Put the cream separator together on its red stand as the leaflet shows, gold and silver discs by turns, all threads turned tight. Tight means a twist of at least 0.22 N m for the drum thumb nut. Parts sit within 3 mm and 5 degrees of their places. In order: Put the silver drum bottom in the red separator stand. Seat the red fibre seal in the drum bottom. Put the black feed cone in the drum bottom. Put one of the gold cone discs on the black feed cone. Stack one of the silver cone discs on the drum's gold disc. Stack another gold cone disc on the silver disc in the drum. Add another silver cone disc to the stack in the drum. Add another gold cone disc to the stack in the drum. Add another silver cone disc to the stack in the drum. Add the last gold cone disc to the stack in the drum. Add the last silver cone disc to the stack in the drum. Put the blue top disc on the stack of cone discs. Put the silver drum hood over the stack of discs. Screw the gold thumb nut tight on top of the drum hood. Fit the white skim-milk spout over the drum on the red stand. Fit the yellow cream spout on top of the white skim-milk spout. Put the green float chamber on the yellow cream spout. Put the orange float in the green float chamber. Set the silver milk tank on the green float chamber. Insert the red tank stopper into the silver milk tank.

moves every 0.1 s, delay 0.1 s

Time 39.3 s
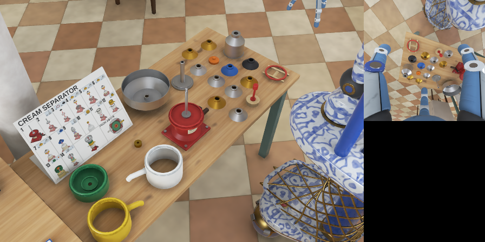C550 R621714575500600500420500440142t500418647i571541647m429541647e654650500

hold
B503502500
B511509500
B521518501
B531526501
B538531501
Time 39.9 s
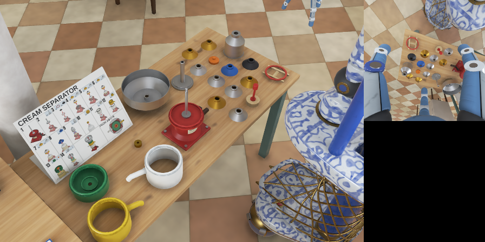C550 R614714577500600500420500440142t500418647i571541647m429541647e649650501

B541534501
B540533502
B536530502
B530525501
B521518500
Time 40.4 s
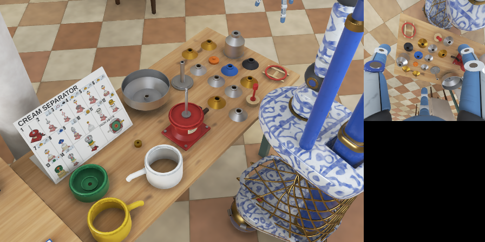C550 R586714583501600500420500440142t500418647i571541647m429541647e619650509

B510508500
hold
hold
hold
hold
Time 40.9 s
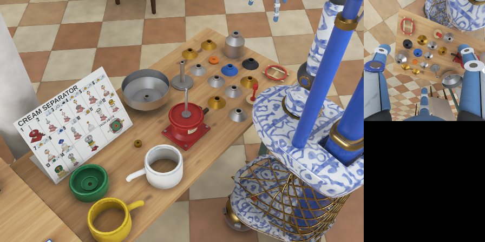C550 R583714584500600500420500440142t500418647i571541647m429541647e616650509

hold
R493500500t500502500i499499500m501499500
R485501501t500507500i494497500m506497500
R476503502t500512500i490494500m510494500
R470504503t500511500i490495500m510495500
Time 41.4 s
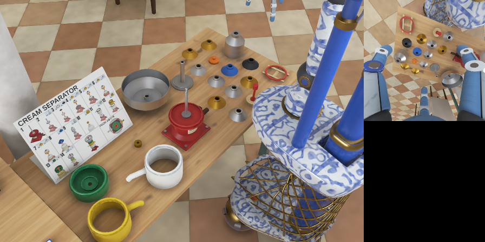C550 R579714584501600500420500440138t500423647i567538647m433538647e615650510

R464508502t500509499i491495499m509495499
R461511502t500506500i491495500m509495500
R460514502t500505500i491494500m509494500
R460516503t500505500i490494500m510494500
R460519503t500507500i490494500m510494500
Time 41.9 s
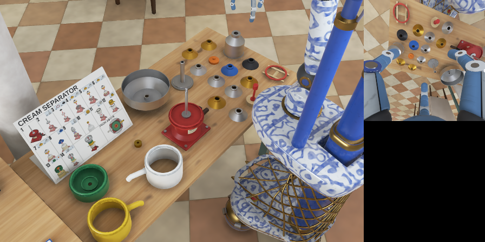C550 R558721585501600500420501440103t500437647i550529647m450529647e604652519

R461521503t500508500i490494500m510494500
R463524502t500508500i490494500m510494500
R464525503t500508500i490494500m510494500
R465526502t500508500i489494500m511494500
R465527503t500508500i495497500m505497500
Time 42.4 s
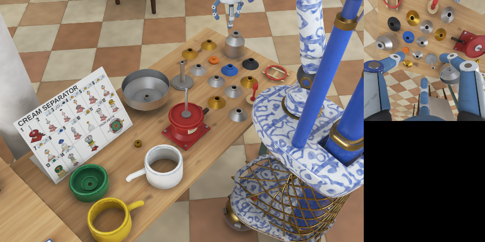C550 R540732586501600500420500440075t500448647i537521647m463521647e594655525

R467529502501501501500t500511500i495497500m505497500
R467529502t500512500
R468530502t500503499i494497498m506497498
R468530503t500513497i481489493m519489493
R470531502t500504500i501500500m499500500
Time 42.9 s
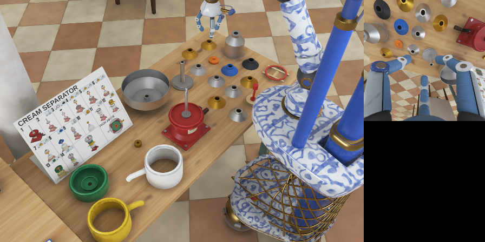C550 R523748587501600500420501440054t500461646i528516646m472516646e581662532

R470532502t500510498i493496498m507496498
R470532502t500497501i510506503m490506503
R470532502t500497501
R471533502m493504502
R472534502i503502501
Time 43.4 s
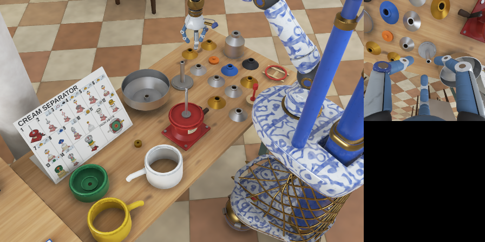C550 R505766588501600500420501440052t500465646i529517646m471517646e565676539

R475534502e477526506
R478533502
R482531501
R487529501
R493523500
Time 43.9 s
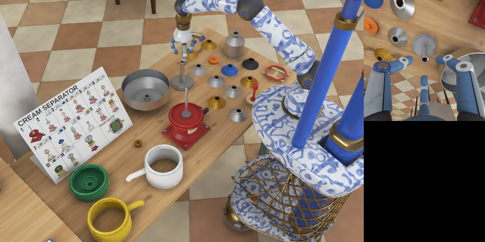C550 R495783589501600500420500440054t500465646i530518647m470517647e555689543

R497516500
R500508500
hold
R500500501
hold
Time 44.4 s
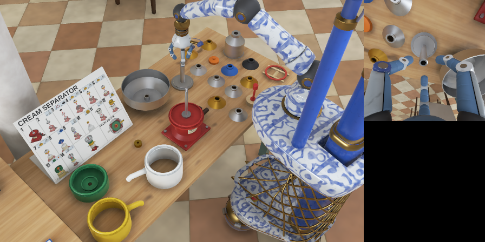C550 R494788589500600500420500440054t500465646i530518647m470517647e553692544

R500500500
R501501500t500502500i497498500m502499500
R502507501t500508500i492496500m507496500
R502514502t500512500i489494500m510494500
R502516501t500512500i489494500m510494500
R501515501t500512500i489493500m511494500
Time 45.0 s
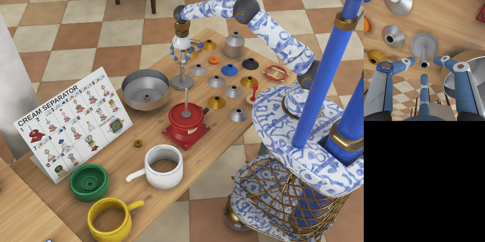C550 R495792589500600500420500440036t500474647i522513647m477513647e553693545

R500509500t500512500i489493500m511494500
Rt500503499i495497498m505497498
Rt500512493i482490488m517490489
Rt500523485i470483476m528484478
Rt500523486m528485479
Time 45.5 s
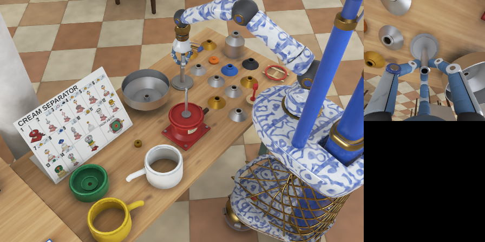C550 R495795589500600500420500440016t500484646i514508646m486507646e552695545

Ri471484478
Rm528486479
hold
hold
hold
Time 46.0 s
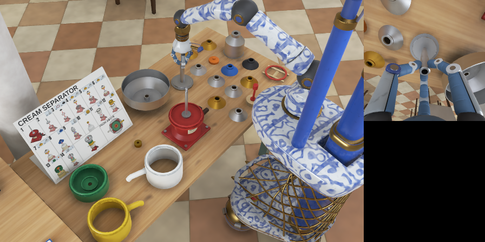C550 R495795589500600500420500440015t500485645i514507646m486507645e552695545

hold
R501497500
R501489500
R501479498500501500500
R501466491500502500500
R501455483500504500500t500523486i469483475m530485477
R502449476500505500500t500526483i466481471m533483473
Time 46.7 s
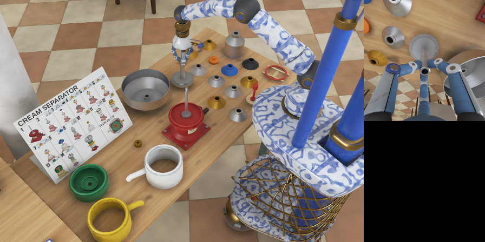C550 R495785587500600500419500442015t500485645i514507646m486507645e555687541

R502447473499506500500t500528480i463480466m536481468
R502448472499507499500t500530479i461479464m537480466
R502449471499507499500t500529480e513476475
R503450469500508500500
R503450468500508500500
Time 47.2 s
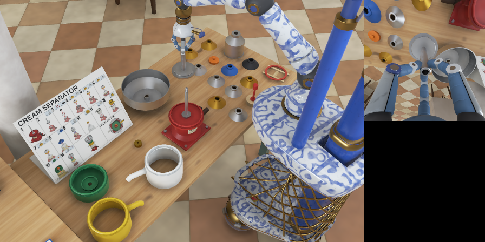C550 R496759573500600500412500452014t500487644i514508646m486507645e563672529

R503450467499508499500
R502452466499509499500
R502454464500508500500
R503455462500508500500
R503459459499508499500i462478463m538481465
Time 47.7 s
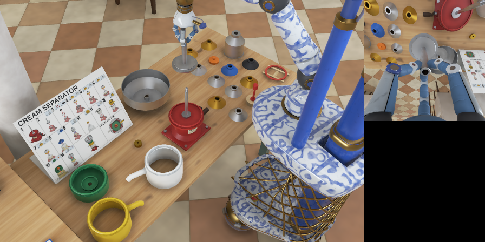C550 R497734555499600501406500465014t500487644i514508646m486507645e572663519

R503463457499507499500
R503471454499507500500
R503480456499508500500
R503493467499506499500
R501501480500503499500i460480463m537481466
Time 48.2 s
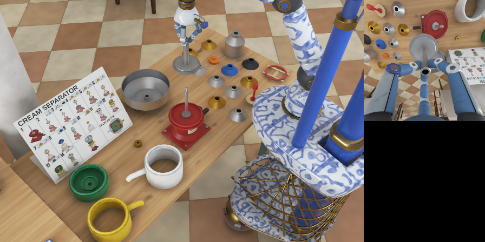C550 R499720535499600500403499478014t500487644i514507646m487508645e578659512

R501503491
hold
R500499500499500500500
hold
hold
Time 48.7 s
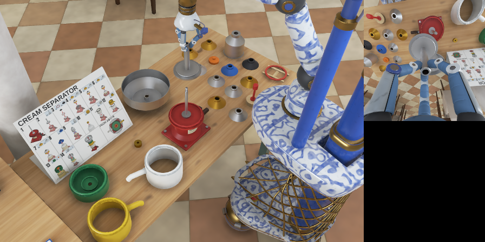C550 R499721529500600500402500481014t500487644i514507646m487508645e578659510

R501500490500500501500
R502502480
R502504468499500502500
R501506463498500503500
R501505469498500502500
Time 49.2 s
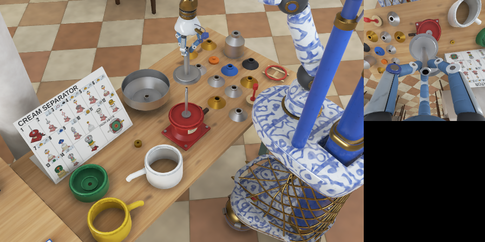C550 R500722522499600499402499481014t500487644i514507646m487508645e581658508

R501505479
R501508490499500501500
R501511497t500527481i460480462
R501511500
R500512501
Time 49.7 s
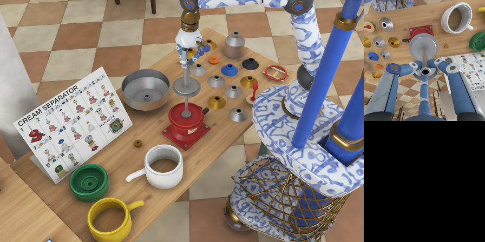C550 R500728512496600497402496481014t500487644i514507646m487508645e583657506

R500513500
R500514500
R500521500
R500529500
R500535500
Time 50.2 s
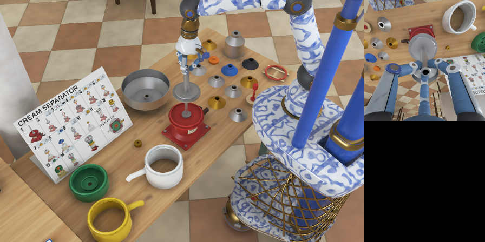C550 R500737512496600497402496481014t500487644i514508646m487508645e581657506

R500537500e490505496
R501538501
R500538500
R500535501t500527482i459481461
R500529500
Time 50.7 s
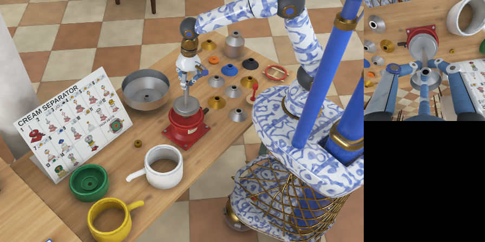C550 R500758512496600497402496481014t500487644i514508646m487508645e575661505

R500521500
R500514501
R500506501
hold
hold
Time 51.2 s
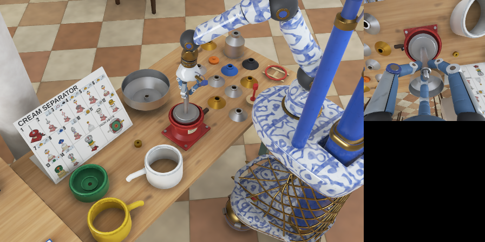C550 R500766512496600497402495481016t500486645i515508646m486508645e573662506

Rt500514493i476489485m522489486
Rt500501500i499500500m501500500
Rt500499500i501500500m499500500
Rt500499500i500501500m499501500
Rt500498499i500501499m499501499
Rt500498499i501501499m498501499
Rt500489501i508505500m492505501
Rt500483502i515509500m487508502
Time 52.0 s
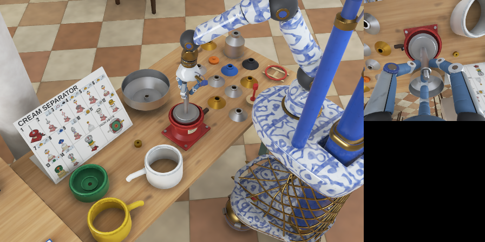C550 R500766512496600497402496481022t500483644i517510646m484509645e573662506

Rt500480502i517510500m484509501
Rt500481501i516509500m483510501
Rt500481500i515509500m483510500
Rt500481500i515509500m483510500
Rt500482500i516509500m483510500
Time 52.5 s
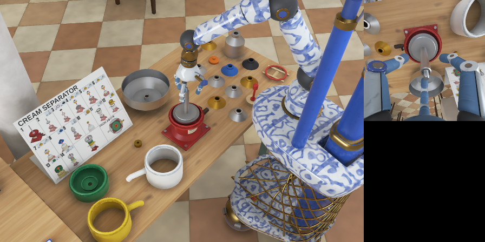C550 R500766512496600497402496481077t500453646i540523646m461523647e572662506

Rt500482500i516509500m483509500
Rt500483500i516509500m484509500
Rt500484500i516509500m484509499
Rt500488501i514508500m487508500
hold
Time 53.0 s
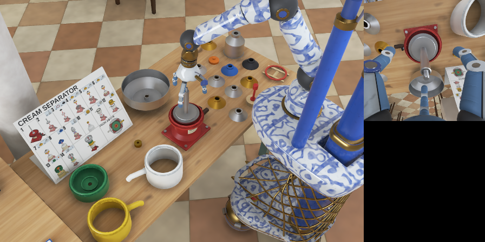C550 R500766512496600497402496481140t500423647i568539647m433539647e573662506

Rt500495500
Rm499500500
hold
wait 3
R500499500
hold
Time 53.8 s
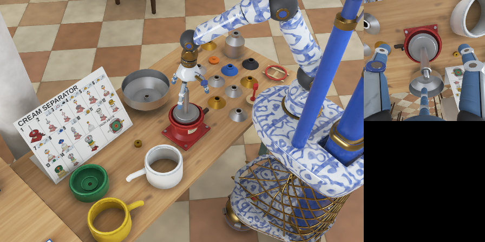C550 R500766512496600497402496481142t500418647i571541647m429541647e573662506

R500495500
R500487500
R502475502
R506464506
R516467516500502500500
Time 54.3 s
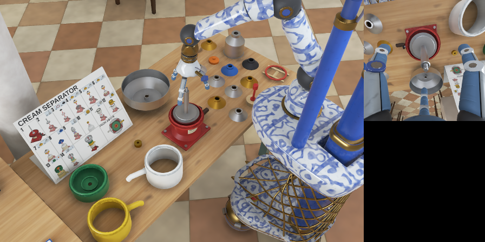C550 R501757513496600497402495481142t500418647i571541647m429541647e577660506

R528482529500504501500
R536497538500504501500
R539502541500504501500
R540504540500505501500
R541505539500505501500
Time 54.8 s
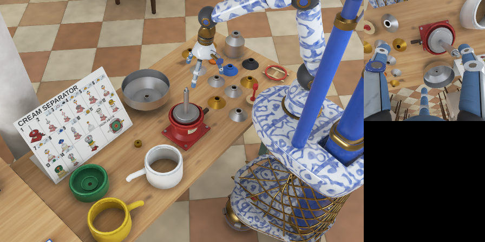C550 R518753532493600497401493488142t500418647i571541647m429541647e592654510

R541507539501505501500
R541508538501505501500
R542510537501505501500
R542512536500505501500
R543513535500504501500
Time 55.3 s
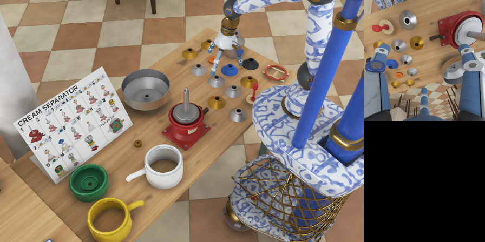C550 R540758552490599498401490497142t500418647i571541647m429541647e602652513

R543514534501504501500
R543516534501505501500
R543517533501505501500
R543519532501505501500
R544520530501505501500
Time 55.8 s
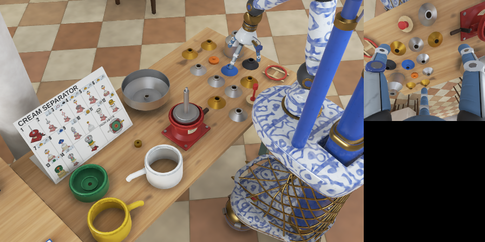C550 R560765568487599499401487504142t500418647i571541647m429541647e605652516

R544522529501505501500
R543523529501505501500e487506522
R543524528501504501500
R543525526501504501500
R544527525501504501500
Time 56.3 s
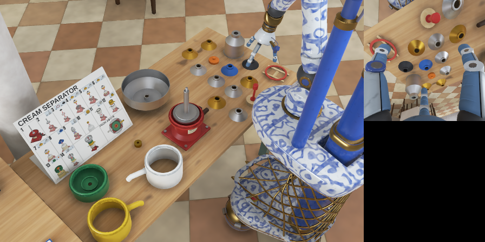C550 R582777583484599501402484512142t500418647i571541647m429541647e600654526

R544528524501504501500
R543528524502505501500
R543529522501505501500
R543530521501504501500
R543531520501504501500
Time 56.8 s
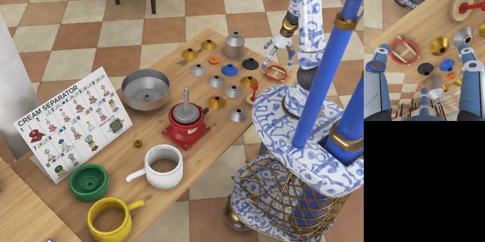C550 R607794596481598503404481520142t500418647i571541647m429541647e603665552

R541531518501504501500e520525537
R538531517501504501500
R529528512501503500500
R517523507501502500500
R506515503
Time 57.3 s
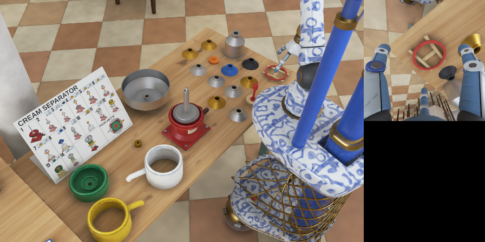C550 R624809604479598505406479526142t500418647i571541647m429541647e613677568

hold
hold
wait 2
Rt500504500
Rt500508502
Rt500531507
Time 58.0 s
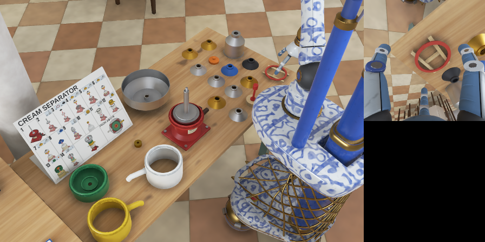C550 R624811604480598505406479526142t500419647i571541647m429541647e614678568

Rt500535507
Rt500537503
Rt500538497
Rt500537493
Rt500535488
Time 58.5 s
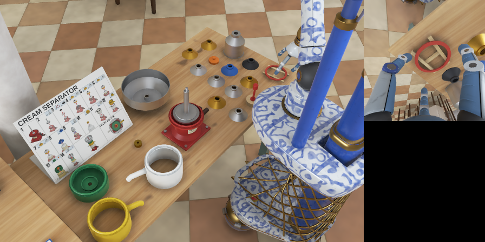C550 R624811604480598505406479526111t500474652i571541647m429541647e614678568

Rt500532483
Rt500524482
Rt500516484
hold
R500501499t500502497
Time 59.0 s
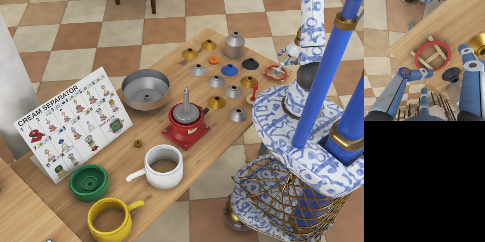C550 R624811604480598505406479526103t500514630i571541647m429541647e614678568

R500508498t500500501
R500516498t500499502
R499523498
R500526498
R500524498
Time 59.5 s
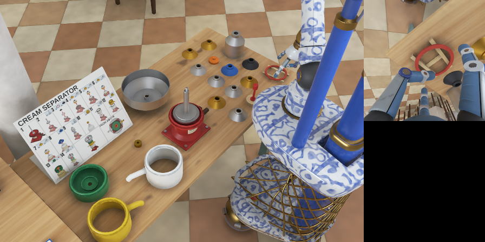C550 R624817603480598505406479526104t500516628i571541647m429541647e616682571

R500518499
R500509499
hold
R500500500
hold
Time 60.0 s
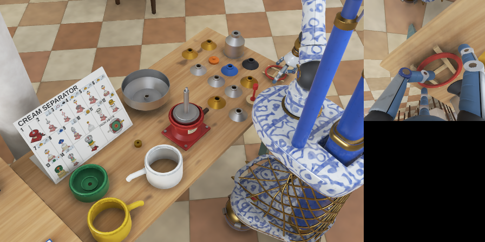C550 R624825603480598505406479526104t500516628i571541647m429541647e620687575

Ri502501498m498501498
Ri499500499m501500499
Ri499499500m502499500
Ri496498501m504498501
Ri496497501m505498501
Ri496498501m504498501
Ri496498501m504498501
Ri496498501m504497501
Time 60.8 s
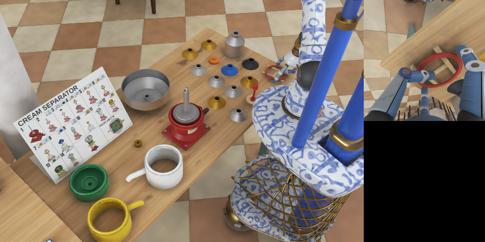C550 R624825603480598505406479526094t500516628i565538648m435537648e620687575

hold
Ri497498500m503498500
Ri497498500m503498500
Rt500501497
Rt500499499i497499500m504499500
Ri496499500
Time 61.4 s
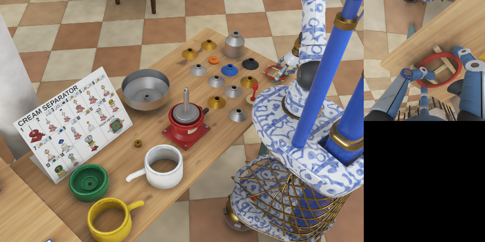C550 R624825603480598505406479526090t500516627i563535647m438535647e620687575

R500498500t500499499e495499500
R500496500
R500493500
R500490500t500501498
R500484500
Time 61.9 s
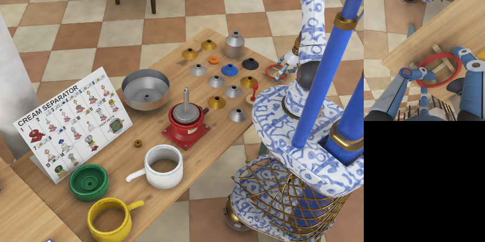C550 R624822603480598505406479526089t500516626i562535647m438535647e618685574

R500480499
R499486499
R500495500
hold
hold
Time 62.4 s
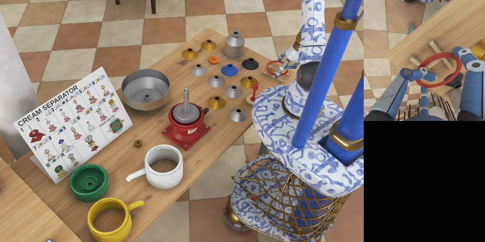C550 R624817603480598505406479526090t500516624i562535647m438535647e616681571

R499490500
R496480500
R484470499
R472466497
R460466496
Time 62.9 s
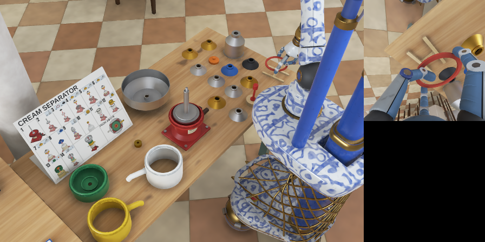C550 R618805602480598506406479526090t500516624i562535647m438535647e610673564

R454469495
R451470494e472481469
R451472492500499501500e476483468
R451472490e481485468
R451472488e485485467
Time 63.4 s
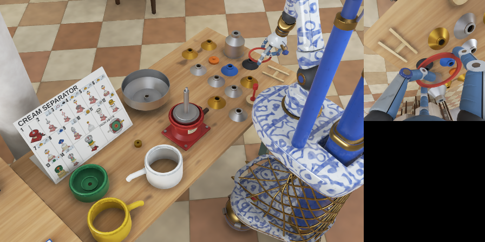C550 R593790598480598506406479525090t500516624i562535647m438535647e597663547

R451473486500500501500e489486467
R451474484
R452475481
R453475478499500501500
R454476475
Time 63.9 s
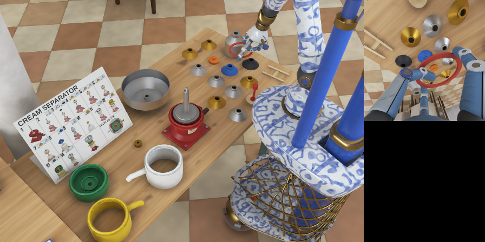C550 R568776589479598506406478525090t500516624i562535647m438535647e594657530

R455477473500499502500
R456478471
R457480468
R459482465
R461483462499500501500
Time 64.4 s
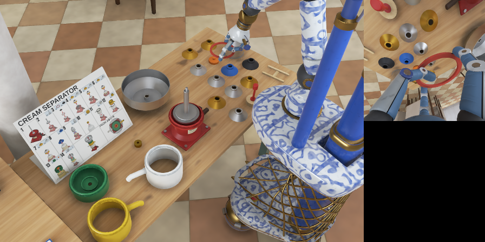C550 R545766573478597507406477524090t500516624i562535647m438535647e597653518

R463484459
R465486457
R467488455500500501500
R469489453
R471491451
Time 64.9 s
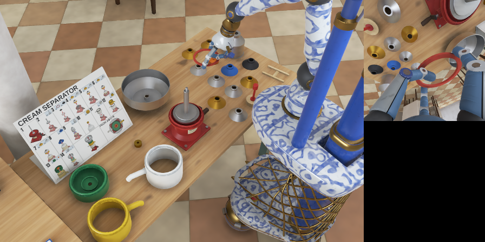C550 R527759550477597507406476524090t500516624i562535647m438535647e600652511

R473492450499500501500
R475494449
R477496448
R479498447500499501500
R482501448
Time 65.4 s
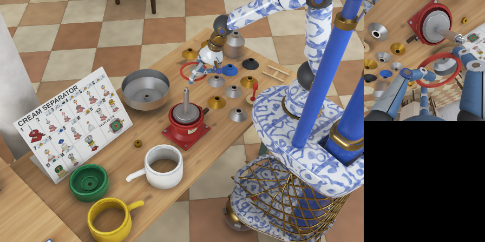C550 R514756523476597507406475524090t500516624i562535647m438535647e598652506

R487512457e486504487
R490526470499500501500
R494539484
R498547495
R501550501
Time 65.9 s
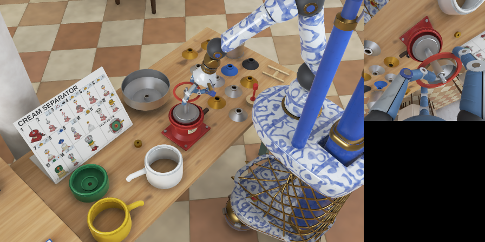C550 R510771509475597507406474523090t500516624i562535647m438535647e586656501

R501547501
R500536501
R501524501
R501512501
hold
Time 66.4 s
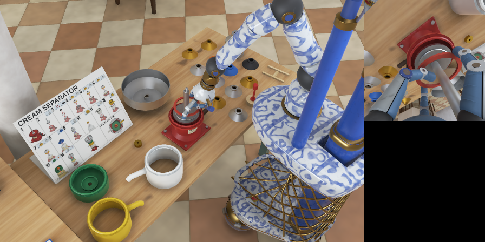C550 R510788509475597506406474523090t500516624i562535647m438535647e574661500

hold
hold
hold
hold
R499507500
R498514499501500501500
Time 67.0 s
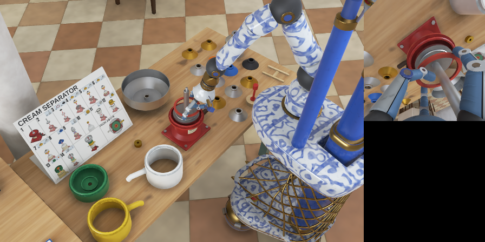C550 R510788509475597506406474523090t500516624i562535647m438535647e574661500

R498516499
R499513499
R500511500
R500509501
R500506500
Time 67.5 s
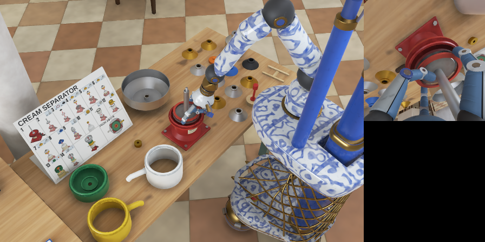C550 R509794509474596507407473523090t500516624i562535647m438535647e569665499

R500502500
R500501500t500498500
Rt500496501
Rt500495501i500500501m500500501
R500501500500500500500i497498502m502499502
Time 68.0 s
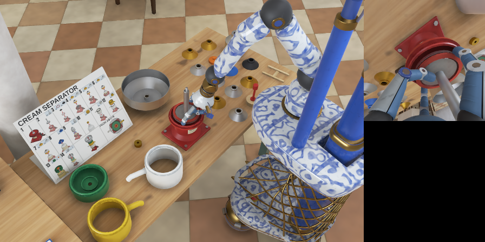C550 R510796509474596507407473523089t500515623i562535647m438535647e568665499

Rt500499499i496498503m504498503
Rt500503496
Rt500506493i497500502m503499502
Ri500502501m501501501
Rt500502497i503504499m498503500
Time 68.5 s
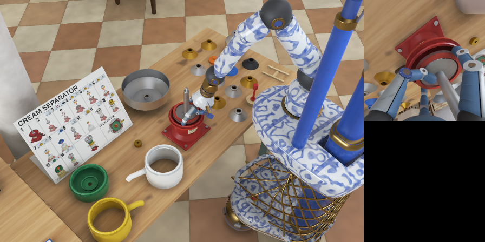C550 R510796509474596507407473523092t500518617i562535649m437535649e568665499

Rt500500498i507507497m495505498
Ri510507496m492507497
Rt500499500i506503498m494503498
Ri502499500m498500499
hold
Rt500500501
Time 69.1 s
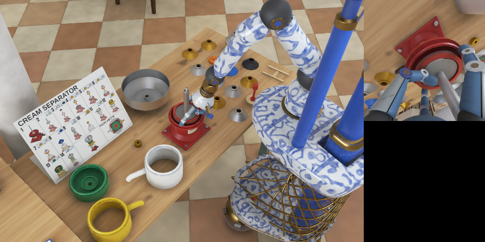C550 R510796509474596507407473523103t500518615i570540647m431540647e568666499

R500498500t500500502i499500500
R499494500t500500504
R498489501500500501500t500500505
R496490502500500503500t500499506
R495494502501500503500t500499506
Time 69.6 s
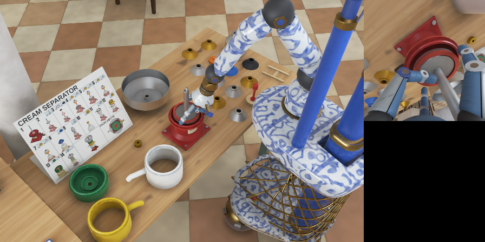C550 R509793510472596507407471523102t500518622i569540647m431540647e570664499

R496497501501500502500
R498499500500500501500
Rt500500501
Rt500499502
Rt500499502i500500499m501499499
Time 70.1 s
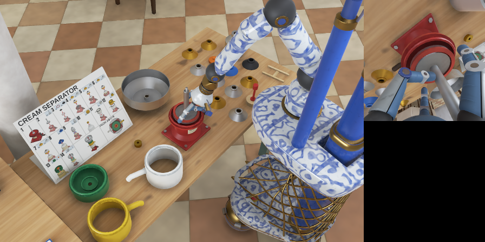C550 R507792510470595507408469523100t500516627i569540646m432539646e570664499

Rt500499502i497498500m503498500
Ri497498501m504498501
Ri495497501m505497501
Ri496497501m505497501
hold
Ri496498500m504498500
Rm504498500
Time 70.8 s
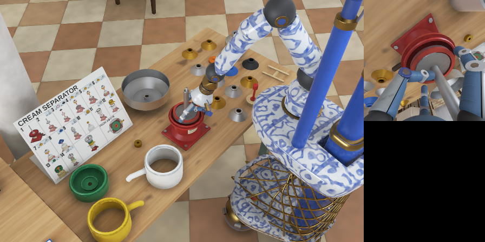C550 R507792510470595507408469523090t500516629i563536648m439535648e570664499

Rt500501497i497498500m504498500
Rt500499499i496498500m504498500
Rm504498500
Rt500499500i496498500m504498500
Ri497498500m503498500
Rt500500498i497498499m503498499
R500504500i497498499
R500508500t500501498i497498499
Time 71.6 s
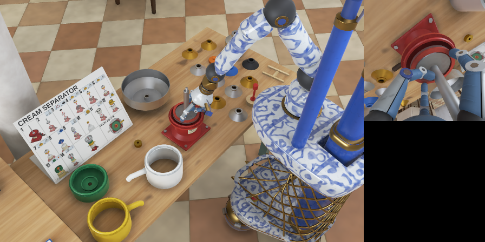C550 R507792510470595507408469523077t500515626i554531647m447531647e570664499

R500510500t500501498m502499500
R501510500t500501497i497498500m504497500
R501508500i495497501m506495501
R500505500t500501497i493494501m507494501
R500499500t500502497i493494502
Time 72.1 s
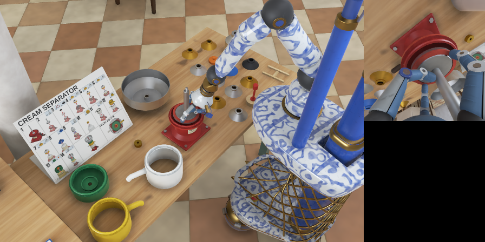C550 R507795510469595508408468523080t500516622i554533646m445533645e568665499

R501491500m506495502
R502479500t500501499m505497501
R502471500t500500499m502498500
R502473500i498498500
R501482500t500499499
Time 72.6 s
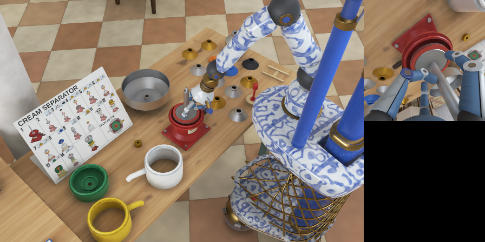C550 R508786510470595507408469523070t500518619i548527648m451528647e577660499

R501491500t500499499
hold
R500499500t500500498
Rt500501498
R500498500t500488512i482491499m520489500
R500491500t500451529i484492499m518490500
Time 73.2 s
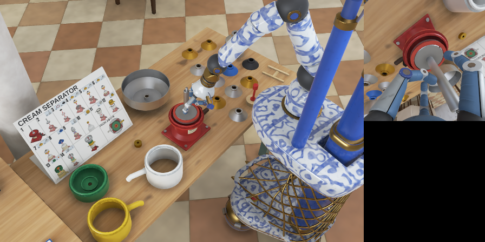C550 R508782510470595507408469523069t500518617i547526647m451528647e579659499

R500480500t500455526
R500465500t500466514
R500454500t500484504
R501446501t500492501m501500500
R502447506
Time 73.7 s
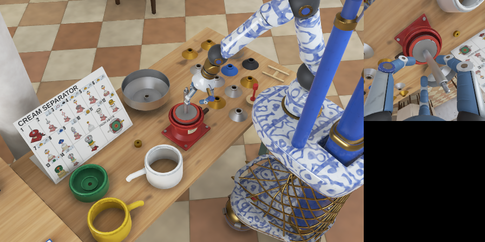C550 R508766510470595507408469523054t500467647i531518646m468518647e592654502

R505464525
R509485544t500499500
R513499554500500500500
R516504555
R519507554
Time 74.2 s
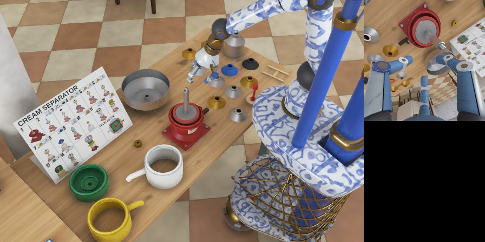C550 R512754528470595507408469523056t500464646i531518646m469518647e599652507

R521509553
R523511552501500501500
R525513550
R527516548
R529517548
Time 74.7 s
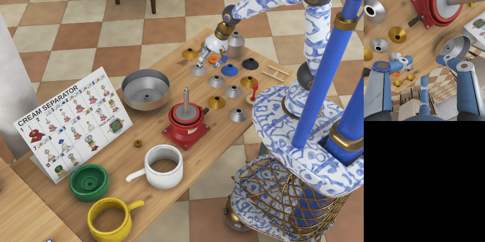C550 R524760555469595507408468523056t500464646i531518646m469518647e597653513

R530518547
R531519545501500500500e486506518
R532521543e486507521
R533522541e488509525
R535523541501500500500e490510529
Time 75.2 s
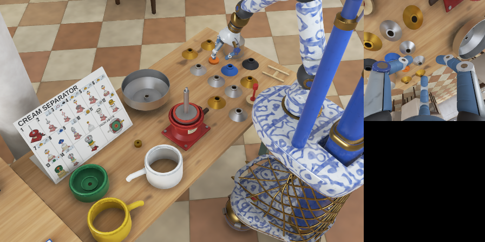C550 R540770578469595507408468523056t500464646i531518646m469518647e591656524

R535523540e492512532
R535524537501499501500e495513534
R536525536
R538526536
R538526535
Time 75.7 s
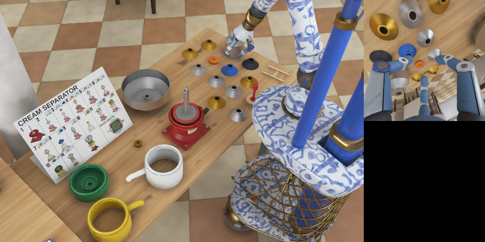C550 R558783599467594507408467522056t500464646i531518646m469518647e588664542

R538527535
R538527533
R539527532
R539528531
R534532527501500500500e512528533
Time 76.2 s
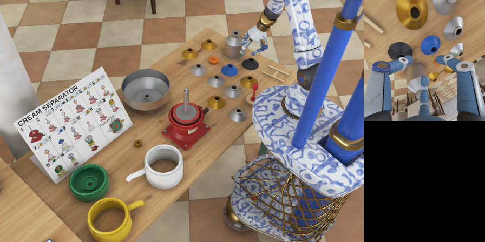C550 R578797617467594507408466522056t500464646i531518646m469518647e594676563

R527533521e510528529
R516529513e507523521
R507521506e505515513
R501511501e502507506
Re500501501
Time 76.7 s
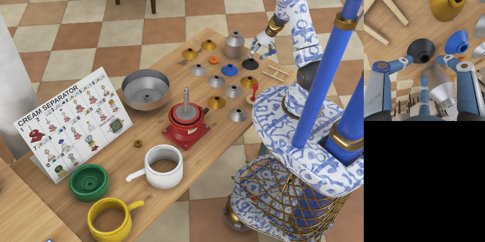C550 R588811624467594507408466522056t500464646i531518646m469518647e597686572

hold
hold
R500505499
R500512499
R500517499
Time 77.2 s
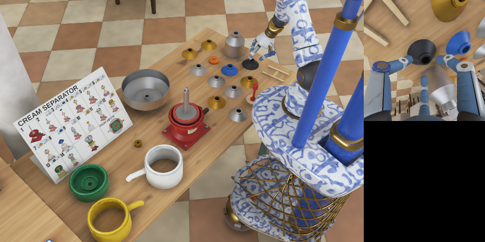C550 R587813624467594508408466522056t500464646i531518646m469518647e597688574

R500518499
R500516499
R500512500
R500507500
hold
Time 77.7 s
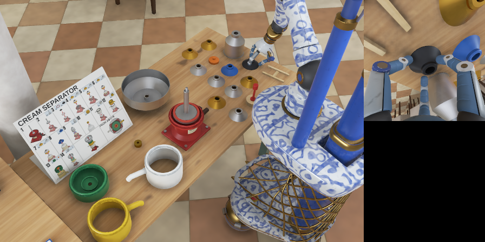C550 R587821624467594508408466522056t500464646i531518646m469518647e598692577

hold
hold
R500500500500500501500i488493501m512493501
hold
Ri488493500m513493500
Ri486492499m515492498
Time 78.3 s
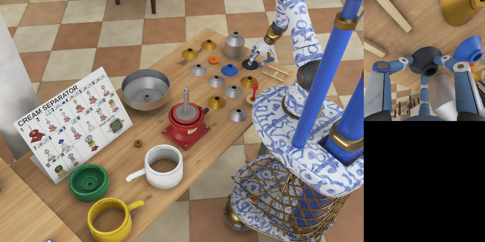C550 R588821624467594508409466522048t500464646i527515649m474514649e599692577

R500502500i484492497m517492496
hold
Ri483494495
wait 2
R501502499
R501501499
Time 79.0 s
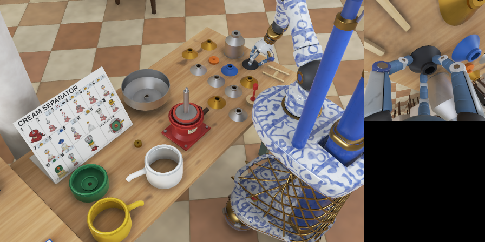C550 R587820624466594508409465522046t500464646i526513650m475512650e599692577

R501500500
R500498500
R500497500
R500495500
R500491500
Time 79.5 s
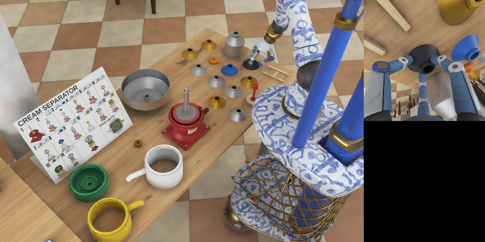C550 R587819624466594508409466522043t500464646i524510650m476509650e599691576

R500488500
R500483500e495490492
R500482499
R500487499
hold
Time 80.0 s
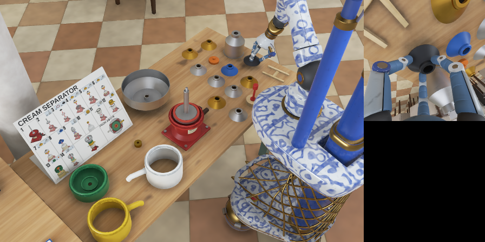C550 R587812624467594508409466522043t500464646i524510650m476509650e597686572

hold
hold
R497493497
R492485493500499500500
R483477484500497500500
R475472476500495500500
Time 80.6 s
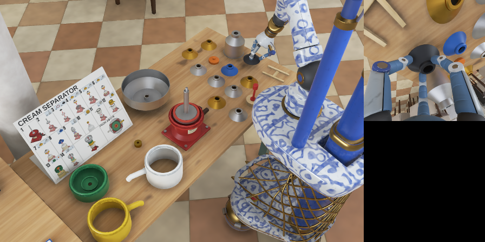C550 R585808622467594508408466521043t500464646i524510650m476509650e596681568

R470469471500494500500
R468468468500494501500
R467468467499494501500
R467467466499493501500e491476463
R467468466499493500500
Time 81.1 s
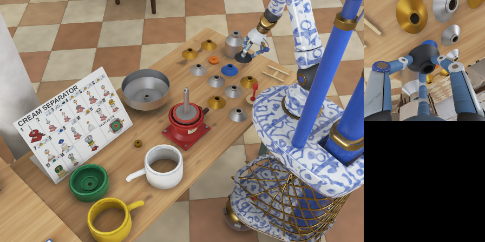C550 R569791606465594505407465511043t500464646i524510650m476509650e592667550

R467470466500493500500
R467470465500493501500
R468470465499492501500
R467471464499492501500
R468472464499492500500
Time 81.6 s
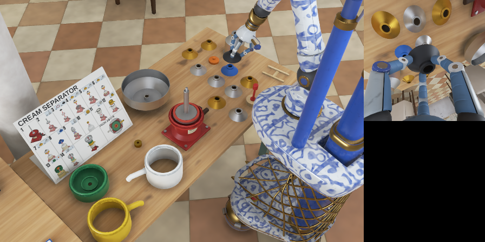C550 R553775587465593500407465499043t500464646i524510650m476509650e593657532

R468473462499492500500
R468474462500492501500
R468475461500493501500
R468475460499493501500
R468477459499494501500
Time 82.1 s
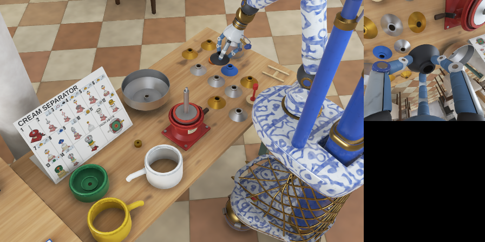C550 R538763569464593496407464488043t500464646i524510650m476509650e598653521

R469479458499494501500
R470480457499495500500
R470481457499495500500
R469483456500495501500
R471486454500494501500
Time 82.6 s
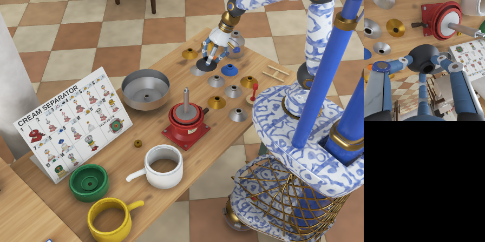C550 R520751545465593492409464478043t500464646i524510650m476509650e602652512

R472488452499494501500
R473490453499494501500
R475494455499495501500
R478497458500495501500
R484501468500496501500
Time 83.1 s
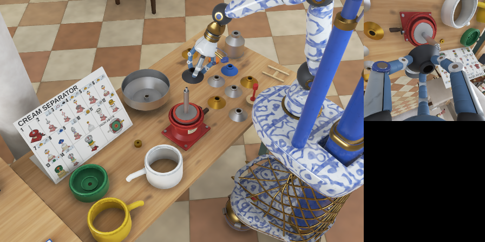C550 R506747520465593488412463470043t500464646i524510650m476509650e598652509

R491504481
R497503492499499500500
hold
hold
R500500501
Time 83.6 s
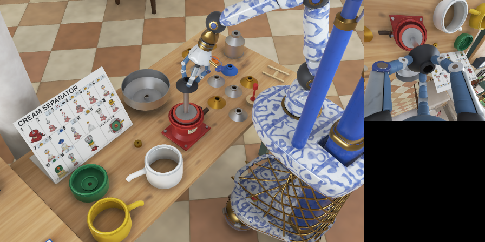C550 R503748513465593487413463467043t500464646i524510650m476509650e596653509

R500502501
R499509501500500499500
R498518501500500498500
R497527501500500498500
R498532501500500498500e479506500
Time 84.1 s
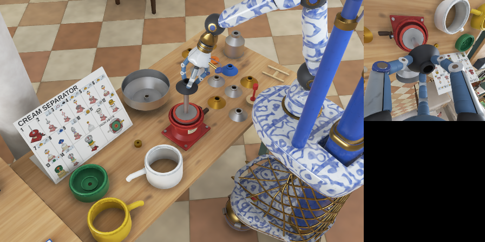C550 R502753513467593487413464467043t500464646i524510650m476509650e592654510

R500533500500500500500
R501532500
R501536501499500503500
R501541501499500505500
R501542501499500505500
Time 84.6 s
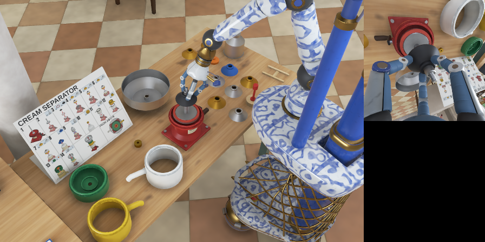C550 R502772513466593486413463467042t500464646i525510650m476508650e581658513

R501538501498500504500
R500528501499500503500
R500517500
R501508500
R500503500
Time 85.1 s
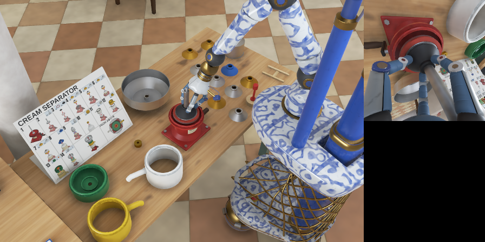C550 R502786513461591485415458468042t500464646i525510650m477509650e574663522

hold
Rt500498501i484496495m513496495
Rt500499501i488497497m510497497
Rt500499500i496499499m504499499
R499500500i501500500m499500500
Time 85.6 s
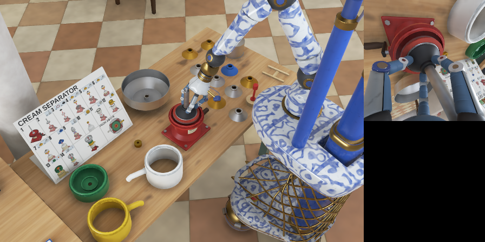C550 R502786513461591485415458467043t500465646i526511650m477510650e574663522

R499493500t500498500i501501500m499501500
R499483499t500497500i501501499m498501499
R500468499t500497500i501502499
R500457499t500492501i506505498m493505498
R500450500t500494501i507507498m491508498
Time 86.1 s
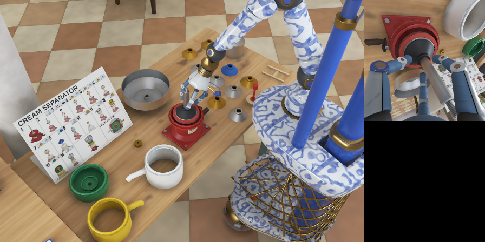C550 R502775513461591485415458468050t500460646i528513649m474512649e582658515

R500446500t500497501i505505498m494507498
R501446500t500501500i501503498m497504499
R504449504t500503500m500501499
R513467517500495499500t500504500
R524488531500490498500t500504500
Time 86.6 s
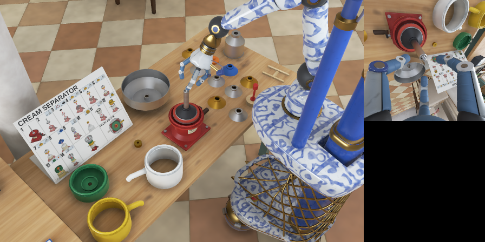C550 R505750516461591484416458466060t500460647i532518647m468518647e598652510

R528508538500487498500t500504500
R528522537501488499500t500503500
R527531534501489499500
R525536532501489498500
R523539531502488498500
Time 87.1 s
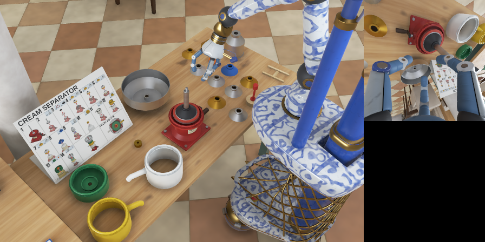C550 R519761534468592477424460448057t500464647i532518647m469518646e595653517

R522541529502487499500
R522542527502487499500
R521543526502488498500e476516526
R519543525502489498500e476518528
R518544524502490499500e479521531
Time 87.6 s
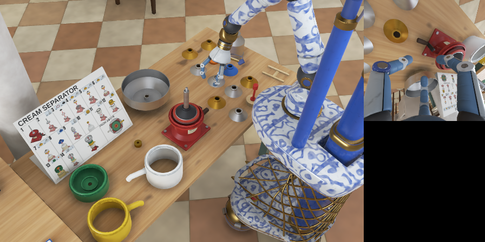C550 R530783548476593473437463432057t500464647i532518647m469518646e583661531

R518545524502490499500e482523535
R518545523502490499500e484526535
R514543518502492499500e485526532
R510539512501495499500
R505530507501498500500
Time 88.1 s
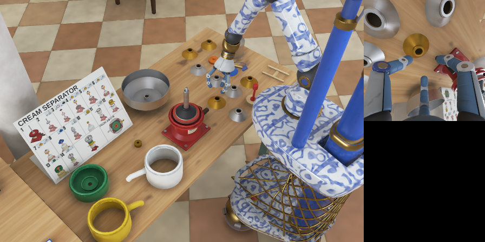C550 R538806558481594471448465422057t500464647i532518647m469518646e574675548

R502521503
R501510500
R500503500
R500500500
hold
R500501500
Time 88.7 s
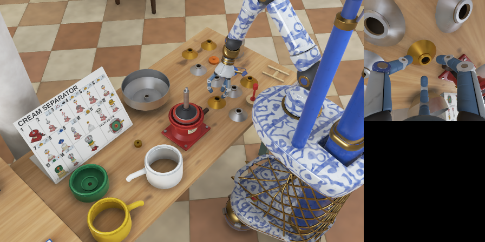C550 R538812559481594471448466422057t500464647i532518647m469518646e573678553

R500505500
R500510500
R500515499
R501517500
R501516500
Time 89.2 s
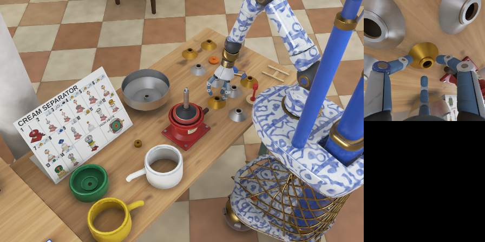C550 R538818559481594471448466422057t500464647i532518647m469518646e572683556

R500511500
R500506500
hold
hold
hold
R500500499500500500500i488493501m512494501
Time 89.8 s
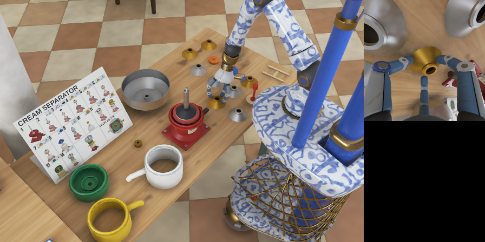C550 R538821559481594472448466422056t500465646i532518647m469518646e572685558

hold
Ri488493500m512493500
Ri486492498m514492498
Ri484492497m516493497
hold
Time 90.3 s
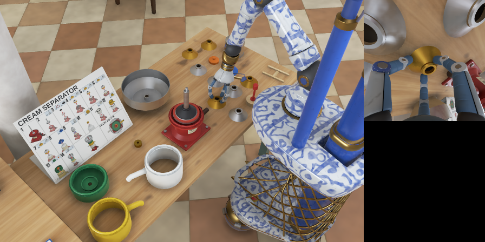C550 R538820559481594471448465422047t500464647i526514649m474513649e572685558

Ri484494496m516494496
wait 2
R500502501
R500501501
R500500501
R501498501
R501497501
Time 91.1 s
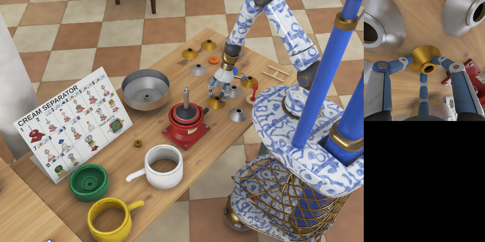C550 R538819559481594471448465422045t500464647i525512650m475512650e572684558

R500495500
R500491500
R500488500
R500484499e500488488
R500482499e501487486
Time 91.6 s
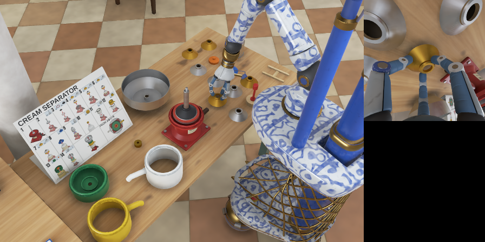C550 R538814559481594472448466422043t500464647i524510650m476510650e573680554

R500488500
hold
R500499501
hold
hold
hold
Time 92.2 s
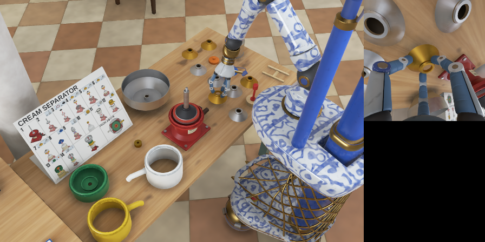C550 R538811559481594472448466422043t500464647i524510650m476510650e573678552

R498491498
R496480494
R491467488500499500500
R486459482
R482453479499498500500
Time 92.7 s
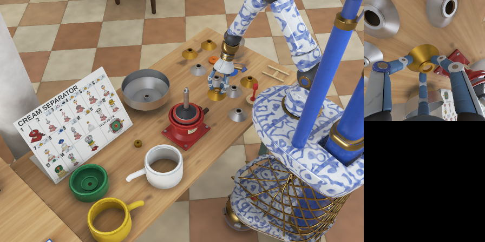C550 R535799555481594472449466421043t500464647i524510650m476509650e576670542

R481451477
R480451476
R479451475499498501500
R479452474
R478453474498498500500
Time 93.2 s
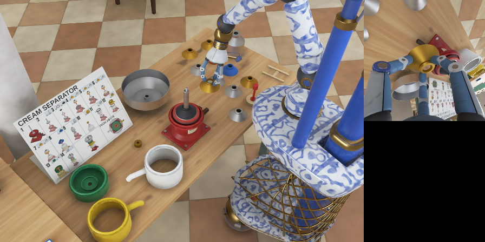C550 R525776543481594471451465420043t500464647i524510650m476509650e583660528

R477454472498498500500
R475457471
R474460468499498501500
R472463466
R470471465499498501500
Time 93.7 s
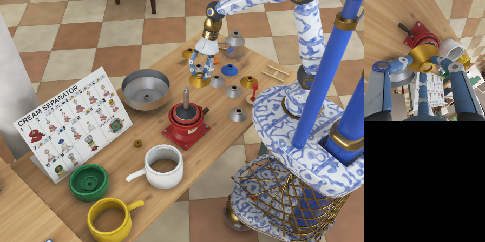C550 R513753528482593469453464419043t500464647i524510650m476509650e589655518

R471481466
R477493474498499500500e488503493
R486501483
R494503492
R498501498500500501500
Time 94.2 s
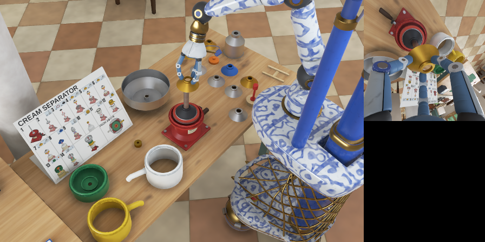C550 R501748514483593467454463419043t500464647i524510650m476509650e585656514

hold
hold
R499509501
R498518501
R498528501
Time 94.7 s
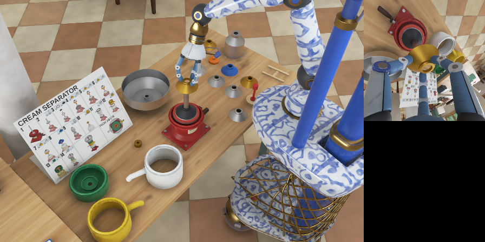C550 R501751514482593467455463419043t500464647i524510650m476509650e583657515

R499533500
R499531500
R500529501
R500533501499500501500
R500538501
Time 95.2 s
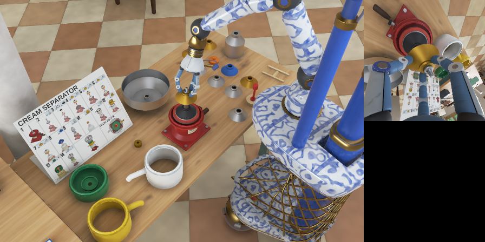C550 R501766514482593467455462419043t500464647i525510650m476509650e577660517

R500539501499500501500
R500535501499501501500
R500526501
R500516501500500501500
R500508500
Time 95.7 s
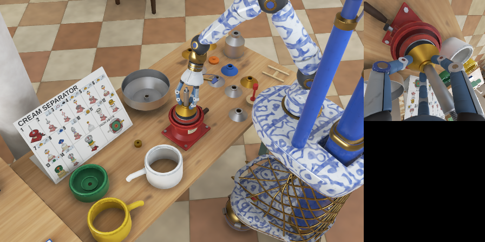C550 R501784514481592465455460420043t500464647i525510650m477509650e568667523

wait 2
Ri489498497m510498497
R500500500i496499499m503499499
R500492500i501500500m499500500
R500481500t500498500i501501500m499501500
R500465500t500497500i501501500m498501500
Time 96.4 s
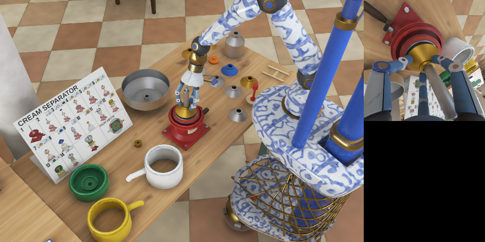C550 R500782514480592465456460420044t500464647i526511650m476509650e570666523

R500454499t500494500i504504498m495505498
R500447499t500493500i508508497m490508498
R502445501t500496500i506507497m493507498e524485486
R506448506t500499500i503504498
R513456513500499499500t500502500i500501499m500502499
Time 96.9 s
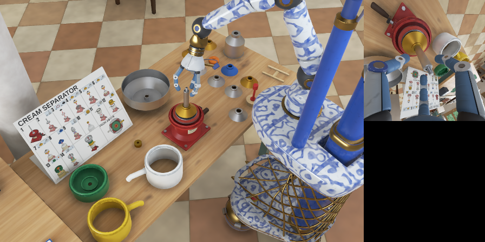C550 R501757515480592466456460420061t500457647i532518647m468517648e583657516

R524477526t500504500
R533497536500499499500t500505500i499500500
R537512539500498499500t500505500
R536518539501498499500
R535523537t500502500
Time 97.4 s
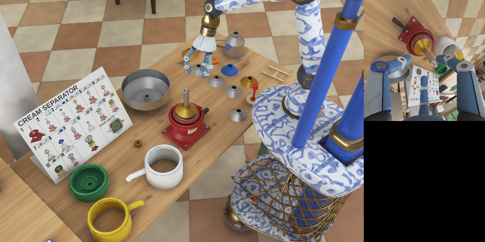C550 R515752530481592466457461419057t500463647i531518647m469518647e591655519

R534526537501499499500
R533529535501498499500
R532532534502498499500
R531534533502498499500
R530535532
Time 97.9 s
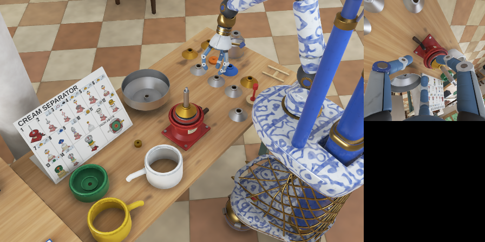C550 R533767549483593467459462417056t500464647i531518647m469518647e589657528

R529536532501499499500e488513524
R529537531502499499500
R528538530502498499500
R528539530
R527540529502499499500
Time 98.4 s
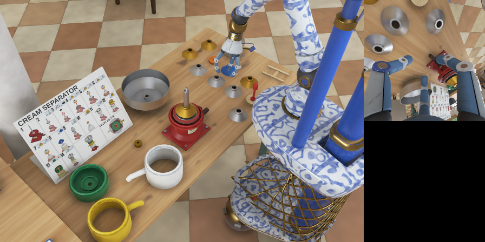C550 R548786565485593467461464415056t500464647i531518647m469518647e584666543

R526540528502499499500
R522541524
R517541518501499499500
R510532510e494521520
R504522504e494514511
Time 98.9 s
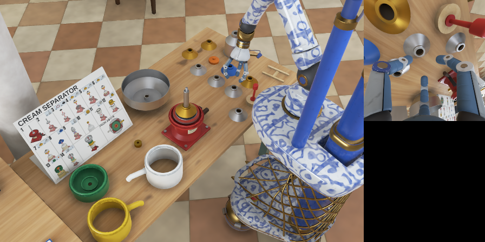C550 R558806577486594468462465414056t500464647i531518647m469518647e582677558

R501511501
hold
R500500500
hold
R500501500
R500505500
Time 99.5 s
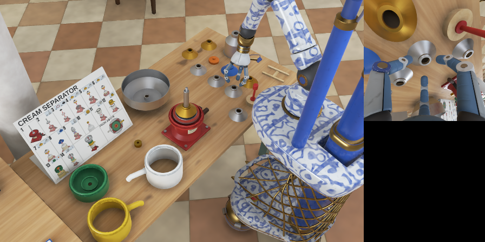C550 R559812578487594468462466414056t500464647i531518647m469518647e580681561

R500510500e503506508
R500515499e506509512
R500518499e507512514
R500516500e506511512
R500511501e505508509
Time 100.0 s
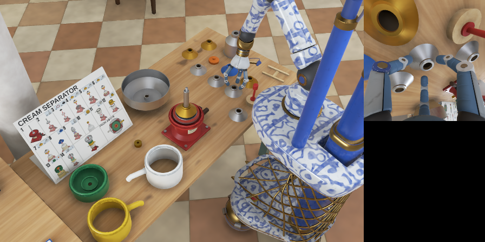C550 R559818578487594468462466414056t500464647i531518647m469518647e582685565

R500506500
hold
hold
Ri492495500m508495500
Ri488493501m512493501
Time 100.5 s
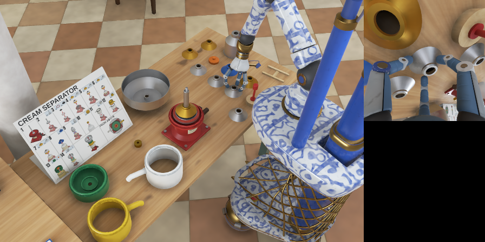C550 R559821578487594469462466414054t500465646i530517647m470517647e583687568

Ri488493500m512493500
Ri487493499m513493499
Ri485493498m515493498
Ri484494497m516493497
hold
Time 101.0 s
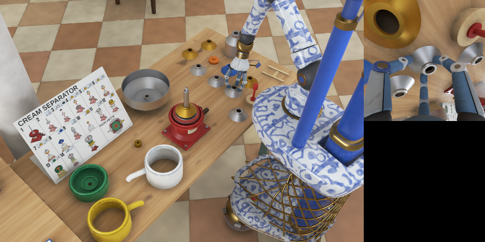C550 R559820578486594468463465414047t500464647i526513650m474513650e584687568

Ri484495496m516494496
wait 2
R500502500
R500501500
R500500499
R500499499
R500497500
R500495501
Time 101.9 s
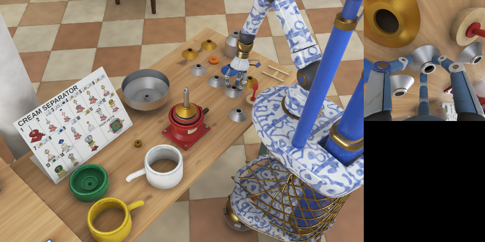C550 R559819578486594468462465414045t500464647i525512650m475512651e584686567

R500491500
R500488499
R500484499
R500482500
R501488500
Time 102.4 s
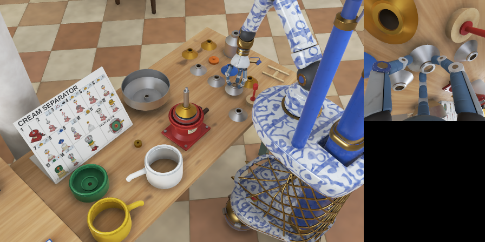C550 R559813578487594469462466414044t500464647i525511650m475510650e585681563

R500495500
hold
R500500500
R500499500
R498492498
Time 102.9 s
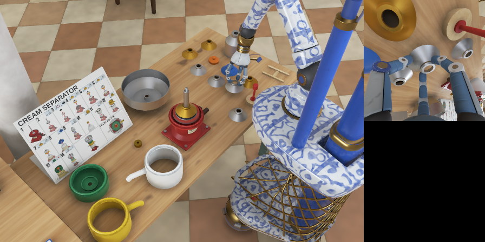C550 R559811578487594468462466414044t500464647i525511650m475510650e585680563

R494483494
R488472486500501500500
R481465479
R477460474499501501500
R475458473499501501500e501475464
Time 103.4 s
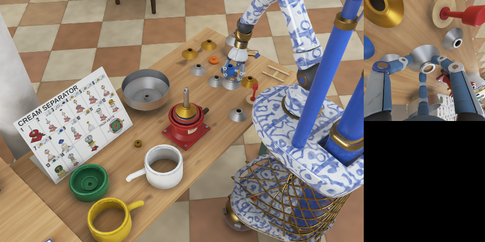C550 R552797570486594469461466414044t500464647i525511650m475509650e586670551

R474458473
R473459471499501500500
R473460471498502500500
R473461470
R472462470499501501500
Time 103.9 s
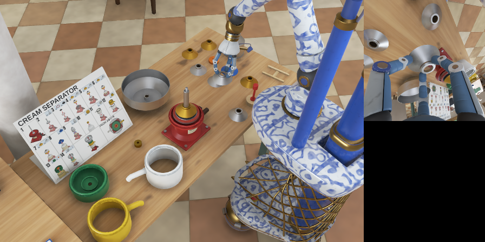C550 R538775555485594468459465416044t500464647i525511650m475509650e589659533

R471463469499502501500
R471464468
R470466467498501500500
R468469466
R467471465499501501500
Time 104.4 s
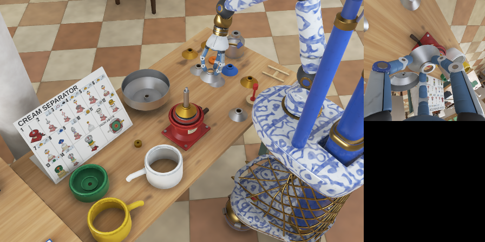C550 R523757538484593468457464417044t500464647i525511650m475509650e592655522

R466474463499502501500
R465478463
R465485463499501501500
R468491466499501501500
R477498475
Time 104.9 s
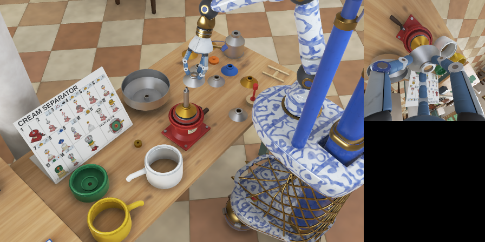C550 R505747519483593468455463418044t500464647i525511650m475509650e588656518

R486503485
R494504494
hold
hold
hold
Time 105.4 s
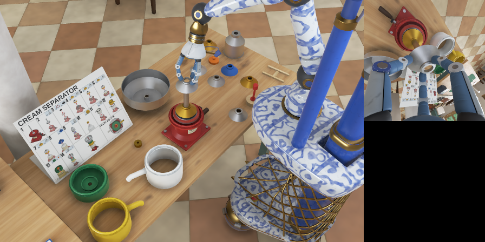C550 R501748515482593467455463419044t500464647i525511650m475509650e585657518

hold
R500508500500500501500
R499517500
R499526501499500501500
R500531501499500502500e488505503
R500530501e488506503
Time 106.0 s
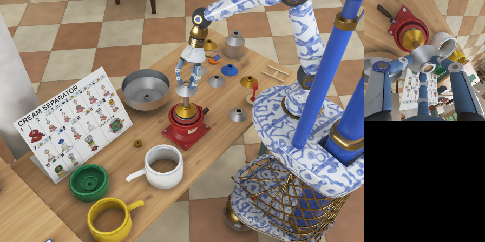C550 R501755515481592467456462419044t500464647i525511650m475509650e583658519

R500527500
R500530500
R500535500
R500536500
R500532500
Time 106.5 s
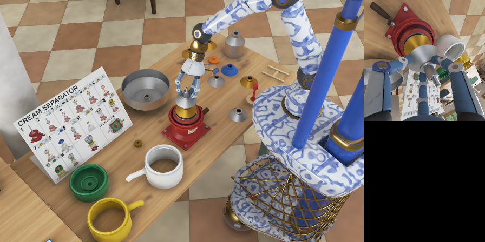C550 R501773515480592466456461419044t500464647i525511650m476509650e574663523

R501524501
R501516501
R500507500
hold
hold
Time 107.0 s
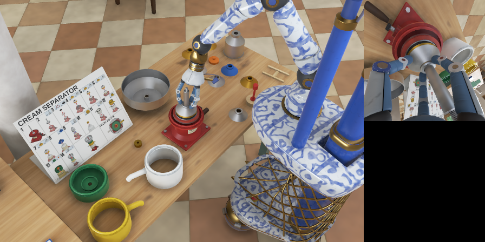C550 R501782515479592466456461419044t500464647i525511650m476509650e570666526

Ri487496496m512497496
Ri493499498m506499498
R500499500i500501500m500501500
R500492500t500499500i501501500m499501500
R500481500t500498500i501501500m499501500
R500466500t500497500i501501500m498501500
R500455500t500493500i505504498m495505498
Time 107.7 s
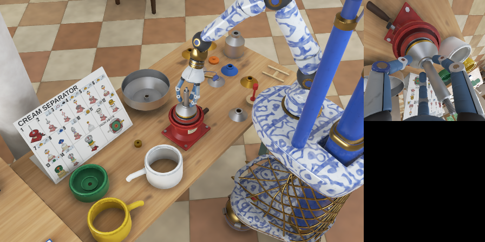C550 R501775515479592467456461419047t500462647i527512651m474510650e574663524

R501449500t500493500i508507497m492508497
R502447501t500496500i505505497m494507497
R508452506500500499500t500501500i502503498m497504498
R515460515
R526479526t500504500i499500499
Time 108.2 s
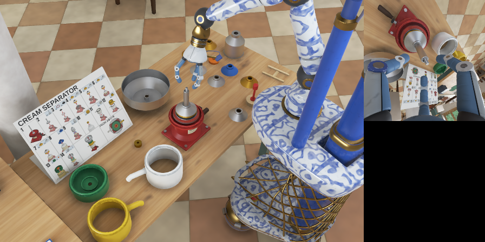C550 R504750518480592467456461419061t500458647i532518647m468518647e587656518

R535496534500501499500t500504500
R539507537t500504500
R538511538t500504500
R538515538501501499500m501500500
R538518537
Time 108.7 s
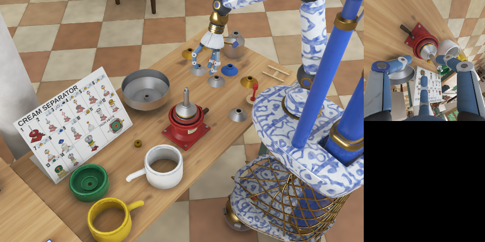C550 R523752537480592468454462420057t500463647i531518646m468518647e596654520

R537521535
R536523535
R536524535501501499500
R536525535501502498500
R535527534e493507519
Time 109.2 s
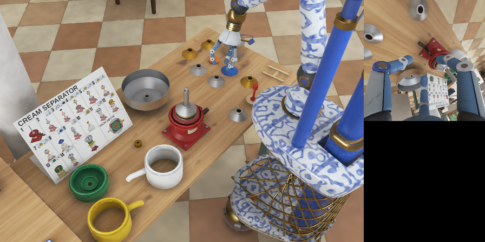C550 R542764555480593468453463420056t500464647i531518646m469518647e597655527

R533528533501501499500
R533530533501501499500
R533530532501502499500
R533531533
R532532531502501499500
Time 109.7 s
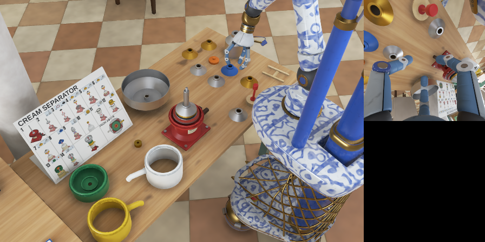C550 R559780573480593469451463421056t500464647i531518646m469518647e594661541

R532533531
R532533531501501499500
R532534531501502499500
R530535529
R525537524501501499500e501527531
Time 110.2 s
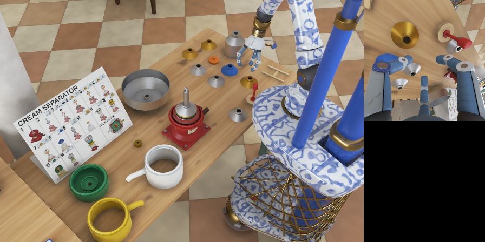C550 R575798589480593470449464422056t500464647i531518646m469518647e595673560

R519536519
R511530511
R505521505
R501511501
hold
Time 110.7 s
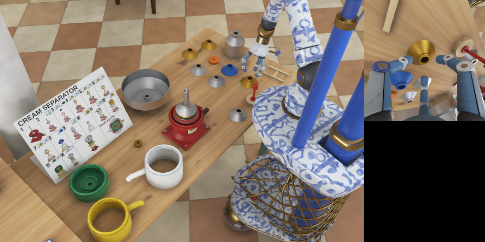C550 R581812594481594471448465422056t500464647i531518646m469518647e596683570

hold
hold
R500500500
R500501500e503500501
R500505500e505502503
R500510500e506506506
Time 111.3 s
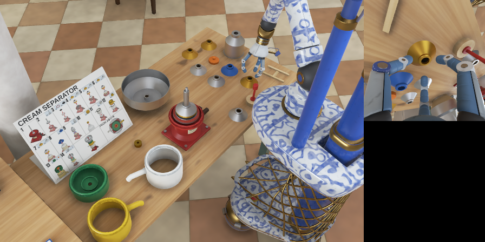C550 R581812594481594471448465422056t500464647i531518646m469518647e597684570

R499516500e507510509
R499518500e505512510
R500516500e504510509
R500512500e504507507
Re504504504
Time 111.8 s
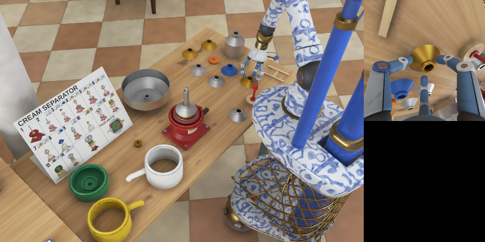C550 R581820594481594471448465422056t500464647i531518646m469518647e599689575

R500502500
hold
hold
R500501499500500500500i488493501m512493501
hold
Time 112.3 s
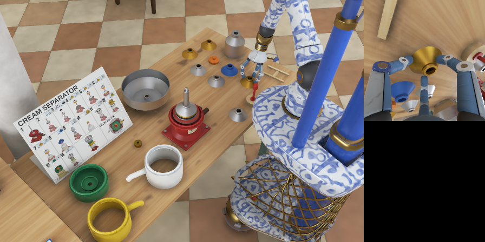C550 R581821594481594471448466422052t500465646i529517647m471517647e600689575

Ri487493500m513493500
Ri486493499m515492498
Ri484493497m517493496
Ri483493497m517493496
Ri483494496
Rm517494495
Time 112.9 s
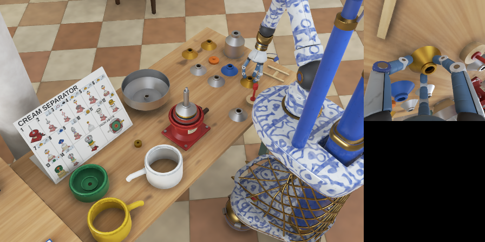C550 R581820594481594471448465422047t500464647i526513651m474513650e600689575

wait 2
R500502500
R500501500
R500500500
R500498500
R500497501
R500496500
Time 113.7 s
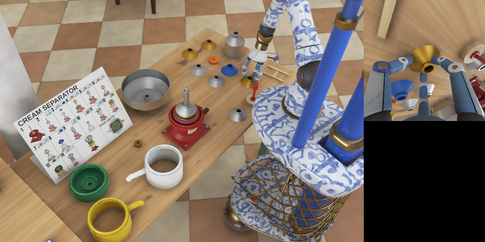C550 R581819594481594471448465422043t500464647i524511650m476511650e600688574

R499492500m515498496
R499488500i486498496
R500484500
R501482500
R500487499
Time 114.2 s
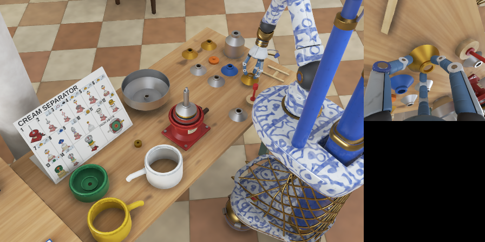C550 R581813594481594471448466422043t500464647i524510650m476510650e600683571

hold
hold
hold
R498492498
R494484494
R485475485500499500500
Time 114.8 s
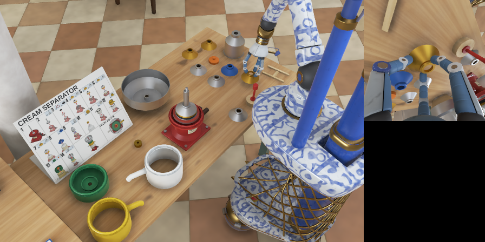C550 R580810594481594471448465422043t500464647i524510650m476510650e600682570

R477469477
R472465473499499500500
R470463471499498500500
R470463470
R470464469499498501500
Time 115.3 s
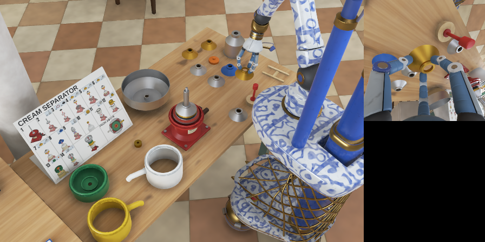C550 R567792581482594471450466420043t500464647i524510650m476510650e597666552

R469465469499498501500
R468466469499498501500
R468466469499498500500
R468467469498498500500
R467468468498498501500
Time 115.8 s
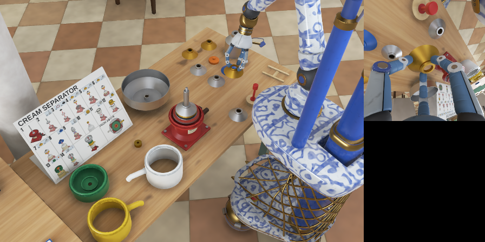C550 R553776566482594470452465419043t500464647i524510650m476510650e597659538

R467470467499498501500
R466471467499498501500
R466472466499498501500
R465474466
R464475465499499500500
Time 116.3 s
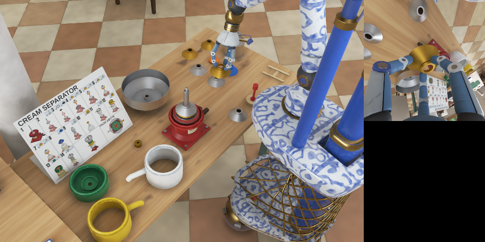C550 R534759547483593469455464418043t500464647i524510650m476510650e597654524

R463478464499498500500
R463480464499498501500
R462483463
R462486463499499501500
R464491464e482505496
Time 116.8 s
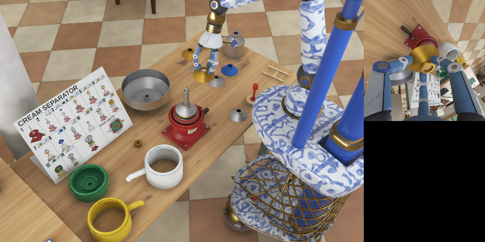C550 R514748528484593468457464417043t500464647i524510650m476510650e592655521

R467495467499499501500e481506496
R476500476499499501500
R485504486
R493504494
hold
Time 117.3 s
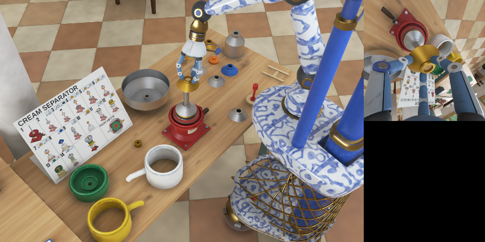C550 R501748515484593467459463417043t500464647i524510650m476510650e585657520

hold
hold
hold
R500507501
R500516501499500499500
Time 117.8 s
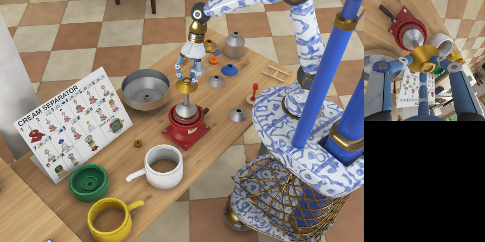C550 R501748514483593467459463417043t500464647i524510650m476510650e585657520

R499525501
R499529501499500499500
R499528501
R500526501
R500528500
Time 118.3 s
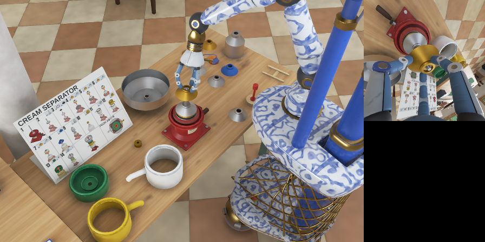C550 R501762515485592465458462417043t500464647i524510650m476511650e578661524

R500533500
R500533500
R501529500
R501522500
R500514500
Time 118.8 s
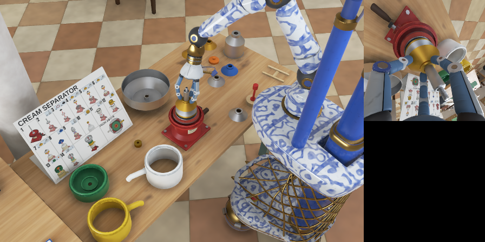C550 R501777515485592465458462417043t500464647i524510650m476511650e572666528

R500506500
hold
hold
R500500500i493499498m507499498
R500499500i499500500m501500500
R500491500t500499500i501501500m499501500
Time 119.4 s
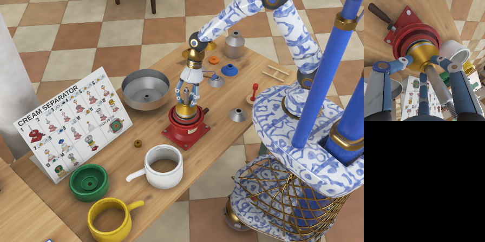C550 R501780515485592465458462417043t500464647i525510651m476511650e571667529

R500481500t500498500i501501500m499501500
R500467500t500497500i502502499m498502499
R501456500t500492500i507506498m493506498
R501448500i509508497m491507497
R502447502t500496500i506506497m494505497
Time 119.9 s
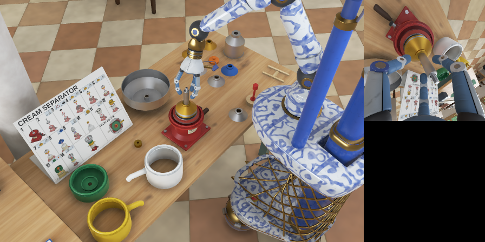C550 R501765515485593465458462417053t500458647i528514649m472514649e577662526

R507458514t500501500i502503498
R513472529500499500500t500503500m500501499
R519490541500498500500t500504500
R522504546500497499500t500504500
R523514548t500504500
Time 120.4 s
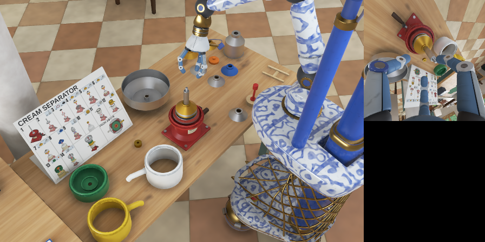C550 R508750530485593465460462416059t500460647i532518647m468518646e587658525

R522520547501498500500t500504500e498505515
R522524545
R521526544501498500500
R520529543501498499500
R520531542502498500500
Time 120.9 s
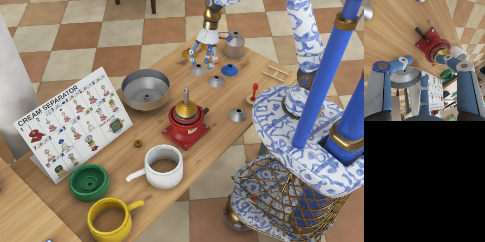C550 R519763554487593465463463415057t500464647i532518647m468518646e585662536

R519533540502498500500
R519534539501498500500
R518535539501498500500
R518535538502498500500
R518536537502498500500
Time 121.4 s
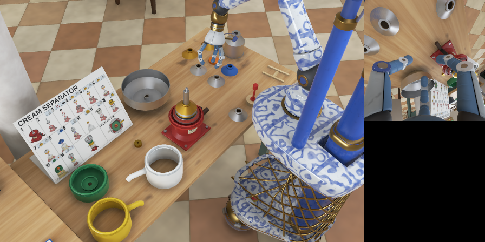C550 R529781575488593466467464413057t500464647i532518647m468518646e582672551

R517538537
R517539536501498500500
R517539534
R514539529502499500500e495529523
R511539522502499500500
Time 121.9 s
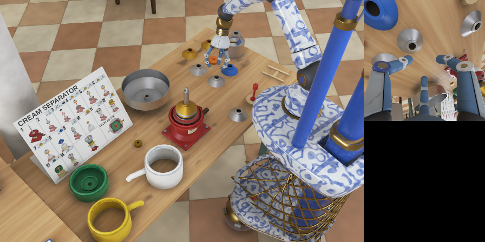C550 R537801593489594467469465412057t500464647i532518647m468518646e581687566

R505532512
R502522505
R501511501
hold
hold
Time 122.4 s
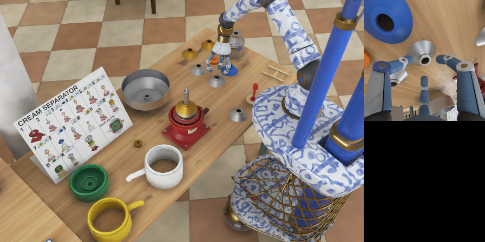C550 R539812596489594468470466411057t500464647i532518647m468518646e580694571

hold
R499505500
R499511500
R499516500
R499518500
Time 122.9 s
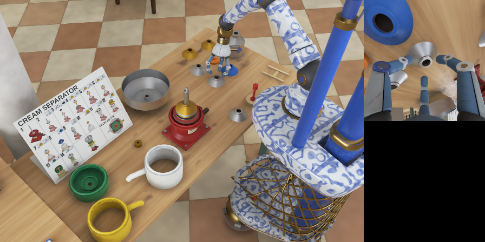C550 R539816596489594468470466411057t500464647i532518647m468518646e579697572

R500516499
R500512500
R500506500
hold
hold
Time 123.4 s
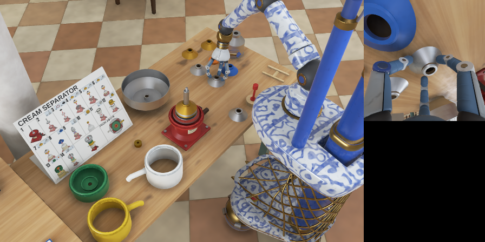C550 R538821596489594468470466411056t500465646i532518647m468518646e578700573

Ri488493501m512493501
hold
Ri487493500m512493500
Ri485492498m514493498
Ri483493496m516493497
hold
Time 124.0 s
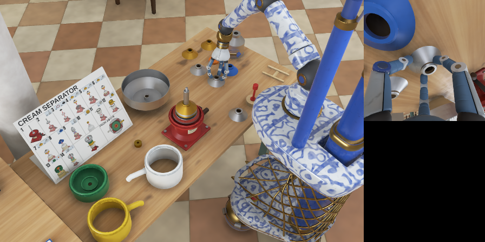C550 R538820596489594467470466411047t500464647i526513650m474513649e578700573

Rm516494496
Ri483494495
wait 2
R500502501
R500501501
R500499501
R500498501
R500497500
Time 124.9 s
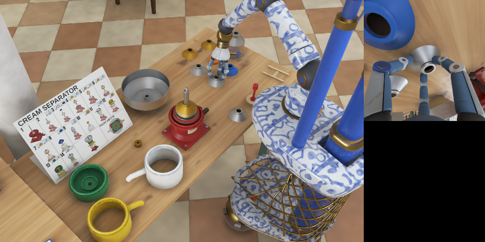C550 R538820596489594467470465411045t500464647i525512650m475512650e578700573

R500495500
R500492500
R500488500
R500484500
R500482500
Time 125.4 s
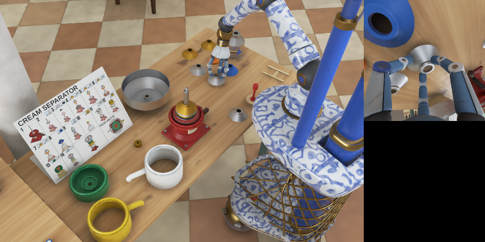C550 R538815596489594468470466411043t500464647i524510650m475510650e579696571

R501488499
hold
R500499500
hold
R500498500
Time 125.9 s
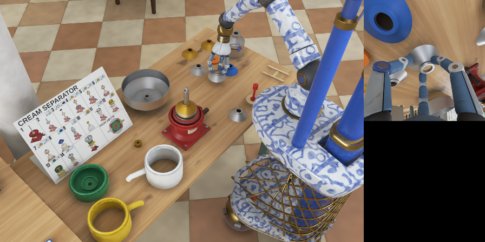C550 R538811596489594468470466411043t500464647i524510650m475510650e580694571

R499493498500501500500
R498486494500502500500
R493476485500505500500e499478484
R490468475499509500500e500470477
R487462469499511500500e503466472
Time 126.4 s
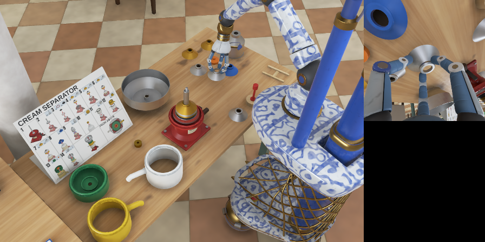C550 R536804592487594469465466413043t500464647i524510650m475509650e580685564

R486461467499512500500e505466469
R485461466499513500500e506467467
R485461465499513501500e507469466
R485461464499513501500
R485463464498513500500
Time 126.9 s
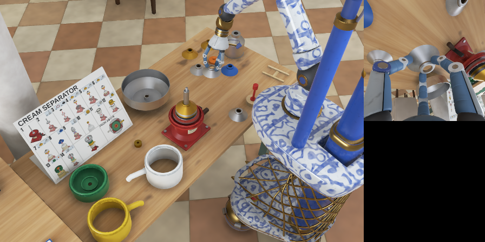C550 R529784574480594472447465423043t500464647i524510650m475509650e584668547

R484464463498514500500
R484465463499515501500
R483465461499516501500
R483467460499516500500
R482469460499514500500
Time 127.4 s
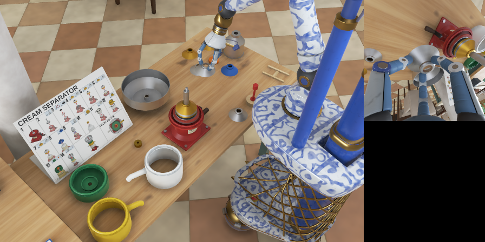C550 R521765555472593478428464441043t500464647i524510650m475509650e591657527

R483470459499511500500
R482472458499510501500
R481476457499511501500
R480479455499512501500
R480483454499512500500
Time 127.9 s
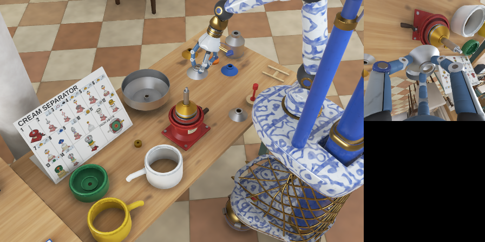C550 R512752535468593483418464456043t500464647i524510650m475509650e597653516

R480488455499512500500
R482494459499511501500
R488499472499508501500
R494503485499505501500
R497504495
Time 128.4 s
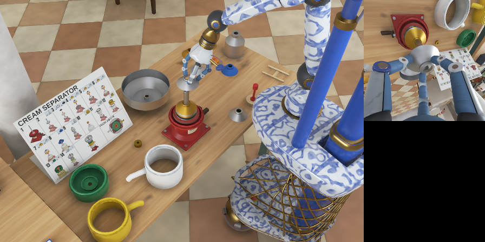C550 R503747513464593490411463473043t500464647i524510650m475509650e597652510

R499502498
hold
hold
R500507500501500500500
R500515500
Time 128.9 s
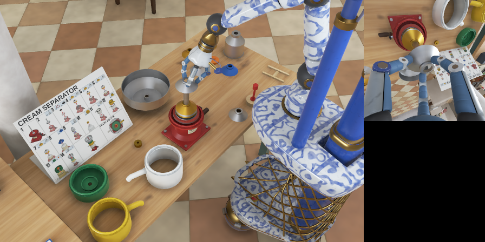C550 R502749512464593490411462474043t500464647i524510650m475509650e597652511

R500524500501500500500
R500528501501500500500
R501528500
R501525500
R501527500
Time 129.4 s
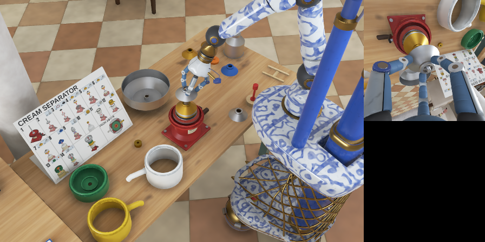C550 R502763512464593491411463474043t500464647i524510650m475509650e590655513

R500530500
R500530500
R500526500
R500519501
R500513500
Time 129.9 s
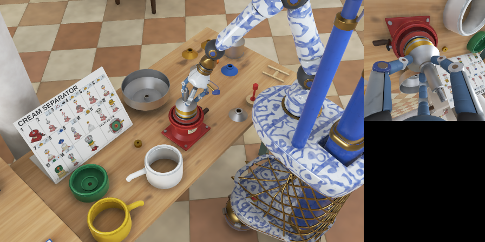C550 R502777512464593491411463474043t500464647i524510650m475509650e581658516

R501507500
hold
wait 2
Ri492498498m507499498
R500499500i499500500m501500500
R500492500t500499500i501501500m499501500
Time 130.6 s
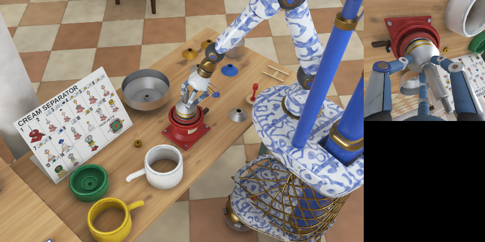C550 R502778512463593491411462474043t500464647i524510650m475510650e580659517

R500481500t500498500i501501500m499501500
R500466500t500497500i502502500m498501500
R500455500t500493500i507505498m494505498
R500448500i508507497m492508497
R501448503t500497500i506506497m494507497
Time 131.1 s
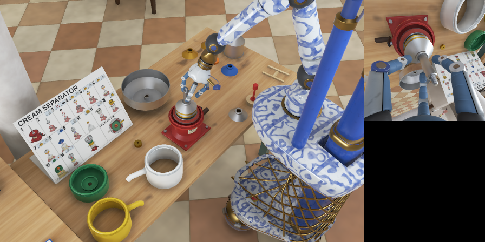C550 R502763512464593491411463474053t500459647i528513649m472513649e591654512

R501460519500503500500t500501500i502504499m498504499
R502477536500507500500t500503500i500501499m500501499
R502493549500509499500t500504500
R503502554500510499500t500504500
R502507555500509500500t500504500
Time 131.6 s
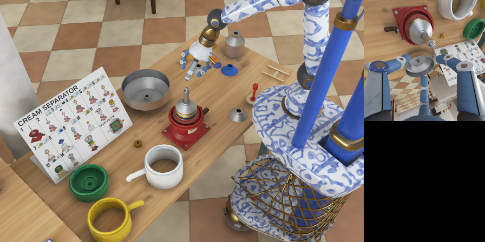C550 R503749525463593494409463481059t500460647i532518647m468518647e597653513

R503511554500509500500
R503513554500509500500
R503515554501509500500
R502517553501509500500
R503519552501509499500e482512520
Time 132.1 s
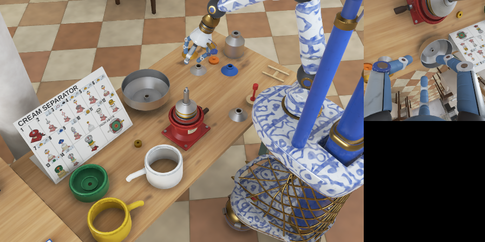C550 R504755557463593500407463498056t500464647i531518646m468518646e589657524

R503521551500510499500e481513521
R503522550500511500500e482514523
R503523551500512500500
R502524550500513500500
R502525549501513500500
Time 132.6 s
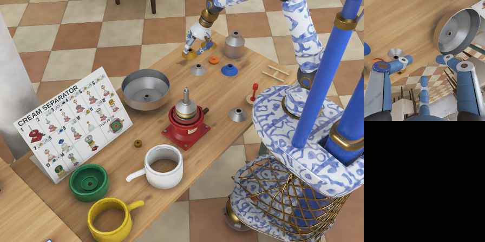C550 R505767584465594506408465516056t500464647i531518646m468518646e579665537

R503526548501513500500
R502526547500512500500
R502527548500512500500
R502529547500512500500
R502530547501512500500
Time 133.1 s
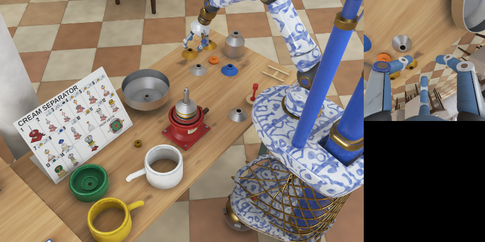C550 R506781609468594513413466536056t500464647i531518646m468518646e571679551

R501530546501511501500
R502530545501511501500
R502531545500511500500
R501531543500511500500
R501533536501509500500
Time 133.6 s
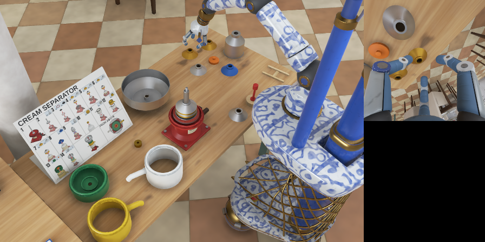C550 R507797633472594518422467553056t500464647i531518646m468518646e565701564

R501533526501506501500
R500528515501503501500
R499520507
R499511501
hold
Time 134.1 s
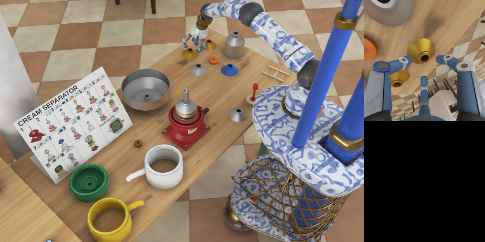C550 R508811643473594521426466558056t500464647i531518646m468518646e564714569

hold
hold
hold
R499505500
R499511499
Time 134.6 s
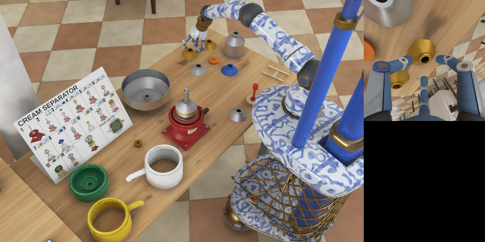C550 R507812643473594521426466558056t500464647i531518646m468518646e563715569

R500517499
R500518499
R500516500
R499512500
R500507500
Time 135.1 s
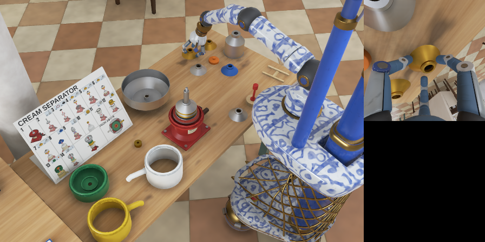C550 R507820643473594521426466558056t500464647i531518646m468518646e563720570

hold
hold
Ri488494501m512494501
hold
Ri488493500m512493500
Ri486492498m514492498
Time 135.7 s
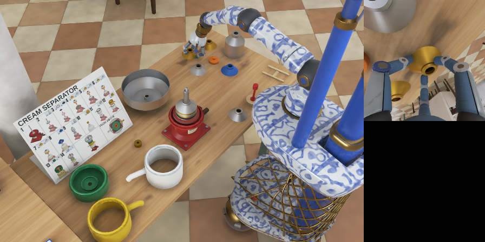C550 R507821643473594521426465558048t500464647i526514648m474514648e563721571

Ri484493497m516493497
Rm517494497
Ri484495496
hold
hold
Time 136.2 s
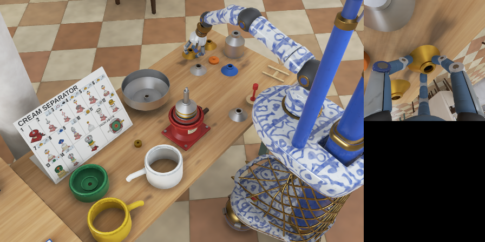C550 R507820643472594522427465558045t500464647i525512650m475512651e563720571

R500503499
R500501499
R500500499
R500499499
R500497499
R500495500
R500491500
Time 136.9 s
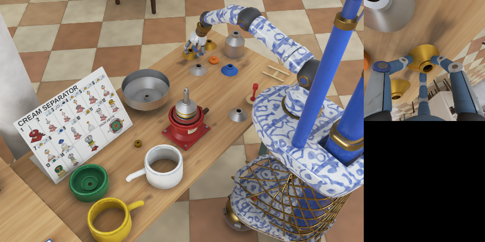C550 R507819643473594521426465558043t500464647i524509650m476510651e563719570

R500488500
R500484500
R500482500
R501487500
hold
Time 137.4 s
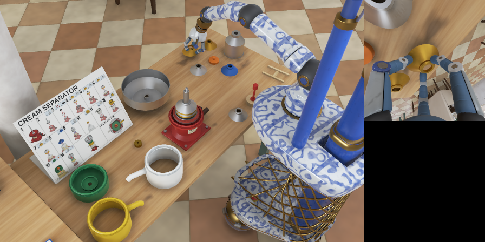C550 R507813643473594521426465558043t500464647i524509650m476510651e563715569

R500499500
hold
R500498499
R500492495
R500484489
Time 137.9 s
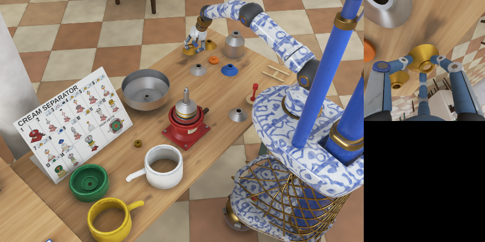C550 R507811643473594521426466558043t500464647i524509650m476510651e563714569

R499476476e496466481
R499470465500501500500
R498466457
R498465454
R498465453
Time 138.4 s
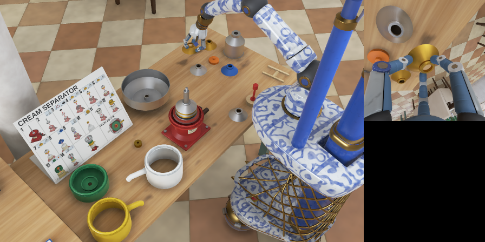C550 R507795624473594522427465559043t500464647i524509650m476510651e563691555

R498465452
R497466451500500500500
R497467451
R498468451
R498469451499500500500
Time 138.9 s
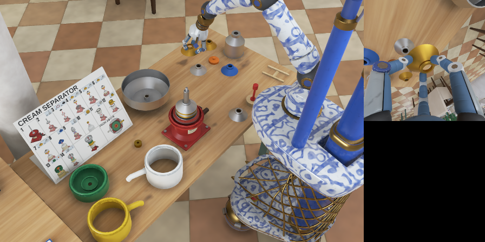C550 R506778599472593523427464558043t500464647i524509650m476510651e567672535

R497469450
R497470449
R497472448
R498473448500500500500
R498474448
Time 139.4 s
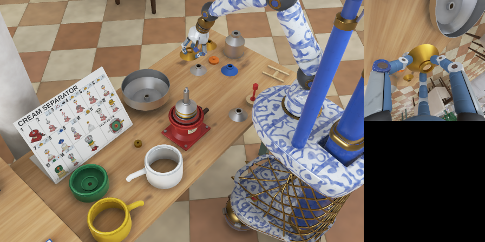C550 R505763573471593523427463558043t500464647i524509650m476510651e577660517

R497475447
R497478446
R497479446
R497481445
R497483445500501500500
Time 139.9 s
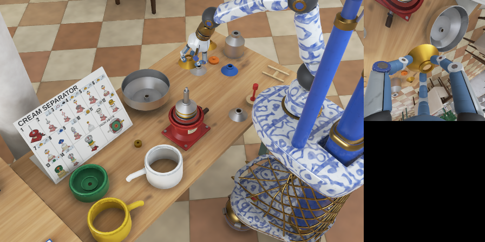C550 R503751545471593523427463558043t500464647i524509650m476510650e589655505

R497486443
R497489443
R497493446
R497496450
R498501464
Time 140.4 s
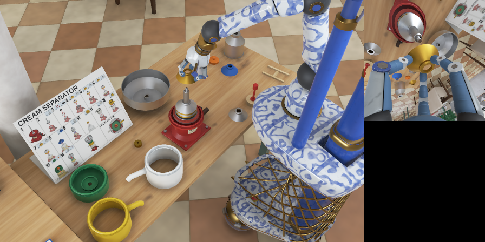C550 R502746519471593524428463558043t500464647i524509650m476510650e594653501

R499504478e498501491
R500504491
R500501496
R500500500
hold
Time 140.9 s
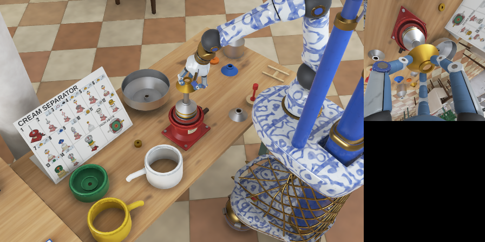C550 R502748510471593524428463559043t500464647i524509650m476510650e593654497

R500501501
R500509500500500501500
R499518500499500501500
R499527500499500501500
R499533500
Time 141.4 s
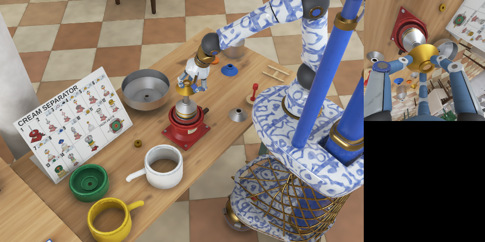C550 R502754510471593523428463559043t500464647i524509650m476510650e590655496

R500533500
R500530500
R501531500
R500532500
R500526500
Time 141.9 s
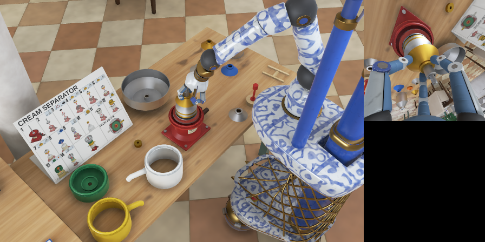C550 R502770510470593523428463559042t500464647i524509650m476510650e583658492

R500517500
R501508500
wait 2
Ri489498497m511497497
R500499500i496499499m504499499
R500491500i501500500m499500500
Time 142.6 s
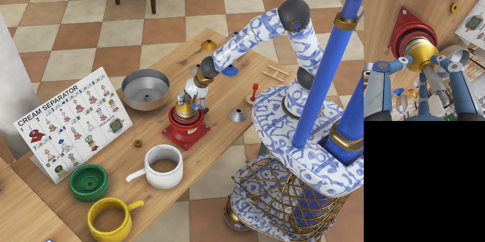C550 R502776510470593523429462559043t500464647i524509650m476510651e578660490

R500480500t500498500i501501500m499501500
R501464500t500497500i502502500m499502500
R501452501t500494500i504505498m496504498
R501446504t500492500i509509497m492507497
R502449510t500495500i507508498m492507497
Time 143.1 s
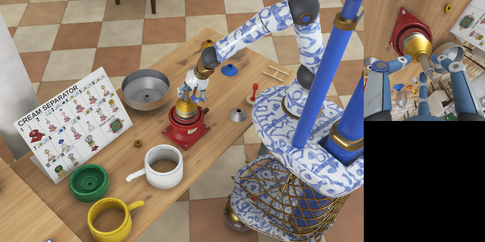C550 R502760510470593522428463559050t500459647i527512649m473512650e590655496

R505468528t500499500i504505499m495505498
R508490546t500503500i500502499m499502499
R509505556t500504500i499500499
R510511557500500499500t500504500
R510516555t500504500
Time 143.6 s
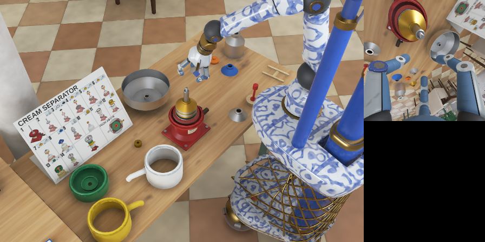C550 R505750530470593522428463559060t500459647i531518647m468518647e594653503

R509520554t500504500
R509524553
R509526552t500502500
R509527550
R509529549500499499500
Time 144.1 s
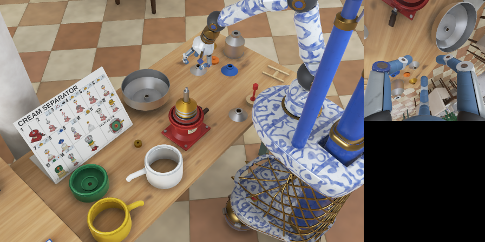C550 R509762558471593522428464559057t500464647i531518647m468518647e583657511

R509531548
R508533548
R508533546
R508534546
R508536545
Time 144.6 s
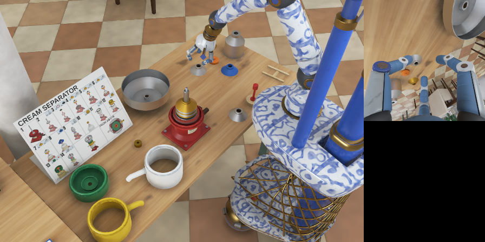C550 R513777580472594521427465559057t500464647i531518647m468518647e575663526

R508536544500500499500
R508537543
R507538542
R506540537
R505540528
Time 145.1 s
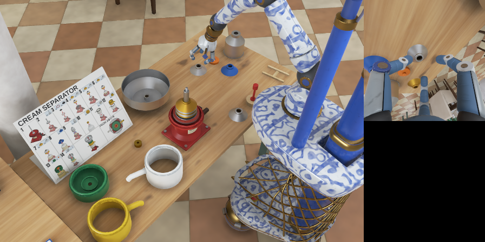C550 R517797603473594521427466559057t500464647i531518647m468518647e569678548

R503532516
R501523507
R499511501
hold
R500500499
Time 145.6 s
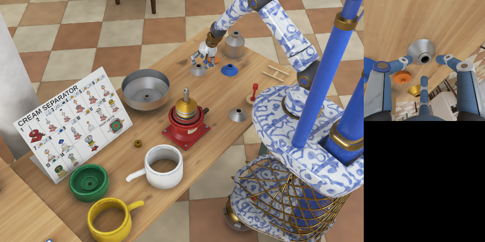C550 R518812612473594521427466559057t500464647i531518647m468518647e568689559

hold
R500501500
R500505499
R500510499
R500516499
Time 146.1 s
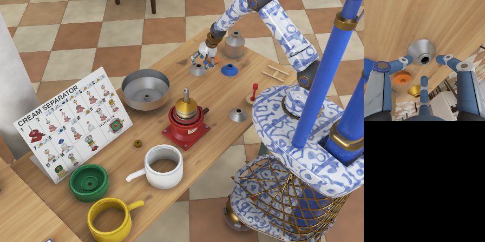C550 R518813611473594521427466559057t500464647i531518647m468518647e568690559

R500518499
R500516499
R500511500
R501507500
hold
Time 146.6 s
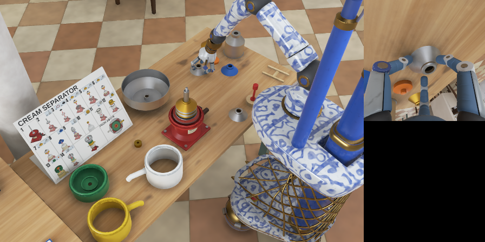C550 R518821611473594521427466559056t500464647i531518647m468518647e566695562

R500501500
hold
Ri492495500m509495499
Ri488493501m513493500
Ri488493500m513493500
Ri487494500m512494500
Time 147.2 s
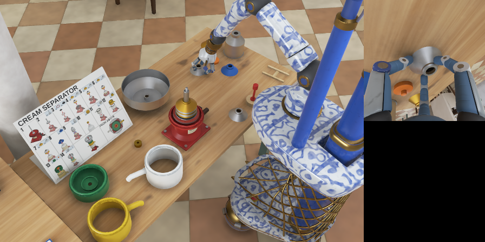C550 R518821611473594521427466559048t500465647i527514648m473514648e566695562

Ri485494498m514494499
Ri483495497m516495498
Rm517495497
hold
Ri483495496
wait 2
R500503500
R500502500
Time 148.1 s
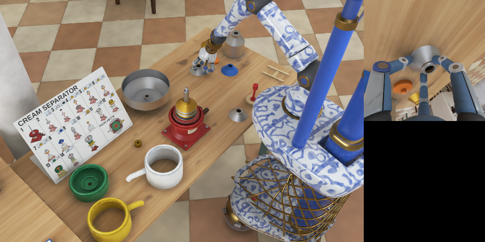C550 R518820611472594522427465559046t500464647i526513651m474513651e567694562

R500501500
R500499500
R500498499
R501496499500500499500
R501492500
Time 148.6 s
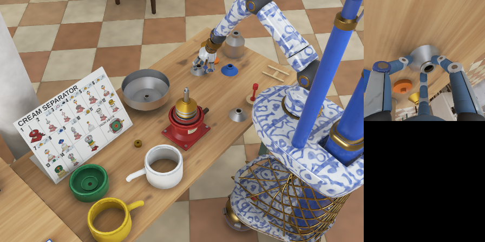C550 R518819611473594521427465559044t500464647i525511651m475511651e567694561

R500487500
R500483500
R500482500
R500488500e500492493
R500495500e498497496
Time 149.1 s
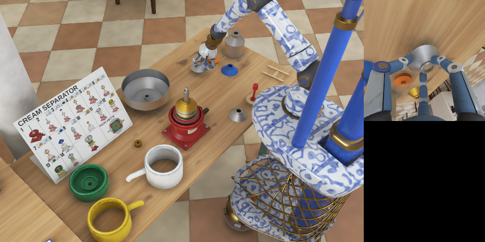C550 R518812611473594522427466559043t500464647i524511651m476510651e567689558

Re499500499
hold
hold
R499492496
R498483490
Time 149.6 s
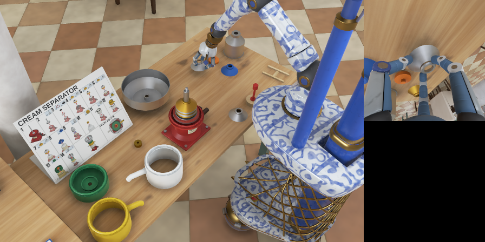C550 R518812611474594522427466559043t500464647i524511651m476510651e567689558

R496472479500501500500
R495466469500502500500
R494462462500502501500
R493461459500502500500
R493461458500503500500
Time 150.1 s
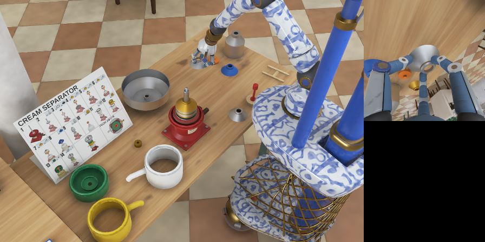C550 R516795597473594523428465560043t500464647i524511651m476510651e569673540

R492461457500503500500
R493462457500503500500
R493463456500503500500
R492464455
R492465455500502500500
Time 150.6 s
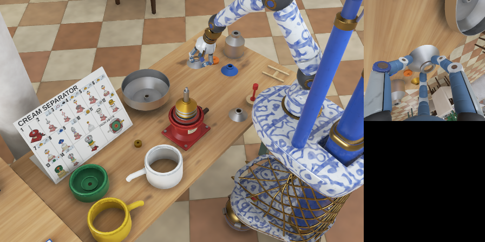C550 R513775574473593524432464564043t500464647i524511651m476510651e575661516

R492467454500503500500e518488461
R492468452500504500500e520489465
R491469451
R492471452500502499500
R491474451500502500500
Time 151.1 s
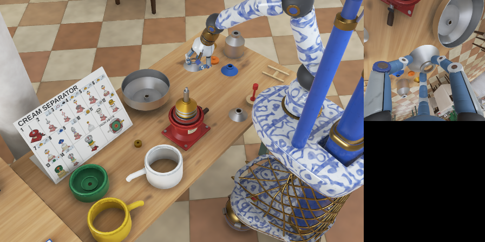C550 R509758550474593526435463566043t500464647i524511651m476510651e587655501

R491477449500502500500
R491480447500502500500
R490483447500503500500
R490488447
R492493452500502500500
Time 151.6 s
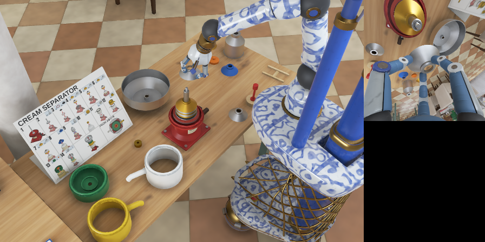C550 R504748523475593528438463569043t500464647i524511651m476510651e593654494

R494500465
R497504479500501500500
R498504491
hold
R500500500
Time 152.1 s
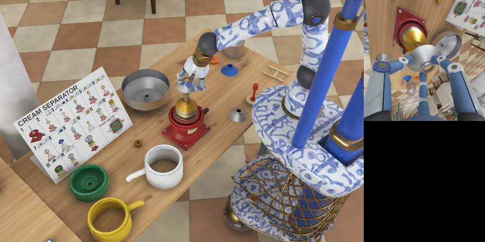C550 R502748510475593529439462570043t500464647i524511651m476510651e591655490

hold
R500501500
R500508500501500500500
R500517499502500501500e494505488
R499526499503500501500
R500530499
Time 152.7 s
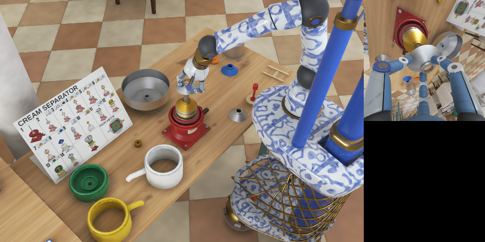C550 R502753509475592530439461569043t500464647i524511651m476510651e589657486

R500530500501500501500
R500528500
R500527500
R500528500
R500523500
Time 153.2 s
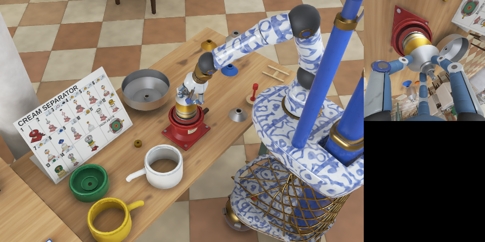C550 R502768509474591532440459569043t500464647i524511651m476510651e581662480

R501516500
R501507500
hold
R500500500
hold
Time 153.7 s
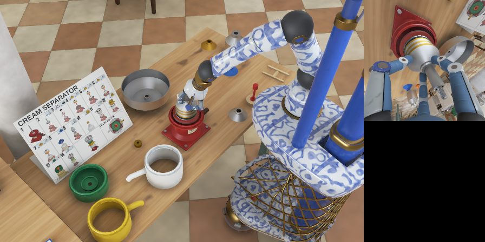C550 R502774509474591532440459569043t500464647i524511651m476510651e579663479

Ri489497497m511498497
Ri496499499m504499499
R500499500i500501500m499500500
R500491500t500498500i501501500m499501500
R500480500t500497500i501502500m499502500
R500465500t500496500i502502499m498502499
R501455502t500492500i507506497m493506497
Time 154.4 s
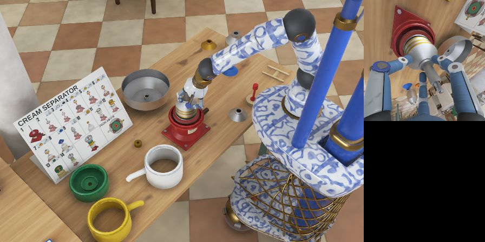C550 R502769509474591531440459569047t500462647i526512651m474511651e583660482

R502450506i508507497m492507497
R503454514t500497500i506505497m495506497
R506471531500501499500t500501500i502502498m498503498
R510490548500502499500t500503500m500501499
R512502556t500504500i499500500
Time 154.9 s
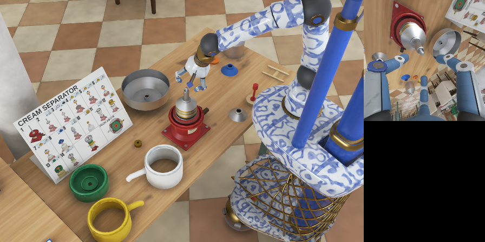C550 R503749516474591531440459569063t500456647i532518647m468518647e592655491

R512506556500502500500t500504500i499500500m501500500
R512507555t500505500
R512509555500502499500t500505500
R512511554t500503500
R511513554500501500500
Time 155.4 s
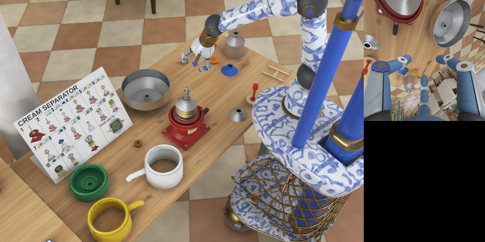C550 R509751545476592531442461571057t500463647i532518647m469518647e591654499

R511515554500501500500
R512515554500502500500
R512517553
R511518553500501500500
R511519552500502500500
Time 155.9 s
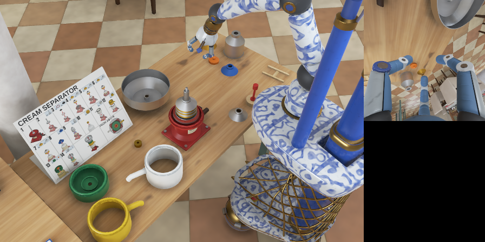C550 R515761576477592531443462573056t500464647i532518647m469518647e579659512

R512520552499502500500
R512521552499502500500
R511522552500502500500
R511523551500502500500
R511523550500502500500
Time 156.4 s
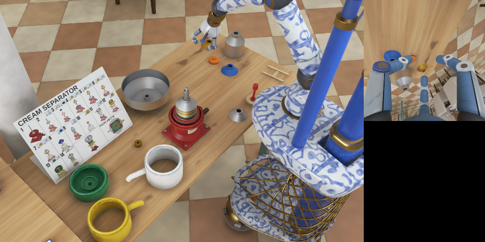C550 R521772603479593530446464576056t500464647i531518647m469518647e571668531

R511524550500502500500
R511525550500502500500e492527538
R510526549e494530538
R510526549500502500500e496532538
R510527549e499535538
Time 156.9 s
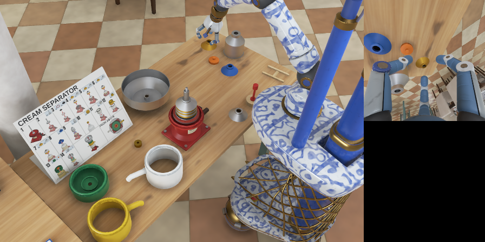C550 R526784626481594529448465578056t500464647i531518647m469518647e567679547

R510527548500502500500e501538537
R510528548e503542535
R510528547e504546534
R508531541500501500500
R506533532500502500500
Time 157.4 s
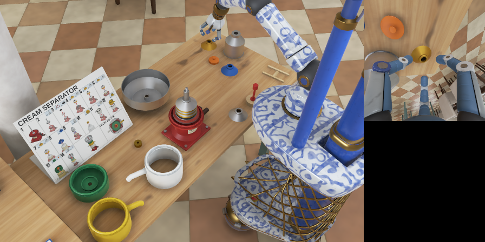C550 R532800654482594529450466580056t500464647i531518647m469518647e568706570

R503529520
R501522509
R499511501
hold
hold
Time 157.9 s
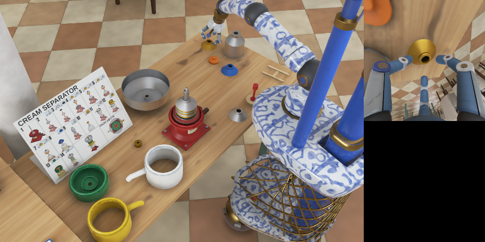C550 R533812661483594529451466581056t500464647i531518647m469518647e569717574

hold
hold
hold
R499505500
R499511500
R499517500
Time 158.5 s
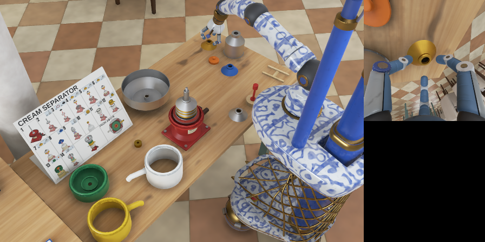C550 R533814661483594529451466580056t500464647i531518647m469518647e569718575

R500519500
R500517500
R500513500
hold
R500502499
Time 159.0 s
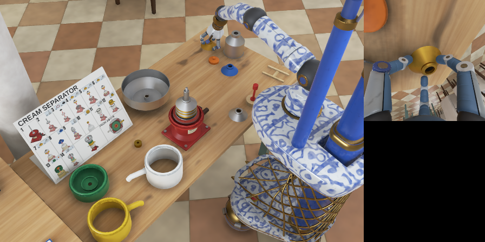C550 R533821661483594529451466580056t500464647i531518647m469518647e569723576

hold
hold
Ri491495500m508495500
Ri488493501m512493501
Ri487493500m513493500
Ri487493499m513493499
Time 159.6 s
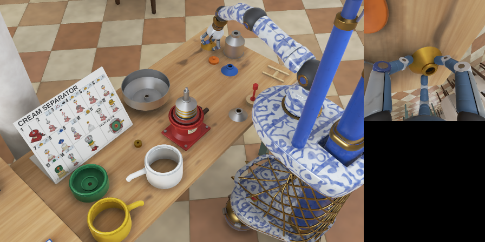C550 R532821661482594529451466580048t500464647i526514648m473515648e569723576

R500502500500500500500i485493498m516493498
Ri484494497m517493497
hold
Ri484495496
Rm516495495
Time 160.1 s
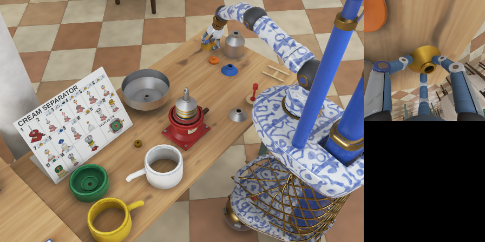C550 R532820661482594530451465580046t500464647i525512651m474512651e569722575

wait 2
R501503499
R501502499
R500501500
R500499500
R501498500
R501496500
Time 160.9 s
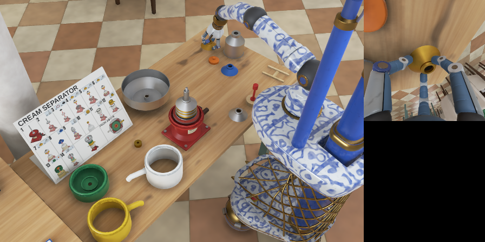C550 R532820661482594529451466580044t500464647i524512651m475512651e569722575

R500492500
R500487500
R500483499
R500482500
R500487500
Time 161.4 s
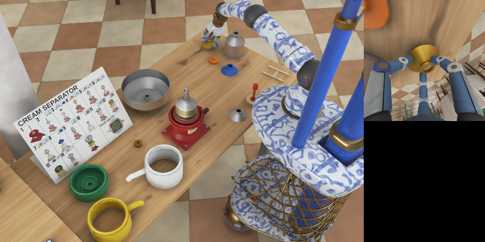C550 R532815661482594529451466580043t500464647i524510651m476510650e569718575

hold
hold
hold
R499493495
R498485488
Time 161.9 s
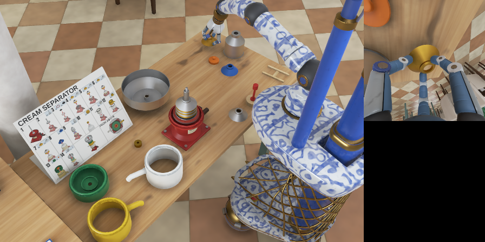C550 R532812661482594529451466580043t500464647i524510651m476510650e569716574

R495477476500501500500
R492473465500502500500
R490469457500503500500
R490468453500503500500
R490469452500503500500
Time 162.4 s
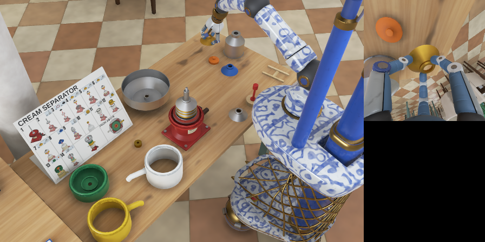C550 R529798645483594530454465581043t500464647i524510651m476510650e565693560

R490470453500503500500
R489470452499503500500
R489470452499503500500
R489470451500503499500
R489471451500503499500e498476453
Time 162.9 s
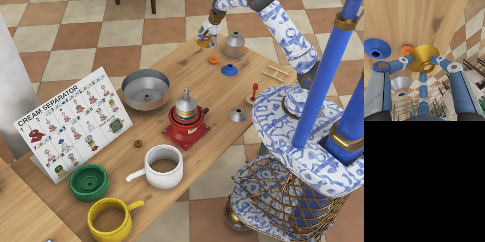C550 R524783620483593532458464583043t500464647i524510651m476510650e564676538

R489472450499503500500e501479453
R489473450499503500500e505481455
R489474450500504499500
R489475450500504499500
R488476449500503500500
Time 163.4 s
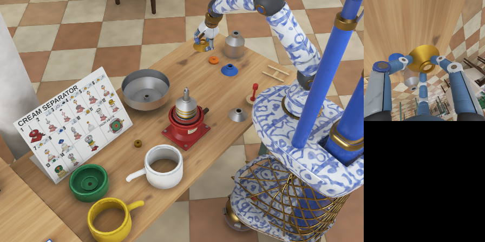C550 R519770597485593533462464585043t500464647i524510651m476510650e567667519

R489477448500503500500
R488478447500503499500
R488479448500503499500
R488480448500503500500
R488481447500502500500
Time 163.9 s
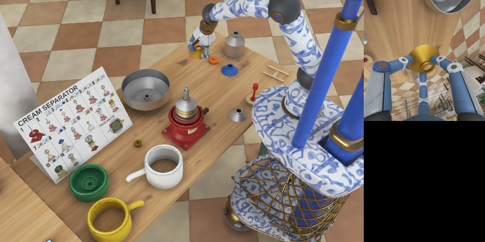C550 R513757567487593534467463587043t500464647i524510651m476510650e577660497

R488483446500502499500
R488485446500502499500e511499474
R488487447500502500500e509501475
R488488446500502500500
R487490446500503500500
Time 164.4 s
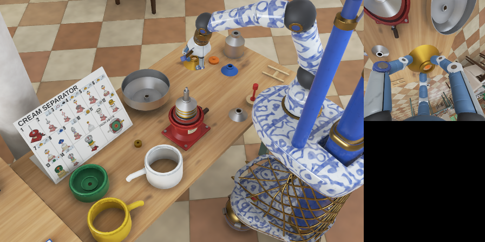C550 R508750542488593535470463588043t500464647i524510651m476510650e582659487

R487493445
R488496448500502500500
R490497452500502500500
R493501466
R496505480499501500500
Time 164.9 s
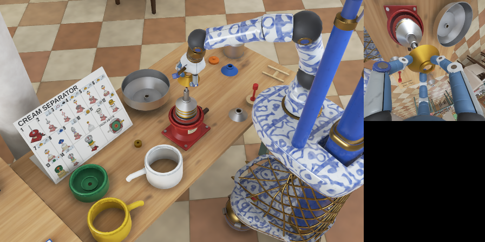C550 R501746512489592537474462589043t500464647i524510651m476510650e584663474

R498504492
hold
R500500500
hold
R500501500
R500507500
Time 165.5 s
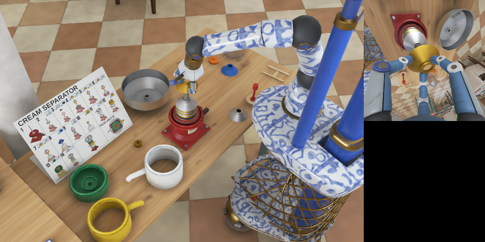C550 R501748509490593536474463589043t500464647i524510651m476510650e583664473

R500516501499500501500
R499525501
R500529501
R500529500499500500500
R500526500
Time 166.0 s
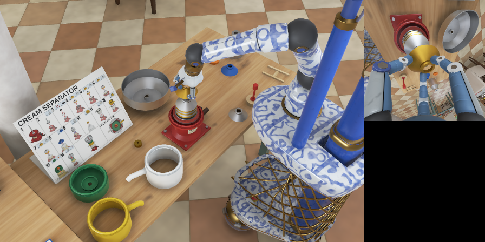C550 R500759509489593535475463590043t500464647i524510651m476510650e579667471

R500524500
R500524500
R500520500
R500514500
R501507499
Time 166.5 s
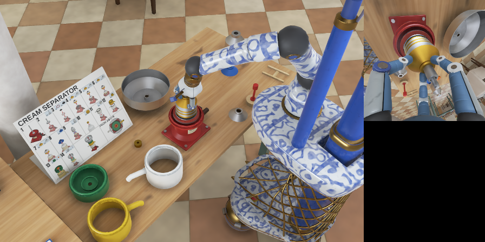C550 R500770509489593534475464590043t500464647i524510651m476510650e575670469

R501502500
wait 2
Ri489498497m511498497
Ri496499499m504499499
Ri501500500m499500500
Rt500498500i501501500m499501500e499497507
R500498500t500497500i501501500m498501500e500494512
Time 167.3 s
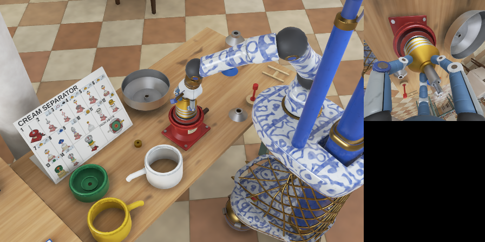C550 R500772509489593534475464590044t500464647i525510651m475511650e574670470

R500489500t500496500i502501500m498501500e504492511
R500477500t500494500i504503499m496503499
R501462500t500493500i507507497m492506497
R502452501t500496500i507507497m493506497
R506450502t500500499i504505498m497504498
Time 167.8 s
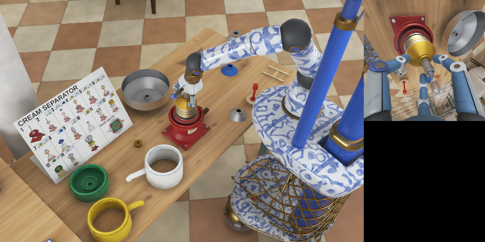C550 R501761509489593534475464590058t500456647i530515649m470515649e580664476

R510456503t500503500i501502499m500502499
R514473504t500504500i499501499
R515489505t500504500i499500499
R509498502t500504500
R503499501t500505500
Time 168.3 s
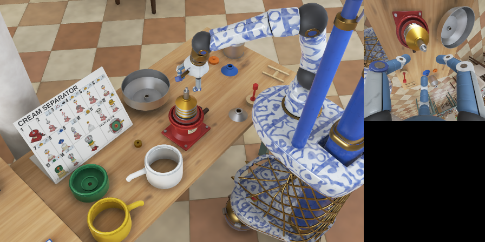C550 R506745511489593534475464590059t500460647i531518647m468518647e590658482

hold
Rt500502500
B500498500
B499489500
B498476500
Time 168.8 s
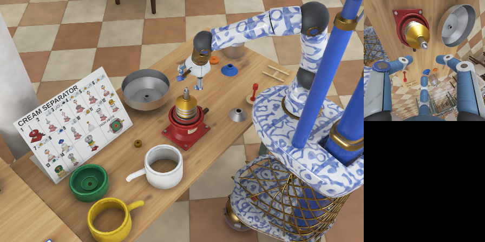C550 R507745511489593534475464590056t500464647i531518647m468518647e591658482

B498463501
B498456501
B498457501
B498465501
B499478501
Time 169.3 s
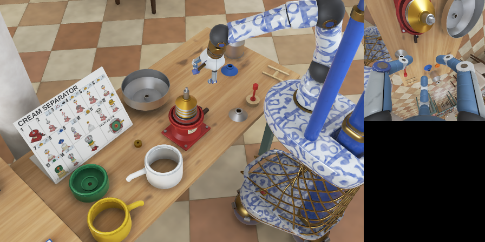C550 R523745522489593534475464590056t500464647i531518647m468518647e607658494

hold
hold
hold
hold
hold
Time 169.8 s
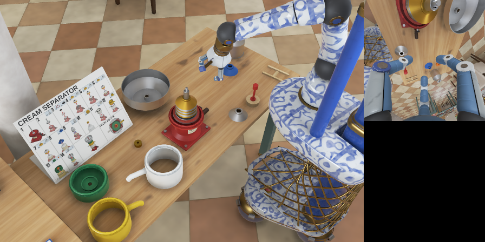C550 R526745523489593534474464590056t500464647i531518647m468518647e609658495

hold
R509502502500502500500
R519506505500503500500
R528518508499505500500
R533530509499506499500
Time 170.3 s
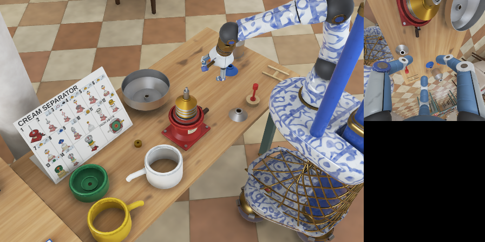C550 R531747525489593534477464590056t500464647i531518647m468518647e613656497

R533540508500506499500
R530545508500506499500
R527549507500507499500
R525550506499507499500
R523551506499506500500
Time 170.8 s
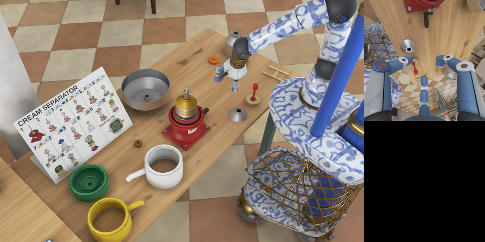C550 R547770529495594535487465593056t500464647i531518647m468518647e609659493

R522552506499505500500
R520553505499505500500
R519552505499504500500
R516550504499504500500
R512547503
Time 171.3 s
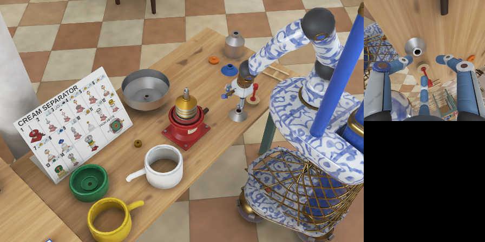C550 R558798532498594535496465594056t500464647i531518647m468518647e591670486

R507537502499501500500
R503524501
R501511500
hold
hold
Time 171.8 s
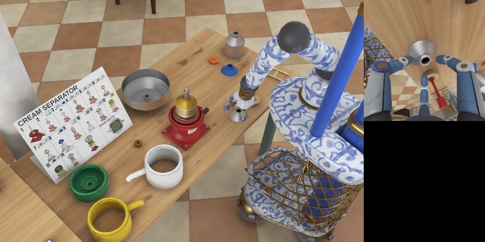C550 R561812533499594534497466594056t500464647i531518647m468518647e582678486

hold
hold
R500505500
R500510500
R499515501
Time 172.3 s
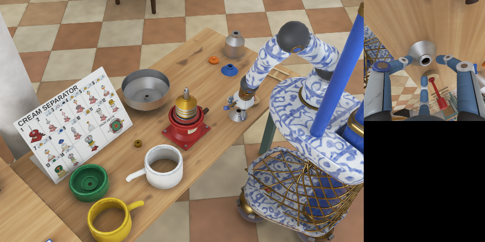C550 R561813533499594534497466594056t500464647i531518647m468518647e580679487

R500517501
R500515501
R500511500
hold
R500502500
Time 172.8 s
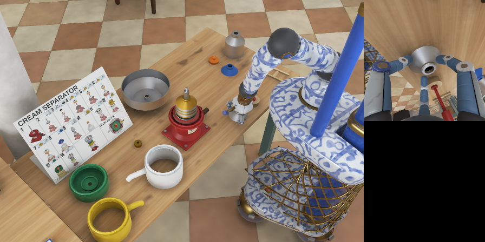C550 R560820533499594534497466594056t500464647i531518647m468518647e575685487

hold
hold
Ri492495500m509495499
Ri488493501m513493500
Ri488493500m513493500
Ri487493499m512494500
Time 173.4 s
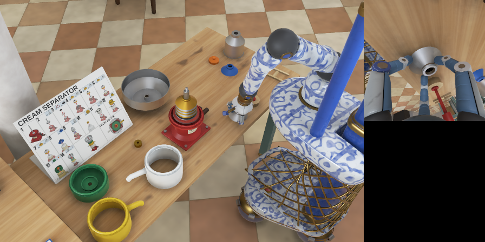C550 R560820533499594534497466594049t500464646i527515647m473515647e575685487

Ri485493498m514494499
R500502500500500500500i484494497m516494498
hold
Ri484494496
hold
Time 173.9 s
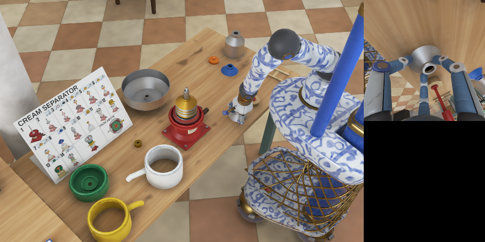C550 R560819533499594534498466594047t500464646i526513651m475513651e576685486

R500504500
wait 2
R500502500
R500501500
R500500500
R500499500
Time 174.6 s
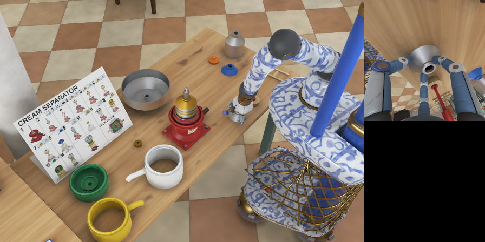C550 R560819533499594534498466594045t500464646i525513651m476513651e576684486

R500497500
R500495500i486496496
R500492500i486498496m514498496
R500488500
R501484500
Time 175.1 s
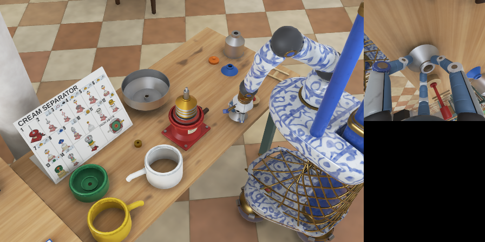C550 R560816533499594534498466594043t500464646i524510650m476511651e578681487

R501482500i486499496
R500488500
hold
hold
hold
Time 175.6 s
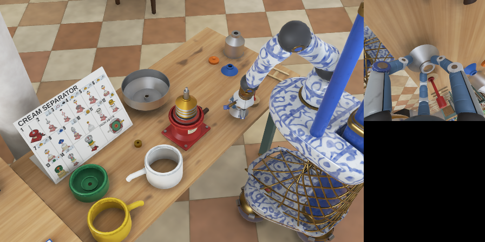C550 R560811533499594534497466594043t500464646i524510650m476511651e582677486

R498491500
R495482498
R487471494500499500500
R480464492501498500500
R475458491501497500500
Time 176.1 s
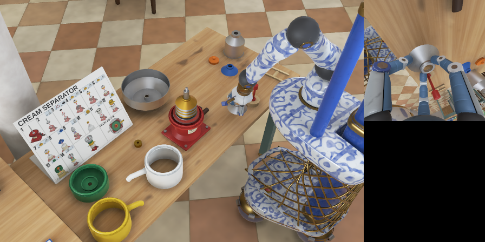C550 R557802532499594534497466594043t500464646i524510650m476511651e588673486

R473455490501497500500
R472454489501497500500
R471456488501497500500
R469456488501496500500
R468457489501496500500
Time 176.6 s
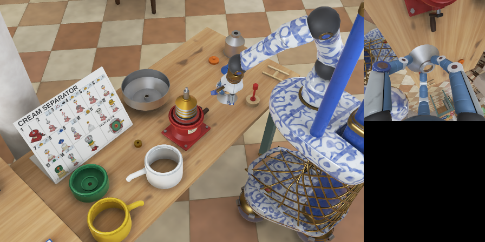C550 R541777525496594535490465593043t500464646i524510650m476511651e602664487

R467457488501496500500
R466458487501496500500
R464461486501497500500
R462463486501497500500
R460467485501497500500
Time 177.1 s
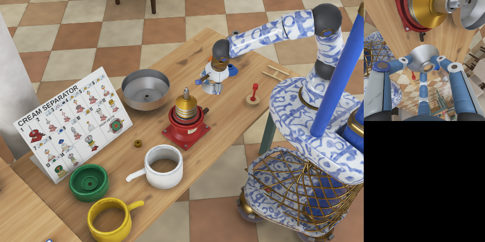C550 R525758519495593536485464592043t500464647i524510650m476511651e602663488

R458470484501497500500
R458478483501496500500
R460486484501496501500
R470497488
R482503493
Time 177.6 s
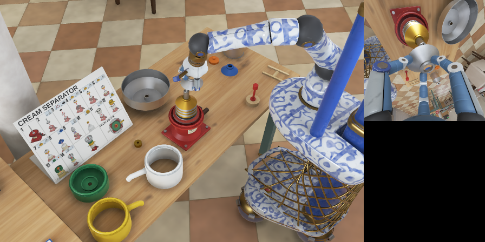C550 R502746510493593537480462590043t500464646i524510650m476511651e588674485

R492504498
hold
hold
R501500499500499500500
hold
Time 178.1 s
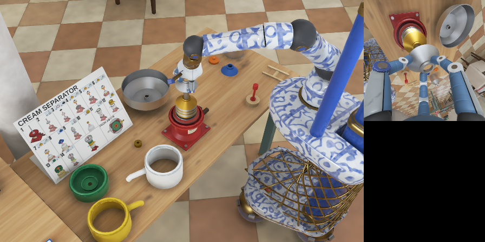C550 R500747509492593537480462590043t500464646i524510650m476511651e586675485

R500501500
R500506500
R500514500500500501500
R500524499
R501530499
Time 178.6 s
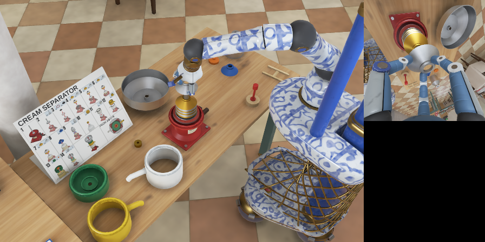C550 R500751509491593537479462590043t500464646i524510650m476511651e586675484

R500529500
R500524500
R500522500
R501521500
R501518500
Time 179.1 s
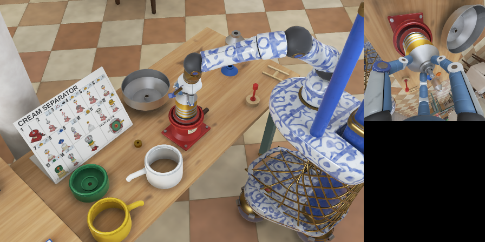C550 R500767509491593537479462590043t500464646i524510650m476511651e582680482

R500513500
R500507500
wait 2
Ri493499498m507499498
R500499500500501500500i499500500m500499500
R500491500t500499500i501501500m499500500e503499497
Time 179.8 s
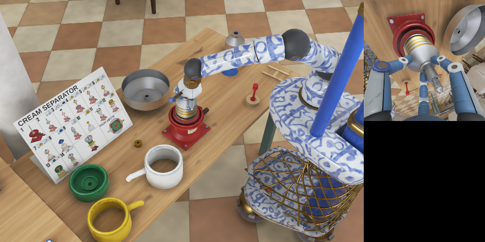C550 R501770509491593537479462590043t500464647i524510650m476511651e582681481

R500481500t500498500i501501500m499501500
R501467500t500497500i502502499m498502499
R502457503t500492500i507506497m494506497
R506457511t500492500i509508497m491507496
R513466522t500495500i506506498m494506497
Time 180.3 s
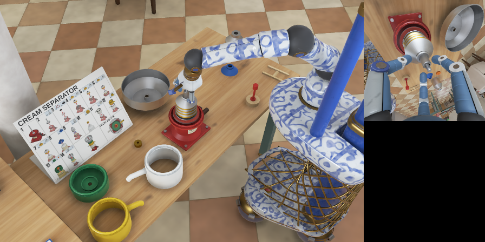C550 R501755510491593537480462590053t500458647i528514649m472514649e586675484

R520483536t500501500
R525498544t500503500i500501499m500501499
R527508548t500504500i499500499
R527511547t500504500
R527514547t500504500
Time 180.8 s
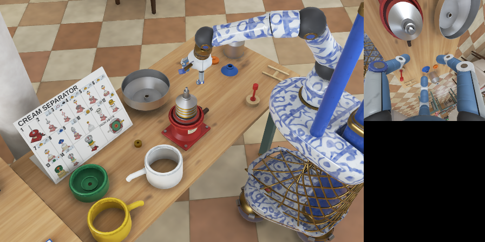C550 R512751530491593536480462591060t500459647i532518647m468518647e594665493

R526517545499500499500t500505500
R526520546
R525521545500501500500t500502500
R525523544500501500500
R525525543
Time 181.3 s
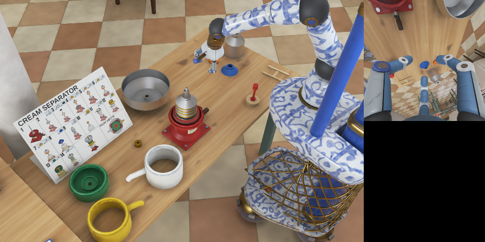C550 R525761554492593536480463591056t500464647i531518647m468518646e595662503

R525526543
R524527541
R523528541499500500500
R523529540
R524531540
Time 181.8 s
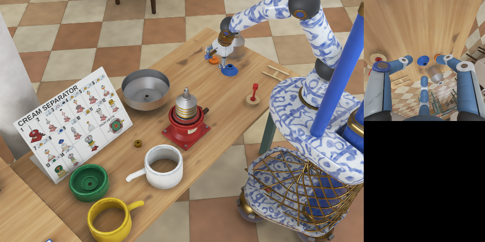C550 R536774574492593535480464591056t500464647i531518647m468518646e590663512

R523531539500501500500
R522532539
R522532539
R522533539
R521533537500500500500
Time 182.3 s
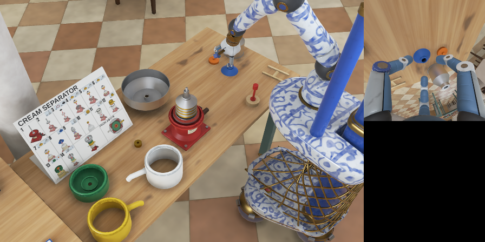C550 R549793596493594534481465592056t500464647i531518647m468518646e582671535

R518535531
R514536524499500500500
R508530514
R504521506
R501510501
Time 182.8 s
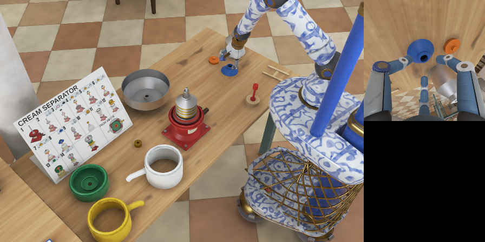C550 R556810609493594533481466592056t500464647i531518647m468518646e578681551

hold
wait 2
R500500500
R500501500
R500505500
R500510499
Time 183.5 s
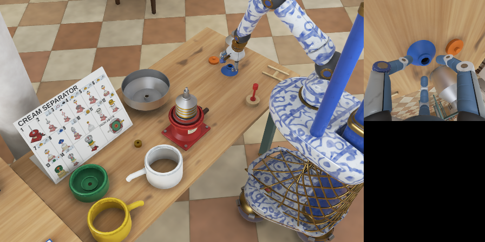C550 R556812609493594533481466592056t500464647i531518647m468518646e578682552

R500516499
R500518500
R500516500
R500512500
hold
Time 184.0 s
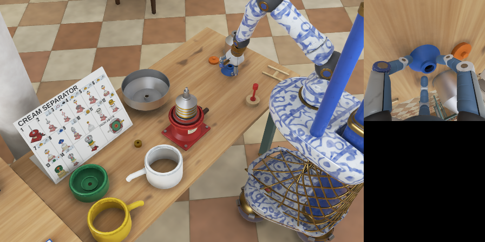C550 R556820609493594533481466592056t500464647i531518647m468518646e575688555

R501502500
hold
hold
R500500500i492495500m509495500
Ri488493501m512493501
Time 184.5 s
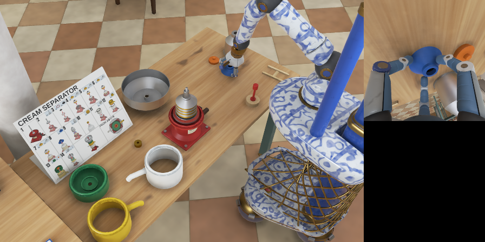C550 R557821609493594533481466592056t500465646i531518647m469518646e575688555

Ri488493501m512493501
Ri488493500m512493500
Ri485493498m514493499
Ri484493497m516493497
Ri484494496m516494496
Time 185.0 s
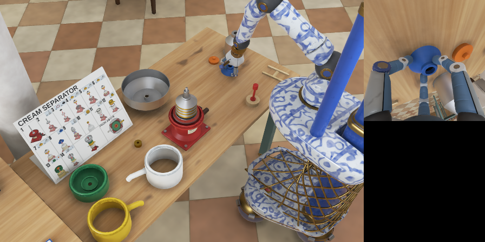C550 R557820609493594534481466592046t500464647i526513650m474513650e575688555

Rm516495496
Ri484495495
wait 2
R500502499
R500501499
R500500500
R500499500
R500497500
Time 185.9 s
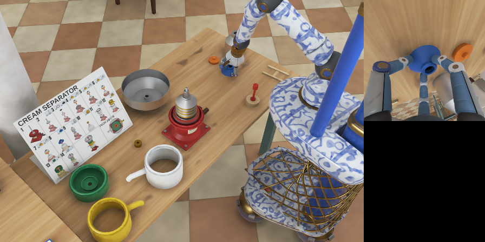C550 R557819609493594533481466592044t500464647i525511650m476512651e575687554

R500495499500500500500
R500491500
R499488500
R500484500
R500483500
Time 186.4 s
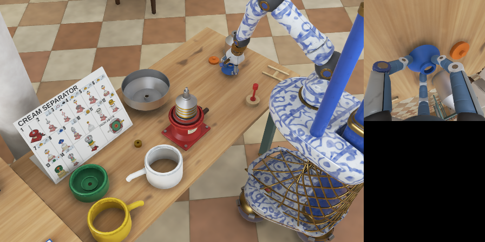C550 R556815609493594533481466592044t500464647i525510650m476510651e577683552

R500488500
hold
R500499500
hold
R500498499
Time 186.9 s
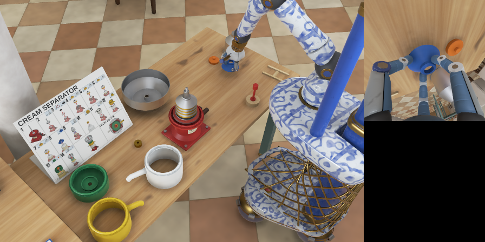C550 R556811609493594533481466592044t500464647i525510650m476510651e578681551

R498492496
R495484492
R490476482
R484470472
R480465465
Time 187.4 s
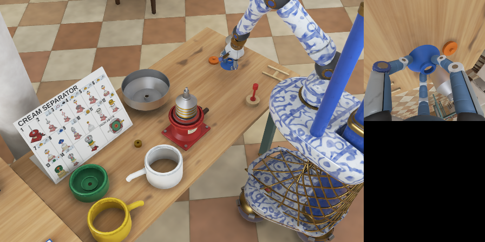C550 R553802602493594533481466592044t500464647i525510650m476510651e579675541

R478464463
R479465462501500500500
R478465461
R478465461
R477466461500499500500
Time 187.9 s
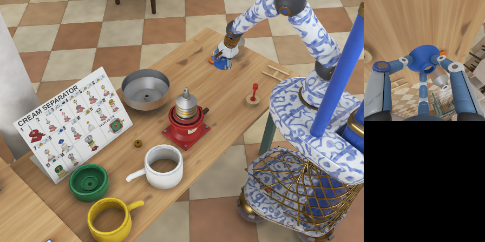C550 R541783582493594535481465592044t500464647i525510650m476510651e585667517

R477467460
R477468460
R476470460
R476471459e510499475
R476472458501500499500
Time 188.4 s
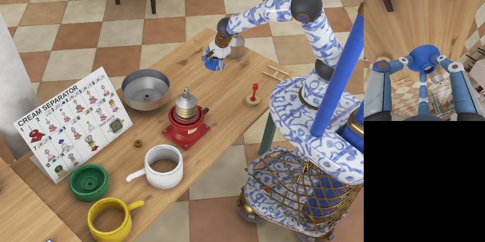C550 R529766561492593535480464591044t500464647i525510650m476510651e593663503

R476473457
R475475457500499500500
R475476456
R474478455
R473481454501500500500
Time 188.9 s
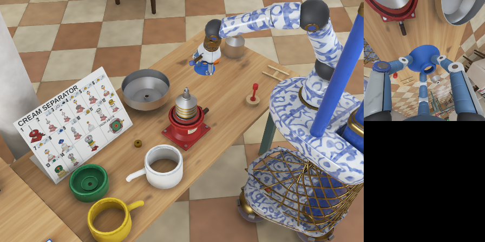C550 R518754540492593535480464591044t500464647i525510650m476510651e595664496

R473484454
R473487453
R474491455
R476495459
R483501470
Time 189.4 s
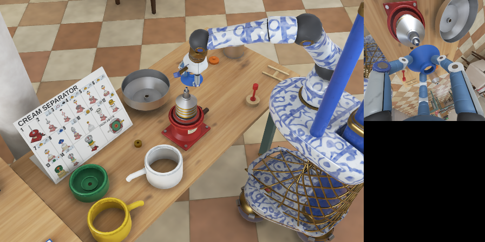C550 R503747514492593537480463591043t500464647i525510650m476510651e588673486

R490505482500499501500
R495504493
hold
R500500500
hold
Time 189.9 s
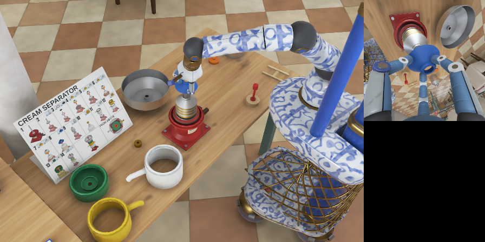C550 R500749509492593537479462590043t500464647i525510650m476510651e586676484

R501501500
R500508500500500499500
R500517500
R500526500500500499500
R500531500500500499500e493512492
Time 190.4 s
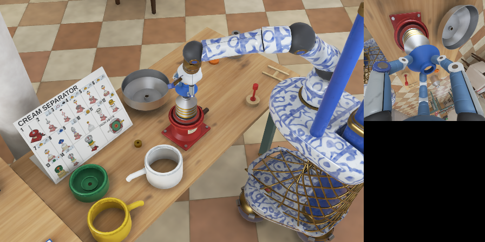C550 R500754509492593536479463590043t500464647i525510650m476510651e585677483

R500530500
R500526500
R501520500
R500514500
R500507500
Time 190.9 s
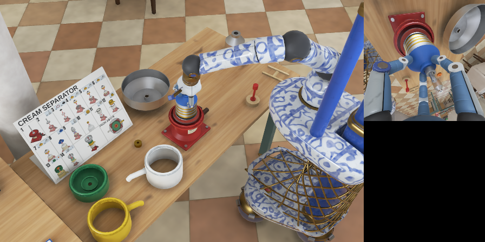C550 R500767509493593537479463590043t500464647i525510650m476510651e582682480

hold
hold
Ri492499498m508499498
Ri499500500m501500500
Rt500499500i501501500m499500500
R500498500t500498500i501501500m499501500
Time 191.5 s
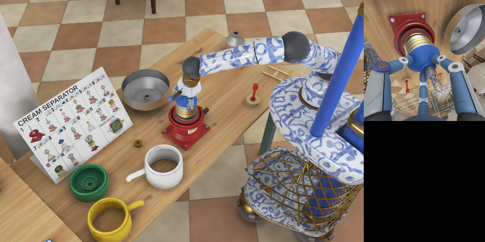C550 R500768509493593537479463590045t500464647i526511651m475511651e581682480

R500491500t500497500i502501499m498501499
R500482500t500496500i502501499m498502499
R501467501t500492500i506506498m494505498
R502457503t500487500i512510497m488510497
R507461516t500484500i514511497m485511497
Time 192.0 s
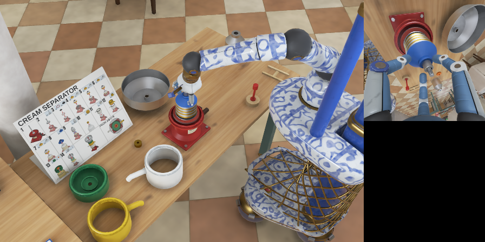C550 R500758509493593536479463590056t500457647i530514649m471514649e584678482

R514474531498500499500i511508498
R520488544497500499500t500495500i506504499m494505499
R523497550497501499500t500501500i502502500
R523503551497501499500t500503500i500501500
R523505551497500499500t500504500
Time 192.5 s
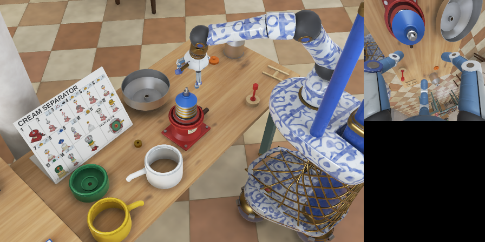C550 R509749528494594533479467592085t500445647i542524647m458524647e590668494

R524505551497500499500t500504500m501500500e507489521
R524506551497501500500t500505500e505491520
R523507551497501500500
R523508551498500499500
R523509550498500499500
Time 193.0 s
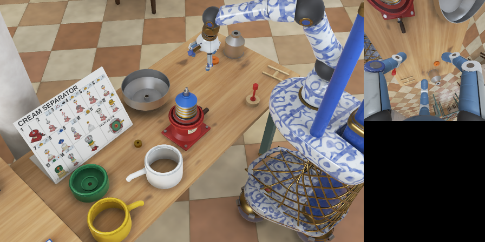C550 R521753555495596527479473594081t500451647i542524647m458524647e593663505

R524510550497500499500
R523511551497500500500
R523511550496500500500
R523512550496501499500
R523512550496501499500
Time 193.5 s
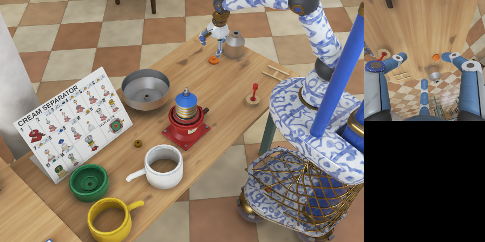C550 R533759581496598521479479595081t500451647i542524647m458524647e590663520

R523513550496501499500
R523514550496500500500
R523515550496500500500
R523515550496500500500e490517536
R523515549496500499500
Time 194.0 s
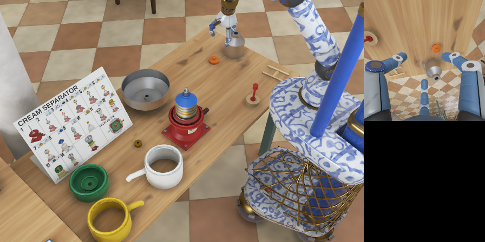C550 R545766607498599513479487597081t500451647i542524647m458524647e585670538

R522516549496500499500
R523516549496501500500
R523517549496501500500
R522517548497500500500
R522519547497500499500
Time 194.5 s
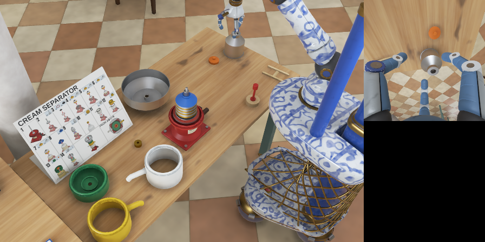C550 R556775632500600504480496598081t500451647i542524647m458524647e583683561

R519523541497500500500
R516527534498500500500
R509525520499500500500
R504519508
R501510501
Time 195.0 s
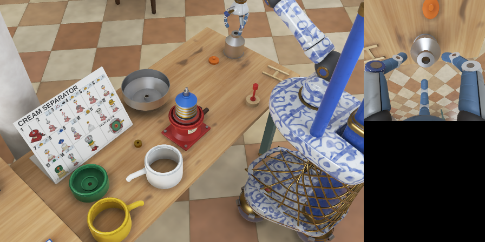C550 R564787649500600499480501598081t500451647i542524647m458524647e585697576

R500504500
hold
hold
R499506500t500503500i498499500m502498500
R499514501t500508500i493496500m507496500
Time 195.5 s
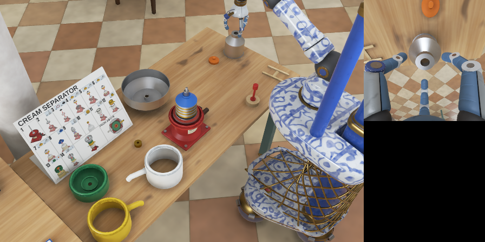C550 R564789649500600500480500598081t500452647i542524647m459524647e585698576

R500517501t500512500i490494500m510494500
R500515501t500512500i490494500m511494500
R500509500t500512500i489494500m511494500
Rt500512500i489494500m511493500
Rt500502500i495497500m502499500
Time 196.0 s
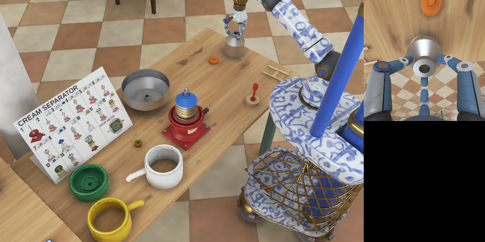C550 R564796649500600500480500598049t500468647i529517647m472516647e585701578

Rt500510497i488493496m513493495
Rt500523490i473484485m528484484
Rt500534481i461477471m540477470
Rt500535480i460476469m541476468
Rt500533480m540476469
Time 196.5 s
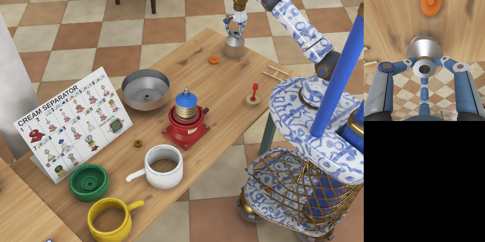C550 R564796649500600500480500598040t500473646i525515646m476514646e585701578

hold
Rt500533481i460476469
hold
R500497499
R500490499
R499480497
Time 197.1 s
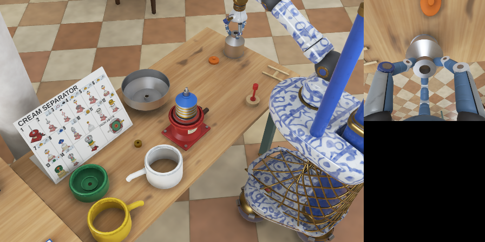C550 R563796649500600500480500598039t500473645i524515646m477514646e585700577

R494471487500498500500
R488466475500495500500e494473476
R483463466500493500500
R481464462500492500500
R480465460499491500500
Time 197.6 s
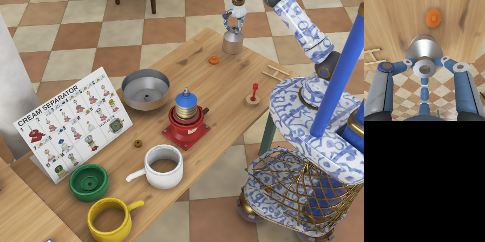C550 R558781639500600500473499596039t500473645i524515646m477514646e583686565

R480466458499491500500
R479466458499491500500
R479467458500491499500
R479467458500491499500
R479468457499491500500
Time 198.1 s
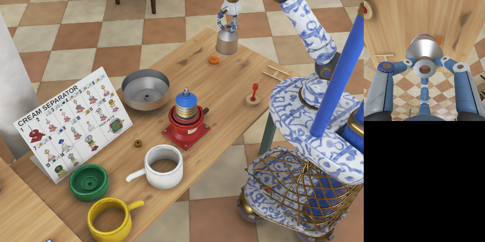C550 R548764617500600501457499591039t500473645i524515646m477514646e586673548

R479469458499490500500i461474468
R478470458499490500500
R478471457499490500500
R478471456499490500500e506490476
R478472455500489500500
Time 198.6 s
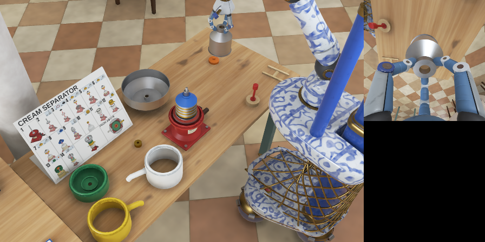C550 R537748595500600500442500582039t500473645i525515646m477514646e590665535

R478474455500490500500
R478475455499490500500
R477475456499492500500
R476477454500492500500
R477478453500493500500
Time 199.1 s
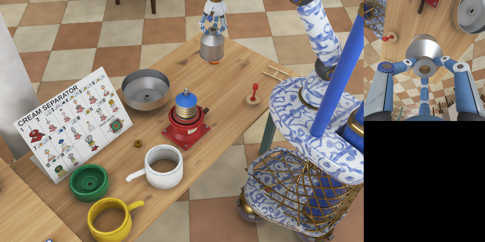C550 R525735571500600500429500571039t500473645i525515646m477514646e593662526

R477480453499493500500
R477482454499494500500
R476484453500493500500
R476485452500493500500
R476488451499492500500
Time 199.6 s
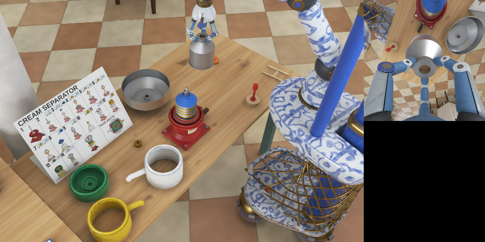C550 R513726546500600501421500561039t500473645i525515646m477514646e589664519

R475491451499492500500
R477494454500493500500
R479496458500493501500e483513484
R486500470499495501500
R491503482499497500500
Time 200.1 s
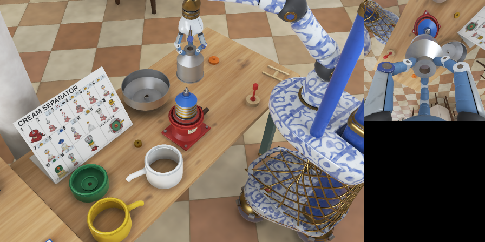C550 R502723524501600500414500551039t500473645i525515646m477514646e582669513

R497503494
hold
R501498500500500501500
hold
hold
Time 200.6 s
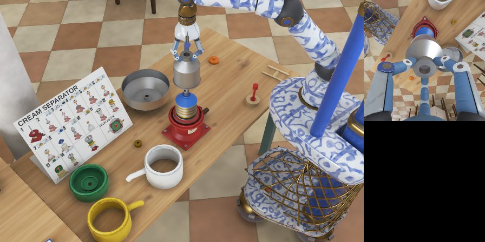C550 R499724519500600500413500549039t500473645i525515646m477514646e580671511

R500502491
R499507483
R499520481
R500533485
R500541492
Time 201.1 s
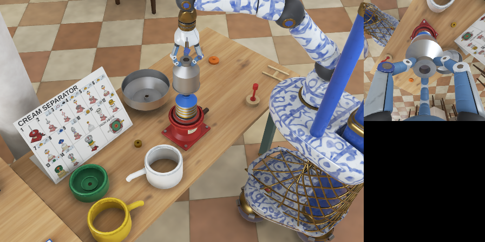C550 R499731513500600500413500549039t500473645i525515646m477514646e581671508

R500544497
R500544500
R501542500
R501533500i460475468m538475470
R501522500
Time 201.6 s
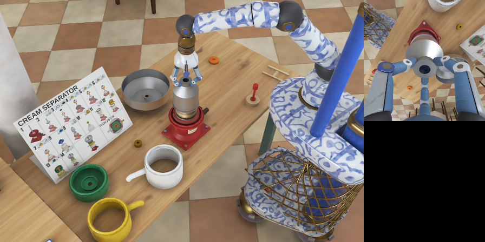C550 R499754512500600500413500549039t500473645i525515646m477514646e578673506

R500510500
R500502500
hold
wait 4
R501497500
hold
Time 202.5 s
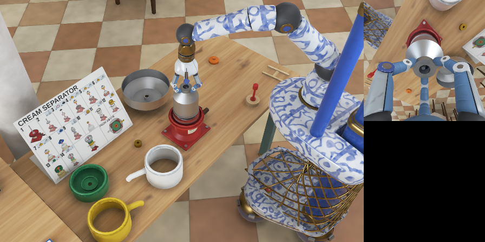C550 R499759512500600500413500549039t500473645i525515646m476514646e578674506

hold
hold
R502502500
R503506500500500501500
R502508500
R501508500
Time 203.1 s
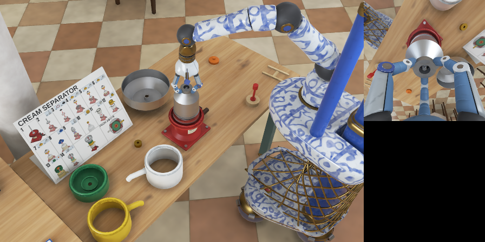C550 R500760512499600500413499549039t500473645i525515646m476514646e578673506

R501508500
R500506500
R500503500
hold
hold
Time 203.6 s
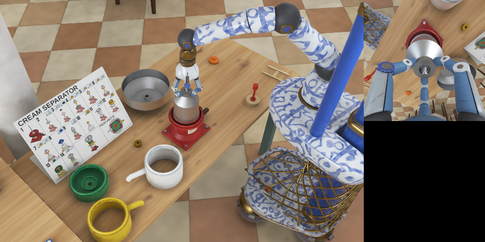C550 R500764512499600500413499549039t500473645i525515646m476514646e577674506

R501500501t500517493i477485488m522486489
Rt500499500i499500500m501500500
Ri501500500m499500500
Rt500499500i501501500m499501500
R500500500t500499500i501501500m499500500
R500498500t500498500i501501500m498501500
R500494500t500491500i506503500m492504500
R500488500t500491500i506503500m492504500
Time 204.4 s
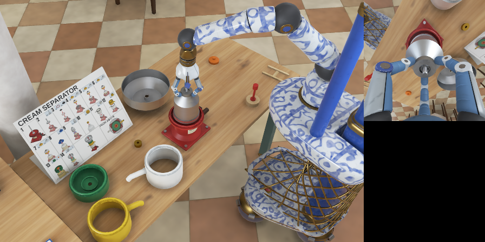C550 R500763512499600500413499549050t500468646i529517647m472517646e578674506

R500478500m494503500
R501471501t500498501
R504471507
R505477513
R506486514e505495502
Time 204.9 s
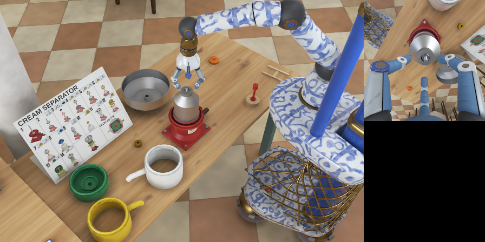C550 R501750514499600500413499549062t500461647i534520647m466520646e581670508

R505494512
R503498506
hold
hold
hold
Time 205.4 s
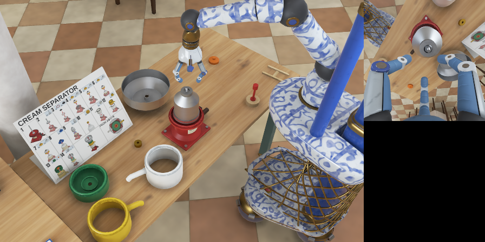C550 R502749518499600500413499549062t500461647i534520647m466520646e582669508

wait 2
B500502500
B499505500
B498508500
B497511500
B496514500
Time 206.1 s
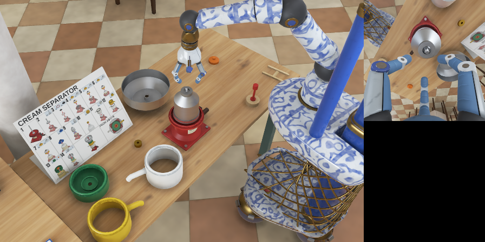C550 R501749516499600500413499549062t500461647i534520647m466520646e580670506

B496518500
B495521500
B494523499
B493526499
B493529500
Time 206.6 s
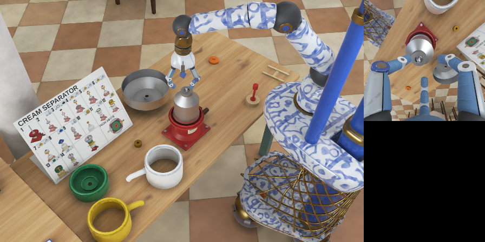C550 R494749508499600500413499549062t500461647i534520647m466520646e573670497

B492532500
B492534500
B491536499
B491538499
B490540499
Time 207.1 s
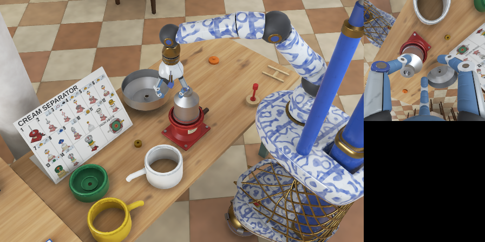C550 R484749495499600500413499549062t500461647i534520647m466520646e564670486

B490541500
B489542500
B489543500
B489545499
B489545499
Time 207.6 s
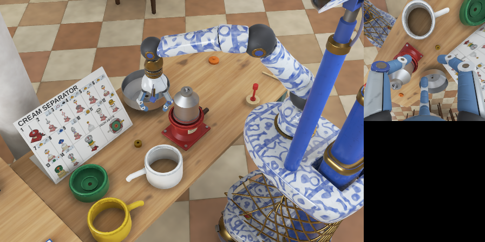C550 R470749478499600500413499549062t500461647i534520647m466520646e550670469

B489545499
B489545500
B489545500
B489545500
B489544499
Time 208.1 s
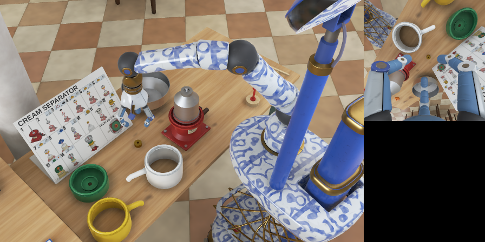C550 R453749458499600500413499549062t500461647i534520647m466520646e532670446

B489543499
B489542499
B490541500
B491539500
B491537500
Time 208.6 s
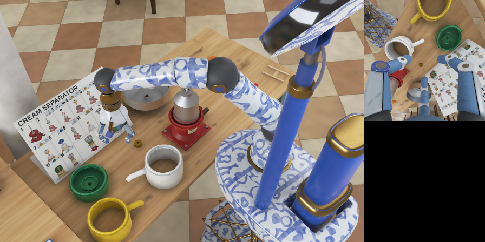C550 R439749441499600500413499549062t500461647i534520647m466520646e517670429

B491535499
B492533499
B492531500
B493528500
B494525500
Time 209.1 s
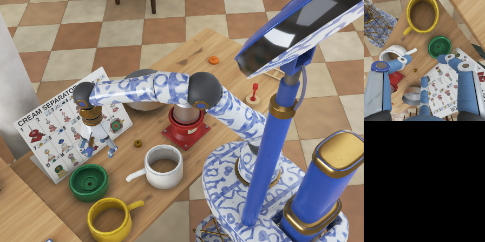C550 R427749427499600500413499550062t500461647i534520647m466520646e506670416

B495522500
B495520500
B496517499
B497513499
B497510500
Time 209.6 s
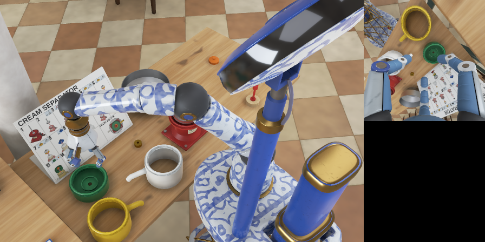C550 R420749419499600500413499550062t500461647i534520647m466520646e500670408

B498506500
B499503500
hold
hold
hold
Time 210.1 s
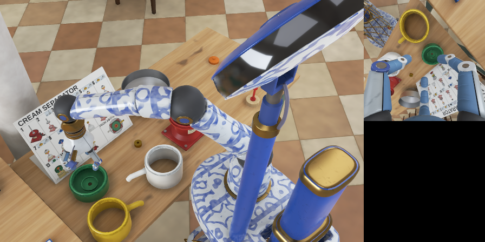C550 R419749417499600500413499550062t500461647i534520647m466520646e499670407

R503500507500495500500
R507501516500489500500
R511504529500482500500
R515508538500476500500
R517513544500473500500
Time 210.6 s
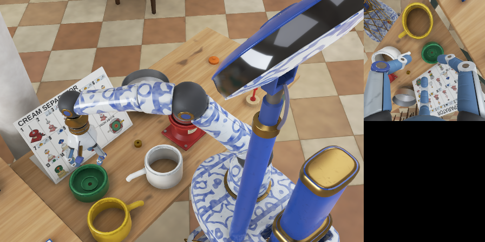C550 R422750426499600500405499532062t500461647i534520647m466520646e501667412

R518518545500472500500
R518523545501474500500
R518527543501474500500
R516528539501473500500
R514528536500471500500
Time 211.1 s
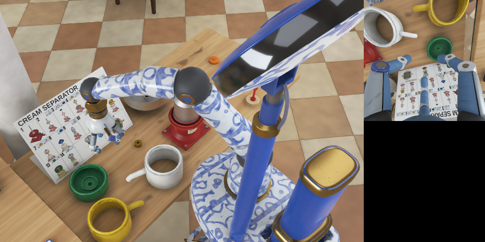C550 R431761448499600499401499484062t500461647i534520647m466520646e502667424

R513529534500470500500
R513530533501469500500
R513532533501469500500
R513533533501469500500
R513537534501469500500e492514525
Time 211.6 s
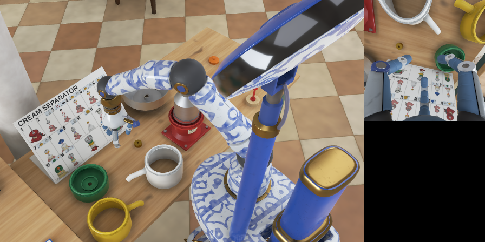C550 R438777466500600499424499435062t500461647i534520647m466520646e499672437

R514539534501469500500e492517526
R514540533500470500500
R513540532500471500500
R512539530501472501500
R511538527501473501500
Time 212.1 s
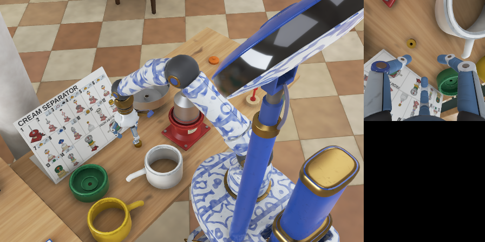C550 R444796482501600499464499407062t500461647i534520647m466520646e496680449

R509536522501480501500
R506534516501489500500
R503528508500496500500
R501520504
R501510501
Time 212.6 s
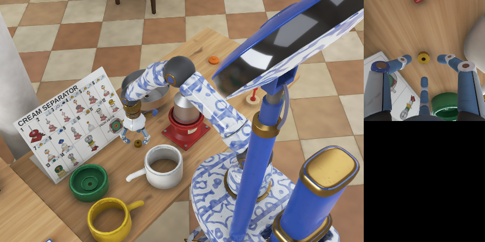C550 R448815492500600499494499400062t500461647i534520647m466520646e493693462

R500503500
hold
hold
R499506500t500503500i498498500m502499500
R499512500t500509500i493496500m507496500
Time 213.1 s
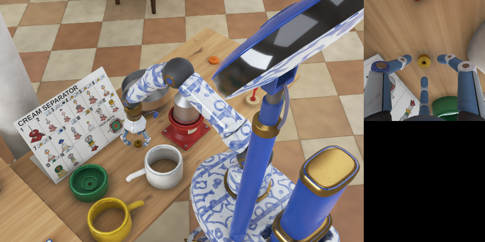C550 R448817492500600499493499400062t500461647i534520647m466520646e493694462

R499514500t500513500i490494500m510494500
R499511500t500513500i489494500m510494500
R500507500t500513500i489494500m510494500
Rt500506500i490494500m510494500
Rt500500499i495497500m504497500
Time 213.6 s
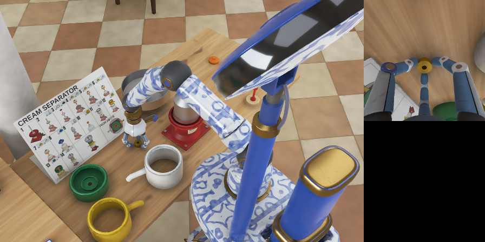C550 R447823492500600499493499400034t500477647i522513647m477513647e491698463

Rt500508497i491495496m508496497
Rt500522489i476486485m523488486
Rt500533481i465480472m535481473
Rt500532480i464478470m537480471
Rt500531481m536480472
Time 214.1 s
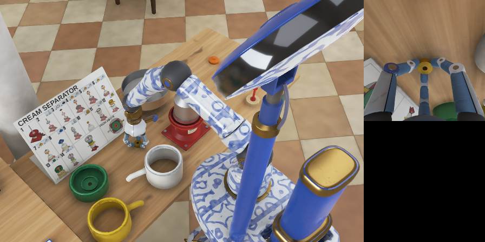C550 R447823492500600499493499400026t500480646i518512647m481511646e491698463

Rm536480471
R500498500i464477470
R500491500t500531481
R502481500
R507469502500499500500
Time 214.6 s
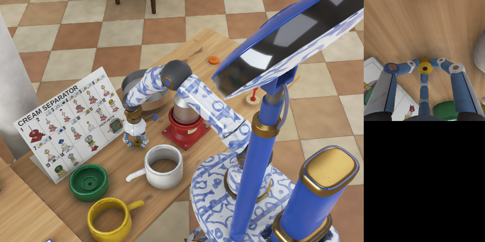C550 R447821492500600499493499400026t500481646i518512646m481511646e492697463

R513459504e517469491
R519452506500499500500
R521450507500498500500
R524450508
R524451508500498499500
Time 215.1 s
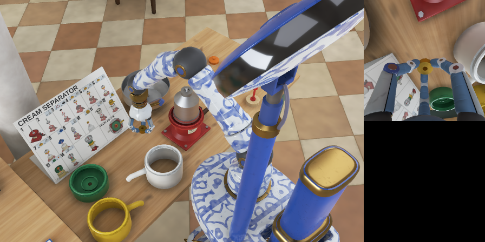C550 R456798495499600500496500400026t500481646i518512646m481511646e502681459

R525451508500498499500
R526452509500497499500
R527453510
R528453510499498500500
R530454510499497500500i465476470m537480470
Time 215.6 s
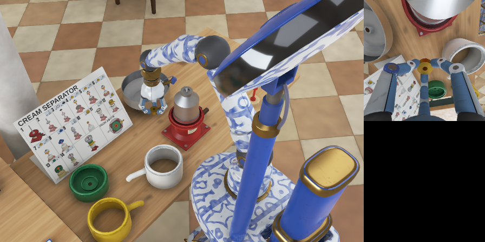C550 R470771500499600500500500400026t500481646i518512646m481511646e521664452

R532456510
R534459511500498499500
R536462512500498499500
R539470513500497499500i463477469
R538480513
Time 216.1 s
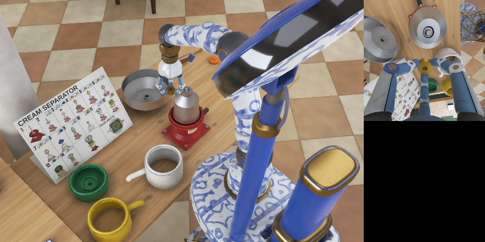C550 R486752506499600500504500400026t500481646i519511646m482511646e531658446

R529492510499498500500
R518501507
R508504503
R503502501500500499500
hold
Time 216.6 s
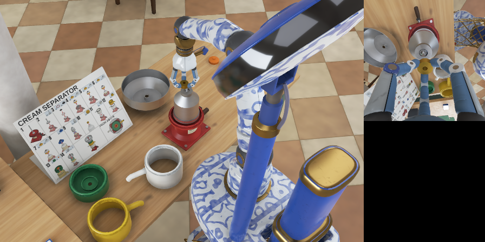C550 R497750509500600499506499400026t500481646i519511646m482511646e537656445

hold
hold
hold
R503503504501500500500
R506506508
R506508508
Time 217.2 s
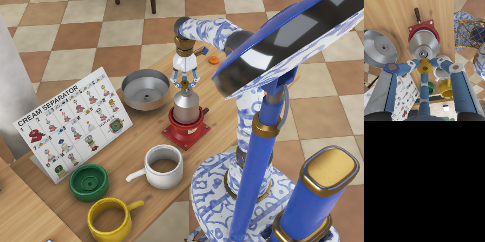C550 R498751510500600500506500400026t500481646i519511646m482511646e536657445

R503509505
hold
R501502500m536478470
hold
hold
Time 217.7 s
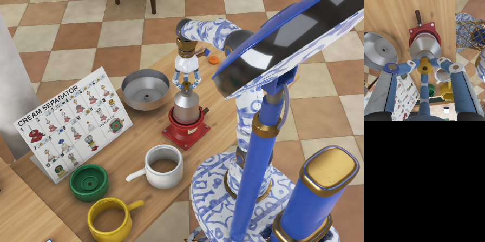C550 R499754512500600500506500400026t500481646i519511646m481511646e536657447

R500501500
R500502500
R500504500
R501506500
R501506500
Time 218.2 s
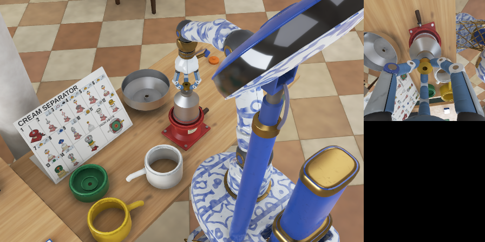C550 R499755512500600500506500400026t500481646i519511646m481510646e536658448

R500505500
R500503500
R500501500
hold
hold
R500500500500524500500
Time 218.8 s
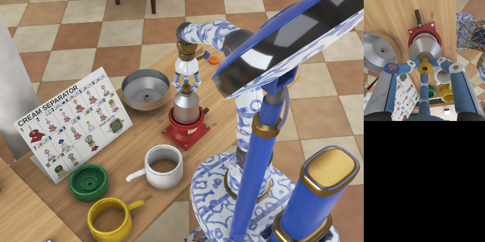C550 R499757512500600500506500400026t500481646i519511646m481511646e536658448

R500499499500549500500i464476469m537479470e492500495
R500499499499560501500
R500499499499561501500
R499499499500561500500
R499499499500561500500
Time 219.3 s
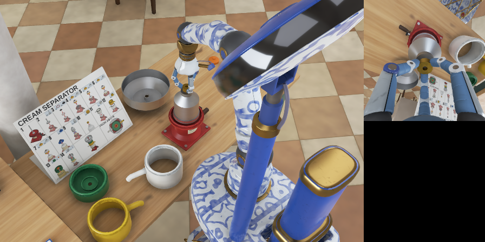C550 R500757512500600500427500432026t500481646i519510646m482511646e533658447

R499499499500561500500
R499500500500561500500
R499500500500561500500
R499499500500561501500
R498499500500560501500e490501495
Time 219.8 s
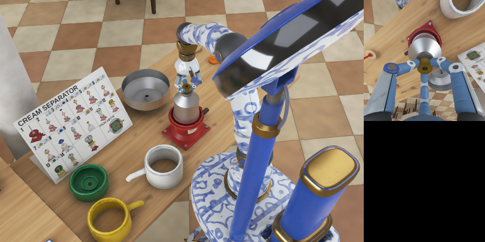C550 R500757512500600500410500544026t500480646i519510646m482511646e529658445

R498500500500561500500
R498500501500561500500
R499499501500561500500
R499499501500561500500
R499500501500561500500
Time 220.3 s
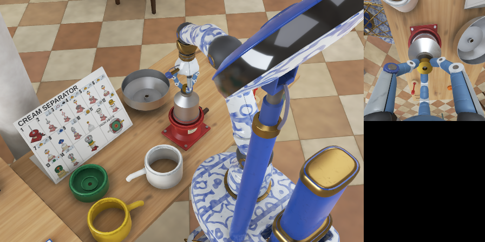C550 R500757512500600499498501600026t500480646i519510646m481511646e524659443

R499500501501561500500
R499499501501561500500
R499500501500561500500e487504495
R500500501500561500500
R500500501500561500500
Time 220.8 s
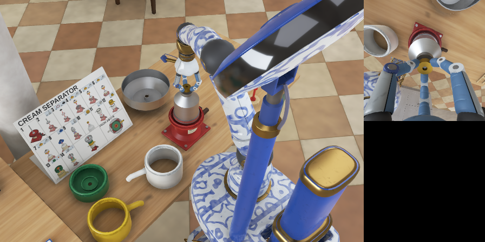C550 R499757512500600500588500547026t500480646i519510646m481511646e519661440

R500500501500560500500m536478470
R500500501500561500500
R500500500500561500500e481508494
R500500500499561500500
R500500500499556500500
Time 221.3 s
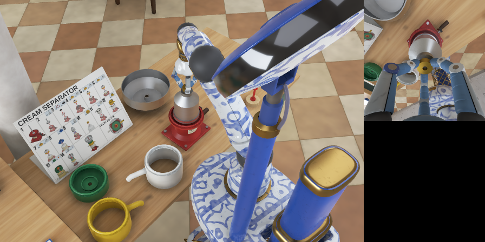C550 R499757512500600500582500443026t500480646i519510646m481511646e510664437

R500500500499536500500
hold
R500499499500502499500
hold
R500500499500500500500
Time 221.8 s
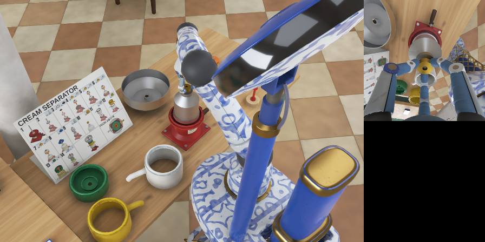C550 R499757512500600500560500420026t500480646i519510646m482511646e507665436

Rt500524487i470481479m528482480
Rt500509497i489493495m511493495
Rt500499500i500500501m500500501
R500500500t500499500i501500500m499501500
Rt500499499i501501499m499501499
Rt500499499i501501499m498501499
Rt500495500i504502500m496503500
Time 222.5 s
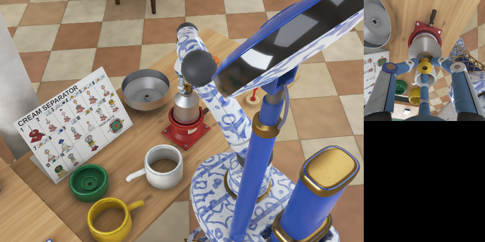C550 R499757512500600500560500420032t500477646i522512647m479512646e507665436

Rt500493500i504503500m495503500
Rt500495500i502502500m497501500
Rt500498500m499500500
R500500500500496500500
R500500499500476500500
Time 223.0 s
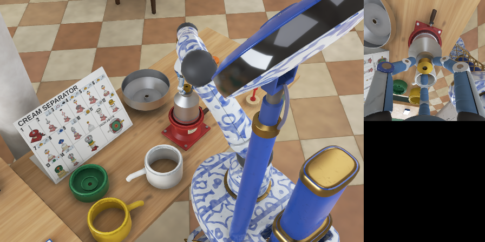C550 R499757512500600500561500421041t500471646i525514647m475514646e507665436

R501500499501454499500
R501499500501442499500
R501499500501439500500
R500500500501439500500
R500500500500439500500
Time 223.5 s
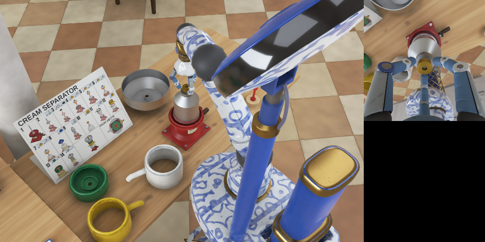C550 R499757512500600501600500495041t500471646i525514647m475514646e514662438

R500499500500440500500
R501499500500439500500
R501499500500439501500
R500500500500439500500
R500500500500439500500
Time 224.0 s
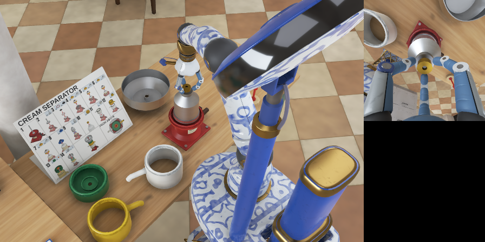C550 R499757512499600501540500592041t500471646i525514647m475514646e523659442

R500500500500439500500
R500500500500440500500
R500500500500439500500
R500499500500439500500e505500503
R500499500500439500500
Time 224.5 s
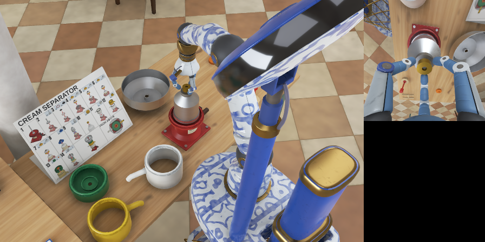C550 R499757512499600499437500577041t500471646i525514647m475514646e528658444

R500500500500439500500
R500500501500439500500
R501500501500439500500
R500500500500439500500
R500500500500440500500
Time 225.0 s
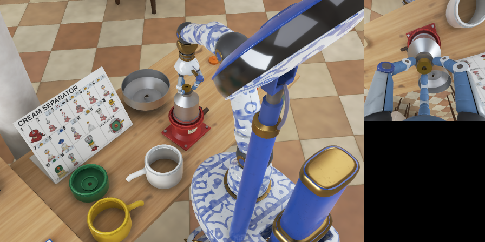C550 R499757512500600499402500478041t500471646i525514647m475514646e531658446

R500500500500440500500
R500500500500439500500
R500499500500439500500
R500499500500439500500
R501500500500443500500
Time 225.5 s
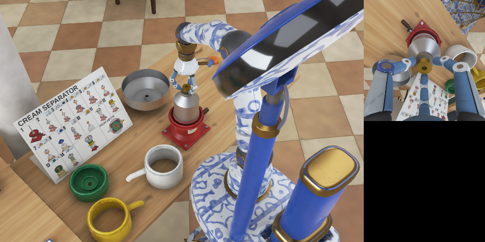C550 R499757512501600499464499407041t500471646i525514647m475514646e534658448

R501500499500464500500
R500500500500486500500
hold
R500500500
Rt500502500i497499500m502499500
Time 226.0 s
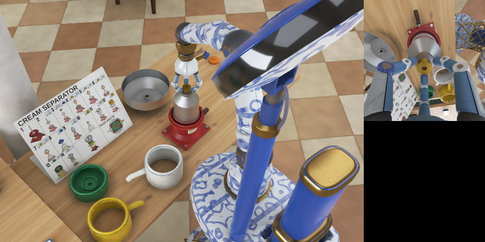C550 R499757512502600499507499400041t500471646i525514647m475514646e535658449

Rt500505500i496497500m503498500
Ri496497500m503498500
Rt500504500i497498500m503498500
Rt500503499i495497498m504498499
Rt500510496i487493494m512493495
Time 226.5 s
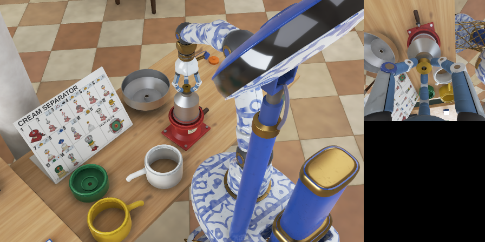C550 R499757512501600499507499400032t500476647i520511646m479512646e535658449

R500500500500504501500t500512495i485492493m514492493
R499500500501524501500t500510496i487493494m513493494
R499500501501546501500m512493494
R499500501500558501500m512492494e491500495
R499500501500561501500t500511496i486493493m513491494
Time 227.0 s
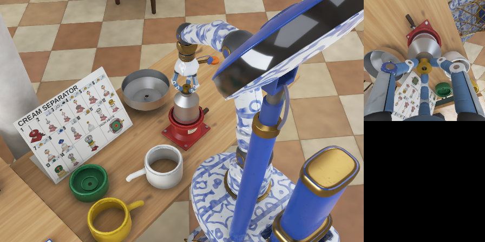C550 R499757512500600500454500411028t500478646i519510646m481512645e534658447

R499499501500561500500t500512495i484492492m514490493
R499499501500561500500m513491493
R499500501500562500500t500511495i485493493m512491493
R499500500500562500500t500510495m511492494
R499500500500561500500
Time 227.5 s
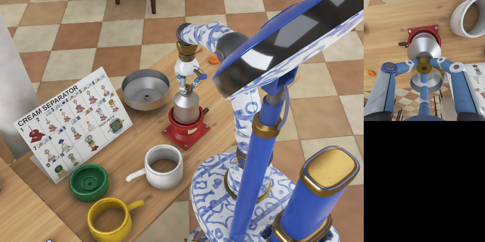C550 R499757512500600500400500500028t500477646i519510646m481511645e530658445

R500500501500562500500i486494493
R500499501500561500500t500513495i484493493m514491493
R500499500500561501500t500515494i483492491m516490491
R500500500500561501500i482491491m517490491
R500500500499561500500i483491491e488502496
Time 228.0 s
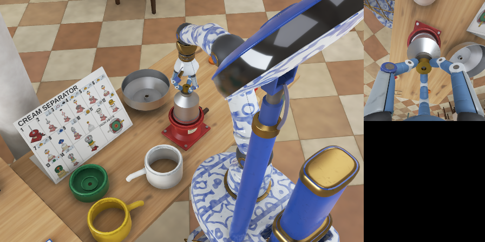C550 R499758512500600500455500589028t500477646i518510645m481510645e527659444

R499499500499561500500t500514494m516490491
R499500500500561500500i484491492m515490492
R500500500500560500500t500513495i486492493m515491492
R499500500500561500500
R499500500500561500500
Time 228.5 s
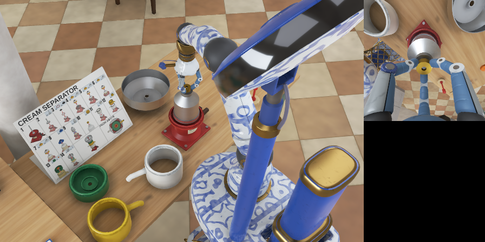C550 R499758512500600500559500581028t500478646i518511645m480511646e521660442

R499500499500561500500t500511495i487491493
R499500500499561500500i488491494m514492493e484505494
R499500500499561500500t500510496
R499500500500561500500t500509496i488492494m513491493
R499500499500561500500
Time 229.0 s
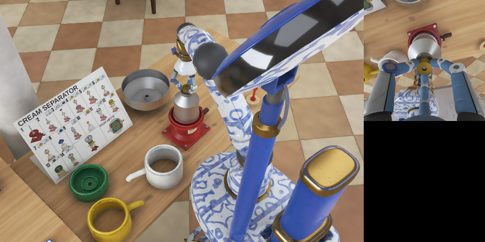C550 R499758512500600500599500484028t500478646i519511646m481512646e514662439

R499500499500561500500
R498500500499557500500m512491494
R498500500499536500500
R498500500500514500500i486492493m512490494
hold
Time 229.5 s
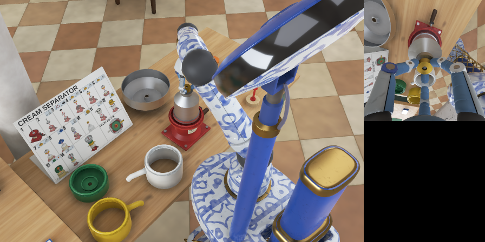C550 R499758512500600500560500420028t500478646i520511646m481512645e507665437

hold
Rt500507497i489494495m509492495
Rt500502499i496498499m503497499
Rt500499500i501500500m499500500
R499500500t500499500i501500500m499501500
Rt500498500i501500500m498501500
Rt500497500i501501500m498501500
Ri501501499m498501500
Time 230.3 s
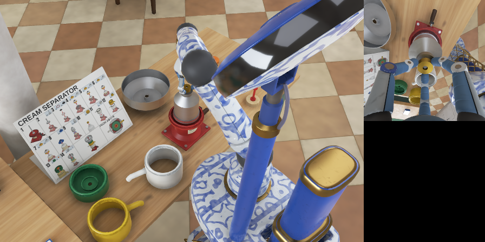C550 R499757512500600500560500420034t500476646i523512647m479514646e507665436

hold
R500500500500496500500
R500500500500476500500
R501499500501454500500
R501499500501443500500
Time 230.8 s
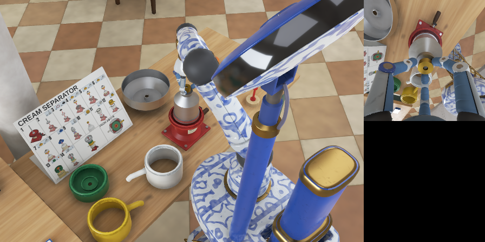C550 R499758512500600500583500444036t500474646i523513646m478514646e511664437

R500499499501440500500t500499500m499500500
R500500500500439500500t500498501i501501501
R501500500500439500500m498500501e512496505
R501500500500440500500
R500499500501439500500t500499500
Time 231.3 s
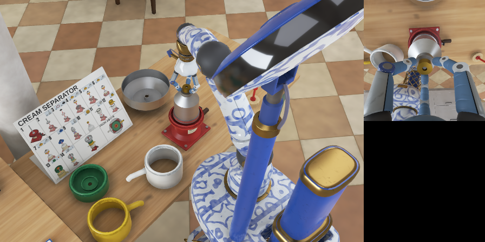C550 R499758512500600500592500538039t500472647i524514646m477514646e517661440

R500499500500440501500m499500500
R500500500500439500500
R500500500500440500500
R500500500500439500500
R500499501500439500500
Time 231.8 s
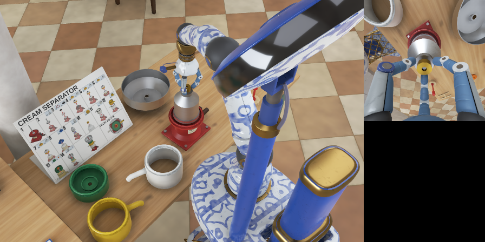C550 R499758512500600500498500600041t500472647i524514647m476514647e524659443

R500500501500439500500
R500500500500440500500
R500500500500440500500
R500499500500439500500
R500499500500439500500
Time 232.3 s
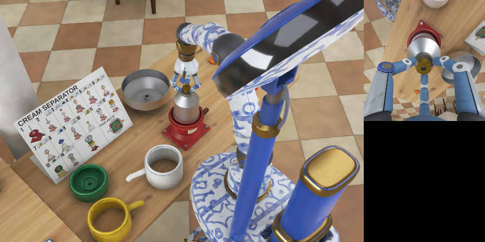C550 R499758512500600499410501543041t500472647i524514647m476514647e529659445

R501500500500440500500
R501500500500440500500
R500500500500439500500
R500500500500439500500e504500501
R500500500500439500500
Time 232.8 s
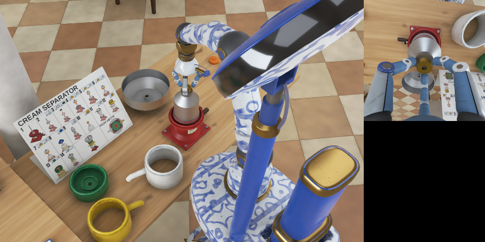C550 R499758512501600499414500449041t500472647i524514647m476514647e532658447

R500500500500440500500
R500499500500439500500
R500500500500443500500
R500500500500463500500
hold
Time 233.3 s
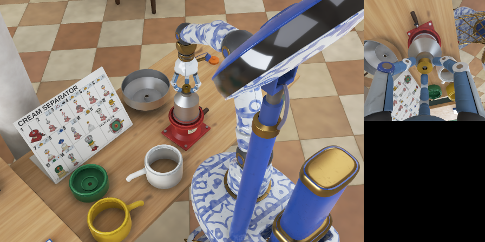C550 R499758512501600500504500400041t500472647i524514647m476514647e535658449

hold
hold
Rt500505500i496497500m504497500
hold
Rt500505500i496498500m504497500
Rt500506497i491495496m509495496
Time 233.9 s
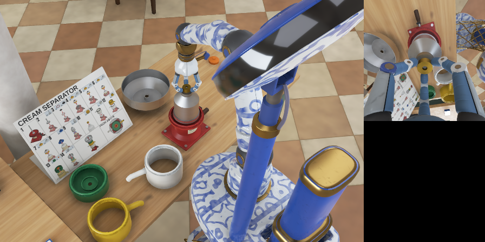C550 R499758512501600500506500400033t500476647i522512647m479512647e535658448

Rt500511496i485492493m515492493
Rt500507497i489494495m510495495
R500499500500513501500i489494495m510495495
R501499499500536501500
R501499499500553501500m509495496
R500499499500560500500t500507497i488494495m511494495
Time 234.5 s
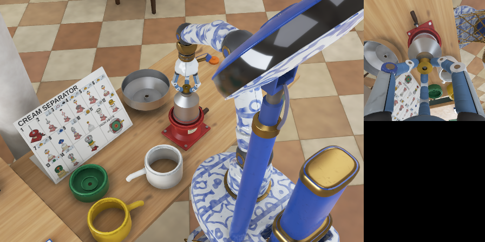C550 R499758512500600500473500404029t500478646i520511646m480511646e534658448

R500499500500561500500t500510496i485493494m513493494
R500499500500561500500t500511495i484492492m515492492
R500499499500561500500t500512495i483492492m516492492
R500499499499561500500m515492492e491500495
R500499499499561501500t500511495
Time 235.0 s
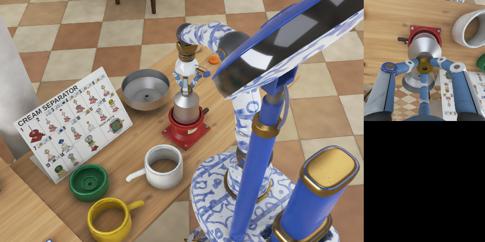C550 R499758512500600500405500469028t500478646i520511646m481510646e532658446

R500499500500561500500i484492492
R500499500500560500500
R499499500500561500500
R500499500500561500500
R499499500500561500500
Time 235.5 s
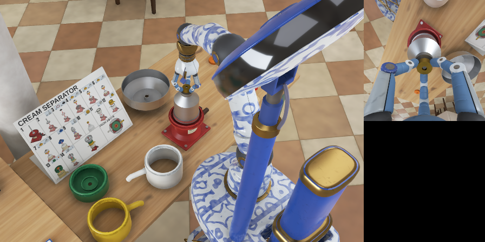C550 R499758512500600500437500578028t500478645i520511646m480510646e527659444

R499499500500561500500
R500499500500561500500e489502494
R500499500500561500500
R499499500500560500500
R500499500500561500500
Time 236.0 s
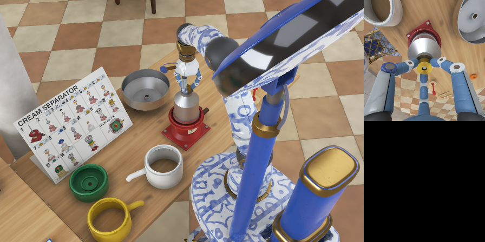C550 R499758512500600500530500595028t500478645i519511646m480510646e523660442

R500499500500560500500t500512495i484491492m517493492
R500499500500560500500
R500499500500561500500e484505494
R500499500500561500500
R499499500500561500500
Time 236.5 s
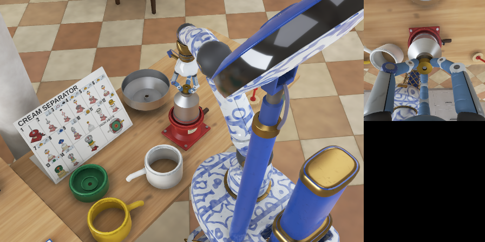C550 R499758512500600500599500517028t500478645i520511646m481511646e516661440

R500499500499561500500
R500500500499560500500t500510496i484491492m515492493
R500499500500548500500
R500499499500525500500
Ri485492492m514493493
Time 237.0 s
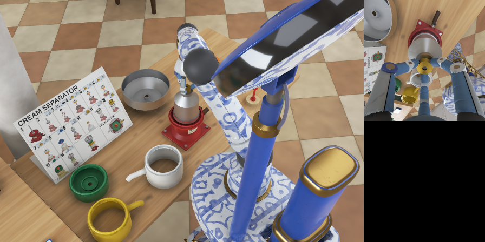C550 R499758512500600500565500424028t500478646i520511646m481511646e508665437

Rt500509496i485493493
Rm513493494
Rt500505498i492496497m507497497
Rt500501500i500499500m501500500
Rt500499500i501500500m499501500
Rt500499500i501501500m499501500
R500500500t500498500i501501500m498501500
Rt500498500i502501500m498501500
Rt500498500m498501500
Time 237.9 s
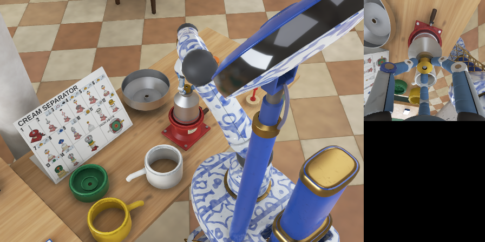C550 R499758512500600500560500420035t500475646i523512647m478512646e508665436

hold
Rt500498500i501501500m498501500
Rm498501500
R500500500500487500500t500498500i500502500
R500500500500464499500i500501500m499501500
R501499500501447500500
R501499500501441500500
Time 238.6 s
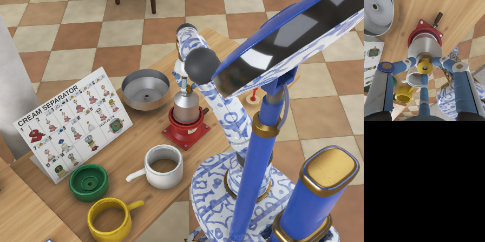C550 R499758512500600500588500453040t500472646i524514647m476514646e512663438

R501499500500440500500
R500500500500439500500
R500500501500439501500
R500499500500439501500
R500499500500439500500
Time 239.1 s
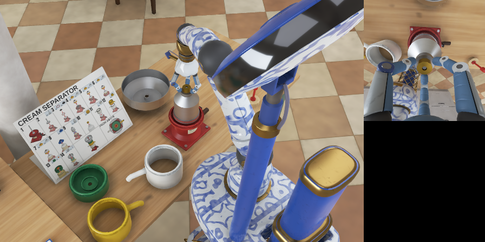C550 R499758512500600500588500548040t500472646i524514647m475514646e518661440

R500499500501439500500
R500500500501439500500
R501500500500439500500e507499503
R500500500500440500500
R500500500500440500500
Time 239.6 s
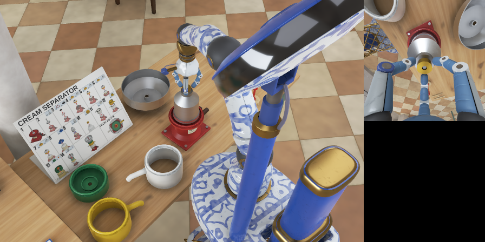C550 R500758512500600500497500600040t500472646i524514647m475514646e524659443

R500500500500439500500
R500500500500439500500
R500499500500440500500
R500499500500439500500
R501500500500439500500
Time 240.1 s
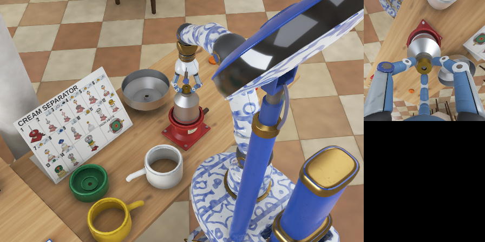C550 R499758512500600500406500533040t500472646i524514647m475514646e529658445

R500500500500439500500
R500500500500440500500
R500500500500440500500
R500500500501439500500
R500499500501439500500
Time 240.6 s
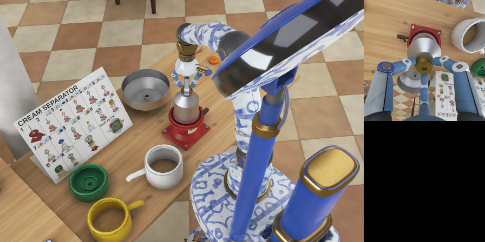C550 R499758512500600499420499440040t500472646i524514647m475514646e532658447

R501499500500439500500
R501500500500439500500
R500500500500453500500
R500500500500476500500
R500500500
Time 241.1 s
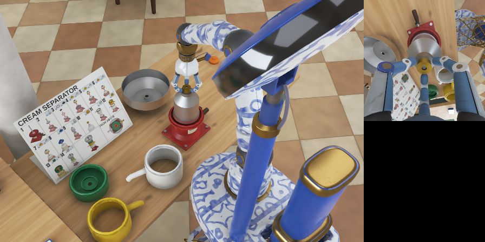C550 R499758512500600500504500400040t500472646i524514647m475514646e536658449

hold
R500500500500500500500
R500500500
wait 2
Rt500502500i497499500m502499500
Rt500504500i495498500m504498500
hold
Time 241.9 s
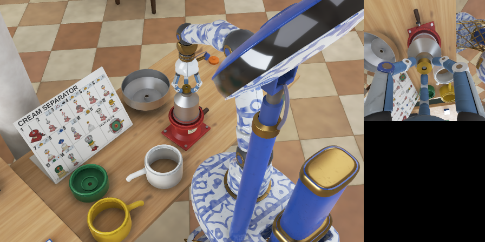C550 R499758512500600499506499400037t500473646i522513647m477513646e536658449

Rt500504500i497498500m504498500
Rt500506498i491494496m508495497
Rt500512495i483490491m516491492
R500499500500504500500t500512495i483490491m516491492
R500499500500524500500i485491492m514492493
R499499500500546500500e492499495
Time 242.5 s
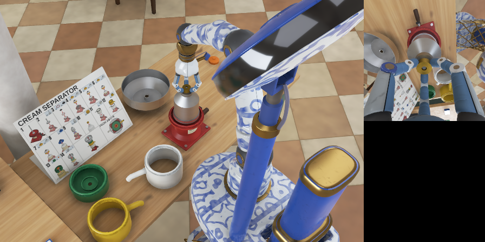C550 R499758512500600499500499400029t500477646i519511646m481512646e535658449

R500499501500558500500i484492492m513491493
R500499500500561500500t500512495i482492491m514490492
R500499500500561500500t500513494i481491490m515489491
R500499500500561500500t500512495i482492491m515489492
R500499500500561500500m514489492
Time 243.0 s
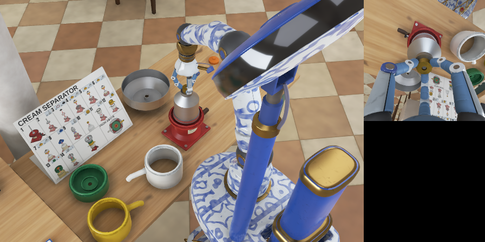C550 R499758512500600500414500449028t500478646i519510646m481512645e532658446

R500499500500561500500
R500499500500561500500
R500499500500561500500
R500499500500561500500
R500499500500561500500e490502495
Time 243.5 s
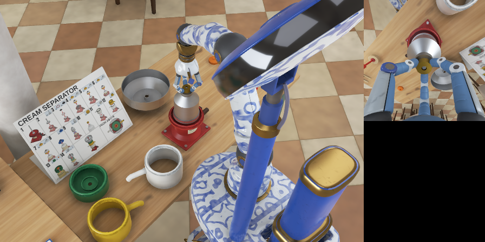C550 R499758512500600500416500554028t500477646i519510646m481511645e528658445

R500499500500560500500t500511495i483493492m514490493
R500499500500561500500
R500499500500561501500
R500499500500561501500
R500499500500561500500
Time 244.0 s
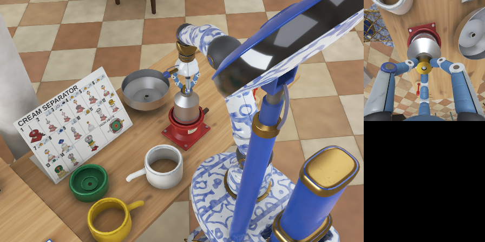C550 R499758512500600500509500600028t500477646i519511646m481511646e524659443

R499499500499561500500
R499499500500561500500e486503494
R499500500500561500500
R499500499500561500500
R499499499500560500500
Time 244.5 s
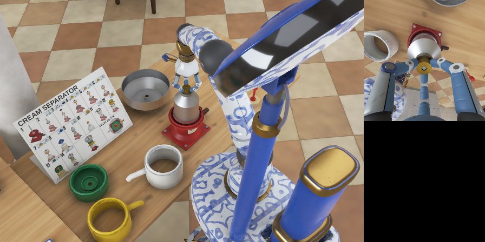C550 R499758512500600500593500537028t500478645i518511646m480511646e517661440

R499499499500560500500
R499500500499561500500
R499500500499561500500e480510494
R499500500500557500500
R498499499500536500500
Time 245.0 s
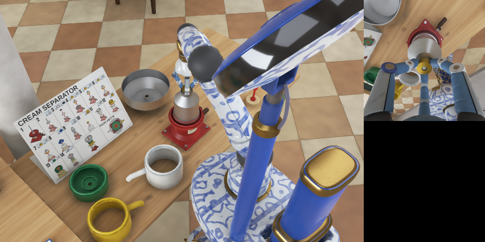C550 R500758512500600499576500435028t500478645i519511646m481512646e508665437

R499499500500514500500
R499500500
R499499500500500500500
Rt500508497i487494494m510492494
Rt500503499i496498498m504497498
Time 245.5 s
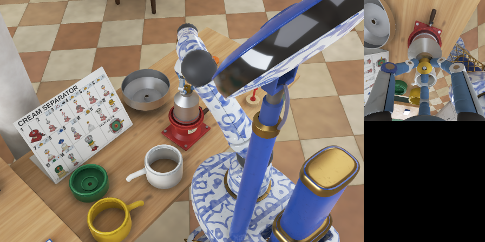C550 R500758512500600500559500420029t500478645i519511646m481512646e507666437

Rt500499500i501500500m499500500
R499500500t500499500i501501500m499500500
Rt500498500i501501500m498501500
Rt500498500i501501500m498501500
Rt500498500m498501500
Rt500499500
R500500500500496500500
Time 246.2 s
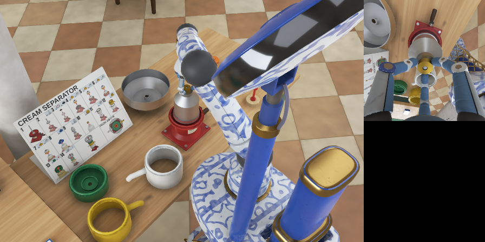C550 R499758512500600500560500420036t500474646i523513647m478513646e507666437

R500500500501476500500
R500500500501454500500
R500499500501443500500
R500499500500440500500i501500500m499500500
R501499499500440500500t500498500
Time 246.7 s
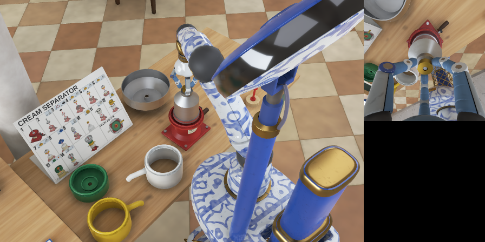C550 R499758512500600500599500483036t500474646i523514647m477514646e514662439

R501500500501440500500t500498501i502501500m498501501
R500500500501440500500t500498501
R500500500500439500500
R500499500500440500500t500499500m499500500
R501499500500440500500
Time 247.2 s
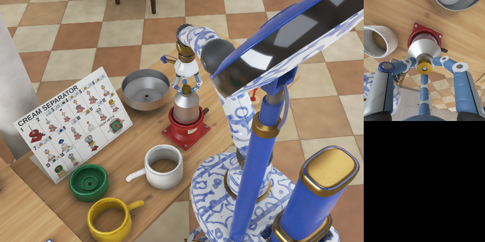C550 R499758512500600500560500580041t500472647i525514647m476514647e522660442

R500500500500440500500
R500500501500440500500
R500500501500440500500
R500499500500440500500
R501499500500439500500e505499503
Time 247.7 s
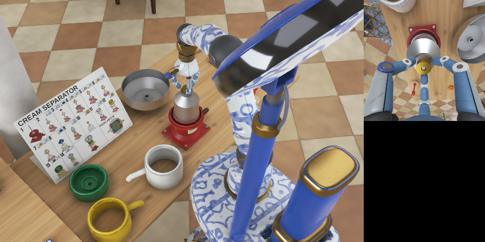C550 R499758512500600500457500590041t500472647i525514647m475514647e527659444

R500500500500440500500
R500500500500440500500
R500500500500440500500
R500499500500440500500
R500500500500444500500
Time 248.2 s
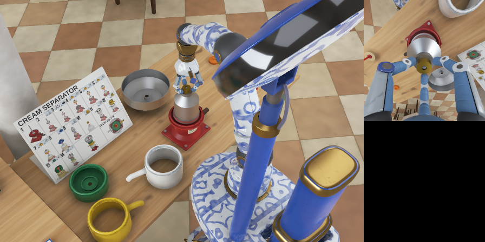C550 R499758512500600499400500504041t500471647i525514647m475514647e530659446

R501500500500464500500
R500500500500486500500
hold
R500500500500500500500
hold
hold
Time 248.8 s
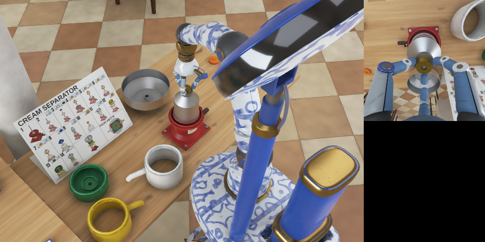C550 R499758512500600499404500472041t500471647i525514647m475514647e531659447

Rt500503500i497498500m503498500
Rt500505500i495497500m505497500
hold
Rt500505500i495497500m505497500
Rt500501500i498499499m502499499
Rt500511496i486491493m514492493
Rt500520490i474485484m525486484
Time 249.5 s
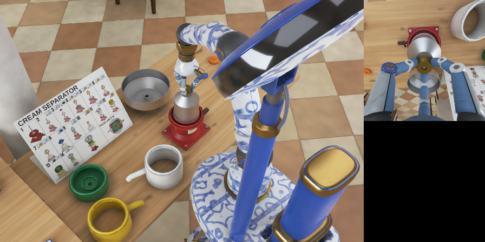C550 R499758512500600499404500472030t500477647i520512647m481511646e531659447

Rt500523488i472484481m527484482
R500499500500504500500t500517492i478488487m520488488
R501499500500524500500
R501499500500545500500
R501499499500556500500t500518491i477486486m522487487
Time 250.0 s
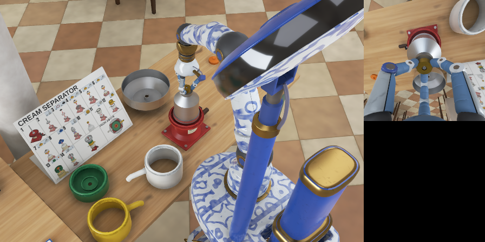C550 R499758512500600499400500504027t500478646i519511646m482510646e530659446

R501499499500559500500t500520489i474485483m525486484
R501499499500560500500t500523488i472483481m528484482
R501499499500559500500t500524487i470482479m529483480
R500499500500559500500i470482478m530482479e490501495
R500499500500559500500m529482479
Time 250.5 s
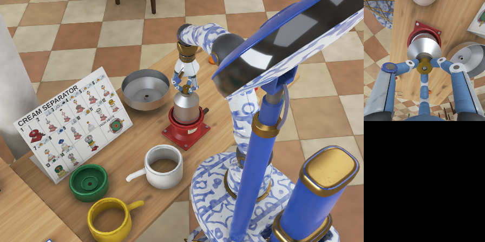C550 R500759512500600500446500584027t500479646i519511646m482511646e528659445

R500499500499559500500
R500499500499559500500
R500499500500559500500
R500499499500559500500
R500499499500559500500m530483479
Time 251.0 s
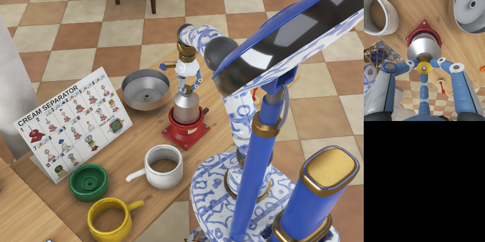C550 R500759512500600500557500582027t500478646i518511646m482510646e522660442

R500499500500559500500i470481479e486504493
R500499500500559500500
R500499500500559500500t500522488i472484481m527484482
R500499500499559500500t500518491i476486486m522486486
R500499500500560500500t500521489i472486483m524484484
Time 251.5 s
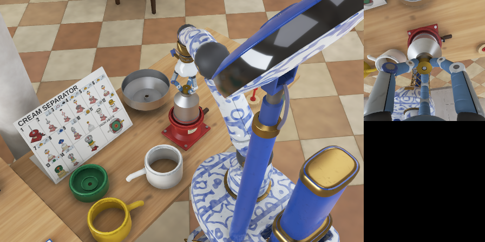C550 R500759512500600500600500491027t500478646i521509646m484512645e515662439

R500499501500560500500t500524487i467485479m526480481
R500499500500556500500t500525486i466488478m526475479
R500499500499536500500i464493478m522472479
Rt500524487i463497479m518469481
Rt500523488i466501482m517467481
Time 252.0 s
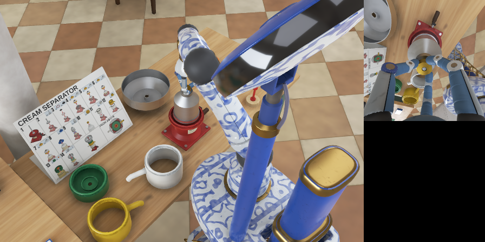C550 R500759512500600500567500425026t500479645i520500644m489519645e509665437

Rt500522488i467503483m515465481
R499498499500500499500t501518491i473505488m513468484
Rt500508498i480509495m503473493
Rt500474506i511519506m481494505
Rt500434497i554540500m443523501
Rt500422485i569543488m425538485
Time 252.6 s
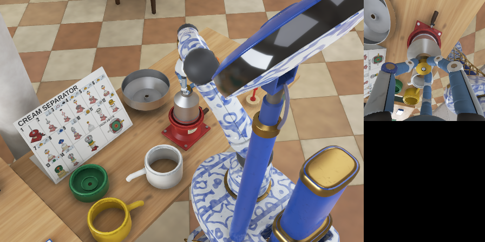C550 R500758512500600500567500425042t500466650i522513648m478514648e509665437

R500500500500500500500t500443480i556532484m441535482
Rt500471482i529517484m468518482
Ri516510487m485508488
Rt500492493
hold
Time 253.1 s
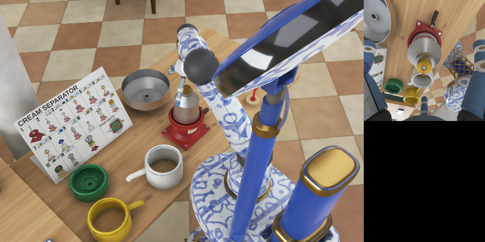C550 R500758512500600500567500425142t500394631i592553632m407554631e509665437

hold
R500491499t500502502i497498502m502499502
R499481497t500508507i491495506m508495506
R496471489t500502501i497498502m503498502
R492466482500498500500t500514508i482490512m518490512e514488479
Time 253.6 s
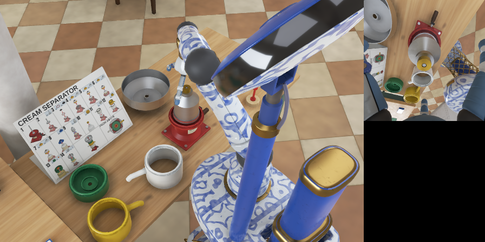C550 R499753511500600500567500425142t500396632i589552633m409552633e512662434

R492474481500488500500t500506505i497498503m501500500
R494487483500477500500t500503503i498499501m502499500
R494495485499470500500t500499500m498501498
R493496483499468500500
R492498480500468500500
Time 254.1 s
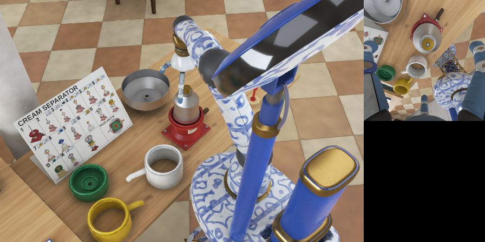C550 R496744502500600500588500452142t500402636i584549637m414549636e521657427

R491499476500469500500
R490500474500469500500
R489501474500469500500
R490503475500469500500
R491504476499468500500
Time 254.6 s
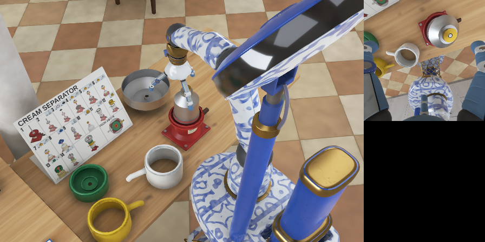C550 R491744489500600501600500507142t500402636i585549636m415549636e533653424

R491505478499468500500
R492506479500469500500
R492507480500469500500
R492507481500469500500
R492509483499469500500
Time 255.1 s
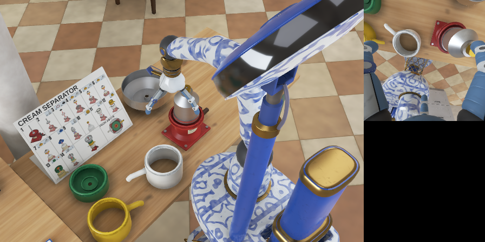C550 R486747478500600500579500561142t500402636i585549636m415549636e538652423

R493510484500469500500
R494511484500469500500
R494512484500470501500
R493520481499475500500
R491528478500482500500
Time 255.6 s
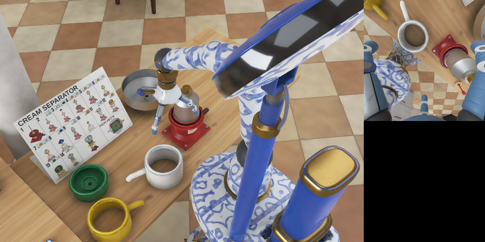C550 R483753469500600500535500593142t500402636i585549636m415549636e537652422

R489538476500490500500
R490545477e468507493
R493550483e461511494
R495552488e459514497
R497550493
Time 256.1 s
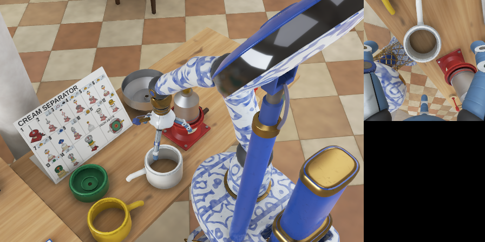C550 R478775458501600500523500597142t500402636i585549636m415549636e519657419

R498546496
R500535498
R500523500
R501511500
hold
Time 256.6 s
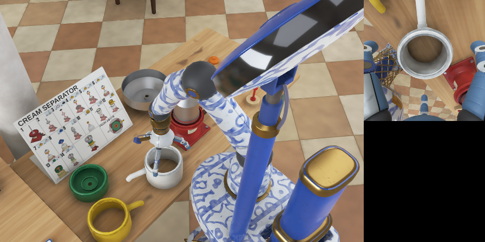C550 R478793456501600500523500597142t500402636i585549636m415549636e507663422

R500499500
hold
hold
hold
R500505500t500505504i496497504m505497504
R500511501t500510508i491495508m510494508
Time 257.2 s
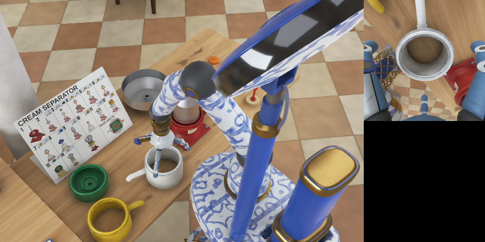C550 R478794456500600500524500597142t500402636i585549636m415549636e506664423

R500517501t500511508i490494508m511494508
R500519501t500511507i488493507m510494507
R500516500t500510504i487493505m510494505
R500512500t500509502i490494503m510494503
Rt500507500i494497501m506496501
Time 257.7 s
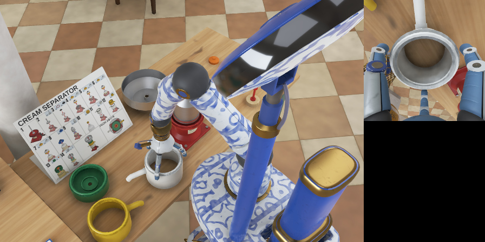C550 R478802457500600500523500597142t500417646i571541646m428541646e501667426

R500502500t500501500i488493504m511494504
Rt500517505i466480506m533481507
Rt500534506i446469501m554469502
Rt500538505i445470499m555470500
Rt500537505i447472499m552473500
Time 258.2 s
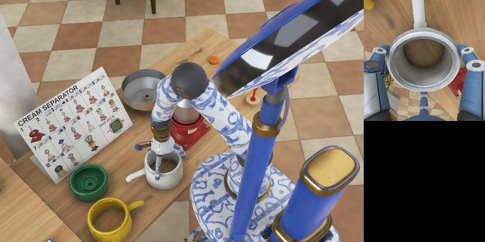C550 R478803457500600500524500597142t500418646i568538646m431537647e501668427

Rt500536505i448472500m551475501
Rt500533505i450472500m550475501
Rt500532505i452473501m548476502
R500500500t500531505i453474502m546477503
R500493500t500530505i454475502m545478503
R500482500t500529505i455475502m544478503
R500467500m543478503
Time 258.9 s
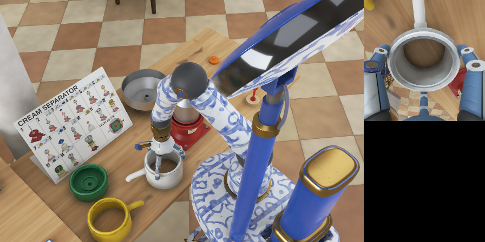C550 R478802457500600500523500597142t500419646i568538646m432538647e503666425

R501455502i456475502
R501448504
R501445506i456475503m542479504
R501445508
R502446511
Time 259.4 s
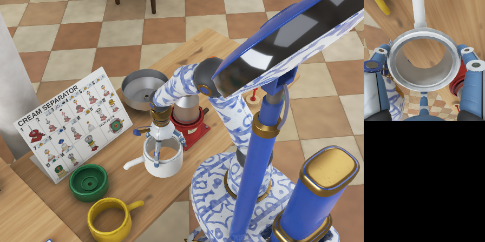C550 R478780458500600500523500597142t500419646i568538646m432538647e518657420

R503446515500499500500
R503448519500498500500
R503451525500494500500t500530505i455475502m543478503
R504454531500491500500
R505460538500489500500
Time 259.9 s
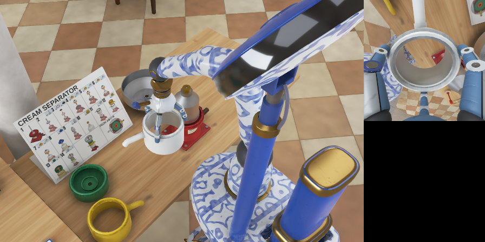C550 R479751468499600500517500598142t500419646i569538646m432538647e536652422

R506466542500489500500
R509472546500489499500
R512475547501488499500
R517478547501488500500e481506512
R522481545501488500500
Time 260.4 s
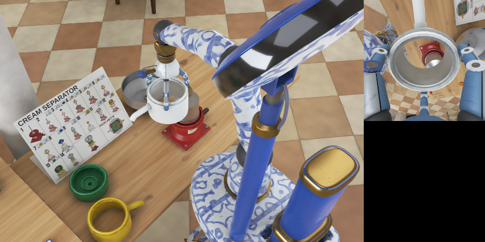C550 R484735491500600499496501600142t500419646i569538646m432538647e528654427

R529486543501488500500
R534493539501489500500
R531508529500491500500
R522525518500494500500
R511539508501497500500
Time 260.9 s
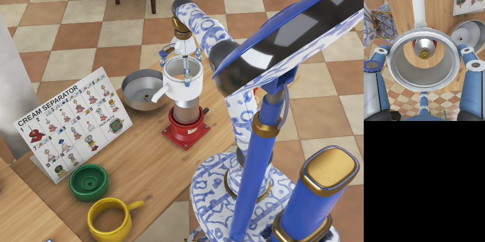C550 R497732510500600499479501598142t500419646i569538646m432538647e525656434

R504545503t501531505i455474502m542479503
R500548500
R499548499
R500546499e482512511
R500542499
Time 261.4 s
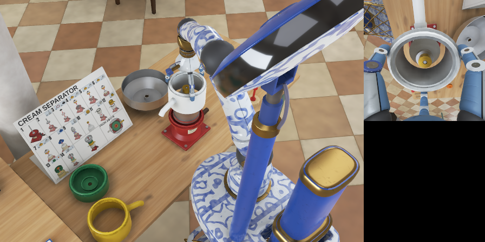C550 R500758512500600500476500597142t500419646i569538646m432538647e517661441

R500532500
R500522500
R500510500
hold
hold
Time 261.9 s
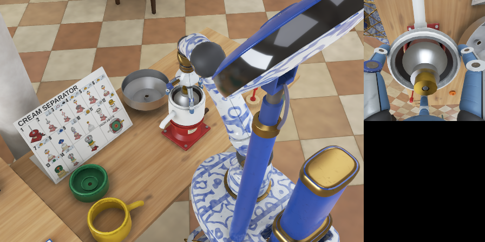C550 R500771512500600500476500597142t500419646i569538646m432538647e513665444

hold
R499503500499500500500t501532505
R499508501
R499509501t501532505
R500508500500499499500t501532505m541479503
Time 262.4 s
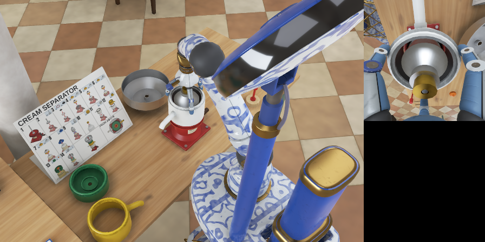C550 R500773512500600499476501597142t500419646i569538646m432538647e512666445

R500507500t501532505
R500506500500500500500t501532505i456474502
R500504500t501532505
Rt501532505
R500500500t501532505
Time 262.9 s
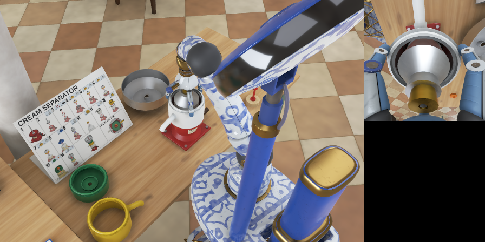C550 R500776512501600499476501597142t500419646i569538646m432538647e511667446

Rt501532505
R500501500t501524505i466480504m530484505
R500500500t500508502i489493503m510495503
Rt500499500i501500500m499500500
Rt500499500i501501500m499501500
Rt500499501i501501501m499501501
Rt500499500i501501501m499501500
Rt500496498i504502498m496502498
Rt500491494i508505495m492505494
Rt500487491i511508491m488508490
Ri510507492m490507492
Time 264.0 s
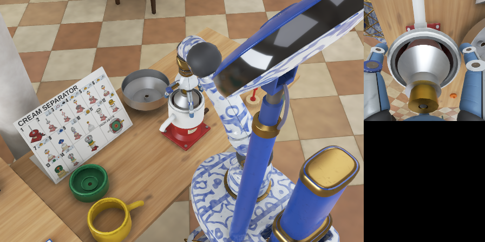C550 R500776512501600499476501597142t500412643i575542644m426542645e511667446

hold
hold
hold
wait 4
R500499500
R500498500
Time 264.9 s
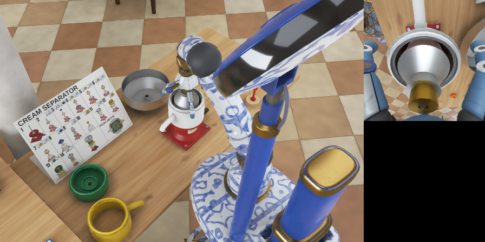C550 R500776512501600499476501597142t500402636i585549636m416549637e511667446

R500491500
R500482500
R501468500
R500457499
R497451495
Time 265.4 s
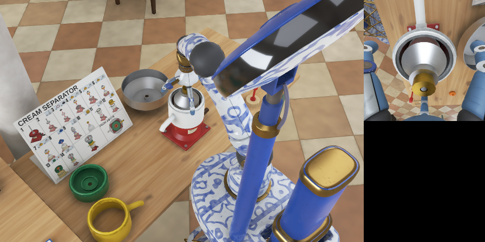C550 R500766512500600499476501597142t500402636i585549636m416549637e516663442

R493454488500499500500
R484471474499497500500
R476489461499495499500e510490475
R471500454500495499500e509491475
R470502452500495500500e511492478
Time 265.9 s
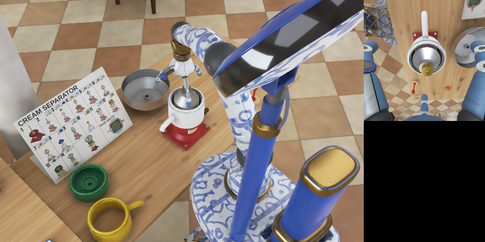C550 R492751500501600500471501596142t500402636i585549636m416549637e523656430

R471502452499495500500
R470502453499496500500
R470503453499496500500
R471504453499495501500
R471505453499495501500
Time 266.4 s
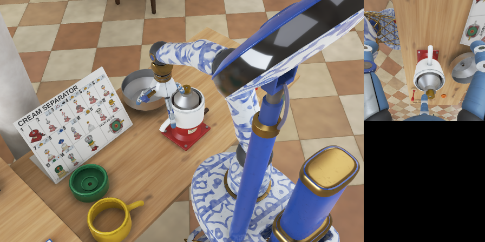C550 R477752474501600500463500593142t500402636i585549636m416549637e528654422

R471505453499495500500
R470506453500494500500
R470506453500493501500
R471507454499493501500
R472508454499493501500
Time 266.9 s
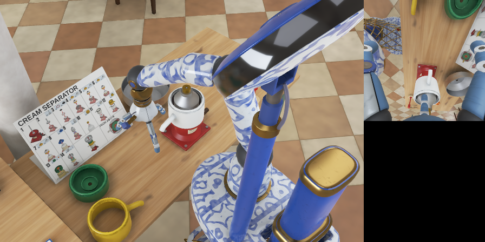C550 R462756450501600500454500589142t500402636i585549636m416549637e525655416

R471509454499493500500e483507483
R471509454500493500500
R471511454500494501500
R472512454499494501500
R472516455499492501500
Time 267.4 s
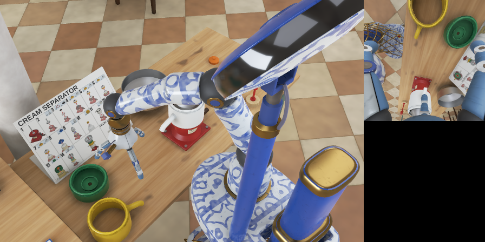C550 R448760428501600501444500583142t500402636i585549636m416549637e517658409

R473522458500491501500
R475529461500493501500
R478535466499495501500
R482543472
R486547479
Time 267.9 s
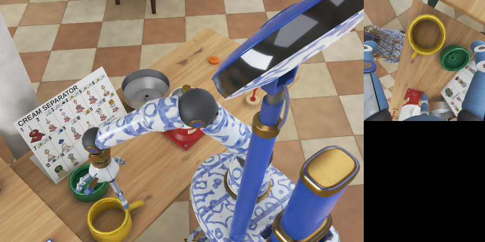C550 R435773406501600500435500576142t500402636i585549636m416549637e504667400

R491548486e475525487
R494545493500500501500
R498536498
R499524500
R500511500
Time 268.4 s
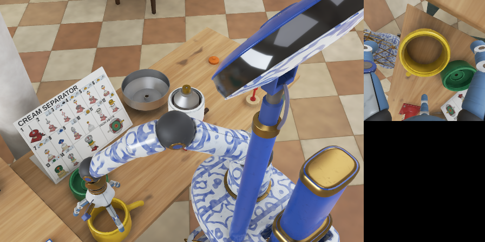C550 R431796399501600500434500575142t500402636i585549636m416549637e492680394

hold
R500500501
hold
hold
hold
R501505501t500506504i494497504m505497504
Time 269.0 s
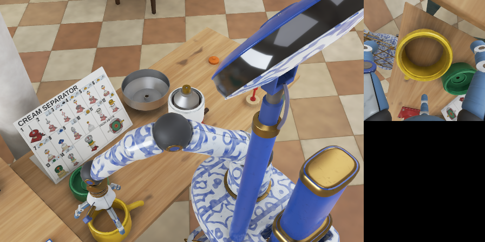C550 R431799399500600500434500575142t500402636i585549636m416549637e490681394

R501511502t500511508i490494508m510494508
R501517502t500512508i489494508m510494508
R501520501t500511507i490495507m510494507
R501518500t500509504i489494504m511493504
R500513500t500507502i491495502m507496502
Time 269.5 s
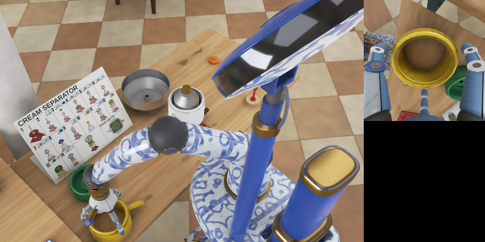C550 R431807399500600500434500575142t500416646i573542645m427542645e488684395

Rt500506500i497498500m502499500
Rt500502500i489493504m512494504
R501501501t500518505i466480507m535480507
Rt500535505i446468501m555468501
Rt500538505i444469499m555469499
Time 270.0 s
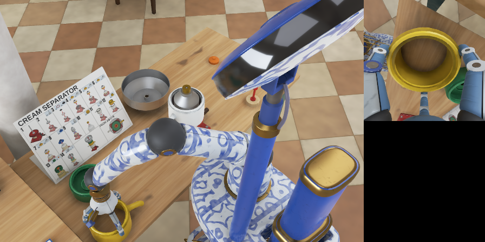C550 R431809400500600500434500575142t500419646i569538646m432538647e486686395

Ri445471500m553472500
Rt500537505i446472500m552472500
Rt500535505i447472501m551473501
Rt500533505i449473501m549474501
R500500500t500532505i451473502m548475502
R500493500i452474502m547475502
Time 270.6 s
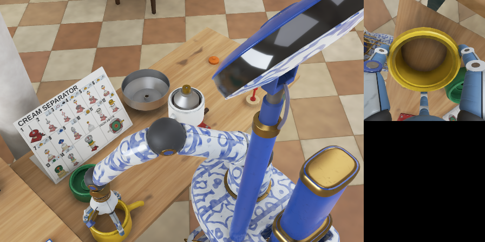C550 R431809400500600500434500575142t500419646i569539646m432538647e486686395

R502483503
R508471513t500531505m545476502
R515463524500499500500i453474502
R520461532500498500500
R523462535500497499500i453474503
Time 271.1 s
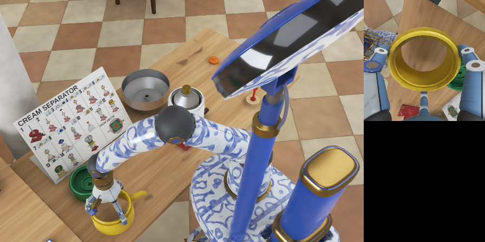C550 R436794408499600500433500574142t500419646i569539646m432538647e495675400

R524463537
R524464539500498499500
R525465539500498500500
R525465540501497500500
R526465540501497499500
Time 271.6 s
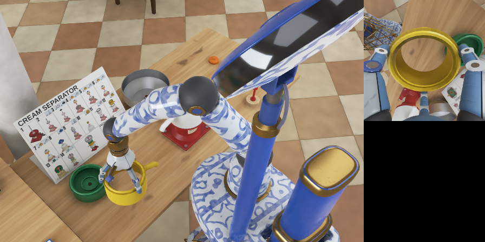C550 R447778426499600499430500571142t500419646i569539647m432538647e506664409

R526466540t500532505i452473502m545475502
R526467541500498499500
R526468541500497499500
R526469541500497499500
R526470542501497499500
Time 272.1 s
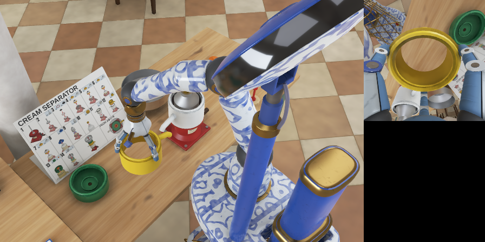C550 R460761447500600499426500568142t500419646i569539647m432538647e522655418

R527471543501498500500
R528472544501498500500
R528473544500498499500
R528475544500498499500
R528478545501498499500
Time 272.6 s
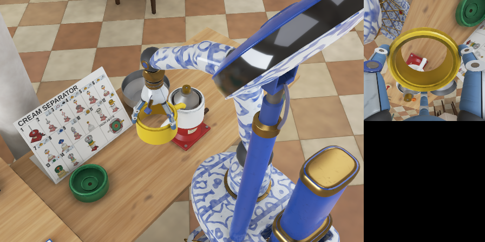C550 R476746471499600499423500564142t500419646i569539647m432538647e534652424

R528479546501498500500
R529482546e495503507
R530485547500498499500
R530488547501498499500
R529492547501498499500t501533505i453472502m545476502
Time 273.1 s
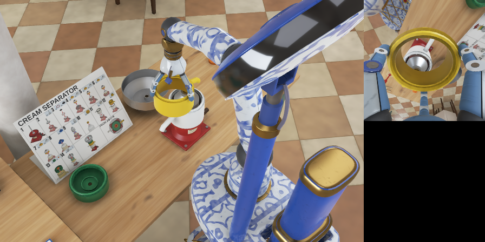C550 R491737496500600499421500561142t500419646i569539647m432538647e532654429

R528501544501498500500
R524511538
R515526523501499500500
R505537509
R500535501
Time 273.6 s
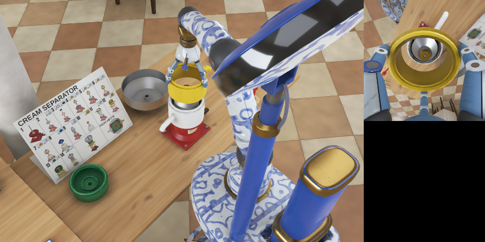C550 R500746512499600499419500559142t500419646i569538647m432538647e524658438

R499524499
R500511499
R500503499
hold
Rt501534505m544476502
R500500500
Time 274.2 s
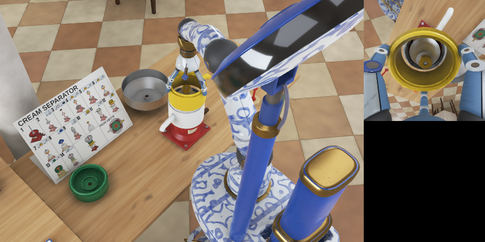C550 R500753511500600500419500559142t500419646i569538647m432538647e522659439

R498504501
R497509503499500499500
R498510502
R499510501500500500500
hold
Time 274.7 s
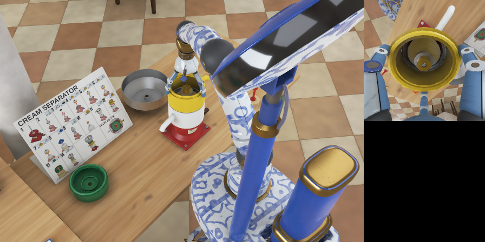C550 R499757512500600499420501559142t500419646i569538647m432538647e520661441

hold
R500501500t501534505i453473502m543475502
hold
Rt501525506i465479505m532481505
Rt500508503i489493504m511494504
R500500500t500499500i501500500m500501500
Rt500499500m500501500
Rt500499500i501501500m499501500
Rt500499500i501501500m499500500
Rt500496498i504502498m496502498
Rt500491495i508505495m490506494
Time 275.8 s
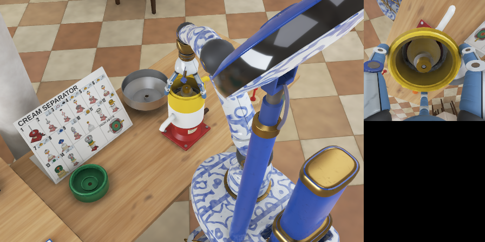C550 R499757512500600499420500559142t500416646i572541646m429540646e520661441

Rt500487491i512508491m487508490
hold
Rm494504495
hold
hold
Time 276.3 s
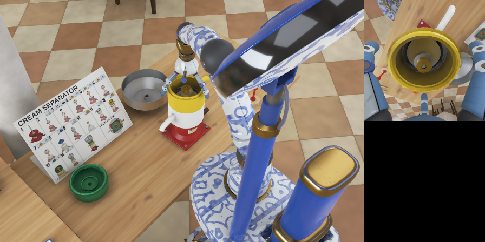C550 R499757512500600499420500559142t500402636i584548637m416548637e520661441

hold
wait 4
R500498500
R500491500
R499483498
R490479491
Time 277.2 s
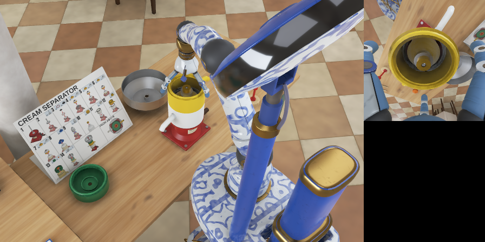C550 R499754512500600499420500559142t500402636i585549637m415549636e521660440

R478479484
R466486475e497497484
R459495470499501500500e492499484
R455501467
R455503467
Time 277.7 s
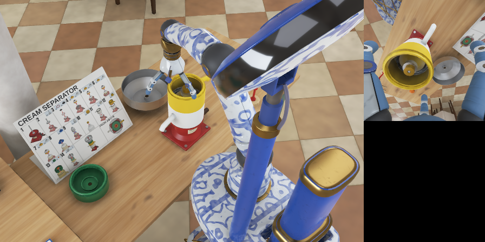C550 R482748499500600499420501560142t500402636i585549637m415549636e520658433

R455504467500500500500
R455505467
R455506467
R455507466500501501500
R456508467
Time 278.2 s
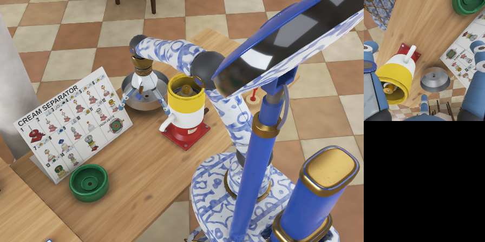C550 R458751481500600500421501561142t500402636i585549637m415549636e512661427

R456509468e477512488
R456511468
R456512468
R456514468500501501500
R457515468
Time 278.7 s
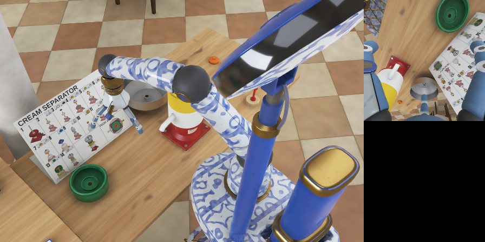C550 R438756466500600500421501561142t500402636i585549637m415549636e502667422

R458518468
R460522470
R462529472
R465534475500501501500e472531491
R469540478
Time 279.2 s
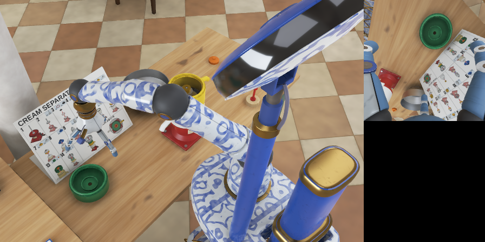C550 R415770449500600500422501562142t500402636i585549637m415549636e486682417

R474544481
R480549486
R484551491
R490551494
R494547497
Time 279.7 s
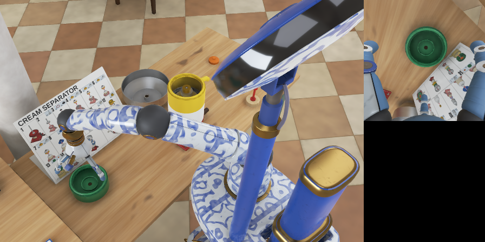C550 R405796441500600500422500563142t500402636i585549637m415549636e475699416

R498535499
R499524500
R500511501
R501504501500500500500
hold
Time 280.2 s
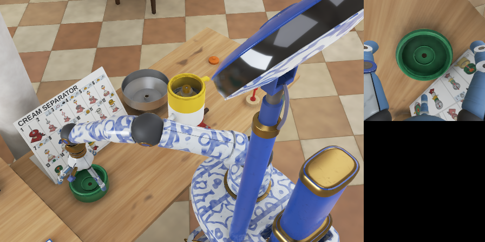C550 R404807441500600500422500563142t500402636i585549637m415549636e472706416

R500499500
R500500500t500503502i497498502m503498502
R500505500t500509506i492495506m508496506
R501511501t500512508i489494508m510494508
R500517501t500511507i490495507m510495507
R500520501t500509505i491495505m510494505
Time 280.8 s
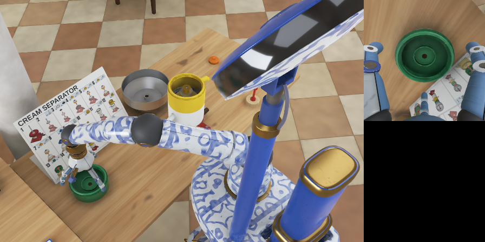C550 R405810441500600500422500563142t500412643i577544643m423545642e471708417

R501518501t500507503i491495503m510494503
R501512501t500506501i492495502m508495502
R501506500t500502499i498498501m503499501
Rt500510503i477487507m522487506
Rt500526506i455474505m544475504
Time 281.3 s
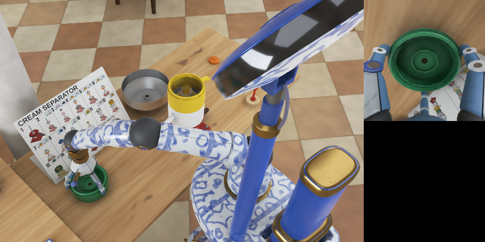C550 R405816441500600500422500563142t500419645i571541645m430540645e470711417

Rt500538505i442467499m557467498
Rt500537505i445471499m554470499
Rt500536505i447472499m553472499
R500502500t500535505i448473500m552472500
Rt500533505i450474501m550473501
Rt500532505i451475501m548474501
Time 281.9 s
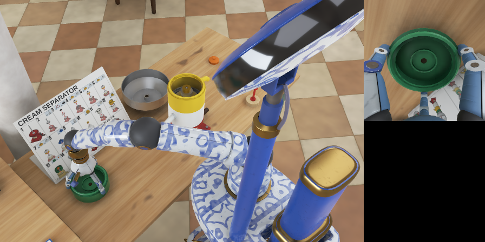C550 R405816441500600500422500563142t500419646i569538647m432538646e470712417

R501501500t500531505i453476502m547474502
R501493500i454477502m546475502
R501482500t500530505m545475502e503489494
R501465500i455477502
R501453501
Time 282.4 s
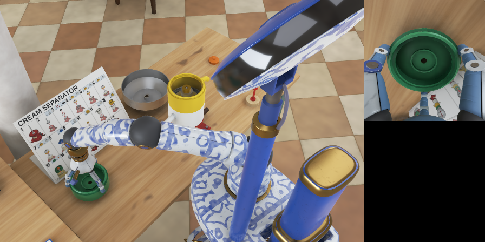C550 R405809441500600500422500563142t500419646i568538647m432538646e472707416

R503447502
R505444503
R508443505
R510444507i456478502m544476502
R513446510
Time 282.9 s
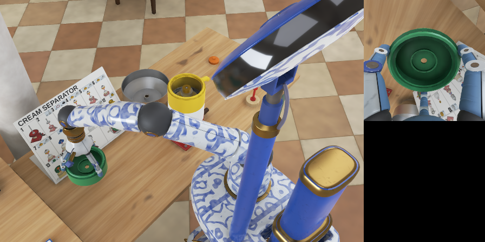C550 R407784443500600500422500563142t500419646i568538647m432538646e478693416

R516447512
R521449515e520473501
R525452518
R529458521
R534464525500499499500
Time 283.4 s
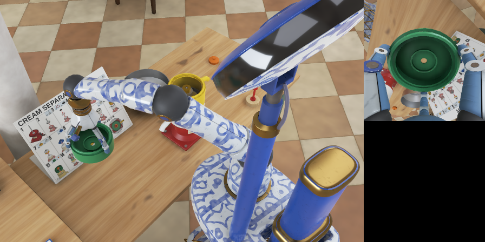C550 R417758450499600500422500563142t500419646i568538647m432538646e489678417

R539472528i457478503m544476503
R542478530
R544483532500500500500
R544488532500499500500
R545490533
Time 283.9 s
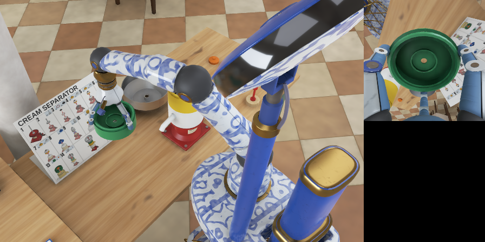C550 R440745467499600500421500561142t500419646i568538647m431538646e506664422

R545491533e522489507
R545491532
R545493532500499499500
R546493533
R546494533
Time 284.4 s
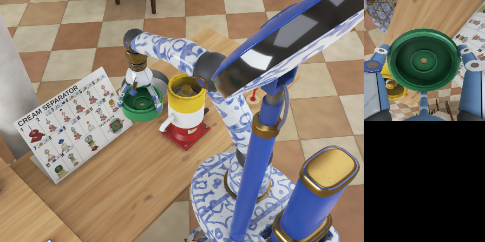C550 R464741485499600499420500560142t500419646i568538647m431538646e518658427

R545495533
R546496533
R546497533
R545498532
R542498531501499499500e503501510
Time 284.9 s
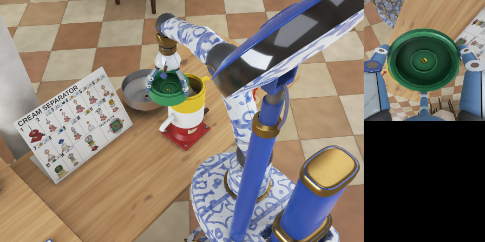C550 R487740502499600499420500560142t500419646i568538647m431538646e525656433

R538499528e500502510
R528502520
R517504512
R507503505t500531505m545475502
hold
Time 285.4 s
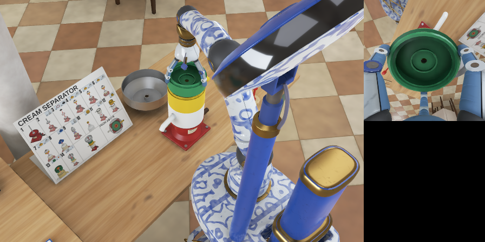C550 R500741511500600500420500559142t500419646i568538647m431538646e525657436

hold
R500499500
R500500500
R499505501499500500500
R497510501
R497512501
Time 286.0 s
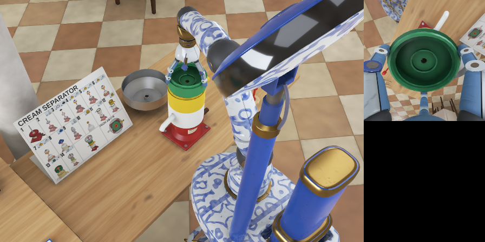C550 R500742512500600499420501559142t500419646i568538647m431538646e524658437

R499511500
R501506500
hold
hold
hold
Rt500484493i512507495m490506496
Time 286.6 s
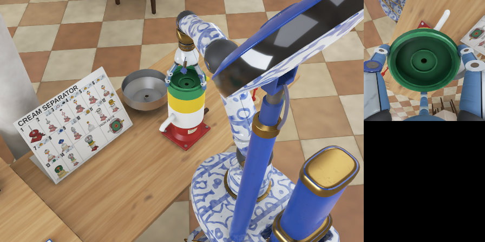C550 R499746512500600499420501559142t500419646i568538647m431538646e523658438

Rt500480490i516510491m481511489
Rt500478488i521512488m479513487
R500501500
Rt500501501i502502499m499501500
R500500500t500508505i495498504m505498505
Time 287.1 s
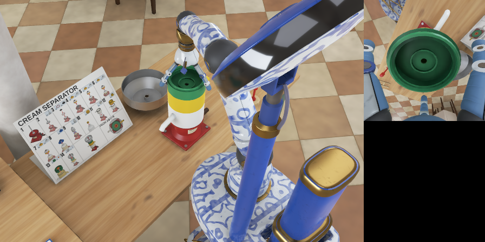C550 R499746512500600499420501559142t500397634i588550636m411550635e522659438

Ri493497504m507497505
Rt500505503i496498503m505498504
Ri498499501
hold
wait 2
R500497500
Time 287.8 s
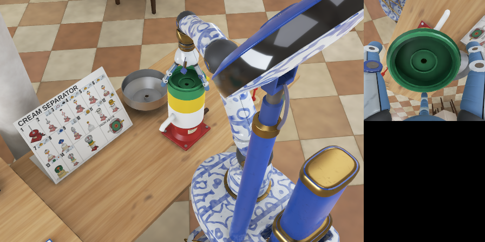C550 R499746512500600499420501559142t500406641i581547641m419547641e522659438

R500491500e499492500
R500483500e499483500
R500476500e500478500
R500474500e501478500
R500476500e500479500
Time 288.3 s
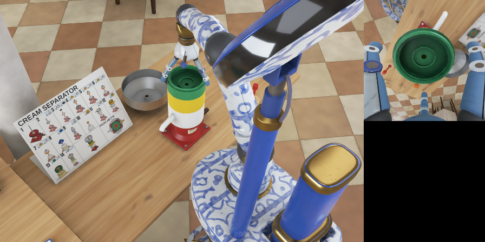C550 R499737512500600499420501559142t500406641i581547641m419547641e523651438

R500478500e500479501
R500481500e499479501
R500486500e498480502
hold
hold
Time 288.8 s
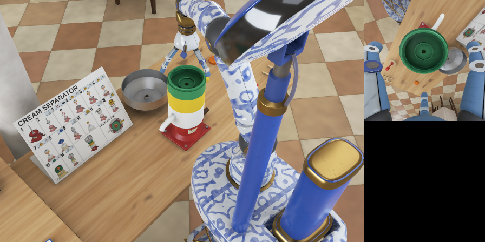C550 R499729512500600499420501559142t500406641i581547641m419547641e522641439

hold
hold
hold
B501499500
B503495500
B508488500
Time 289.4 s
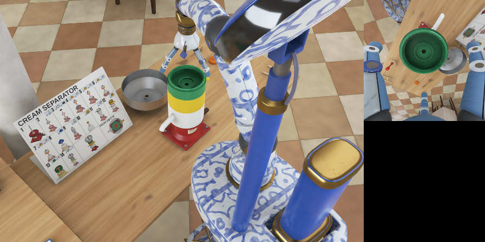C550 R499729512500600499420501559142t500406641i581547641m419547641e522641439

B513479500
B519471499
R501500501 B523464499
B527458499
B530452500
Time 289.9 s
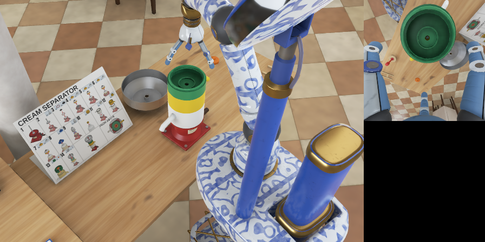C550 R505729528500600499420501560142t500406641i581547641m419547641e529641457

B534447500
B537444500
B538441499
B538440499
B539439499
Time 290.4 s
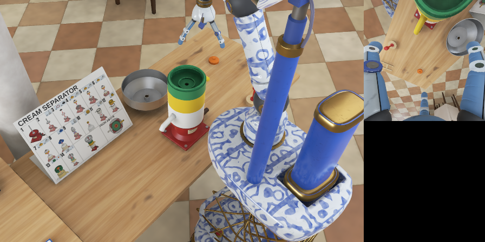C550 R518729560500600499420501560142t500406641i581547641m419547641e542641489

B539440499
B537442499
B535445499
B533449500
B530454500
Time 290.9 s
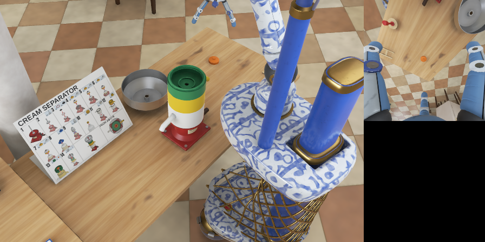C550 R531729593500600499420501560142t500406641i581547641m419547641e555641522

B526460499
B521467499
B516474500
B511482500
B506491500
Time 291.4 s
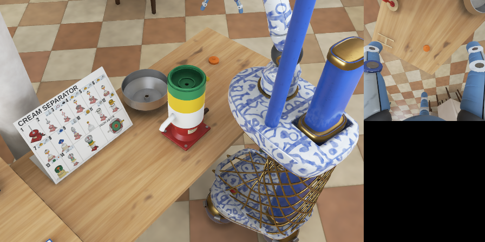C550 R539729613500600499420501560142t500406641i581547641m419547641e562641540

hold
hold
hold
hold
R500508502t500507503i491495505m512493505
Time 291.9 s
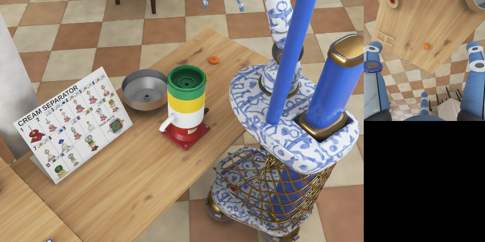C550 R539729615500600499420501560142t500406641i581547641m419547641e562641541

R499519504t500512506i486492506m517490506
R498533507t500514505i485491505m516491504
R498542509t500510503i490494502m508495501
R498549511501501500500t500506501i492495500m508496500
R498552511t500503500i490494500m510494500
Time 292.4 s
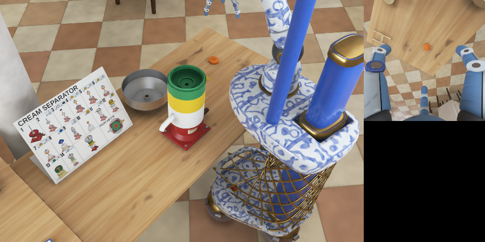C550 R539744618500600499420501560135t500422647i565537647m437537647e555647548

R498553511t500504500i490494500m510494500
R498554511t500508500i489494500m510494500e481525525
R498554512501501501500t500511500i489494500m510494500e482528526
R497553512t500511500i489494500m510494500
R497553512t500510500i489494500m510494500
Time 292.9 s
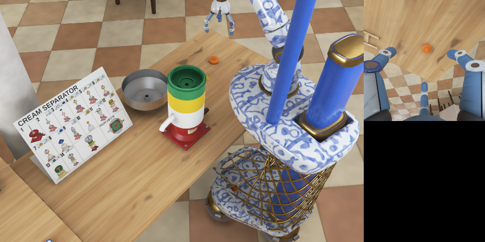C550 R538772624500600499421501561103t500433647i549528647m452528647e545661562

R498553512t500509500i489494500m510494500
R498554512501501500500t500509500i490494500m510494500
R498553511t500510500i490494500m510494500
R498550509t500510500i490494500m510494500
R498545507501500501500t500510500i496497500m505498500e495533518
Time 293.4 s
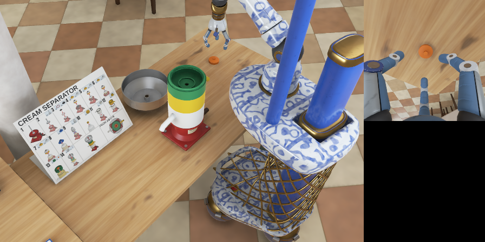C550 R537798629501600499422501562074t500447647i535520647m465520647e541675573

R498535504t500512500i496497500m505498500
R499523502t500512500i497498500m503498500
R500511500t500512500
Rt500509498i488493496m512493496
Rt500502500i499500500m501500500
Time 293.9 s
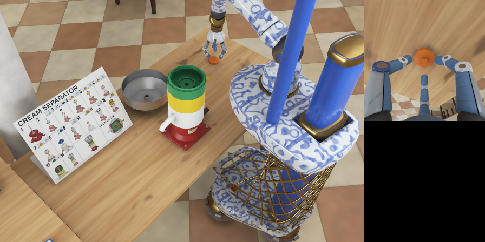C550 R536814631500600500422500562048t500466647i527515647m473515647e540687580

Rt500501500
R500501500t500501501i501501502m499501502
R500506500t500508500i494497501m506496501
R500512500t500512500i490494500m510494500
R500515500t500512500i489494500m511493500
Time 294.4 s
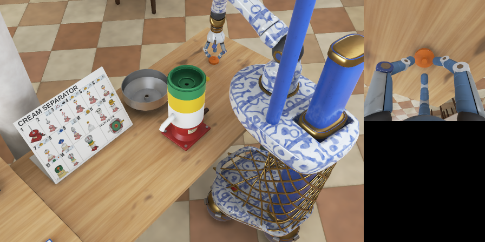C550 R536815631500600500422500562036t500473647i522513647m478513647e540689580

R500514500t500512500i489494500m510494500
R500508500i495497500m505497500
R501503500t500505500i495497500m504498500
Rt500504498i493496497m507496497
Rt500512493i483490489m517490489
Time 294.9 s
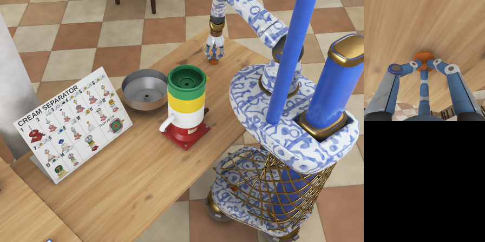C550 R536820631500600500422500562013t500485647i513507648m488507648e540692582

R500501500t500519489i475486482m525486482
Rt500517490i478487484m522488484
Rt500518489i477487483m523487483
Rt500519489i476486482m524486482
Rt500520488i474485481m526486481
Rt500521487i473484479m527485479
hold
R500499500
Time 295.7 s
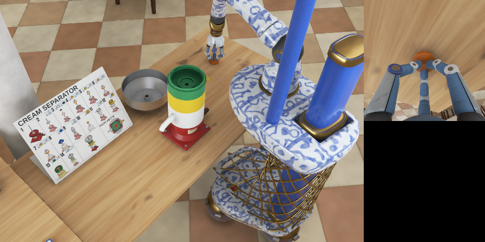C550 R536820631500600500422500562009t500487646i511506646m490505646e540692582

R500491499
R499482498
R495471490t500522487i472484478m528485478
R490464480
R486460472
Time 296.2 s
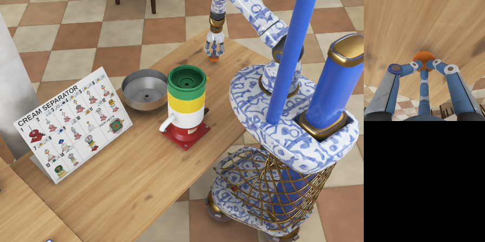C550 R534809627500600500422499562009t500487646i511506646m490506646e539682576

R484459469e492465465
R483459467e493466461
R483460465e496467461
R484461465e500468461
R483460465e503470460
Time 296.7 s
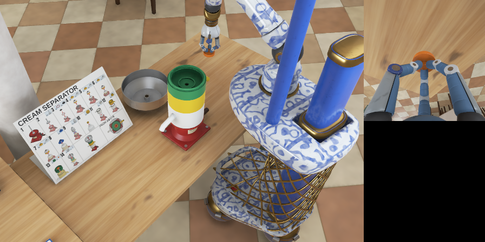C550 R526788610499600501422499562009t500487646i511506646m490506646e538663557

R484461464e506472460
R484462463e508474461
R484463462
R484463461
R484464461
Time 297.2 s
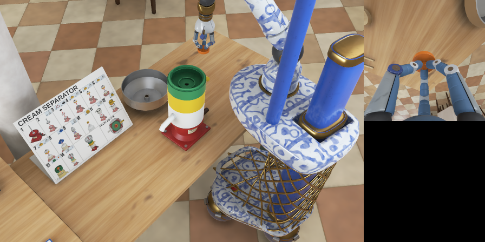C550 R519770592500600501422499562009t500487646i511506646m490506646e542652540

R485465461
R485467460
R485467459
R486468457
R486470456
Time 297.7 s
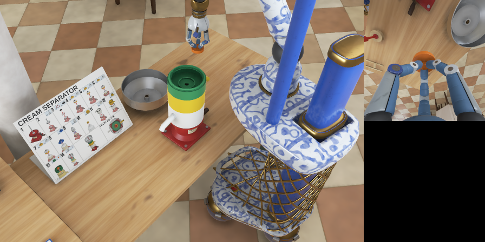C550 R510750569500600501422499562009t500487646i511506646m490506646e558640522

R487472455
R487473454
R488476453
R489478452
R489481450
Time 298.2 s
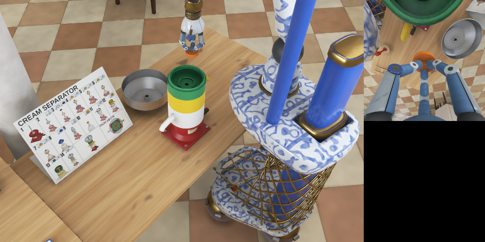C550 R504737544500600501422499562009t500487646i511506646m490506646e571635517

R490484448
R492488447
R493493448
R495502453
R496511462
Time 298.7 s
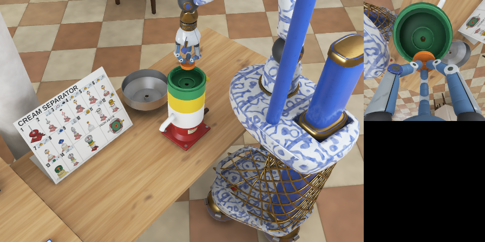C550 R500732520500600501422499562009t500487646i511506646m490506646e574634515

R498516478e492503488
R499516492t500521487i473483478e492503490
R500510500499500500500
R501504502
hold
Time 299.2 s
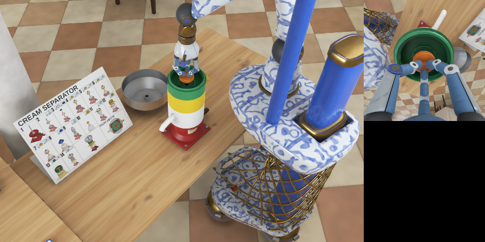C550 R500738512500600501422500562009t500487646i511506646m490506646e571636510

hold
R500506500500500501500
R500513500501500502500
R501516500
R501514500501500501500
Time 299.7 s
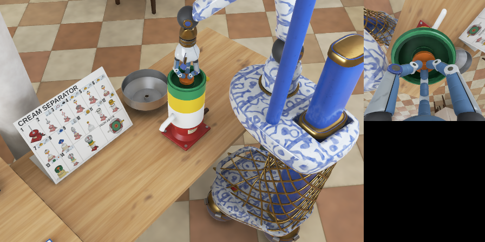C550 R500742512499600501422498562009t500487646i511506646m490506646e570636510

R500511500
R500510500
hold
R500502500
Rt500522486i472482476m529485477
hold
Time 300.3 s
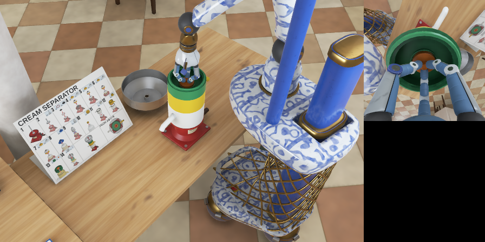C550 R500746512498600502422497562010t500486646i511506646m490506646e568637508

Rt500517490i477486483m523488484
Rt500506498i492495496m508496496
R500501500t500499500i501500500m499500500
Rt500499500i501501500m499501500
Rt500498500i501501500m499501500
Rt500498500i502501500m498501500
Rt500494500i506503500m494504500
Rt500486500i512507500m487508500
Rt500478500i519511500m480512500
Rt500473500i521512500m480512500
Rt500477499i515509500m485508500
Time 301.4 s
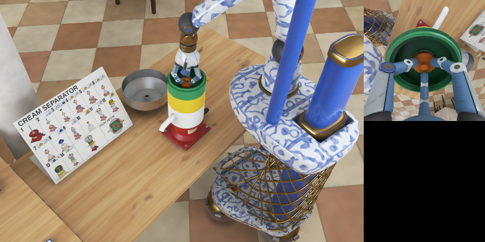C550 R500747512498600502422497562047t500467646i526515646m474515646e568637508

Rt500493500i507504500m493504500
Rt500503501
hold
R500499500
hold
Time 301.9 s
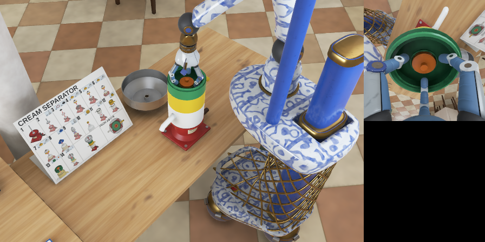C550 R500747512498600502422497562068t500457646i537521646m464521646e568637508

R500498500
R500491500
R500481501
R498467504
R492458509
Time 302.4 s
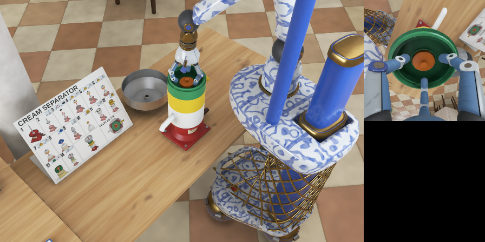C550 R500741512498600502422497562068t500458646i537521646m464521646e572635511

R481463521
R469475531500500499500
R461489538e462512489
R460500540e455517490
R461510541500500500500
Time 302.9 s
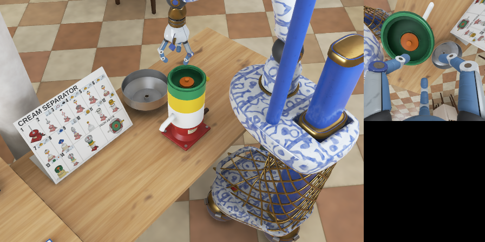C550 R486728526499600501422498562068t500458646i537521646m464521646e560639509

R462517541
R463525538500500500500
R466531535
R469539531
R473544527499500501500
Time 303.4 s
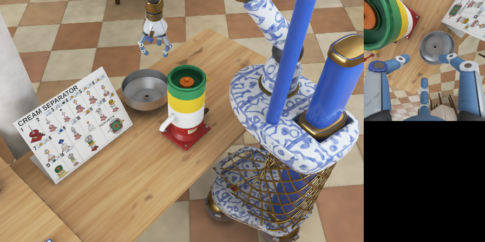C550 R469737543501600501422500562068t500458646i537521646m464521646e540650512

R478549522
R482552519
R485554515501500501500e474532508
R487556512e476533507
R490557510e479533508
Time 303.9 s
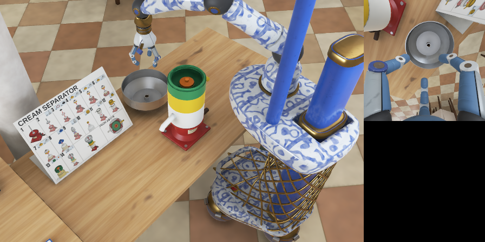C550 R457762554501600500422501562068t500458646i537521646m464521646e523667519

R493557508e481533509
R495558506e483534508
R496558503
R497555502
R499550501
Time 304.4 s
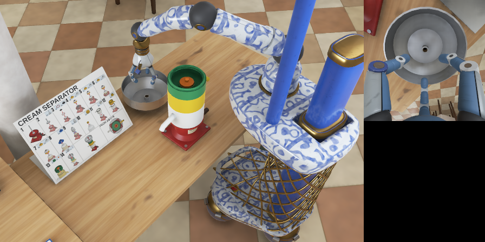C550 R453792558501600500422501562068t500458646i537521646m464521646e513686524

R500538500
R500526500
R500513500
hold
hold
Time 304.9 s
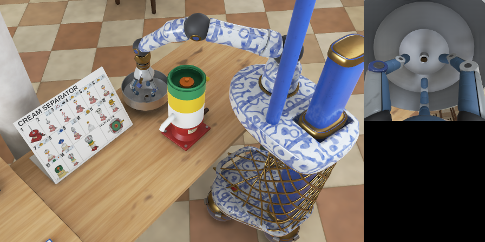C550 R453810559500600500422500562068t500458646i537521646m464521646e509697526

hold
R500505500t500505500i496498500m504497500
R501512500t500511500i491495500m509495500
R501518499t500512500i490494500m510494500
R501520499t500512500i490494500m510495500
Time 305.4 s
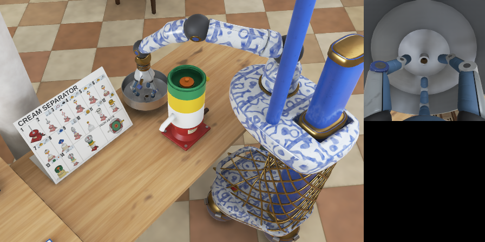C550 R453812559500600500422500562060t500462647i533519646m467519646e509699526

R501517500t500512500i490495500m509495500
R500513501t500512500i490495500m509495500
R500507500t500512500i490494500m509494500
R500502500t500505500i491494500m509494500
Rt500503498i497498498m503498498
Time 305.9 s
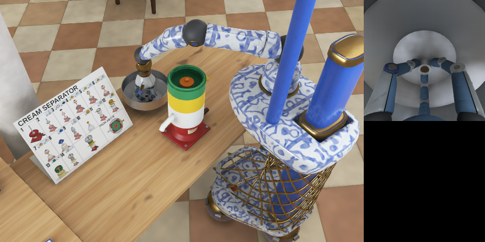C550 R454820558500600500422500562024t500481647i518511647m482511647e508705527

Rt500516491i482489488m518489488
Rt500528482i469482474m531482475
Rt500533477i463479467m536479468
Rm536479468
Rm536478468
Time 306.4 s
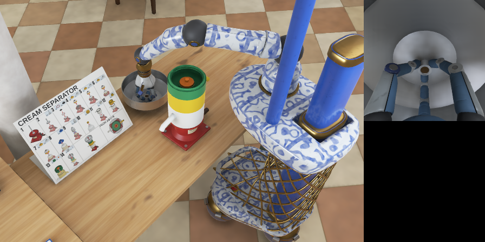C550 R454820558500600500422500562020t500483645i516509645m484510645e508705528

Ri463479467
hold
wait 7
R500497500
hold
hold
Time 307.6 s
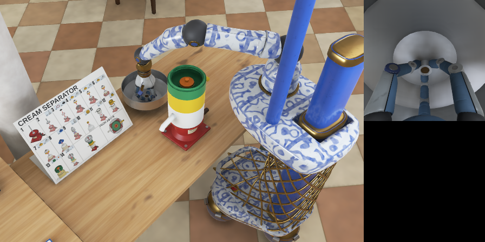C550 R453820558500600500422500562020t500484645i516510645m484510645e508705528

R501487500
R501476500
R500462499e505473492
R501452499t500531479i464477467m537478467e507467492
R502444498e510462491
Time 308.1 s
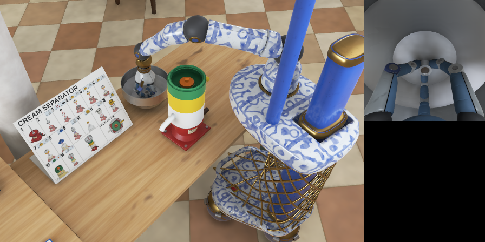C550 R453810558500600500422500562020t500484645i515510645m483510645e510695525

R503441498e512462491
R504441496
R504441496
R506441495
R507441493
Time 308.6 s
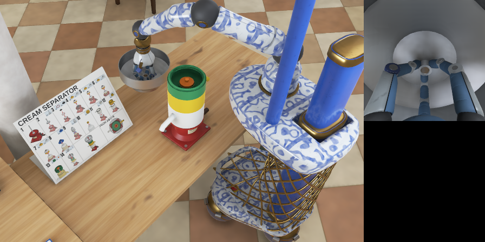C550 R455783557499600500422499562020t500484645i516510645m484510645e516679522

R509442491
R510443490
R512444488e522473488
R514445486
R517447482
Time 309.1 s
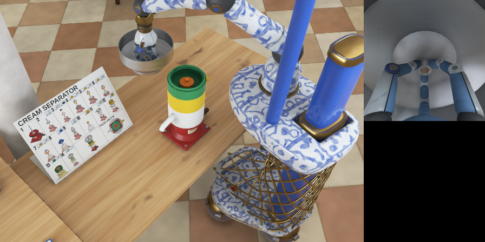C550 R460752552500600500422499562020t500484645i516510645m484510645e530659516

R520448480
R524452476
R527457473
R530463469
R533469466
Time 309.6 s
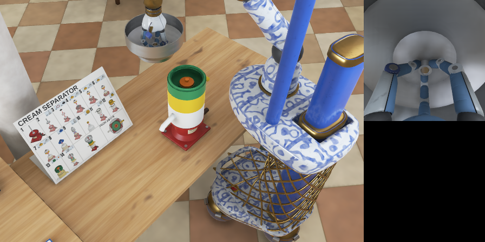C550 R472728540499600501422499562020t500484645i516510645m483510645e549645511

R537477463
R539484461
R540492460
R538501461
R531515467499500499500
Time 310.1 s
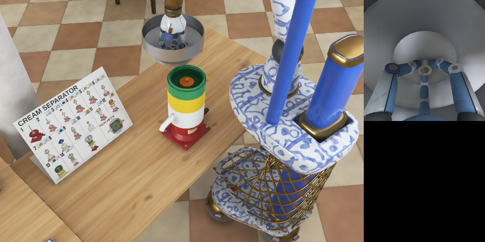C550 R489720523499600501422499562020t500484645i516510645m484510645e568636512

R523526475
R513527486
R505519494
R502509499
Rt500530480i465476467
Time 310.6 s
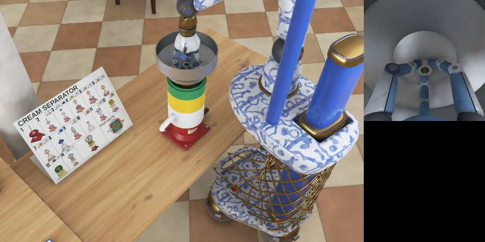C550 R500732512500600500422500562020t500484645i516510645m483509645e574635513

hold
hold
hold
R500498500
R500499500
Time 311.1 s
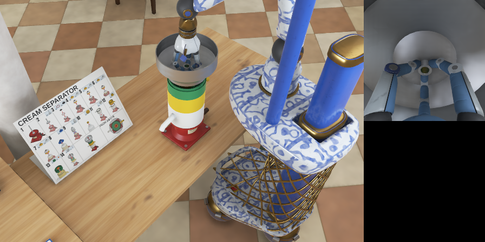C550 R500732512500600500422500562020t500483645i516509645m484510645e574635513

hold
hold
hold
R501503499
R501509499501500501500
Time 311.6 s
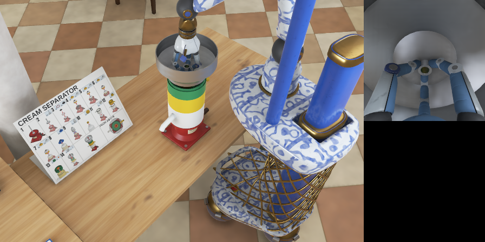C550 R500733512500600500422500562020t500483645i516509645m484510645e574635513

R501510499e496501493
R501508499e496501493
R501507499e496501496
R500506501
R500502501i464478466
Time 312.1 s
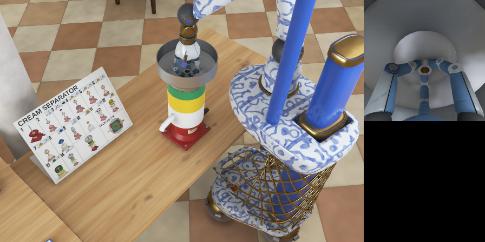C550 R500739511499600501422499562020t500483645i516509645m484510645e572635510

hold
hold
hold
R500501500t500516492i479487487m521487487
R500500500t500501500i499500500m501500500
Rt500499500i501500500m500501500
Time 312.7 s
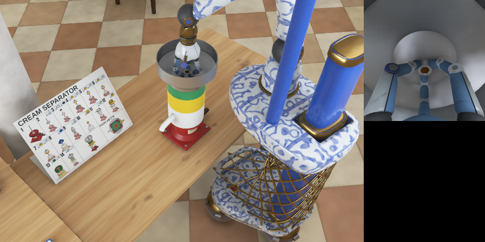C550 R500739512499600501422499562021t500483645i516510645m483510645e571636510

Rt500499500i501500500m499501500
Rt500499499i501500499m499500499
R500499500t500498499i502501499m499501499
R500493500t500489500i508504500m492504500
R500486500t500484501i512507501m487507501
R501474500t500488501i510505501m490505501
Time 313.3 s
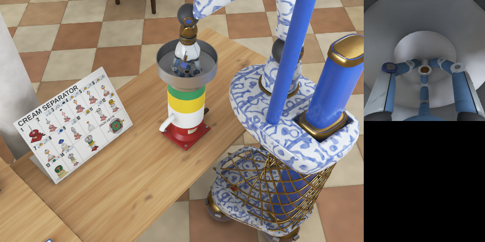C550 R500737512499600501422499562036t500474646i522513645m478513645e573635511

R501464500m495503501
R500456501i502501501
R501455501
R504460505
R507467510
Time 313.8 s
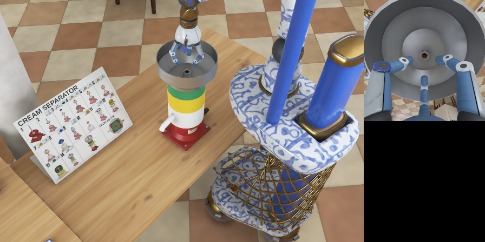C550 R500717512499600501422499562053t500466646i530517647m470517646e581633518

R508480513
R508491512
R505498507
hold
hold
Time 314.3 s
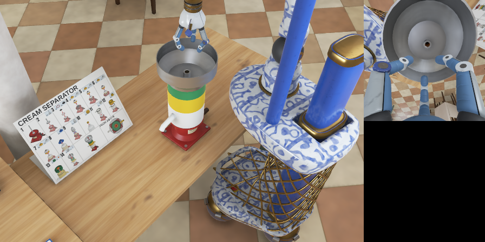C550 R504710517499600501422499562053t500466646i530517647m470517646e585633521

hold
B497501500
B487502500
B472504500
B458506500
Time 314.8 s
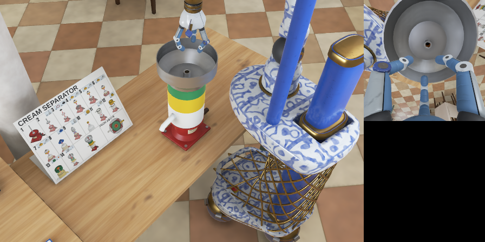C550 R504710516499600501422499562053t500466646i530517647m470517646e585633519

B449507500
B444508500
B443509500
B446508500
B454507500
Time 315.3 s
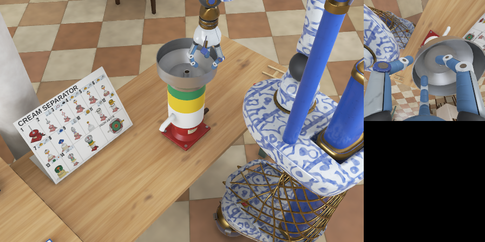C550 R518710489499600501422499562053t500466646i530517647m470517646e600633491

B465505500
B479503500
hold
hold
hold
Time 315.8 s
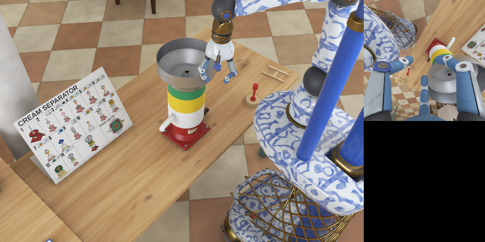C550 R524710477499600501422499562053t500466646i530517647m470517646e605633482

hold
hold
hold
R500499510500501500500
R500498520500502500500
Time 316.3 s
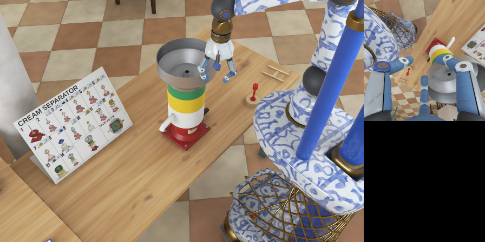C550 R524710478499600501422499562053t500466646i530517647m470517646e605633482

R499498535500503500500
R499499547500504500500
R501500555500505500500
R503500557500505500500
R506500557501505500500
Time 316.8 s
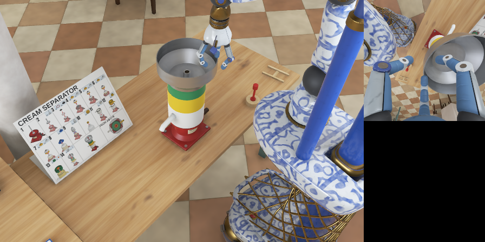C550 R524710500499600500426500568053t500466646i530517647m470517646e602633483

R509500557501505500500
R514500556501506500500
R518500555501506500500
R524500552501506500500
R530500548500506500500
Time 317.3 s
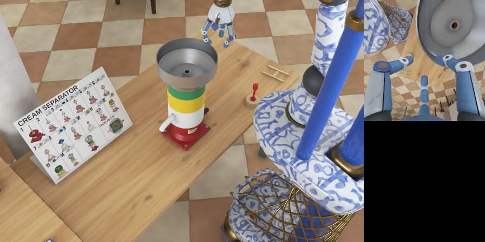C550 R530710529500600500433500574053t500466646i530517647m470517646e597634484

R539500541500506500500
R546500534501506500500
R551502526501505500500
R552507520500505499500
R548519516500506499500
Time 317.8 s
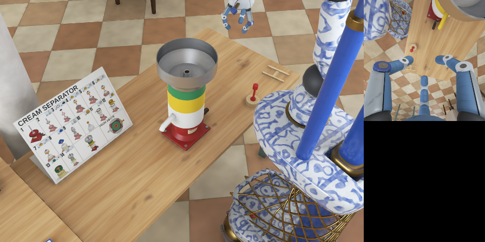C550 R553710548499600500441499581053t500466646i530517647m470517646e607633488

R543531513500506499500
R535542510500504499500
R527548508501503499500
R520552507e464503501
R515553506
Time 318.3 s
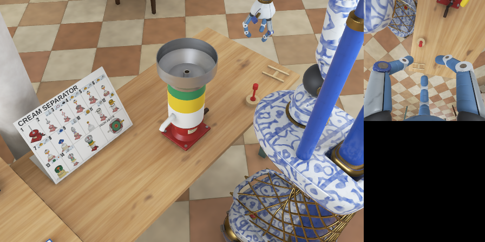C550 R572730554500600500448500585053t500466646i530517647m470517646e603634489

R511554505501500500500
R510556504
R508557503
R506557503
R504557502
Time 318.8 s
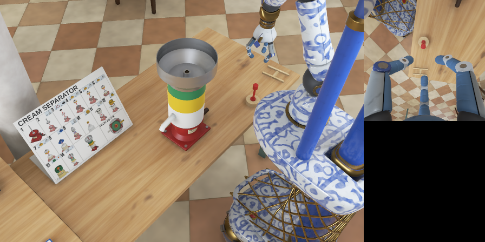C550 R577757556500600500448500585053t500466646i530517647m470517646e582640496

R502556501
R501554500e482526539
R500549501e488525538
R499537501e495520531
R498525500e500513522
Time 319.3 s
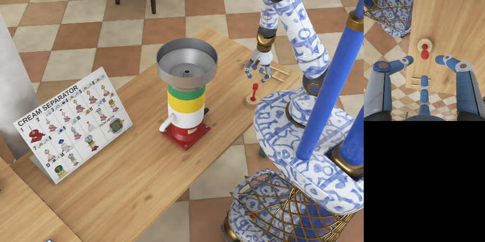C550 R579788557501600500448501585053t500466646i530517647m470517646e570655519

R498512499e501506511
Re502501503
hold
hold
R500507500t500502500i497498500m502499500
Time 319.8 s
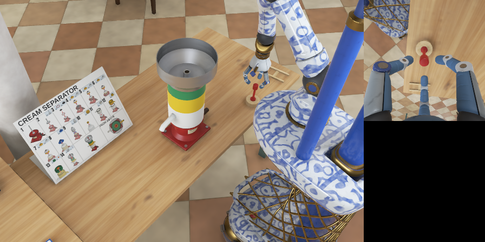C550 R579792557500600500448500585053t500466646i530517647m470517646e570656521

R500515500t500508500i492496500m507496500
R501518500t500511500i489494500m510494500
R500515500t500511500i489494500m510494500
R500509500t500511500i490494499m510494500
R500503500t500508497i489493494m511494495
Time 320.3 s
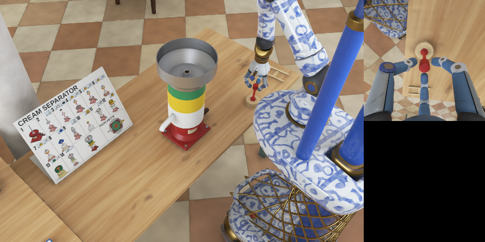C550 R579799556500600500448500585032t500476646i521512647m479512647e570660527

Rt500501500i498499500m501499500
Rt500503499i496498498m504498498
Rt500515493i482490490m518490490
Rt500527485i469482476m532482477
Rt500529481i466480471m535480471
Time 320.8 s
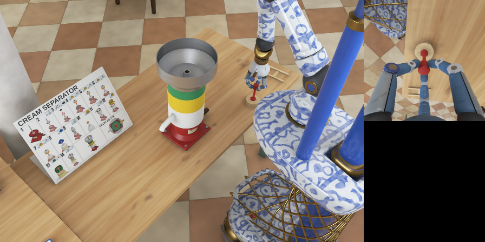C550 R579799556500600500448500585018t500483645i514508645m485509645e571661528

Rt500527483i468481473m532481474
Rt500525485i470482476m530482477
Rt500523486i471483477m529482478
Ri472483478m528483479
R500498500t500522487i472483479m527483480
R500491500
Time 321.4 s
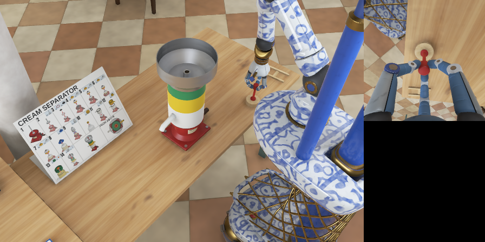C550 R579799556500600500448500585017t500483645i514508645m486509645e571660528

R500481500i473484480
R500467500m527484481
R500456499e499476461
R499448499e503473456
R497445499e510474456
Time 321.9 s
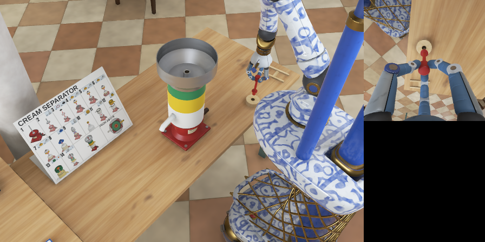C550 R579781556500600500448500585017t500483645i514508645m486509645e572650512

R496444500e516475458
R496445500e522478462
R494445500e526480466
R493445499t500521488i474484481m526483481e531482470
R491445499
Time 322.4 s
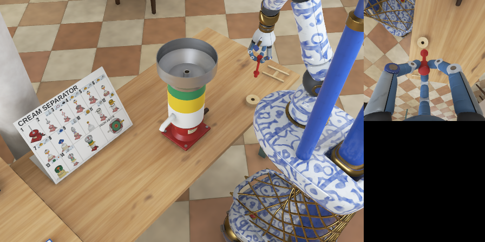C550 R576752556499600501448499585017t500483645i514508645m486509645e585638493

R489445499
R486446500
R483447500
R479448499
R476449499
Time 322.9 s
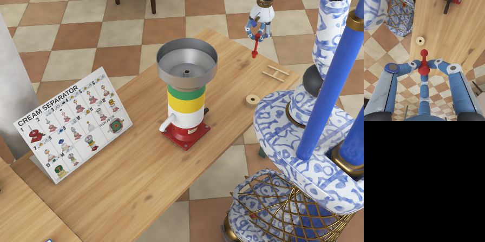C550 R568725556500600501448499585017t500483645i514508645m486508645e605633488

R471451498
R467454498499500500500
R461460497
R456465497e456507493
R451472497
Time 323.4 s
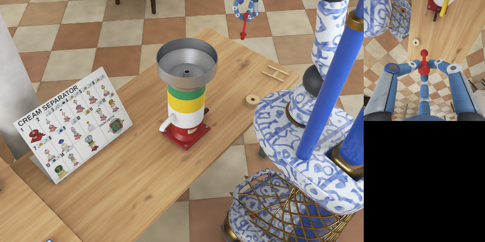C550 R553704555500600500448500586017t500483645i514508645m486508645e600634487

R447478497
R445483496
R445485493
R446486488
R448486483
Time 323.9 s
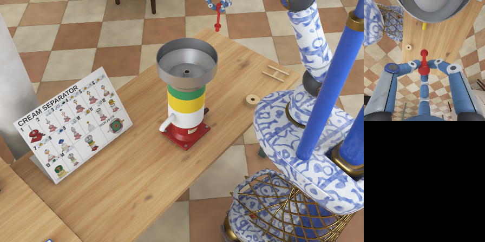C550 R523693551500600500448500586017t500483645i514508645m486508645e572643487

R451487476
R455489469e476514496
R463490461
R471492454
R481494449
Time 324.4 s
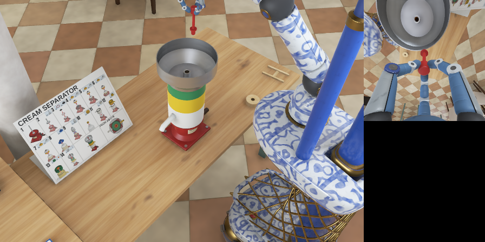C550 R502687533500600500448500586017t500483645i514508645m486508645e563648484

R489498448
R496508454
R500519464
R501532480
R500539492e505499488
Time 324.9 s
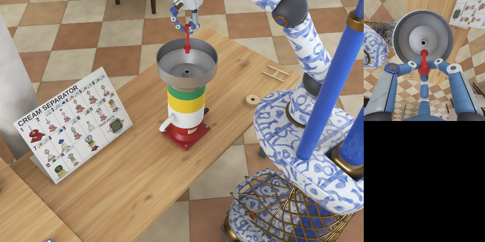C550 R500692513500600500448500585017t500483645i514508645m486508645e569645474

R500533499
R500522501i474483481m525483482
R501511501
hold
hold
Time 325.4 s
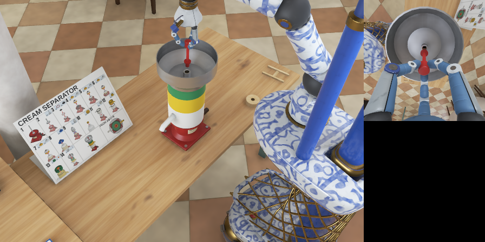C550 R500705512500600500448500585017t500483645i514508645m486508645e570644470

hold
R499503500
R499507499
R498508499500500499500
R499507500
R499507500
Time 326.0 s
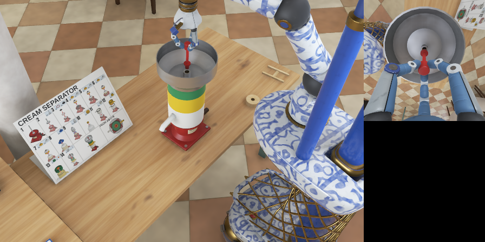C550 R500707512500600500448500585017t500483645i514508645m486508645e569645470

R500506500
R500506500
R500507500
R500507500
R500507500
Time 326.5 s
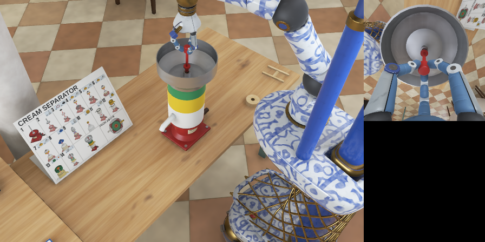C550 R499711512501600500448500585017t500483645i514508645m486508645e569645470

R500507500
R500508500
hold
hold
hold
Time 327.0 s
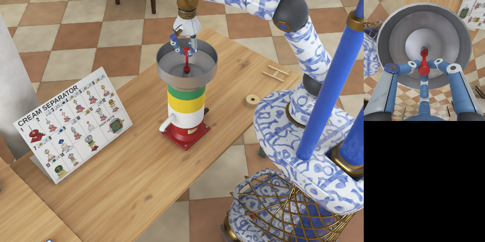C550 R499713512500600500448500585017t500483645i514508645m485508645e568645469

Rt500511495i486491492m514491493
Rt500501500i499500500m501500500
Rt500499500i501500500m499500500
Rt500499500i501501500m499501500
Rt500498500i501501500m499501500
Rt500498500i502501500m498501500
Rt500490500i510505500m492505500
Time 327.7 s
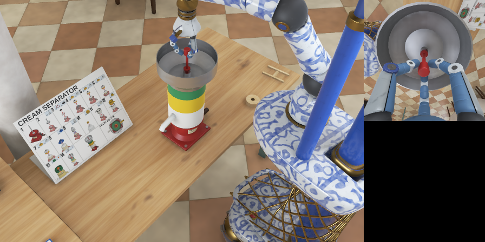C550 R499714512501600500448500585023t500480646i516509646m483510646e568645469

Rt500486501i513507501m488507501
Rt500489501
hold
Ri503502500
hold
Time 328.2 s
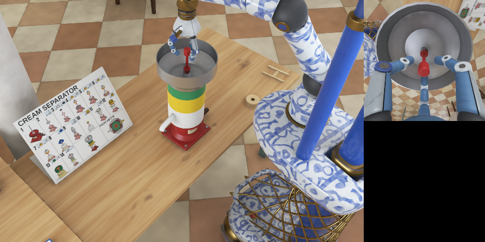C550 R499714512501600500448500585050t500467647i529516646m471517647e568645469

R500505500
R500513500
R500521500
R500527500
R500528500e493505495
R500524500e493505495
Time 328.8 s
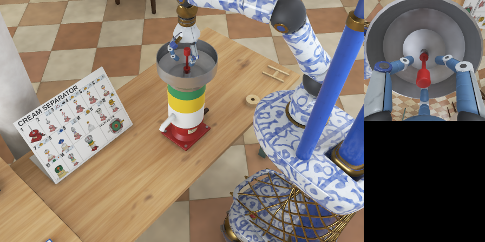C550 R499722512501600500448500585051t500466647i529517646m471517647e567646469

R500515500
R500506500
hold
hold
R501506500
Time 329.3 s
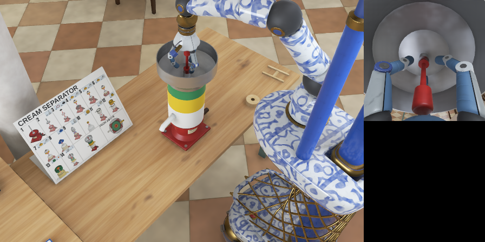C550 R499729512501600500448500585051t500466647i529517646m471517647e565648467

R503511500
R502512500
R501510500
R500509501
R500510501
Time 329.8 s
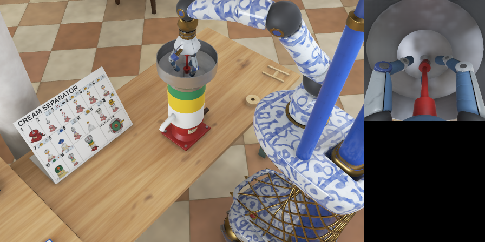C550 R500733512500600500448500585051t500466647i529517646m471517647e564648467

R499513500
R500513500
R500512500
R500511500
R500511500
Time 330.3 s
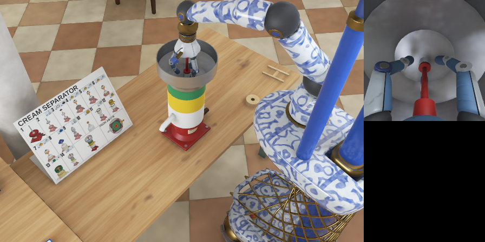C550 R500736512500600500448500585051t500466647i529517646m471517647e563649467

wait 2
R500501500t500494500i504503500m495503500
R500490500t500491500i508505500m492505500
R500471500t500492500
R501453500e513491502
R501444500m498501500e513491502
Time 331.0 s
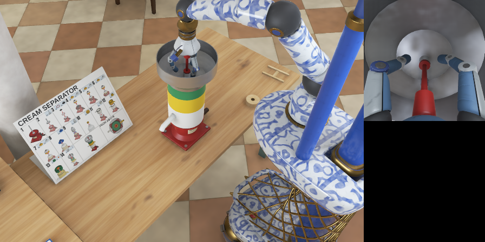C550 R500729512500600500448500585067t500458647i536521646m464521647e567647468

R501444502500500500500e510493505
R505448510e508494509
R511456521e505495513
R518474535e503496516
R523491546e501498518
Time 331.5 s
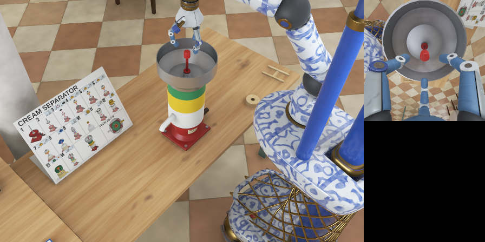C550 R503703518500600500448500585069t500457647i537522646m463521647e571644473

R524501549e499500518
R523502546e498501518
R518501535e497501514
R511500523
R505500511
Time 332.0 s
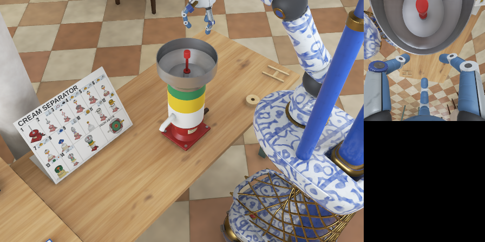C550 R513703539500600499448501585070t500457647i537522646m463522647e569644481

hold
hold
hold
hold
hold
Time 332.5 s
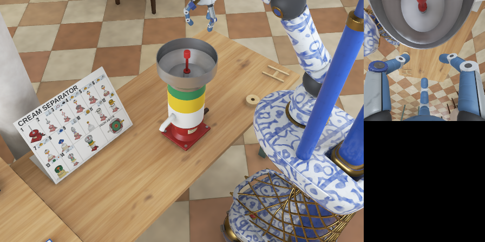C550 R514703541500600500448500585070t500457647i537522646m463522647e569644482

hold
hold
hold
hold
hold
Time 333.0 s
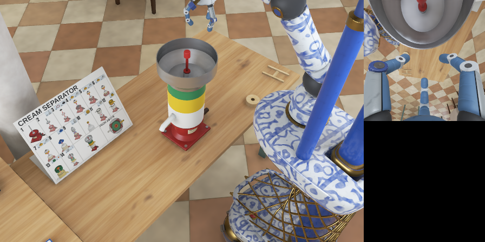C550 R514703541500600500448500585070t500457647i537522646m463522647e569644482

hold
hold
hold
hold
hold
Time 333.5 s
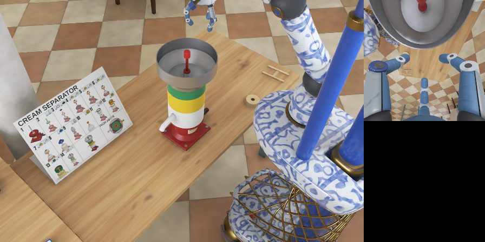C550 R514703541500600500448500585070t500457647i537522646m463522647e569644482

done
